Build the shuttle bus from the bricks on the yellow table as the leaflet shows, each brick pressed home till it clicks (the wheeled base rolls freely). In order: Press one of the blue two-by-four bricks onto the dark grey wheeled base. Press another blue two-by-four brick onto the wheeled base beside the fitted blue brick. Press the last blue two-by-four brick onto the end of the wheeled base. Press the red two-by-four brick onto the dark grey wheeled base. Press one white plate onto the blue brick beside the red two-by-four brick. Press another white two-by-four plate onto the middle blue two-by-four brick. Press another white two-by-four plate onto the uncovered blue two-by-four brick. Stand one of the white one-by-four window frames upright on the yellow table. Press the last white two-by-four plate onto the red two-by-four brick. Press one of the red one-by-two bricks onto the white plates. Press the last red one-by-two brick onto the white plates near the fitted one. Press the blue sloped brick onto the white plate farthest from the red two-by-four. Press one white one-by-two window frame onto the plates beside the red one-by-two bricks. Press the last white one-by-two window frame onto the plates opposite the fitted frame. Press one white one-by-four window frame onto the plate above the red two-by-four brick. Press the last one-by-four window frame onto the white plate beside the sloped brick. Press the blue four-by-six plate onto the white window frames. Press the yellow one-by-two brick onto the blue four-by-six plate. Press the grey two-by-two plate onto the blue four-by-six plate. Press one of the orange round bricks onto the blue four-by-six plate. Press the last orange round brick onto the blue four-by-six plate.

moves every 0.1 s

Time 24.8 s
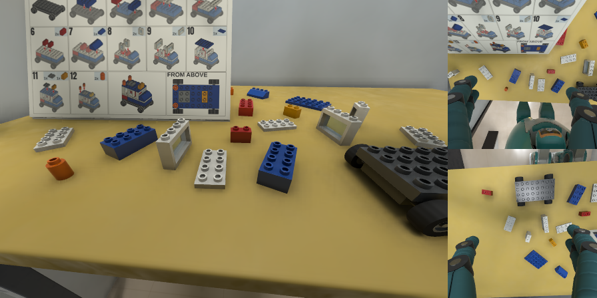C533 R566475293499600501400499508126t500425646i512574647m488574647e630430256 L477465314500600499600500492126t500575645i512426647m488426647e405419297 E505533

hold
E510493
E535476
E564457
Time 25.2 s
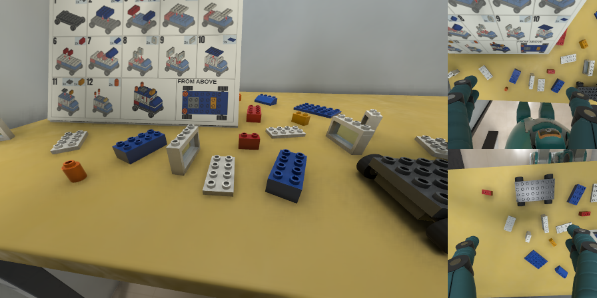C530 R570476287500600501401499516126t500425646i512574647m488574647e631431246 L483466315500600499599500485126t500575645i512426647m488426647e411420303 E509530

E583444
E580446
E555462
hold
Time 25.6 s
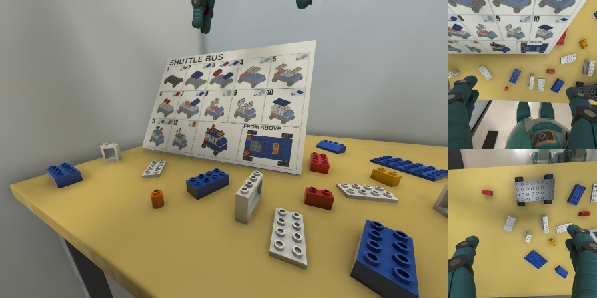C518 R585481263500600501411499545126t500425646i512574647m488574647e631436205 L511470316500600499590500455126t500575645i512426647m488426647e438425326 E527518

hold
hold
hold
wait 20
L498493492t500497500i500503500m500503500
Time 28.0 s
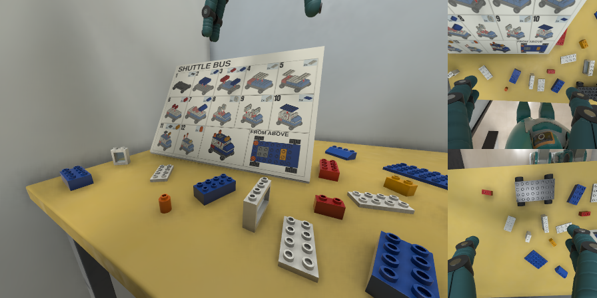C517 R586481261500600501412499547126t500425646i512574647m488574647e630437202 L513471316500600499589500454126t500575645i512426647m488426647e440425328 E528517

L495484483t500488500i500512500m500512500
L493475474t500488500i500512500m500512500
L491469468t500490500i500511500m500511500
L490467464t500493500i500511500m500511500
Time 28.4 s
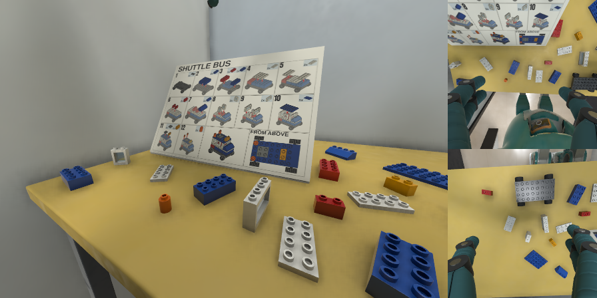C517 R586481261500600501412499547126t500425646i512574647m488574647e630437202 L510461305500600500589500454107t500563646i512439647m488439647e440420325 E528517

L490467464t500494500i500511500m500511500
L492472470t500494500i500511500m500511500e506488493
L494479478t500494500i500504500m500504500
L497489489t500493500i500504500m500504500
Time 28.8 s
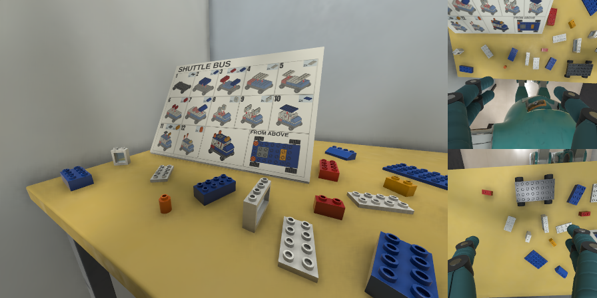C517 R586481261500600501412499547126t500425646i512574647m488574647e630437202 L506449293500600500589500454088t500556646i512450647m488450647e441415321 E528517

L499496496t500497500i500500499m500500499
Lt500497500i500506500m500506500
Lt500500499i500501500m500501500
Lt500498500i500503500m500503500
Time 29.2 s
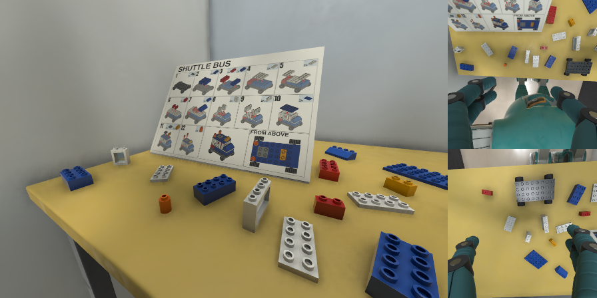C517 R586481261500600501412499547126t500425646i512574647m488574647e630437202 L506448291500600499589500454081t500552646i512453647m488453647e442414321 E528517

Lt500488500i500508500m500508500
Lt500499500i500499500m500499500 B498496500
Lt500499500 B495491500
B491485500
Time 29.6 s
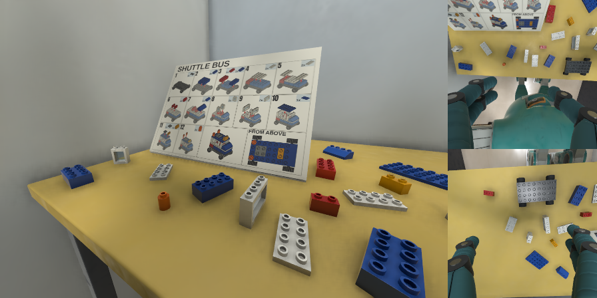C517 R586481261500600501412500547126t500425646i512574647m488574647e630436202 L506448292500600499589500454077t500548646i512454647m488454647e441414321 E528517

B488480500
L500500499 B485476501
B483472501
B481468500
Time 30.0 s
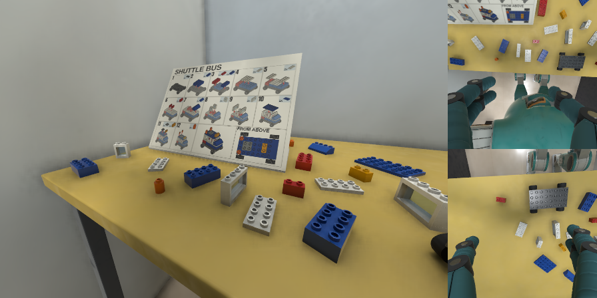C517 R586481261500600501412500547126t500425646i512574647m488574647e630437202 L506448292500600499589500454078t500548646i512453647m488453647e442414321 E528517

B480466500
B479464500
B478463501
B478464501
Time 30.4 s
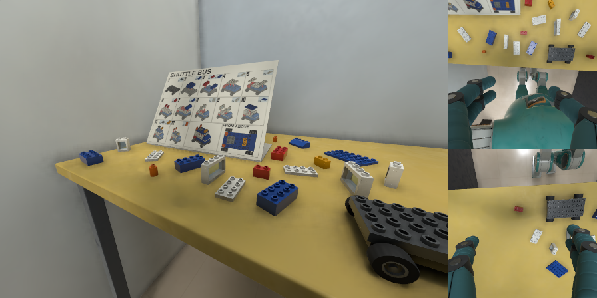C517 R586481261500600501412499547126t500425646i512574647m488574647e629437204 L506448292500600499589500454078t500548646i512453647m488453647e440414323 E528517

B479465501
B480467500
B482470500
B484473500
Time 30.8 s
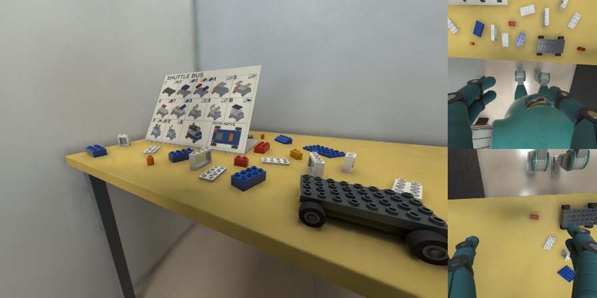C517 R586481261500600501412499547126t500425646i512574647m488574647e629437203 L506448291500600499589500454078t500548646i512453647m488453647e440414322 E528517

B486477500
B489482500
B492487501
B496492501
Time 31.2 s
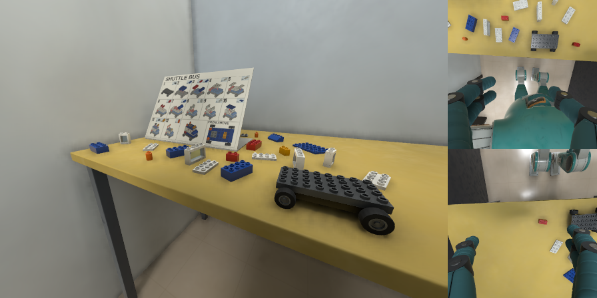C517 R586481261500600501412499547126t500425646i512574647m488574647e630437202 L506448291500600499589500454078t500548646i512453647m488453647e441414321 E528517

hold
hold
hold
hold
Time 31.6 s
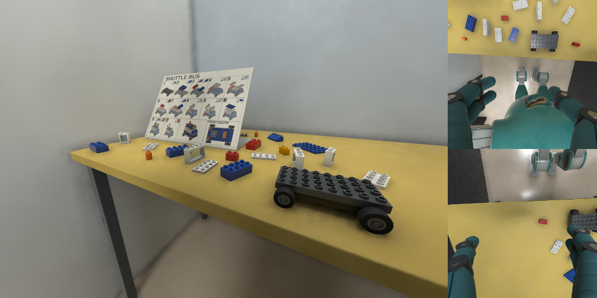C517 R586481261500600501412499547126t500425646i512574647m488574647e630437202 L506448292500600499589500454078t500548646i512453647m488453647e442414321 E528517

hold
hold
hold
R492504507500496500500t500502500i500498500m500498500 L491506506500492500500
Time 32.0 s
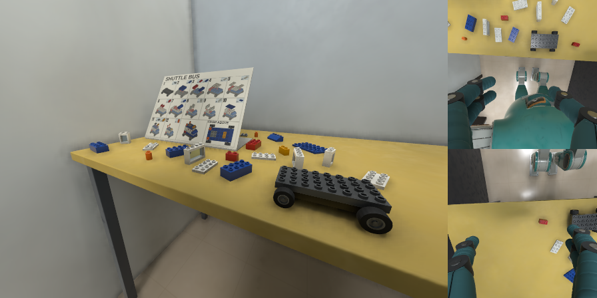C517 R586481261500600501411499546126t500425646i512574647m488574647e630437202 L505448292500600499589500455078t500548646i512453647m488453647e441414321 E528517

R482509514500491500500t500511500i500489500m500489500 L481513513500483500500
R472514522500488500500t500512500i500488500m500488500 L470521522500476500500
R465518527500486500500t500511499i500489499m500489499 L462526527500473500500e455527503
R460521532500484500500t500508499i500490499m500490499 L456530531500469500500
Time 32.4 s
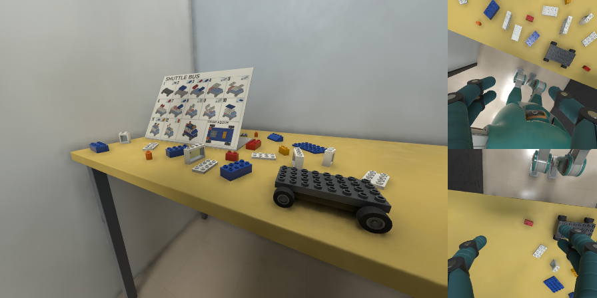C517 R573488271500600500404500529105t500438646i512560647m488560647e629436217 L492458301500600499599500490078t500548646i512453647m488453647e427422322 E528517

R456523535500483500500t500506500i500489500m500489500e481499561 L453533533500466500500
R454523536500482500500t500506500i500489500m500489500e476501561 L452533533500464500500
R454523536501480500500t500506500i500494500m500494500e472507559 L452533533500462500500
R455524535500479500500t500507500i500496500m500496500e469510555 L452534534501460500500
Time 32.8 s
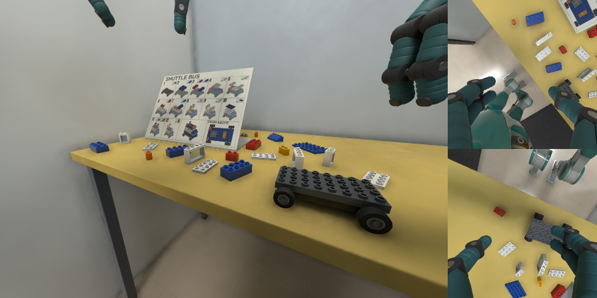C517 R554498286500600500400500500087t500446646i512549647m488549647e619437244 L471473316501600499590500544078t500548646i512453647m488453647e402436315 E528517

R455524535500480500500t500501500i500499500m500499500 L452534534501458501500
R455523535501480501500t500503501i500493500m500493500 L452533533500457501500
R455523536501479501500t500501500i500499500m500499500 L452533533500457500500
R455523536500480500500t500503500i500498500m500498500e457515538 L452533534501457500500
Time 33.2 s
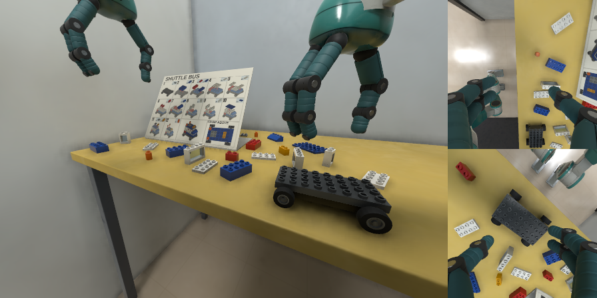C517 R534508302500600499405500470080t500449646i512546647m488546647e602444265 L450487331501600499545500589078t500548646i512453647m488453647e386445300 E528517

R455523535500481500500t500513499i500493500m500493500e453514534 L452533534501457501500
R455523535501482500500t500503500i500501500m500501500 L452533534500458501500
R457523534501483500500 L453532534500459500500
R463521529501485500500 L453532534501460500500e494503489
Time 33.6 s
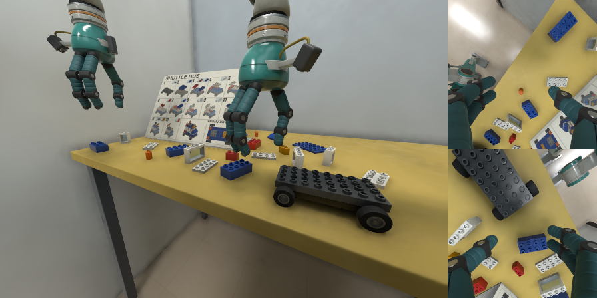C517 R515518316501600499416500446075t500453646i512546647m488546647e581451278 L429501345501600499484501599078t500548646i512453647m488453647e380448290 E528517

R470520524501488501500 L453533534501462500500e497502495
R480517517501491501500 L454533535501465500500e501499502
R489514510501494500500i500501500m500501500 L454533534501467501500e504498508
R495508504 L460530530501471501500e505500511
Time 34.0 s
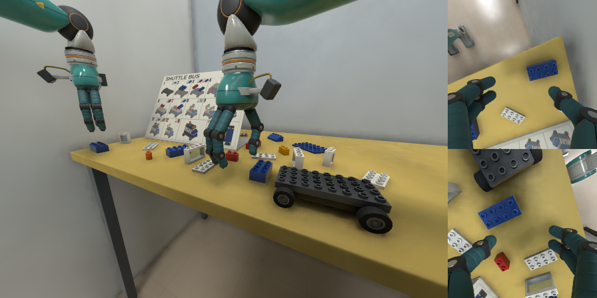C517 R507524322500600500423500437078t500452646i512547647m488547647e570457282 L411514358500600499441501581078t500548646i512453647m488453647e380448291 E528517

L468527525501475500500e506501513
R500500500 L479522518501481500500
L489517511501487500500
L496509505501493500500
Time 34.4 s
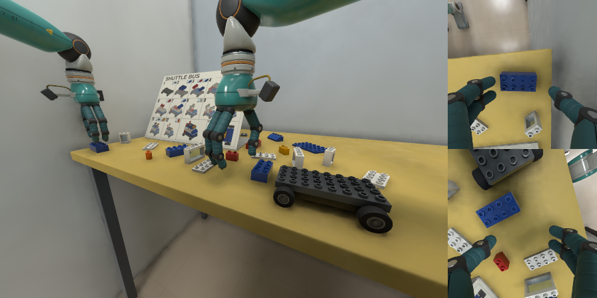C517 R507525323500600500423500436078t500452646i512547647m488547647e569457282 L400525366500600500419500559078t500548646i512453647m488453647e382448295 E528517

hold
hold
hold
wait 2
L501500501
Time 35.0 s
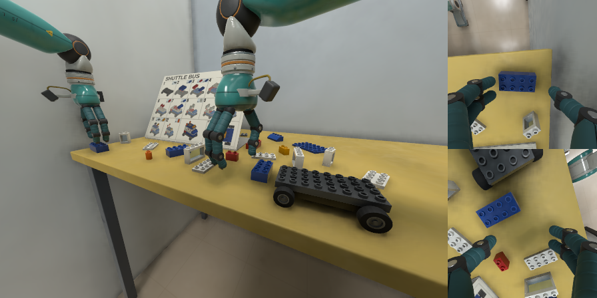C517 R507525323500600500423500436078t500452646i512547647m488547647e569457282 L400525366500600500419500558078t500548646i512453647m488453647e382448295 E528517

hold
hold
hold
R510497499499491500500
R520495497499482500500
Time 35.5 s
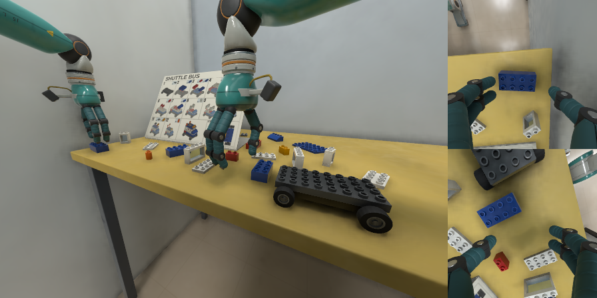C517 R508524322500600500426500433078t500452646i512547647m488547647e571457282 L400525366500600500419500558078t500548646i512453647m488453647e382448296 E528517

R525495496499477500500
R525497496500476500500e524498493
R520501496500481500500e519499494
R514505497499488500500e512501496
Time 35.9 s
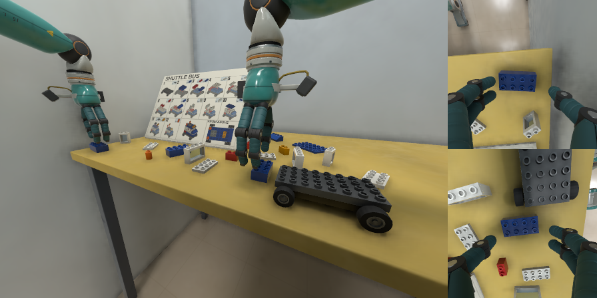C517 R518523321500600500451500413078t500452646i512547647m488547647e580457280 L400525366500600500419500558078t500548646i512453647m488453647e382448296 E528517

R507504499499494500500
R503502500
R500500500
hold
R500501500
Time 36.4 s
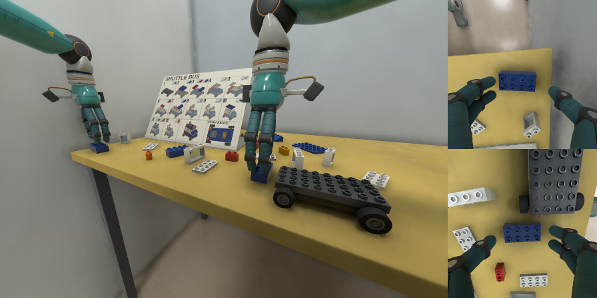C517 R520525320500600500456500410078t500452646i512547647m488547647e582458279 L400525366500600500419500558078t500548646i512453647m488453647e382448296 E528517

R499506500
R499511500t500503499i500496499m500496499
R500513500t500503500i500497500m500497500
R500513500t500512499i500491500m500491500
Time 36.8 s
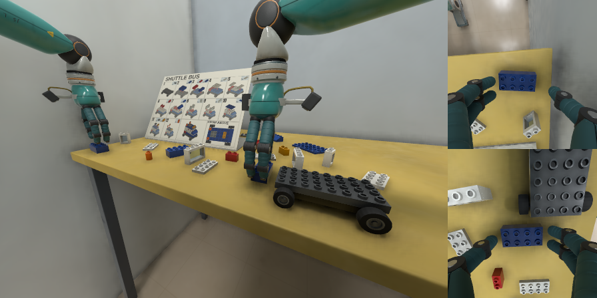C517 R520529320500600499456500410073t500455645i512545646m488545646e581460279 L400525366500600500419500558078t500548646i512453647m488453647e382448296 E528517

R500511500t500501500i500496500m500496500
R500508500t500509499i500491498m500491498
Rt500496499i500502499m500502499
hold
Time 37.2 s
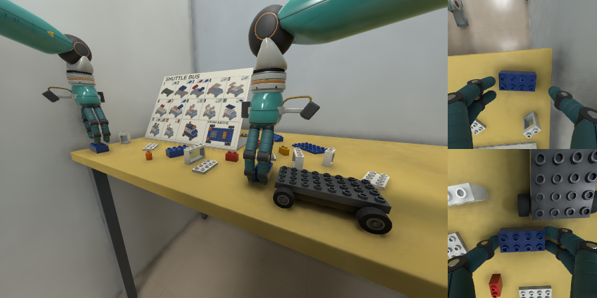C517 R520532320500600499456500410064t500459645i512540645m488540645e581462280 L400525366500600500419500558078t500548646i512453647m488453647e382448296 E528517

Rt500499500i500501500m500501500
Rt500512499i500492499m500492499
R500501500t500523496i500484497m500484497
Rt500500495i500498493m500498493
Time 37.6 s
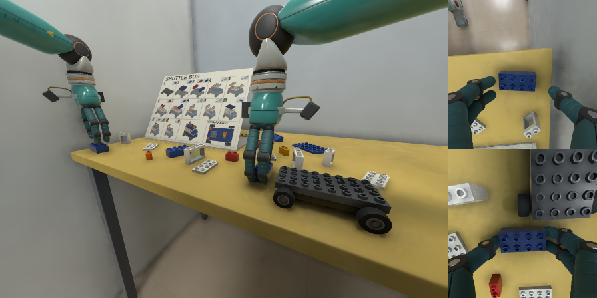C517 R520532320500600500456500410058t500462644i512538645m488538645e581462280 L400525366500600500419500558078t500548646i512453647m488453647e382448296 E528517

Rt500502500i500498500m500498500
R500500500t500513498i500491500m500491500
Rt500523497i500486501m500486501
Ri500484499m500484499
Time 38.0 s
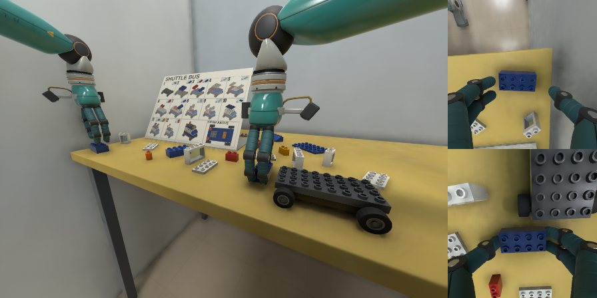C517 R520532320500600499456500410058t500463644i512538644m488538644e581462280 L400525366500600500419500558078t500548646i512453647m488453647e382448296 E528517

Rt500520494i500483496m500483496
hold
hold
R501486499i500485497m500485497
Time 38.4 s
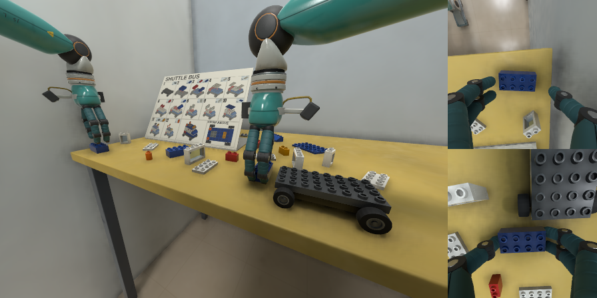C517 R520532320500600499456499410058t500462643i512537644m488537644e581462280 L400525366500600500419500558078t500548646i512453647m488453647e382448296 E528517

R501473498
R504469495501501500500
R507473490e511482494
R514481482e519484490
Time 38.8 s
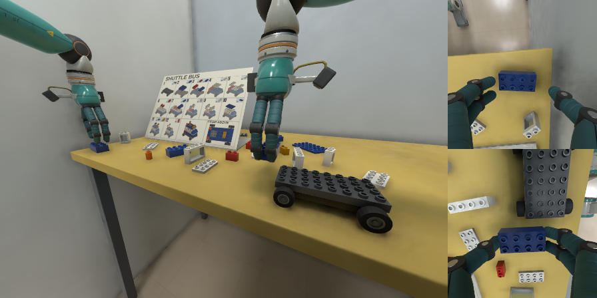C517 R523519317500600501455501411058t500462643i512537644m488537644e585455278 L400525366500600500419500558078t500548646i512453647m488453647e382448296 E528517

R519489475e527489486
R523494470e530492484
R524500469
R518506477
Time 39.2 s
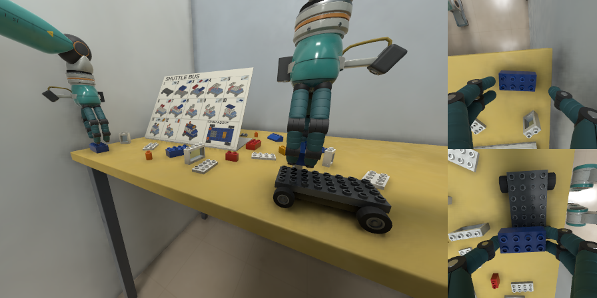C517 R532518304500600501455501411058t500462643i512537644m488537644e597452271 L400525366500600500419500558078t500548646i512453647m488453647e382448296 E528517

R510511487
R504510494
R501507498
hold
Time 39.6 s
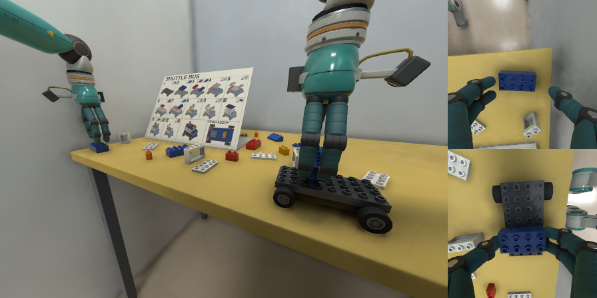C517 R534521302500600500455500411058t500462643i512537644m488537644e600454269 L400525366500600500419500558078t500548646i512453647m488453647e382448296 E528517

hold
hold
R499501499
R499502498499500499500
R499502498
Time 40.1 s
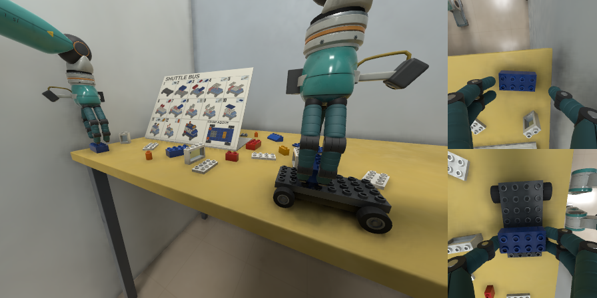C517 R534522301501600499455500411058t500462643i512537644m488537644e600454269 L400525366500600500419500558078t500548646i512453647m488453647e382448296 E528517

R500502499
R500502499
R500503499
R500503500
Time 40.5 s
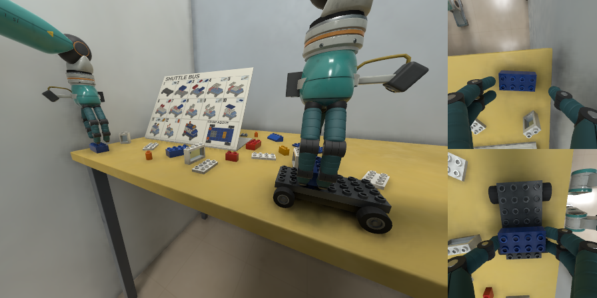C517 R534523301501600499455500411058t500462643i512537644m488537644e600454270 L400525366500600500419500558078t500548646i512453647m488453647e382448296 E528517

R500504500
R500506500
R500509500
R500513500 L500500500
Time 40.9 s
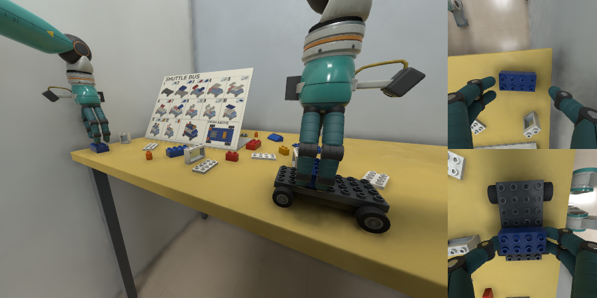C517 R533524301501600500455500411058t500463643i512538644m488537644e600455270 L400525366500600500419500558078t500548646i512453647m488453647e382448296 E528517

R501516500
R501514499
hold
hold
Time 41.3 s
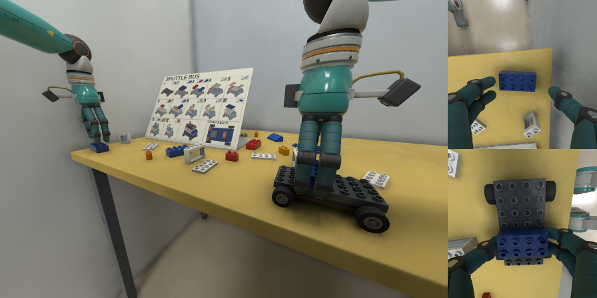C517 R533526301501600500455500411058t500463642i512537643m488537643e600457270 L400525366500600500419500558078t500548646i512453647m488453647e382448296 E528517

hold
R501505499t500510498i500492499m500492499 L502502498
R501504499t500501500i500499500m500499500 L503505496499500500500
R501502499t500499502i500501502m500501502 L503507496
R501501500t500499503i500502504m500502504 L503508498500499500500t500496499i500504499m500504499
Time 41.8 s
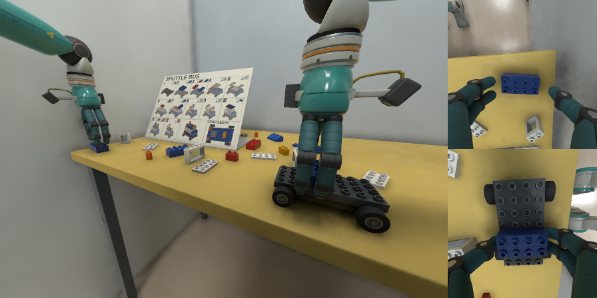C517 R533526301501600499455500411060t500461643i512538643m488538643e600457270 L401526365500600500419500558078t500548646i512453647m488453647e382448295 E528517

R501499500i500501503m500501503 L502511499t500496500i500503500m500503500
R500497500 L501512499t500488499i500509500m500509500
L501511499t500498500i500504499m500504499
L501508500t500492500i500509498m500509498
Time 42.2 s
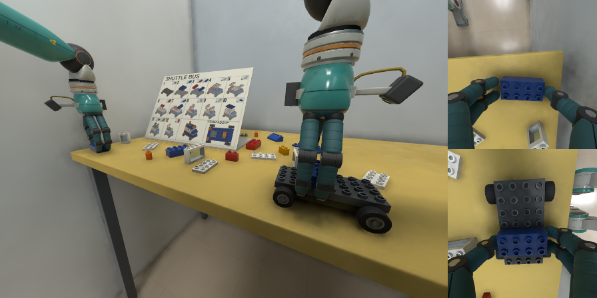C517 R533526301501600499455500411063t500460645i512540647m488540647e600457270 L402531364500600500418500558063t500540645i512459646m488459646e382448296 E528517

L500504500t500502497i500500496m500500496
L500502500t500497491i500506486m500507486
Lt500495498i500502500m500502500
L500500500t500485500i500508503m500508503
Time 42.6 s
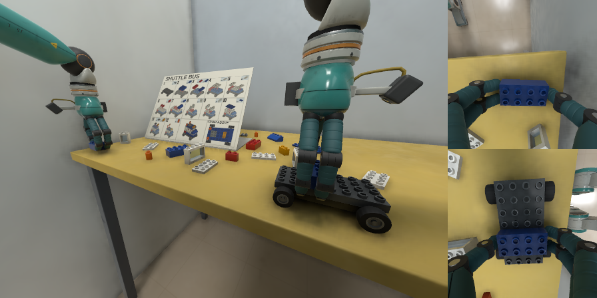C517 R533526301501600499455500411063t500460645i512540647m488540647e600457270 L402533364500600500418500558060t500541640i512463638m488463638e383448297 E528517

Lt500477500i500511506m500511506
R500498500 L500498500i500516500m500516500
R500488500 L502490499500502500500t500480494i500518495m500518495
R501478499e501484497 L507481497500504500500
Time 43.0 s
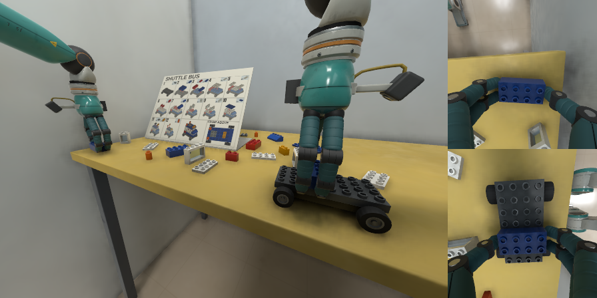C517 R533524301501600499455500411063t500460645i512540647m488540647e600456270 L402531364500600500419500559058t500537644i512462645m488462645e382448296 E528517

R507475495 L520478490500507500500t500480493
R516478491 L534480483500510500500i500515496m500515496e496502493
R529484485t500498500i500502500m500502500 L546482478499512501500e498503497
R539491479t500498495i500500494m500500494 L554482475499514500500e501501502
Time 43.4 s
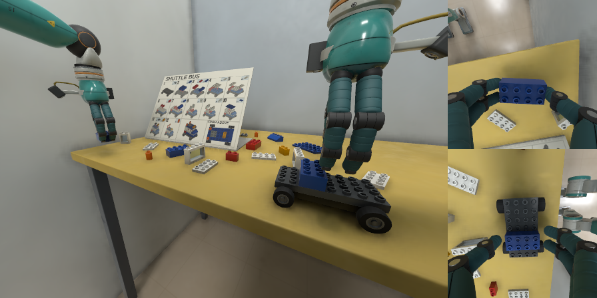C517 R540514297501600500455500411063t500460645i512540647m488540647e606449264 L416522358500600500428500569058t500538643i512463643m488463643e381448293 E528517

R548496474t500503491i500494486m500494486 L558484473500515500500e504498507
R553499471t500507489i500495491m500495491 L558485473500516500500e507498513
R555499469t500508497i500499500m500499500 L558488473499517500500e512497520
R555500469t500498500i500499496m500499496 L559490473499518500500e516496525
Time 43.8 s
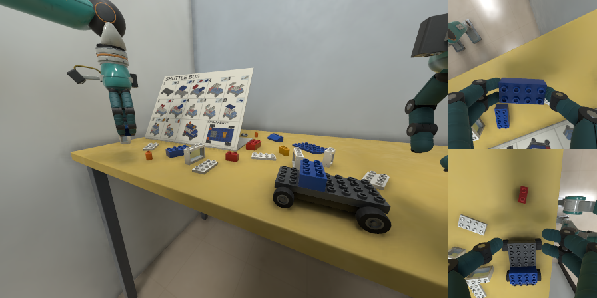C517 R562514285501600500455500411053t500465636i512535637m488535637e623449243 L441515346499600500446500584058t500538643i512463643m488463643e384447299 E528517

R552499471t500499498 L560492472499518500500
R548500474t500498496 L560493472500519499500
R539500478t500504497i500499500m500499500 L560496472500520499500
R529500483t500509497i500494498m500494498 L560499472500520500500
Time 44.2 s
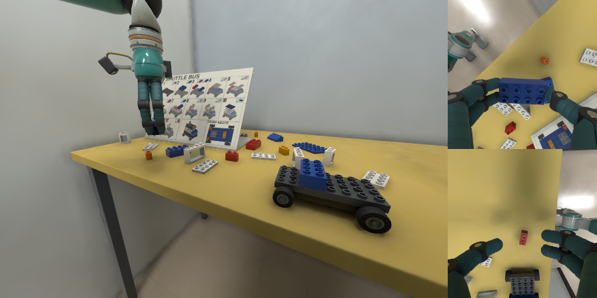C517 R582513274501600500455500411051t500465634i512533633m488533633e632449219 L467513334499600500472500596058t500538643i512463643m488463643e396445313 E528517

R516500491t500501498i500501500m500501500 L560500472499519500500e549489538
Rt500501500i500497498m500497498 L560500472499519499500
Rt500495500i500503500m500503500 L560499473500519499500
Rt500497499 L560500472500518500500
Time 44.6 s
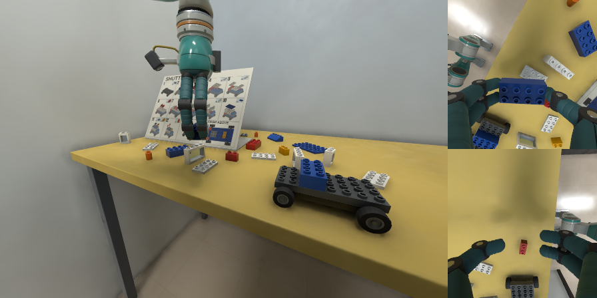C517 R586513272501600500455500411046t500468633i512531632m488531632e633449214 L493512321499600500501500600058t500538643i512463643m488463643e420441328 E528517

R500500501499501500500t500498499 L561500472499517500500e569494521
L561500472499517499500e570495513
R500500500500500500500 L560500472500516499500e568497507
L559500471500515499500e567499501
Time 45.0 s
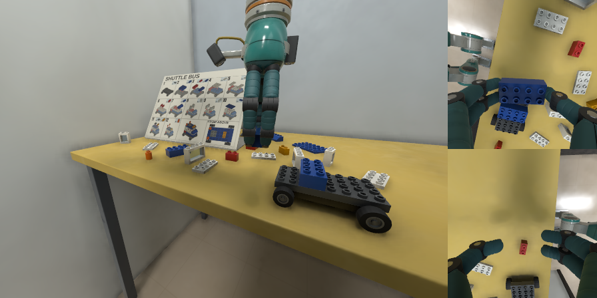C517 R586513272501600499455499411050t500466632i512533632m488533632e633449215 L519513309499600500526500597058t500538643i512463643m488463643e450439335 E528517

L555500473500513499500e563501495
L547501477500511499500e552502492
L534506484500509499500
L521510490500507499500
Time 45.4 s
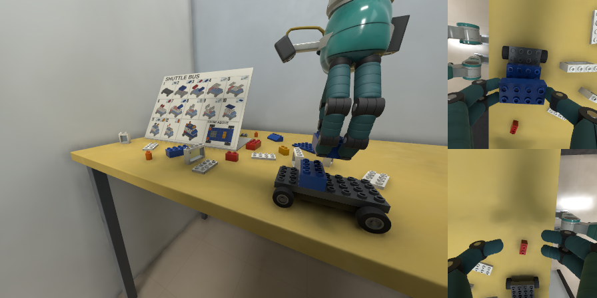C517 R586513272501600499455500411050t500466632i512533632m488533632e633449215 L539514299499600500542500591058t500538643i512463643m488463643e473440332 E528517

L509510496
L503506500
L500503500
L500501500
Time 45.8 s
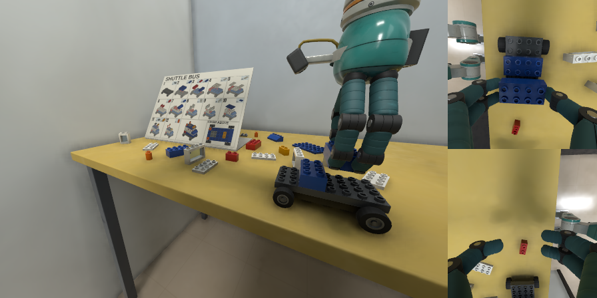C517 R586513272501600499455500411050t500466632i512533632m488533632e633449215 L541517298500600500545500589058t500538643i512463643m488463643e476442332 E528517

hold
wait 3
L499500500
hold
L499500500
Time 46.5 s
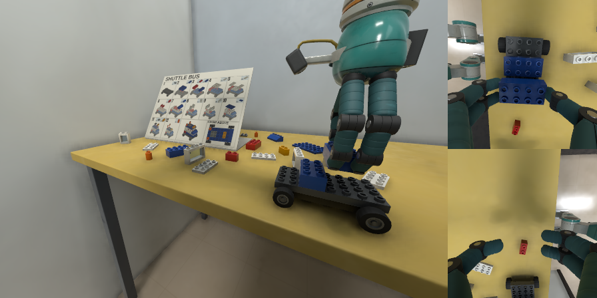C517 R586513272501600499455500411050t500466632i512533632m488533632e633449215 L541517298500600500545500589058t500538643i512463643m488463643e476442332 E528517

hold
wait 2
L501502499
L502503499499500501500
L502504499
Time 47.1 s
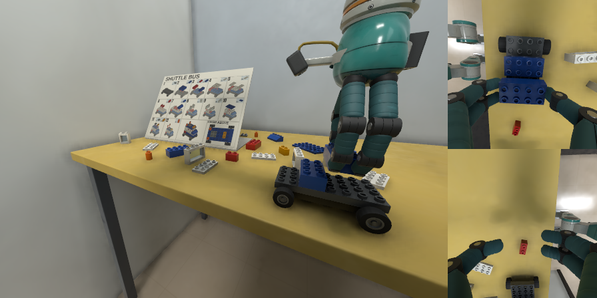C517 R586513272501600499455500411050t500466632i512533632m488533632e633449215 L541517298499600500545501589058t500538643i512463643m488463643e477443332 E528517

L502504499
L501506500
L500507500
L499508500
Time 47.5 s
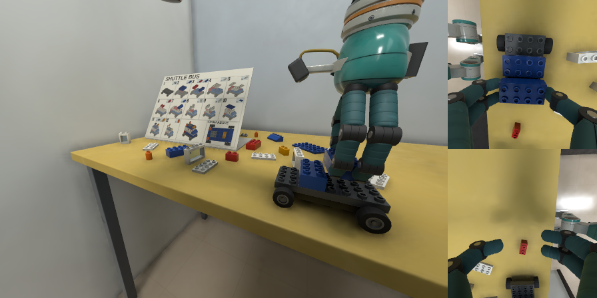C517 R586513272501600499455500411050t500466632i512533632m488533632e633449215 L542520298499600499545501589058t500538643i512463643m488463643e478444332 E528517

L499509500
L500509500
L500508500
L500506500
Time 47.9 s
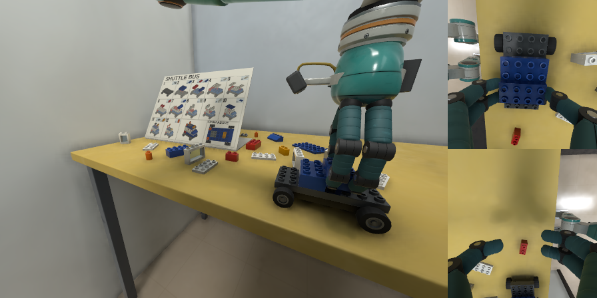C517 R586513272501600499455500411050t500466632i512533632m488533632e633449215 L542523298499600499545501589058t500538643i512463643m488463643e478446332 E528517

L500505500
L500506500
L500509500
R500500500 L499513501
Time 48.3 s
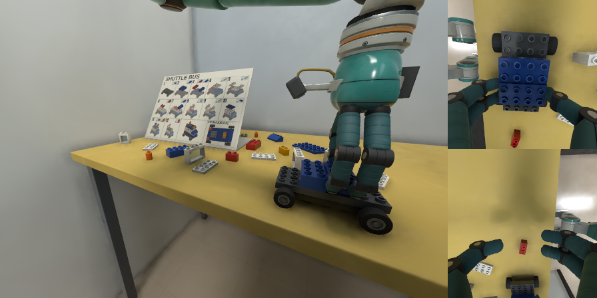C517 R586513272501600499455500411050t500466632i512533632m488533632e633449215 L542525298500600500545501589057t500538643i512463643m488463643e479447332 E528517

L499516501
hold
hold
L499506501500500500500
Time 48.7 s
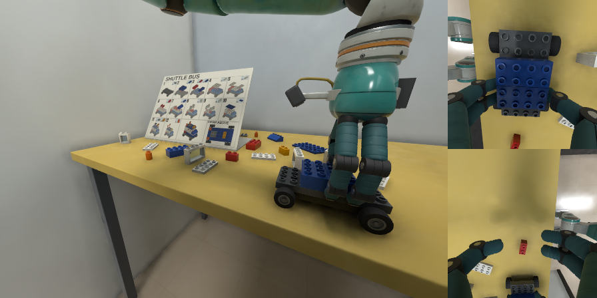C517 R586513272501600499455500411050t500466632i512533632m488533632e633449215 L542527298499600499545501589057t500537642i512463642m488463642e479449333 E528517

hold
hold
hold
L499505501t500487498i500509499m500509499
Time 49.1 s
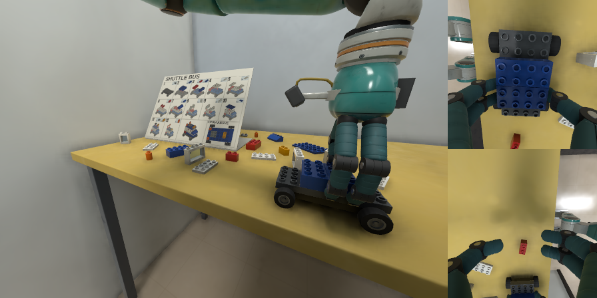C517 R586513272501600499455500411050t500466632i512533632m488533632e633449215 L542527298500600499545501589057t500537642i512463642m488463642e479449333 E528517

L499504501t500498500i500502500m500502500
L499502501t500501502i500499502m500499502
L499501501t500502503i500498504m500498504
L499499500
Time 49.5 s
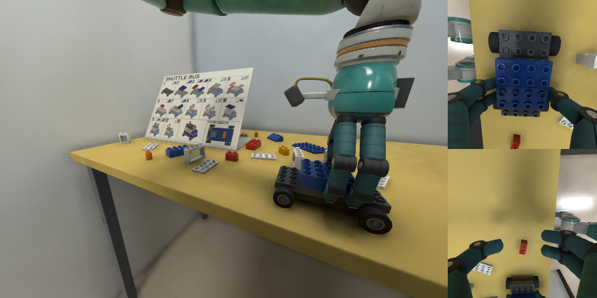C517 R586513272501600499455500411050t500466632i512533632m488533632e633449215 L542527298499600499545501589063t500540645i512460645m488460645e479449333 E528517

L500496500
L500487500i500500501m500500501
L499478501t500503500i500496501m500496501
L493475505500502500500t500506500i500495500m500495500
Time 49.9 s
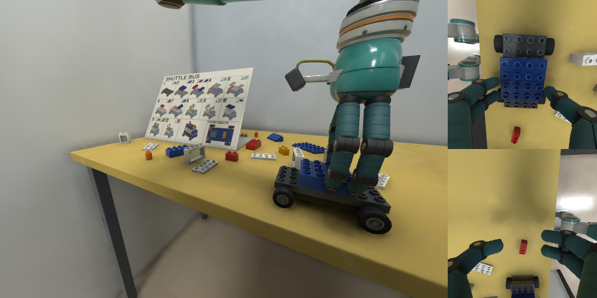C517 R586513272501600499455500411050t500466632i512533632m488533632e633449215 L541521298499600499545501589066t500541645i512458647m488458647e477446332 E528517

L486477510500503500500t500506500i500495500m500495500e480485502
L474484519500504500500t500505500i500496500m500496500e467488505
L464491527500506500500t500503500
L456497534500507501500t500502500i500498500m500498500
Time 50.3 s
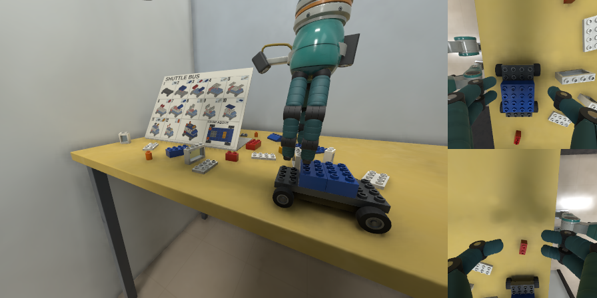C517 R586513272501600499455500411050t500466632i512533632m488533632e633449215 L529515308500600499552501586076t500547646i512454647m488454647e464442335 E528517

L453499537500507501500
L451500537500508500500t500501500
L450500537500508500500e440502494
L450501537500509501500e444500489
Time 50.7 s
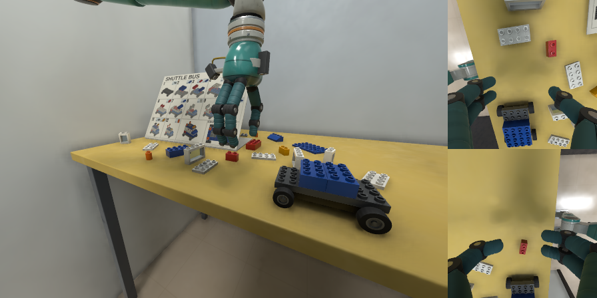C517 R586513272501600499455500411050t500466632i512533632m488533632e633449215 L508515324500600499561500579078t500548646i512453647m488453647e438443335 E528517

L451502537500509501500
L451503537500508500500
L451505537500508500500
L452509537501508501500
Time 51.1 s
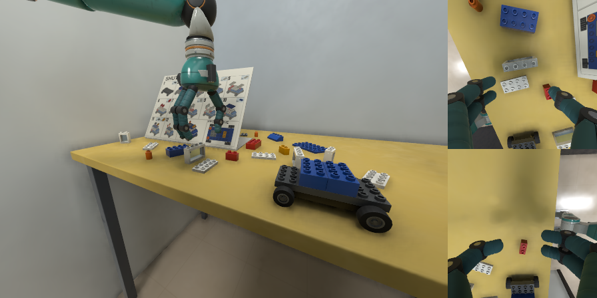C517 R586513272501600499455500411050t500466632i512533632m488533632e633448215 L486516340500600499571501571078t500548646i512453647m488453647e416445328 E528517

L454511536501508501500
L459512531500507500500
L466512526500506500500e483499488
L477512518501504500500e492500494
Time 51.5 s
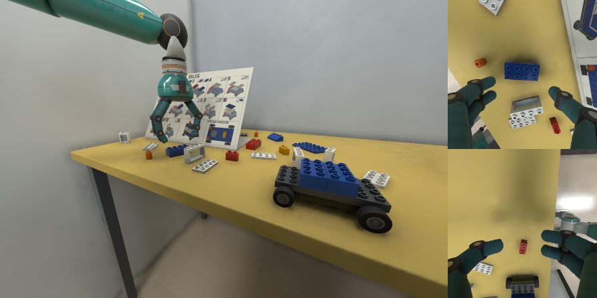C517 R586513272501600499455500411050t500466632i512533632m488533632e633449215 L470522353500600499577500564078t500548646i512453647m488453647e405447321 E528517

L488511510501502500500
L494508504500501501500
hold
L500500500
hold
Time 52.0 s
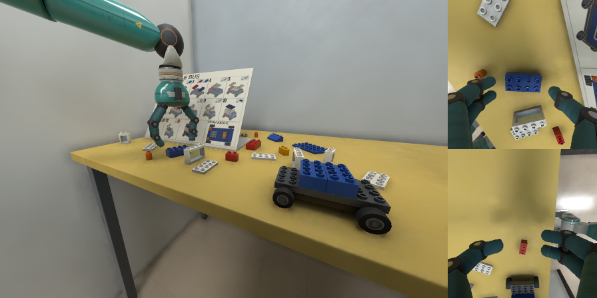C517 R586513272501600499455500411050t500466632i512533632m488533632e633449215 L468524354499600499578501562078t500548646i512453647m488453647e403448321 E528517

L500501500
L501507500
L501513500500499499500t500496499i500504499m500504499
L500515500t500494500i500505500m500505500
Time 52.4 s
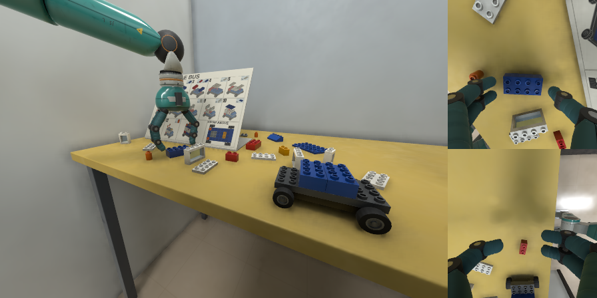C517 R586513272501600499455500411050t500466632i512533632m488533632e633449215 L468528354500600499578500563074t500546645i512455646m488455646e404449321 E528517

L500514500t500497500i500503500m500503500
L500512499t500499499i500501499m500501499
L500509500t500498495i500504494m500504494
L500505500t500493491i500510486m500510486
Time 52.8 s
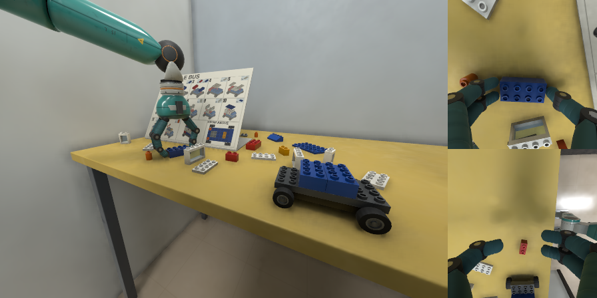C517 R586513272501600499455500411050t500466632i512533632m488533632e633449215 L468533354500600499578500563065t500542643i512460643m488460643e404450322 E528517

Lt500491487i500504493m500504493
Lt500497496i500502496m500502496
Lt500493503i500503503m500503503
Lt500487504i500512501m500512501
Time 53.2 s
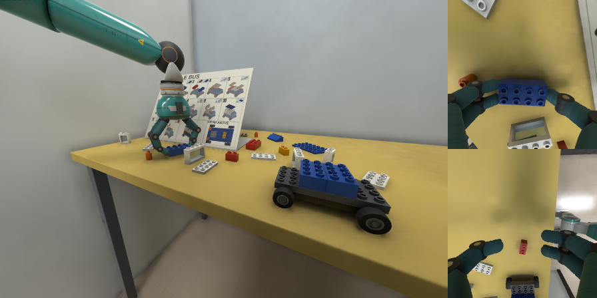C517 R586513272501600499455500411050t500466632i512533632m488533632e633449215 L468533354500600499578500563060t500539639i512462638m488462638e404451322 E528517

L500498500t500478499i500517499m500517499
L501489499501499500500
L504478497501498500500t500477492i500516495m500516495
L512469491500497500500
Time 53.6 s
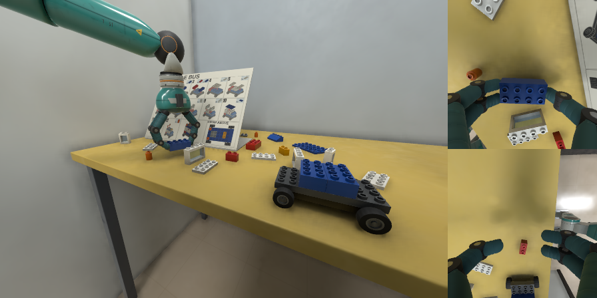C517 R586513272501600499455500411050t500466632i512533632m488533632e633449215 L469526353500600501576499565057t500538641i512464639m488464639e404449321 E528517

L521466485499496500500t500478491
L530471478500495501500
L537480473500494501500e521490512
L544487468500494500500
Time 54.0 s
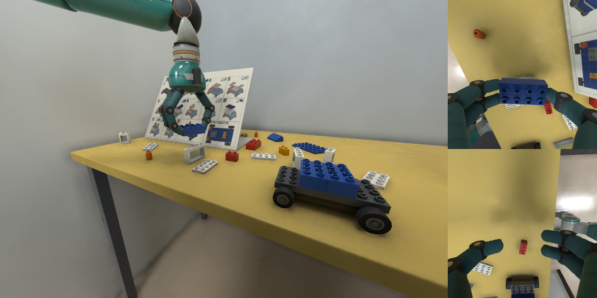C517 R586513272501600499455500411050t500466632i512533632m488533632e633449215 L483515343500600501571500571057t500538640i512464639m488464639e410446324 E528517

L549492464499493500500
L551496462499492500500
L552498462500492499500
L552500462500492499500e555493514
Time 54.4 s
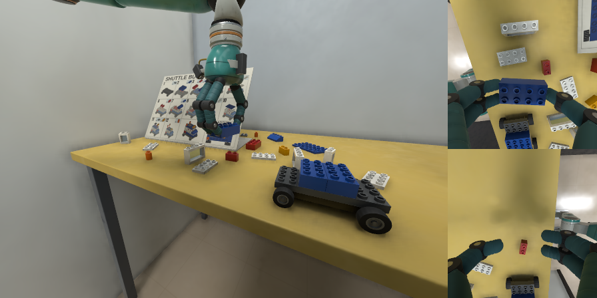C517 R586513272501600499455500411050t500466632i512533632m488533632e633449215 L502513329500600500563500577057t500538639i512464639m488464639e428444333 E528517

L551500462500493499500
L551500462500493500500
L552500462499492499500
L552500462499493499500e562496496
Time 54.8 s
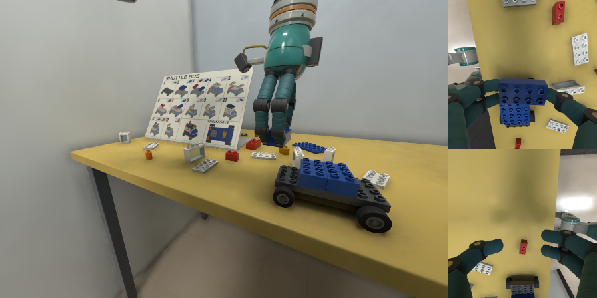C517 R586513272501600499455500411050t500466632i512533632m488533632e633449215 L527513310500600500553500585057t500538639i512464639m488464639e455442336 E528517

L551499463500494499500
L546500466500494500500
L540502471500495499500
L528506479500496499500
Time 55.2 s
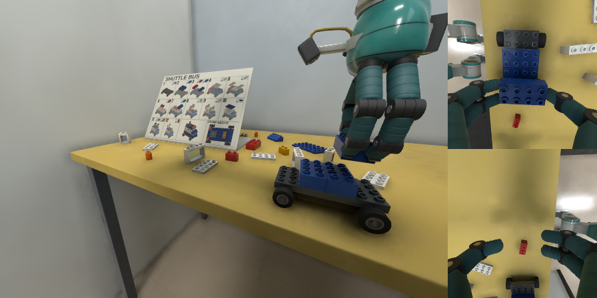C517 R586513272501600499455500411050t500466632i512533632m488533632e633449215 L546514296500600500547500589057t500538639i512464639m488464639e479441331 E528517

L517510487
L508510494
L503507499
hold
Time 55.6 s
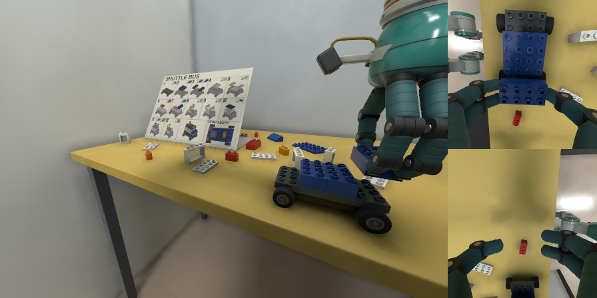C517 R586513272501600499455500411050t500466632i512533632m488533632e633449215 L549518294500600500545500589057t500538639i512464639m488464639e485444329 E528517

hold
L499500500500499500500
hold
hold
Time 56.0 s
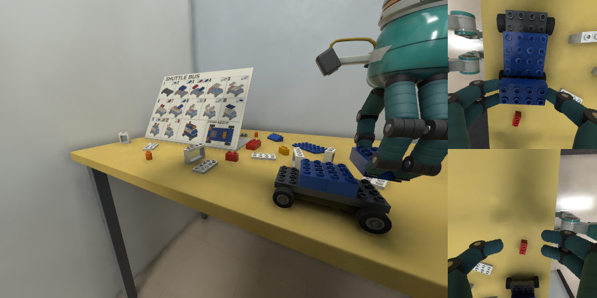C517 R586513272501600499455500411050t500466632i512533632m488533632e633449215 L549518294500600500545500590057t500538639i512464639m488464639e485444329 E528517

L500502500499501500500
L500504500
L500506500
L500508500
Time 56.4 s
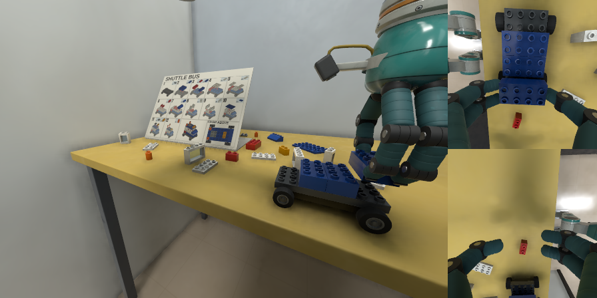C517 R586513272501600499455500411050t500466632i512533632m488533632e633449215 L549520294500600499545501589057t500538639i512464639m488464639e485445329 E528517

L500509500
L500508500
L500508500
L499508500
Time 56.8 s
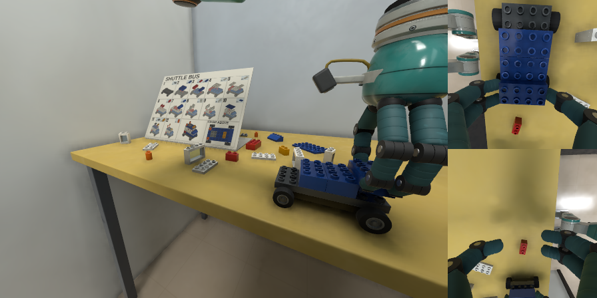C517 R586513272501600499455500411050t500466632i512533632m488533632e633449215 L549523294500600499545501589057t500538639i512464639m488464639e485447330 E528517

L499507500
L500505500
L500506500
L500509500e503502499
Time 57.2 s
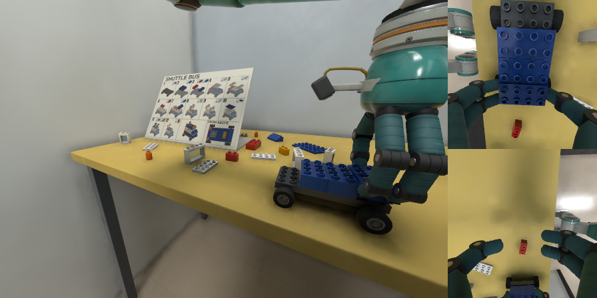C517 R586513272501600499455500411050t500466632i512533632m488533632e633449215 L549525294500600499545500589057t500538639i512464638m488464638e485448330 E528517

L500513501
L499515501
L498514501
L498512501
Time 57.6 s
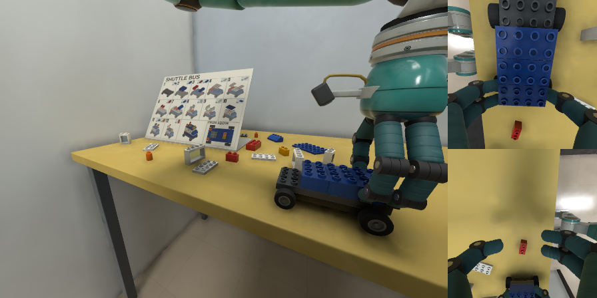C517 R586514272501600499455500411050t500466632i512533632m488533632e633449215 L549527294501600499545500589057t500538638i512464637m488464637e486449330 E528517

hold
hold
L498510501t500482496i500513498m500513498
L498508501t500492499i500506500m500506500
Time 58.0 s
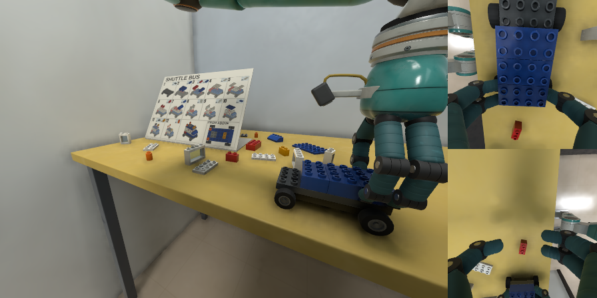C517 R586514272501600499455500411050t500466632i512533632m488533632e633449215 L549527294501600499545500589057t500538638i512464637m488464637e486449330 E528517

L498505501t500500501i500500501m500500501
L498502501t500501502i500498503m500498503
L499499501t500503505i500498505m500498505
L500495501t500502506i500501505m500501505
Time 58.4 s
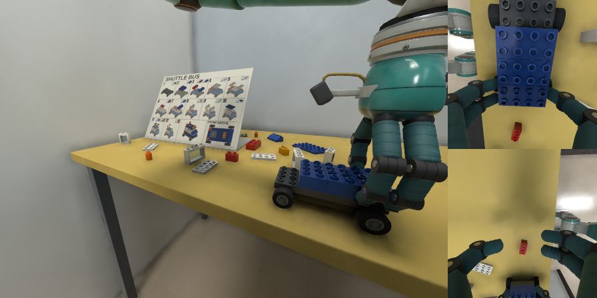C517 R586514272501600499455500411050t500466632i512533632m488533632e633449215 L549526294500600499545501589064t500541641i512461641m488461641e486448330 E528517

L500485500t500504506i500498506m500498506
L499477501500501500500t500501502i500497504m500497504
L498478506500509499500t500505501i500492503m500492503
L497483512499518499500t500504500
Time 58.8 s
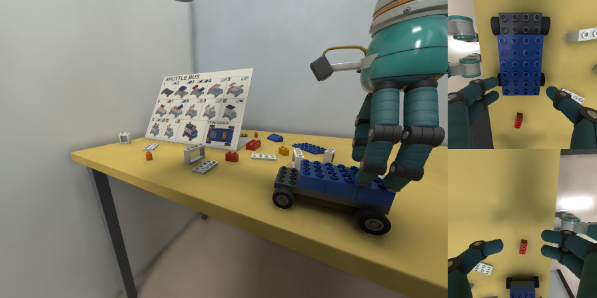C517 R586513272501600499455500411050t500466632i512533632m488533632e633449215 L548518296501600499553500585072t500545645i512456646m488456646e483445330 E528517

L494487520498527499500t500504500
L492491527498532499500
L491496534498537498500
L489499538498541499500e476508509
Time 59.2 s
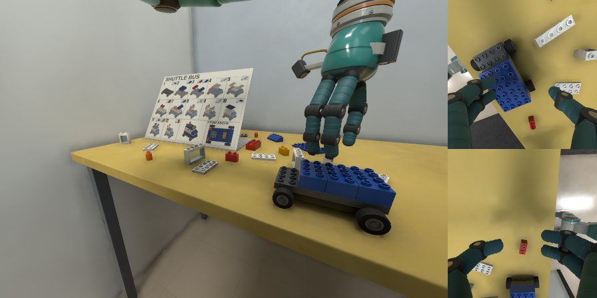C517 R586513272501600499455500411050t500466632i512533632m488533632e633449215 L545515308502600495587501549078t500548645i512453646m488453646e474447334 E528517

L489500541497545499500e480508507
L489500542497548499500e482514507
L489500542497549500500e488517507
L489500541497549501500
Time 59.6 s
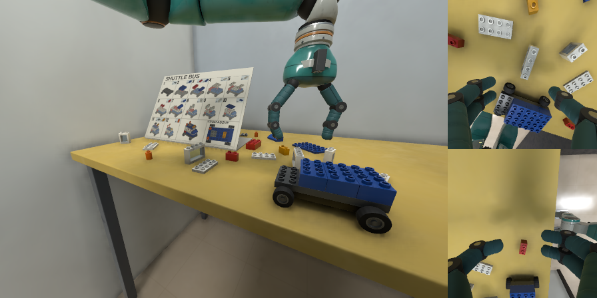C517 R586513272501600499455500411050t500466632i512533632m488533632e633449215 L540514326497599490598501481078t500548645i512453646m488453646e467452336 E528517

L489500540497550501500
L489502540497550502500
L490502540497550502500
L490504541498551503500
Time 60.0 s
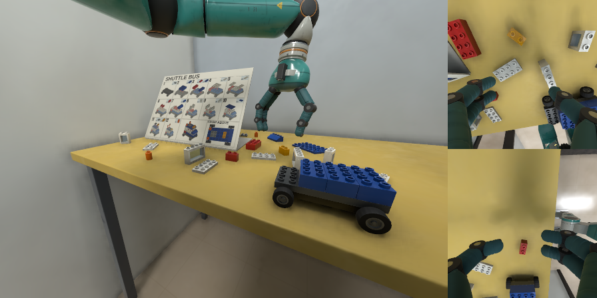C517 R586513272501600499455500411050t500466632i512533632m488533632e633449215 L536515342489599490567500426078t500548645i512453646m488453646e468456337 E528517

L489505541499550503500
L489507540499548504500
L489508538500545504500
L491509535500542503500
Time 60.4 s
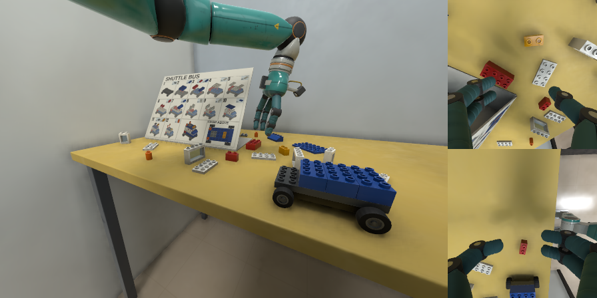C517 R586513272501600499455500411050t500466632i512533632m488533632e633449215 L531518359480598500502500400078t500548645i512453646m488453646e472458336 E528517

L492509530501538502500
L493510525501533502500e498500501
L494510518501525502500
L497510511501518501500
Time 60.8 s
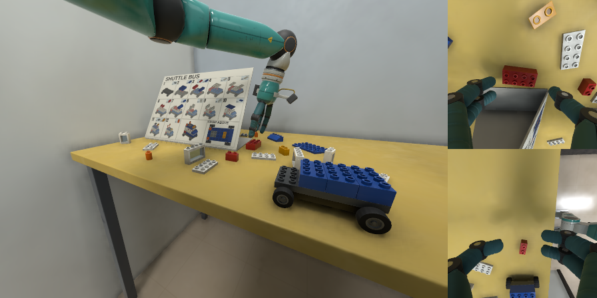C517 R586513272501600499455500411050t500466632i512533632m488533632e633449215 L528522371479597511453500412078t500548645i512453646m488453646e471459337 E528517

L498508505501510501500
L499503502
hold
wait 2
L501507501
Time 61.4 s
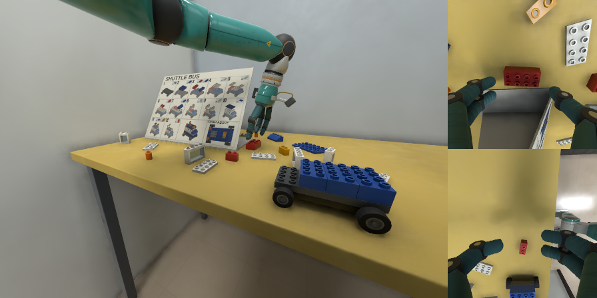C517 R586513272501600499455500411050t500466632i512533632m488533632e633449215 L527524372479597513448500415078t500548645i512453646m488453646e470460337 E528517

L501514501t500496499i500504499m500504499
L500517501t500492500i500506500m500506500
L500516501500500499500t500497499i500504499m500504499
L500514500
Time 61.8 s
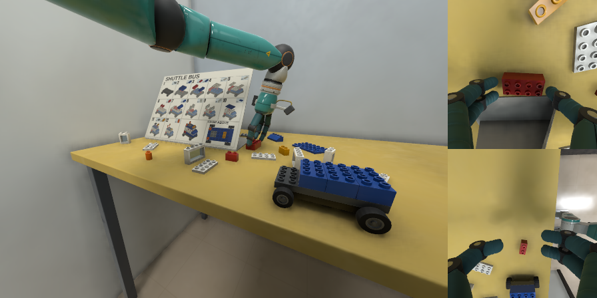C517 R586513272501600499455500411050t500466632i512533632m488533632e633449215 L527530372479597513448500415068t500543645i512457646m488457646e471463337 E528517

L500510500t500499496i500504494m500504494
L500505500t500493492i500509487m500509487
L500502500t500491488i500504493m500504493
Lt500497495i500502496m500502496
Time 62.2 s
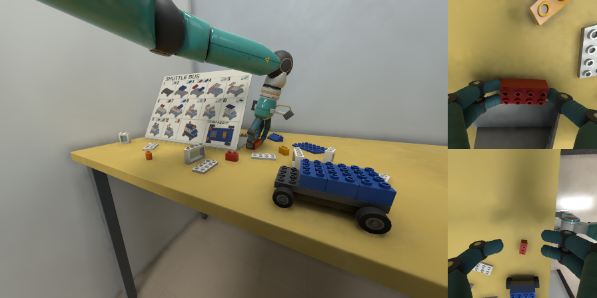C517 R586513272501600499455500411050t500466632i512533632m488533632e633449215 L527533372480597513448500415060t500541638i512463636m488463636e471464337 E528517

Lt500493502i500503503m500503503
Lt500486503i500512501m500512501
L500498499t500478499i500517499m500517499
L500490497
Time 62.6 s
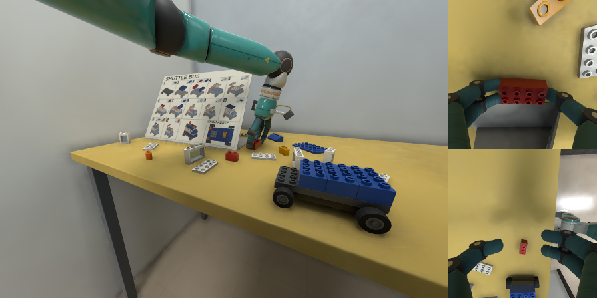C517 R586513272501600499455500411050t500466632i512533632m488533632e633449215 L527533372480597513448500415058t500539641i512464639m488464639e471464337 E528517

L500481492500499500500t500478492i500516495m500516495
L500479477
L500481461500499500500
L500485448500498501500
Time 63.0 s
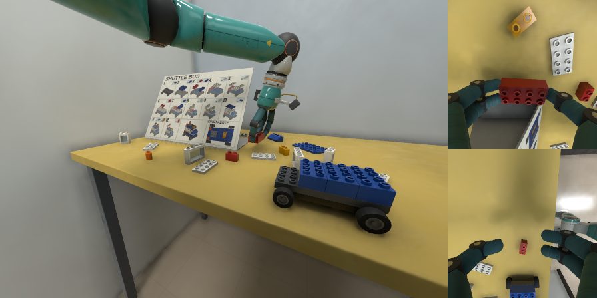C517 R586513272501600499455500411050t500466632i512533632m488533632e633449215 L527525363480597513449501414057t500539640i512464638m488464638e467460337 E528517

L500487440499498501500
L500488436499498500500
L500488435500497500500e504488498
L500488435
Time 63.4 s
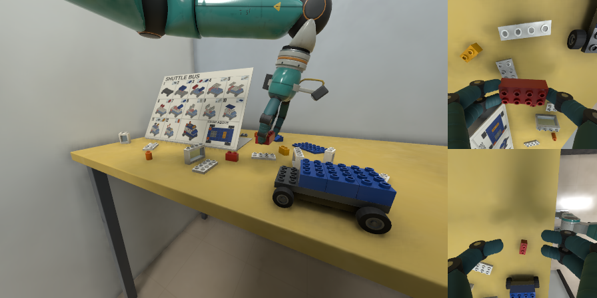C517 R586513272501600499455500411050t500466632i512533632m488533632e633449215 L527519336479597513452501412057t500538640i512464638m488464638e465455337 E528517

L501488436499498500500
L501490442499497500500
L501493450
L501500464
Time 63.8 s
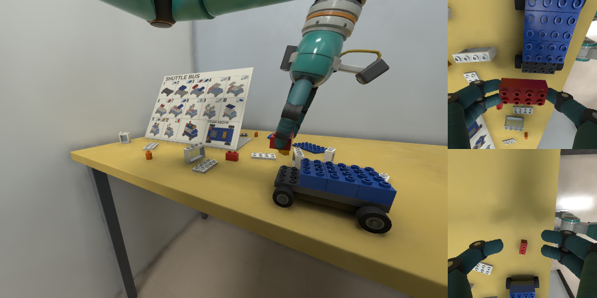C517 R586513272501600499455500411050t500466632i512533632m488533632e633449215 L527515311479597512454501411057t500539640i512464638m488464638e472452335 E528517

L501506477499499500500
L500508489
L500506497
L500503500
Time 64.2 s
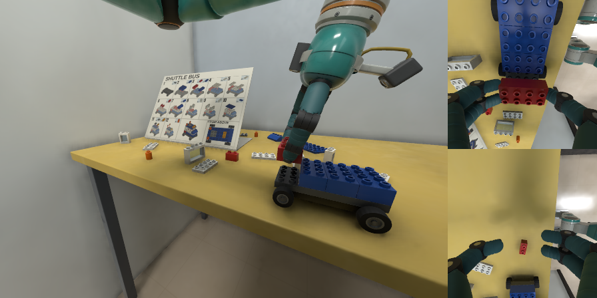C517 R586513272501600499455500411050t500466632i512533632m488533632e633449215 L527517305479597511455500411057t500539640i512464638m488464638e475454335 E528517

hold
hold
L500503501
L501505502500501500500
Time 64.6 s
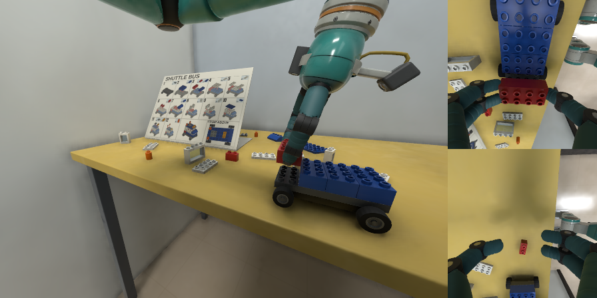C517 R586513272501600499455500411050t500466632i512533632m488533632e633449215 L527518305479597511455500411057t500539640i512464638m488464638e475454335 E528517

L501507501
L500508500
L500508500
L501508500
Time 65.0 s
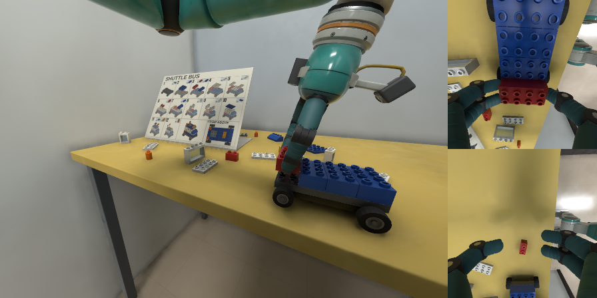C517 R586513272501600499455500411050t500466632i512533632m488533632e633449215 L528521305479597511454500411057t500538640i512464638m488464638e475456335 E528517

L501508500
L500508500
L500507500e500499500
L500505500e500499500
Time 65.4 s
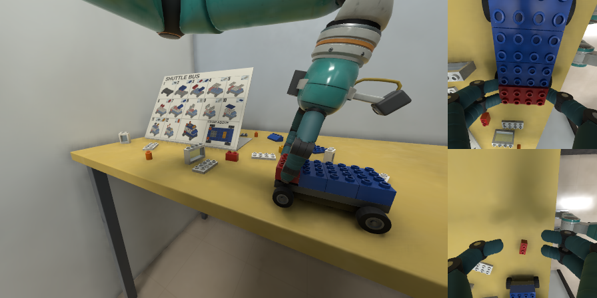C517 R586513272501600499455500411050t500466632i512533632m488533632e633449215 L528525305479597511454500411057t500539639i512464638m488464638e475457335 E528517

L500506500
L500509500
L500513500
L499516500
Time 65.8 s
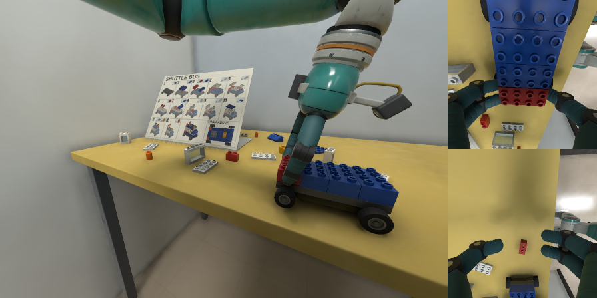C517 R586513272501600499455500411050t500466632i512533632m488533632e633449215 L528526305479597511454501411057t500539639i512464637m488464637e476458335 E528517

hold
L498512501
L498512501
hold
Lt500484497i500511498m500511498
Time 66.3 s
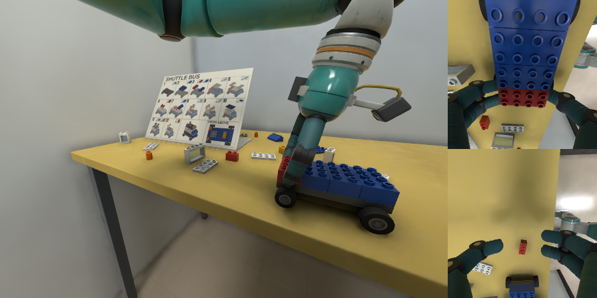C517 R586513272501600499455500411050t500466632i512533632m488533632e633449215 L528526305480597512454501411057t500539638i512464637m488464637e476458335 E528517

L498510501t500494500i500504500m500504500
L498508501t500501501i500500501m500500501
L498504501t500502503i500498504m500498504
L499499500t500502505i500499505m500499505
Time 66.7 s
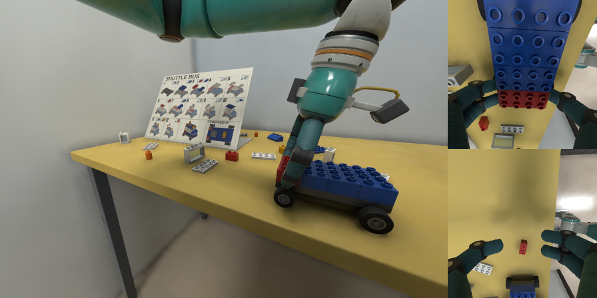C517 R586513272501600499455500411050t500466632i512533632m488533632e633449215 L528527305479597511454500411061t500540638i512462638m488462638e476459335 E528517

L499497500t500504507i500498507m500497507
L499494501t500506507i500495507m500495507
L499486501t500506505
L499478500500499500500t500503502i500497502m500497502
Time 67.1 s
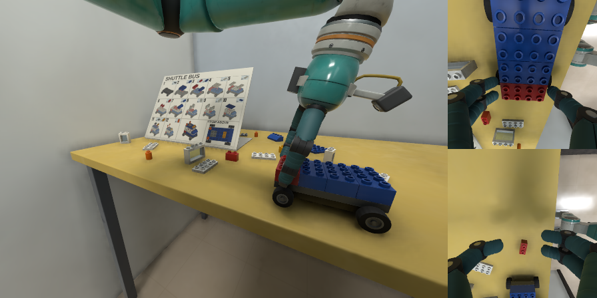C517 R586513272501600499455500411050t500466632i512533632m488533632e633449215 L528522305479597511455500411073t500547647i512456647m488456647e475457335 E528517

L498477501500491499500t500500499
L495482504500482499500
L492488506499474498500i500499500
L490491508499468497500t500498498i500504494m500504495e479492503
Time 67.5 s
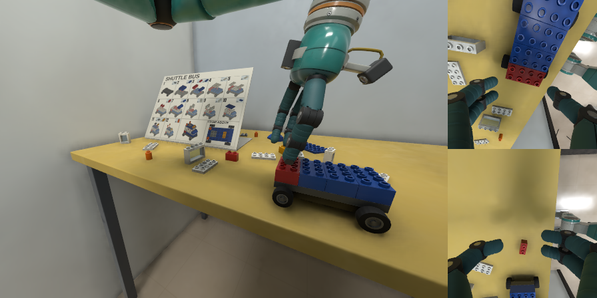C517 R586513272501600499455500411050t500466632i512533632m488533632e633449215 L525515307479598504483500401072t500546645i512456647m488456647e471453336 E528517

L486495510499464497500t500493492i500510486m500511486
L484497512500461497500t500489487i500508489m500508489
L481500513501457497500t500493491
L478500514501454497500t500498495i500501496m500501496
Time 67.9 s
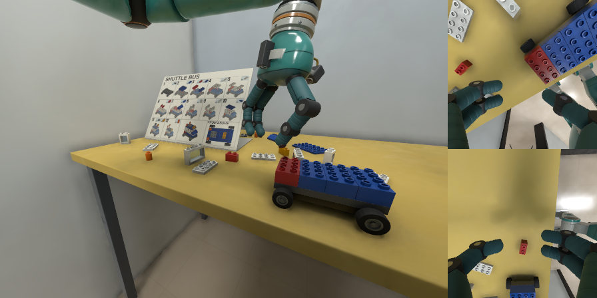C517 R586514272501600499455500411050t500466632i512533632m488533632e633449215 L518515312485599493543500410053t500536635i512465635m488465635e458452338 E528517

L476500516502452497500t500500499i500501498e456494499
L475500517502451497500t500500499m500501498
L476500516503450497500t500499500i500501499m500501499
L477502515504449498500t500496501i500504499m500504499
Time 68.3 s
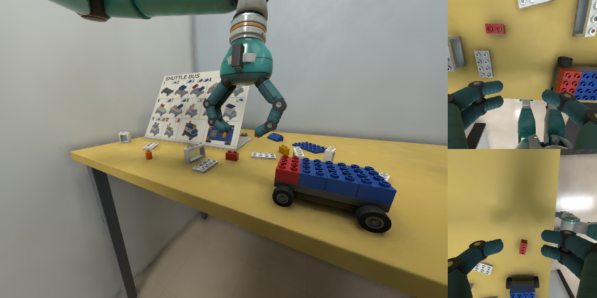C517 R586513272501600499455500411050t500466632i512533632m488533632e633448215 L508514319496599490593500462051t500535634i512467633m488467632e439449336 E528517

L477505514504450499500t500499498i500500499m500500501e465496491
L478507514503451500500i500499501m500499501e469497491
L480510514503452500500i500498501e474498491
L480513513503454501500
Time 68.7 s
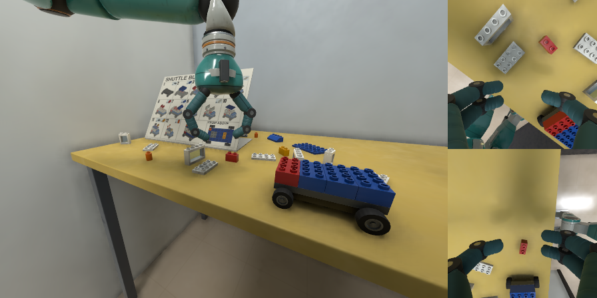C517 R586514272501600499455500411050t500466632i512533632m488533632e633448215 L499518325502600494594500533050t500534631i512467633m488467633e425449333 E528517

L482514512503457502500
L484514511503460502500
L487513508503464502500
L490512507502469501500
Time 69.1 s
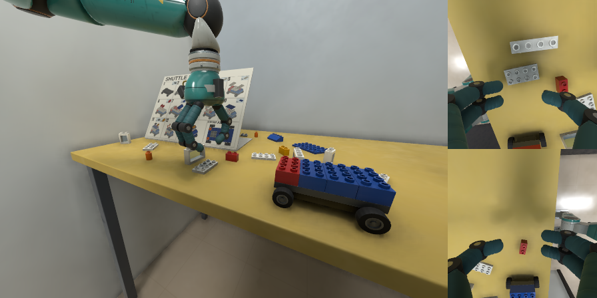C517 R586513272501600499455500411050t500466632i512533632m488533632e633449215 L492524329501600499561500579051t500535631i512467633m488467633e419450330 E528517

L494512505501477501500
L496511503501484501500e500499500
L498506501500492501500e500497500
L500501501500497500500
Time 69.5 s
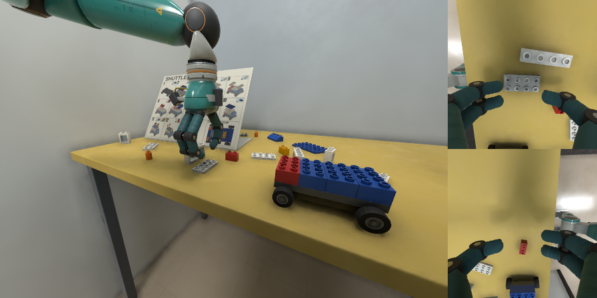C517 R586513272501600499455500411050t500466632i512533632m488533632e633449215 L491527330500600500544500590051t500535631i512467633m488467633e418450330 E528517

L500500500
hold
L500501500
L500506499
L500511499
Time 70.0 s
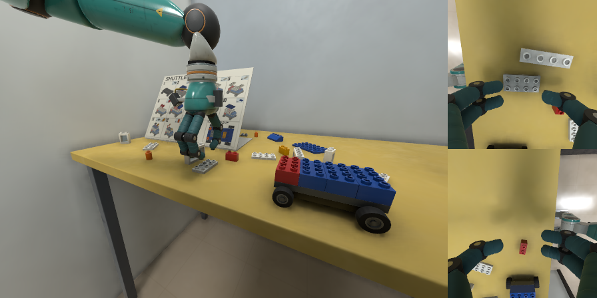C517 R586513272501600499455500411050t500466632i512533632m488533632e633449215 L491528330500600500544500590051t500535631i512467633m488467633e418451330 E528517

L499513499
L500512500500499500500
L500510499
L500508500
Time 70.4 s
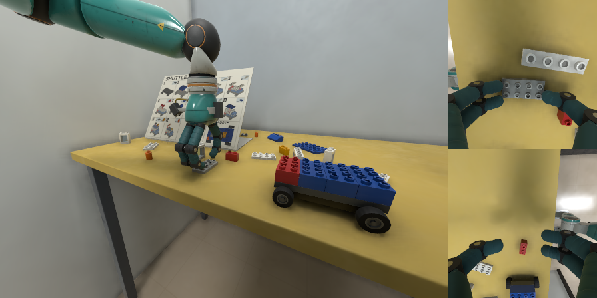C517 R586513272501600499455500411050t500466632i512533632m488533632e633449215 L491533330500600500543500590051t500535631i512467633m488467633e419453331 E528517

hold
hold
Lt500495498i500504498m500504498
Li500505498
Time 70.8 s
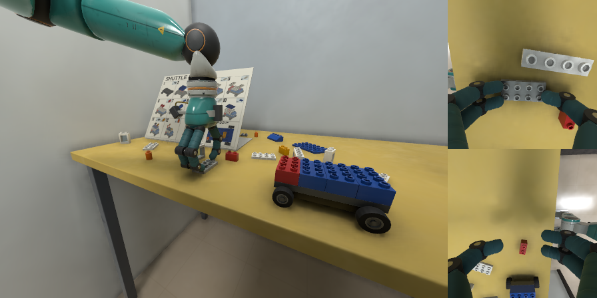C517 R586513272501600499455500411050t500466632i512533632m488533632e633449215 L491534330500600500543500590048t500533631i512468632m488468632e419454331 E528517

L500501500t500499500i500499500m500499500
Lt500496499i500502500m500502500
Lt500491497i500506499m500506499
hold
L501499500
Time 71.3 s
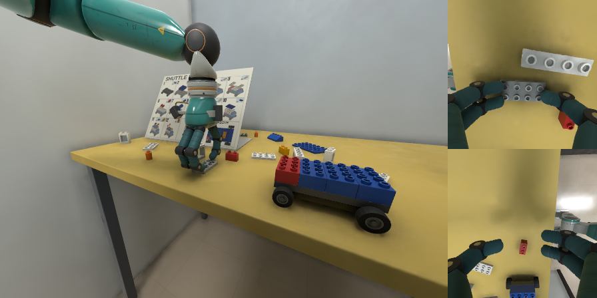C517 R586513272501600499455500411050t500466632i512533632m488533632e633449215 L491534330500600500543500590048t500533631i512468632m488468632e419454331 E528517

L502490499t500490496i500507498m500507498
L504479497i500508498m500508498
L512472492t500490496
L522469485500501500500
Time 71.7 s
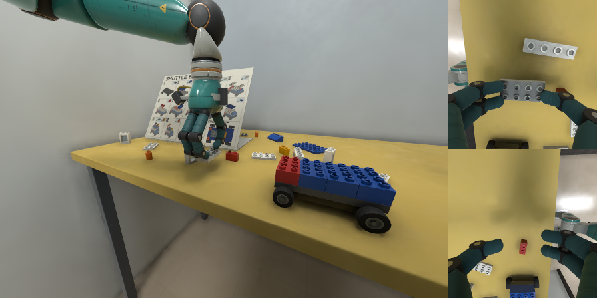C517 R586513272501600499455500411050t500466632i512533632m488533632e633449215 L494525327500600500543500590048t500533631i512468632m488468632e420451331 E528517

L532470479
L538473476e540487510
L540482474e546488509
L541490473500501500500
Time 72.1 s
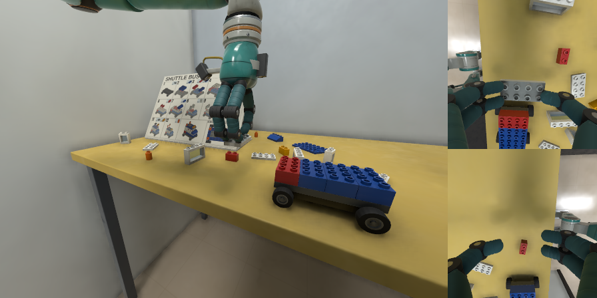C517 R586513272501600499455500411050t500466632i512533632m488533632e633449215 L508516318500600500544500590048t500533631i512468632m488468632e436446335 E528517

L544496472
L546498471
L542501472
L535502476
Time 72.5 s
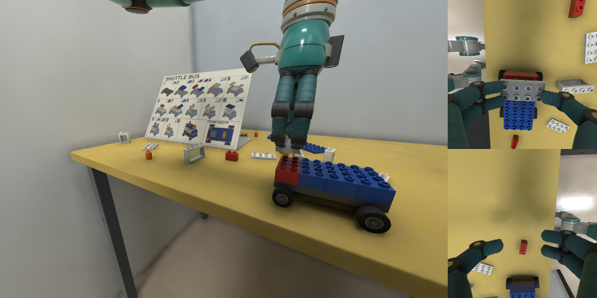C517 R586513272501600499455500411050t500466632i512533632m488533632e633449215 L529515305499600500545500589048t500533631i512468632m488468632e459446336 E528517

L525506484
L515510491e519503497
L507510496
L502506499
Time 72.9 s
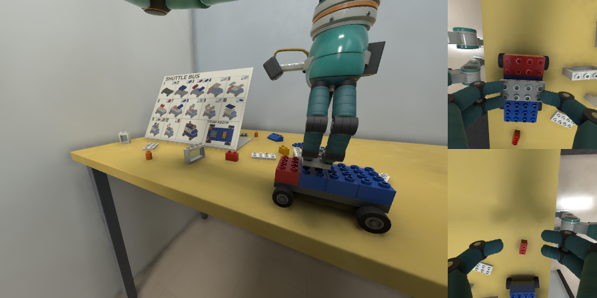C517 R586513272501600499455500411050t500466632i512533632m488533632e633449215 L535518301500600500545500589048t500533631i512468632m488468632e469447335 E528517

L500503500
hold
L500500500500501500500
hold
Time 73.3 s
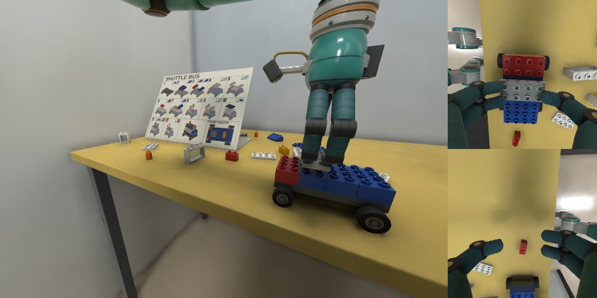C517 R586513272501600499455500411050t500466632i512533632m488533632e633449215 L535519301500600500545500589048t500533631i512468632m488468632e469448335 E528517

hold
L499502500499500500500
L499503501499500501500
L500503501
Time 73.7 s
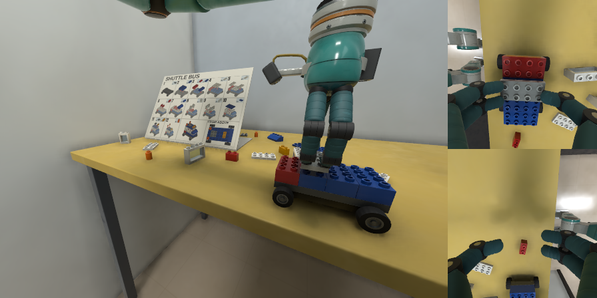C517 R586513272501600499455500411050t500466632i512533632m488533632e633449215 L534520301499600499546501589048t500533631i512468632m488468632e469448335 E528517

L500503500
L500504500
L500504500
L500506500
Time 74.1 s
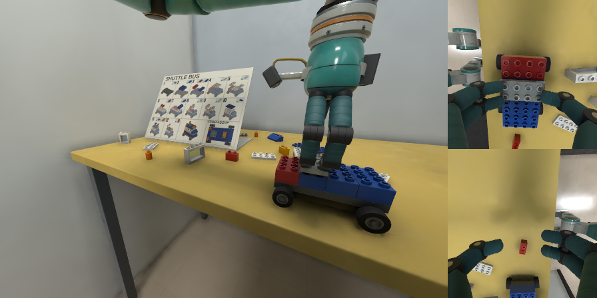C517 R586513272501600499455500411050t500466632i512533632m488533632e633449215 L534521301499600499545501589048t500533631i512468632m488468632e469449336 E528517

L500509500
L500512500
L499515501
L499513501
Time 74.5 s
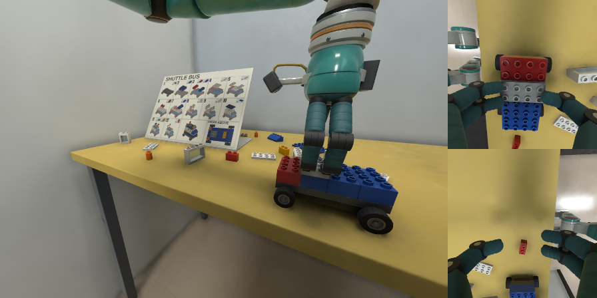C517 R586513272501600499455500411050t500466632i512533632m488533632e633449215 L535522301500600499546501589048t500533630i512468631m488468631e470450336 E528517

hold
hold
L498509501i500508499m500508499
L498507501t500496499i500503500m500503500
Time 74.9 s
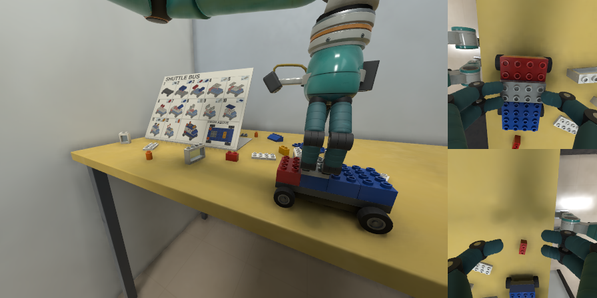C517 R586513272501600499455500411050t500466632i512533632m488533632e633449215 L535522301499600499545501589048t500533630i512468631m488468631e470450336 E528517

L498505501t500500501i500500501m500500501
L499502501t500501502i500498503m500498503
L499500501
L500497501
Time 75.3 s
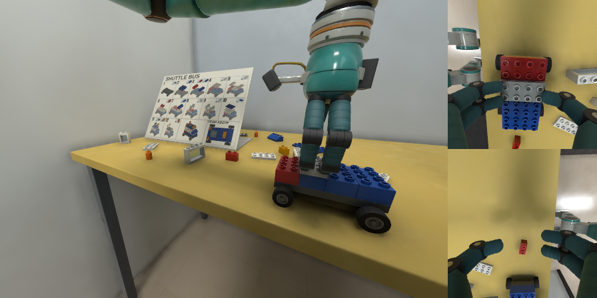C517 R586513272501600499455500411050t500466632i512533632m488533632e633449215 L534522302499600499545501589050t500534631i512466633m488466633e469450336 E528517

L500490502500503500500
L499482505500508500500i500499501m500499501
L498484515500518500500
L496492527501528500500i500501499m500501499e486497502
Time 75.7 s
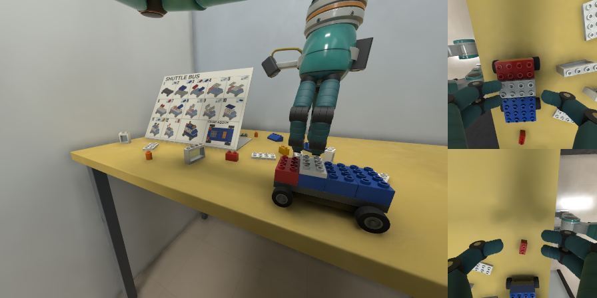C517 R586513272501600499455500411050t500466632i512533632m488533632e633449215 L534516306499600499562501579052t500534632i512465634m488465634e467448336 E528517

L494501540500536500500
L493507550500541500500
L493510556500544500500
L493510557500544499500
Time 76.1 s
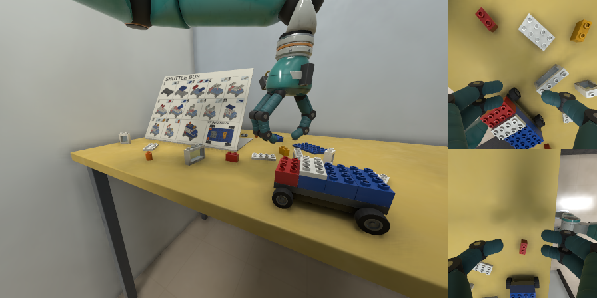C517 R586514272501600499455500411050t500466632i512533632m488533632e633449215 L531519328499600499596501529050t500534632i512466633m488466633e459452338 E528517

L493511553500541500500
L493512546501537500500
L496512533501528500500
L498512521501519499500
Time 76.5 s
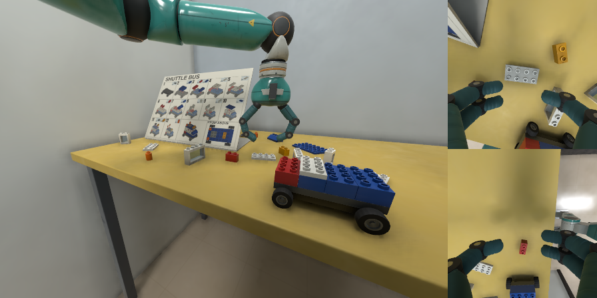C517 R586514272501600499455500411050t500466632i512533632m488533632e633449215 L529524345499600500598501482050t500534632i512466633m488466633e455457339 E528517

L499508510500510500500
L499503503500503500500
hold
hold
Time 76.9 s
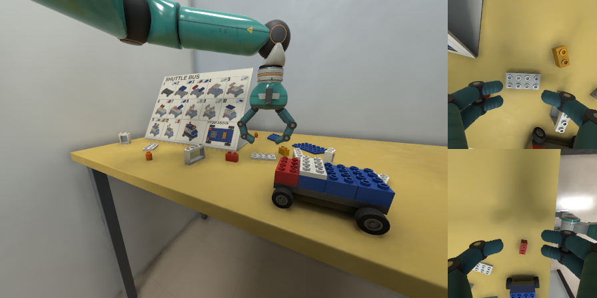C517 R586514272501600499455500411050t500466632i512533632m488533632e633449215 L528526347500600500597500477050t500534632i512466633m488466633e455459339 E528517

L501507500e501500500
L501514500e500502500
L500517500500499500500
L500516500
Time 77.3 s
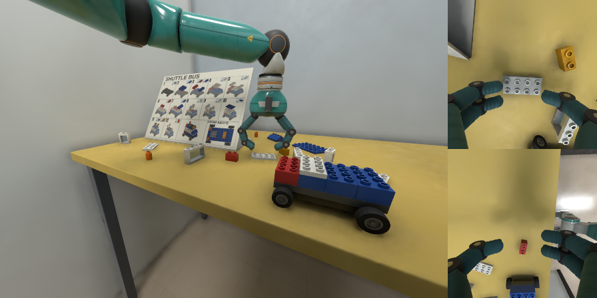C517 R586513272501600499455500411050t500466632i512533632m488533632e633449215 L529531347500600500597500478050t500534632i512466633m488466633e455460339 E528517

L500514500
L500510500t500497498i500504498m500504498
L500505500t500496498i500505498m500505498
Lt500496498
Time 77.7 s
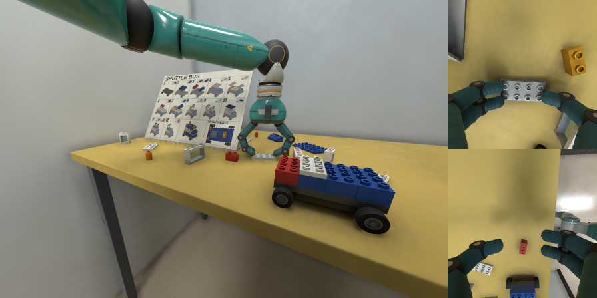C517 R586513272501600499455500411050t500466632i512533632m488533632e633449215 L529535347500600500597500478048t500534631i512468632m488468632e456462339 E528517

Lt500499501i500501500m500501500
Lt500494499i500504499m500504499
Lt500490498i500507498m500508498
L500499500t500489496i500509497
L500490500500503500500t500488496m500509497
L500478500500507500500
L500468500501516500500
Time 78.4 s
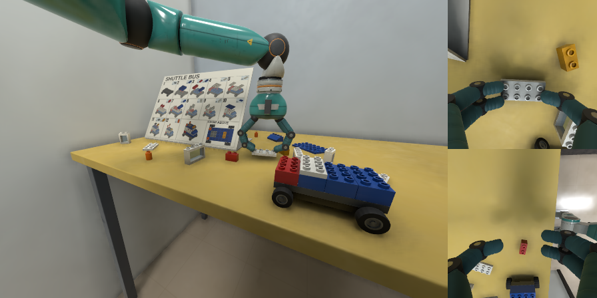C517 R586513272501600499455500411050t500466632i512533632m488533632e633449215 L529530347500600500596500473048t500533632i512468632m488468632e455460339 E528517

L500465499500524500500
L501470495500531500500
L503477489500536500500
L506483478500540500500
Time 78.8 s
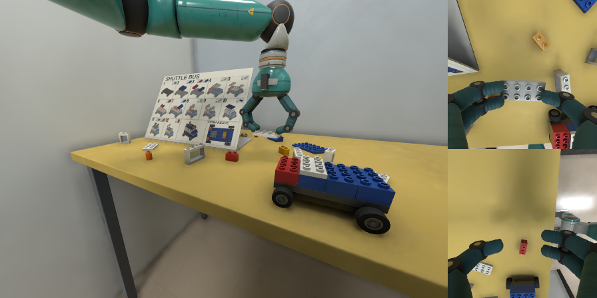C517 R586513272501600499455500411050t500466632i512533632m488533632e633449215 L529517345500600500575500434048t500533632i512468632m488468632e455455338 E528517

L509488467500542501500e508494500
L512493456500542501500e512494498
L514496448500543500500e518497498
L515498444500542500500e524499497
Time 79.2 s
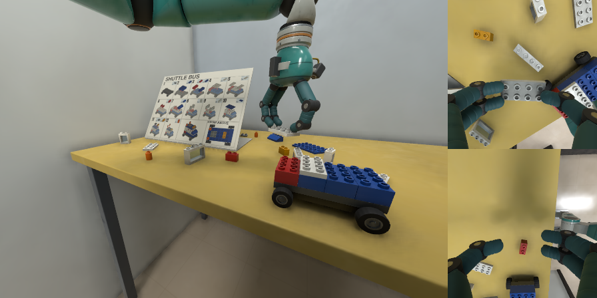C517 R586513272501600499455500411050t500466632i512533632m488533632e633449215 L534514327500600500522500402048t500533632i512468632m488468632e460453338 E528517

L515500444500539501500e528500496
L514502448500535500500e529500495
L512504454499531500500
L509506466499524500500
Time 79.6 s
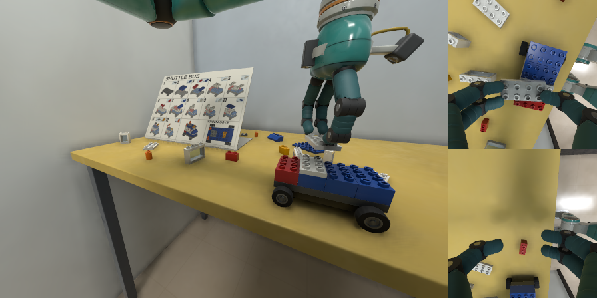C517 R586513272501600499455500411050t500466632i512533632m488533632e633449215 L540514304500600500468501405048t500533632i512468632m488468632e472453336 E528517

L507508477499516500500
L503508488500508500500
L501506496
L500504500
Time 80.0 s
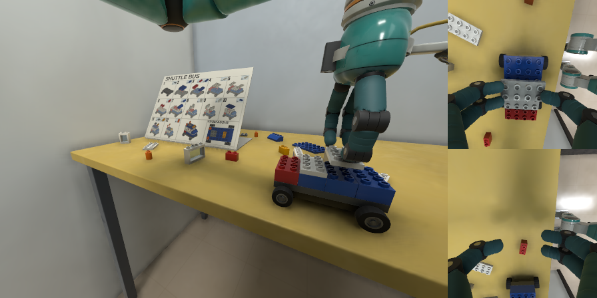C517 R586513272501600499455500411050t500466632i512533632m488533632e633448215 L541517298500600501454501411048t500533632i512468632m488468632e477454334 E528517

L500502501499499500500
L500500500
hold
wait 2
L500501501
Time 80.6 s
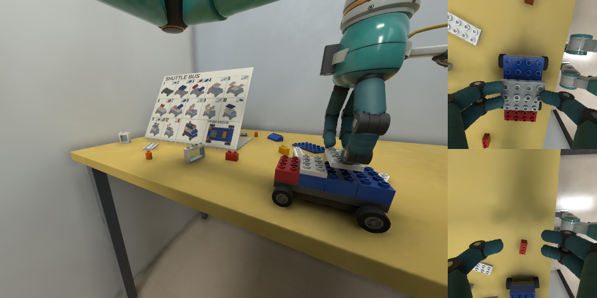C517 R586513272501600499455500411050t500466632i512533632m488533632e633449215 L541517298500600500455500411048t500533632i512468632m488468632e476455335 E528517

L500503501499501500500
L500504501
L500505500
L500505500
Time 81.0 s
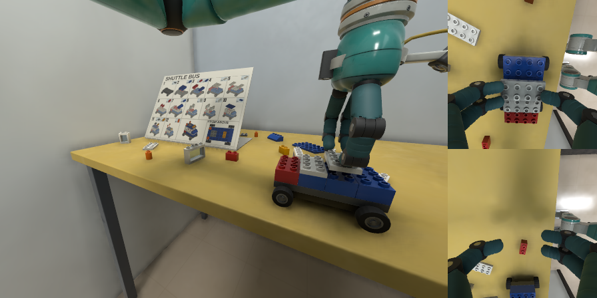C517 R586513272501600499455500411050t500466632i512533632m488533632e633449215 L542519298500600499454499411048t500533632i512468632m488468632e476456335 E528517

L500505500
L500505500
L500505500
L500506500
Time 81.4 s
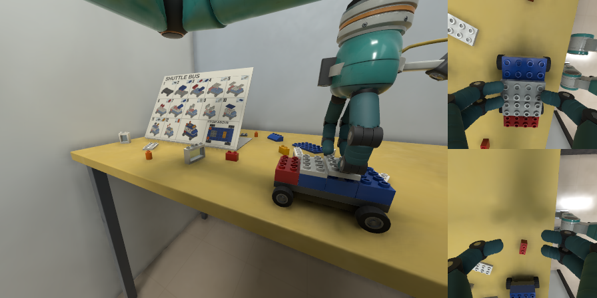C517 R586513272501600499455500411050t500466632i512533632m488533632e633449215 L542520298500600499454499411048t500533631i512468632m488468632e476457335 E528517

L499510500
L499514500
L499516500
L499516500
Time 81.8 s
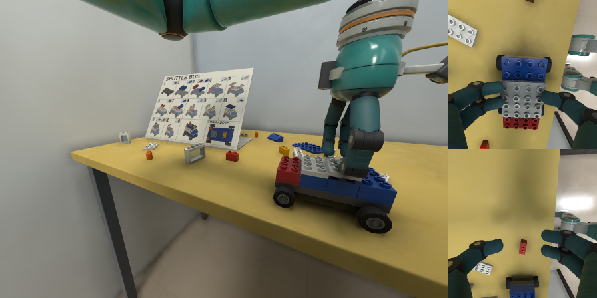C517 R586513272501600499455500411050t500466632i512533632m488533632e633449215 L542521298501600499454500411049t500533630i512468630m488467630e476458335 E528517

hold
hold
hold
L497510501
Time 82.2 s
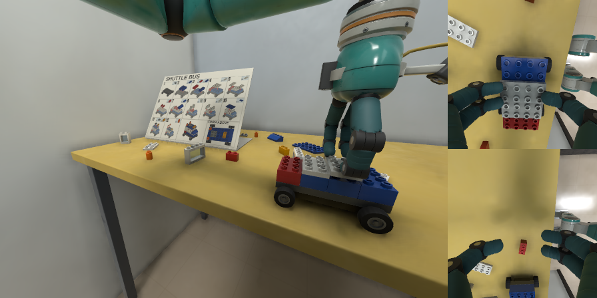C517 R586513272501600499455500411050t500466632i512533632m488533632e633449215 L542521298501600499454500411049t500534629i512467630m488467630e477458335 E528517

L497505501
L498500501
L499496500
L500493500
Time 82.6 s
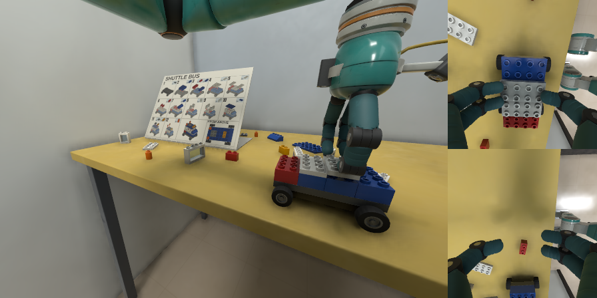C517 R586513272501600499455500411050t500466632i512533632m488533632e633448215 L541521298500600499454499411048t500533631i512468631m488468631e476457335 E528517

L500492500
hold
hold
hold
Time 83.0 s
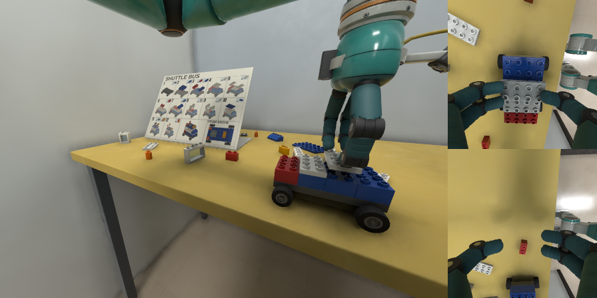C517 R586513272501600499455500411050t500466632i512533632m488533632e633448215 L541519298500600499454499411048t500533632i512468631m488468631e476456335 E528517

L500503500
L500505500500499499500
L500505500
L499504500
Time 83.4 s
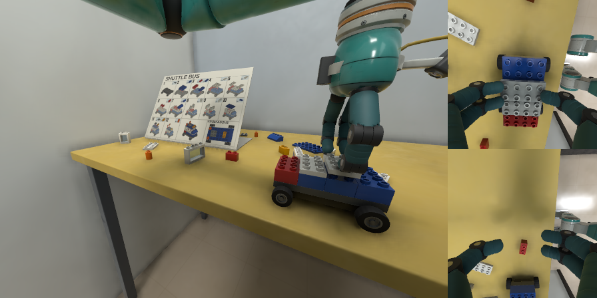C517 R586513272501600499455500411050t500466632i512533632m488533632e633448215 L541520298501600499455499411048t500533632i512468631m488468631e476457335 E528517

L500504500
L500503500
hold
hold
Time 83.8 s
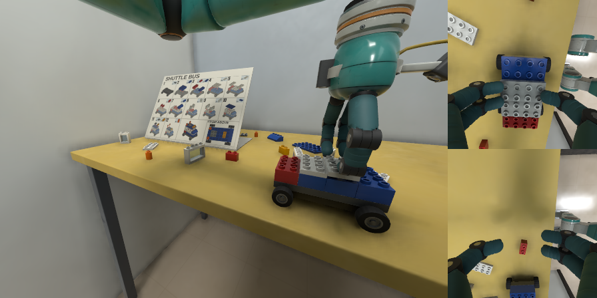C517 R586513272501600499455500411050t500466632i512533632m488533632e633449215 L541521298501600499455499411048t500533632i512468631m488468631e476458335 E528517

L500504500
L500507500
L500510501
L499513501
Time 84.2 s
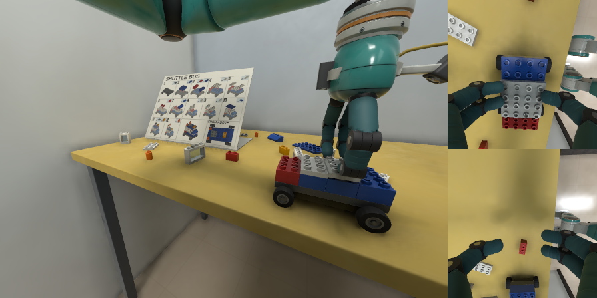C517 R586513272501600499455500411050t500466632i512533632m488533632e633449215 L542522298502600499455500411048t500534631i512468631m488468631e476458335 E528517

L499514501e501505500
L499514500e501504500
L499514501
hold
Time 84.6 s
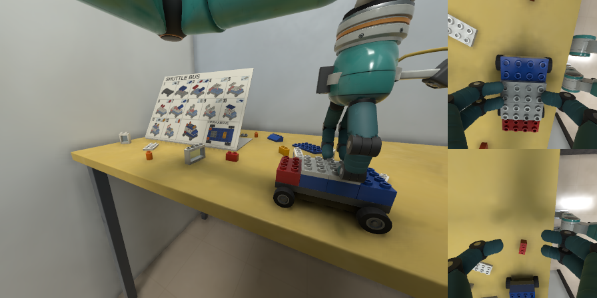C517 R586513272501600499455500411050t500466632i512533632m488533632e633449215 L542523298502600499454500411048t500534629i512468630m488468630e476458335 E528517

hold
R497503513500504500500 L498511501t500490499i500508499m500508499
R493506526500509500500e495500527 L498509501t500495500i500504500m500504500
R489510539500512500500 L499506501t500500501i500500501m500500501
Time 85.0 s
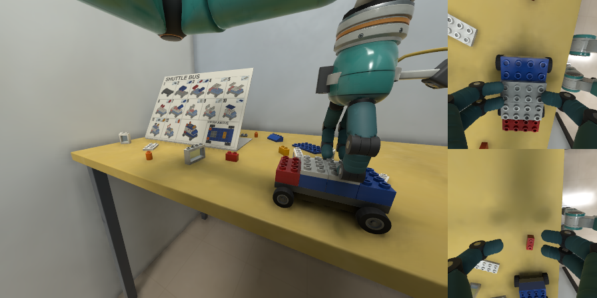C517 R585514277501600499449499414050t500466632i512533632m488533632e632449221 L542523298502600499454500411048t500534630i512468630m488468630e476458335 E528517

R486511548501514500500 L499502501t500501502i500498503m500498503
R484514555501515500500 L499500500t500502503
R483514557501516500500 L499497500i500498503m500498503
R483514553501515500500 L498489501
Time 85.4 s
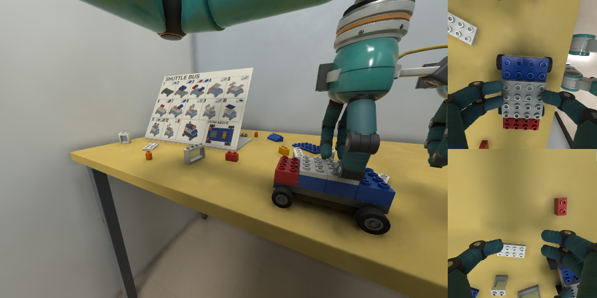C517 R577521302500600499429499429050t500466632i512533632m488533632e624454242 L541522298501600499455499411051t500535632i512466633m488466633e476458335 E528517

R486514545501513500500e478508536 L496481502499499500500
R490514532501510500500 L488481508500497500500
R494513519501507500500 L478488516500496500500t500499497i500501498m500501498
R497508509 L467495524500495500500
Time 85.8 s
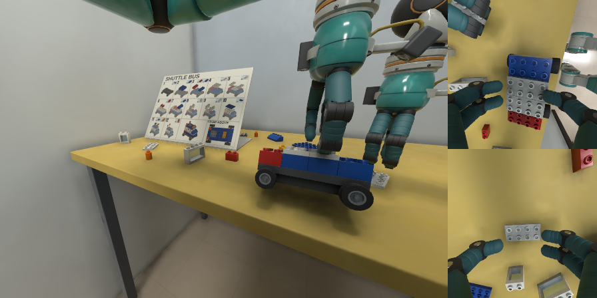C517 R573526314500600499421499439050t500466632i512533632m488533632e617457255 L534515303501600499459499409052t500536632i512466633m488467633e469454336 E528517

R500503503501501500500 L458501530500493501500m500501499e449497507
L453504534500492501500t500499498e443497503
R500500499 L451505536500492500500e438500499
L449505537500492500500e438499493
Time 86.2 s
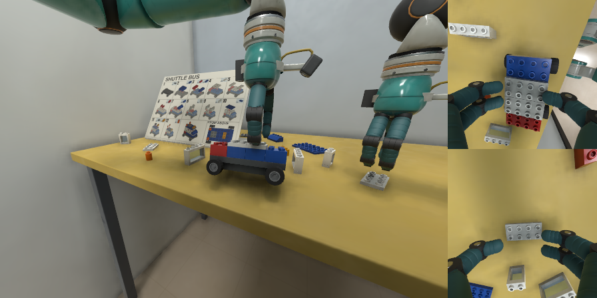C517 R573527315500600500420500440050t500466632i512533632m488533632e616458255 L514517318502600499470500405051t500535630i512467632m488467632e444454338 E528517

L449505537500492501500
L449506536500491501500t500499500
L449505536501491501500
L449505536501491501500
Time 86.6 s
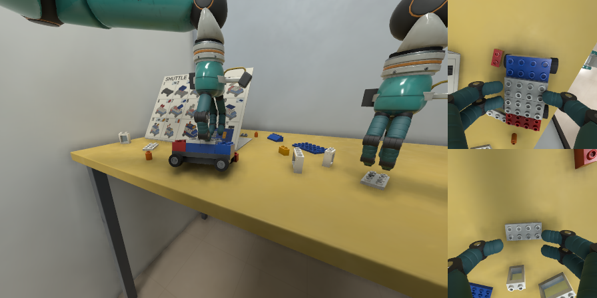C517 R573526315500600500420500439050t500466632i512533632m488533632e617458255 L492519334501600500482500402051t500535630i512467632m488467632e420453331 E528517

L450504536500491501500
L450505537500491501500
L449505537500491501500t500499500
L449505536500492500500
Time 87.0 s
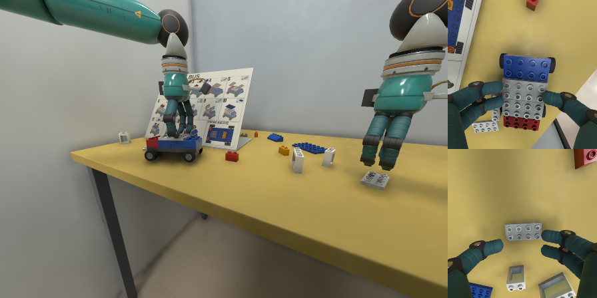C517 R573527315500600500420500439050t500466632i512533632m488533632e617458255 L470521350501600499496499400050t500535630i512467632m488467632e403452322 E528517

L450505536500492500500
L450505536501492501500t500499500
L452505535501493501500
L457508531500494501500
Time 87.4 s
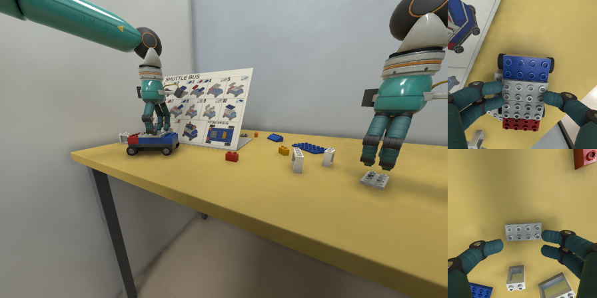C517 R573526315500600500420500439050t500466632i512533632m488533632e616458255 L449522365501600500506500400051t500536630i512467632m488468631e396450315 E528517

L464511527500495501500t500497499
L475515519500496501500t500497500m500499501
L484518513t500495501m500498502
L491518508m500497503
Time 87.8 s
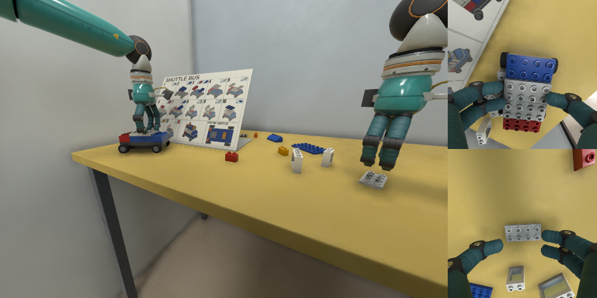C517 R573526315500600500420500439050t500466632i512533632m488533632e616458256 L440523371500600499510499401054t500540628i512467632m488471629e395451315 E528517

L495518506501499500500t500491502m500495504
Lt500489502m500494505
Lt500488501m500493505
Lt500487501m500492506
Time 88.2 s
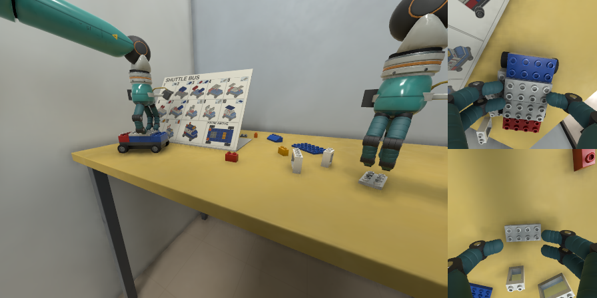C517 R573527315500600500420500439050t500466632i512533632m488533632e616458256 L440523372501600499511499401054t500539627i512467632m488470629e395451315 E528517

Lt500486501m500492506
R499501504 Lt500485501m500492506
R499501506 Lt500484501m500491507
Lt500483500
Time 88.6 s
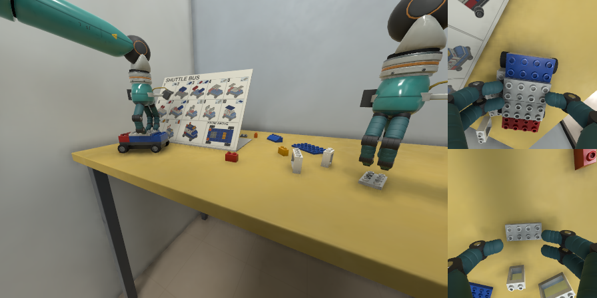C517 R573526316500600500420500439050t500466632i512533632m488533632e616458256 L440523371500600500511500401053t500538628i512467632m488469630e394451314 E528517

R498502504 Lt500483500m500491507
Lt500482499m500491506
Lm500490507
Lt500483499m500490507
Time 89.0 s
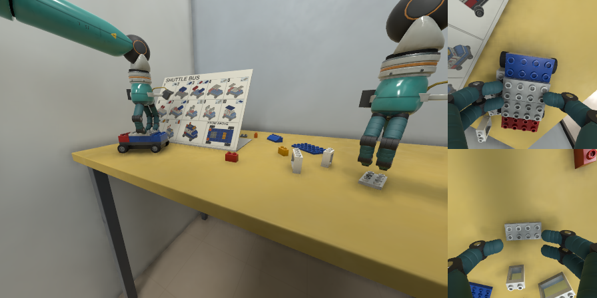C517 R573527316500600500420500439050t500466632i512533632m488533632e616458256 L440523371500600500511500401051t500535628i512467632m488468631e394450314 E528517

Lm500490507
Lt500483499m500490507
Lm500490507
hold
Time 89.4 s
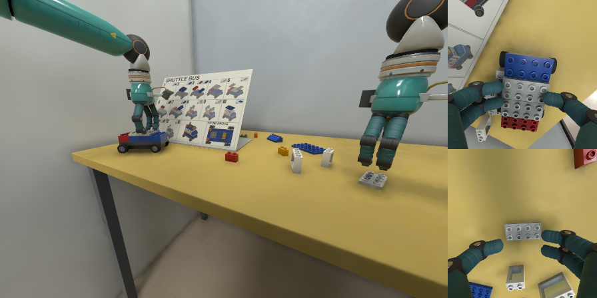C517 R573527316500600500420500439050t500466632i512533632m488533632e616458256 L440523371500600501511501401050t500535629i512467632m488467631e394450314 E528517

R499507503 Lt500483498m500490507
R498512502
R498515502 Lm500489507
R499515503 L500520507499500500500
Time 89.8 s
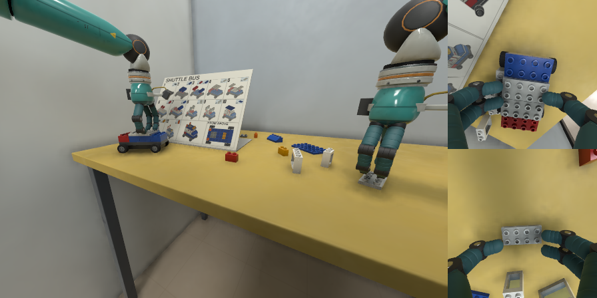C517 R573531315500600500420500439050t500466632i512533632m488533632e616460257 L439523371500600501511501401050t500535629i512467632m488467631e394450314 E528517

R499513504
R499509504
hold
R500503503 Lt500484498
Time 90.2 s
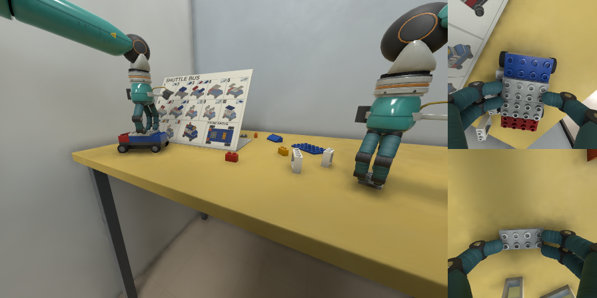C517 R573534315500600500420500439050t500466632i512533632m488533632e616462257 L440523371500600501511501401050t500534629i512467632m488467631e394450314 E528517

Rt500505498i500496498m500496498
Rt500502499i500499500m500499500
Rt500505498i500496499m500496499 Lm500489507
Rt500509496i500493498m500493498
R499500503t500511495i500491497m500491497
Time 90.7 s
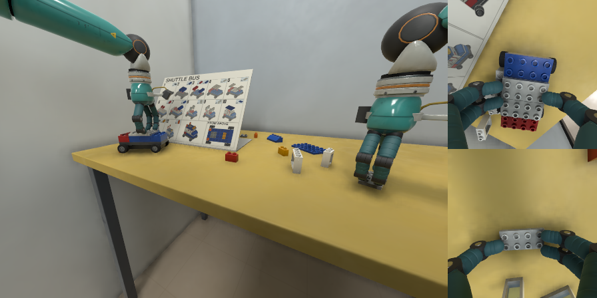C517 R573534315500600500420500439048t500467631i512532632m488532632e616462257 L440523371500600501511501401050t500534629i512467632m488467632e394450314 E528517

R498491503500499500500t500511496
R496479501500497500500
R490469496499494500500 Lt500485498
R483464492499491500500e499478498
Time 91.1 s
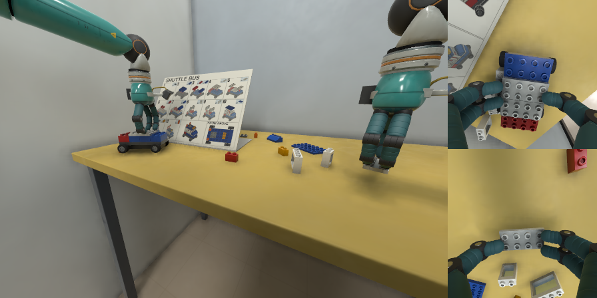C517 R570523313500600501425500434048t500467631i512532632m488532632e616458256 L440523371500600501511501401050t500534629i512467632m488467632e394450314 E528517

R478467488499488500500e497478499 Le505502505
R475473484499486500500
R472484484499486500500 Lm500489507
R471494482499486500500 L499520507
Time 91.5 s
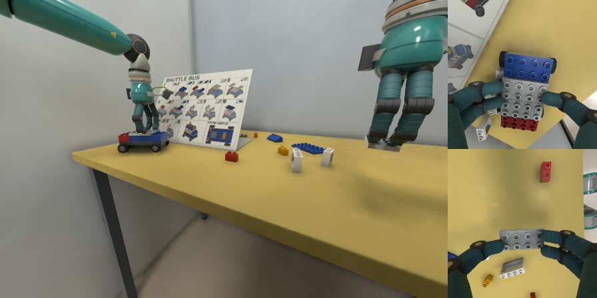C517 R559513305500600500439500421048t500467631i512532632m488532632e615451256 L440522371500600501512501401050t500534629i512467632m488467632e394449314 E528517

R468500481499486500500
R468503481499488500500
R475508486499491500500e492498508
R484511492499494500500e496501505 Lt500486498m500488507
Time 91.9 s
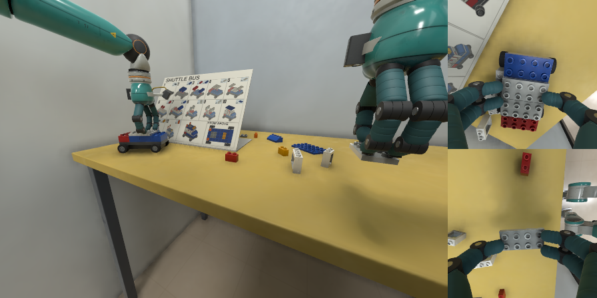C517 R548514296500600500453501412048t500467631i512532632m488532632e612450259 L439523371500600501512501401050t500534629i512467632m488467632e394450314 E528517

R492511498
R497509502
hold
hold
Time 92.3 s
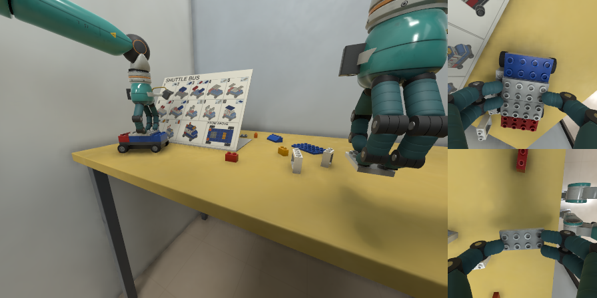C517 R547517295500600500454500411048t500467631i512532632m488532632e611452260 L439523371500600501512501401050t500534629i512467632m488467632e394450314 E528517

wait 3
R500502504
hold
hold
R499502504 Lt500487498
hold
L500521507
L499525508
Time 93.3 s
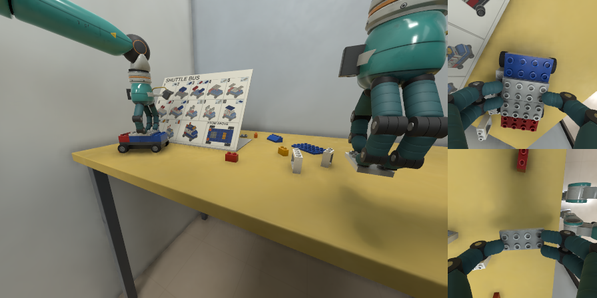C517 R547517295500600500454500411048t500467631i512532632m488532632e611452260 L440523371500600501512501401050t500534629i512467632m488467631e394450314 E528517

L499529510498500500500t500487499i500499502m500486508
L499504504499500500500t500486498i500501499m500488506
Lt500485498
Lm500493502
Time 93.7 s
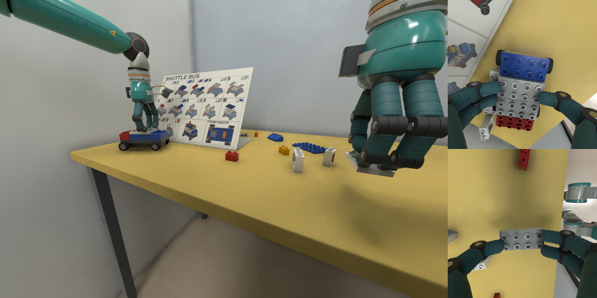C517 R547517295500600499454500411048t500467631i512532632m488532632e612452259 L439522371500600501512501401050t500528629i512465630m488456637e394449312 E528517

Lt500493497i500503500m500501499
Lt500494498m500505498
Lt500496498i500505500m500508497
Lt500498499i500506500m500510496
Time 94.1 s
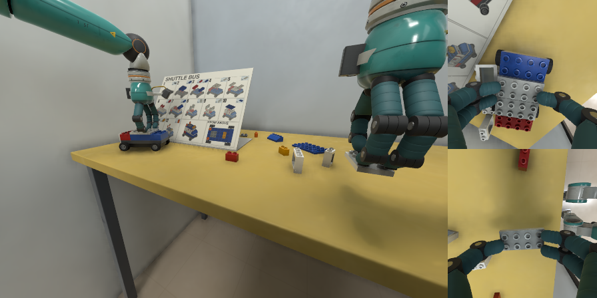C517 R547517295500600500454500411048t500467631i512532632m488532632e612452259 L439523372500600501512501401049t500527629i512465630m488458635e394449313 E528517

Lt500499499m500512495
Lt500499500i500506501m500512495
Lt500500501m500512495
Lt500500501i500505501m500512496
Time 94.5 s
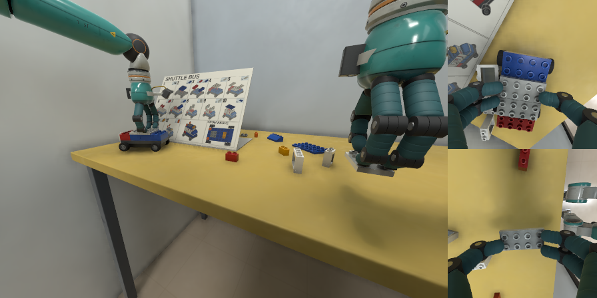C517 R547517295500600500454500411048t500467631i512532632m488532632e612452259 L439523372500600502512502401048t500531629i512468631m488462632e394449313 E528517

Lm500513495
Lt500500501m500513495
Lt500502503i500502504m500512499
L502503497t500503503i500501504m500512499
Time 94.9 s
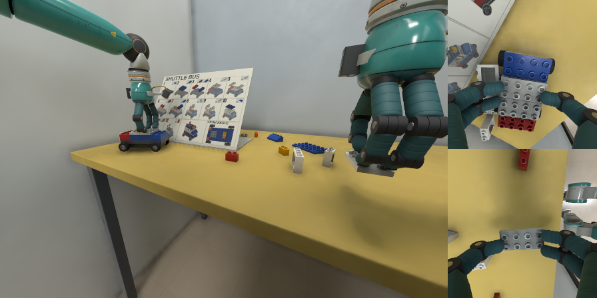C517 R547517295500600500454500411048t500467631i512532632m488532632e612452259 L439523372500600501512501401048t500532630i512469631m488464632e394449313 E528517

L502502497t500503504i500498507m500511502
Lt500506505i500497507m500510503
Lt500505504i500494508m500508504
L501505496t500505502i500491508m500507503
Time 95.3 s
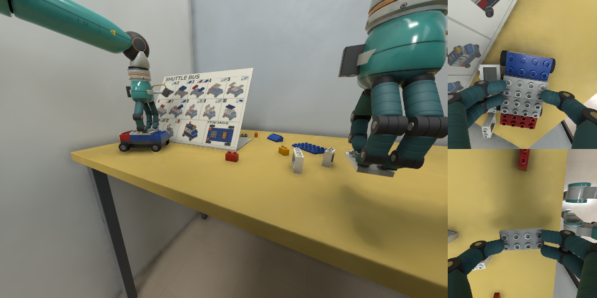C517 R547517295500600500454500411048t500467631i512532632m488532632e612452259 L439521373500600502512502401049t500535634i512471636m488467638e394449313 E528517

L501506496t500504500i500489507m500506502
Lt500506500i500487506m500505501
Lt500501500i500486505m500505500
Lt500499502i500485504m500505499
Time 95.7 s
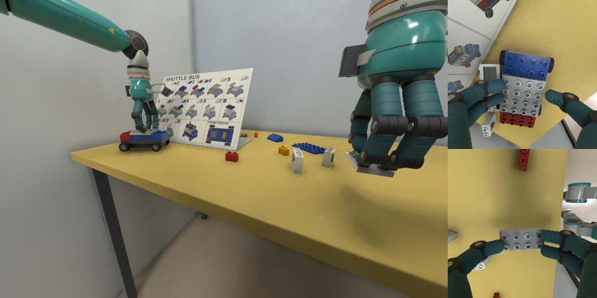C517 R547517295500600500454500411048t500467631i512532632m488532632e612452259 L439521372500600503512503401056t500540634i512468639m488465640e394449313 E528517

Li500485504m500505499
Li500484503m500504498
Lt500500501i500484503
Lt500501501i500483503
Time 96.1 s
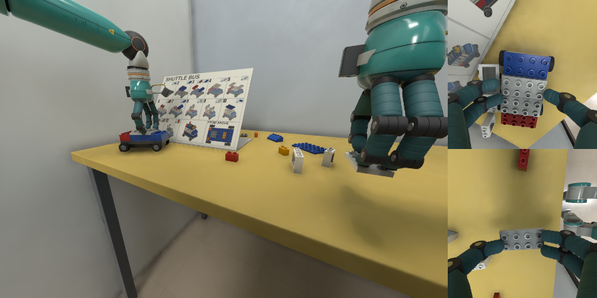C517 R547517295500600500454500411048t500467631i512532632m488532632e612452259 L439521372500600503512503401058t500538636i512459641m488466638e394449313 E528517

L502505499i500498499m500502499
L502502499i500508497
L502500499i500510497m500500501
L502497499m500499501
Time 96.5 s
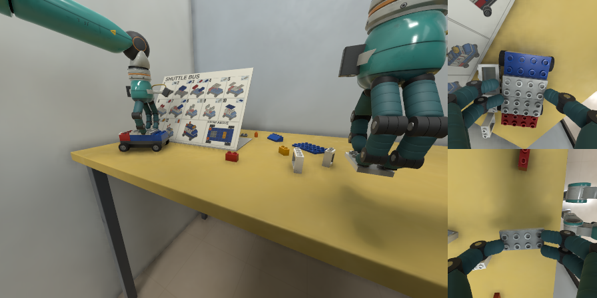C517 R547517295500600500454500411048t500467631i512532632m488532632e612452259 L439521372500600501512501401058t500539637i512461639m488466637e394449313 E528517

L502495499m500498501
L501493499m500497501
L500493500m500497501
Lm500497501
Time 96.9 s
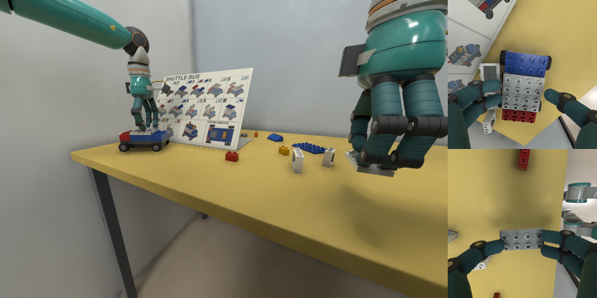C517 R547517295500600500454500411048t500467631i512532632m488532632e612452259 L439519372500600501512501401059t500539637i512462638m488464638e394449313 E528517

hold
Lt500500501
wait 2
L499497499t500502503i500496505m500496505
L497494499t500509508i500493507m500493507
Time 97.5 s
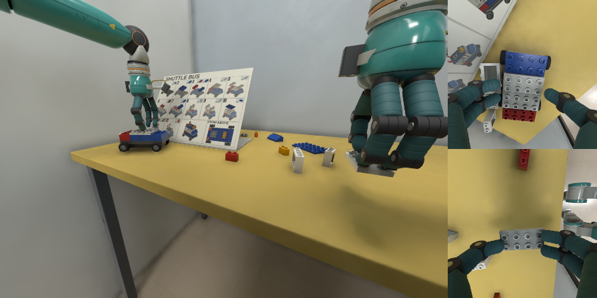C517 R547517295500600500454500411048t500467631i512532632m488532632e612452259 L439518372500600501512501401063t500540639i512460641m488460641e394449313 E528517

L495494499500502500500t500509507i500494506
L494496499500504500500i500493504m500493503
L494500499500504500500t500503501m500495502
L495504499500504500500
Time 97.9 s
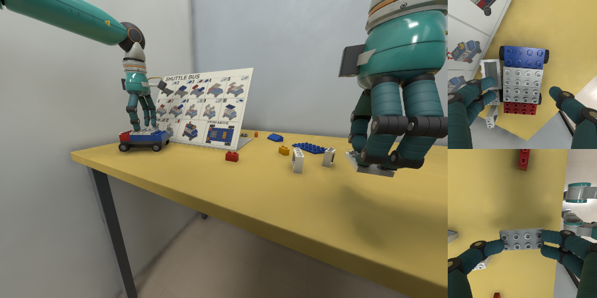C517 R547517295500600500454500411048t500467631i512532632m488532632e612452259 L437517371500600501507501400080t500549645i512451646m488452646e393448311 E528517

L497507500t500501500
L499510500t500499500i500502500m500501500
L500513500t500499500i500501500
L501514500t500497500i500504500m500504500
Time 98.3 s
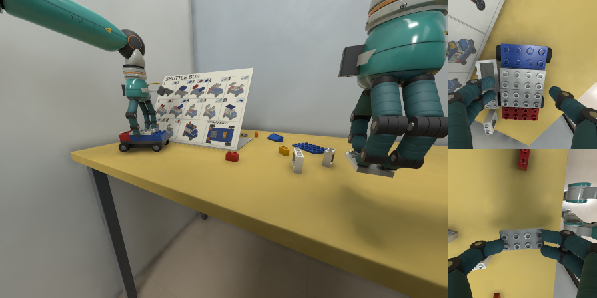C517 R547517295500600500454500411048t500467631i512532632m488532632e612452259 L436521371500600500505500400080t500549645i512452646m488452647e393449311 E528517

L500513500i500502500m500502500
L500510500t500492500i500506500m500505500
L500506500t500499500i500502500m500502500
Lt500494500i500507500m500507500
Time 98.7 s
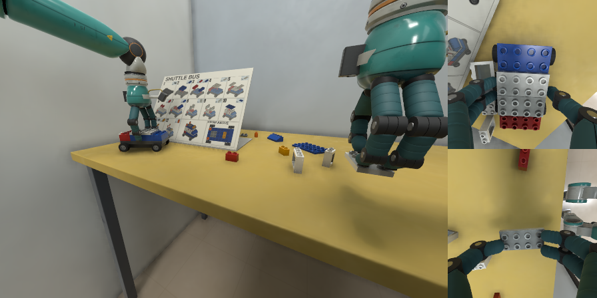C517 R547517295500600500454500411048t500467631i512532632m488532632e612452259 L436525371500600500505500400071t500544645i512456646m488455647e394449312 E528517

Lt500502500i500499500m500499500
Lt500498496i500504494m500504495
Lt500494491i500509486m500509485
Lt500491486i500508489m500510486
Lt500492496i500499503m500499503
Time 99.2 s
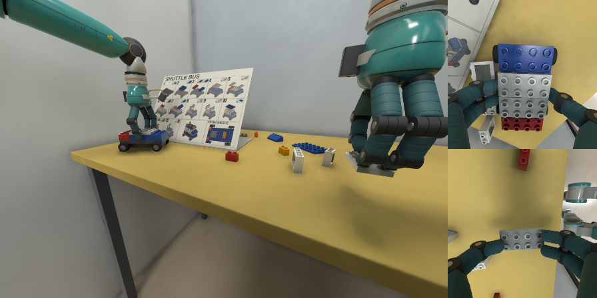C517 R547517295500600500454500411048t500467631i512532632m488532632e612452259 L436525371500600501505501400060t500541638i512464636m488464636e394449312 E528517

Lt500492504i500500508m500499509
Lt500490506i500507506m500506508
Li500512501m500512501
Lt500489497i500513495m500513495
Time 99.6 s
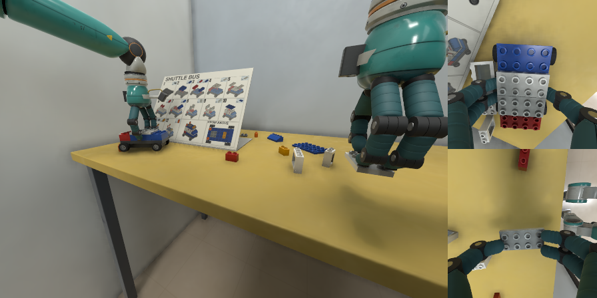C517 R547517295500600500454500411048t500467631i512532632m488532632e612452259 L436525371500600501505501400059t500538642i512462644m488462644e393449312 E528517

Lt500488495i500511495m500511495
Li500509496m500509496
Lt500486496m500507498
Li500508498
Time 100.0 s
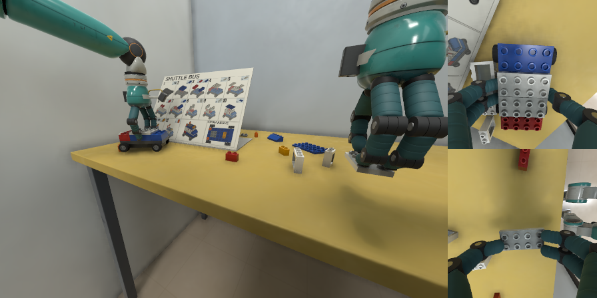C517 R547517295500600500454500411048t500467631i512532632m488532632e612452259 L436525371500600501505501400058t500539641i512463641m488463641e394449312 E528517

L500496500
L500488500
L501479499
L504473496499500499500
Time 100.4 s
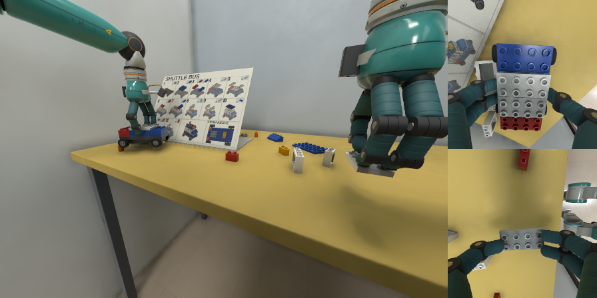C517 R547517295500600500454500411048t500467631i512532632m488532632e612452259 L436520371500600501505501400058t500538640i512463641m488463641e393449311 E528517

L511473491499501500500t500488497i500510498m500509498
L523480484500503500500
L532488478500505500500
L537494474500506500500
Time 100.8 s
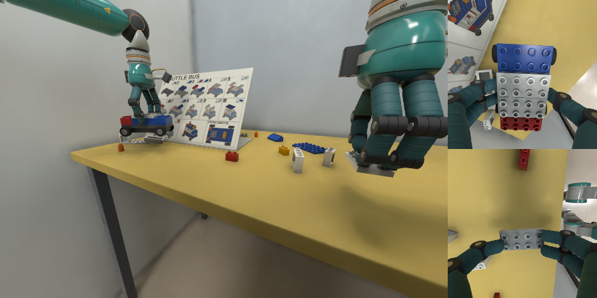C517 R547517295500600500454500411048t500467631i512532632m488532632e612452259 L445512365500600500501500400058t500538640i512463641m488463641e393447311 E528517

L539498473500506500500
L540500472500507500500
Rt500510497m500490496 L540500472499508500500
L540500472499509500500e516500515
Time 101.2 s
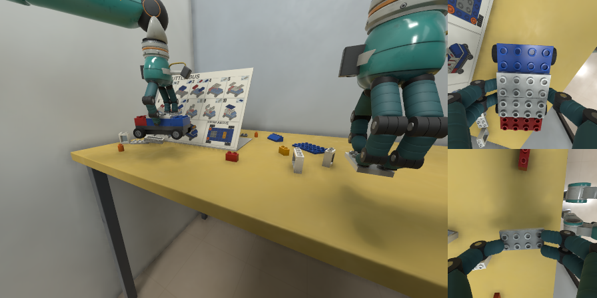C517 R547517295500600500454500411048t500467631i512532632m488532632e612452259 L460511354500600501492501400058t500538640i512463641m488463641e397449316 E528517

L539500472500509500500
L539499472500509500500
L539500472499509500500
L540500472500509499500
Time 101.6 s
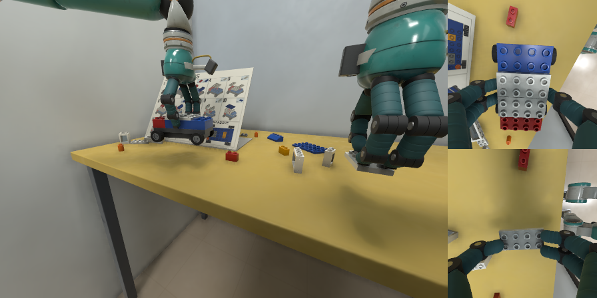C517 R547517295500600500454500411048t500466631i512531631m488532631e612452259 L479511340500600500477500403058t500538640i512463641m488463641e407449323 E528517

L540500472500509499500
L540499472500509500500e535502520
L540500472500508500500e540501519
L540500472499508500500e541502517
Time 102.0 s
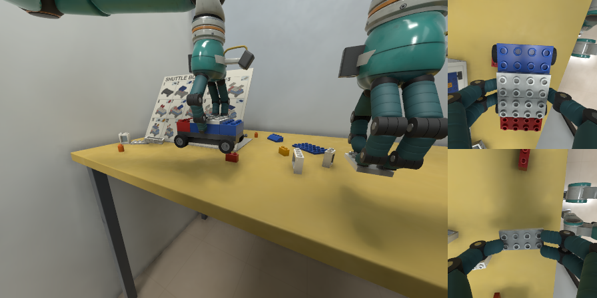C517 R547517295500600500454500411048t500466631i512531631m488531631e611452259 L497512328500600501465500406058t500538640i512463641m488463641e422451332 E528517

L537502473499507500500e542503514
L532507477500506500500e536504511
L524513483500505499500e529506507
L514523490500504499500
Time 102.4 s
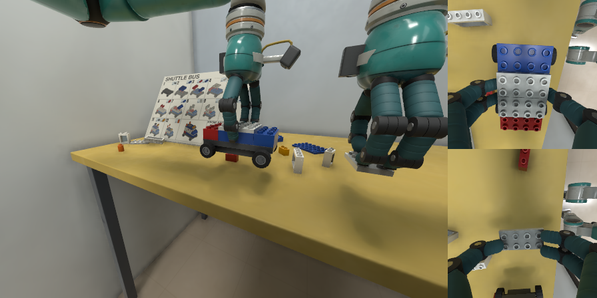C517 R547517295500600500454500411048t500466631i512531631m488531631e611452259 L510515318500600500456500410058t500538640i512463641m488463641e438452337 E528517

L506528496
L502524499500501500500
L501515500
L500508500
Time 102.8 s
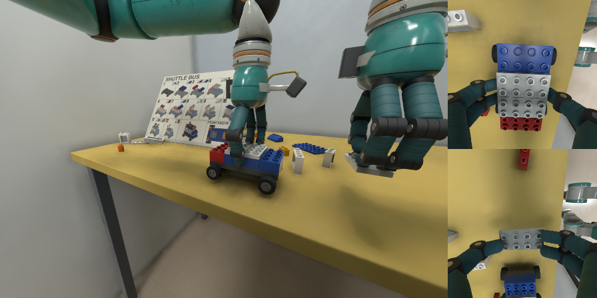C517 R547517295500600500454500411048t500466631i512531631m488531631e612452259 L512525317500600500454500411058t500538640i512463641m488463641e441458338 E528517

L499504500
hold
L500500501
Rt500512496m500492498 Lt500489498m500510497
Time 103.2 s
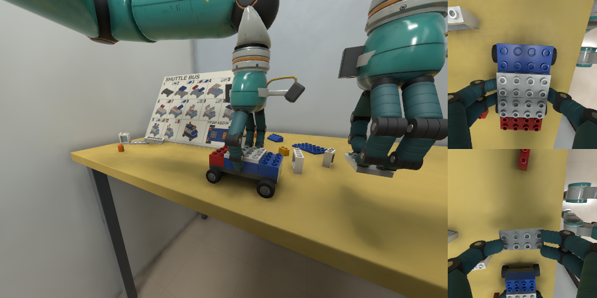C517 R547517295500600500454500411048t500466631i512531631m488531631e612452259 L512526317500600500454500411058t500538640i512463641m488463641e441459338 E528517

hold
hold
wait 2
L500501500
Lt500491499i500507499m500507499
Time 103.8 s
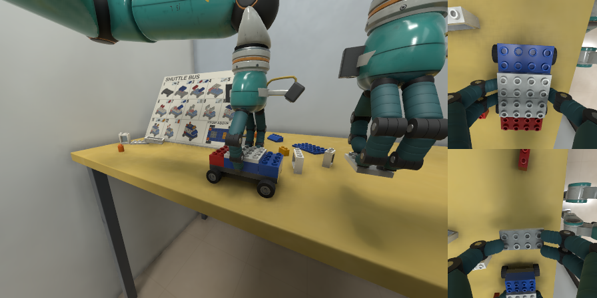C517 R547517295500600500454500411048t500467631i512532632m488532631e612452259 L512526317500600500454500411058t500539641i512463640m488464640e441459338 E528517

L500501499t500497500i500502500m500502500
Lt500501501i500499501m500499501
Lt500502503i500498503m500498503
Lt500503505i500497505m500500504
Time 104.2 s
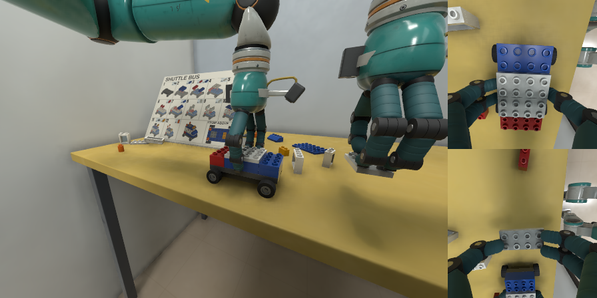C517 R547517295500600500454500411048t500467631i512532632m488532631e612452259 L512526317500600500454500411062t500541642i512461642m488461642e441459338 E528517

Lt500504504i500497505m500499504
Lt500506503i500494504m500493504
Lt500506501i500494502m500491503
Lt500504500m500493501
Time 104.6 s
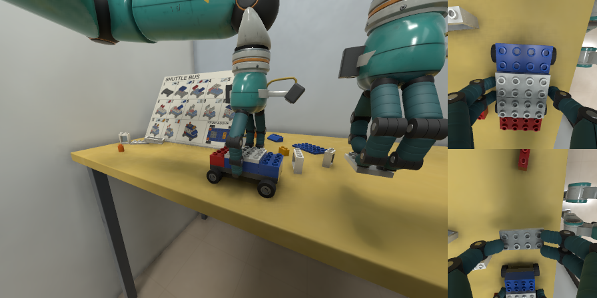C517 R547517295500600500454500411048t500467631i512532632m488532631e612452259 L512526317500600500454500411075t500547646i512455647m488455647e441459338 E528517

hold
hold
L500499501
L500498501
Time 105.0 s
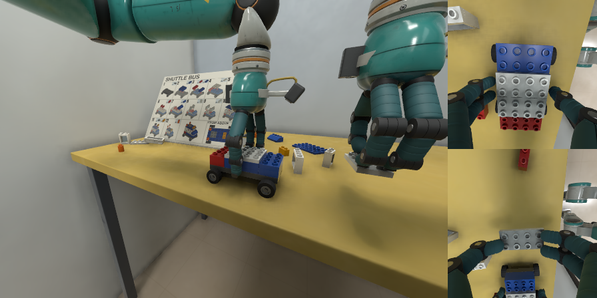C517 R547517295500600500454500411048t500467631i512532632m488532631e612452259 L512526317500600500454500411079t500549646i512453647m488452647e441459338 E528517

L500495500
L500492500
L500485500
L498480501t500495498i500503499m500504500
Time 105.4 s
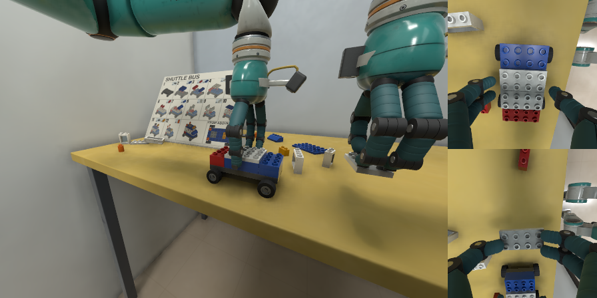C517 R547517295500600500454500411048t500467631i512532632m488532631e612452259 L512521317500600500454500411079t500549646i512453647m488452647e440457338 E528517

L491483507500498500500t500490492i500511489m500512490
R498500501 L482488515499495500500t500488487i500511488m500512489
R490498507 L470490526499492500500t500488486i500512486m500512485e462491490
R479495514 L461491534500491500500t500490491i500510492m500510491e455490485
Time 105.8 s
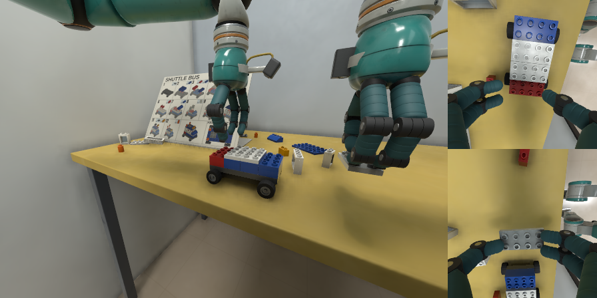C517 R545517296500600500454500411048t500467631i512532632m488532631e610452260 L505516324500600499460500408053t500536634i512466635m488466636e430454335 E528517

R467493521 L455493539500490500500i500510495m500510495e452492481
R460492525500499500500 L452494542500489500500t500497498i500509498m500510498e456496479
R459491526 L450496544500488500500t500498499i500511499m500512499e459494477
R463494523 L450498543500488501500t500496500i500505500m500506500
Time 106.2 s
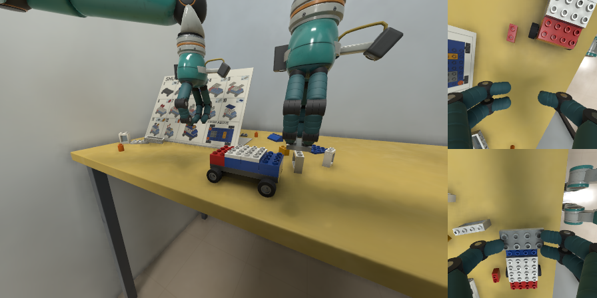C517 R528513307501600499455500411048t500467631i512532632m488532631e595451272 L482513344501600499478500402032t500529629i512479631m488479631e411450326 E528517

R472501517 L450499543500488501500t500494501i500505500m500505500
R483507511 L450500543500488500500t500494500i500503500
R492508506 L451500544501487500500t500496500m500502500
R498506502 L451500544501488500500t500496500
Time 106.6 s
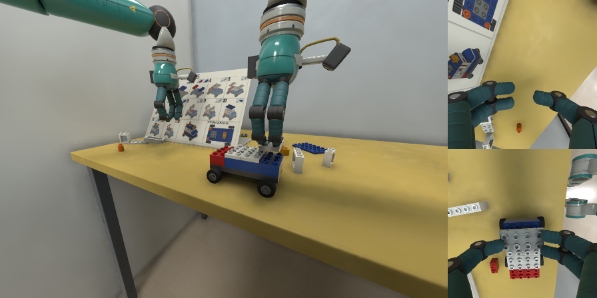C517 R521516312500600499455500411048t500467631i512532632m488532631e586452277 L460513363501600499497499400023t500523630i512482631m488482631e401449319 E528517

R500504500 L451502543500489500500t500496500
L452505542500489501500t500499499i500501499m500501499
L458509537501490501500t500497498i500504499m500504499
L466513530501492500500t500499500i500501500m500501500
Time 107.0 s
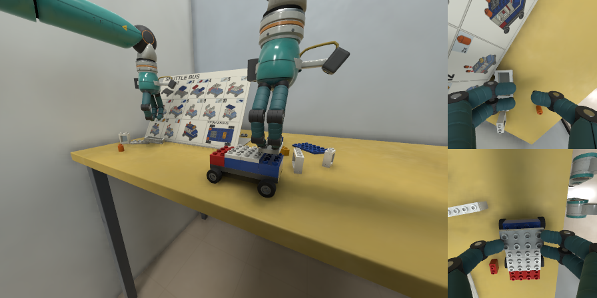C517 R521516312500600500455500411048t500467631i512532632m488532631e586453277 L441516380501600499512499401018t500519629i512484630m488484630e399451318 E528517

L477516520501494500500t500496499i500502499m500503499
L488515511501496501500t500499501i500498501m500498501
L495509505
hold
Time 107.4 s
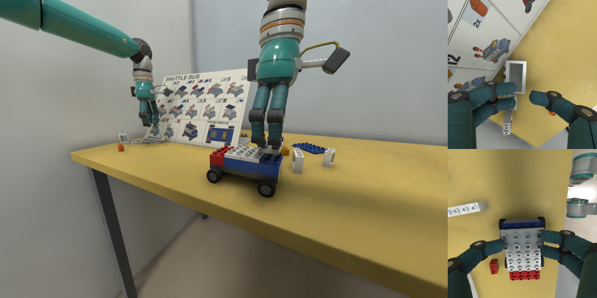C517 R521516312500600500455500411048t500467631i512532632m488532631e586453276 L436521384500600500517500401017t500518629i512484631m488484631e400453319 E528517

L500501500500500500500m500499500
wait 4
R500499499
R501499497
R501499497
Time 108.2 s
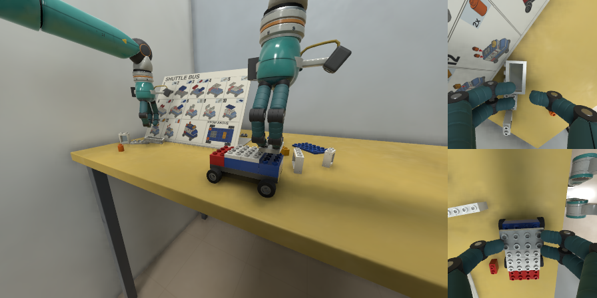C517 R521516311500600500455500411048t500467631i512532632m488532631e587453276 L436521384500600500517500401017t500518629i512483631m488483631e400453319 E528517

R500499498
hold
R500500500
hold
R500501501501500500500
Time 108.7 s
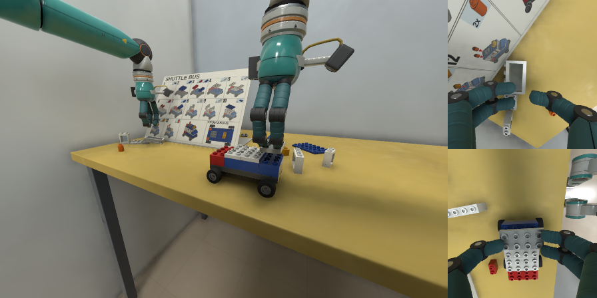C517 R521516311500600500455500411048t500467631i512532632m488532631e587453276 L436521384500600500517500401017t500518629i512483631m488483631e400453319 E528517

R501502501
R502504501501500499500
R501504501502501499500
R500504501
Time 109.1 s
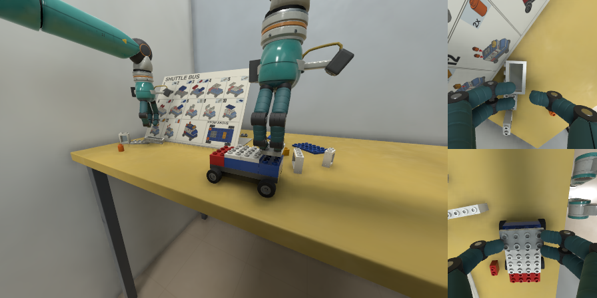C517 R522517311501600502454502411048t500467631i512532632m488532631e587453276 L436521384500600500517500401017t500518629i512483631m488483631e400453319 E528517

R501505500
R501506500
R500505500
R499505500
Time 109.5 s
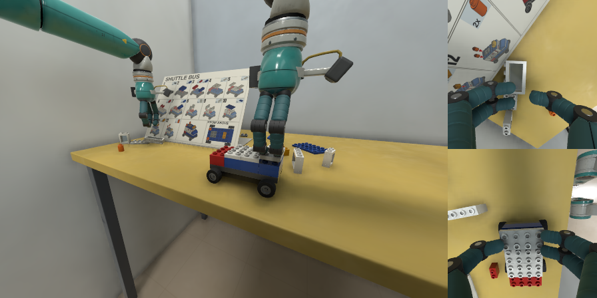C517 R522519311501600502454502411048t500467631i512532632m488532631e588454276 L436521384500600500517500401017t500518629i512483631m488483631e400453319 E528517

R500504500
R500505501
R500507501
R501511500
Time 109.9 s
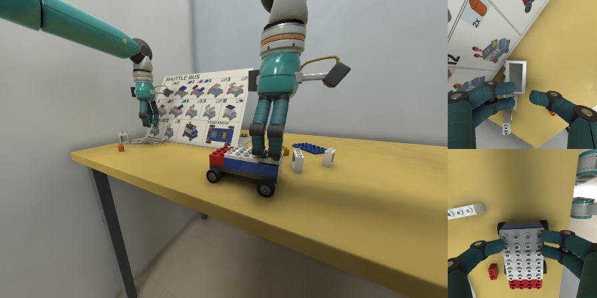C517 R522520311501600502454503411048t500467631i512532631m488532631e587455277 L436521384500600500517500401017t500518629i512483631m488483631e400453319 E528517

R501514500e499504501
R501514500
hold
R502512499
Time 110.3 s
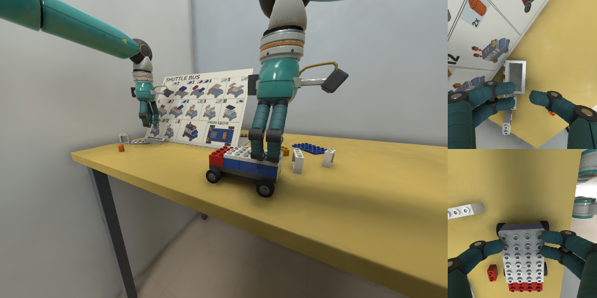C517 R521522312500600503454503411049t500466631i512532630m488532630e587455277 L436521384500600500517500401017t500518629i512483631m488483631e400453319 E528517

hold
hold
hold
R502512500
R502513500498500500500
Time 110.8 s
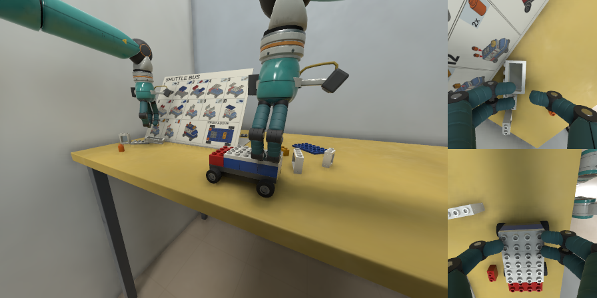C517 R521522312500600503454503411049t500466631i512532630m488532630e587455277 L436521384500600500517500401017t500518629i512483631m488483631e400453319 E528517

R502514500
R502514500
hold
hold
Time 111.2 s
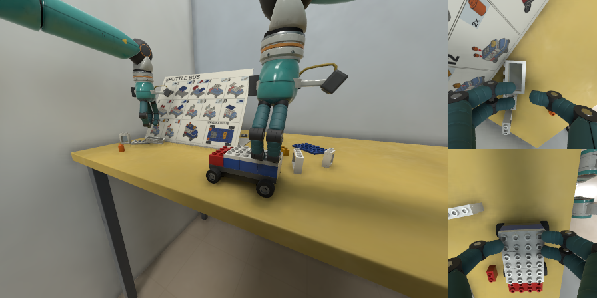C517 R521522312500600502454501411049t500466630i512532630m488532630e587456277 L436521384500600500517500401017t500518629i512483631m488483631e400453319 E528517

R502512499t500511497i500492500m500492500
R502510499t500505499i500496500m500496500
R502506499t500500501i500500501m500500501
R502503500t500499502i500502503m500502503
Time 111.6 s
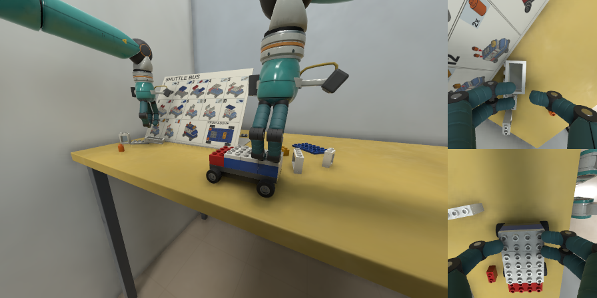C517 R522522311500600501454501411049t500466630i512532630m488532630e588456277 L436521384500600500517500401017t500518629i512483631m488483631e400453319 E528517

R501500500t500498503
R501498500i500502503m500502503
R500496500
R500494500
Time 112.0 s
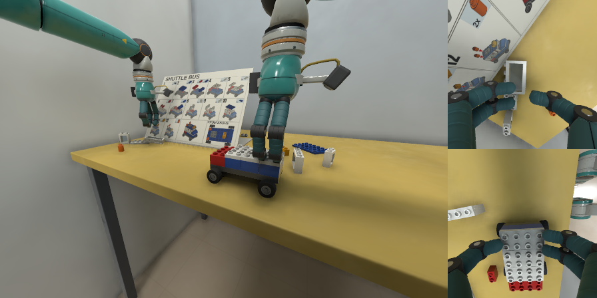C517 R522521311500600501454501411052t500465633i512534633m488534633e588455276 L436521384500600500517500401017t500518629i512483631m488483631e400453319 E528517

Rt500500499i500500501m500501501
Rt500500499
Rt500500501i500500501m500500501
Rt500500501
L501501500500500501500
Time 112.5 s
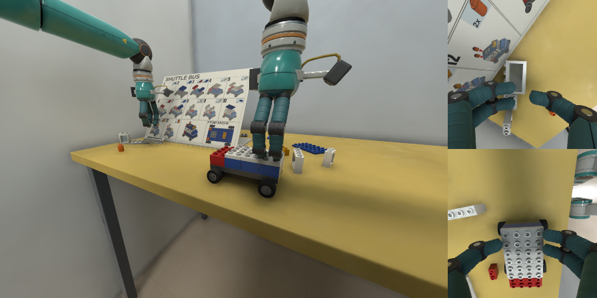C517 R522520311500600501454501411053t500464633i512535634m488535634e587455276 L436521384500600500517500401017t500518629i512483631m488483631e400453319 E528517

L504505500499500505500e508499506
L507510499498499510500
L507515499498499511500
L504519499498499510500
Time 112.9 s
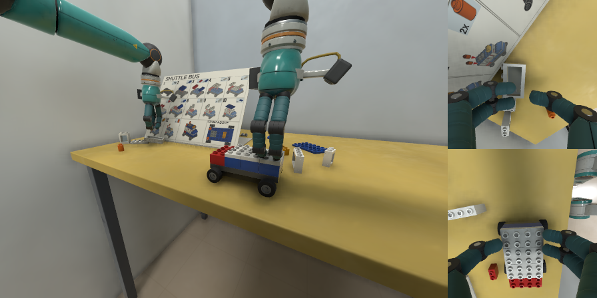C517 R522519311500600501454501411053t500464633i512535634m488535634e587454276 L438524384489599498517500402017t500518629i512483631m488483631e404454323 E528517

L500519500
L498516500500500502500
L498512500
L499509499
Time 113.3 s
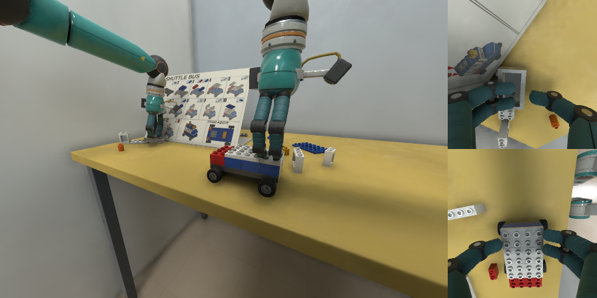C517 R522519311500600501454501411053t500464633i512535634m488535634e588454276 L437531384484599497518500402017t500518629i512483631m488483631e407456325 E528517

hold
L499501500
hold
Lt500495500i500505500m500505500
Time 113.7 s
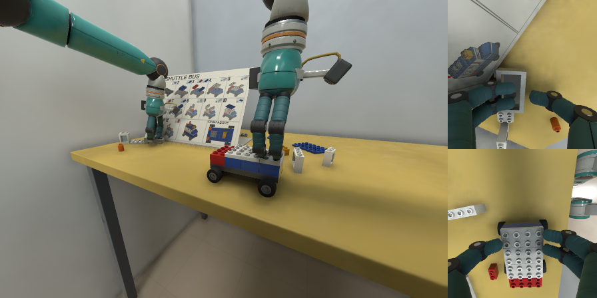C517 R522519311500600501454501411053t500464633i512535634m488535634e588454276 L437532384484599497518500402017t500518629i512483631m488483631e407456325 E528517

hold
Lt500495500i500505500m500505500
Lt500497500i500505500m500505500
Lt500497500i500505500m500505500
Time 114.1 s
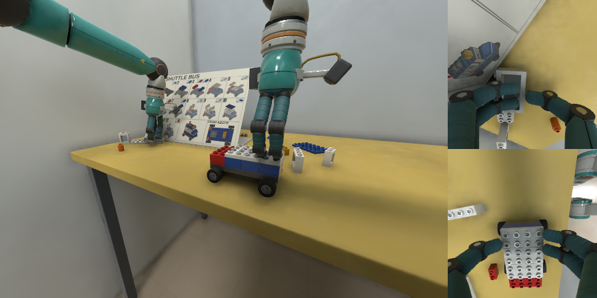C517 R522520311500600501454501411053t500464633i512535634m488535634e588454276 L437532384484599497518500402006t500512630i512489631m488489631e406456325 E528517

Lt500497500i500505500m500505500
Lt500496500i500505500m500505500
Lt500496500i500504500m500505500
Lt500500499i500501499m500501499
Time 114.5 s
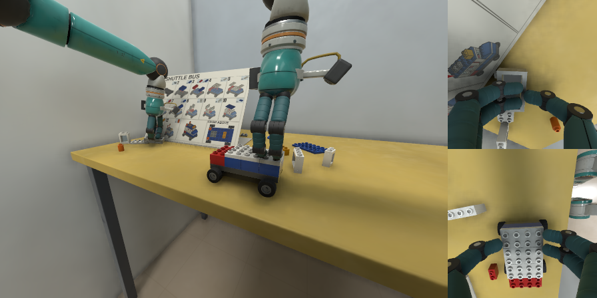C517 R522519311500600501454501411053t500464633i512535634m488535634e588454276 L437532384484599497518500402001t500510631i512493632m488493632e406456325 E528517

Lt500498497i500502498m500502498
Lt500496496i500504497m500503497
Lt500495496
Lt500494497m500504498
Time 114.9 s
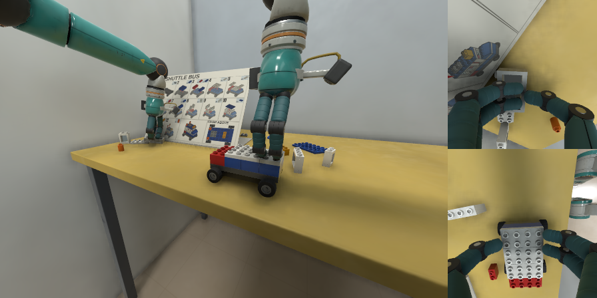C517 R522520311500600501454501411053t500464633i512535634m488535634e588454276 L437532384484599497518500402001t500511629i512493631m488493631e406456325 E528517

R500497500 L501500499
R500493500 L501500498
R506492497500506500500t500505496i500495497m500495496 L503499495
R516496491500519500500e516491491 L505499492
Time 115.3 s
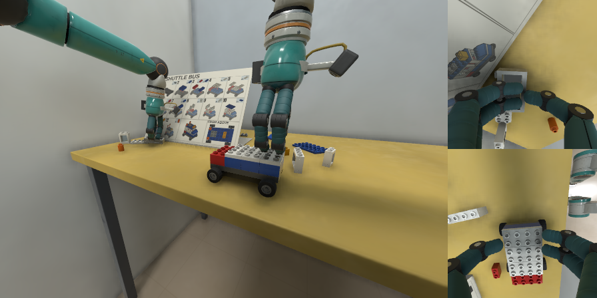C517 R524517310500600501448501415049t500467632i512532633m488532633e589453276 L438532382484599497518500402001t500510630i512493631m488493631e406456324 E528517

R529499483501531500500t500502498i500499500m500500501 L508499488500500499500
R540500476501540500500t500501500i500499500m500500501 L509500484500500498500
R548500470500546500500t500499499i500499499m500499499 L511500481501500496500
R553500467500551500500t500500501i500499499m500498498e547492460 L512501480501500494500
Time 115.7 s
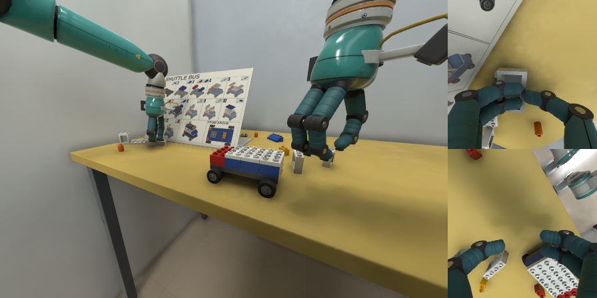C517 R541517299501600501408501461045t500468630i512530632m488531632e604451266 L442532375488599498518500402001t500510630i512493631m488493631e403455322 E528517

R555503466500553500500t500504500i500496498m500495498e546492454 L511502479501500493500
R555506466500553501500t500501499i500499499m500499499e543496449 L511503479501500492500
R552511468500550501500t500501499i500497499m500497499e538500448 L510502482501500493500
R546515472499545500500i500501500m500501500e529502454 L509503485501500495500
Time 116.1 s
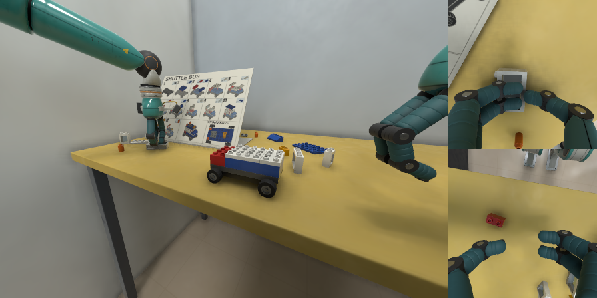C517 R564521285500600501407500535041t500470629i512528630m488528630e622449244 L447533367498600500518500402001t500510630i512493631m488493631e398452317 E528517

R535516479499537500500 L506502490
R522516486500526499500 L502502495
R512513492500515499500
R504506498500506500500
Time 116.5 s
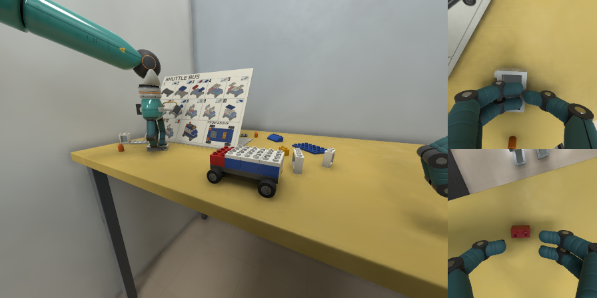C517 R573527280500600500424500565042t500470630i512529630m488529631e628451233 L448534365500600500518500402001t500510630i512493631m488493631e397452316 E528517

R501501500
L500501500
hold
Lt500497499i500503499m500502499
L500501500500500499500t500500499i500501500m500501500
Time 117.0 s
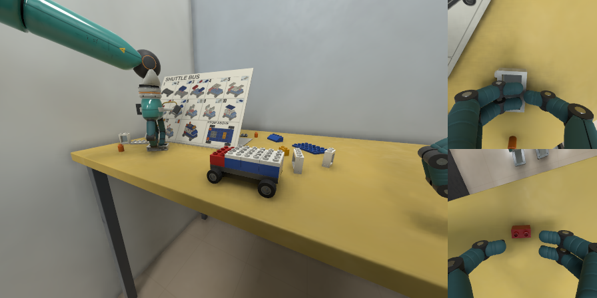C517 R573527280500600500424500565043t500470630i512529630m488529631e628451233 L448534365500600500518500402001t500510630i512493631m488493631e397452316 E528517

Lt500502500i500498500m500498500
Lt500503500i500497500m500497500
Lt500505500i500495500m500495500
Lt500508500i500491500m500491500
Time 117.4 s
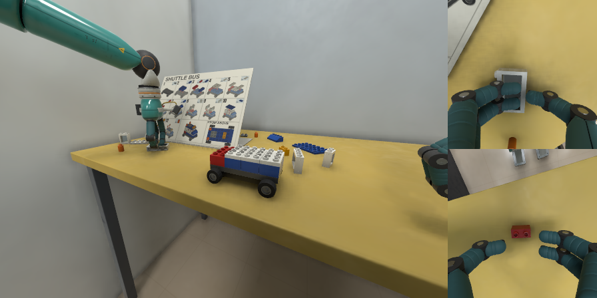C517 R573527280500600500424500565043t500470630i512529630m488529631e628451233 L448534365500600500518500402007t500514630i512489631m488489631e396452316 E528517

Lt500506500
hold
Lt500501500
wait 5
L500499500
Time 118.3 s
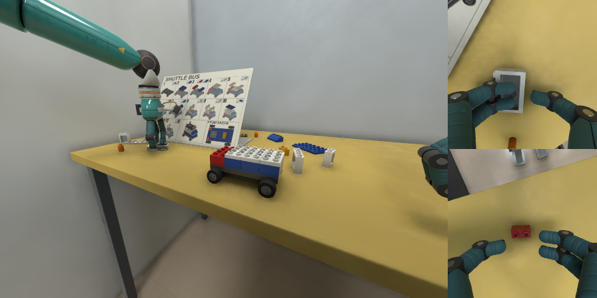C517 R573527280500600500424500565043t500470630i512529630m488529631e628451233 L448534365500600500518500402019t500519630i512483631m488483631e396452316 E528517

hold
L500498500
L500496500
L500492500
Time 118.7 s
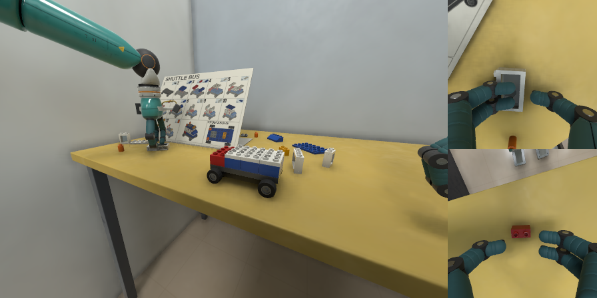C517 R573527280500600500424500565043t500470630i512529630m488529631e628451233 L448533365500600500518500402019t500519630i512483631m488483631e396452316 E528517

L500489500
L500490500499494501500t500507501i500492500m500492500
L500493502499484503500t500515502i500484502m500484502
L500496503498473505500t500518508i500477513m500477513
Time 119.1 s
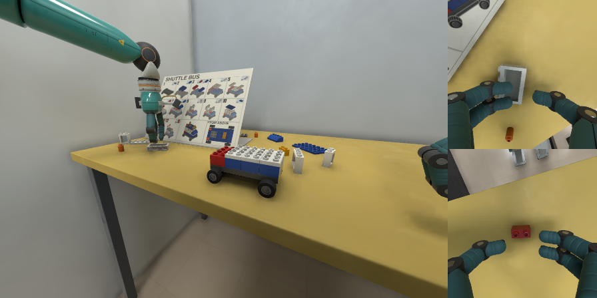C517 R573527280500600500424500565043t500470630i512529630m488529631e628451233 L448529365499600499529500404031t500525631i512477632m488477631e397451316 E528517

L500496504497465505500t500524515i500480514m500480514
L500495504496459505500
L500495504495455506500i500492505m500492505
L500495504494454505500i500495502m500495502
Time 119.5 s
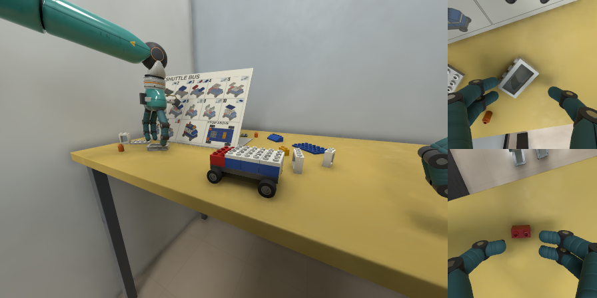C517 R573527280500600500424500565043t500470630i512529630m488529631e628451233 L448527367493599491577500436075t500548645i512456646m488456645e401453320 E528517

L499495505493454504500
L498495505493456502500e508499506
L499496504494461501500
L499495504495468501500
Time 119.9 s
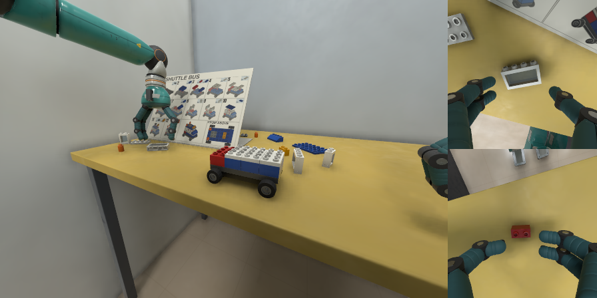C517 R573527280500600500424500565043t500470630i512529630m488529631e628451233 L448525369499598478600500496079t500549646i512453647m488453646e404453322 E528517

L499496505496478500500
L499497505498488499500
L499499502499495500500
hold
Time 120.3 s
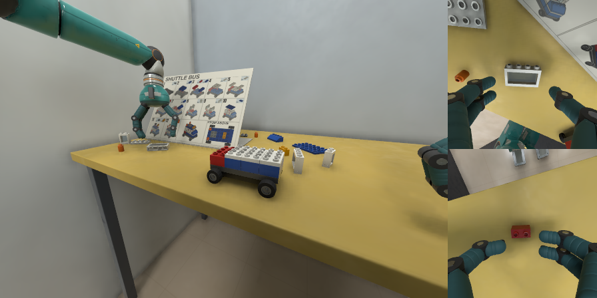C517 R573527280500600500424500565043t500470630i512529630m488529631e628451233 L447524370505597475598500518079t500549646i512453647m488453646e405454323 E528517

hold
L500507502
L500513503501501499500
L499516502
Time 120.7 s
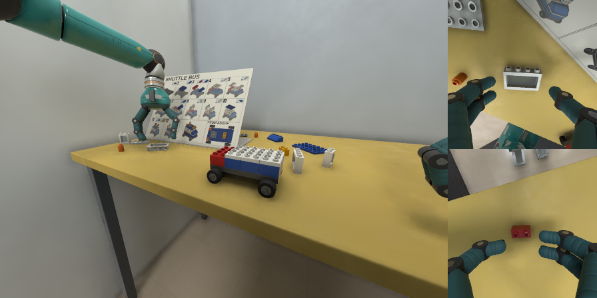C517 R573527280500600500424500565043t500470630i512529630m488529631e628451233 L447527371505597475598500518079t500549646i512453647m488453646e405455323 E528517

L499515501
L500513500
L500510500
hold
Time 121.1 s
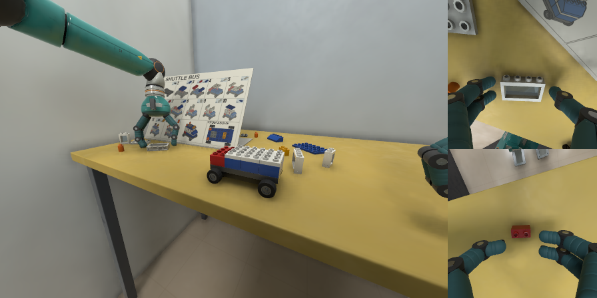C517 R573527280500600500424500565043t500470630i512529630m488529631e628451233 L447532371505597475598499518079t500549646i512453647m488453646e405457324 E528517

hold
L500501500
Lt500492494i500509493m500509493
L500502500t500488489i500512488m500512488
Lt500487487i500512487m500512487
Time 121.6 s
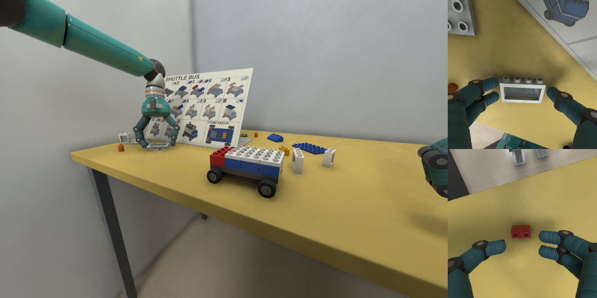C517 R573527280500600500424500565043t500470630i512529630m488529631e628451233 L447533371505597475598500518063t500542641i512461641m488461641e405457324 E528517

Lt500495493i500504493m500504493
Lt500499503i500501502m500499502
Lt500498505i500504503m500500504
Lt500495504i500506502m500503502
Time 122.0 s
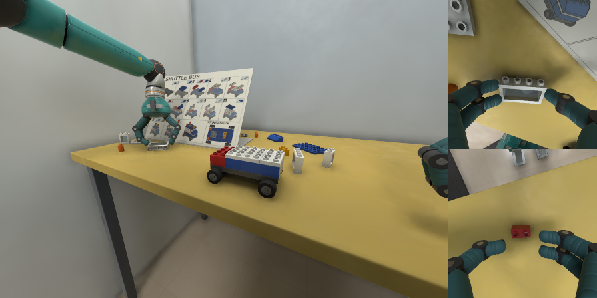C517 R573527280500600500424500565043t500470630i512529630m488529631e628451233 L447533371505597475598499518060t500540638i512462637m488464637e405457324 E528517

Lt500493501i500507500m500505500
Lt500492499i500507498m500505498
Lt500492497i500507497
Lm500504498
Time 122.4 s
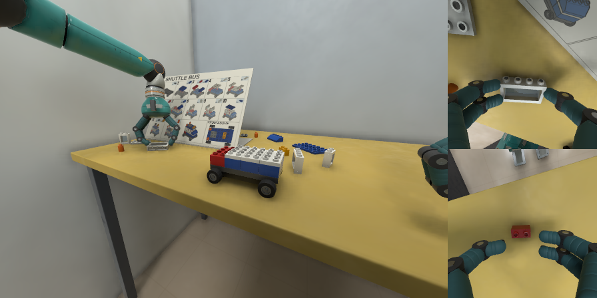C517 R573527280500600500424500565043t500470630i512529630m488529631e628451233 L447533371505597475598499518057t500539640i512463637m488466636e405457324 E528517

hold
hold
L500496500
L500491500
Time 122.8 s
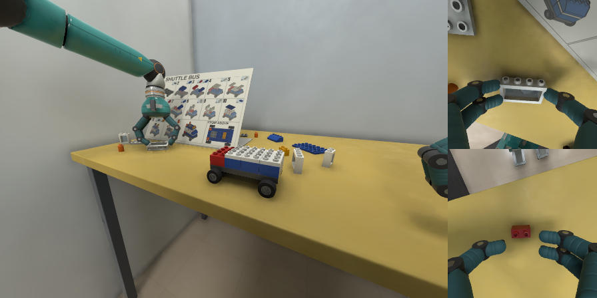C517 R573527280500600500424500565043t500470630i512529630m488529631e628451233 L447532371505597475598499518057t500539638i512463636m488465636e405457324 E528517

L500484500
L501479500501499501500
L508472499508492503500
L517469497516484505500
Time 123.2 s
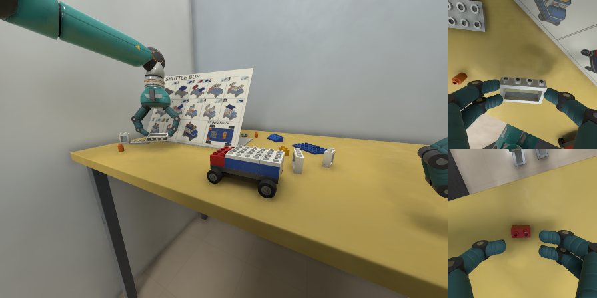C517 R573527280500600500424500565043t500470630i512529630m488529631e628451233 L448523371504598480597500522057t500539638i512463636m488466636e403454322 E528517

L525470495523478508500
L530476493527475512500
L529482492528472516500
L526486492527470519500e529498521
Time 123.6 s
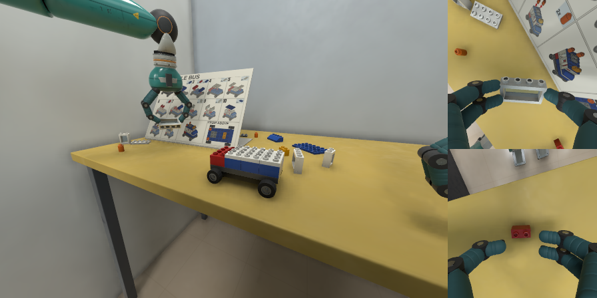C517 R573527280500600500424500565043t500470630i512529630m488529631e628451233 L459513369487598517583501555057t500539638i512463636m488466636e403450321 E528517

L520492489526469524500
L513499485525466529500e562505535
L505507483521469529500i500506500e565502529
L497511485515475525500e559493518
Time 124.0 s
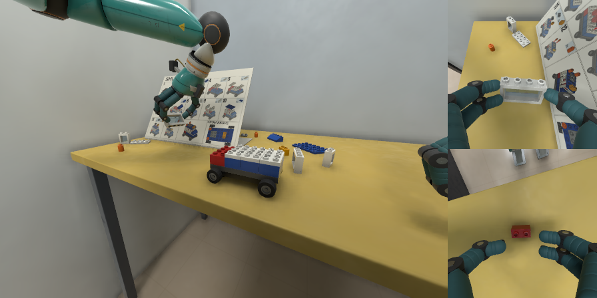C517 R573526280500600500424500565043t500470630i512529630m488529631e628451233 L464511364447578533554501584057t500539638i512463636m488466636e426450333 E528517

L491514485510478522500e553487510
L488517485508479523500e554491507
L485522484506477526500e560500505
L484524484504477525500e558511503
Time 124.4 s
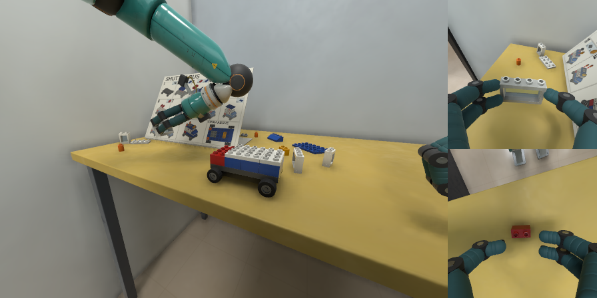C517 R573526280500600500424500565043t500470630i512529630m488529631e629451233 L458517356411544516519501598057t500539638i512463637m488466636e451447337 E528517

L488521489503482519500e543519502
L493519493501489512500e527519500
L496517497e517513500
L499513499500499501500e510509500
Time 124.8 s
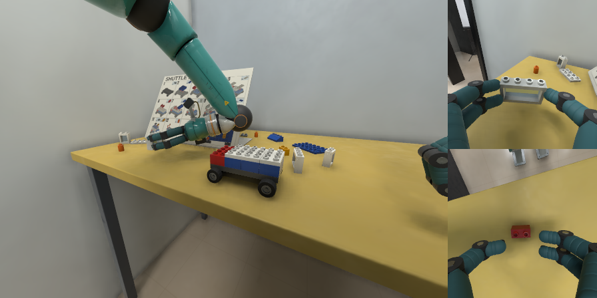C517 R573526280500600500424500565043t500470630i512529630m488529631e628451233 L454525353403524500500500600057t500539638i512463637m488465636e465454337 E528517

L500510500e506506500
L500508500e503504500
Le501502500
hold
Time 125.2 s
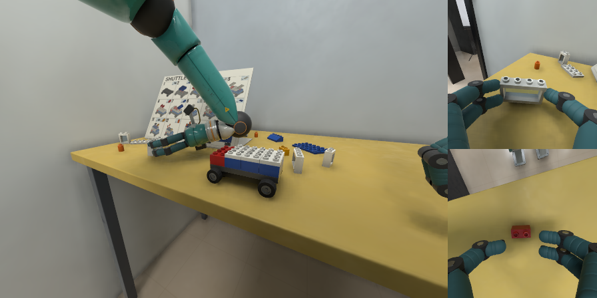C517 R573527280500600500424500565043t500470630i512529630m488529631e628451233 L454529353403524500500500600057t500539638i512463637m488465636e466456337 E528517

hold
hold
L500501500
L500502500m500505498
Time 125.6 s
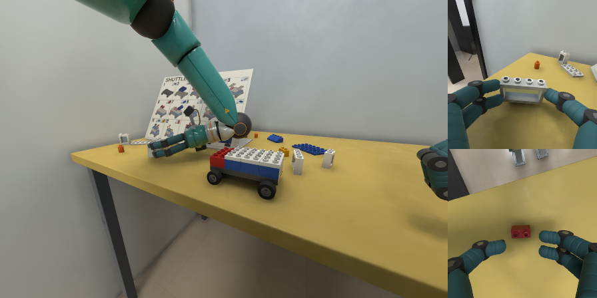C517 R573527280500600500424500565043t500470630i512529630m488529631e628451233 L454530353403524500500500600057t500539638i512463637m488465636e466457337 E528517

L500504500
L500504500
L500504500
L500503500
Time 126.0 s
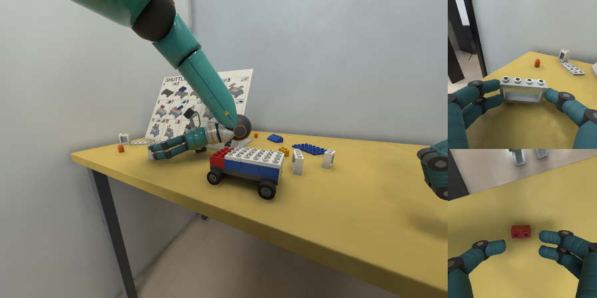C517 R573527280500600500424500565043t500470630i512529630m488529631e628451233 L454531353403524500500500600057t500539638i512463637m488465635e467458337 E528517

L500503500
L500500500
hold
hold
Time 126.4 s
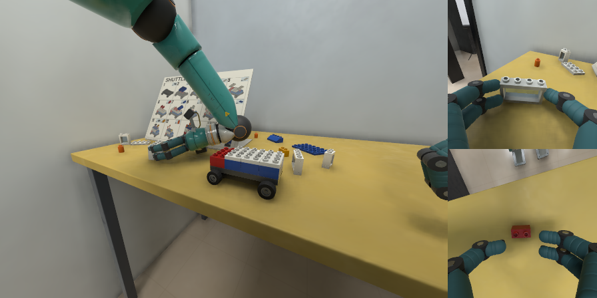C517 R573527280500600500424500565043t500470630i512529630m488529631e628451233 L454531353403524500500500600057t500539638i512463637m488465635e467458337 E528517

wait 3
Lt500494499i500505499m500504499
Lt500498500i500502500m500502500
Lt500501501i500499501m500499501
Lt500502503i500498503m500498503
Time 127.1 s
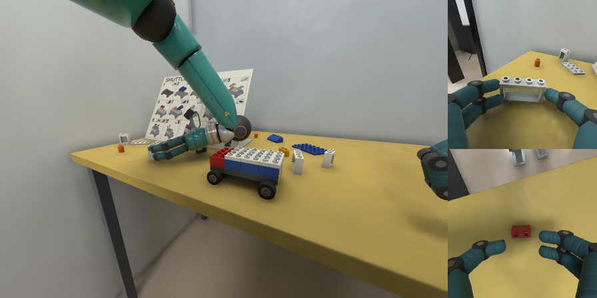C517 R573527280500600500424500565043t500470630i512529630m488529631e628451233 L454531353403524500500500600059t500540639i512461638m488465636e467458337 E528517

Lt500503505i500498505m500497505
Lt500504506i500500505m500496506
L502497500t500508505i500495505m500491508
L504493500i500493505
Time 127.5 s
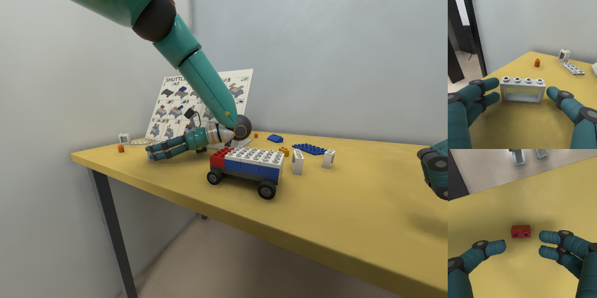C517 R573527280500600500424500565043t500470630i512529630m488529631e628451233 L455531353403524500500500600072t500547646i512457644m488457644e467458337 E528517

L507488500t500504501m500493504
L510483500
L513478500
L515476500
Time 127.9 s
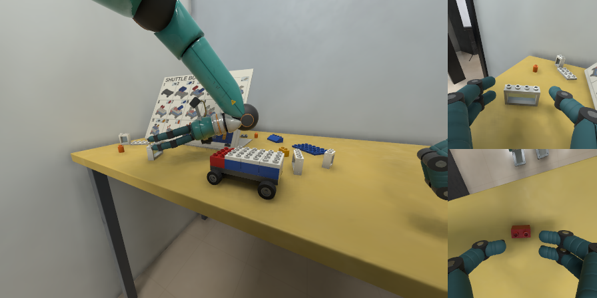C517 R573527280500600500424500565043t500470630i512529630m488529631e628451233 L459523353403525500500500600079t500549646i512452647m488452646e468454336 E528517

L514477500
L511480500e513481493
L506482500499504496500e501476494
L503482500499510489500e487470495
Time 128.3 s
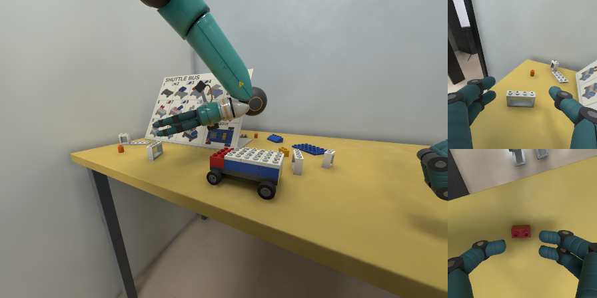C517 R573527280500600500424500565043t500470630i512529630m488529631e628451233 L463515353404527502502500600079t500549646i512452647m488452646e471445334 E528517

L502478501498516481500
L503474503496522474500
L502474504492528469500
L500477505487531467500
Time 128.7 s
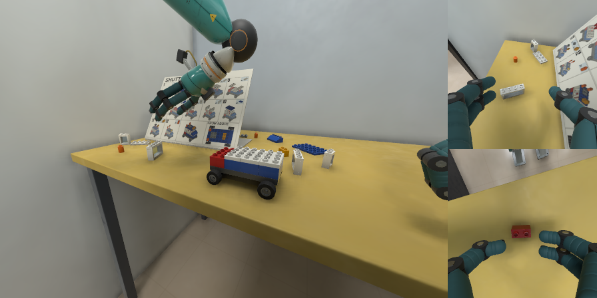C517 R573527280500600500424500565043t500470630i512529630m488529631e628451233 L465505355430565530540501592079t500549646i512452647m488452646e449427329 E528517

L498485505483531469500
L496493505480530471500
L495501504476531473500e421534477
L492508504473532475500e437541479
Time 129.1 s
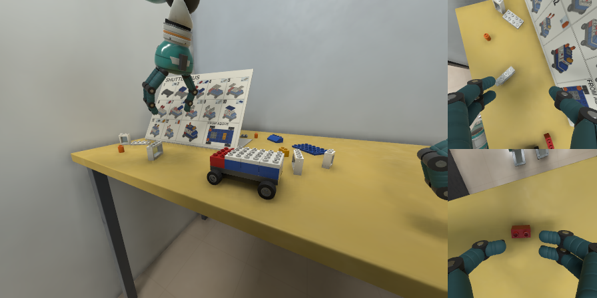C517 R573527280500600500424500565043t500470630i512529630m488529631e628451233 L465503356479595524577501564079t500549646i512452647m488452646e411432320 E528517

L489515505471531480500e460535486
L489520505470530484500
L491521504472527487500
L494518504476523491500
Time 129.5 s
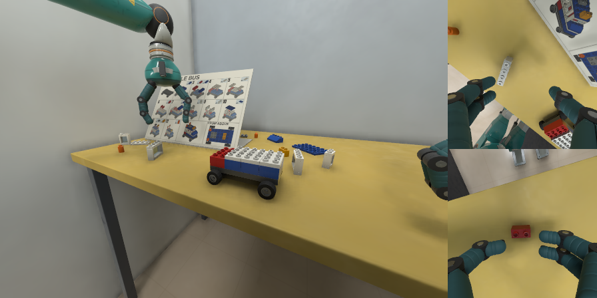C517 R573527280500600500424500565043t500470630i512529630m488529631e628451233 L462511357503599489595501531079t500549646i512452647m488452646e402442317 E528517

L497512502484516495500
hold
hold
hold
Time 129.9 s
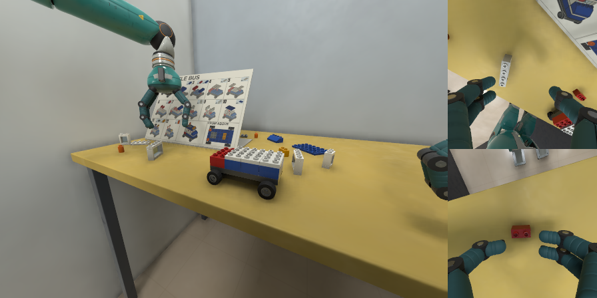C517 R573527280500600500424500565043t500470630i512529630m488529631e628451233 L461513357505597475598500517079t500549646i512452647m488452646e406443321 E528517

hold
L490503509502500501500t500495498i500504499m500506498
L479507518505501501500t500489491i500511489m500513488
L468510527507501501500t500488488i500512488m500513487
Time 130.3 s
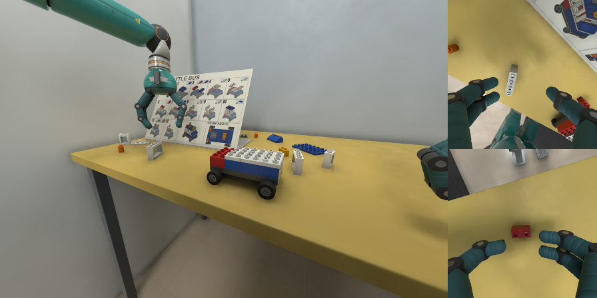C517 R573527280500600500424500565043t500470630i512529630m488529631e628451233 L455516362504598479599500517062t500541641i512461642m488462640e404444320 E528517

L461512534508501501500t500488486i500512486m500512487
L455515539509501502500t500491490i500511491m500510493
L453516541509501502500t500493495i500511496m500510497e499503500
L456515538509501502500t500497498i500510498m500511499
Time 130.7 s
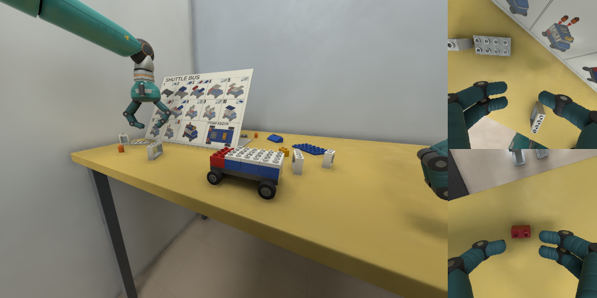C517 R573527280500600500424500565043t500470630i512529630m488529631e628451233 L436522379501600491599500515038t500529629i512474631m488474631e403446319 E528517

L463514533508501501500t500497500i500512500m500512500
L473515524507501501500t500496500i500511500m500507500
L484514515t500492500i500505500m500505500
L493509507503500501500t500493500i500500499m500501499
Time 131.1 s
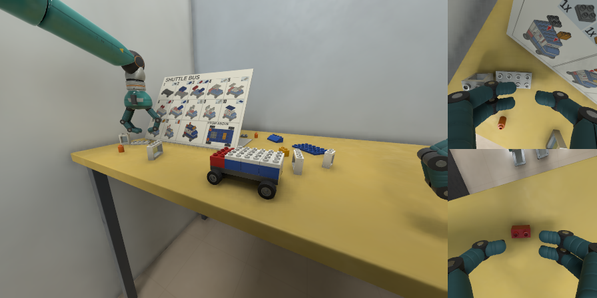C517 R573527280500600500424500565043t500470630i512529630m488529631e628451233 L426527388500600499599500514024t500525629i512484631m488483631e403448321 E528517

Lt500498499i500501499m500503499
Lt500499500i500502500m500502500
Lt500496500
Lt500494501
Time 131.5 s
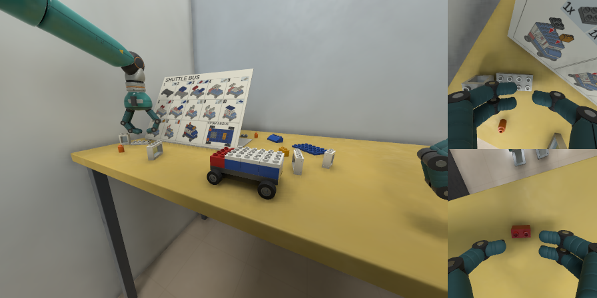C517 R573527280500600500424500565043t500470630i512529630m488529631e628451233 L425528389500600500599500514018t500520629i512485631m488485630e403448320 E528517

Lt500494500
Lt500499500i500501500m500501500
L500506500t500499500
L500514500t500499499
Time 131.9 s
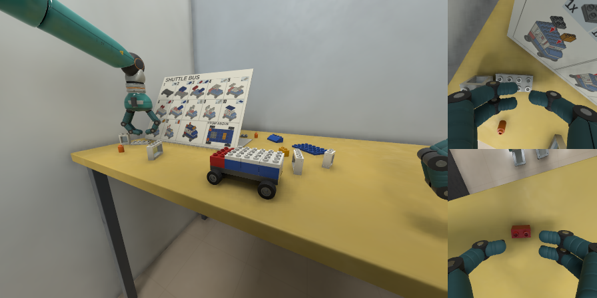C517 R573527280500600500424500565043t500470630i512529630m488529631e628451233 L426530389500600500599500514013t500517630i512486630m488486630e403448321 E528517

L499517500t500499500
L499514500t500499500
L500510500
L501507500t500499500
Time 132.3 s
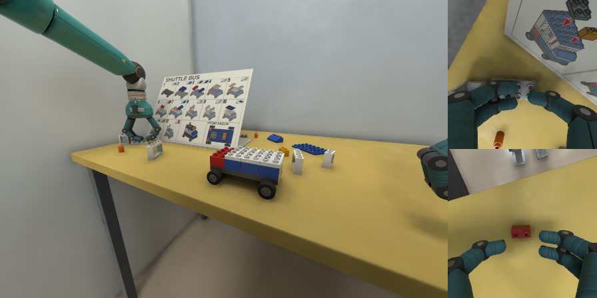C517 R573527280500600500424500565043t500470630i512529630m488529631e628451233 L425535389500600500599500514012t500516629i512486630m488486630e404450322 E528517

L502504499
L504501497
L507501495
L510501493i500499501m500499501
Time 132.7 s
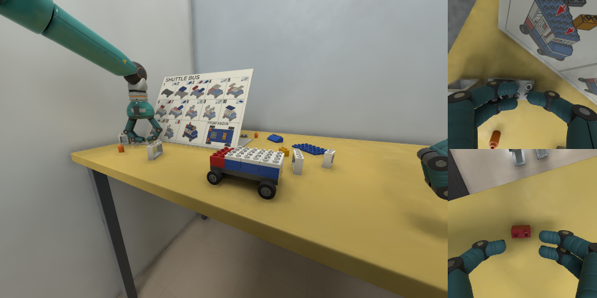C517 R573527280500600500424500565043t500470630i512529630m488529631e628451233 L428535387500600500599500514011t500515629i512486630m488487630e404450322 E528517

L513501491
L513501490
L512501491
L511501492
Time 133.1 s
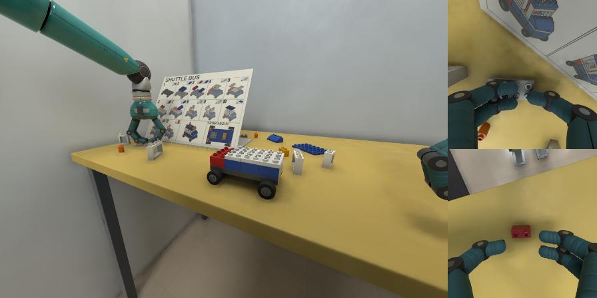C517 R573527280500600500424500565043t500470630i512529630m488529631e628451233 L433535384500600500599500514011t500515629i512486630m488486630e403449321 E528517

L509501494
L505501496
L502499498m500499501
L501496499t500503500i500497501m500496501
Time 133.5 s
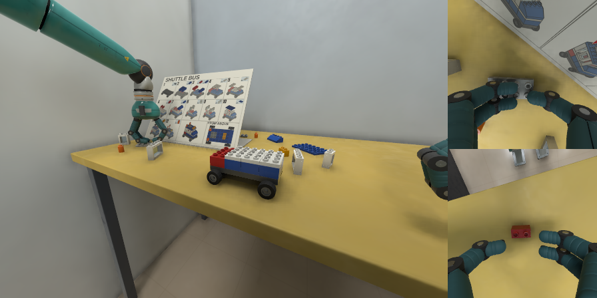C517 R573527280500600500424500565043t500470630i512529630m488529631e628451233 L435535382500600500599500514012t500515629i512486631m488486631e403449320 E528517

L498490499t500512501i500488500m500488500
L494485499t500519501i500481501m500481501
L492485499t500516502i500484501
L492488499m500490501
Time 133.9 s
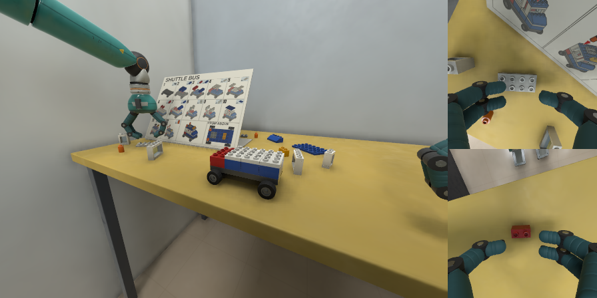C517 R573527280500600500424500565043t500470630i512529630m488529631e628451233 L432529382500600500599500514046t500532631i512469632m488469632e401448318 E528517

L494493499
hold
hold
L499506502
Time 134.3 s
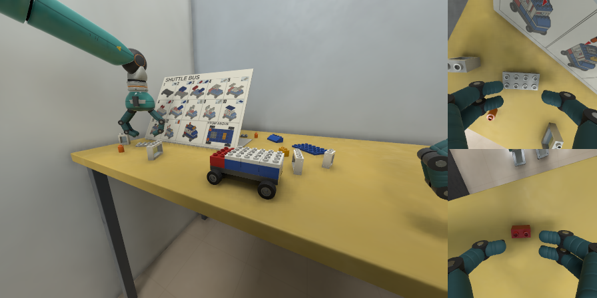C517 R573527280500600500424500565043t500470630i512529630m488529631e628451233 L431528382500600500599500514050t500534631i512467632m488467632e399448317 E528517

L497511503e505499504
L497514502
L499512501
L499511500
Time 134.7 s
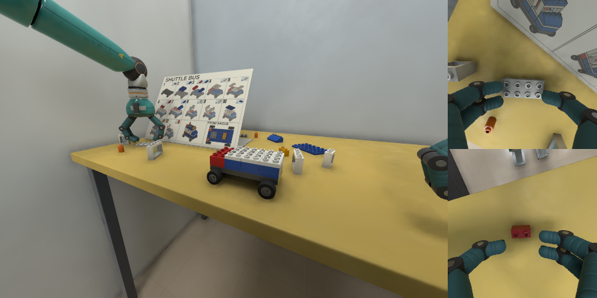C517 R573527280500600500424500565043t500470630i512529630m488529631e628451233 L430534382500600500599500514050t500534631i512467632m488467632e401448319 E528517

L500508500t500495498i500504498m500504498
Lt500497499i500501500m500502500
L501502500t500495498i500504499m500504499
Lt500491496i500507498m500507498
L501499500499501500500t500489496i500510498m500509498
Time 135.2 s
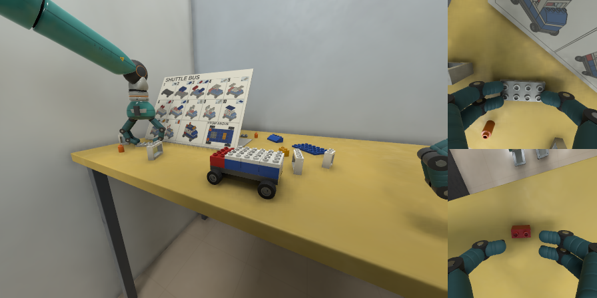C517 R573527280500600500424500565043t500470630i512529630m488529631e628451233 L430535382500600500599500514048t500533631i512467632m488468632e402449319 E528517

L502490499499504500500
L505479496500509500500i500510497
L515472487501517500500
L526471477500525500500m500509497
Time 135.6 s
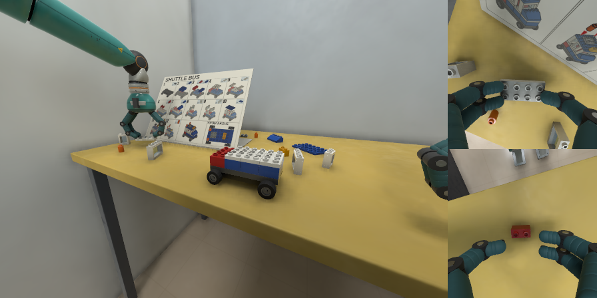C517 R573527280500600500424500565043t500470630i512529630m488529631e628451233 L433528380500600500600500500048t500533631i512468632m488468632e399447317 E528517

L536473469500531500500
L543475464500536500500
L546479461500540500500
L548483460499542500500
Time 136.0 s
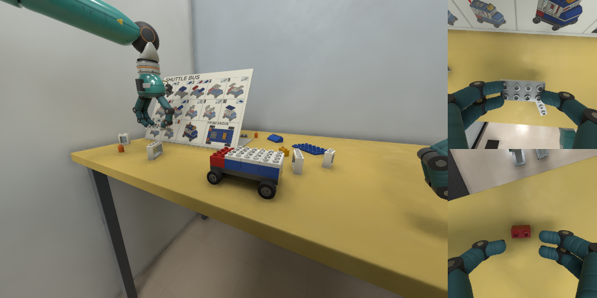C517 R573527280500600500424500565043t500470630i512529630m488529631e628451233 L451517365500600501586501450048t500533631i512468632m488468632e397445314 E528517

L549490460499544500500e513492509
L550495459499545500500e518489512
L551498458500544500500
L550499458500543500500
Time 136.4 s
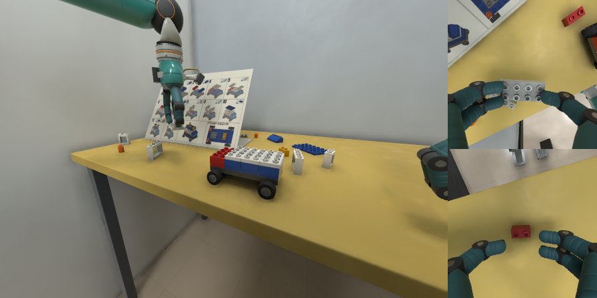C517 R573527280500600500424500565043t500470630i512529630m488529631e628451233 L473514347500600501537501407048t500533631i512468632m488468632e405441319 E528517

L550500459499542500500
L549501460499539500500e541490520
L545501462499535500500e542489517
L539501467499531500500e539492514
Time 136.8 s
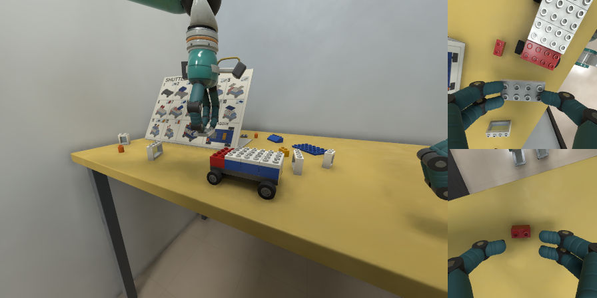C517 R573527280500600500424500565043t500470630i512529630m488529631e628451233 L493514329499600500479500402048t500533631i512468632m488468632e421437327 E528517

L529505476500524500500e530497511
L518510485500516499500e520501507
L508510494499508499500
L502507499
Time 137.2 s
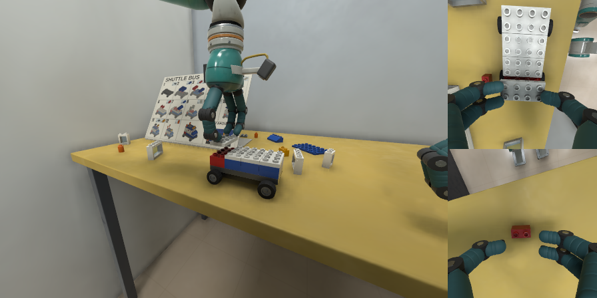C517 R573527280500600500424500565043t500470630i512529630m488529631e628451233 L502517322499600500454500411048t500533631i512468632m488468632e431437331 E528517

hold
L500501500
hold
hold
L499502501500500499500
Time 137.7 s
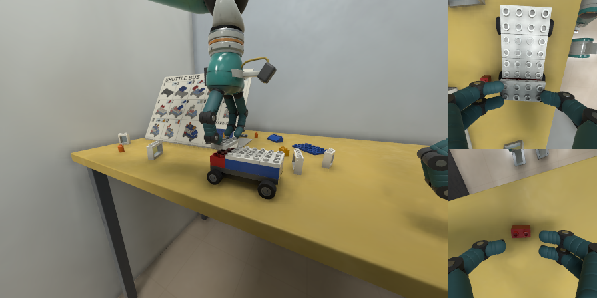C517 R573527280500600500424500565043t500470630i512529630m488529631e628451233 L502518322500600500454500411048t500533631i512468632m488468632e431437331 E528517

L498503502499500499500
L498504501499500499500
L499505501
L500506500
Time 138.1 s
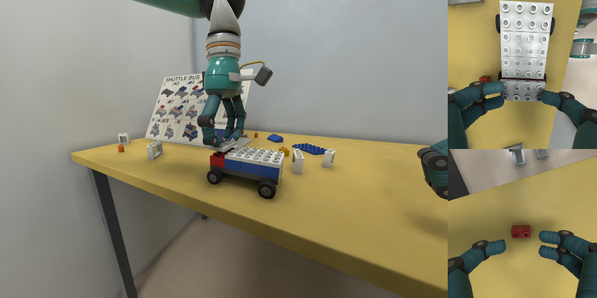C517 R573527280500600500424500565043t500470630i512529630m488529631e628451233 L501520323501600499454500411048t500533631i512468632m488468632e430438331 E528517

L500505500
L500505500
L500504500
L500506500
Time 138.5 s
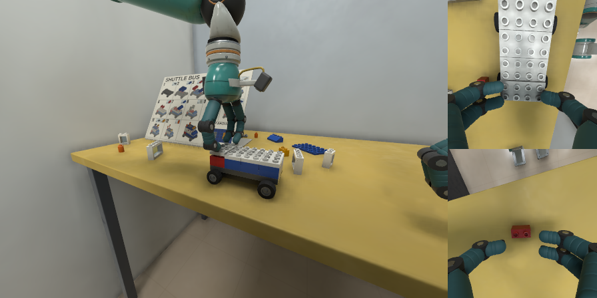C517 R573527280500600500424500565043t500470630i512529630m488529631e628451233 L501522323501600499454500411048t500533631i512468632m488468632e430439332 E528517

L500509500
L500513500
L499516500
L498514500
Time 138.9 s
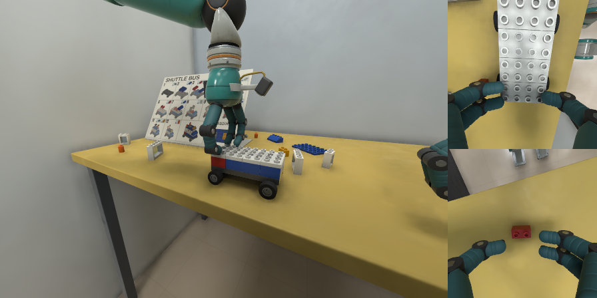C517 R573527280500600500424500565043t500470630i512529630m488529631e628451233 L502523323502600500454500411048t500534630i512468631m488468630e431440332 E528517

hold
hold
L498510501t500494499i500505500m500504500
L498508501t500500501i500501500m500501500
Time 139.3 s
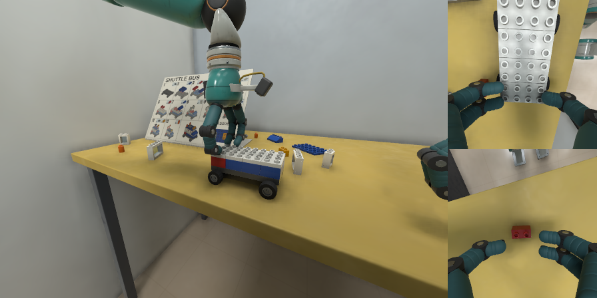C517 R573527280500600500424500565043t500470630i512529630m488529631e628451233 L502523323502600500454501411049t500534629i512468630m488468630e431440332 E528517

L498505500t500501502i500499502m500499502
L498502500i500497503m500498503
L498500500t500501502
L499498500m500498503
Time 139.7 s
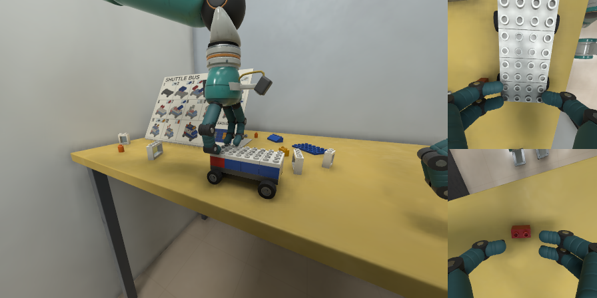C517 R573527280500600500424500565043t500470630i512529630m488529631e628451233 L502523323501600499454500411050t500534630i512467632m488467631e430440332 E528517

L500496499i500499502
L500494500t500501501m500499502
Li500500501
Lt500500502
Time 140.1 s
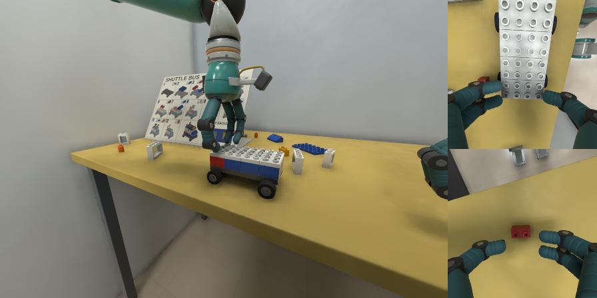C517 R573527280500600500424500565043t500470630i512529630m488529631e628451233 L501521323501600499454500411053t500536632i512466634m488465634e430440332 E528517

Lt500500501
hold
L500499500
L500497500
L500494500500498500500
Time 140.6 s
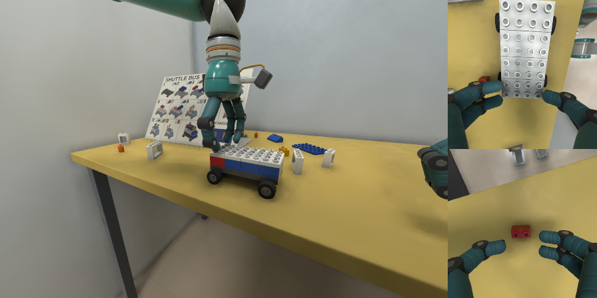C517 R573527280500600500424500565043t500470630i512529630m488529631e628451233 L501520323501600499455500411053t500536633i512465634m488465634e430439331 E528517

L501488502500491500500e499492497
L501484505500482500500e499490496
L502487511500471500500e500493497
L503493517500463500500t500497497i500504496m500504496e502496499
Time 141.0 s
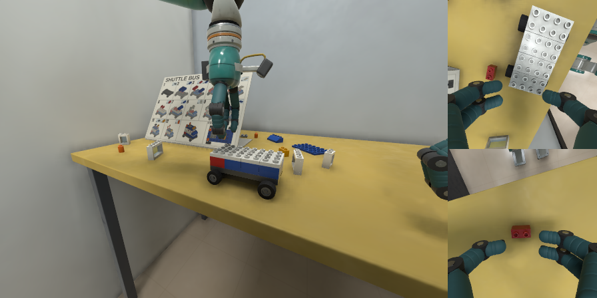C517 R573527280500600500424500565043t500470630i512529630m488529631e628451233 L502515326501600499486500401053t500536633i512466634m488466634e429436330 E528517

L505498523500457500500t500495496i500505496m500505496e505499501
L506501525500453500500t500497498i500500501m500499500e508499502
L506507523500452500500t500498500i500501501m500500501e509501503
L505513521500453500500t500500499i500501499m500501499e510504504
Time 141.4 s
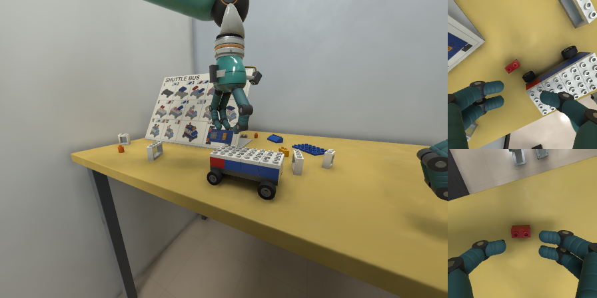C517 R573527280500600500424500565043t500470630i512529630m488529631e628451233 L505517336501600500553499415047t500532630i512468633m488468633e432436331 E528517

L504521519500456500500t500500502i500502499m500502499e511506505
L504525517500461500500t500496500i500505498m500505498e512506505
L502524512500471500500t500499499i500501499m500501499e510509505
L501519506500481500500e506508504
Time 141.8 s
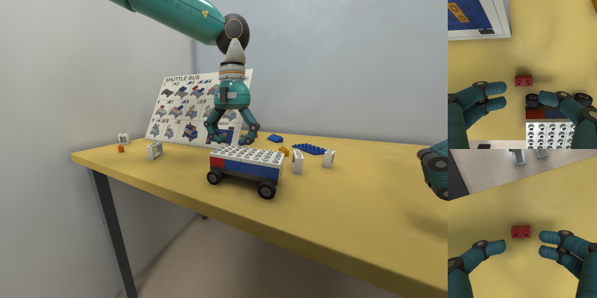C517 R573527280500600500424500565043t500470630i512529630m488529631e628451233 L506527342500600500588500452041t500530630i512472631m488471631e437439333 E528517

L501510503501491500500t500501499
Li500499500
L500501500500500500500
hold
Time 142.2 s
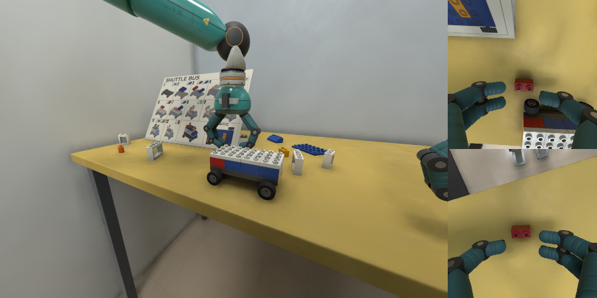C517 R573528280500600500424500565043t500470630i512529630m488529631e628451233 L506529343500600500590500456043t500531629i512471630m488470630e438440334 E528517

L500501500
L500506499
L500511498t500497500i500503500m500503500
L500513498i500502500m500502500
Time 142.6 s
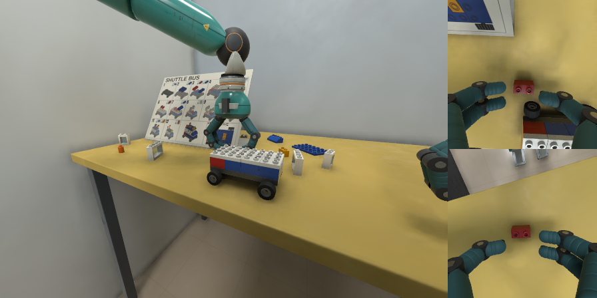C517 R573528280500600500424500565043t500470630i512529630m488529631e628451233 L506532342500600500590500456041t500529629i512472630m488471630e438442334 E528517

L501513499i500503500m500503500
L500511500t500498500
L500508501t500498500i500503500m500503500
L500504500t500490500i500511500m500511500
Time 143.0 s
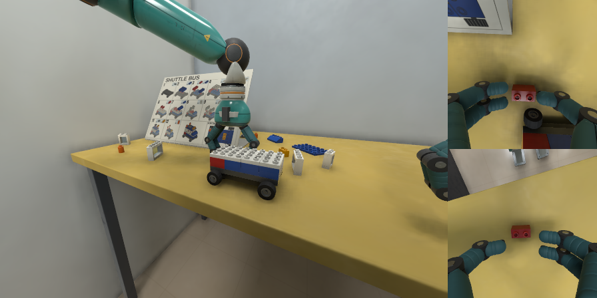C517 R573528280500600500424500565043t500470630i512529630m488529631e628451233 L506536342500600500590500456035t500527629i512475630m488474630e439444335 E528517

L500502500t500490500i500511500m500511500
Lt500498500i500501500m500501500
Lt500501499i500500499m500500499
Lt500497497i500503497m500502497
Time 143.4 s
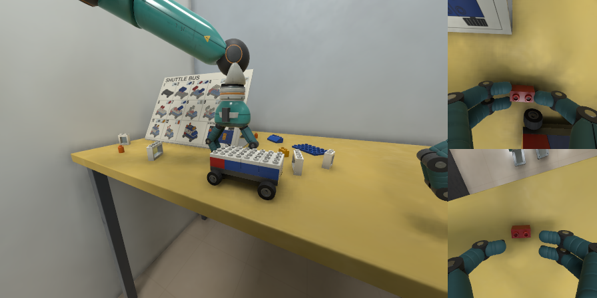C517 R573528280500600500424500565043t500470630i512529630m488529631e628451233 L506536342500600500590500456028t500524629i512478631m488478631e439444335 E528517

L500499500t500495496i500505497m500505497
L500489499500505500500t500495497m500504498
L500478497500511500500t500493498i500507499m500506499
L500468492500522500500i500506498
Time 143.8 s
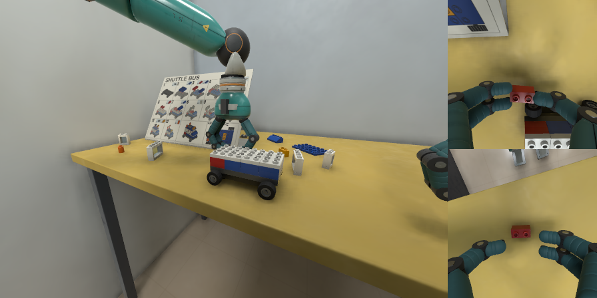C517 R573528280500600500424500565043t500470630i512529630m488529631e628451233 L506530341500600500584500446026t500522628i512479630m488479630e438442334 E528517

L501463487500534500500e492484493
L501465483500543501500i500507498m500506498e494484493
L500471480500547501500e495490495
L500482478500550501500e496495497
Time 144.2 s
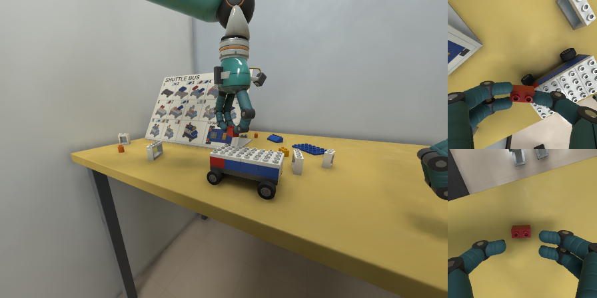C517 R573527280500600500424500565043t500470630i512529630m488529631e628451233 L506517335500600500543500410025t500522629i512479631m488479631e435436332 E528517

L501492476499551501500e499497499
L502498473499547501500e502500501
L502500472500542500500e503500501
L501506478500533500500e504503502
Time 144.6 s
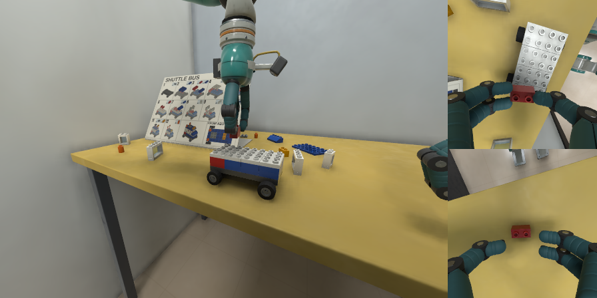C517 R573527280500600500424500565043t500470630i512529630m488529631e628451233 L507515322500600500468500405025t500522629i512480631m488479631e435436331 E528517

L500511486500522500500e504503502
L500510494499511500500
L500506498
L500503500
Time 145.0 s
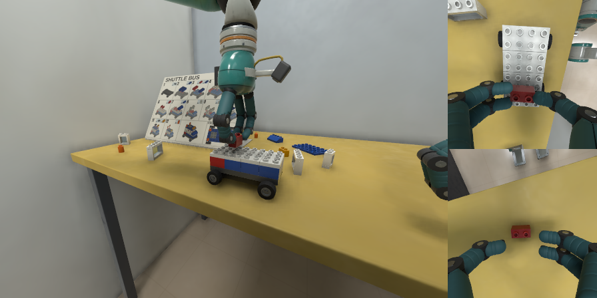C517 R573527280500600500424500565043t500470630i512529630m488529631e628451233 L507518320500600500455500411025t500522629i512480631m488479631e437437332 E528517

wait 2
L500500500
hold
L500501500500500499500
L499502500500499498500
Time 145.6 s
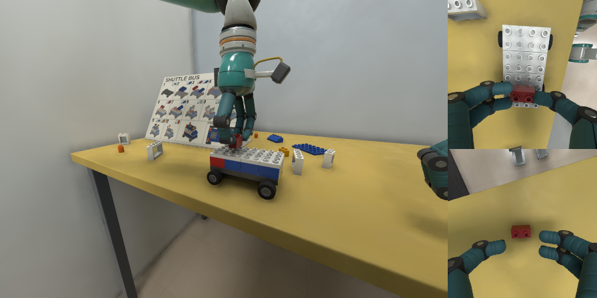C517 R573527280500600500424500565043t500470630i512529630m488529631e628451233 L507519320501600499455500411025t500522629i512480631m488479631e436437332 E528517

L499502500500499497500
L500502500
L500503500
L500503500
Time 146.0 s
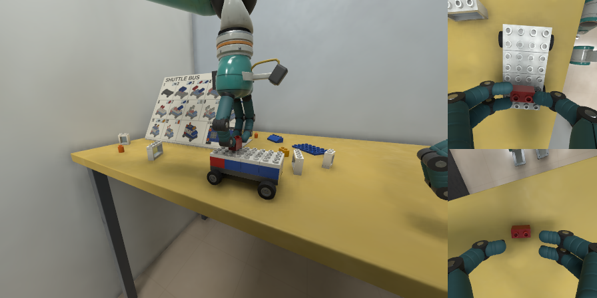C517 R573527280500600500424500565043t500470630i512529630m488529631e628451233 L507520320503600500456501410025t500522629i512480631m488479631e435438332 E528517

L500503500
L500504500
L500505500
L500505500
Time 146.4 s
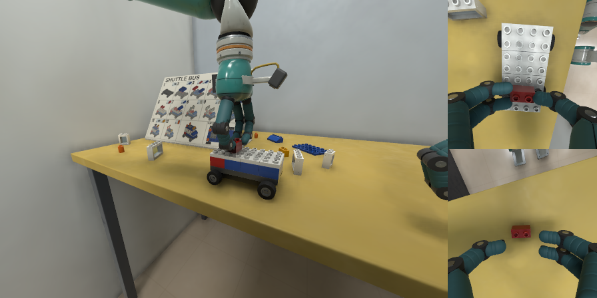C517 R573527280500600500424500565043t500470630i512529630m488529631e628451233 L507521320503600500456501410025t500522629i512480631m488479630e435439333 E528517

L500506500
L500506500
hold
hold
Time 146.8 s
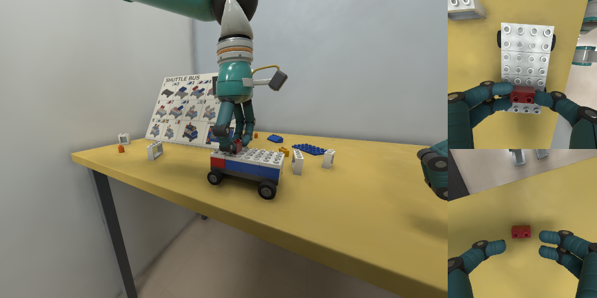C517 R573527280500600500424500565043t500470630i512529630m488529631e628451233 L507522320504600500456501410025t500522628i512480630m488480630e435439333 E528517

hold
R499506499 L499504500t500496499i500504498m500504499
R499512498t500503500i500497500m500497500 L499503500t500499500i500501500m500501500
R499514498t500503499i500498499m500498499 L499502500t500501500i500499500m500499500
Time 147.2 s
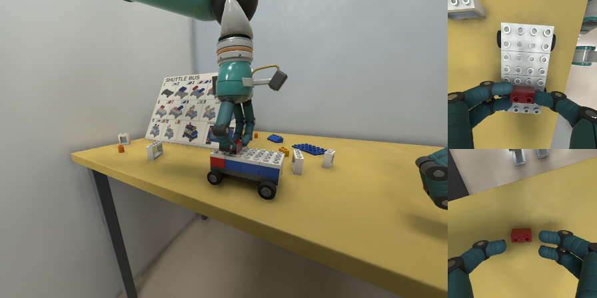C517 R573530279500600500424500565042t500470630i512529630m488529631e628453233 L507522320503600500456501410026t500523628i512480630m488479630e435439333 E528517

R500513500t500502500i500497500m500497500 L499501500t500503500i500497500m500497500
R500511500t500502499m500498499 L500500500t500504501i500496500m500496500
R500509500t500502500i500497500m500497500 L500499500
R500505500500501500500t500510500i500490500m500489500 L500498500t500501500i500497500m500497500
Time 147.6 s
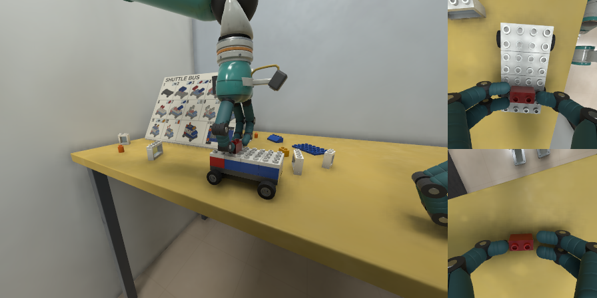C517 R572535279500600500424500565036t500473629i512526630m488526630e629455234 L507522320503600499456501410033t500526629i512476630m488476630e435439333 E528517

Rt500510501i500489501m500489501
Rt500499500i500500501m500501500 Lt500501500
Rt500500498i500500498m500500498
Rt500503496i500498497m500498497
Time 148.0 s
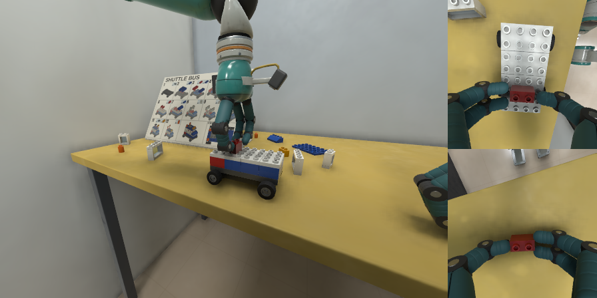C517 R572535279500600500424500565029t500476629i512522630m488522630e629456234 L507521320503600499456501410036t500527629i512474630m488474630e435439333 E528517

R500499500t500506497i500496497m500496498 L500498500t500504500i500496500m500496500
R498490501500502500500t500507497i500494498m500494498 L500489500
R495481503500505500500t500506498i500493498 L498478498
R485479509500511500500 L492468493
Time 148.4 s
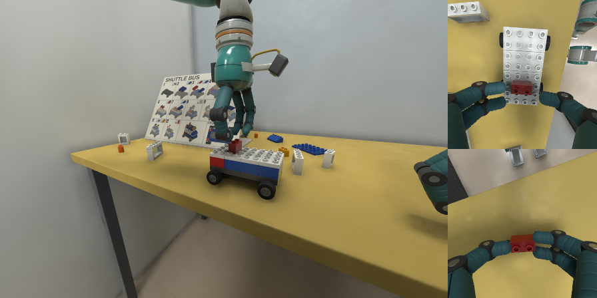C517 R571530280500600500428500569026t500478628i512521630m488521630e628454234 L506515319503600500456501410043t500531629i512471630m488471630e434437332 E528517

R473482516500518500500m500494498e485490528 L485461486t500500501e480483487
R462484524500523500500t500506498e476491540 L478457480e474482484
R454487529500526500500e469494546 L473455475e470485482
R450488531501529500500e463495547 L471456473e470494484
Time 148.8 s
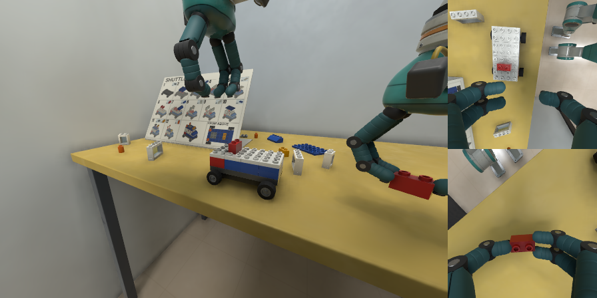C517 R554524291500600499457501590026t500478628i512521630m488521630e618450250 L496496310504600500456502410043t500531630i512470630m488470630e423430325 E528517

R449488531501531500500e459494543 L471456473e473502488
R449487531501532500500e457493539 L471456473e477503489
R449488531501532501500e454493535 L471456473e480500488
R450489530501531501500 L472458474e484499489
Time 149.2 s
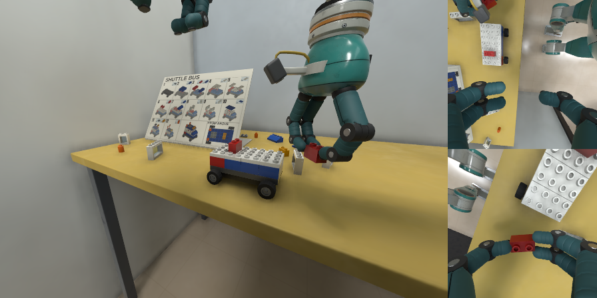C517 R532518304500600500503500600026t500478628i512521630m488521630e600447268 L484477299504600500456502410043t500531630i512470630m488470630e412430319 E528517

R452489529501529500500 L475462477e489499492
R457490526501526500500 L480470481e494499495
R465493522501523500500 L485477486
R475500516501517501500 L492487492
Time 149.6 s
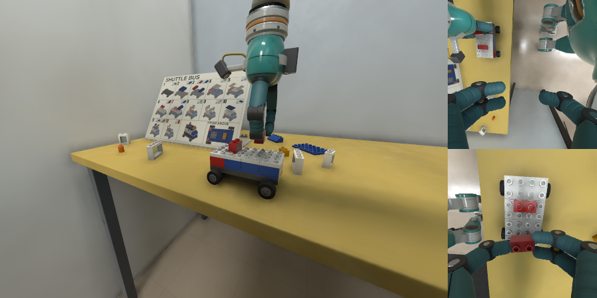C517 R515515315501600500539500592026t500478628i512521630m488521630e580446277 L476464291504600500456502410043t500531630i512470630m488470630e408430316 E528517

R484506510500511501500
R493508505500505500500
R498506501
R500503500
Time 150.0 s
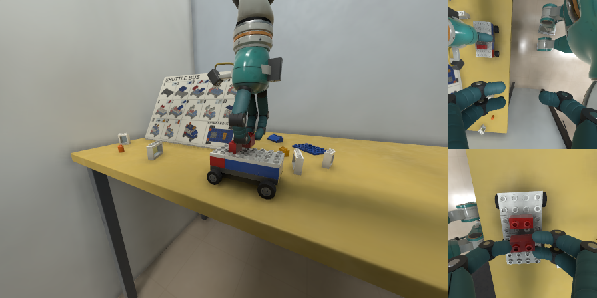C517 R512517316500600499545500589026t500478628i512521630m488521630e575447279 L476464291503600499456501410043t500531630i512470630m488470630e408430316 E528517

R501501500501500501500
hold
R500500500500500500500
hold
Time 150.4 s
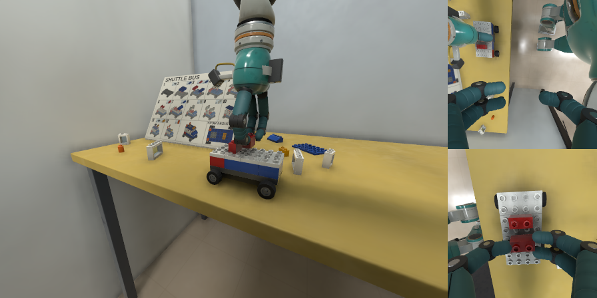C517 R512518316500600500545500589026t500478628i512521630m488521630e576448279 L476464291503600499456501410043t500531630i512470630m488470630e408430316 E528517

hold
R502501499500501500500
R503503498501502500500
R503504498
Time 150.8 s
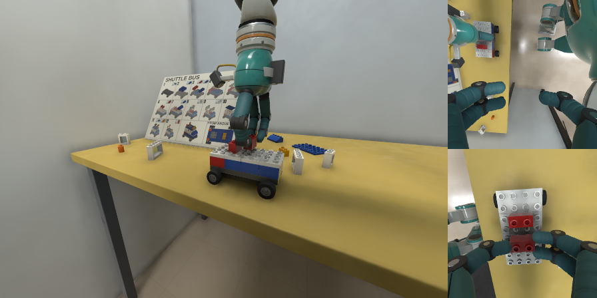C517 R513518316500600501547500588026t500478628i512521630m488521630e577448279 L476464291503600499456501410043t500531630i512470630m488470630e408430316 E528517

R502503499
R501503500
R500504500
R500504499
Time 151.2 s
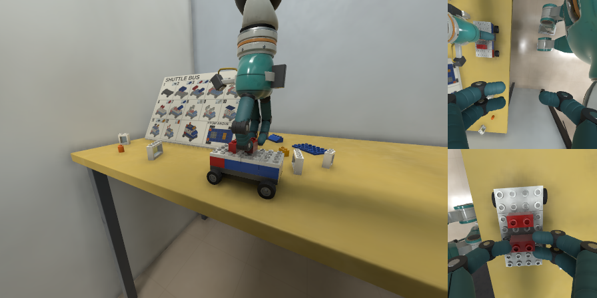C517 R513520316500600501547499588026t500478628i512521630m488521630e577448279 L476464291503600499456501410043t500531630i512470630m488470630e408430316 E528517

R500504499
R500504500
R500505500
R500506500
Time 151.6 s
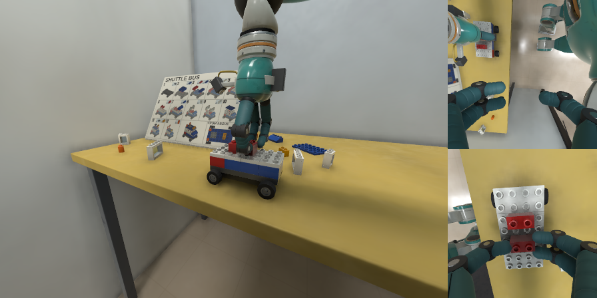C517 R513521316500600501547499588026t500478628i512521630m488521630e577449279 L476464291503600499456501410043t500531630i512470630m488470630e408430316 E528517

R500506500
R500505500
hold
hold
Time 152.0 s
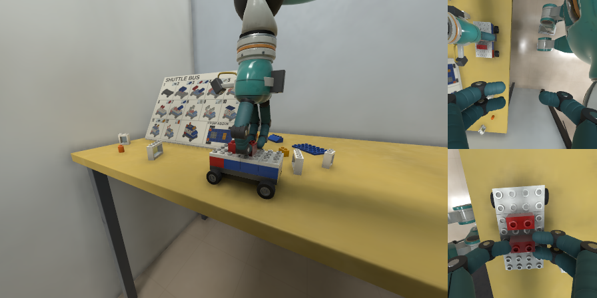C517 R513521316499600501547499588026t500478628i512521630m488521630e577450279 L476464291503600499456501410043t500531630i512470630m488470630e408430316 E528517

R501504499t500505499m500495499
R501503499t500502500i500498500m500498500
R501502500t500499500i500501500m500501500
R500500500t500498500i500502500m500502500
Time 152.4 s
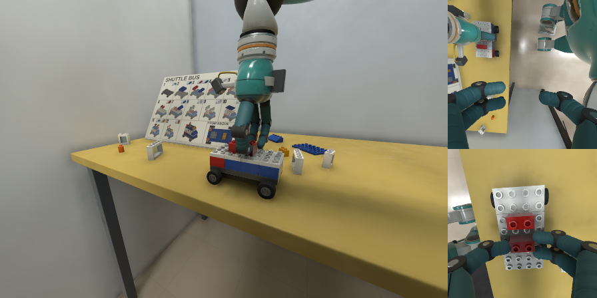C517 R513521316500600501547499588028t500477628i512522630m488521630e577449279 L476464291503600499456501410043t500531630i512470630m488470630e408430316 E528517

R500499500t500497500i500503500m500504500
R500497500t500501500i500499500m500501500
R501487500500499500500t500497500i500503500m500503500
R503478502500496500500t500491503i500511505m500511505
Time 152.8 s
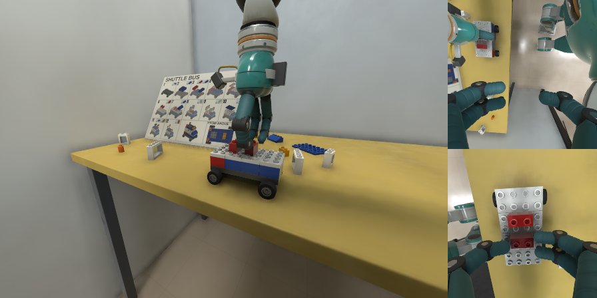C517 R513517316500600501546499589032t500475628i512524630m488524630e578448279 L476464291503600499456501410043t500531630i512470630m488470630e408430316 E528517

R511478508500487500500t500487510i500520516m500519516e505489496
R522483516500477500500t500481516e509494496
R534490525499468500500m500510509e514503496
R543497531499461500500i500507503m500506503e515509497
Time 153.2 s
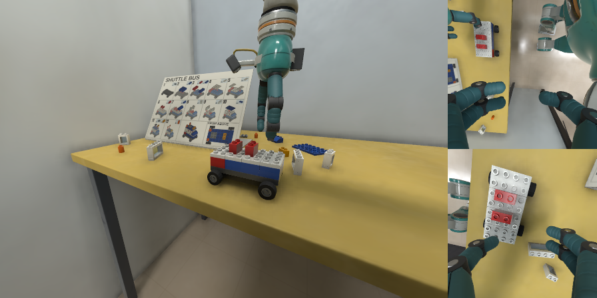C517 R524511324499600501509500600071t500455644i512543646m488543645e582447277 L476465291503600499456501410043t500531630i512470630m488470630e408430316 E528517

R547500534499457500500e514515498
R548502534500456500500t500499500e511522499
R546507532500456500500t500498500m500502501
R543512531500457500500
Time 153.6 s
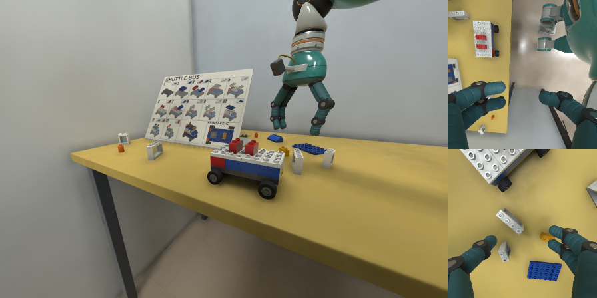C517 R545513339499600500448499585077t500453645i512547646m488547646e587454277 L476464291503600499456501410043t500531630i512470630m488470630e408430316 E528517

R541519530500459500500
R540524529500461500500
R534523525500469500500
R526519519501478500500
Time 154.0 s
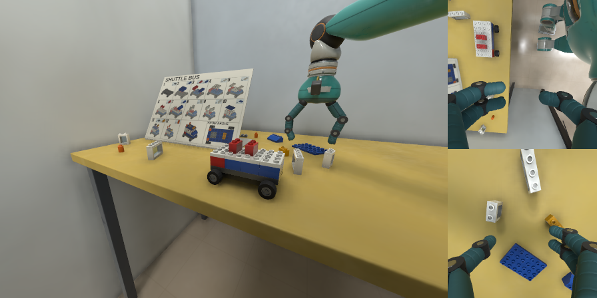C517 R560522351499600499413499549078t500452645i512547646m488547647e583462279 L476464291503600499456501410043t500531630i512470630m488470630e408430316 E528517

R514512511501487500500
R505504504
R500500501
hold
hold
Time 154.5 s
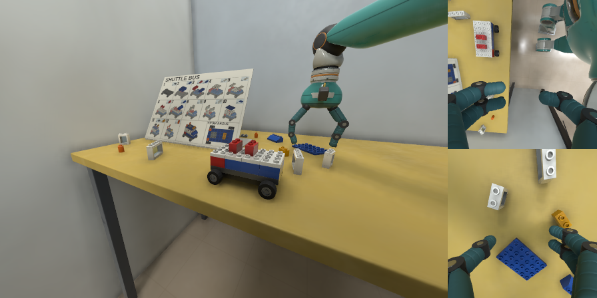C517 R563524353499600500410499543078t500452645i512547646m488547647e580464280 L476464291503600499456501410043t500531630i512470630m488470630e408430316 E528517

B503503500
B510509500
B519516500
B527523500
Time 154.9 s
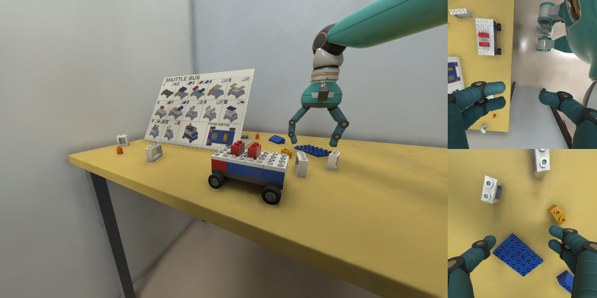C517 R563524353499600500410499543078t500452645i512547646m488547647e580464280 L476464291503600500456501410043t500531630i512470630m488470630e408430317 E528517

R500502502 B533528500
B537532500
B540533500
L500500501 B539533500
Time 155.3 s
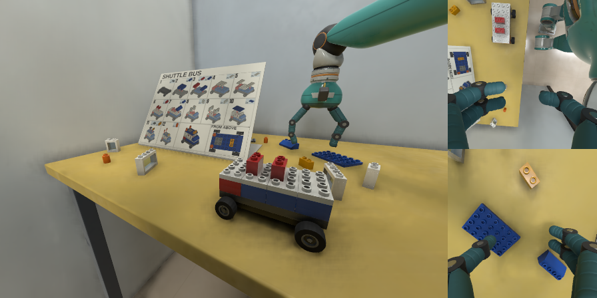C517 R563524353499600500410499543078t500452645i512547646m488547647e581464280 L476464291503600499456501410043t500531630i512470630m488470630e408430316 E528517

B537531500
B532528500
B526523500
B519516500
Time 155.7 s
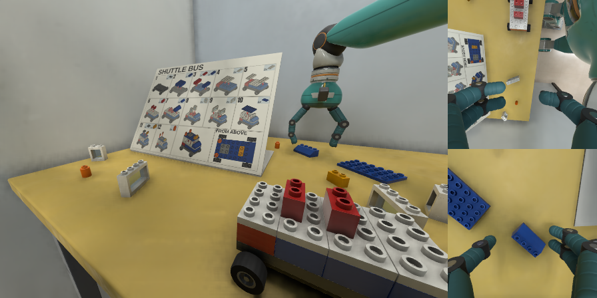C517 R563524353499600500410499543078t500452645i512547646m488547647e580464279 L476464291503600499456501410043t500531630i512470630m488470630e408430316 E528517

B511509500
hold
hold
hold
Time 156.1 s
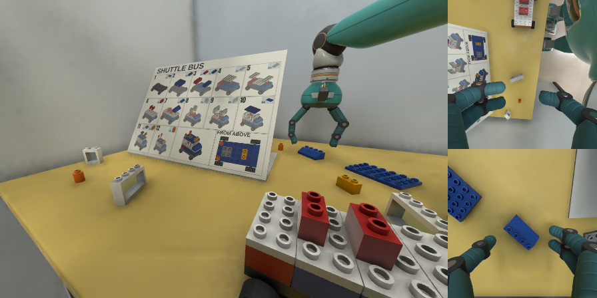C517 R563524353499600500410499543078t500452645i512547646m488547647e580464280 L476464291503600499456501410043t500531630i512470630m488470630e408430316 E528517

hold
hold
hold
hold
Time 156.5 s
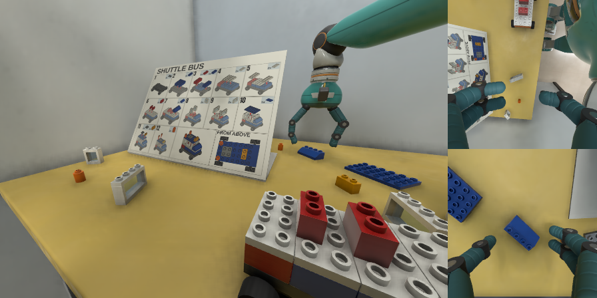C517 R563524353499600500410499543078t500452645i512547646m488547647e580464280 L476464291503600499456501410043t500531630i512470630m488470630e408430316 E528517

R501500501500515500500
R502501502500530499500
R502502501500540499500
R501502501500545499500
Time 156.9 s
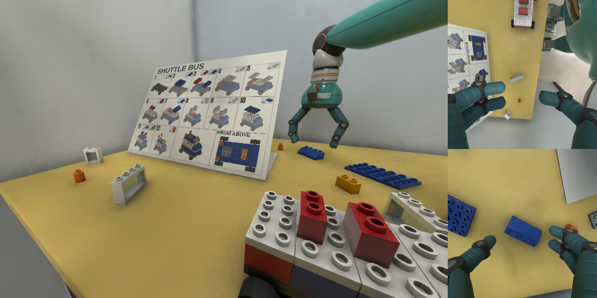C517 R563524353499600500431499573078t500452645i512547646m488547647e580465280 L476464291503600499456501410043t500531630i512470630m488470630e408430316 E528517

R502502502500540499500
R501502502500530499500
R501502501500517500500
R500501500500506500500
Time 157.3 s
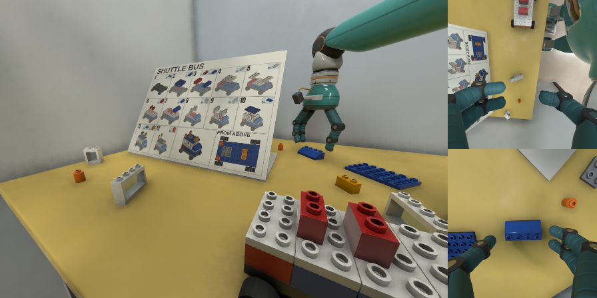C517 R564525354500600500469500595078t500452645i512547646m488547647e579466280 L476464291503600499456501410043t500531630i512470630m488470630e408430316 E528517

R500500500
hold
R500501500
R500505501
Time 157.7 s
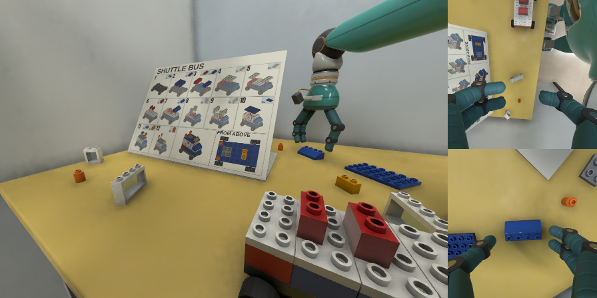C517 R564526354500600500471500596078t500452645i512547646m488547647e579466280 L476464291503600499456501410043t500531630i512470630m488470630e408430316 E528517

R500511502t500504499i500496499m500496499
R499513501t500504500i500496500m500498500e496503502
R500513500t500513499i500490500m500491499
R500510500t500504500i500497500m500497500
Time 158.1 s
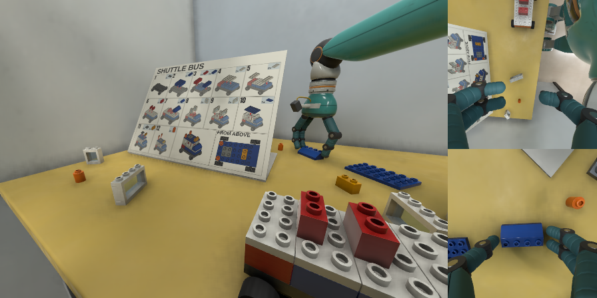C517 R564531354500600500471500596065t500459645i512541646m488542646e577467281 L476464291503600499456501410043t500531630i512470630m488470630e408430316 E528517

R500508500t500502495i500497494m500496495
R500504501t500502492i500492485m500491485
R500502500t500506499i500496500m500495500
Rt500516498i500492502m500491501
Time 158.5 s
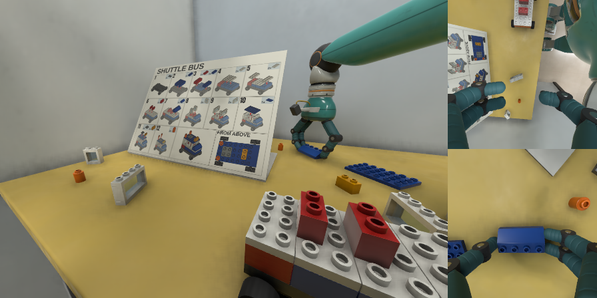C517 R564533354500600500471500596061t500460641i512538640m488538640e577469281 L476464291503600499456501410043t500531630i512470630m488470630e408430316 E528517

R500498500t500525496i500488504m500488503
R500489498500497500500t500522495i500484498m500484498
R500481494500494500500t500519494i500482496m500482496
R501479483500487500500i500481495m500482495
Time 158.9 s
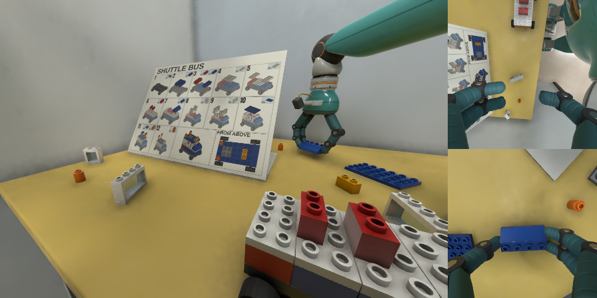C517 R564527352500600500465500594058t500463642i512538643m488538643e580466280 L476464291503600499456501410043t500531630i512470630m488470630e408430316 E528517

R501482471500480500500i500482495
R502485463500475500500t500520493i500483496m500483496
R500489461499471501500e538490479
R495492462499467501500e530491481
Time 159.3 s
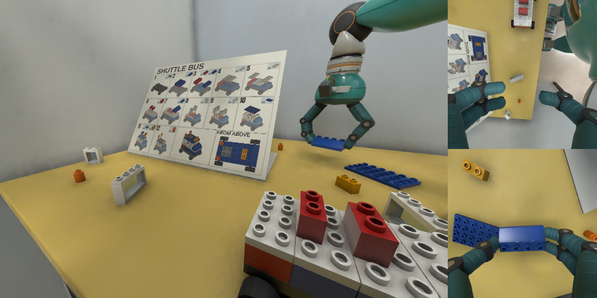C517 R564521336500600501432500573058t500462641i512537642m488537642e598461272 L476464291503600499456501410043t500531630i512470630m488470630e408430316 E528517

R488492465499465501500
R480491467499466500500
R472491467499467500500
R465489468499469500500
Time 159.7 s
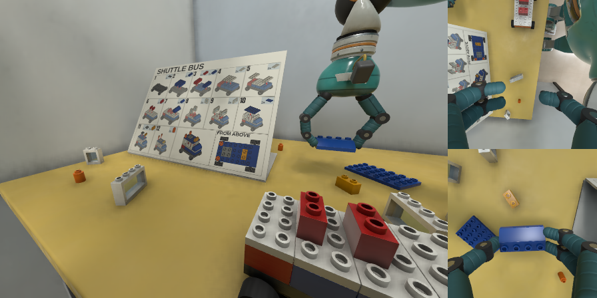C517 R554518321500600501405500531058t500462641i512537642m488537642e604459266 L476464291503600499456501410043t500531630i512470630m488470630e408430316 E528517

R462489471499472500500e495493503
R464491477499478501500e491493506
R471493483499484501500e491495506
R483496490499491500500e494498504
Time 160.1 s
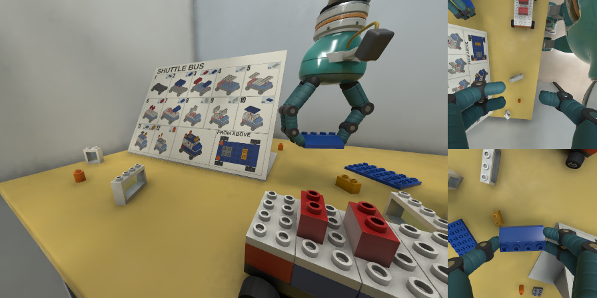C517 R540514312500600500400500501058t500462641i512537642m488537642e602456268 L476464291503600499456501410043t500531630i512470630m488470630e408430316 E528517

R494499496e497499502
R499500500
hold
hold
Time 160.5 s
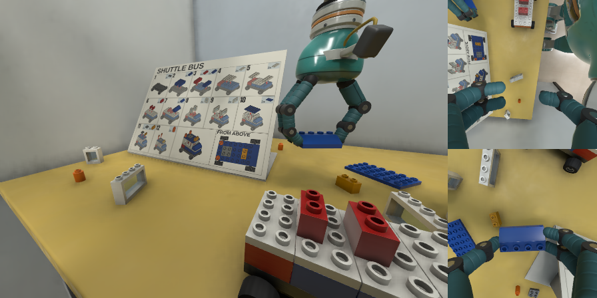C517 R540514312500600500400500500058t500462641i512537642m488537642e601456269 L476464291503600499456501410043t500531630i512470630m488470630e408430316 E528517

B496496500
B488488500
B479480500
B472474500
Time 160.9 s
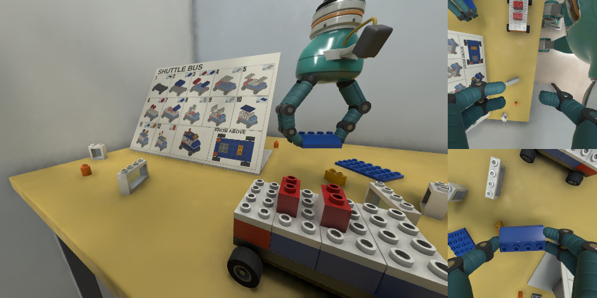C517 R540514312500600499400500500058t500462641i512537642m488537642e600456271 L476464291503600499456501410043t500531630i512470630m488470630e407430318 E528517

B469470500
B469470500
B473473500
B478479500
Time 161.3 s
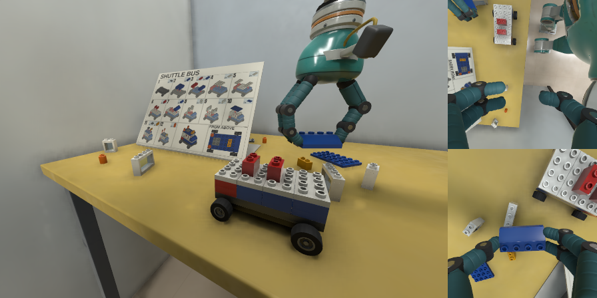C517 R540514312500600500400500500058t500462641i512537642m488537642e600456271 L476464291503600500456501410043t500531630i512470630m488470630e407430318 E528517

B486487500
hold
hold
R499500501500498500500 L499501503500498500500 B500500500
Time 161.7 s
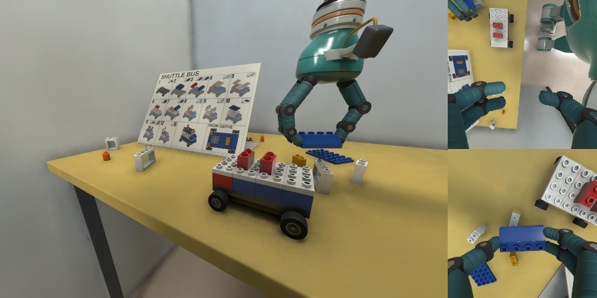C517 R540514312500600500400500500058t500462641i512537642m488537642e601456269 L476464291503600499456501410043t500531630i512470630m488470630e408430316 E528517

R495493494500490500500 L497503504500490500500
R490485487500481500500 L494505505500481500500
R484482484500472500500 L490508511500474500500
R481484483499466500500 L487511516500470500500
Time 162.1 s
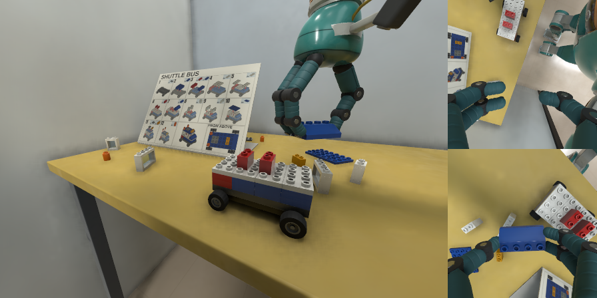C517 R536509307500600500403500475058t500462641i512537642m488537642e600454269 L474466294503600500480501402043t500531630i512470630m488470630e404432315 E528517

R481490481499463500500 L485513518500467500500
R482497480499462501500e493498504 L483514519500464500500
R481507480499463501500 L481516522500460500500
R480513480500467500500 L479517525500458500500
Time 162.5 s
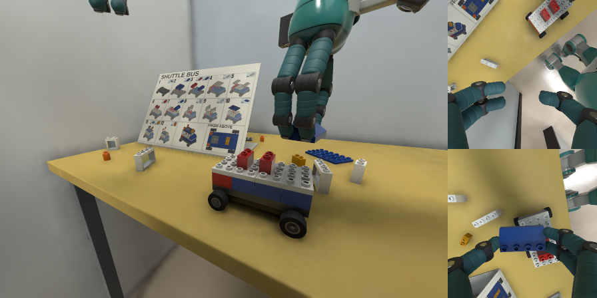C517 R527508298500600500436500423058t500462641i512537642m488537642e597454271 L465473304502600501541500409043t500531630i512470630m488470630e395438309 E528517

R485517484500475500500 L479518526500456500500
R491517490500483500500 L479518525500453500500
R496514495499491500500 L479518525500451500500
R499508498 L479518525501450500500
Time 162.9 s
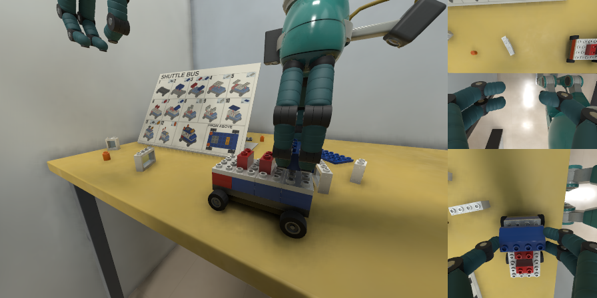C517 R523514294500600499455500411058t500462641i512537642m488537642e595458273 L456481315501600501590500457043t500531630i512470630m488470630e386444300 E528517

R500504500 L479518525501448500500
L479518525500447500500e490506486
L478518526500447500500
L479518526500446500500
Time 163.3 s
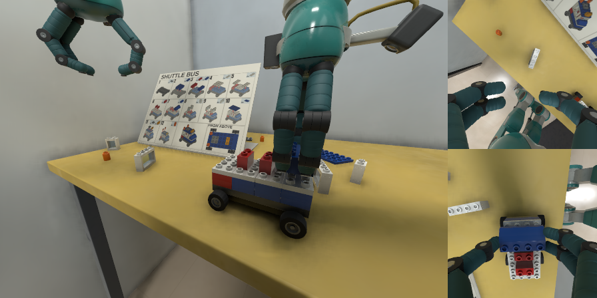C517 R523515294500600499454500411058t500462641i512537642m488537642e595459273 L447489326499600501594500534043t500531630i512470630m488470630e382446294 E528517

L479518525500445500500
L479517525501446500500
L478518526501446500500e498500495
L479518526501446500500e499501498
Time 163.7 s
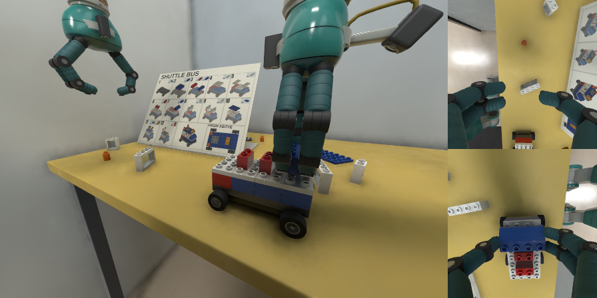C517 R523515294500600499454500411058t500462641i512537642m488537642e595459273 L437497337499600500539501592043t500531630i512470630m488470630e380445291 E528517

L479518526501446500500e500500500
L479518525500448499500e500499500
L479518525501449499500e501500502
L479518525501450500500
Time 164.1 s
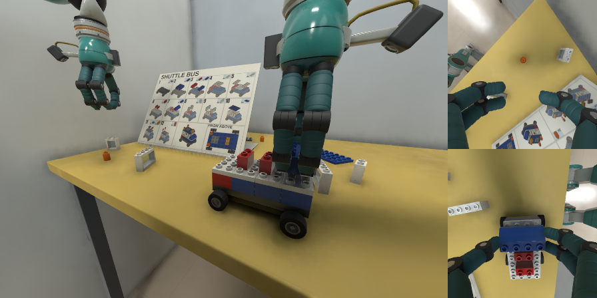C517 R523515294500600499454500411058t500462641i512537642m488537642e595459273 L428505348500600499463501593043t500531630i512470630m488470630e381445291 E528517

L479518526501452500500
L479518526500454500500
L479518525500457500500
L479517524501459500500
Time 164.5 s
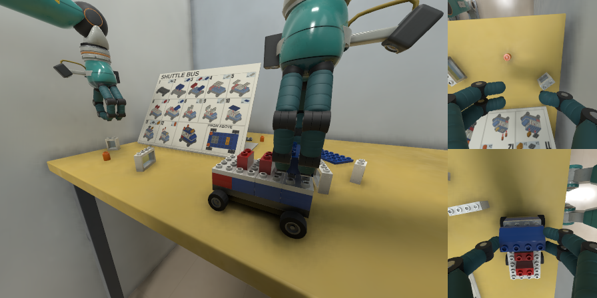C517 R523515294500600499454500411058t500462641i512537642m488537642e595459273 L419513360500600499413501550043t500531630i512470630m488470630e383445295 E528517

L481516522501462500500
L484515520501465500500
L487514517501469500500
L489513513500473500500
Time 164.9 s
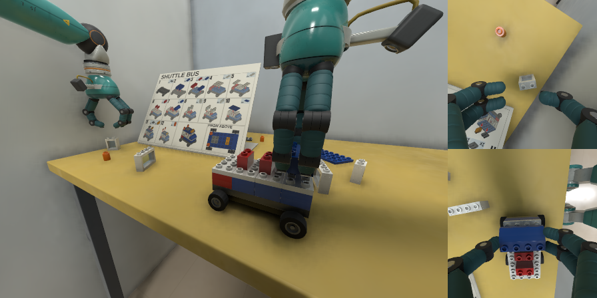C517 R523515294500600499454500411058t500462641i512537642m488537642e595459273 L412519368500600500400500502043t500531630i512470630m488470630e385445299 E528517

L492513509500479500500
L495512506500486501500
L498507503
L499502501501498500500
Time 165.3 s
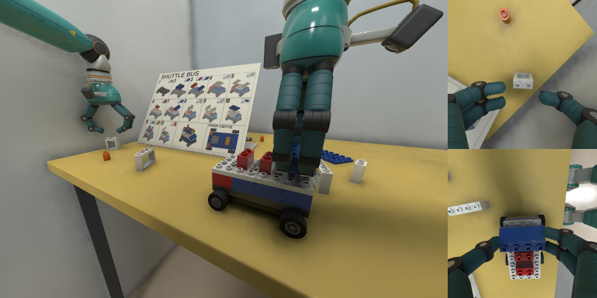C517 R523515294500600499454500411058t500462641i512537642m488537642e595459273 L410523370500600499401500484043t500531630i512470630m488470630e387446302 E528517

hold
hold
R501501499501500500500
R501503499502501500500
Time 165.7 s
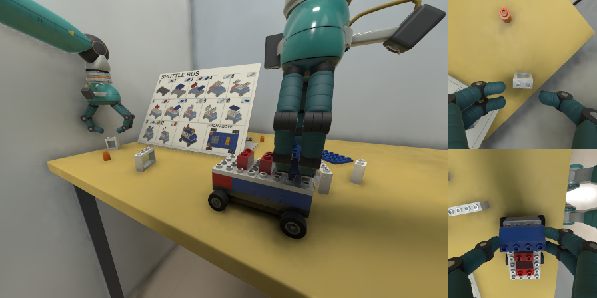C517 R523515293500600500454501411058t500462641i512537642m488537642e595459273 L410523370500600500401500484043t500531630i512470630m488470630e386446301 E528517

R501504498502501500500
R501504499
R501504500
R501503500
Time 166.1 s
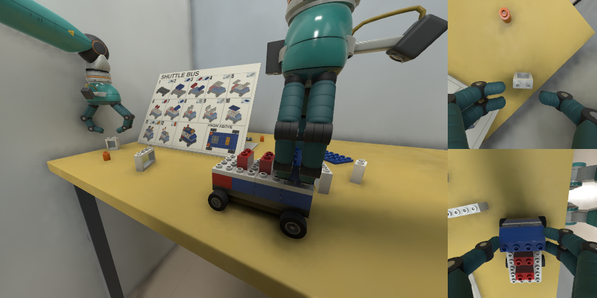C517 R524517293500600502454502411058t500462641i512537642m488537642e596460273 L410523370500600500401500484043t500531630i512470630m488470630e386446301 E528517

R500503500
R500504500
R500506500
R501508500
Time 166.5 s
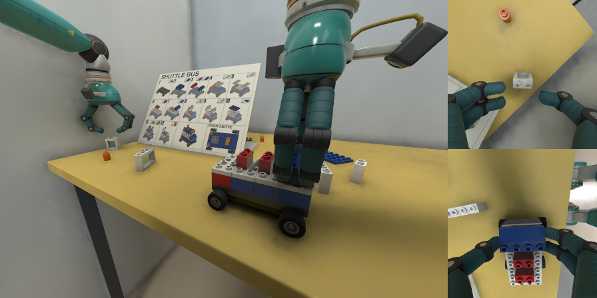C517 R523518293500600502454502411058t500462641i512537642m488537642e596461273 L410523370500600500401500484043t500531630i512470630m488470630e386446302 E528517

R501512500500500499500t500521495
R501514500
R501513500t500521494i500485497m500485497
R501512499
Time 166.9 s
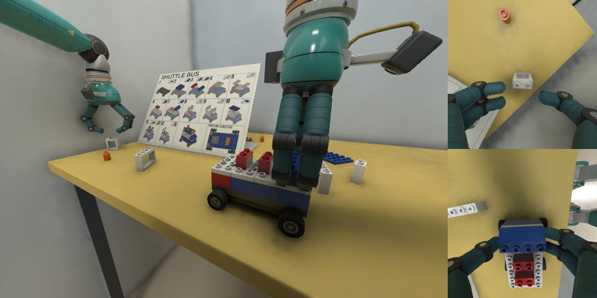C517 R523519293500600502454502411058t500462640i512537641m488537641e595461273 L410523370500600500401500484043t500531630i512470630m488470630e386446302 E528517

hold
hold
R501509499t500516497i500489499m500489499 L501505499
R501507499t500505499i500496500m500496500 L501511497t500497500i500503500m500503500
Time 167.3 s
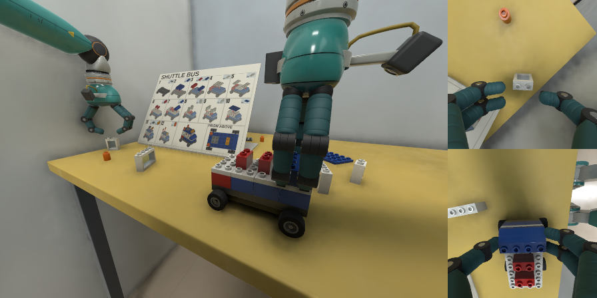C517 R523519293500600502454502411058t500462640i512537641m488537641e595462273 L410525369500600500401500484043t500530630i512470630m488470630e386446302 E528517

R501504499t500499501i500500501m500500501 L501513497t500497499i500502500m500502500
R501502499t500498504i500502504m500502504 L501512499t500498500i500503500m500503500
R501499500t500497505i500500504m500503505 L500510500t500498499
R500497500t500497504i500502504m500503504 L500508500t500498500i500503500m500503500
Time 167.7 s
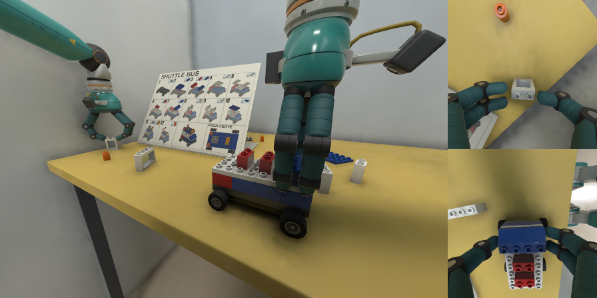C517 R524519293501600502454502411064t500458644i512539644m488541645e595461273 L410530369500600500401500484037t500528629i512473630m488473630e386446302 E528517

R500497500i500503503m500502502 Lt500490500i500511500m500511500
L501502500t500490500i500511500m500511500
Rt500498500i500504501m500502500 Lt500496500i500504500m500504500
Rt500498500i500503500m500503500 Lt500501499i500500499m500499499
Rt500497500i500503500m500503500 L500501500t500497496i500502497m500502497
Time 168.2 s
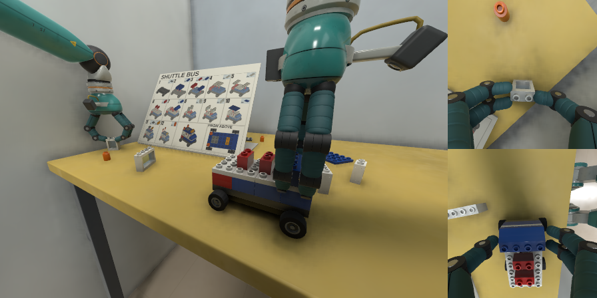C517 R524519293501600502454502411070t500456645i512543647m488542646e595461273 L411530369500600500401500484027t500523630i512479631m488479631e387446302 E528517

R500498500m500503500 L500499500t500495496i500504497m500504497
R500488500 L501491499500504500500
R501478501i500501500 L504483497500510500500t500493498i500506498m500506498
R508476504500502501500e506484495 L512481492500518500500e495501493
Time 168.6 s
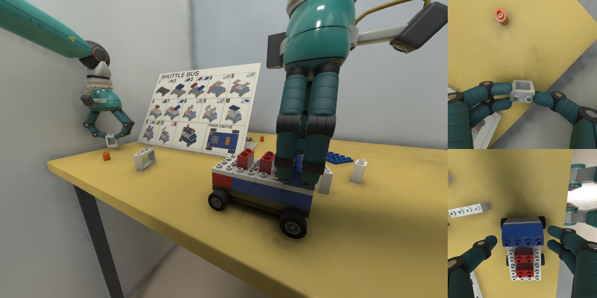C517 R524514293501600502454502411075t500453645i512545647m488545646e595458273 L411527368500600500400500491026t500522628i512479630m488479630e386446301 E528517

R517480509500505501500 L521483487500525500500e495502493
R528488516500507500500 L532487482500532500500e497499495
R537495521499508500500t500504496i500496496m500496496 L539490477500536501500
R545500525499510500500t500509492i500488486m500488486 L544492474500540501500
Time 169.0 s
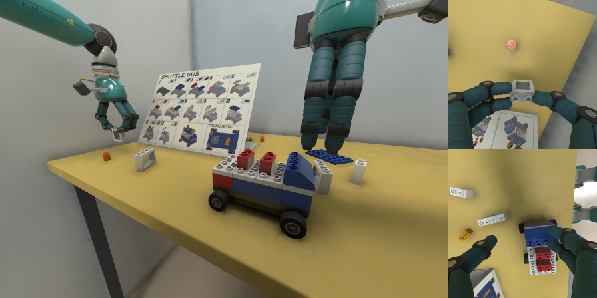C517 R535508300500600502446502416073t500454645i512544646m488545646e602455267 L424521361500600500406500535026t500522628i512479630m488479630e385446299 E528517

R549502526499510500500t500512487i500487485m500487485 L546492472500544500500
R549509526500510500500t500512488i500491490m500491490 L546491472499546500500
R545516524500510500500t500506498i500502503m500501503 L546491472499548500500
R539523521500509500500t500496503i500499498m500498498 L546492473499550500500
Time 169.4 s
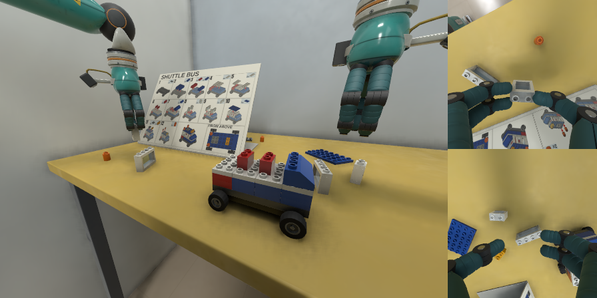C517 R555512311500600500433500425047t500468632i512532634m488532633e611459261 L444517348500600501450499587026t500522628i512479630m488479630e387446302 E528517

R532525517500508500500t500498500i500497497e509510492 L546492473499551500500
R522523512500506500500t500500495i500497495m500497495 L546491473500552500500
R513519507t500504494i500498498m500499498 L546491472500553500500
R505511503501501499500t500501499i500499499m500499499 L546492473499553500500
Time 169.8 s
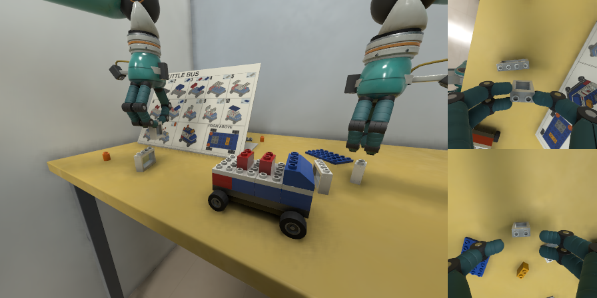C517 R565521316499600500427499431046t500467631i512530631m488530631e613463259 L464513336500600501525499597026t500522628i512479630m488479630e394446311 E528517

Rt500502501i500496499m500496499 L546492473499553500500e531499529
Rt500499501i500499500m500499500 L546492472499551500500e536497529
Rt500503499i500497500m500497500 L547491472500549500500e541497529
Rt500501498i500502500m500502500 L547491473500547500500e545498528
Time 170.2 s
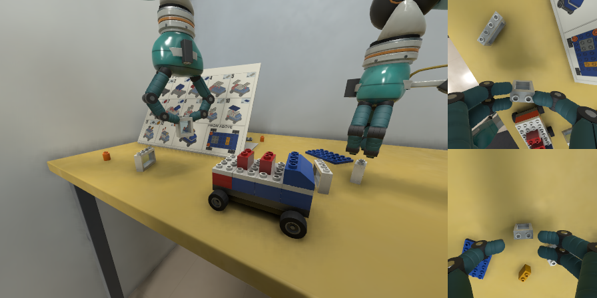C517 R566522317500600501427501432043t500468631i512528630m488528630e613464259 L484509324500600500586500552026t500522628i512479630m488479630e409445324 E528517

Rt500501499i500499500m500499500 L546491473499546500500e549497525
Ri500502500m500502500 L545492473499542500500e551496521
Rm500501501 L544492473500539500500
L539493477500535499500
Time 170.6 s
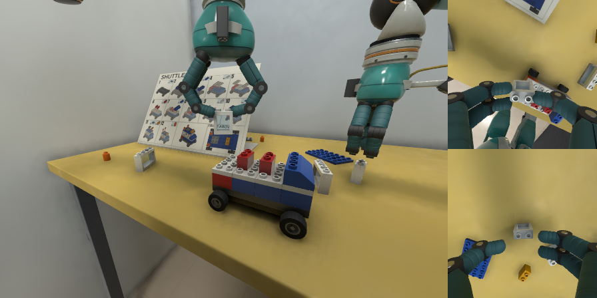C517 R566522317500600501427501432042t500469630i512529630m488529630e613464259 L503506312499600500599501490026t500522628i512479630m488479630e432444334 E528517

L532496481499530499500
L523501486499522500500
L515507491500515500500
L507508496500508499500
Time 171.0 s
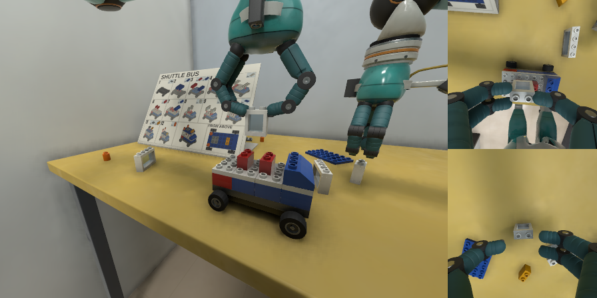C517 R566522317500600501427501432043t500469630i512529630m488529631e613464259 L514506306500600500590500456026t500522628i512479630m488479630e446446336 E528517

L502506499500502499500
L500503500
L500502500
hold
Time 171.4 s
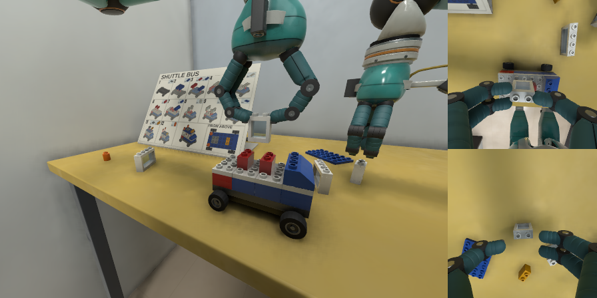C517 R566522317500600501427501432043t500469630i512529630m488529631e613464259 L515508306500600500589500454026t500522628i512479630m488479630e446447337 E528517

hold
L499501501500500501500
L498503501
L498504501500500501500
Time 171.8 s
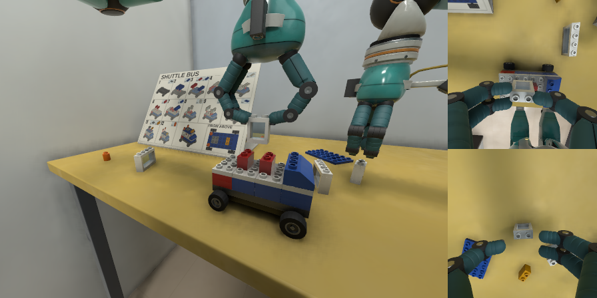C517 R566522317500600501427501432043t500469630i512529630m488529631e613464259 L514509306499600500589500454026t500522628i512479630m488479630e446447337 E528517

L499504501
L500506500
L500508499
L500508499e501500500
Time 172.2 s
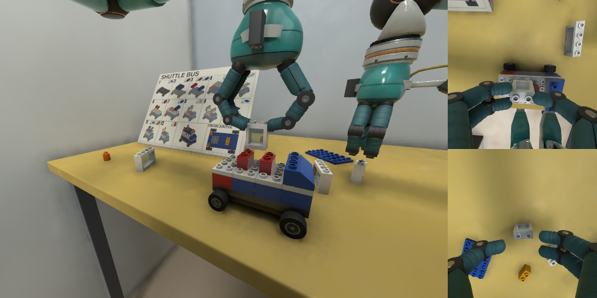C517 R566522317500600501427501432043t500469630i512529630m488529631e613464259 L514511306499600500589501454026t500522628i512479630m488479630e447448337 E528517

L499508500
L499508500
L500508500
L500507500
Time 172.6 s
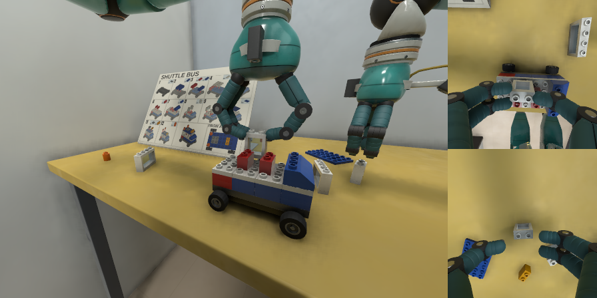C517 R566522317500600501427501432043t500469630i512529630m488529631e613464259 L514515306499600500589501454026t500522628i512479630m488479630e447449337 E528517

L500505500
L500504500
L500505500
L500506500
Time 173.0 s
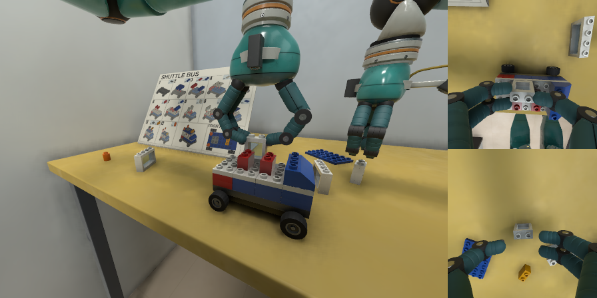C517 R566522317500600501427501432043t500469630i512529630m488529631e613464259 L514516306499600500589501454026t500522628i512479630m488479630e447450337 E528517

L500506500
hold
L499505500500500501500
hold
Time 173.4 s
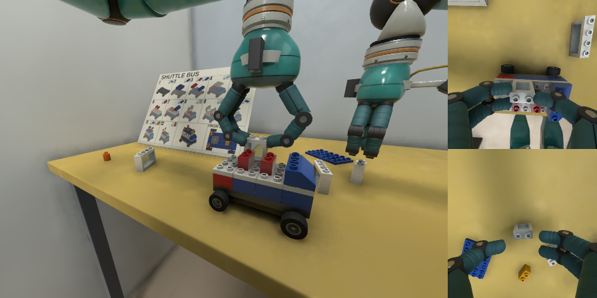C517 R566522317500600501427501432043t500469630i512529630m488529631e613464259 L514517306499600500589501454026t500522628i512479630m488479629e447450338 E528517

hold
R499506499499500501500 L499503501t500497499i500503499m500503499
R499511498t500503500i500497501m500497500 L499502501t500500501i500501500m500501500
R499514499t500504499i500498500m500498499 L499501500t500502500i500499500m500499500
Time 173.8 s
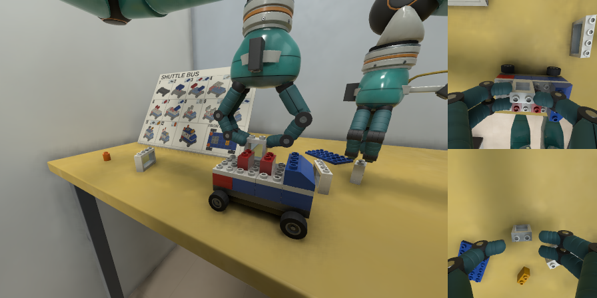C517 R565525316499600500427499432042t500470630i512529630m488529631e613465259 L514517306499600500589501454026t500522628i512479630m488479629e447450337 E528517

R500513500t500503500i500498500m500498500 L499500500t500503500i500497500m500497500
R500511500t500503499i500498499m500498499 L499499500t500503500i500497500m500497500
R500508500t500502500i500497500m500497500 L500498500i500497500m500497500
R500504500t500510500i500489500m500489500
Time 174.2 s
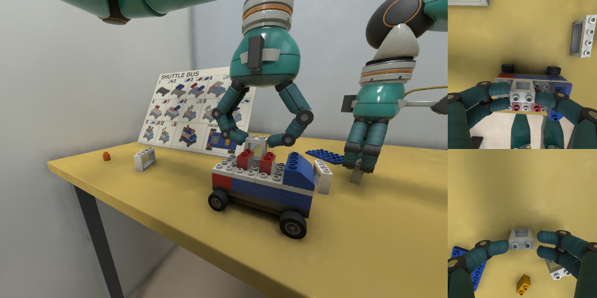C517 R565529316499600500427499432036t500473629i512526630m488526630e613468259 L514516306498600500589501454032t500526628i512476630m488476630e447450337 E528517

Rt500510500i500489500m500489500 Lt500501501m500498501
Rt500500499i500499500m500499500 Li500499501
Rt500500498i500499498m500500498
Rt500504496i500497497m500498497
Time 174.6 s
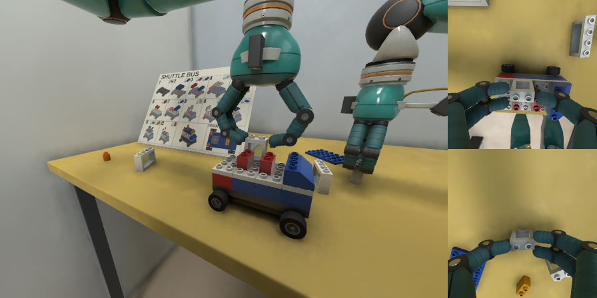C517 R565530316499600500427500432028t500476629i512522631m488521631e613468259 L514516306498600500589501454035t500527629i512475630m488475630e447450337 E528517

R500499500t500506497i500496497 L500498500i500499500
R498489499500502500500t500507498i500494498m500494499 L499490500
R495477499500505500500 L497482502500499500500
R487466496500511500500i500493498 L489482505500497500500
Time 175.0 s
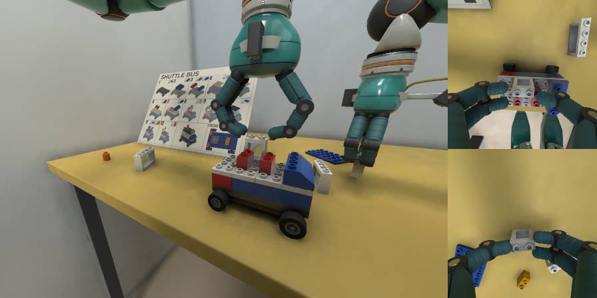C517 R564525316499600500425500434025t500478629i512522630m488520630e613466259 L513512306498600500589501455035t500527629i512474631m488475630e446448337 E528517

R478461492500517499500t500507498m500495498e492478507 L480488509500495500500t500496500i500504500m500503500
R468457489500521499500i500491497m500497499e488473509 L468497514500492500500t500498500i500502500m500501500e461495492
R461457487500524500500t500507497e484472511 L459504519500491499500t500497500i500503500m500503500
R457462486500526500500 L452509523500490499500
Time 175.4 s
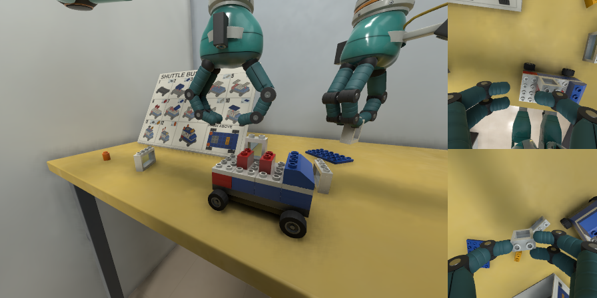C517 R552507311500600501409500459023t500479629i512522630m488517629e608455262 L501510312499600500593501464031t500524629i512476630m488476630e430446333 E528517

R456472485500528500500 L447512525500489500500t500496499i500503499m500504499
R455483485500529500500 L446512525500489500500t500501500i500501500m500501500
R454493484500529500500 L446512524500489500500t500498499i500503499m500503499
R450501483500528500500 L446511525500489500500t500501500i500501500m500501500
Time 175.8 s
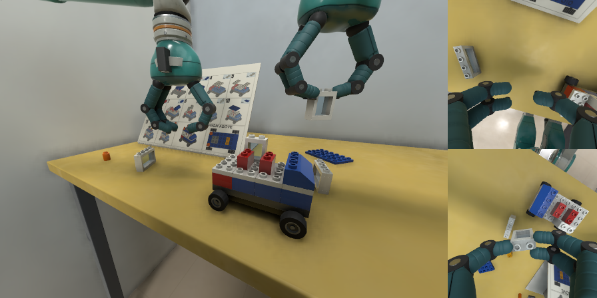C517 R533499304500600500400500500023t500479629i512522630m488517629e598448269 L478515323500600500598500480027t500523629i512478630m488479630e404448321 E528517

R447506482500527501500e466491517 L447511524501489501500t500500501i500500501m500499501
R448510482500524501500 L453511521501490501500i500499501
R455512484500521500500 L462511518500492500500
R468514489501517500500 L474512513500495500500
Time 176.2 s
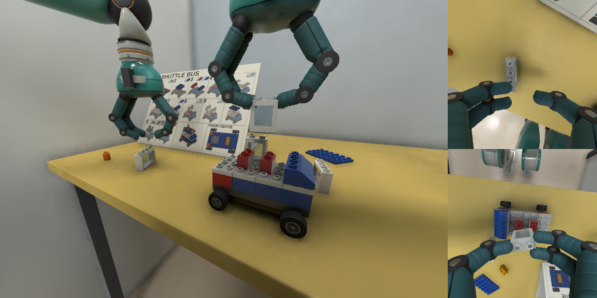C517 R511502297501600500406500535023t500479629i512522630m488517629e583445276 L458520332500600500600500494027t500523630i512478631m488478631e390446306 E528517

R481515494501512501500 L484512508500497500500
R492512497500506501500 L493508503
R498507499
R500503500
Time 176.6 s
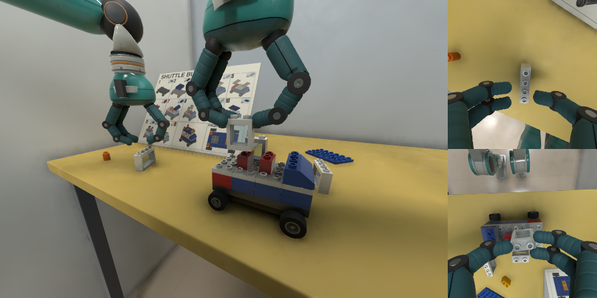C517 R506507295500600500411500546023t500479629i512522630m488517629e579447278 L453523334500600500600500497028t500523630i512478631m488478631e388445303 E528517

R500501500
hold
hold
hold
R503501500499503501500
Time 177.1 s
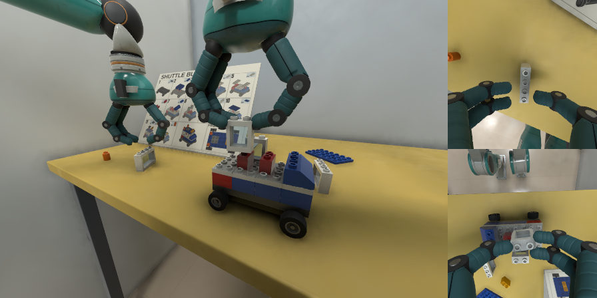C517 R506508295500600500411500546023t500479629i512522630m488517629e579447278 L454523334500600500600500497028t500523630i512478631m488478631e388445304 E528517

R505503500497506503500
R505503499497506503500
R504503500498504502500
R502505500i500490496m500499500
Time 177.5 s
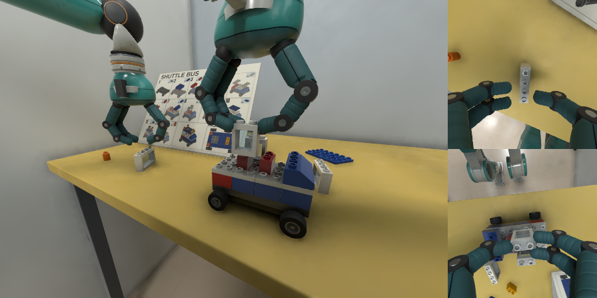C517 R508509295496600496415498552023t500479629i512522630m488517629e582449277 L454523334500600500600500497028t500523630i512478631m488478631e388445304 E528517

R501507500
R500508500
R500509500
R500509500
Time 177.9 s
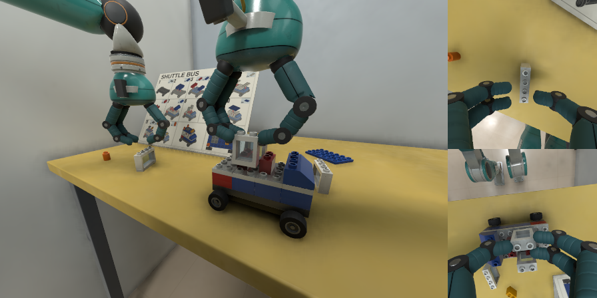C517 R508513295496600496415499552023t500479629i512522630m488517630e583452278 L454523334500600500600500497028t500523630i512478631m488478631e388445304 E528517

R500508501
R500506500
R500505500
R500504500
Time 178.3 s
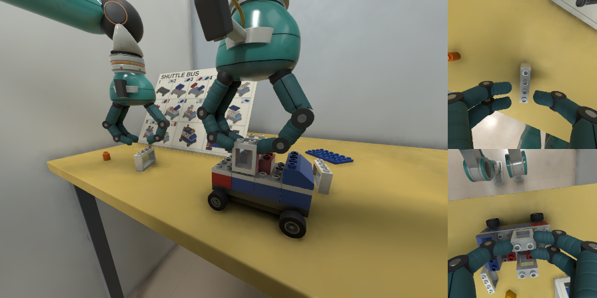C517 R508515295496600497415498552023t500479629i512522630m488517630e583453278 L454523334500600500600500497028t500523630i512478631m488478631e388446304 E528517

R501505500
R501507500
R500506500
R500505500
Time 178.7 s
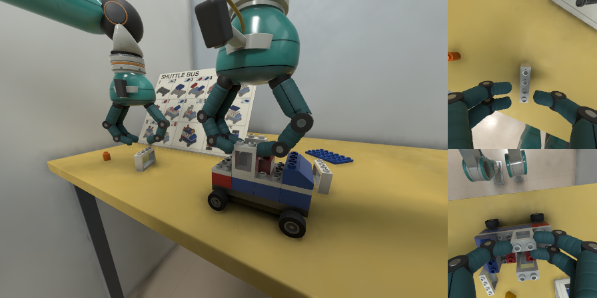C517 R508516295496600497415498552023t500479628i512522630m488517629e583454278 L454523334500600500600500497028t500523630i512478631m488478631e388446304 E528517

hold
hold
R501504500t500506498i500491497m500499501 L502506501500499500500
R501503500t500503499i500496499 L503511501t500496500i500504500m500504500
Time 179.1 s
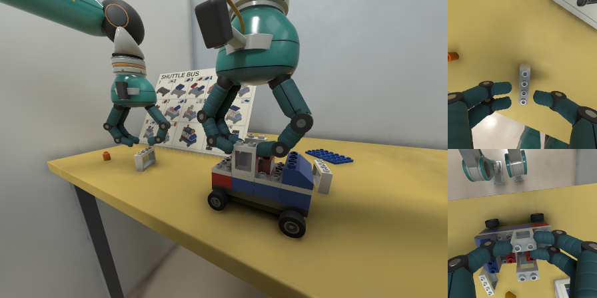C517 R508516295496600497415498552023t500479628i512522630m488517630e583454278 L454525334500600500600500498027t500523630i512478631m488478631e388446304 E528517

R501502500t500499500i500500501m500501500 L502513500t500496498i500503499m500503499
R501500500t500498500i500501500m500502500 L501513500t500497500i500503500m500503500
Rt500497500i500503500m500504500 L501511500t500496498i500503498m500503498
R500499500t500496500i500504500m500505500 L500508500t500499500i500503500m500503500
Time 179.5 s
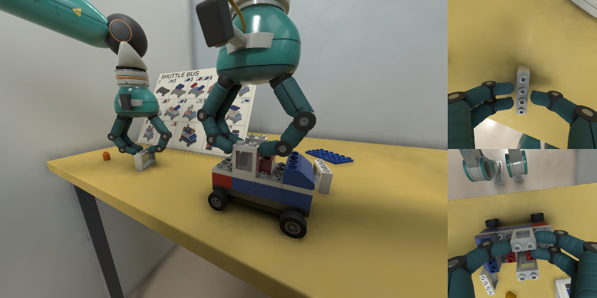C517 R508516295496600496415498552028t500477628i512525630m488519630e583454278 L454530334500600500600500498019t500518629i512482630m488482630e389447306 E528517

Lt500497500i500505500m500505500
Ri500503500m500504500 L500501500t500497501i500504501
Ri500501500 Li500504501m500504501
Rm500502500 Lt500500501i500505500m500505500
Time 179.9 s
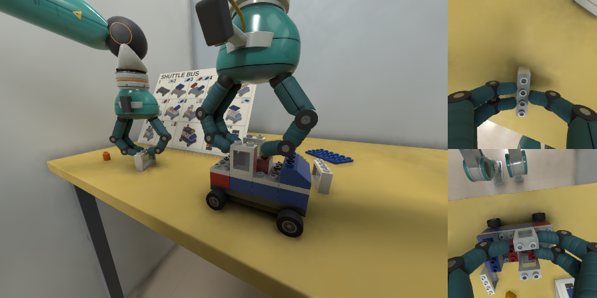C517 R508516295496600496415498552034t500474628i512528631m488523630e583454278 L454530334500600500600500498013t500516630i512486631m488486631e389447306 E528517

Lt500499499i500502499m500502499
L500501500t500493495i500506496m500506496
Lt500487491i500509494m500509494
R500498500500501499500t500496501i500503500m500506500 Lt500487491i500510494
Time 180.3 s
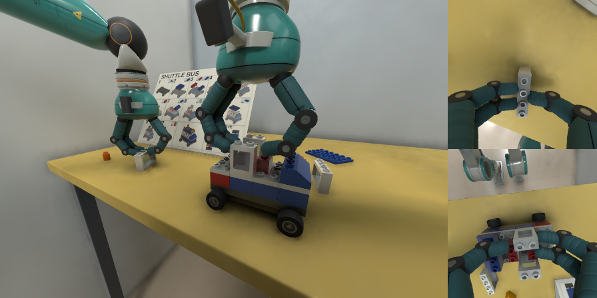C517 R508515295496600496415499552035t500474628i512528631m488524630e583454278 L454530334500600500600500498010t500515628i512488630m488487630e389447306 E528517

R500489500500502499500t500491505i500512510m500514509 Lt500487493i500511495m500511495
R501480500499505499500t500486513i500520516m500517515e500484497
R504478500498515498500t500477516i500519513m500520514
R507481501497525496500i500510506 L500498500t500488494i500511494m500511494
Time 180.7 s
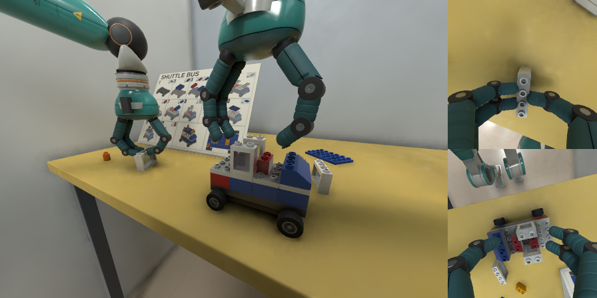C517 R509508295498600495424502565075t500455643i512548645m488545644e582449277 L454531334500600500600500498009t500514628i512488630m488487630e389447306 E528517

R511485502495534495500t500488505i500507502m500511504 L501490499
R515487502494539494500 L505482497501502500500
R520489502492543495500m500504501e509488493 L515479491501505500500
R524491503490546496500t500499499e517491490 L525480485500507500500
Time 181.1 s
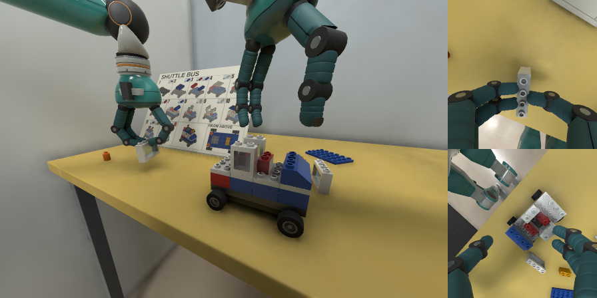C517 R517503296500599484475515596089t500447645i512553646m488553647e584443275 L459523331500600501600500493009t500514628i512488630m488487630e390446306 E528517

R527495503489549498500t500499500e522497489 L537483479500510500500
R527499503489550499500e528501486 L545485473500511500500e530503532
R526504503489550501500e532504483 L549486471500512500500e540502537
R524508502490549503500e536507479 L550485471500512500500e545499537
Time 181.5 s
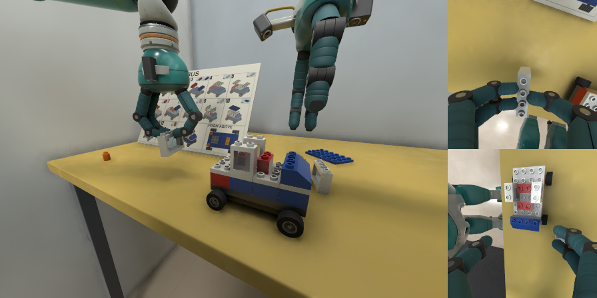C517 R527503297483595473545532584090t500446645i512553646m488553647e595443269 L478516320500600501597500476009t500514628i512488630m488487630e401447319 E528517

R523512501491547505500e539510475 L549486470499512500500
R523515501493544506500e538510472 L548487471499512500500
R520516501495540506500e535510471 L543489474499511500500
R515515500496535506500e529509473 L536491479500510500500
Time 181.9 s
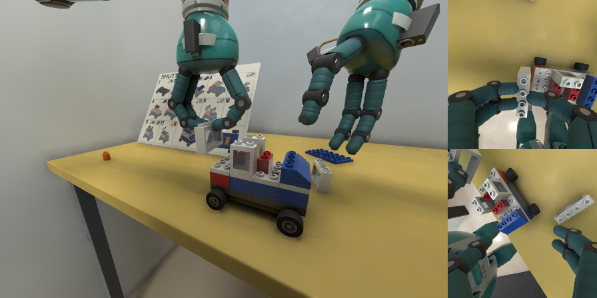C517 R535509297460590482582544538090t500446645i512553646m488553647e611447258 L497511308500600500592501460009t500514628i512488630m488487630e424446332 E528517

R510514500497525505500e520507480 L525498485500507500500
R506513500499516503500e513505486 L515506491500505499500
R503508500500508501500e506501493 L507508496
L502506498
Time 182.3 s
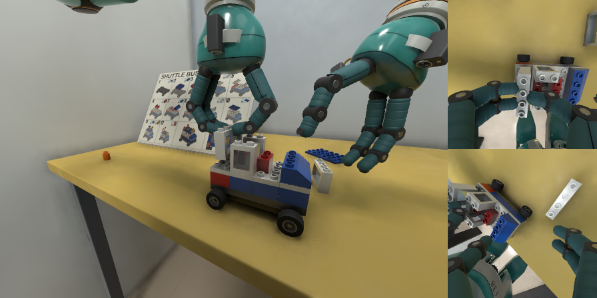C517 R538513297453588489586548519090t500446645i512553646m488553647e617449251 L503512305500600501589500455009t500514628i512488630m488487630e435447335 E528517

L500503500
L500502500499500500500
L500500500
hold
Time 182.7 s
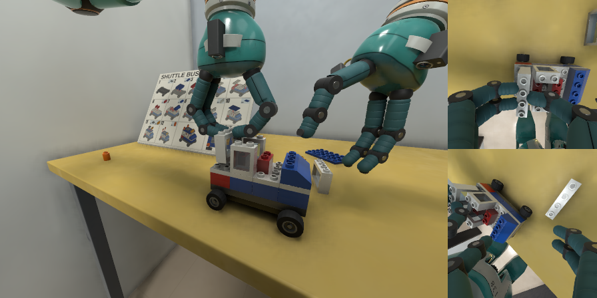C517 R538513297453588489586548519090t500446645i512553646m488553647e617449251 L503513304500600500589500455009t500514628i512488630m488487630e435447335 E528517

R499500500 Lt500489495i500512493
R497503502
R495506503500501501500
R495508503
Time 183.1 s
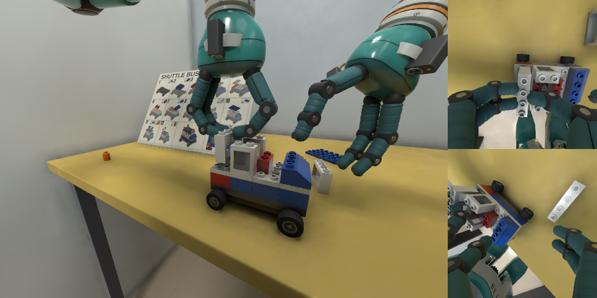C517 R536514298453587490585549519090t500446645i512553646m488553647e617450252 L503513304500600500589500455010t500515629i512488630m488488630e435447335 E528517

R496509503
R498508502
R499506500
R500504500
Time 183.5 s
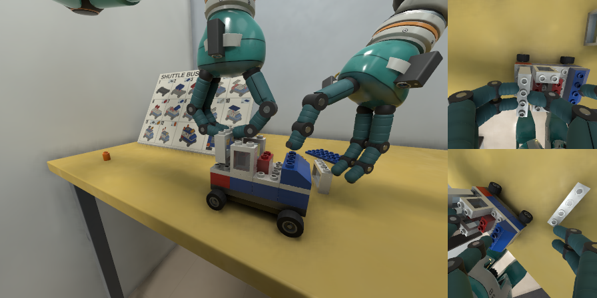C517 R535517299452587490585549519090t500446645i512553646m488553647e616452254 L503513305500600500589500455010t500515629i512488630m488488630e435447335 E528517

R500503500
hold
hold
hold
L497501502501500502500
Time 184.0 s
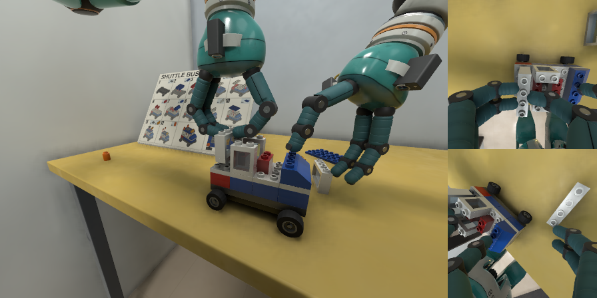C517 R536518299453587490585548519089t500446645i512553646m488553647e616452254 L503513305500600500589500455010t500515629i512488630m488488630e435447335 E528517

L495501503501499503500
L496501503501499502500
L497502502
L498503501500500501500
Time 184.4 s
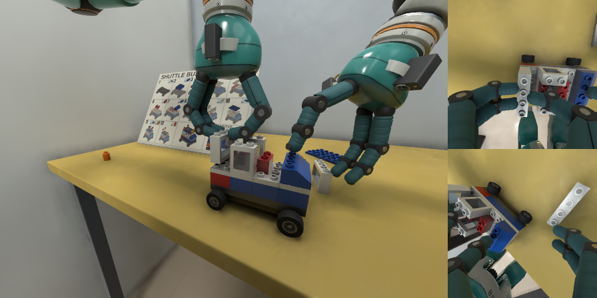C517 R536518299453588490586548519090t500446645i512553646m488553647e616452254 L501514306497600501589503455010t500515629i512488630m488488630e435447335 E528517

L499503500500500501500
Ri500501501 L500503500
L500503500
L500502500
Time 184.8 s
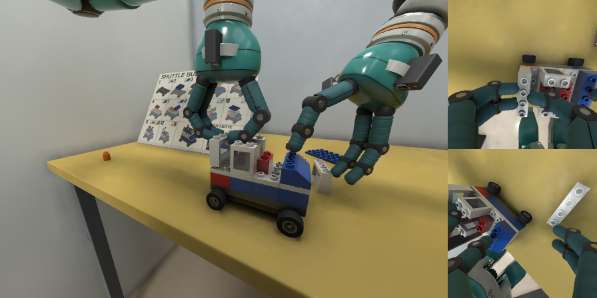C517 R536518299453588490586548519090t500446645i512553647m488553647e616452254 L501515306497600501589504455010t500515629i512488630m488488630e435448335 E528517

Ri500501500
L500501500
hold
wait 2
R497503501500499500500
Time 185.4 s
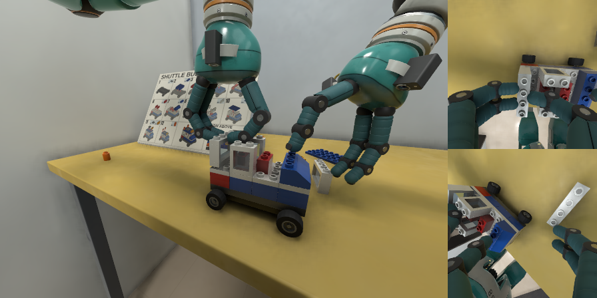C517 R535518299453588490586548519090t500446645i512553647m488553647e616452254 L501515306497600501589504455009t500515629i512488630m488488630e435448335 E528517

R496505502i500502500 L500501500
R497505501 L500503500
R499503501i500500499 L500505500500500499500
Ri500499500 L500507500
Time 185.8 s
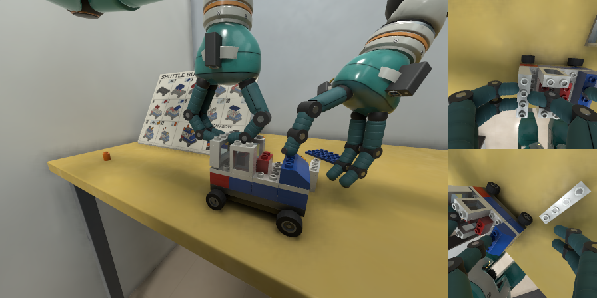C517 R534519299453587490585548519091t500446645i512554647m488553647e615453255 L501516306498600502589503455009t500515628i512488629m488488629e435449336 E528517

L499509500
hold
Li500510496
hold
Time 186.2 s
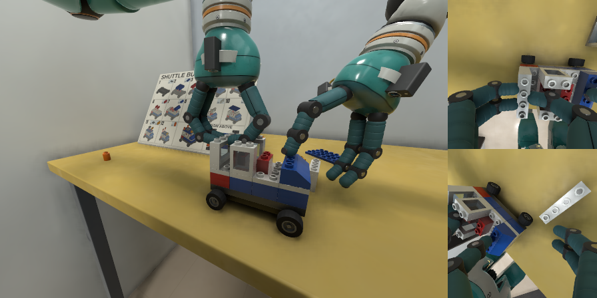C517 R534519299452587490585549519090t500446645i512553647m488553647e615453255 L501517306498600502589503455009t500515628i512488629m488488629e435449336 E528517

hold
L499506501499500499500
L499507501498500498500
L499508501499500498500
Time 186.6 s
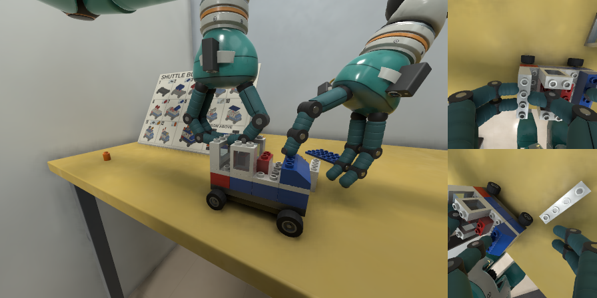C517 R534519299452587490585549519090t500446645i512553647m488553647e615453255 L501517306500600500589500455009t500515628i512488629m488488629e433449335 E528517

L499508500499500499500
L499508500t500487493m500510496
hold
hold
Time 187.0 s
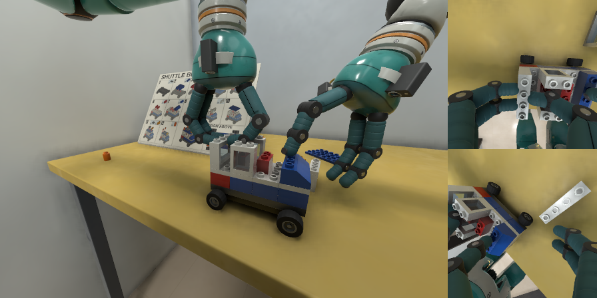C517 R534519299452587490585549519090t500446645i512553647m488553647e615453255 L501517306501600500589499455009t500515627i512488628m488488628e432450335 E528517

L499506500t500493497i500505498m500505498
L499505500t500500501i500501500m500501500
L499503500t500502500i500499500m500499500
R500500500 L499501500t500503500i500498500m500498500
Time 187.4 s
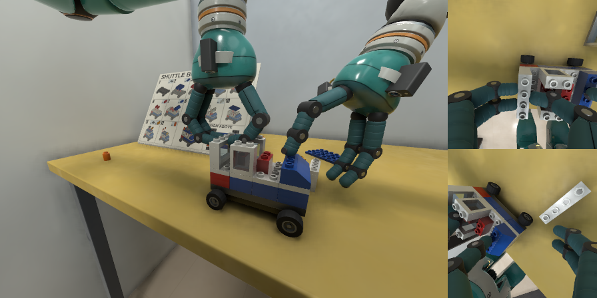C517 R534519299452587490585549519090t500446645i512553647m488553647e615453255 L501517306501600500589499455012t500517628i512487628m488487628e432450335 E528517

R500499500 L500499500t500504500i500497500m500497500
R500497500500499500500 L500496500t500505502i500493501m500494501
R500491500500498500500 L499488501t500504501m500494501
R500485501500496499500 L498481502t500502501i500495502m500495502
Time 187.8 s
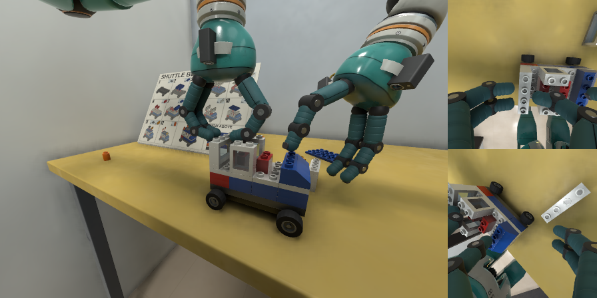C517 R534517299453587489585549521090t500446645i512553647m488553647e615452255 L501513306501600500589499455023t500522629i512481629m488482629e432449335 E528517

R501486502500488498500 L493481507
R501491504501478496500 L485487513
R501495505502470495500 L477495521
R502496506504464494500t500504500i500496500m500496500e475495522 L470501527i500499500
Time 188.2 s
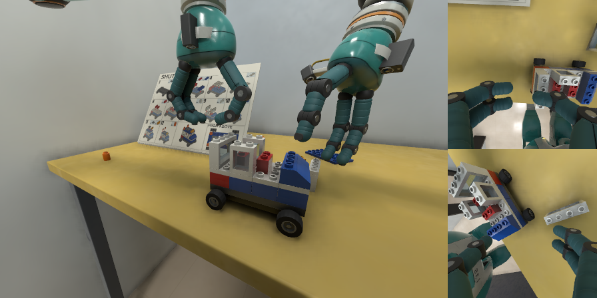C517 R535513301465591476575543551090t500446645i512553647m488553647e610452261 L493509313501600500589499455025t500522629i512480630m488480630e422447331 E528517

R502498507505460494500t500512496i500489497m500488496 L463505533
R502500507506457494500i500489496 L459507537
R503502507508454495500t500509495i500487490m500487489 L459508537m500499500
R504503507509452496500t500506494i500487486m500487486e481497512 L463508534
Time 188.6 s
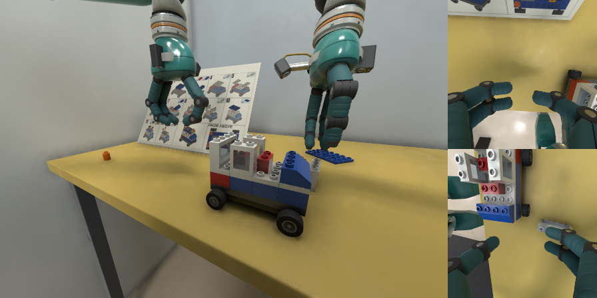C517 R538513304490595472529530591062t500459641i512538640m488537639e599451269 L477512328501600499590499455025t500522629i512479630m488479630e403448320 E528517

R506504507509451498500t500510490i500488488m500489489e487498508 L470506527
R506505508509450500500t500511489i500489493m500490494e494501504 L477504520
R507507509509451502500i500490498m500491498e500503501 L487503511
R508508510509453503500t500504496i500494499m500494499e507504497 L496501504
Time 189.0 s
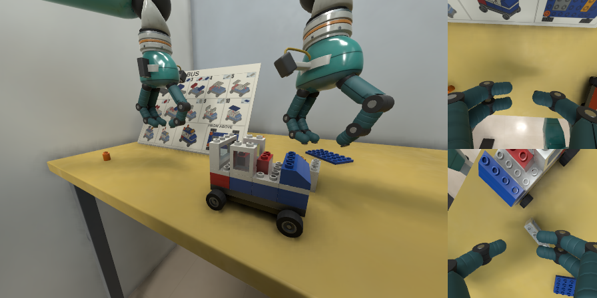C517 R540516307505598483468518593039t500470630i512526631m488526631e596451271 L468514335501600500589499455026t500522629i512479630m488479630e396447314 E528517

R509508509508456504500t500503499i500496500m500496500e510504496
R508508508506458505500t500505501
R506507507504462506500t500501500i500498500m500498500
R505508506503468505500t500503499i500495499m500495499
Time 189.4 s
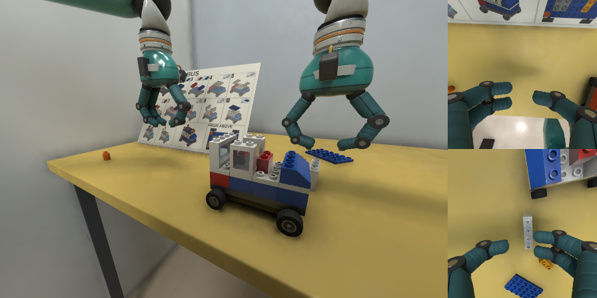C517 R543519311503600497415504552031t500473629i512522631m488522631e601454269 L468514336501600500589499455026t500522629i512479630m488479630e396447314 E528517

R505509505502476504500t500501500i500499500m500499500
R504509503502484503500t500506498i500496498m500496498
R502506502501492502500t500502500i500502500m500502500
hold
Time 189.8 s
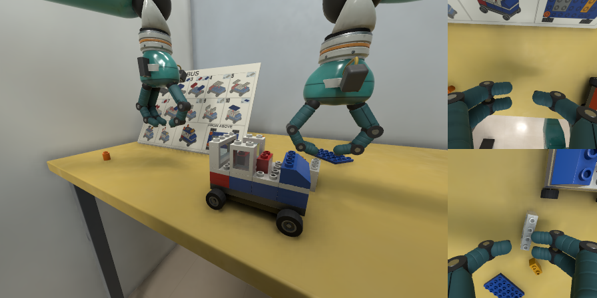C517 R545522313500600500406500534026t500477628i512520630m488520630e604457267 L468514336501600500589499455026t500522629i512479630m488479630e396447314 E528517

Rt500500501i500503501
Rt500500501
R499500500500501500500
R498502500500505500500
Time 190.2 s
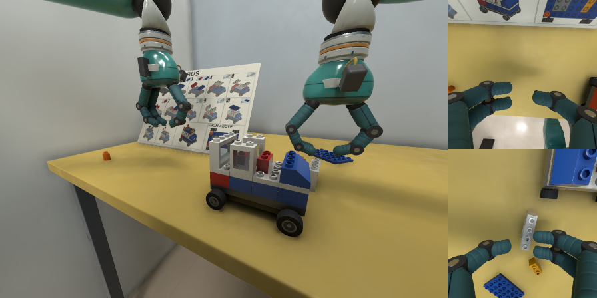C517 R544522313500600500406500535028t500477629i512522630m488522630e603457267 L468514336501600500589499455026t500522629i512479630m488479630e396447314 E528517

R497503501500509500500
R496504501500511500500
R495504500500511500500e497499502
R496505500500510500500e497499502
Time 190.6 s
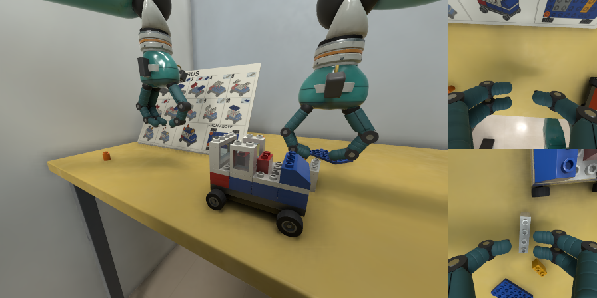C517 R543524313500600500413500550028t500477629i512522630m488522630e602458268 L468514336501600500589499455026t500522629i512479630m488479630e396447314 E528517

R497506500500508500500t500504500i500496500m500496500e497500502
R498510500500506500500t500504498i500497499m500498499
R499512500500504500500t500503500i500497500m500497500
R499511500500502500500t500503498i500497499m500498499
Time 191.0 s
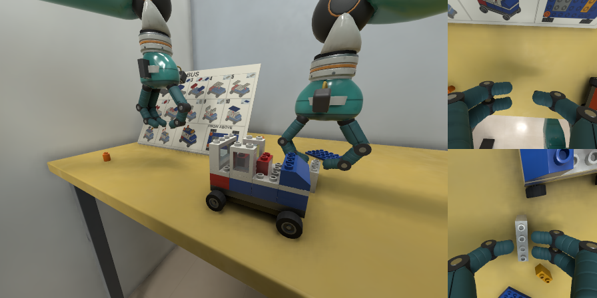C517 R542529313500600499417500557021t500480629i512519630m488519630e601460269 L468514336501600500589499455026t500522629i512479630m488479630e397447314 E528517

R499507501t500507497i500494498m500494498
R500504500t500499500i500499500m500499500
Rt500503499i500496499m500496499
R500500500t500496503i500502502m500502502
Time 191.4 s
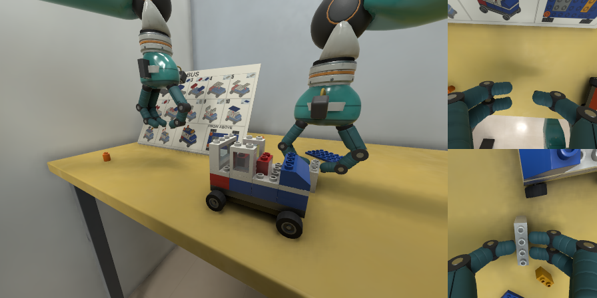C517 R542530313500600500418500557015t500483627i512515629m488516629e601461269 L468514336501600500589499455026t500522629i512479630m488479630e397447314 E528517

Rt500502502i500498502m500498502
Rt500503502i500497502m500497502
R500500500t500505500i500495500m500496500
Rt500499500i500494500m500495500
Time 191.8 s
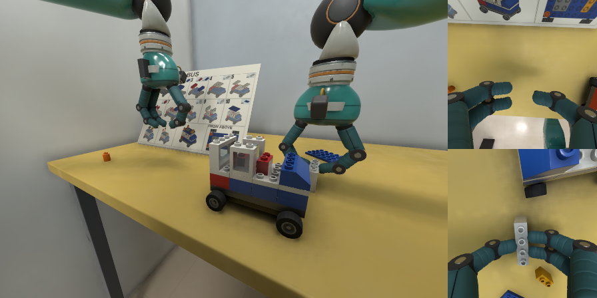C517 R542530313500600500418500557012t500485630i512514631m488514631e601461269 L468514336501600500589499455026t500522629i512479630m488479630e397447314 E528517

R500501500t500504497i500496497m500496497
Rt500510493i500492495m500492495
R500499500t500516490i500490493m500490493
R500493500m500491495
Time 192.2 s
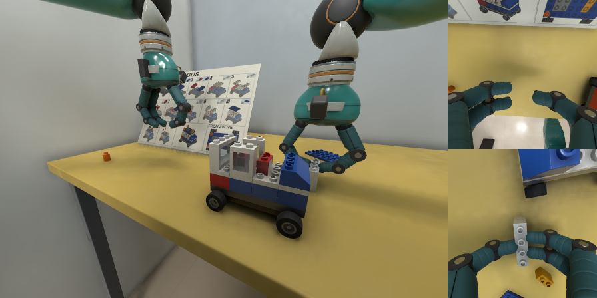C517 R542530313500600500418500557010t500486628i512512630m488513630e601461269 L468514336501600500589499455026t500522629i512479630m488479630e397447314 E528517

R500487500t500514492i500489494m500490495
R500484500t500513493
R500484500m500489495
R500490500
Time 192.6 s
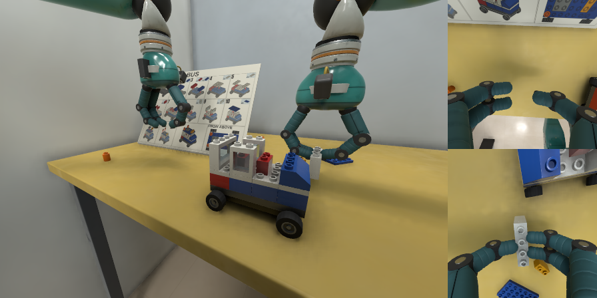C517 R542523313500600500418500557010t500486628i512512630m488513630e601458269 L468514336501600500589499455026t500522629i512479630m488479630e397447314 E528517

hold
hold
R498496499500490500500
R496491498500479500500
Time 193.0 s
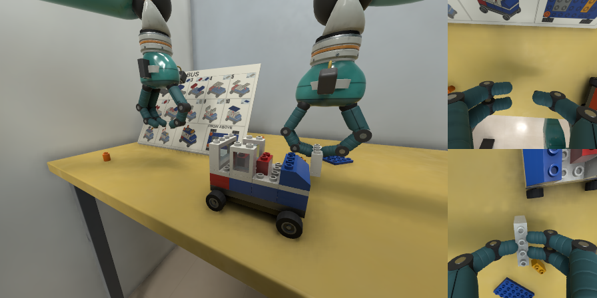C517 R541522313500600500412500548010t500486628i512512630m488513630e601458269 L468514336501600500589499455026t500522629i512479630m488479630e397447314 E528517

R494487496500472500500
R493485495500467500500e497492501
R492483495500462500500e498490500
R491481494499459500500e495491502
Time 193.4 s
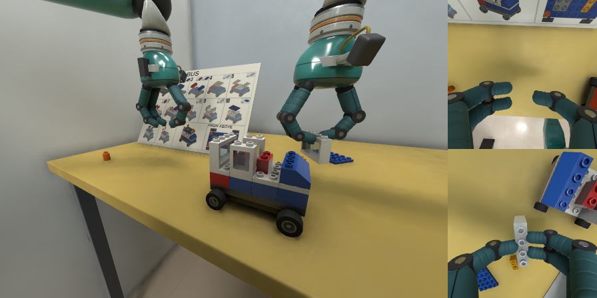C517 R538515311500600500400500498010t500486628i512512630m488513630e600454269 L468514336501600500589499455026t500522629i512479630m488479630e397447314 E528517

R490479493499456500500e495493502
R488480493499453501500e495493501
R489483493499451500500
R489485493499449500500
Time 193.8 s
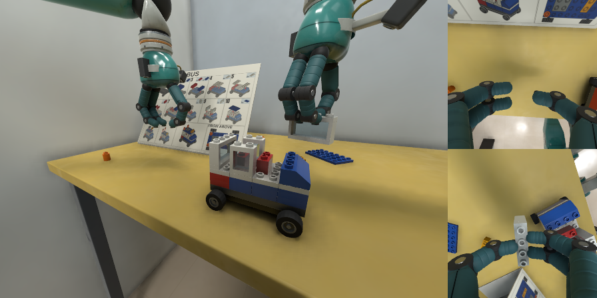C517 R534507307500600500425500434010t500486628i512512630m488513630e598451270 L468514336501600500589499455026t500522629i512479630m488479630e396447314 E528517

R490488493499448500500
R490492494499448500500e495501503
R490496494500449501500e495501503
R489498493500449501500e495503503
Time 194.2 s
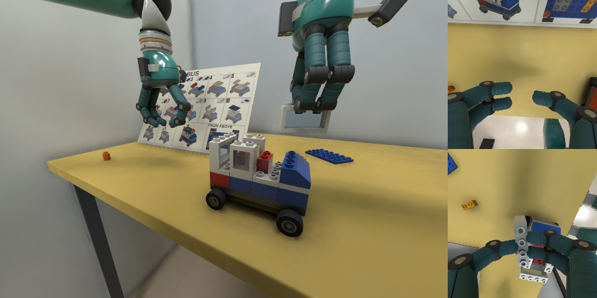C517 R529503305500600500492500400010t500486628i512512630m488513630e596451271 L468514336501600500589499455026t500522629i512479630m488479630e397447314 E528517

R488499491499451500500e493505505
R486500490499453500500e491505506
R483500489500456500500e490503506
R483500489500459500500e489501506
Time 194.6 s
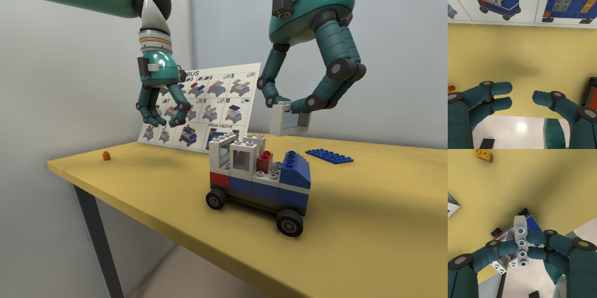C517 R523503300500600500557500418010t500486628i512512630m488513630e593453273 L468514336501600500589499455026t500522629i512479630m488479630e396447314 E528517

R485501490500463500500
R487503492499468500500
R490507494499475500500
R494509496500483501500
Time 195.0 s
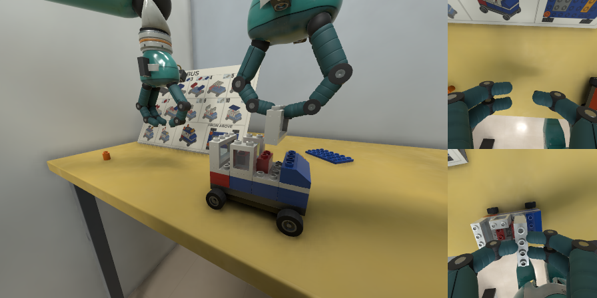C517 R518504297501600500585499447010t500486628i512512630m488513630e589455276 L468513336501600500589499455026t500522629i512479630m488479630e397447314 E528517

R497508498500491501500
R499506499
hold
R500501500500500500500
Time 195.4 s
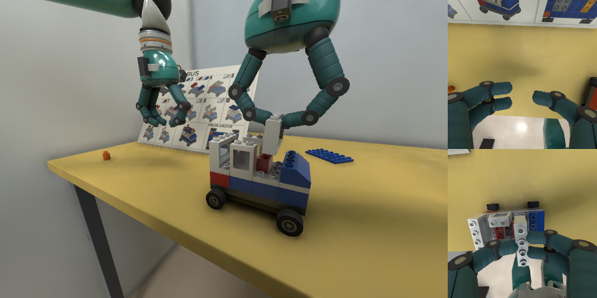C517 R517507297500600500589500454010t500486628i512512630m488513630e589457276 L468513336501600500589499455026t500522629i512479630m488479630e397447314 E528517

hold
hold
R502502500499501499500
R503503499498501498500
R503503499498501498500
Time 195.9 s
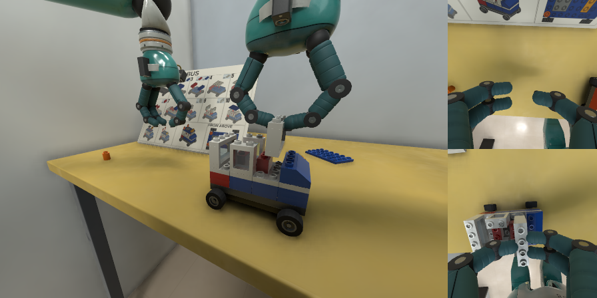C517 R518508296502600498589498454010t500486628i512512630m488513630e588457276 L468513336501600500589499455026t500522629i512479630m488479630e396447314 E528517

R502503499t500513493m500489493
R501506499
R501508500500500499500
R500508500
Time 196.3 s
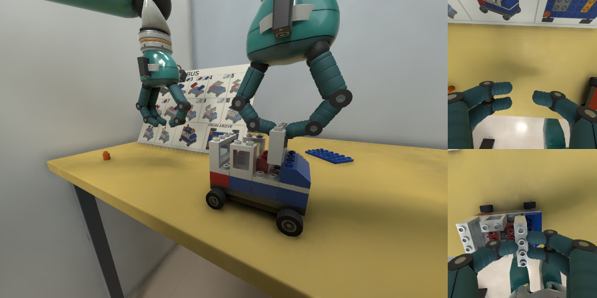C517 R519511296503600497588496453010t500486628i512512630m488513630e588459276 L468513336501600500589499455026t500522629i512479630m488479630e396447314 E528517

R500508500
R500509500
R500510500
R500507500
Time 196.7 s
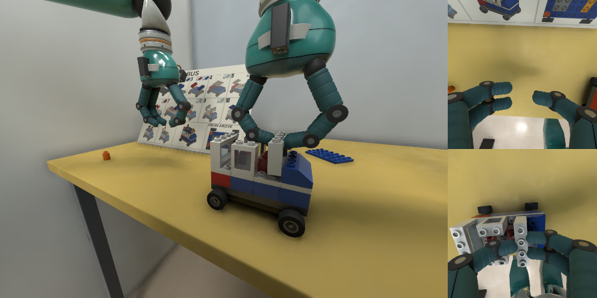C517 R519514296503600497588496453010t500486629i512512630m488512629e588461277 L468513336501600500589499455026t500522629i512479630m488479630e396447314 E528517

R500505500
R500505500
R500506500
R500508500
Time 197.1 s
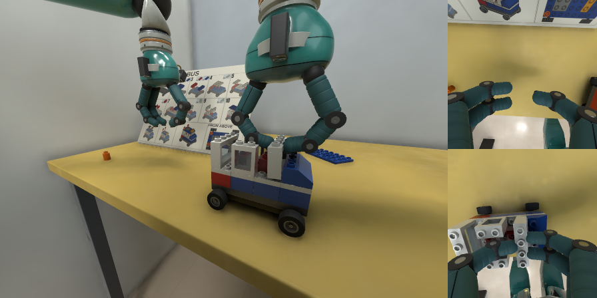C517 R519515296503600498588496453009t500486628i512512629m488512629e588462277 L468513336501600500589499455026t500522629i512479630m488479630e397447314 E528517

R500509500m500490496
hold
R501507500
hold
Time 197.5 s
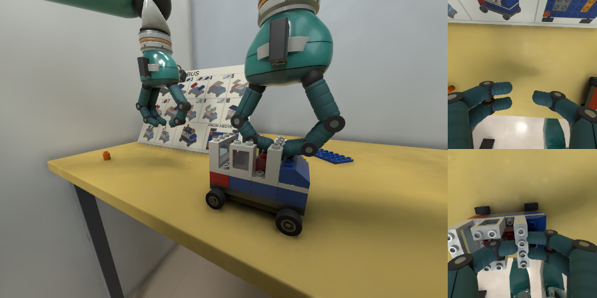C517 R518516296503600498588496453009t500486627i512512629m488513629e588462277 L468513336501600500589499455026t500522629i512479630m488479630e397447314 E528517

hold
hold
R501505500t500507497i500493498m500493498
R501504500t500501500i500498500m500498500
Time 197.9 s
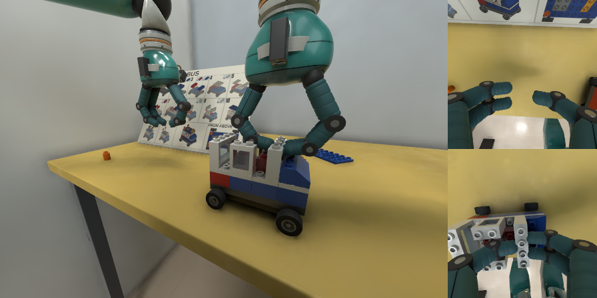C517 R519516296503600498588496453010t500486627i512512629m488513629e588462277 L468513336501600500589499455026t500522629i512479630m488479630e397447314 E528517

R500503500t500499500i500501500m500501500
R500501500t500498500i500502500m500502500
R500500500t500497500i500503500m500503500
R500497500t500501500i500499500m500499500
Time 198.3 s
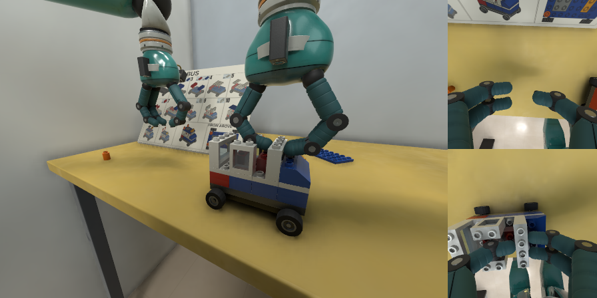C517 R519516296503600497588496453015t500483628i512515630m488515629e588462277 L468513336501600500589499455026t500522629i512479630m488479630e397447314 E528517

R501488501500502500500t500493502i500508500m500507500e501491499
R503479503500505500500t500485502i500516501m500516501e502486498
R509479509500514500500t500483503i500518503m500517503e506487496
R517484517500524500500m500513503e510489494
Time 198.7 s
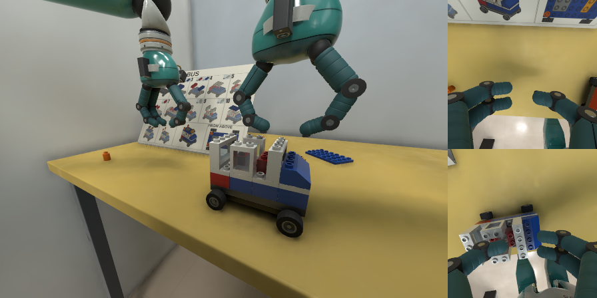C517 R521509299503600497580496441043t500469630i512529632m488529631e589458276 L468514336501600500589499455026t500522629i512479630m488479630e397447314 E528517

R527490527501533501500e514492492
R535496534501538501500t500498501
R540499539501543500500
R542501541501547499500
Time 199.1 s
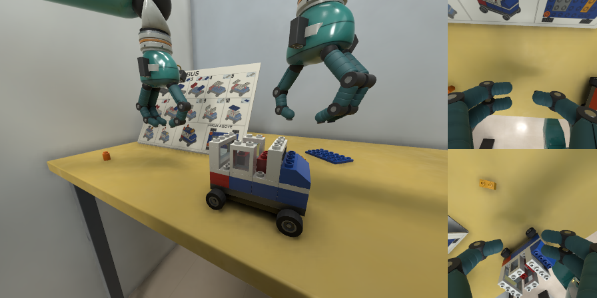C517 R534506312500600497541497409050t500465631i512533633m488533633e596456272 L468514336501600500589499455026t500522629i512479630m488479630e396447314 E528517

R543502542501549499500e507497495
R543503542501550499500
R542508541502551499500
R541517539501550499500
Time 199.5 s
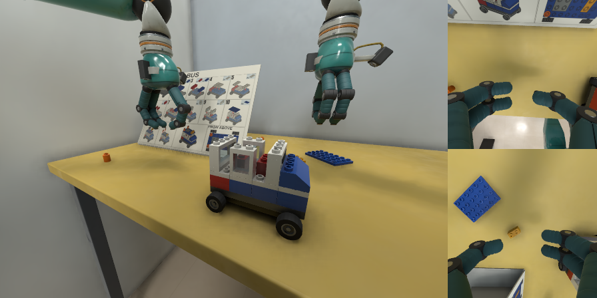C517 R555510332499600498459498409051t500465632i512533633m488533633e597458271 L468515335501600500589499455026t500522629i512479630m488479630e397447314 E528517

R538524538501547498500
R535529535501544498500
R530529530501540498500
R524527524501535498500e483510509
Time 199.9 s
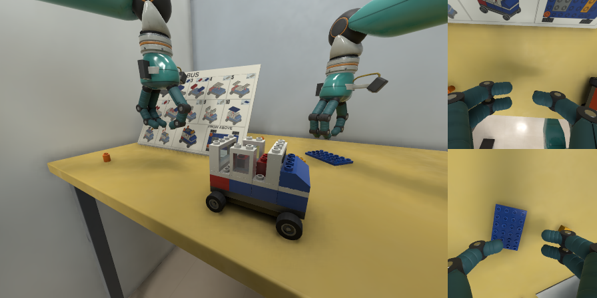C517 R569522347499600499413499451051t500465632i512533633m488533633e591464275 L468515335501600500589499455026t500522629i512479630m488479630e397447314 E528517

R515523516501526499500
R508517510501516499500
R503510504501508499500
hold
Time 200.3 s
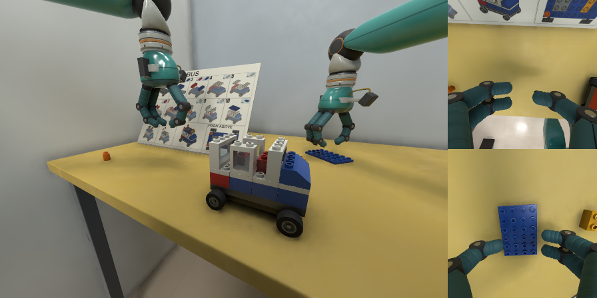C517 R573527350500600499404500472051t500465632i512533633m488533633e587466277 L468514336501600500589499455026t500522629i512479630m488479630e396447314 E528517

hold
hold
R502506501
R504511501
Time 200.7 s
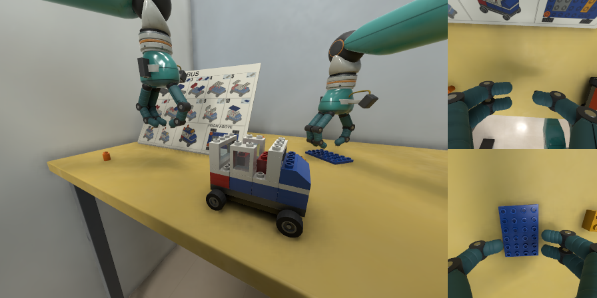C517 R573529351500600500404500471051t500465632i512533633m488533633e587467277 L468514336501600500589499455026t500522629i512479630m488479630e397447314 E528517

R503514501
R501513501
R500511500
R500507500t500505498i500496498m500496498
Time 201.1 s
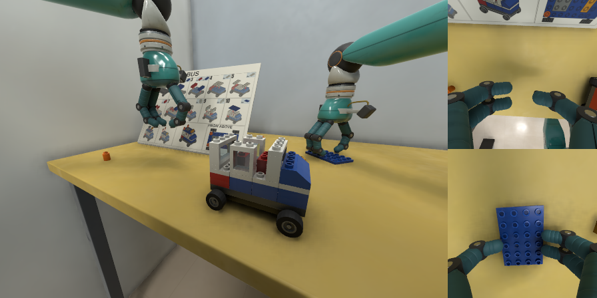C517 R574534351500600500404500471050t500466631i512533633m488533633e586470277 L468514336501600500589499455026t500522629i512479630m488479630e397447314 E528517

R500504500t500503499i500499500m500499500
Rt500506498i500496499m500496499
Rt500509496i500493498m500493498
R500499500t500511496i500491498m500491498
R499490499500499500500
R496478497500497500500
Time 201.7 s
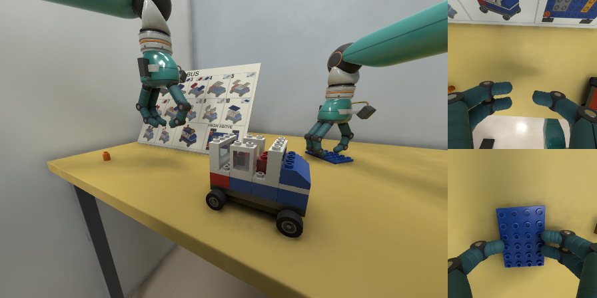C517 R574533351500600500404500471048t500467631i512532632m488532632e587470277 L468514336501600500589499455026t500522629i512479630m488479630e396447314 E528517

R487467491500494500500i500491497m500491497
R476462485500491500500
R468460479500489500500e512475493
R462460476500487501500
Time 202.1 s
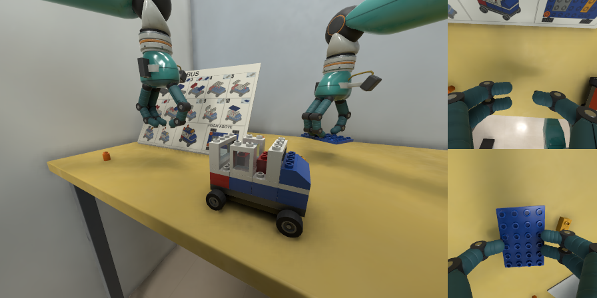C517 R564517344500600500409500459048t500467631i512532632m488532632e592461275 L468514336501600500589499455026t500522629i512479630m488479630e396447314 E528517

R458463473500485501500
R455469470499484500500
R453478469499484500500
R451487468499483501500e492490503
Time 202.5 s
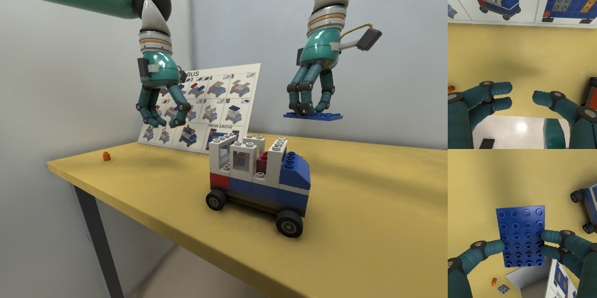C517 R545504332500600501421501439048t500467631i512532632m488532632e592454274 L468514336501600500589499455026t500522629i512479630m488479630e396447314 E528517

R450494467499483501500
R448498466500484500500
R447500466500485500500
R449500466499485500500e477498510
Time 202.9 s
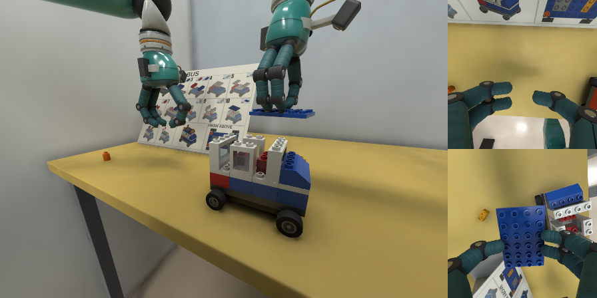C517 R523503317500600501438501422048t500467631i512532632m488532632e586452277 L468514336501600500589499455026t500522629i512479630m488479630e397447314 E528517

R454500470499487501500e476495508
R460501474500489501500
R472506481500491500500
R483510489500494500500
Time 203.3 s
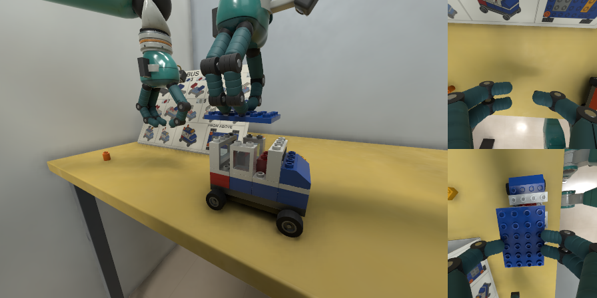C517 R507503305500600500452501412048t500467631i512532632m488532632e576451280 L468514336501600500589499455026t500522629i512479630m488479630e397447314 E528517

R492510495499497501500
R497507498
hold
hold
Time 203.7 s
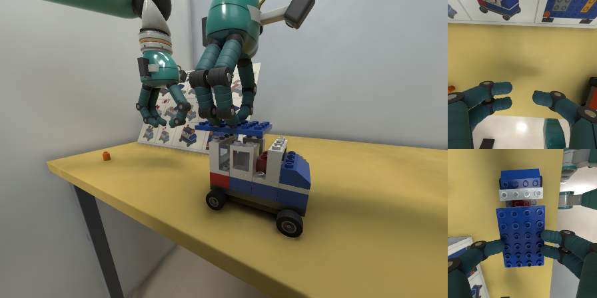C517 R504507304500600500454500411048t500467631i512532632m488532632e575453280 L468514336501600500589499455026t500522629i512479630m488479630e397447314 E528517

hold
R505501498
R510502495
R511503494500501499500
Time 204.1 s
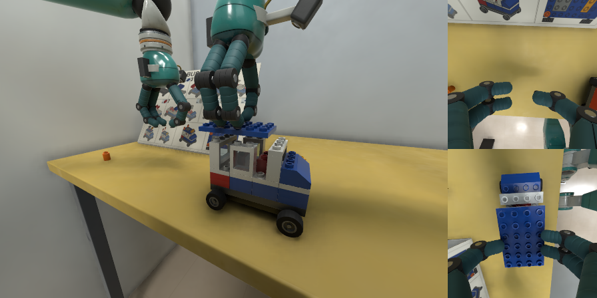C517 R506507303500600500454499411048t500467631i512532632m488532632e577453280 L468514336501600500589499455026t500522629i512479630m488479630e397447314 E528517

R509503494
R506502496
R504502498
R502503499
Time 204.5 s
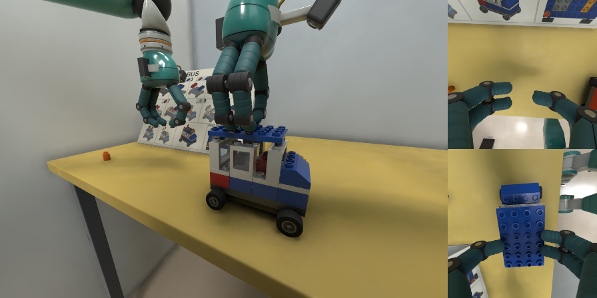C517 R509508301500600500454500411048t500467631i512532632m488532632e580454279 L468514336501600500589499455026t500522629i512479630m488479630e396447314 E528517

R501504500
R500503500
R500503500
hold
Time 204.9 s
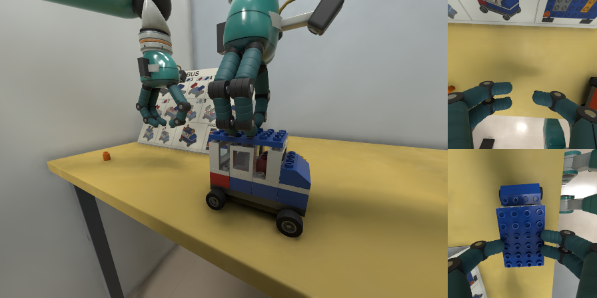C517 R509509301500600500454500411048t500467631i512532632m488532632e580455279 L468514336501600500589499455026t500522629i512479630m488479630e396447314 E528517

hold
hold
R500504500
R500506500500500499500
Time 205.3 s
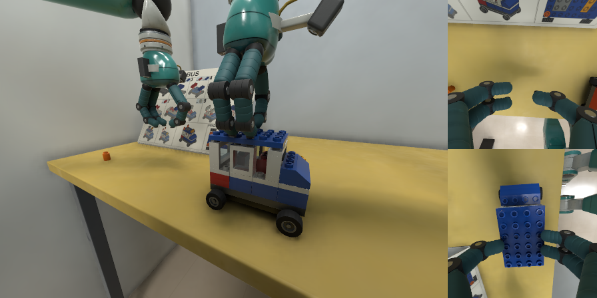C517 R509509301500600500454500411048t500467631i512532632m488532632e580455279 L468514336501600500589499455026t500522629i512479630m488479630e397447314 E528517

R500509500
R500512500500500499500
R501514500
R501515500
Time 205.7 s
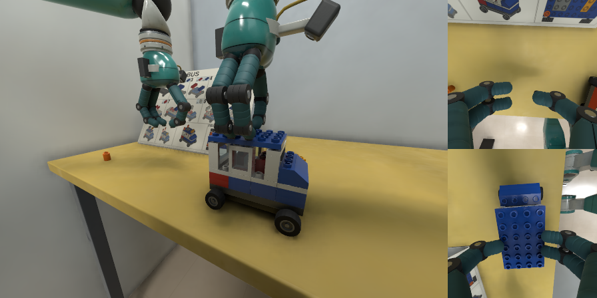C517 R509511301501600500454501411049t500467630i512532631m488533631e580456280 L468514336501600500589499455026t500522629i512479630m488479630e397447315 E528517

hold
hold
hold
hold
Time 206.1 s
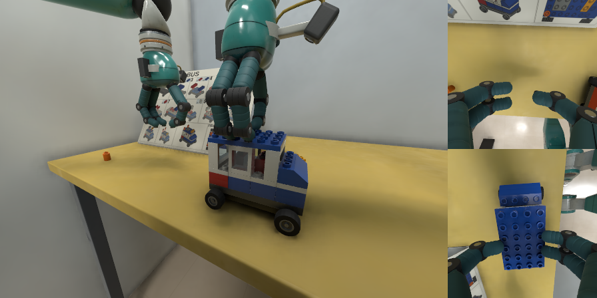C517 R509511301501600501454501411049t500467629i512533630m488533631e580456280 L468514336501600500589499455026t500522629i512479630m488479630e397447315 E528517

R502513500497500500500
R502514500495500501500
R502514499496500501500
R501514499497500500500
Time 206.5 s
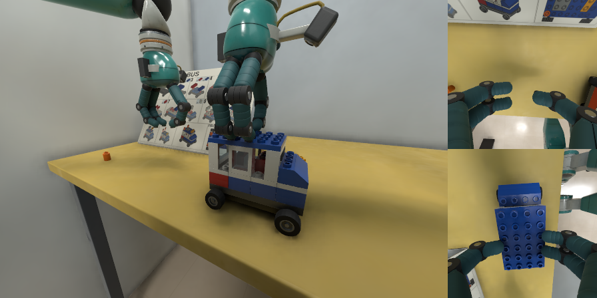C517 R509511301499600497453497412049t500467629i512533630m488533631e581457280 L468514336501600500589499455026t500522629i512479630m488479630e397447315 E528517

R501514499
hold
hold
R501512499t500506500i500495500m500495500
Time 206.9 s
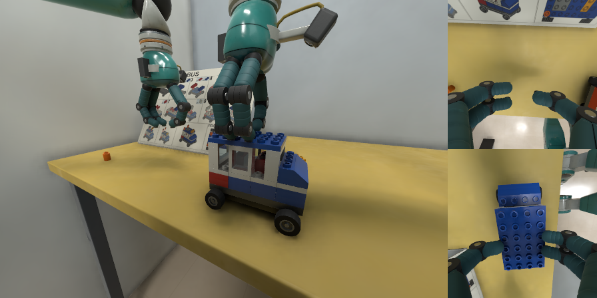C517 R509511301499600496454496412049t500467629i512533630m488533631e580457280 L468514336501600500589499455026t500522629i512479630m488479630e397447315 E528517

R501509499t500499500i500499500m500499500
R501506499t500499501i500501502m500501502
R501502499t500499502i500502503m500502503
R501500499t500499503
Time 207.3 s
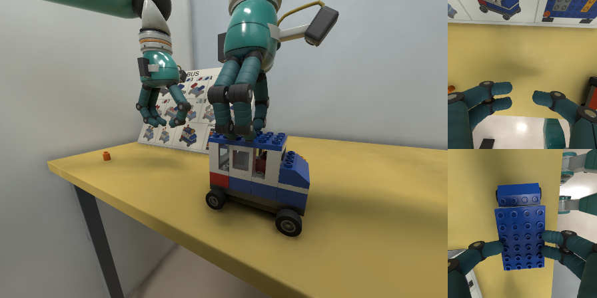C517 R509511301499600495454495412050t500466629i512534632m488533631e580457279 L468514336501600500589499455026t500522629i512479630m488479630e397447314 E528517

R500498500i500501502m500502503
R500496500
R500494500t500499501m500502502
Ri500500501m500500501
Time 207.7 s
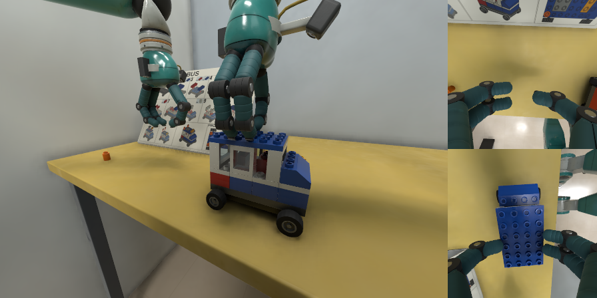C517 R509510301499600495453495412052t500466631i512535634m488535634e580456279 L468514336501600500589499455026t500522629i512479630m488479630e397447314 E528517

R500498500
Rt500499502m500499500
hold
hold
R500497500e501495499
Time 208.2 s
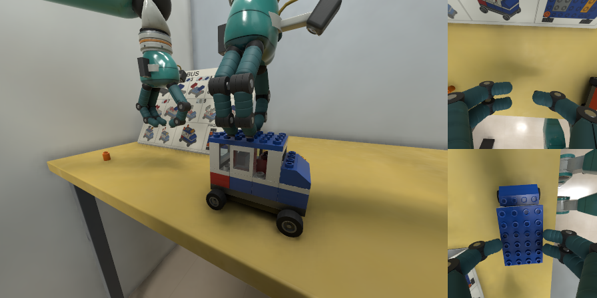C517 R509509301500600495453495412054t500464633i512535634m488535635e580456279 L468514336501600500589499455026t500522629i512479630m488479630e396447314 E528517

R500494500500501500500
R502489502500508500500
R505486505500516500500
R512488512501525500500
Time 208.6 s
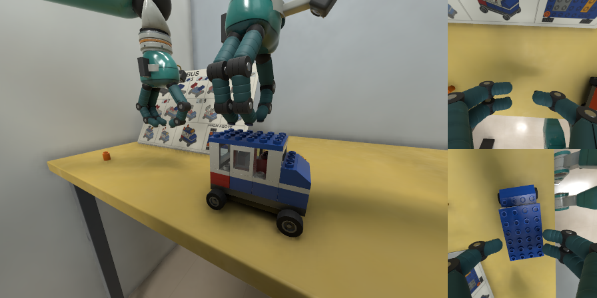C517 R510505301499600495447495416054t500464633i512535634m488535635e581453279 L468514336501600500589499455026t500522629i512479630m488479630e397447314 E528517

R519492518501532500500t500503497i500496496m500496496
R526497525501538500500t500505496i500495496m500495496e515495493
R530499529501542499500i500495497e514494493
R531500530501545499500t500501500i500499500m500500501e512496494
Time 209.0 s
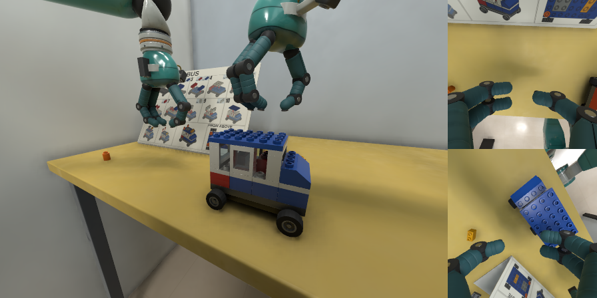C517 R521502312497600497409497459045t500468630i512531631m488531631e586450276 L468514336501600500589499455026t500522629i512479630m488479630e396447314 E528517

R530501529501548499500t500499500i500499500m500499499e511497494
R528504527501550499500t500499502i500497499m500497499e507497496
R525508525501550498500t500504500i500494498m500493497
R523515523500549498500t500501500i500498499m500498499
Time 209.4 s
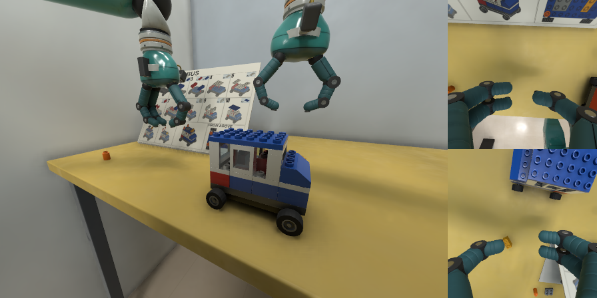C517 R531503323498600500402498522044t500468631i512529631m488529631e589449274 L468514336501600500589499455026t500522629i512479630m488479630e396447314 E528517

R522522522500548499500t500504497i500497499m500497499
R523530522501546499500t500500499i500503501m500503501e501511502
R521534521501543499500
R518532517500538499500
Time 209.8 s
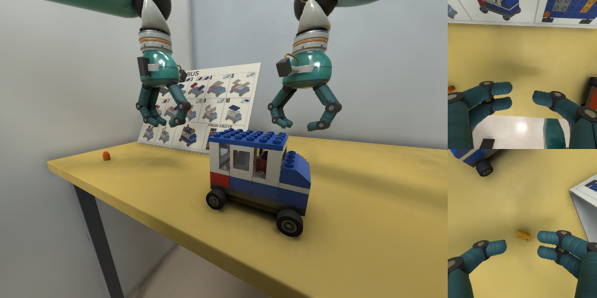C517 R542516334499600500446499584040t500470629i512528630m488528630e589455275 L468514336501600500589499455026t500522629i512479630m488479630e396447314 E528517

R514529513500533499500t500499500
R509522509500524499500
R505517505500516499500
R503509502
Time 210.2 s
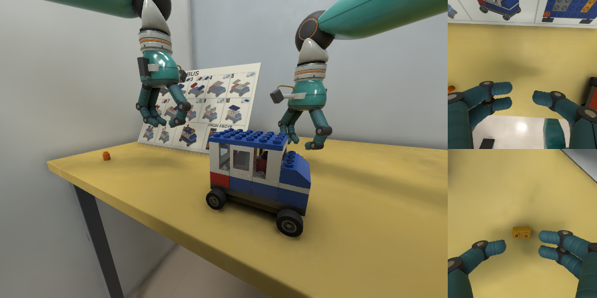C517 R547526338500600499482501598042t500470629i512529631m488529631e588461277 L468514336501600500589499455026t500522629i512479630m488479630e397447314 E528517

R501503501501502500500
hold
R500500500500500500500
hold
R500501500
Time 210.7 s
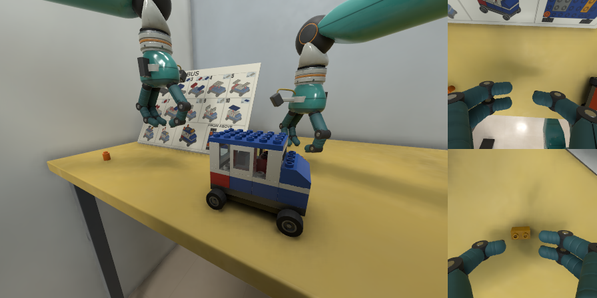C517 R547527338500600500484500599042t500470629i512529631m488529631e588461277 L468514336501600500589499455026t500522629i512479630m488479630e397447314 E528517

R500506499
R500511498t500503500i500497500m500497500
R500514499i500498500m500498500
R500513500i500498500m500498500
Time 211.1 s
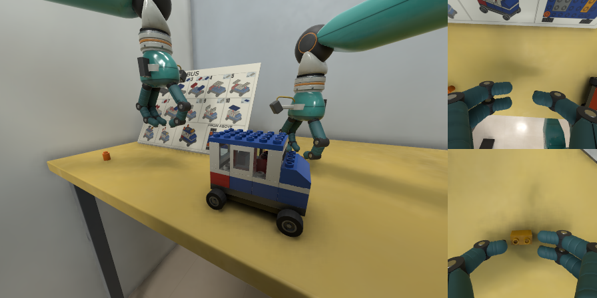C517 R547531338500600500484500599038t500472629i512527631m488527631e589463277 L468514336501600500589499455026t500522629i512479630m488479630e396447314 E528517

R500511500t500503499i500498499m500498499
R500508500t500502500i500497500m500497500e500499499
R500505500t500510500i500489500m500489500e500498499
Rt500510501i500489501m500489501
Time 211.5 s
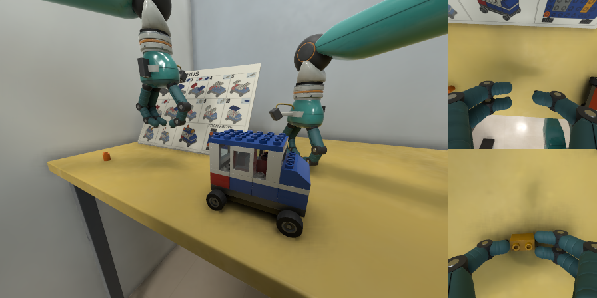C517 R547535338500600500484500599028t500477629i512522631m488522631e588464277 L468514336501600500589499455026t500522629i512479630m488479630e397447314 E528517

R500501500500501500500t500499500i500499500m500499500
Rt500500498i500499498m500500498
Rt500504496i500497496m500497496
R500498500
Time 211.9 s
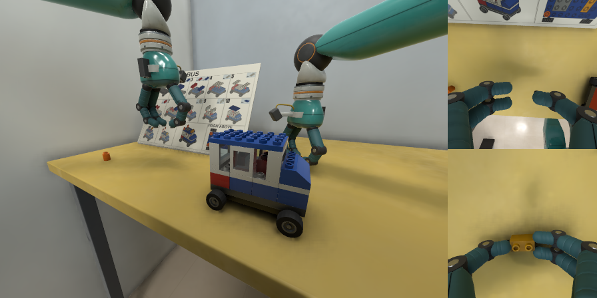C517 R547535338500600500484500599027t500477628i512521630m488521629e588465277 L468514336501600500589499455026t500522629i512479630m488479630e396447314 E528517

R499487498500501500500t500508497i500494498m500494498
R497473496500503500500t500507498
R491461489500507500500
R486453481500511500500
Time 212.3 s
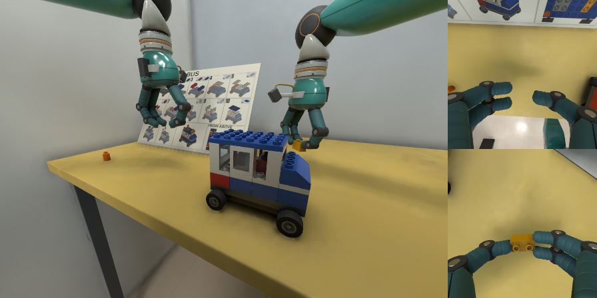C517 R544522334500600500492500600026t500478628i512521630m488521630e590459276 L468514336501600500589499455026t500522629i512479630m488479630e396447314 E528517

R482450475500514500500e506468493
R479453471500516500500e504466491
R477464469500516500500
R477476467500517500500
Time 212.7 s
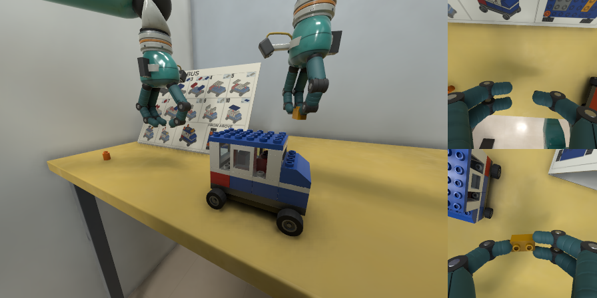C517 R535504321500600501515499599026t500478628i512521630m488521630e592446272 L468514336501600500589499455026t500522629i512479630m488479630e397447314 E528517

R474487464500517500500
R471496460499517500500
R469500459499515500500
R471501460500513500500e493489500
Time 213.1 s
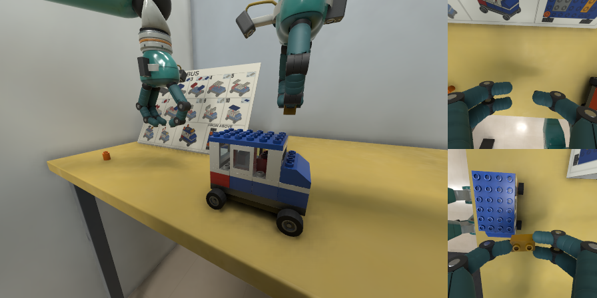C517 R523502304500600500538500593026t500478628i512521630m488521630e591441271 L468514336501600500589499455026t500522629i512479630m488479630e397447314 E528517

R478506470500510500500e493492501
R486510481500507501500e495498502
R493510491499504501500
R498507498
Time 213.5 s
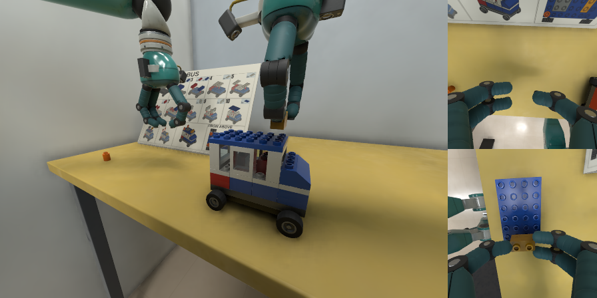C517 R518506296500600500546500589026t500478628i512521630m488521630e588440272 L468514336501600500589499455026t500522629i512479630m488479630e397447314 E528517

R500504500
hold
hold
hold
R501501499501500500500
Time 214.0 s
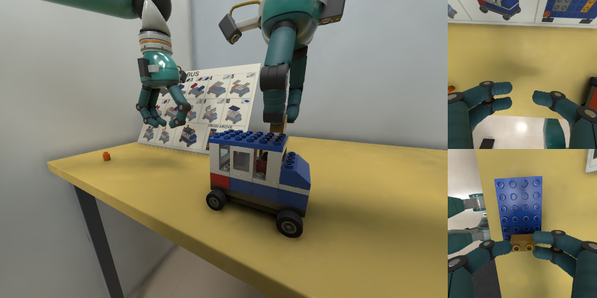C517 R518507296500600500546500589026t500478628i512521630m488521630e588440272 L468514336501600500589499455026t500522629i512479630m488479630e397447314 E528517

R501502498
R501503498
R501503499
R501503500
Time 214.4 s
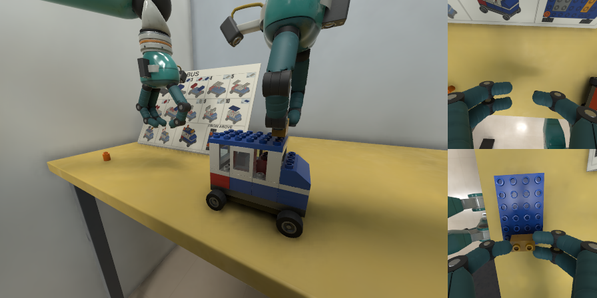C517 R518508296500600501546500589026t500478628i512521630m488521630e589441272 L468514336501600500589499455026t500522629i512479630m488479630e397447314 E528517

R500503500
R500503500
R500503500
R500504500
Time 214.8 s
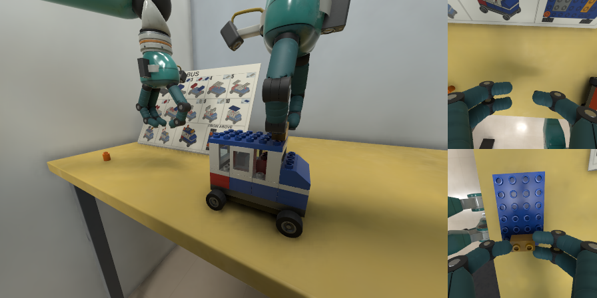C517 R518509296500600501546499589026t500478628i512521630m488521630e589441272 L468514336501600500589499455026t500522629i512479630m488479630e397447314 E528517

R500505500
R500506500
R500506500
hold
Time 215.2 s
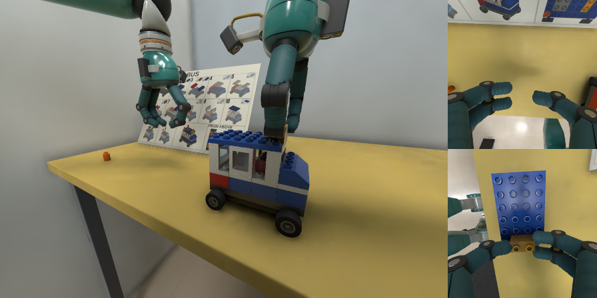C517 R518510296500600501546499589026t500478628i512521630m488521630e589442273 L468514336501600500589499455026t500522629i512479630m488479630e397447314 E528517

R501505500
hold
hold
hold
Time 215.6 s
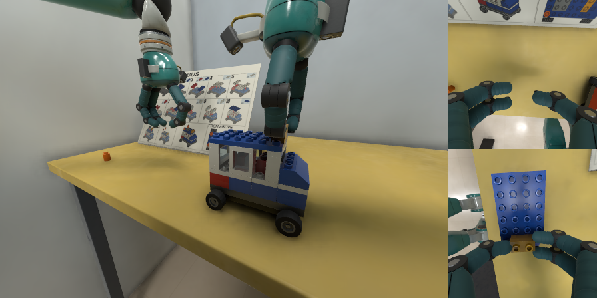C517 R518510296500600501546499589026t500478628i512521630m488521630e589442273 L468514336501600500589499455026t500522629i512479630m488479630e397447314 E528517

R501504500t500503499i500497499m500497499 L506490501500496500500
R501503500t500500501i500499500m500499500 L513479500500491500500
R501502499t500498500i500501500m500501500 L520467500500488500500
R500500499t500497500i500503500m500503500 L524459500500487500500e521492515
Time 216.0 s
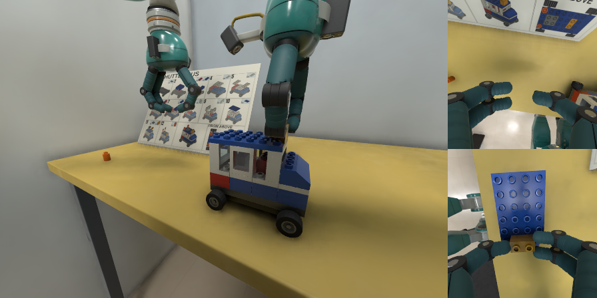C517 R518510296500600501546499589027t500477628i512521630m488521630e589442272 L473506336501600500594499466026t500522629i512479630m488479630e400446317 E528517

R500499500t500497500i500503500m500503500 L528452500500485500500e526489517
R500497500m500503500 L530447500499483500500e531485517
R501488500i500502500 L531446500499482500500
R503480500t500499501 L532446499500481500500
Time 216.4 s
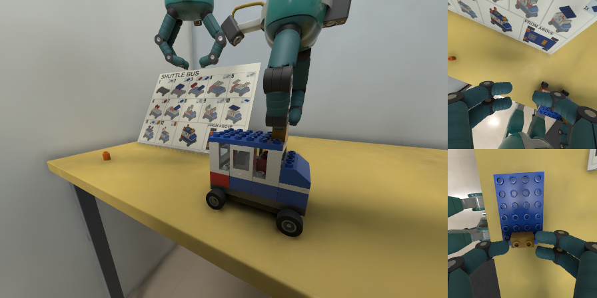C517 R519506296500600501546499589034t500474628i512525630m488525630e589441272 L488480336501600500600499493026t500522629i512479630m488479630e413440324 E528517

R509475501i500501501m500501501 L532447499500481500500
R518475502t500505501i500496501m500497501 L531446499500482500500
R530476503m500496501 L531446500500482500500
R540477504i500495500m500495500e527490478 L532447499500483500500e542472499
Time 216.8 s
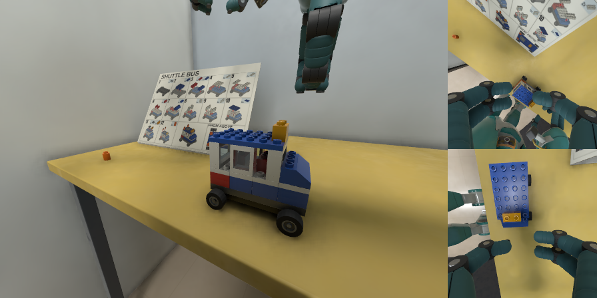C517 R528496297500600501546499589027t500478629i512522631m488523631e595437267 L501457336501600500598499521026t500522629i512479630m488479630e431431328 E528517

R546477505t500500499i500499500m500499500 L530450499500485500500e540469493
R550476505t500502499i500498499m500498499 L527454499500487500500e535466486
R549478505t500498500i500499500m500499500 L522463500500489500500e527467482
R545480505t500501500i500497499m500496499 L517472500501492500500e519473483
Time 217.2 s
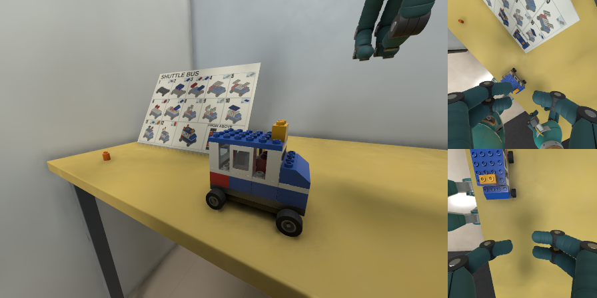C517 R549486299500600501546499589025t500478629i512520630m488520630e608434256 L512439336500600500592500538026t500522629i512479630m488479630e446417323 E528517

R536483504t500500501i500499500m500499500 L509485500e510485490
R526487503t500503499i500498499m500498499
R514494502t500501501i500501501m500501501
R504498501 L499500501
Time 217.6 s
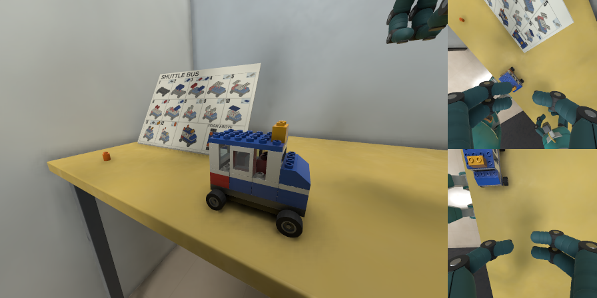C517 R559482300500600501546499589022t500480629i512519630m488519630e613434249 L514436335500600501592499540026t500522629i512479630m488479630e449413321 E528517

Ri500501501m500501501
hold
hold
B502503500
B506508500
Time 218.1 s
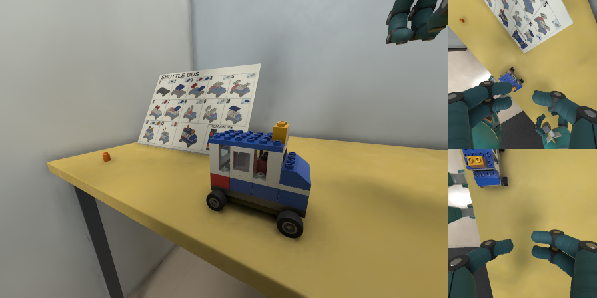C517 R559482300500600501546499589023t500479630i512520631m488520631e613434249 L514436335500600501592499540026t500522629i512479630m488479630e449413321 E528517

B510514500
B513520500
B516524500
B520528500
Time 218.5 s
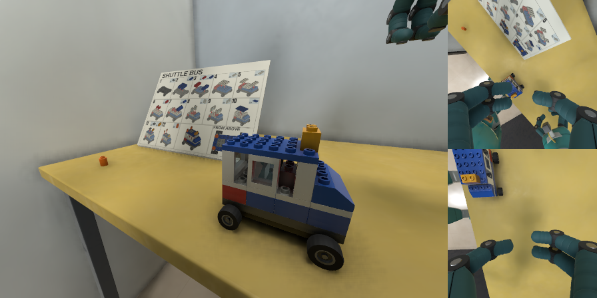C517 R558481300500600501546499589023t500479630i512520631m488520631e614434248 L514436335500600501592499540026t500522629i512479630m488479630e450413319 E528517

B522532500
B524534500
B524535500
B525536500
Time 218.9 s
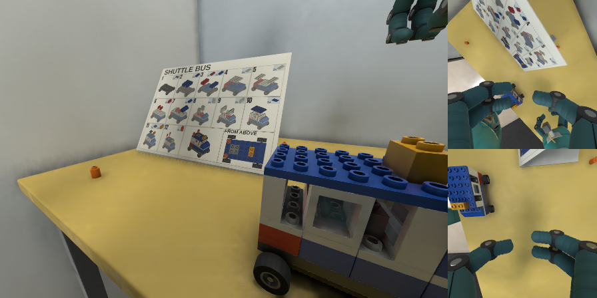C517 R558482300500600501546499589023t500479630i512520631m488520631e614434247 L514436336500600501592499540026t500522629i512479630m488479630e450413319 E528517

B525536500
B524535500
B522532500
B519528499
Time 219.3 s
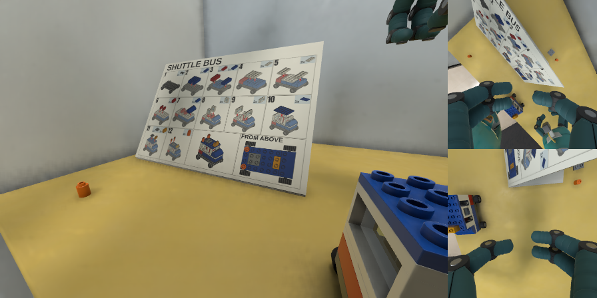C517 R558482300500600501546499589023t500479630i512520631m488520631e614434248 L514436336500600501592499540026t500522629i512479630m488479630e450413319 E528517

B517524499
R501500499 B514520500
B510515500
B506510500
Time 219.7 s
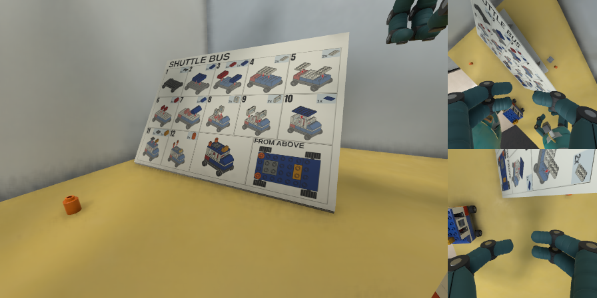C517 R559482300500600501546499589023t500479630i512520631m488520631e613434249 L514437336500600501592499540026t500522629i512479630m488479630e449413320 E528517

hold
B502501500
L501500499 B503500500
B504500500
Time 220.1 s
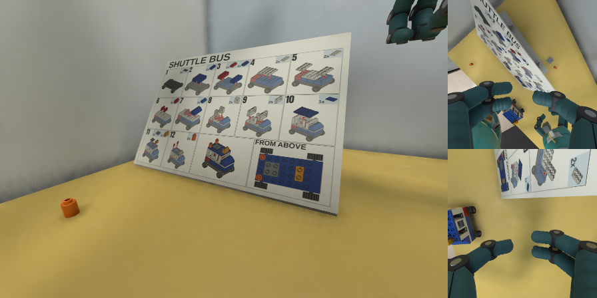C517 R559482300500600501546499589023t500479630i512520631m488520631e613434249 L514436335500600501592499540026t500522629i512479630m488479630e449413321 E528517

B506501500
B507502500
B509502500
B509502500
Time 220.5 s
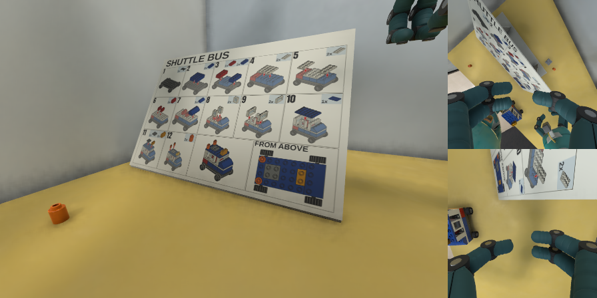C517 R559482300500600501546499589023t500479630i512520631m488520631e613434250 L514436336500600501592499540026t500522629i512479630m488479630e449413321 E528517

B510502500
B510502500
B510501500
B509501500
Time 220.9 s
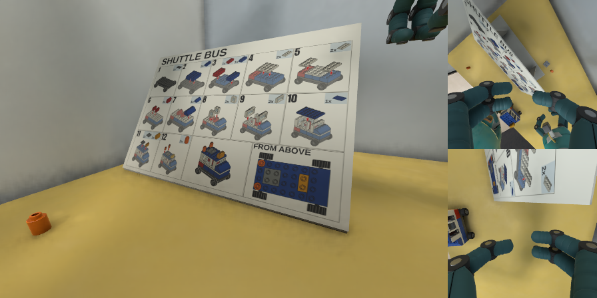C517 R559482300500600501546499589023t500479630i512520631m488520631e613434249 L514436336500600501592499540026t500522629i512479630m488479630e449413320 E528517

B509502500
B508502500
B506501500
B504500500
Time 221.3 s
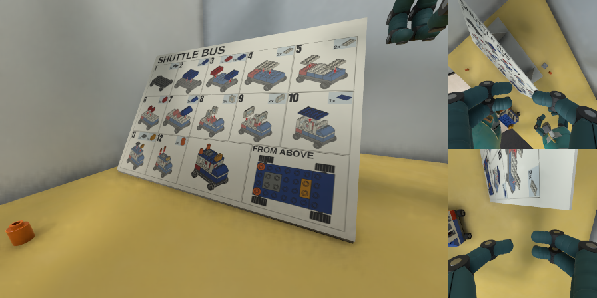C517 R559482300500600501546499589023t500479630i512520631m488520631e613434249 L514437336500600501592499540026t500522629i512479630m488479630e449413320 E528517

B503500500
hold
hold
hold
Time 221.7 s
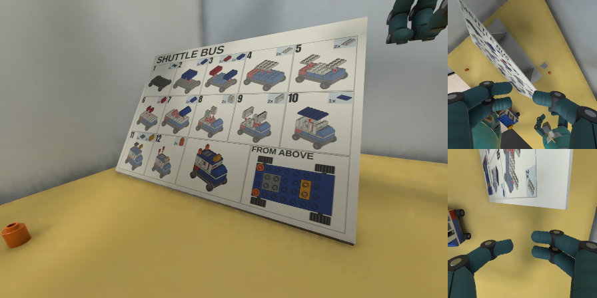C517 R559482300500600501546499589023t500479630i512520631m488520631e613434249 L514436336500600501592499540026t500522629i512479630m488479630e449413321 E528517

B501501500
hold
B502500500
B503500500
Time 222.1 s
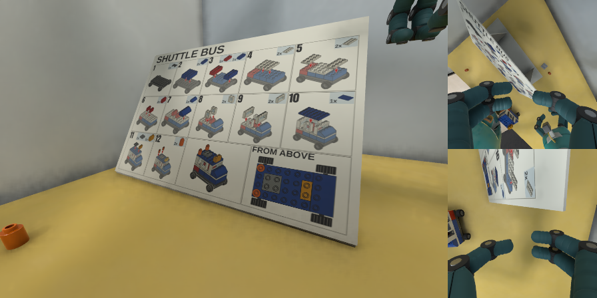C517 R559482300500600501546499589023t500479630i512520631m488520631e613434249 L514436336500600501592499540026t500522629i512479630m488479630e449413321 E528517

hold
B503501500
B503501500
B504501500
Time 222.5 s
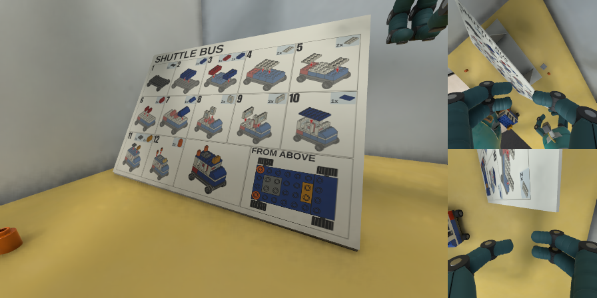C517 R559482300500600501546499589023t500479630i512520631m488520631e613434250 L514436336500600501592499540026t500522629i512479630m488479630e449413321 E528517

B504500500
B504500500
B504501500
B504501500
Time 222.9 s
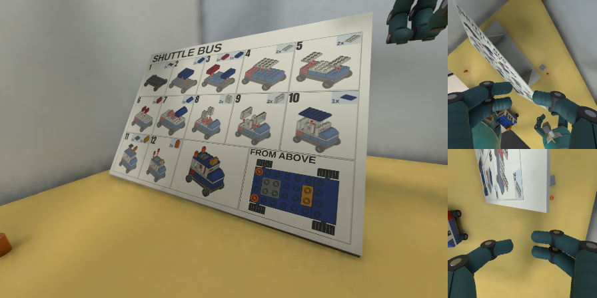C517 R559482300500600501546499589023t500479630i512520631m488520631e613434249 L514436336500600501592499540026t500522629i512479630m488479630e449413321 E528517

B505501500
B505501500
B505501500
B505501500
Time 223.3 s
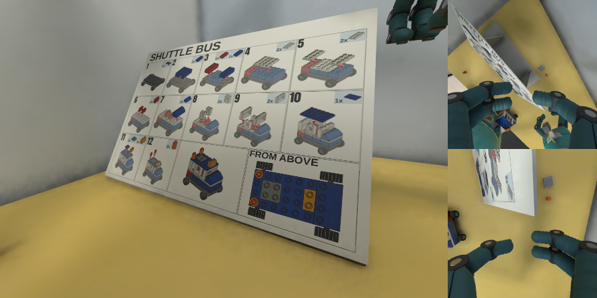C517 R559482300500600501546499589023t500479630i512520631m488520631e613434249 L514436336500600501592499540026t500522629i512479630m488479630e449413320 E528517

B505501500
B506501500
B506501500
B505501500
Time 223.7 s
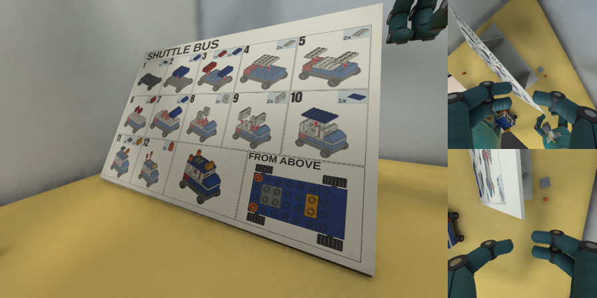C517 R559482300500600501546499589023t500479630i512520631m488520631e613434249 L514436336500600501592499540026t500522629i512479630m488479630e449413320 E528517

B505501500
B505501500
B505501500
B505501500
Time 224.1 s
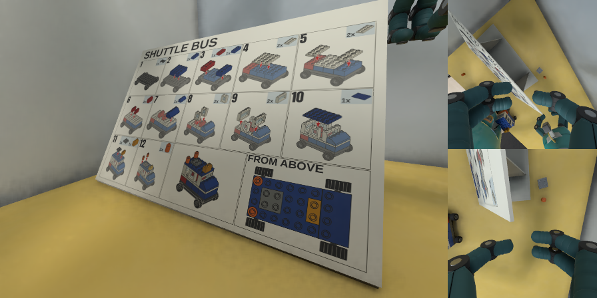C517 R559482300500600501546499589023t500479630i512520631m488520631e613434249 L514436336500600501592499540026t500522629i512479630m488479630e449413320 E528517

B505501500
B505500500
B505500500
B505501500
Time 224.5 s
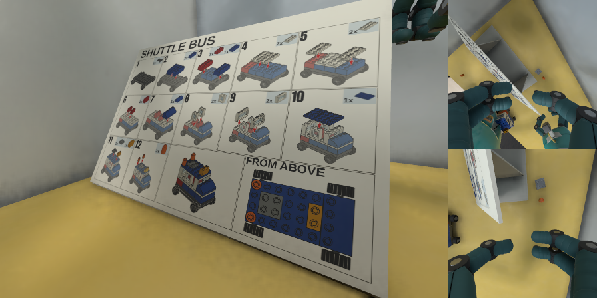C517 R559482300500600501546499589023t500479630i512520631m488520631e613434249 L514436336500600501592499540026t500522629i512479630m488479630e449413321 E528517

B504501500
B504501500
B503501500
B503501500
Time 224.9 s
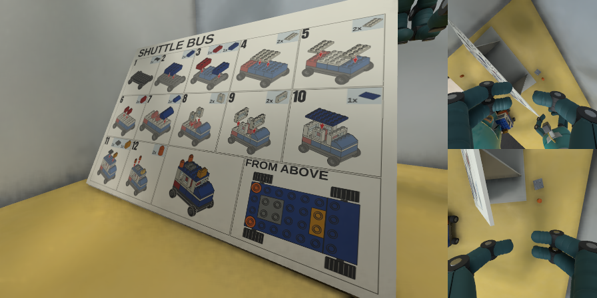C517 R559482300500600501546499589023t500479630i512520631m488520631e613434249 L514436336500600501592499540026t500522629i512479630m488479630e449413321 E528517

B503500500
B503500500
hold
hold
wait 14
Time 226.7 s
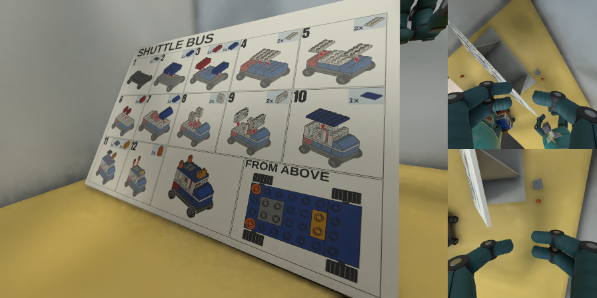C517 R559482300500600501546499589023t500479630i512520631m488520631e613434250 L514436336500600501592499540026t500522629i512479630m488479630e449413321 E528517

R500495500 L500495499
R500489499501500500500e499490498 L499489498501500500500e499490497
R500487499e499486497 L499486497e497487497
L500492498501500499500
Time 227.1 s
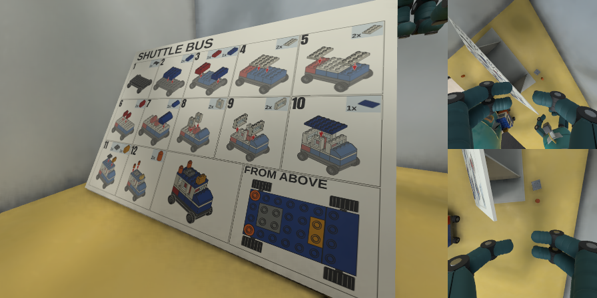C517 R558480300500600502546498589023t500479630i512520631m488520631e612433248 L513435334501600502592499540026t500522629i512479630m488479630e449413319 E528517

hold
hold
hold
hold
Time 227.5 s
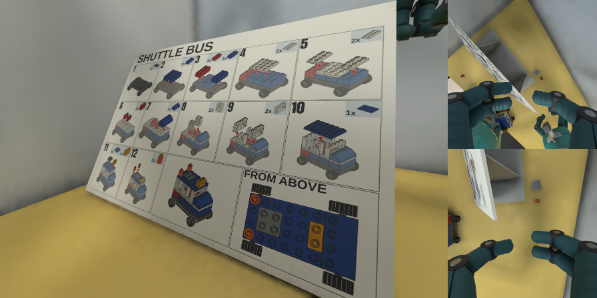C517 R558481300500600502546498589023t500479630i512520631m488520631e612433248 L513435335501600502592498540026t500522629i512479630m488479630e448413320 E528517

R500500500 L500500500
B498500500
B495499500
B494499500
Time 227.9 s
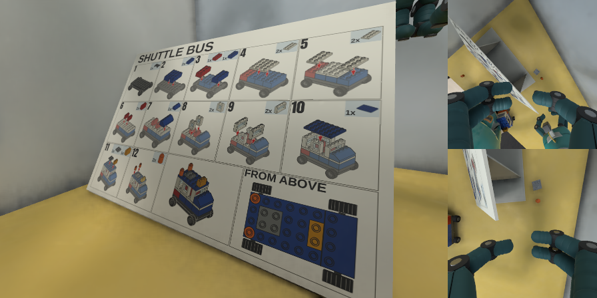C517 R558481300500600502546498589023t500479630i512520631m488520631e612433248 L513436335501600502592498540026t500522629i512479630m488479630e448413319 E528517

B496499500
R500498500e501504502 L500498500 B502500500
R500492501e501507505 L500492501e500492498
R501484501500500500500e501505507 L500483501500500500500e500484497
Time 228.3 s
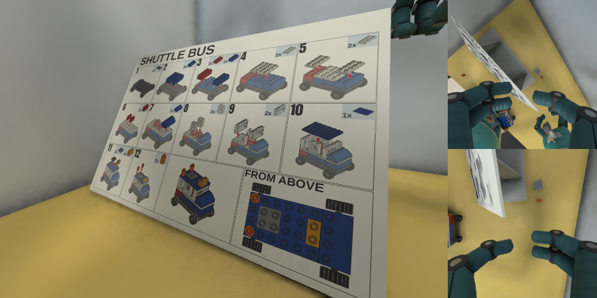C517 R558480300500600502546498589023t500479630i512520631m488520631e613436249 L513435334501600502592498540026t500522629i512479630m488479630e448413319 E528517

R500476499e499500507 L499475498e501478495
R499472498e497496506 L499472496501500499500e501475493
R500477500e497494505 L500477499e501478494
R501482501e497493503 L501481502e501480496
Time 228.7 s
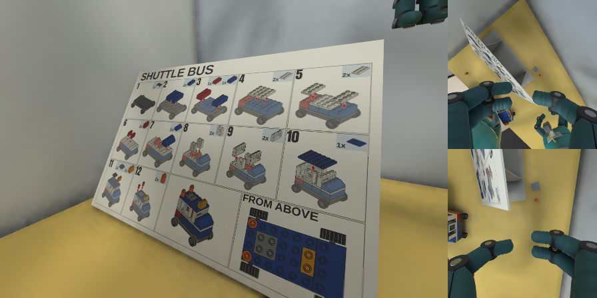C517 R558478299500600503546497589023t500479630i512520631m488520631e611443251 L512432333502600503592497540026t500522629i512479630m488479630e448411316 E528517

R500484500e497494503 L501483502e501481498
R500487500e497496503 L501487501e500484501
R500496501499500500500e498503503 L501496501499500501500e500491502
Re499507503 L500502502
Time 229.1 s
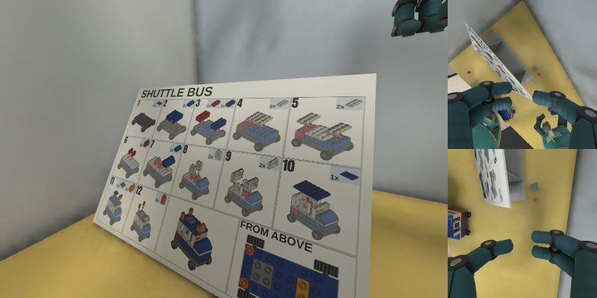C517 R557480298500600503546497589023t500479630i512520631m488520631e610449251 L512435332502600503592497540026t500522629i512479630m488479630e448413315 E528517

hold
hold
hold
R503506508500499500500e501493497
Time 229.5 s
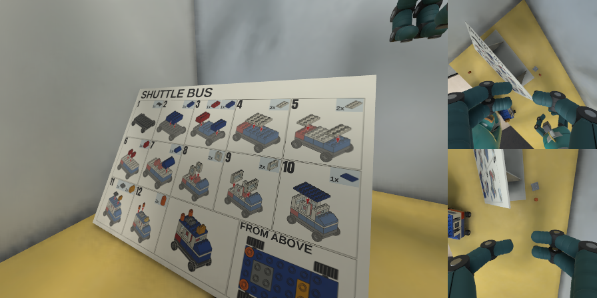C517 R557482298500600502546498589023t500479630i512520631m488520631e610451252 L512436333501600502592498540026t500522629i512479630m488479630e448413315 E528517

R507515519500498501500e501490496
R511522529500497501500e498489499
R513527534501497501500e495495504
R511530534501496501500 L500500500
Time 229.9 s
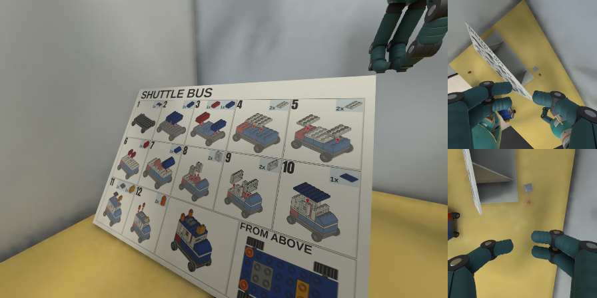C517 R562490309499600502543499590023t500479630i512520631m488520631e608448252 L512436333501600502592498540026t500522629i512479630m488479630e448413315 E528517

R507532532501495501500
R500536528501495501500
R493539524501496501500
R486542519501496501500
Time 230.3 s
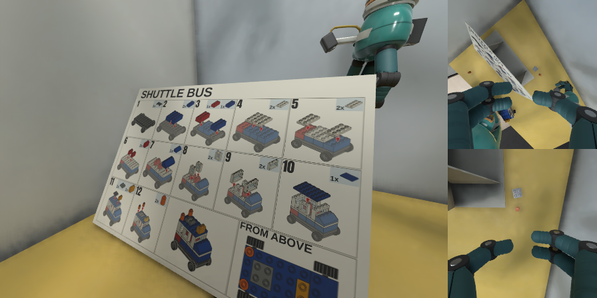C517 R562505322497600502536499593023t500479630i512520631m488520631e604456258 L512436333501600502592498540026t500522629i512479630m488479630e448413315 E528517

R481543514500495501500
R477544511500495502500
R475543508501496502500
R476544505501496501500
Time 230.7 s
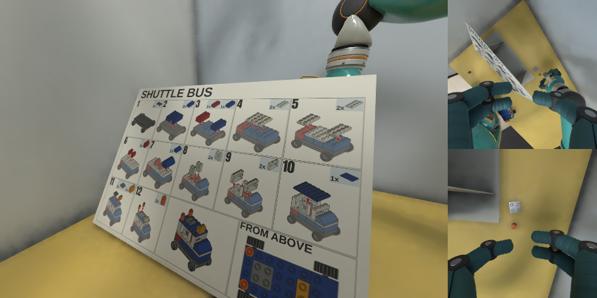C517 R552524327494600502530500595023t500479630i512520631m488520631e598467264 L512436333501600502592498540026t500522629i512479630m488479630e448413315 E528517

R477544502501496501500
R480543498
R485540495500498500500
R490531494
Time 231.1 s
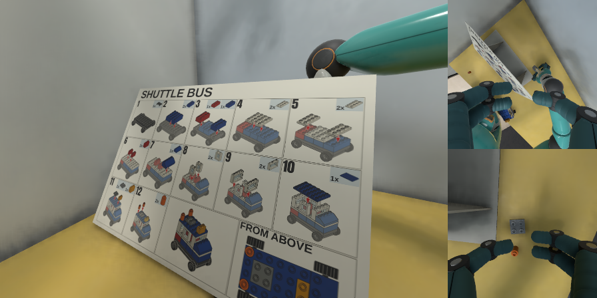C517 R544543327494600502526500597023t500479630i512520631m488520631e593478266 L512436333501600502592498540026t500522629i512479630m488479630e448413315 E528517

R493521494
R497510496
hold
R501500500
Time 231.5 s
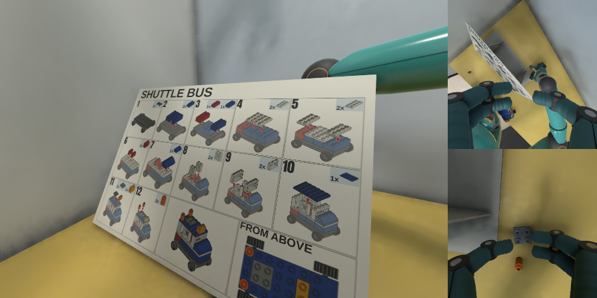C517 R542548325493600502525500597023t500479630i512520631m488520631e592481266 L512436333501600502592498540026t500522629i512479630m488479630e448413315 E528517

hold
R501501500
R502506500
R503511499
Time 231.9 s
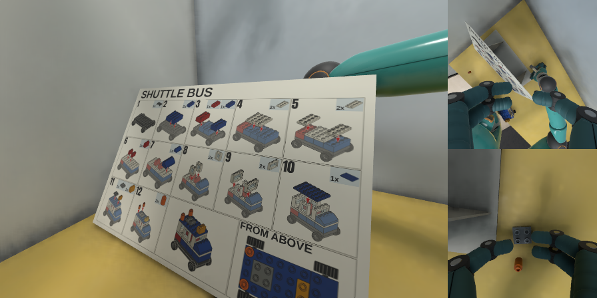C517 R543550325493600502525500597023t500479630i512520631m488520631e592482266 L512436333501600502592498540026t500522629i512479630m488479630e448413315 E528517

R502514499
R501513500501499501500
R500511500
R500508500500500500500
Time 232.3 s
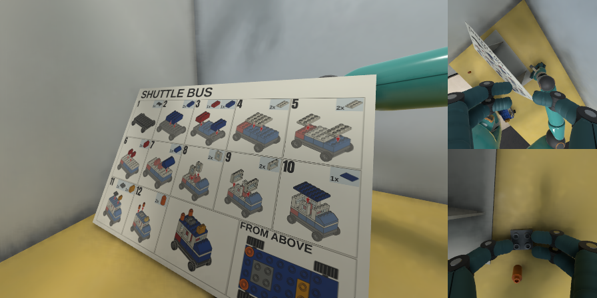C517 R543555325493600502524500597023t500479630i512520631m488520631e593485265 L512436333501600502592498540026t500522629i512479630m488479630e448413315 E528517

hold
hold
Rt500505500i500496500m500496500
Ri500495500m500495500
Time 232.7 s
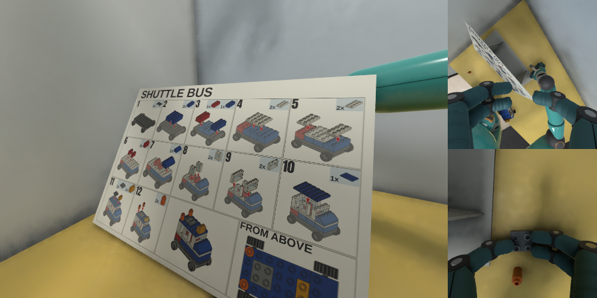C517 R543556325493600502525500597020t500481630i512518631m488518631e592485265 L512436333501600502592498540026t500522629i512479630m488479630e448413315 E528517

R500501500t500505500i500495500m500495500
Rt500501498i500499499m500499499
Rt500503497i500497498m500497498
Rt500506496i500496497m500496497
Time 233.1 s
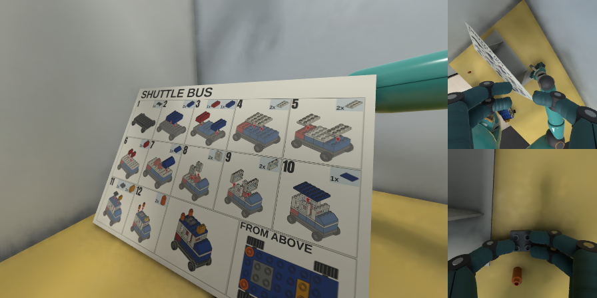C517 R543556325493600502525500597019t500481630i512517631m488517631e592486265 L512436333501600502592498540026t500522629i512479630m488479630e448413315 E528517

R500500500t500506496
R500498500t500507496i500495498m500495498
R500495500e501493501
R500489500
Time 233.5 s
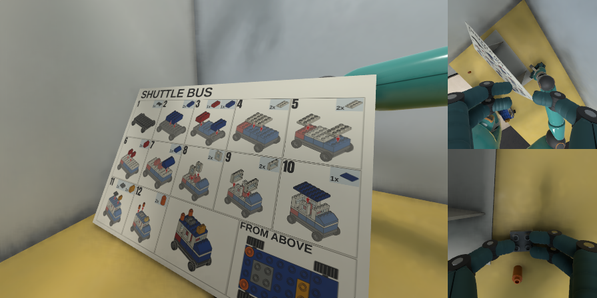C517 R543555325493600502525500597018t500482630i512517631m488517630e592485265 L512436333501600502592498540026t500522629i512479630m488479630e448413315 E528517

R500483500
R501477502
R504472506
R509466508500501500500
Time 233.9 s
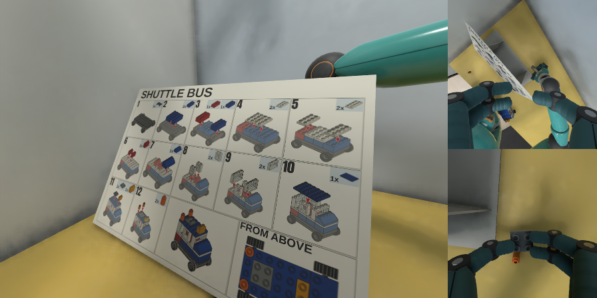C517 R544544326493600502525500597018t500482630i512517631m488517630e593479266 L512436333501600502592498540026t500522629i512479630m488479630e448413315 E528517

R513461507500502500500
R517457503500503499500
R521456499500504499500e512474494
R524456496500504499500e514473492
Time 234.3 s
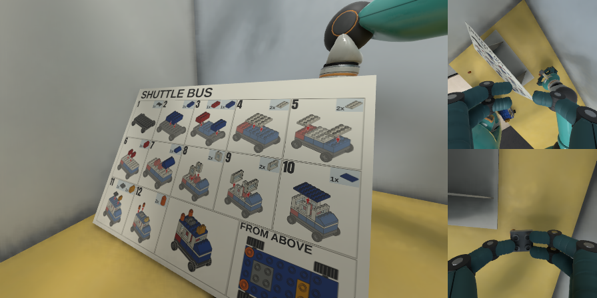C517 R552526327494600503530499596018t500482630i512517631m488517630e597470264 L512436333501600502592498540026t500522629i512479630m488479630e448413315 E528517

R525457494499504499500e514475490
R523458490499504499500
R520456488500505499500
R515458483500505498500
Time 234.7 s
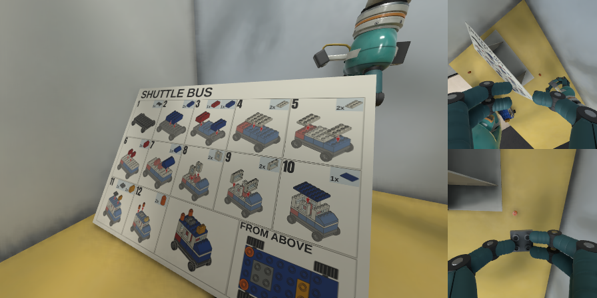C517 R562507322496600503536498593018t500482630i512517631m488517630e604460259 L512436333501600502592498540026t500522629i512479630m488479630e448413315 E528517

R510460482499504498500
R505470487499502499500
R501480496
R500491500
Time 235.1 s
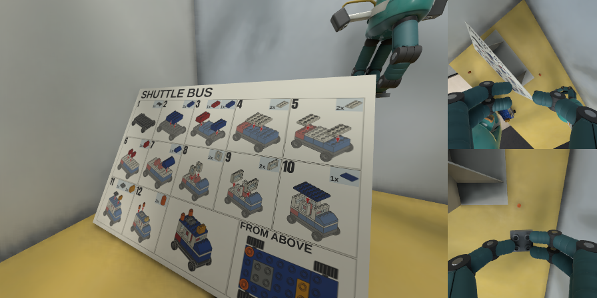C517 R564496318498600503539498592018t500482630i512517631m488517630e606453256 L512436333501600502592498540026t500522629i512479630m488479630e448413315 E528517

hold
hold
R500500500
B494497500
B484491500
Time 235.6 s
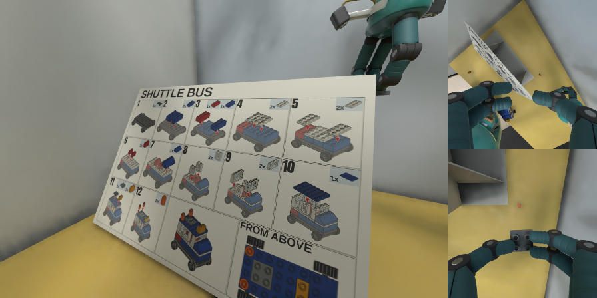C517 R564495318498600502538499592018t500482630i512517631m488517630e606452255 L512436333501600502592498540026t500522629i512479630m488479630e448413314 E528517

B472485500
B462479501
B453475501
B448472501
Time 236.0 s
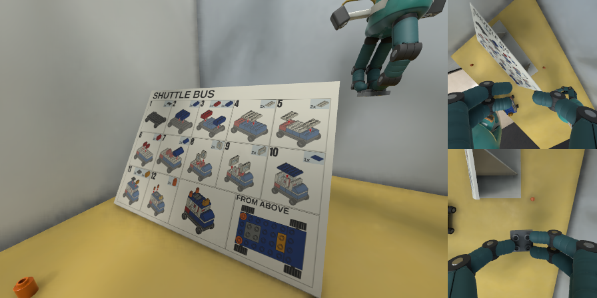C517 R564495318498600502538499592018t500482630i512517631m488517630e606453256 L512436333501600502592498540026t500522629i512479630m488479630e448413314 E528517

B445470500
B444470500
B447471500
B452474501
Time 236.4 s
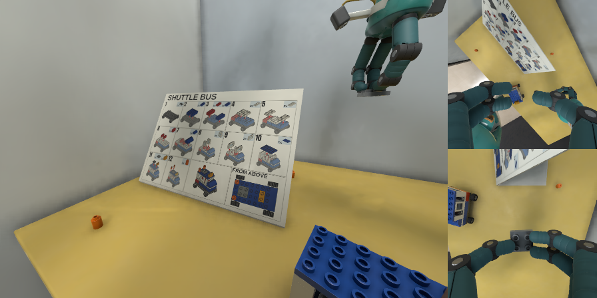C517 R564495318498600503538498592018t500482630i512517631m488517631e606453256 L512436333501600502592498540026t500522629i512479630m488479630e448413315 E528517

B459478501
B468483501
B479488500
B491494500
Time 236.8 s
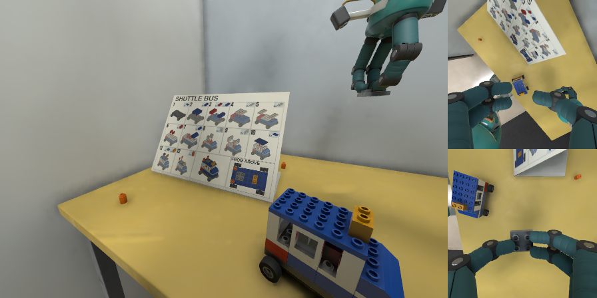C517 R564495318498600503538498592018t500482630i512517631m488517631e606453257 L512436333501600502592498540026t500522629i512479630m488479630e448413315 E528517

hold
hold
hold
hold
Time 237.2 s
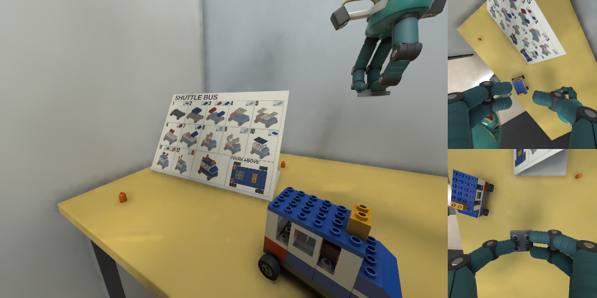C517 R564495318498600502538499592018t500482630i512517631m488517631e606453256 L512436333501600502592498540026t500522629i512479630m488479630e448413314 E528517

hold
hold
hold
hold
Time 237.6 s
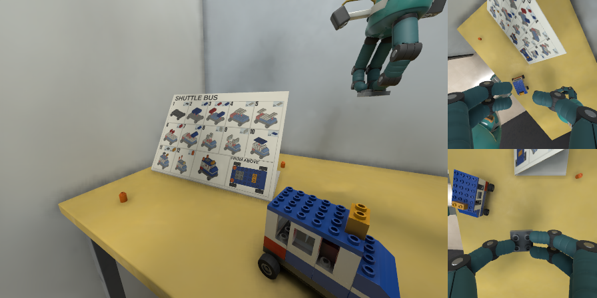C517 R564495318498600502538499592018t500482630i512517631m488517631e606453256 L512436333501600502592498540026t500522629i512479630m488479630e448413315 E528517

hold
R492505495500503500500
R484512489500506500500
R476519484500508501500
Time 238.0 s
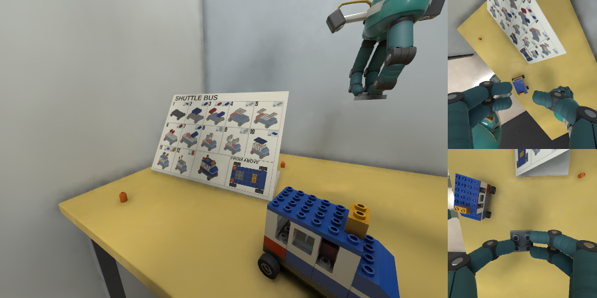C517 R560498316498600502542499591018t500482630i512517631m488517631e606454256 L512436333501600502592498540026t500522629i512479630m488479630e448413315 E528517

R469522480501509501500
R463526476501510501500
R460529473500511501500
R459530472500511502500e494512507
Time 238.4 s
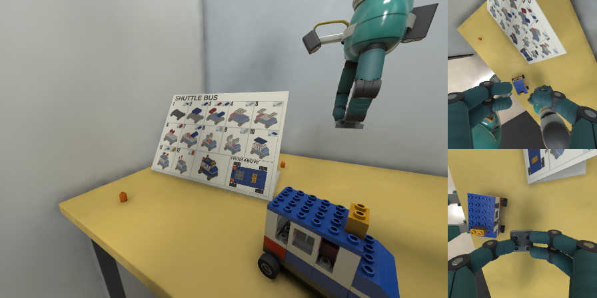C517 R545509306497600504555499583018t500482630i512517631m488517631e605459258 L512436333501600502592498540026t500522629i512479630m488479630e448413315 E528517

R459530473500511502500
R463527475501510501500
R468524478501509501500
R478522485500507501500
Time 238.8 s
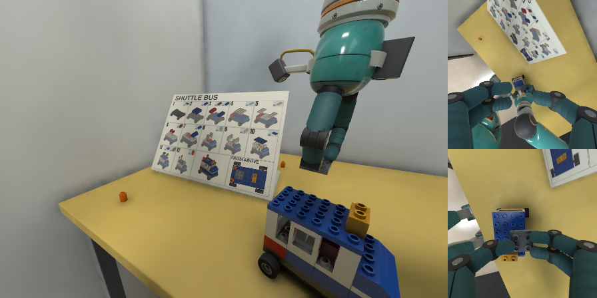C517 R529520294496600505567499574018t500482630i512517631m488517631e601464262 L512436333501600502592498540026t500522629i512479630m488479630e448413315 E528517

R487520491500505501500
R494514496
R498508499
hold
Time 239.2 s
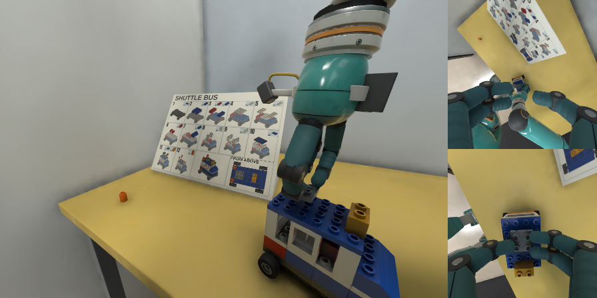C517 R526526292495600505570500571018t500482630i512517631m488517631e599468263 L512436333501600502592498540026t500522629i512479630m488479630e448413315 E528517

Rt500507497i500494497
hold
hold
R501504499500499500500
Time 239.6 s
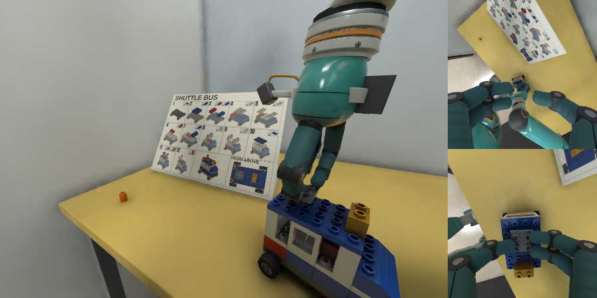C517 R526527292495600505570500571018t500482630i512517631m488517630e599469263 L512436333501600502592498540026t500522629i512479630m488479630e448413315 E528517

R501507498500498499500
R501506499
R500504500
R500504500
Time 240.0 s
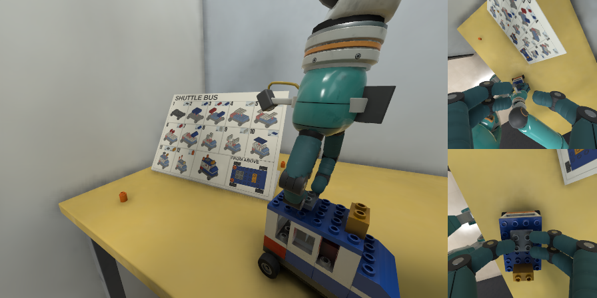C517 R526529292495600505569499572018t500482630i512517631m488517630e599470263 L512436333501600502592498540026t500522629i512479630m488479630e448413315 E528517

R500504500
R500505500
R500508500
R501510500
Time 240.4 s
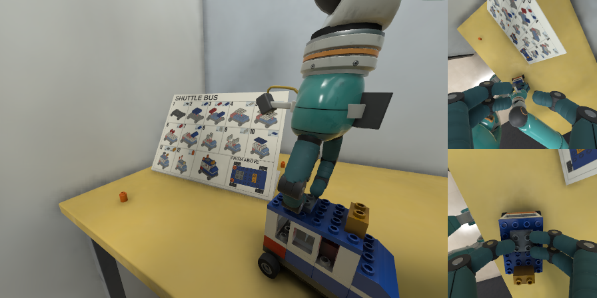C517 R526530292495600505569499573018t500482630i512517630m488517630e599471263 L512436333501600502592498540026t500522629i512479630m488479630e448413315 E528517

R501509500
R501508500
hold
R501508499
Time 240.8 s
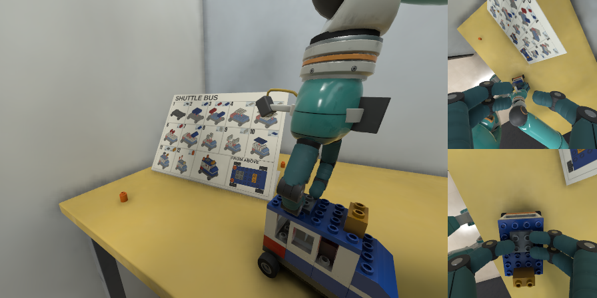C517 R526531292495600506569499573019t500481629i512517630m488517630e599471263 L512436333501600502592498540026t500522629i512479630m488479630e448413315 E528517

hold
Rt500505498i500496498m500496499
R501506500t500502500i500498500m500499500
R501505500t500499500i500501500m500501500
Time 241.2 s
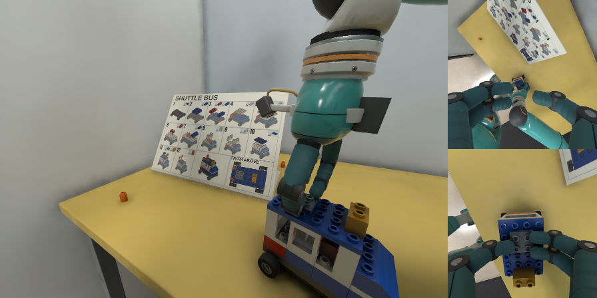C517 R526531292495600505569499572019t500481629i512517630m488517629e599471263 L512436333501600502592498540026t500522629i512479630m488479630e448413315 E528517

R501503500t500499500
R501501500
R500498500t500499501
R500495500t500498501i500502500m500503501
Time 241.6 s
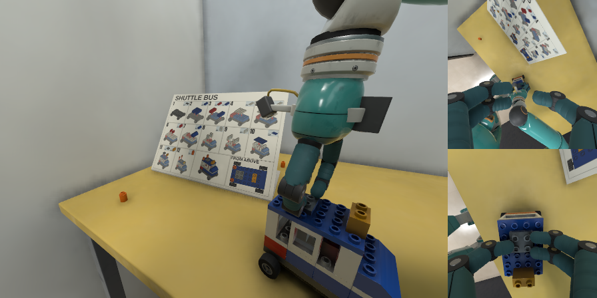C517 R526531292496600505569499572020t500480628i512518630m488518629e599471263 L512436333501600502592498540026t500522629i512479630m488479630e448413315 E528517

R502488501t500498501
R506481502i500502501m500502501
R516483507
R527489512t500499500i500501501m500501501e515490488
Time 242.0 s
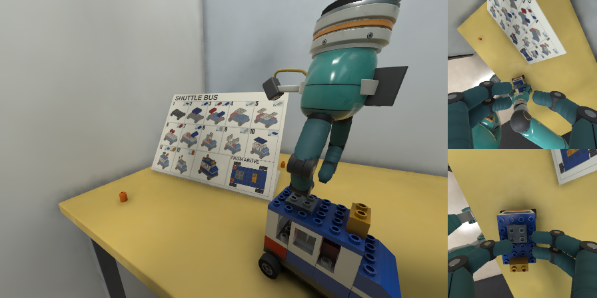C517 R529524293496600505569499572024t500479629i512520630m488520630e601467262 L512436333501600502592498540026t500522629i512479630m488479630e448413315 E528517

R538495517i500501500e522493482
R545499521
R545504520
R541508518
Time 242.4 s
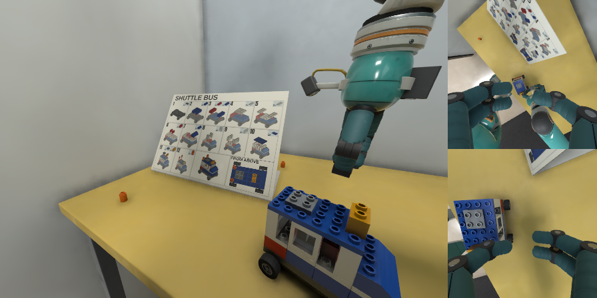C517 R547524301495600505569499572026t500478629i512521631m488521631e610466254 L512436333501600502592498540026t500522629i512479630m488479630e448413315 E528517

R539517517500500500500
R539524517
R533524515
R525520511500500500500
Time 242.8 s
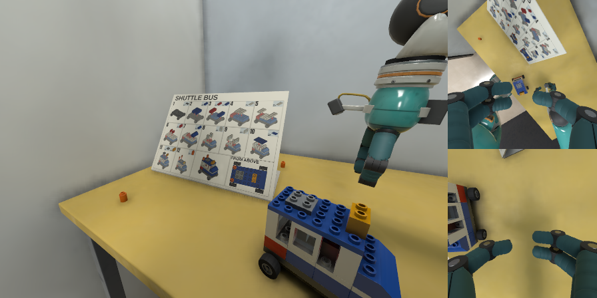C517 R563532309495600505569500572026t500478629i512521630m488521631e614471249 L512436333501600502592498540026t500522629i512479630m488479630e448413315 E528517

R513511506
R504504502
hold
hold
B501500500
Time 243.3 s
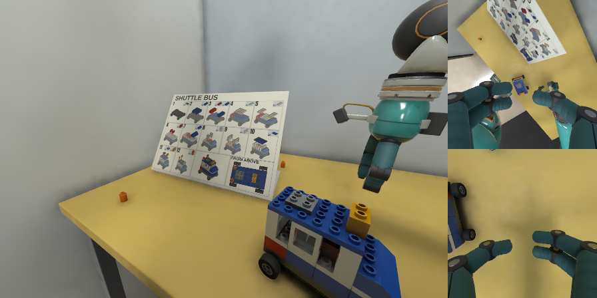C517 R566535310495600505569500572026t500478629i512521630m488521631e615472248 L512436333501600502592498540026t500522629i512479630m488479630e448413315 E528517

B507503500
R500500500 B519508500
B532514500
B543518500
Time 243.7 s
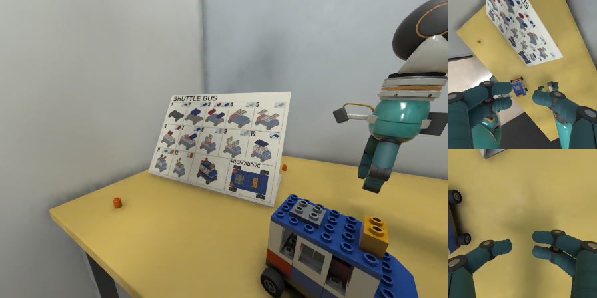C517 R566535310495600506569499572026t500478629i512521630m488521631e615473249 L512435332501600503592498540026t500522629i512479630m488479630e448413316 E528517

B551521500
B555523500
B556523500
B552522500
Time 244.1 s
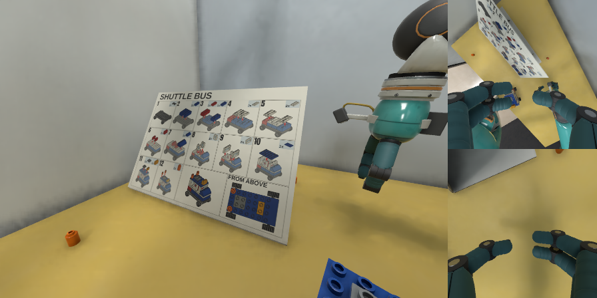C517 R566535310495600505569499572026t500478629i512521630m488521631e615472248 L512436333501600502592498540026t500522629i512479630m488479630e448413315 E528517

B544519500
B534514500
B522509500
hold
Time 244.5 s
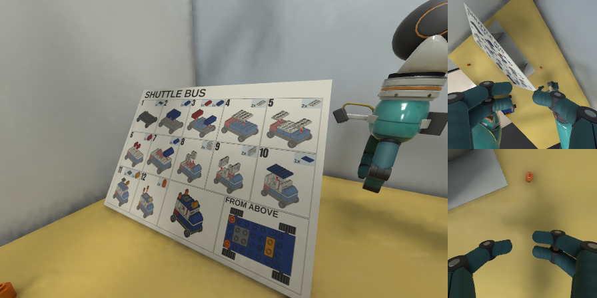C517 R566535310495600505569500572026t500478629i512521630m488521631e615472248 L512436333501600502592499540026t500522629i512479630m488479630e448413314 E528517

hold
hold
hold
hold
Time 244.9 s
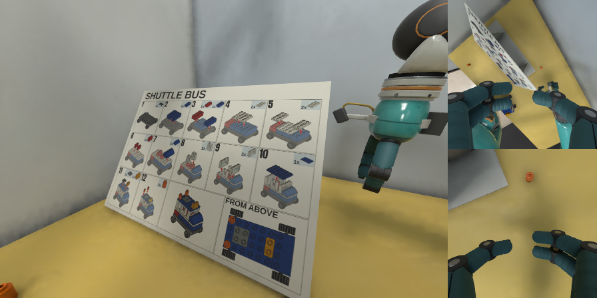C517 R566535310495600505569499572026t500478629i512521630m488521631e615472249 L512436333501600502592498540026t500522629i512479630m488479630e448413315 E528517

hold
hold
hold
hold
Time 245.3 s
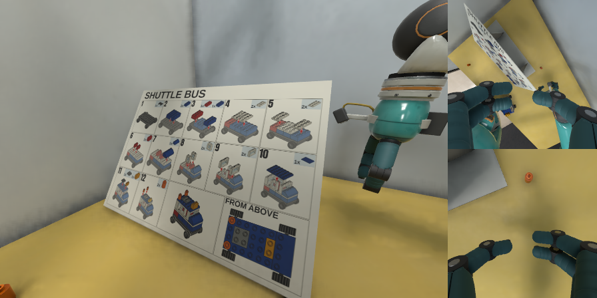C517 R566535310495600505569499572026t500478629i512521630m488521631e615472248 L512436333501600502592498540026t500522629i512479630m488479630e448413315 E528517

hold
R494504508499510499500
R488509517499521499500
R482513525498529498500
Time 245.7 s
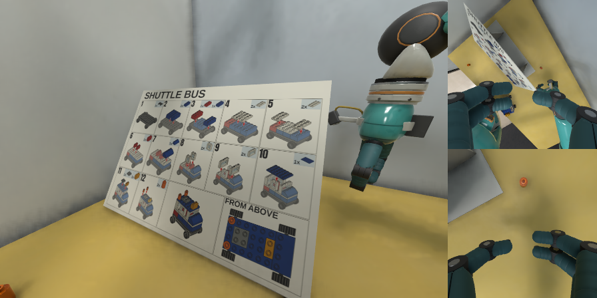C517 R564537314496600505579500561026t500478629i512521630m488521631e611474252 L512436333501600502592498540026t500522629i512479630m488479630e448413315 E528517

R479516530497534498500
R478518530497535499500
R481518526498533499500
R487517518499525499500e475507516
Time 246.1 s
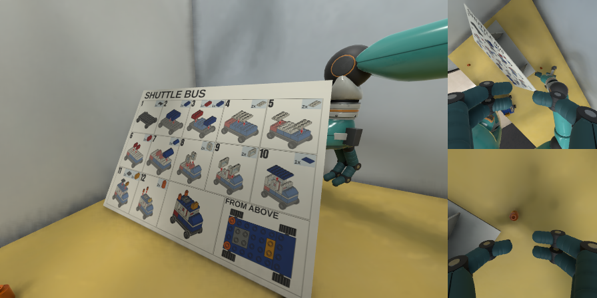C517 R555544326499600500599501516026t500478629i512521630m488521631e597479264 L512436333501600502592498540026t500522629i512479630m488479630e448413315 E528517

R492514511500515499500
R497508505500507500500
hold
hold
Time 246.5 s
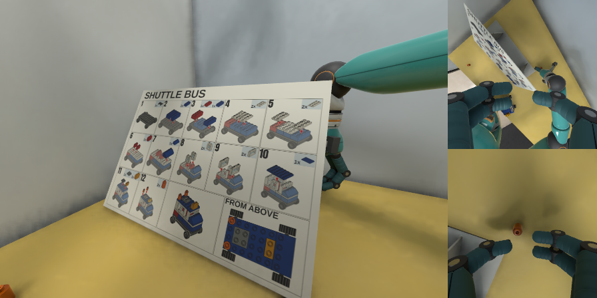C517 R553548329500600499600500501026t500478629i512521630m488521631e592481266 L512436333501600502592498540026t500522629i512479630m488479630e448413315 E528517

hold
R498503502
R496505504
R496507504501500499500
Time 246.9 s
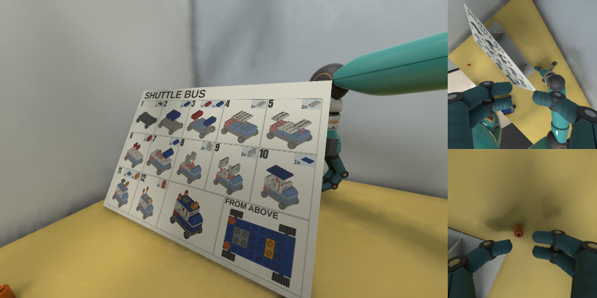C517 R552549330500600500600500502026t500478629i512521630m488521631e591481267 L512436333501600502592498540026t500522629i512479630m488479630e448413315 E528517

R496508504t500504500i500496500m500496500
R498510502t500502500i500499500m500499500
R499511501t500504499i500497499m500497499
R499510501t500499500i500499500m500499500
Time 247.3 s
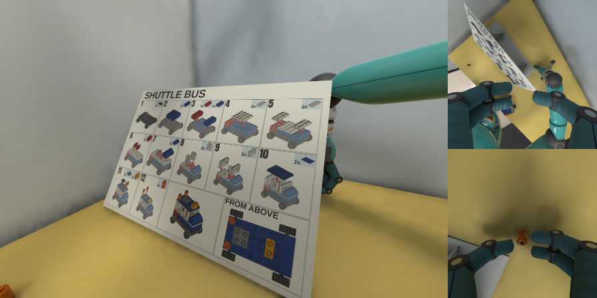C517 R551553331500600501600500501021t500480629i512519630m488519630e589483267 L512436333501600502592498540026t500522629i512479630m488479630e448413315 E528517

R500508501t500502499i500498499m500497499
Rt500501501i500497501m500497501
R500502499t500504501i500496501m500495501
Rt500504501i500496501
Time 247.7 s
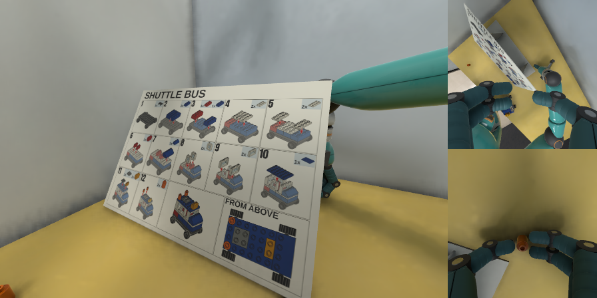C517 R551555331500600501600500501016t500482629i512516631m488515631e588485267 L512436333501600502592498540026t500522629i512479630m488479630e448413315 E528517

R500500500t500504500i500495500m500495500
Rt500504500i500495500m500494500
Rt500504500i500495500m500494500
Rt500499500i500495500m500494500
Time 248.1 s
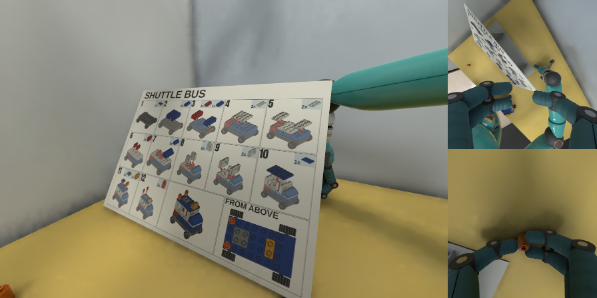C517 R551555331500600501600500501007t500486630i512511631m488510632e589485267 L512436333501600502592498540026t500522629i512479630m488479630e448413315 E528517

Rt500501498i500498498m500498498
Rt500504496i500496497m500497497
Rt500508495i500496496m500496496
hold
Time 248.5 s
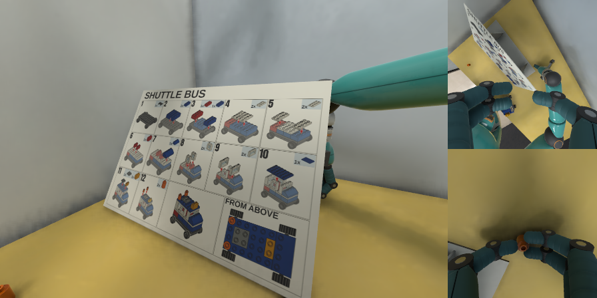C517 R551555331500600501600500501006t500486628i512510630m488509630e589485267 L512436333501600502592498540026t500522629i512479630m488479630e448413315 E528517

R500498500t500508497i500494497m500494497
R501488499t500507497
R503476496500499500500
R509464488500496500500
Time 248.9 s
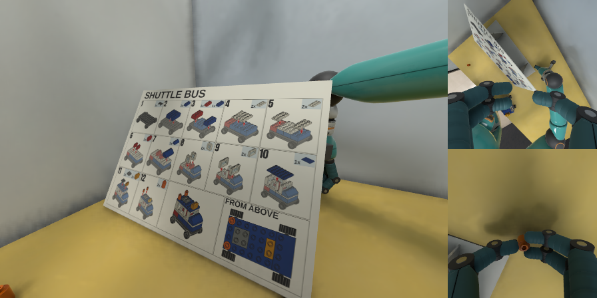C517 R552550330500600501600500502006t500487629i512511631m488509631e591482267 L512436333501600502592498540026t500522629i512479630m488479630e448413315 E528517

R515456478500494500500e530474486
R520451471500494501500e535471480
R522450466499493501500e535472476
R520452464499492500500
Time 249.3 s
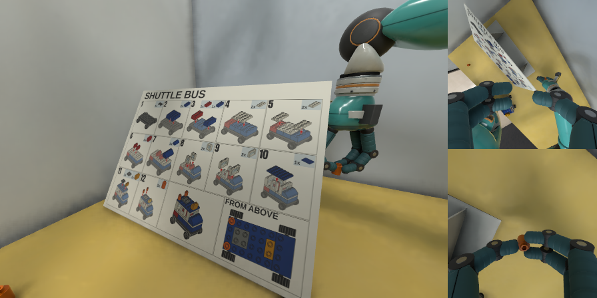C517 R558533321500600501600500510006t500487629i512511631m488509631e605471258 L512436333501600502592498540026t500522629i512479630m488479630e448413315 E528517

R515455463499491500500
R507461462499490500500
R498468460499490500500
R488476460499490500500
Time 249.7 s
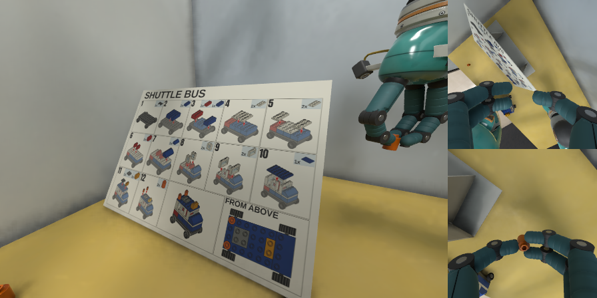C517 R563513302500600502597499525005t500487629i512511631m488509631e615462248 L512436333501600502592498540026t500522629i512479630m488479630e448413315 E528517

R479484460499490500500e506488491
R469492460499490500500
R461497462499490500500
R454503469499490501500
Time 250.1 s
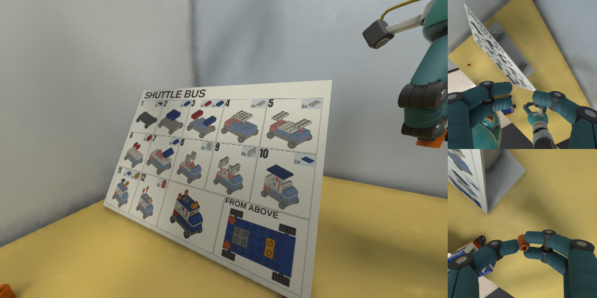C517 R551509285501600502592499539005t500487629i512511631m488509631e615459247 L512436333501600502592498540026t500522629i512479630m488479630e448413315 E528517

R449507478499490501500
R447511491499491500500
R447514502499492500500i500492496
R448516513500493501500
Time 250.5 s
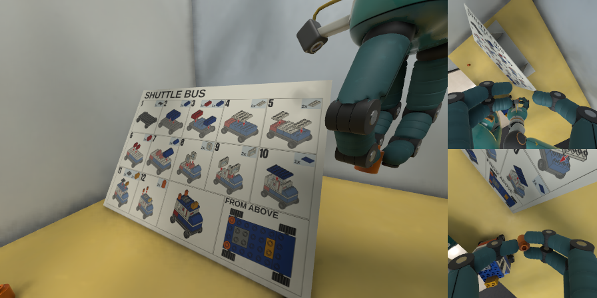C517 R529513279501600500586499551005t500487629i512511631m488509631e601461262 L512436333501600502592498540026t500522629i512479630m488479630e448413315 E528517

R451517519500493501500
R461515519500495500500
R471511516500497500500
R485506510
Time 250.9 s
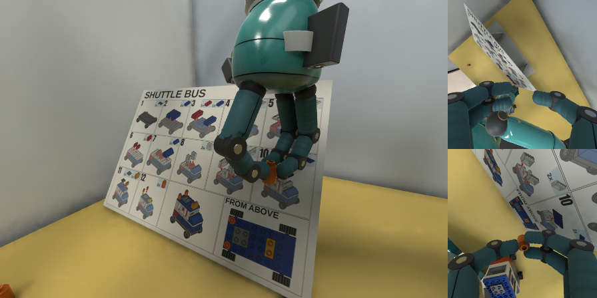C517 R513519286501600500582499557005t500487629i512511631m488509631e584465272 L512436333501600502592498540026t500522629i512479630m488479630e448413315 E528517

R495502504501499501500
hold
hold
hold
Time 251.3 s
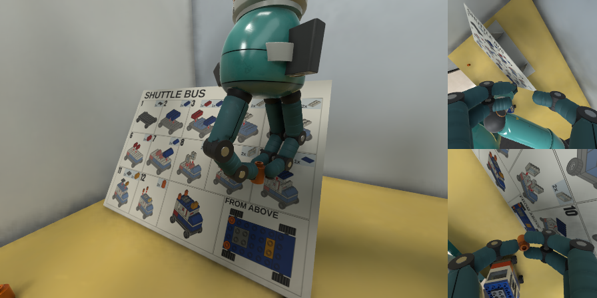C517 R510520288500600501581500559005t500487629i512511631m488509631e583465272 L512436333501600502592498540026t500522629i512479630m488479630e448413315 E528517

B495496500
B487490500
B478484500
B470478501
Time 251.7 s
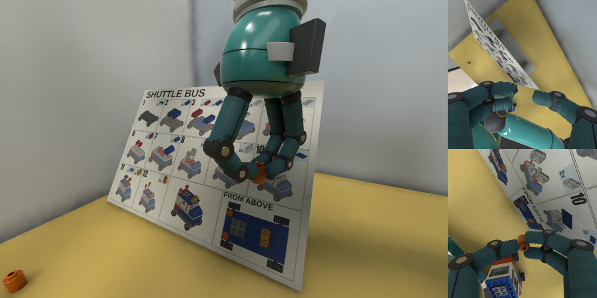C517 R510520288500600500581500559005t500487629i512511631m488509631e583465272 L512436333501600502592499540026t500522629i512479630m488479630e448413314 E528517

B463472501
B459468501
B456466500
B455466501
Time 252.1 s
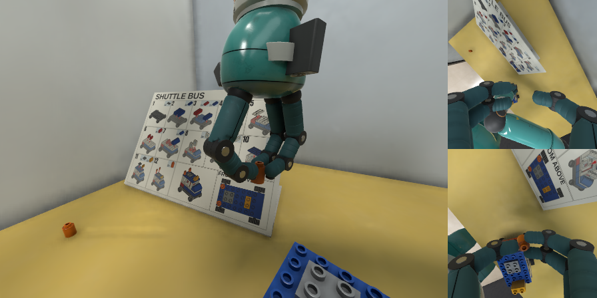C517 R510520288500600501581500559005t500487629i512511631m488509631e583465272 L512436333501600502592498540026t500522629i512479630m488479630e448413315 E528517

B456467501
B458469501
B463472500
B469477500
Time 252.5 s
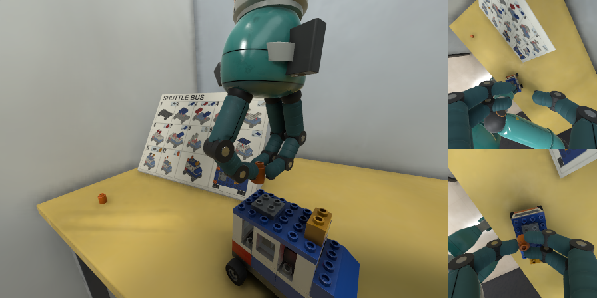C517 R510520288500600501581500559005t500487629i512511631m488509631e583465272 L512436333501600502592498540026t500522629i512479630m488479630e448413315 E528517

B477482500
B485489501
Rt500506498i500492495
hold
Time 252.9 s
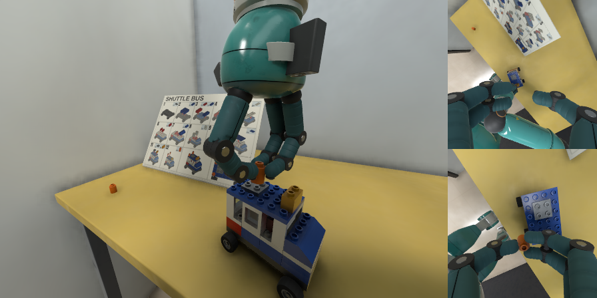C517 R510520288500600501581500559005t500487629i512511631m488509631e583465273 L512435333501600502592498540026t500522629i512479630m488479630e448413315 E528517

hold
hold
hold
hold
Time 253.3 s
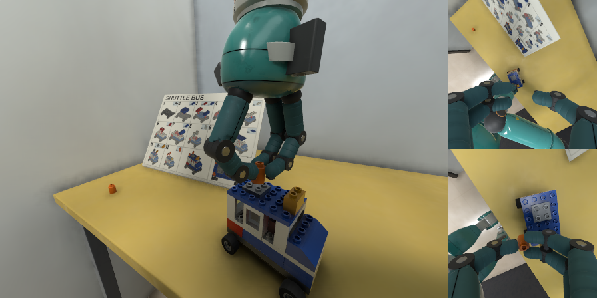C517 R510520288500600501581500559005t500487629i512510631m488509631e583465272 L512436333501600502592498540026t500522629i512479630m488479630e448413315 E528517

R500500500
hold
hold
hold
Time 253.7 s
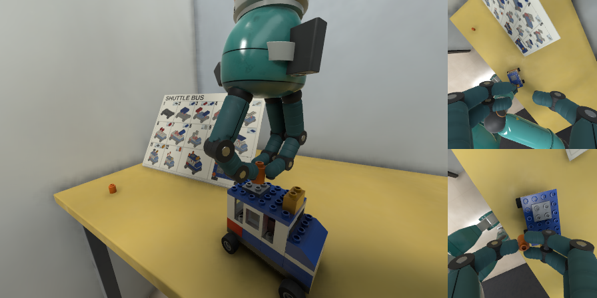C517 R510520288500600501581500559005t500487629i512510631m488509631e583465272 L512436333501600502592498540026t500522629i512479630m488479630e448413315 E528517

R497500505500488499500 L493509500500498500500
R494501510501476499500 L485520501500496500500
R491501514501466499500 L475531503500495500500
R491501516501460499500 L469538503500494500500
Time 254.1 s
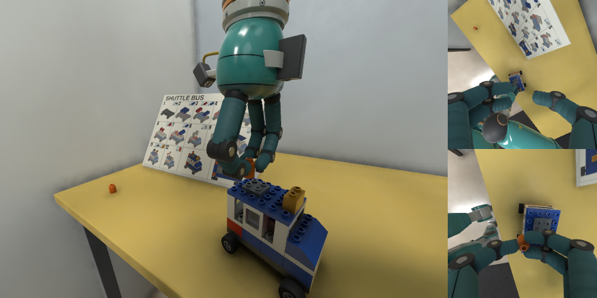C517 R507520293501600502553498585005t500487629i512510631m488509631e580465273 L504446333501600502589498545026t500522629i512479630m488479630e440417317 E528517

R491501515502455499500 L464544503499493500500
R492502513503454499500 L462548503499493500500
R493502512503456499500 L461550503500493500500e454522496
R495504510502460500500 L460551503500492500500e454521491
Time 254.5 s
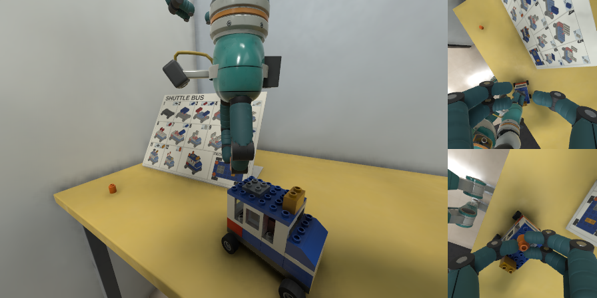C517 R504521298499600507490493599005t500487629i512510631m488509631e577466274 L488467334500600502584498554026t500522629i512479630m488479630e420427318 E528517

R496507508501469500500 L460550503499491500500
R498509506501480500500 L460551503499491500500
R499508503501490500500 L460551504499491500500
R499506501 L460550503500491500500
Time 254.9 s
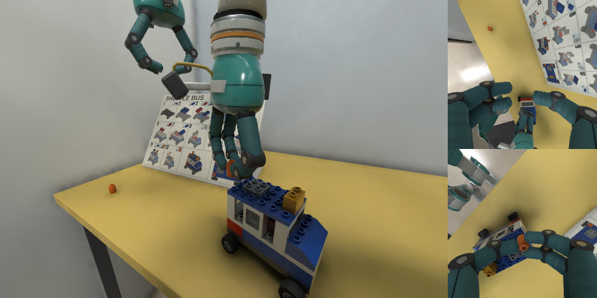C517 R503524300497600508465492593005t500487629i512510631m488509631e576468274 L473486336501600501577499564026t500522629i512479630m488479630e402437312 E528517

R499503500 L461550503500491500500
L461550503500491501500
L460550503500491501500
L460550503500491500500
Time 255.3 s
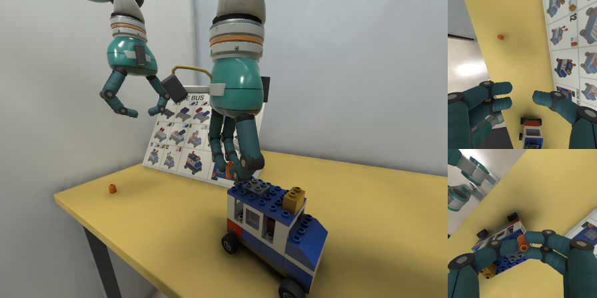C517 R503525300497600508465492593005t500487629i512510631m488509631e576468275 L453511337500600501566500575026t500522629i512479630m488479630e389444303 E528517

L460551503499491500500
L461550503500492500500
L461550503500493500500
L462549503500493500500e491506489
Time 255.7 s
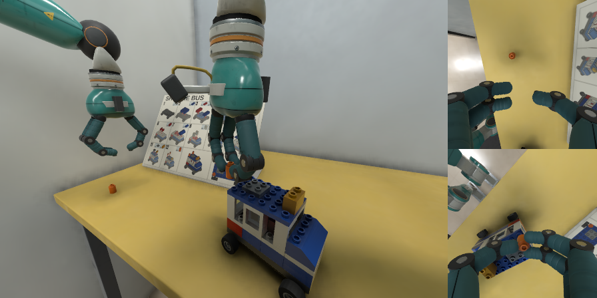C517 R503525300497600508465492593005t500487629i512510631m488509631e576468275 L436533338500600500557500582026t500522629i512479630m488479630e382447295 E528517

L466544503500494500500
L474536502501495500500
L482528501500496500500
L491520501500497500500
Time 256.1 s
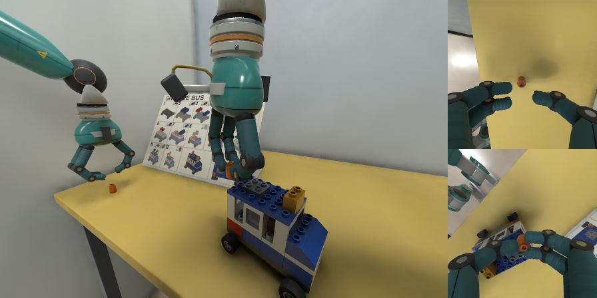C517 R503525300497600508465492593005t500487629i512510631m488509631e576468275 L426547339500600500551500586026t500522629i512479630m488479630e381448294 E528517

L496510501
L499503500
Ri500491494
hold
R501501500
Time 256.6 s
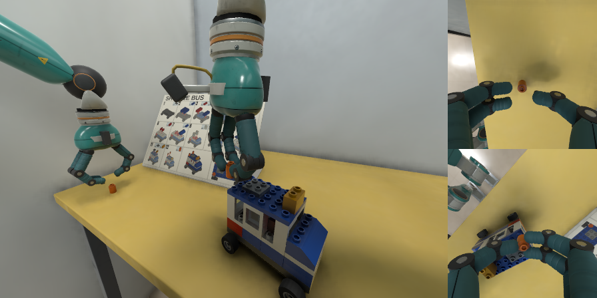C517 R503525300497600508465492593005t500487629i512510631m488509631e576468275 L426549339500600500550500586026t500522629i512479630m488479630e382448295 E528517

R502502499499499502500
R504504498499499503500
R504505498500500503500
R502505499 L500500500
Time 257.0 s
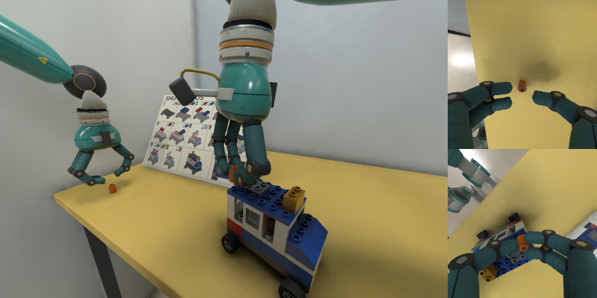C517 R504526300494600507465491593005t500487629i512510631m488509631e579470274 L426549339500600500550500586026t500522629i512479630m488479630e382448295 E528517

R501505500500500501500e503500499
R500505500
R500505500
R500505500
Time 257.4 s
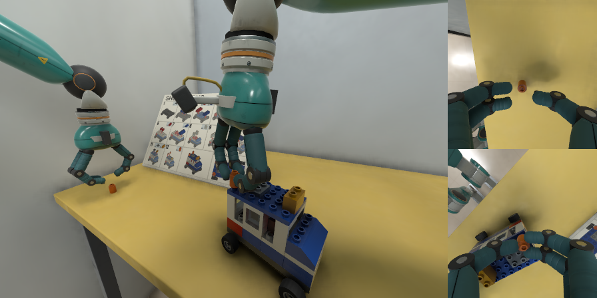C517 R504528300493600507465491593005t500487629i512510631m488509631e580470273 L425549339500600500550500586026t500522629i512479630m488479630e382448295 E528517

R500505500
R500504500
R500504500
R500505500
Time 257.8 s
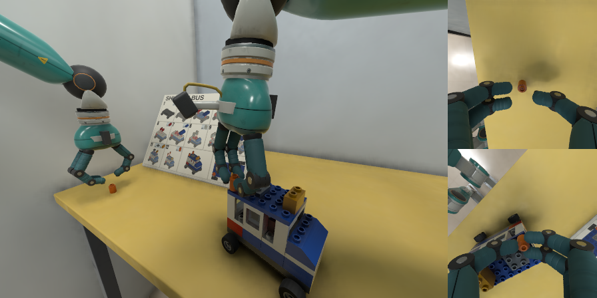C517 R504530300493599507465491593005t500487629i512510631m488509631e580471273 L425549339500600500550500586026t500522629i512479630m488479630e382448295 E528517

R500505500
hold
hold
E497506
E490519
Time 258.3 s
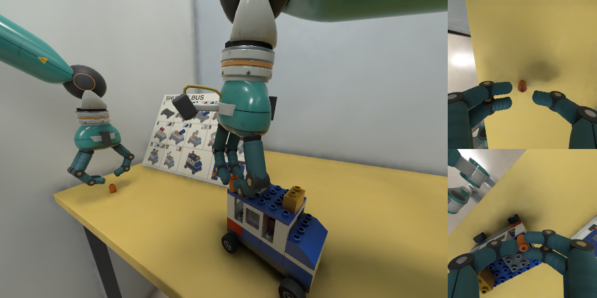C517 R504530300493599507465491593005t500487629i512510631m488508630e580472274 L425549339500600500550500586026t500522629i512479630m488479630e382448295 E528517

E483530
E484528
hold
hold
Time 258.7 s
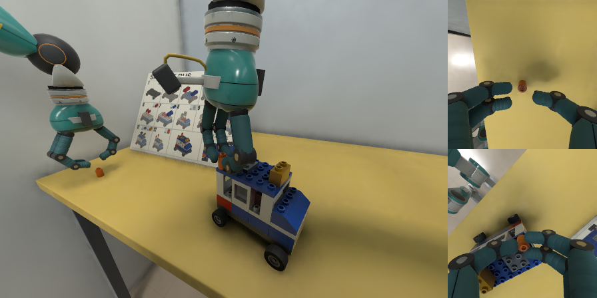C523 R500528300492599507459491591005t500487629i512510631m488508630e577469278 L419546334500600500545500589026t500522629i512479630m488479630e378446288 E525523

hold
hold
hold
hold
Rt500505498i500492495m500495498 L501506499500499500500
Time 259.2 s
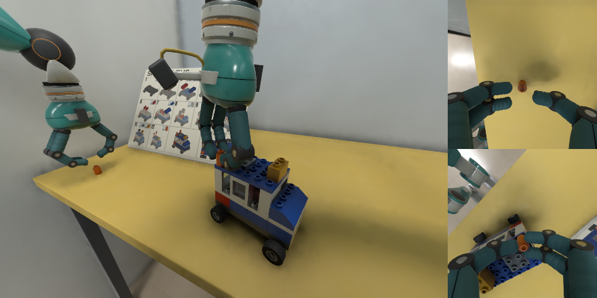C524 R499527300492599507458491590005t500487629i512510631m488508630e576469279 L418546334500600500544500590026t500522629i512479630m488479630e377445287 E524524

Rt500502499i500496498m500498499 L503512498t500496500i500504500m500504500
R500501500t500499500i500501500m500501500 L502514498t500498500i500501500m500501500
R500500500t500498500i500502500m500502500 L501513500t500496499i500503499m500503499
R500499500t500497500i500503500m500503500 L500511500t500501500i500501500m500501500
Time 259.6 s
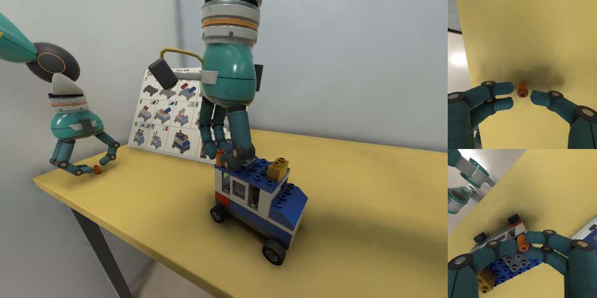C524 R499527300493600507458491591008t500485629i512512631m488510631e576469279 L419552333500600500544500590020t500519629i512481630m488481630e379446290 E524524

Rt500496500i500504500m500504500 L500508500t500498499i500502499m500502499
Rt500496500i500506500m500508500 L500504500t500499501i500503501m500502501
Rt500498500i500504500m500506500 Lt500496501i500504501m500504501
L500501500i500504501m500504501
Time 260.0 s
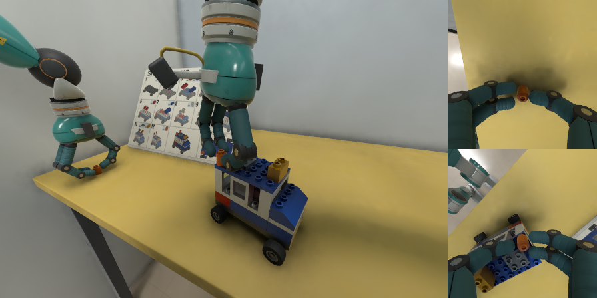C524 R499527300493599507458491590018t500482629i512517631m488516630e576469279 L419553333500600500544500590015t500517630i512484631m488484631e380446291 E524524

Lt500496500i500505500m500505500
Lt500496500i500505500m500505500
Li500505500m500505500
Lt500497500i500505500m500505500
Lt500500499i500501499m500501499
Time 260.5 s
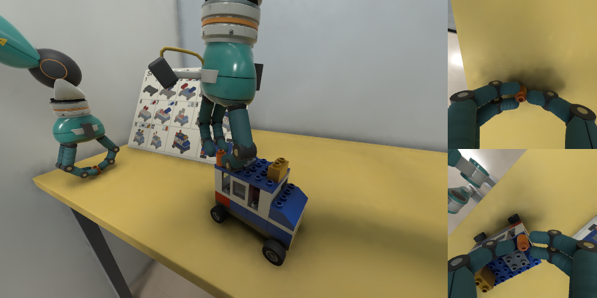C524 R499527300493599507458491590018t500482629i512517631m488517631e576469279 L419553333500600500544500590007t500514630i512489632m488489631e380446291 E524524

Lt500497497i500503497m500502498
Lt500494495i500505496m500504496
Lt500493496i500506497m500505497
R500498500 L501498500
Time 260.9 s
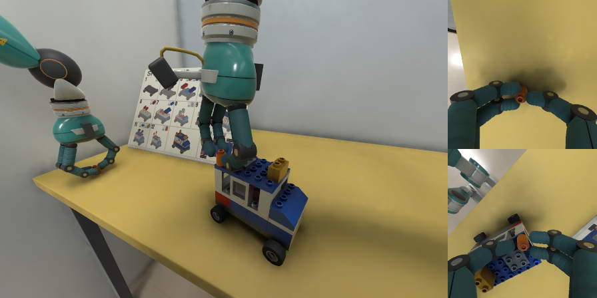C524 R499527300493599507458491590018t500482629i512517631m488517631e576469279 L419553333500600500544500590006t500513628i512490630m488490630e380447291 E524524

R501487499500498500500 L503489499500503500500i500506497m500506498
R502477499500494500500 L507479498500506500500t500495498m500505498
R506478496499484499500 L520476495500511501500t500496498i500505497m500504498
R513485492499474499500 L534478491499516501500i500505498
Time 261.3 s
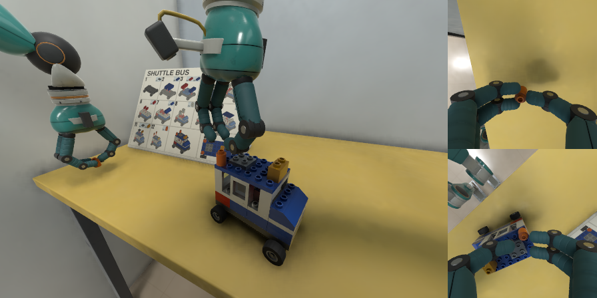C524 R501520299492600506448491585018t500482629i512517631m488517631e578465279 L423546332500600500552500586006t500513629i512490631m488490630e379445289 E524524

R523493486498465498500 L549480488499520501500
R532498480498459498500 L558480486499523501500
R540500476499455497500e536498484 L561481485499525501500e527497534
R543501474499452497500e538497481 L562481484499527501500
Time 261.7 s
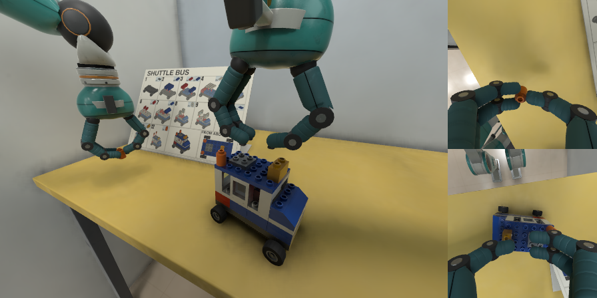C524 R514518291494600501410494542018t500482629i512517631m488517631e590464274 L446538326498600499577502564006t500513629i512490631m488490630e386445300 E524524

R540505475499452497500 L562481484499528502500
R535510478500453497500 L561482484498528502500
R531517481500456497500 L562481485499528501500
R528523482500461497500 L562481484499528501500e558490531
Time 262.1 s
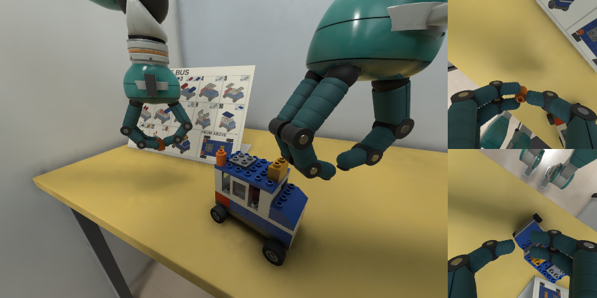C524 R529522281498600499403498475018t500482629i512517631m488517631e603466265 L473529319495600499596505527006t500513629i512490631m488490630e406442316 E524524

R522527486501469498500 L562481484499527501500e561490526
R515527490501478499500 L561481484500525501500e563488519
R507517495500488499500 L554484485500522501500
R502506498 L546487487500519501500
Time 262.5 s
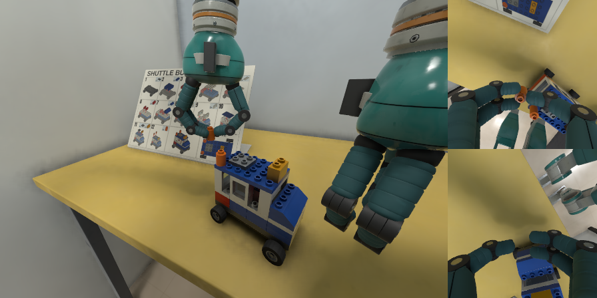C524 R536532277500600500417500444018t500482629i512517631m488517631e609471260 L498522312493600501599507489006t500513629i512490631m488490630e433438325 E524524

L533495492500515500500
L522504495500510500500
R500500501 L510507497500505500500
L503505499
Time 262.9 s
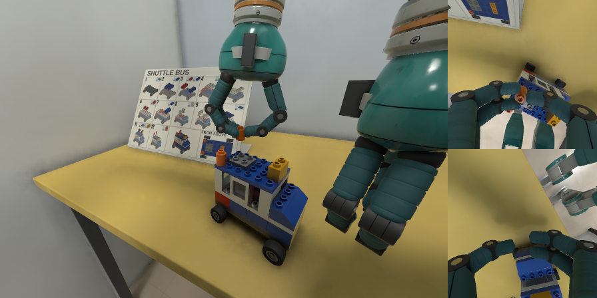C524 R536532277501600500418500443018t500482629i512517631m488517631e609471260 L508522310492600503596508473006t500513629i512490631m488490630e445438326 E524524

L500503500
hold
hold
hold
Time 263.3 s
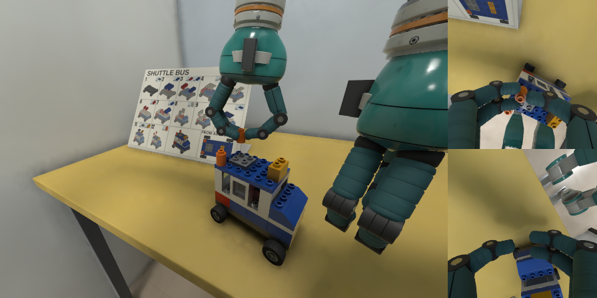C524 R536532277501600500418500443018t500482629i512517631m488517631e609471260 L509522310492600503596508473006t500513629i512490631m488490630e445439326 E524524

L499505501
L498509501501500501500
L498509501
L499506500501500501500t500496499i500505497
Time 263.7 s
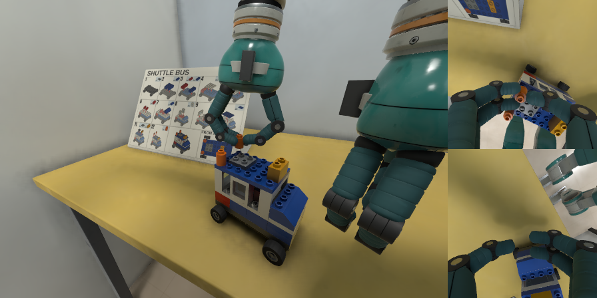C524 R536532277501600500417500443018t500482629i512517631m488517631e609471260 L508526310491600504596509474006t500513629i512490631m488490630e445440327 E524524

L500505500
L500505500
L500505500
L500504500
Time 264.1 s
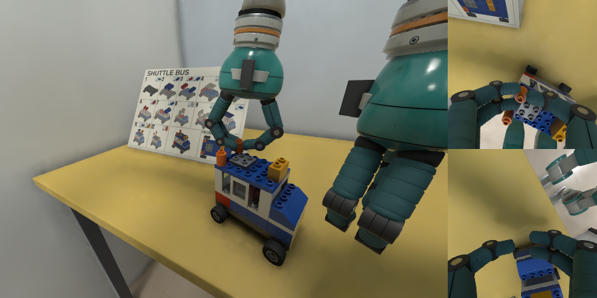C524 R536532277501600500417501443018t500482629i512517631m488517631e609471260 L508527310491600504596510474006t500513629i512490631m488490630e446441327 E524524

L500504500
L500505500i500506496m500505497
R500500500 L500506500t500495498i500507496
Lt500494498
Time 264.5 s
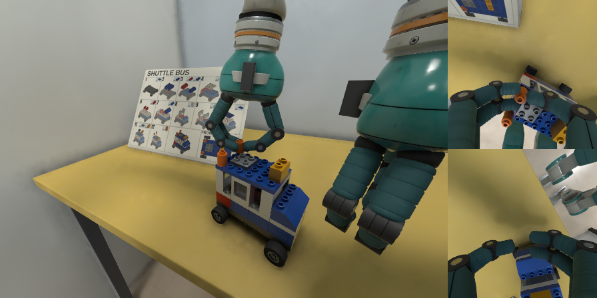C524 R536532277501600500417501443018t500482629i512517631m488517631e609471260 L508528310491600504596509473006t500513629i512490630m488490630e447442327 E524524

L499505501t500494498m500506498
hold
hold
hold
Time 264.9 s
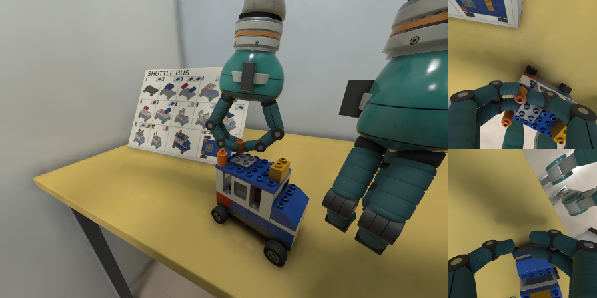C524 R536532277501600500417501443018t500482629i512517631m488517631e609471260 L508528310491600504596509473006t500513629i512490630m488490630e447442327 E524524

L499504500
L499503500
L499500501
L499496501
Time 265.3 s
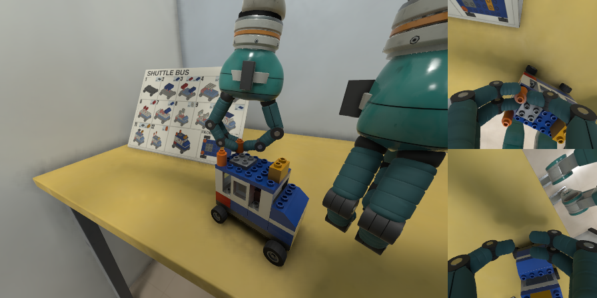C524 R536532277501600500418500443018t500482629i512517631m488517631e609471260 L508528310491600504596510473005t500513629i512490630m488490630e446442327 E524524

L500494500e500492498
L500493500t500496498i500505497m500503498e500493498
hold
hold
hold
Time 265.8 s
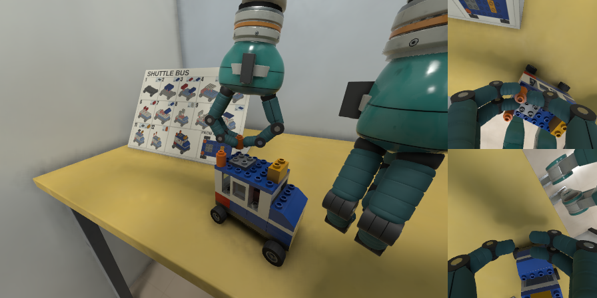C524 R536532277501600500417500444018t500482629i512517631m488517631e609471260 L508526310491600504596510474006t500513629i512490630m488490631e446440327 E524524

L500502499501500500500
L500505499
L500505499501500500500
L500504500
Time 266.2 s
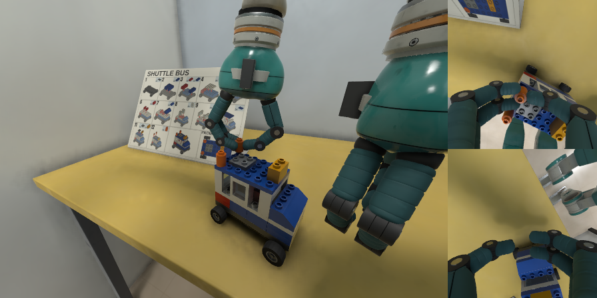C524 R536532277501600500417500443018t500482629i512517631m488517631e609471260 L508527310491599505596510474006t500513629i512490630m488490631e447441327 E524524

L500503500
L500503500
hold
hold
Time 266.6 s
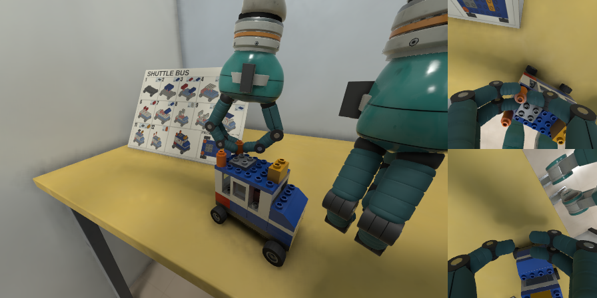C524 R536532277501600500418500443018t500482629i512517631m488517631e609471260 L508528310491599506596510474006t500513629i512490630m488490630e447441327 E524524

L500502501499500501500t500495498i500506497m500504497
L500504501498500501500
L500505500498500501500
L500504500t500494497i500507496m500505497
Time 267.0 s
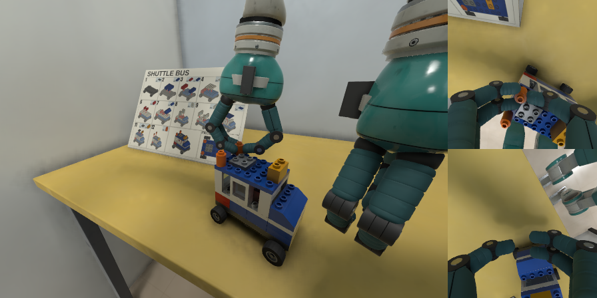C524 R536532277501600500417501443018t500482629i512517631m488517631e609471260 L508529310490599504596511474006t500513629i512490630m488490630e447442327 E524524

Lm500506497
hold
hold
L500504500501500499500
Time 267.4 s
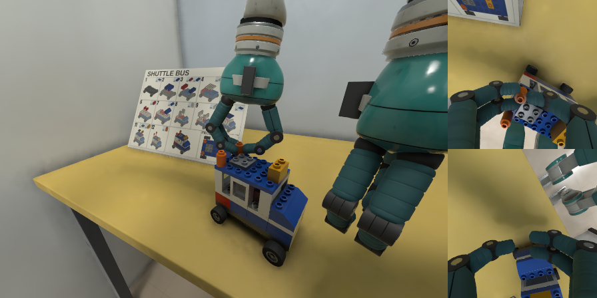C524 R536532277501600500417500443018t500482629i512517631m488517631e609471260 L508529310490599503596511474006t500513629i512490630m488490630e448442327 E524524

L500504500502500498500
L499504500502500499500
L499505501502500499500
hold
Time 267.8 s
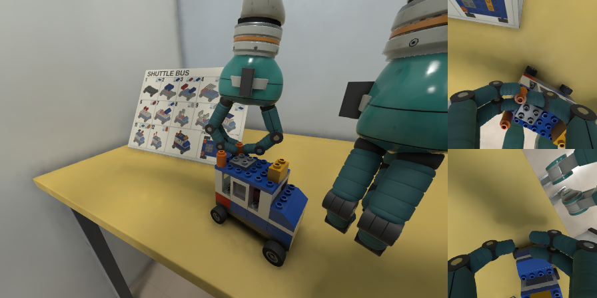C524 R536532277501600500417501443018t500482629i512517631m488517631e609471260 L508529310492599507596509474006t500513629i512490630m488490630e447442327 E524524

hold
R503490499 L500504501t500495498i500505498m500504498
R507479498 L500503500t500498499i500502499m500502499
R510467496500500501500 L500502500t500501500i500499500m500499500
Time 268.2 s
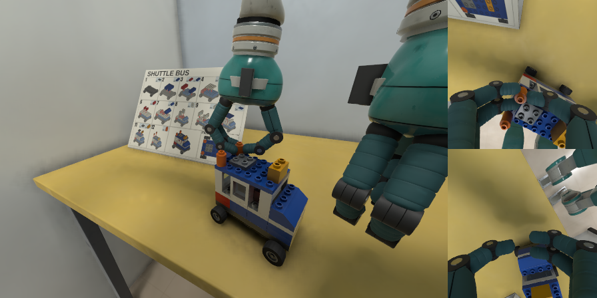C524 R538528276501600500418501443018t500482629i512517631m488517631e610468259 L508529310492599507596509474006t500513629i512490630m488490630e447442327 E524524

R512460495 L500501500t500503500i500498500m500498500
R513456494 L500499500t500504500i500496500m500496500
R513456494 L500497500t500504500i500496500m500496500
R511463495e508475488 L500488500
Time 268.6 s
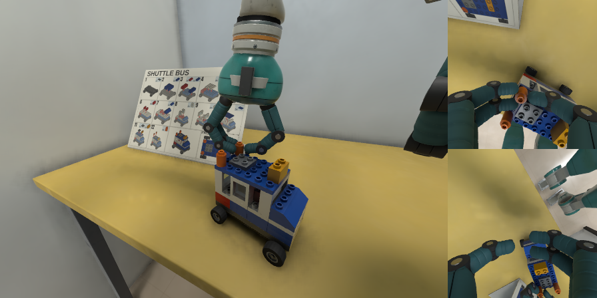C524 R543510274500600500417500444018t500482629i512517631m488517631e615457254 L508529310492599507596509474013t500517629i512486630m488487630e447442327 E524524

R508472496e506480490 L498479500i500497500m500497500
R505485498 L493476500499500499500i500498501m500497501
R502495499 L487477499t500500501
L478478498498500498500
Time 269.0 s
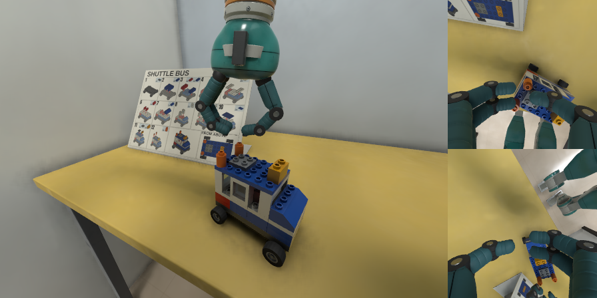C524 R546503273500600500417500444018t500482629i512517631m488517631e616452251 L505519310493600506596508474017t500518629i512484630m488484630e441437325 E524524

L470478498497500497500
L461479497496500497500e447491484
L458479497497500497500
L463483497498500497500
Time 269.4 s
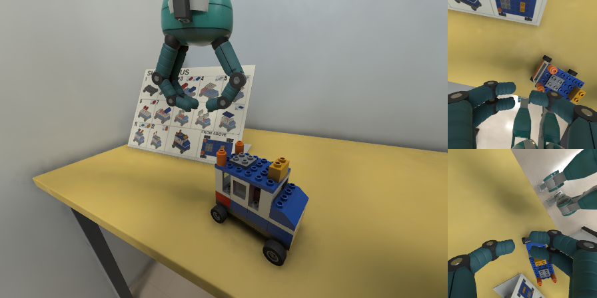C524 R546502273500600500417500444018t500482629i512517631m488517631e617452251 L490509309498600502596502474017t500518630i512484631m488483630e419433319 E524524

L471487497498500498500
R500500501 L484493498
hold
hold
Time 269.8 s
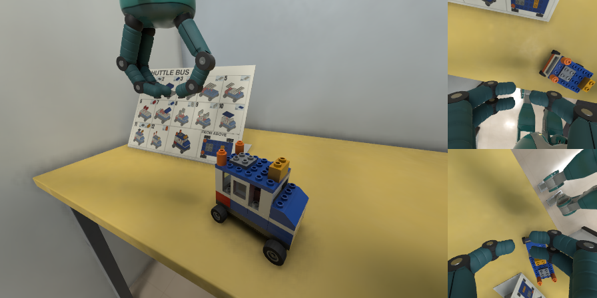C524 R545502273500600500417500444018t500482629i512517631m488517631e616452251 L482506308501600500596499474017t500518630i512484631m488483630e408433314 E524524

hold
hold
hold
hold
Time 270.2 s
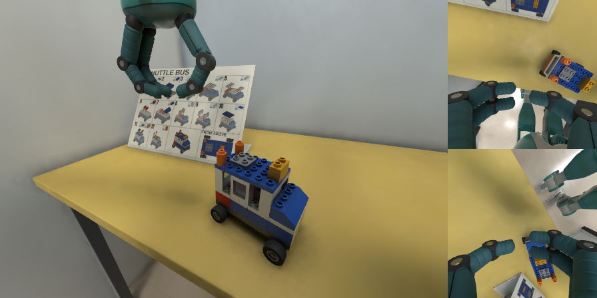C524 R545502273500600500417500444018t500482629i512517631m488517631e616452251 L482506308500600500596500474017t500518630i512484631m488483630e409433314 E524524

hold
hold
hold
hold
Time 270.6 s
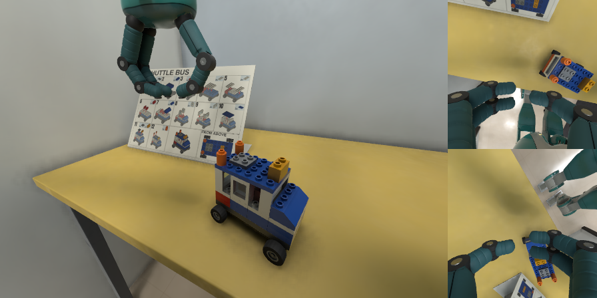C524 R545502273500600500417500444018t500482629i512517631m488517631e616452251 L482506308500600500596500474017t500518630i512484631m488483630e409433314 E524524

done
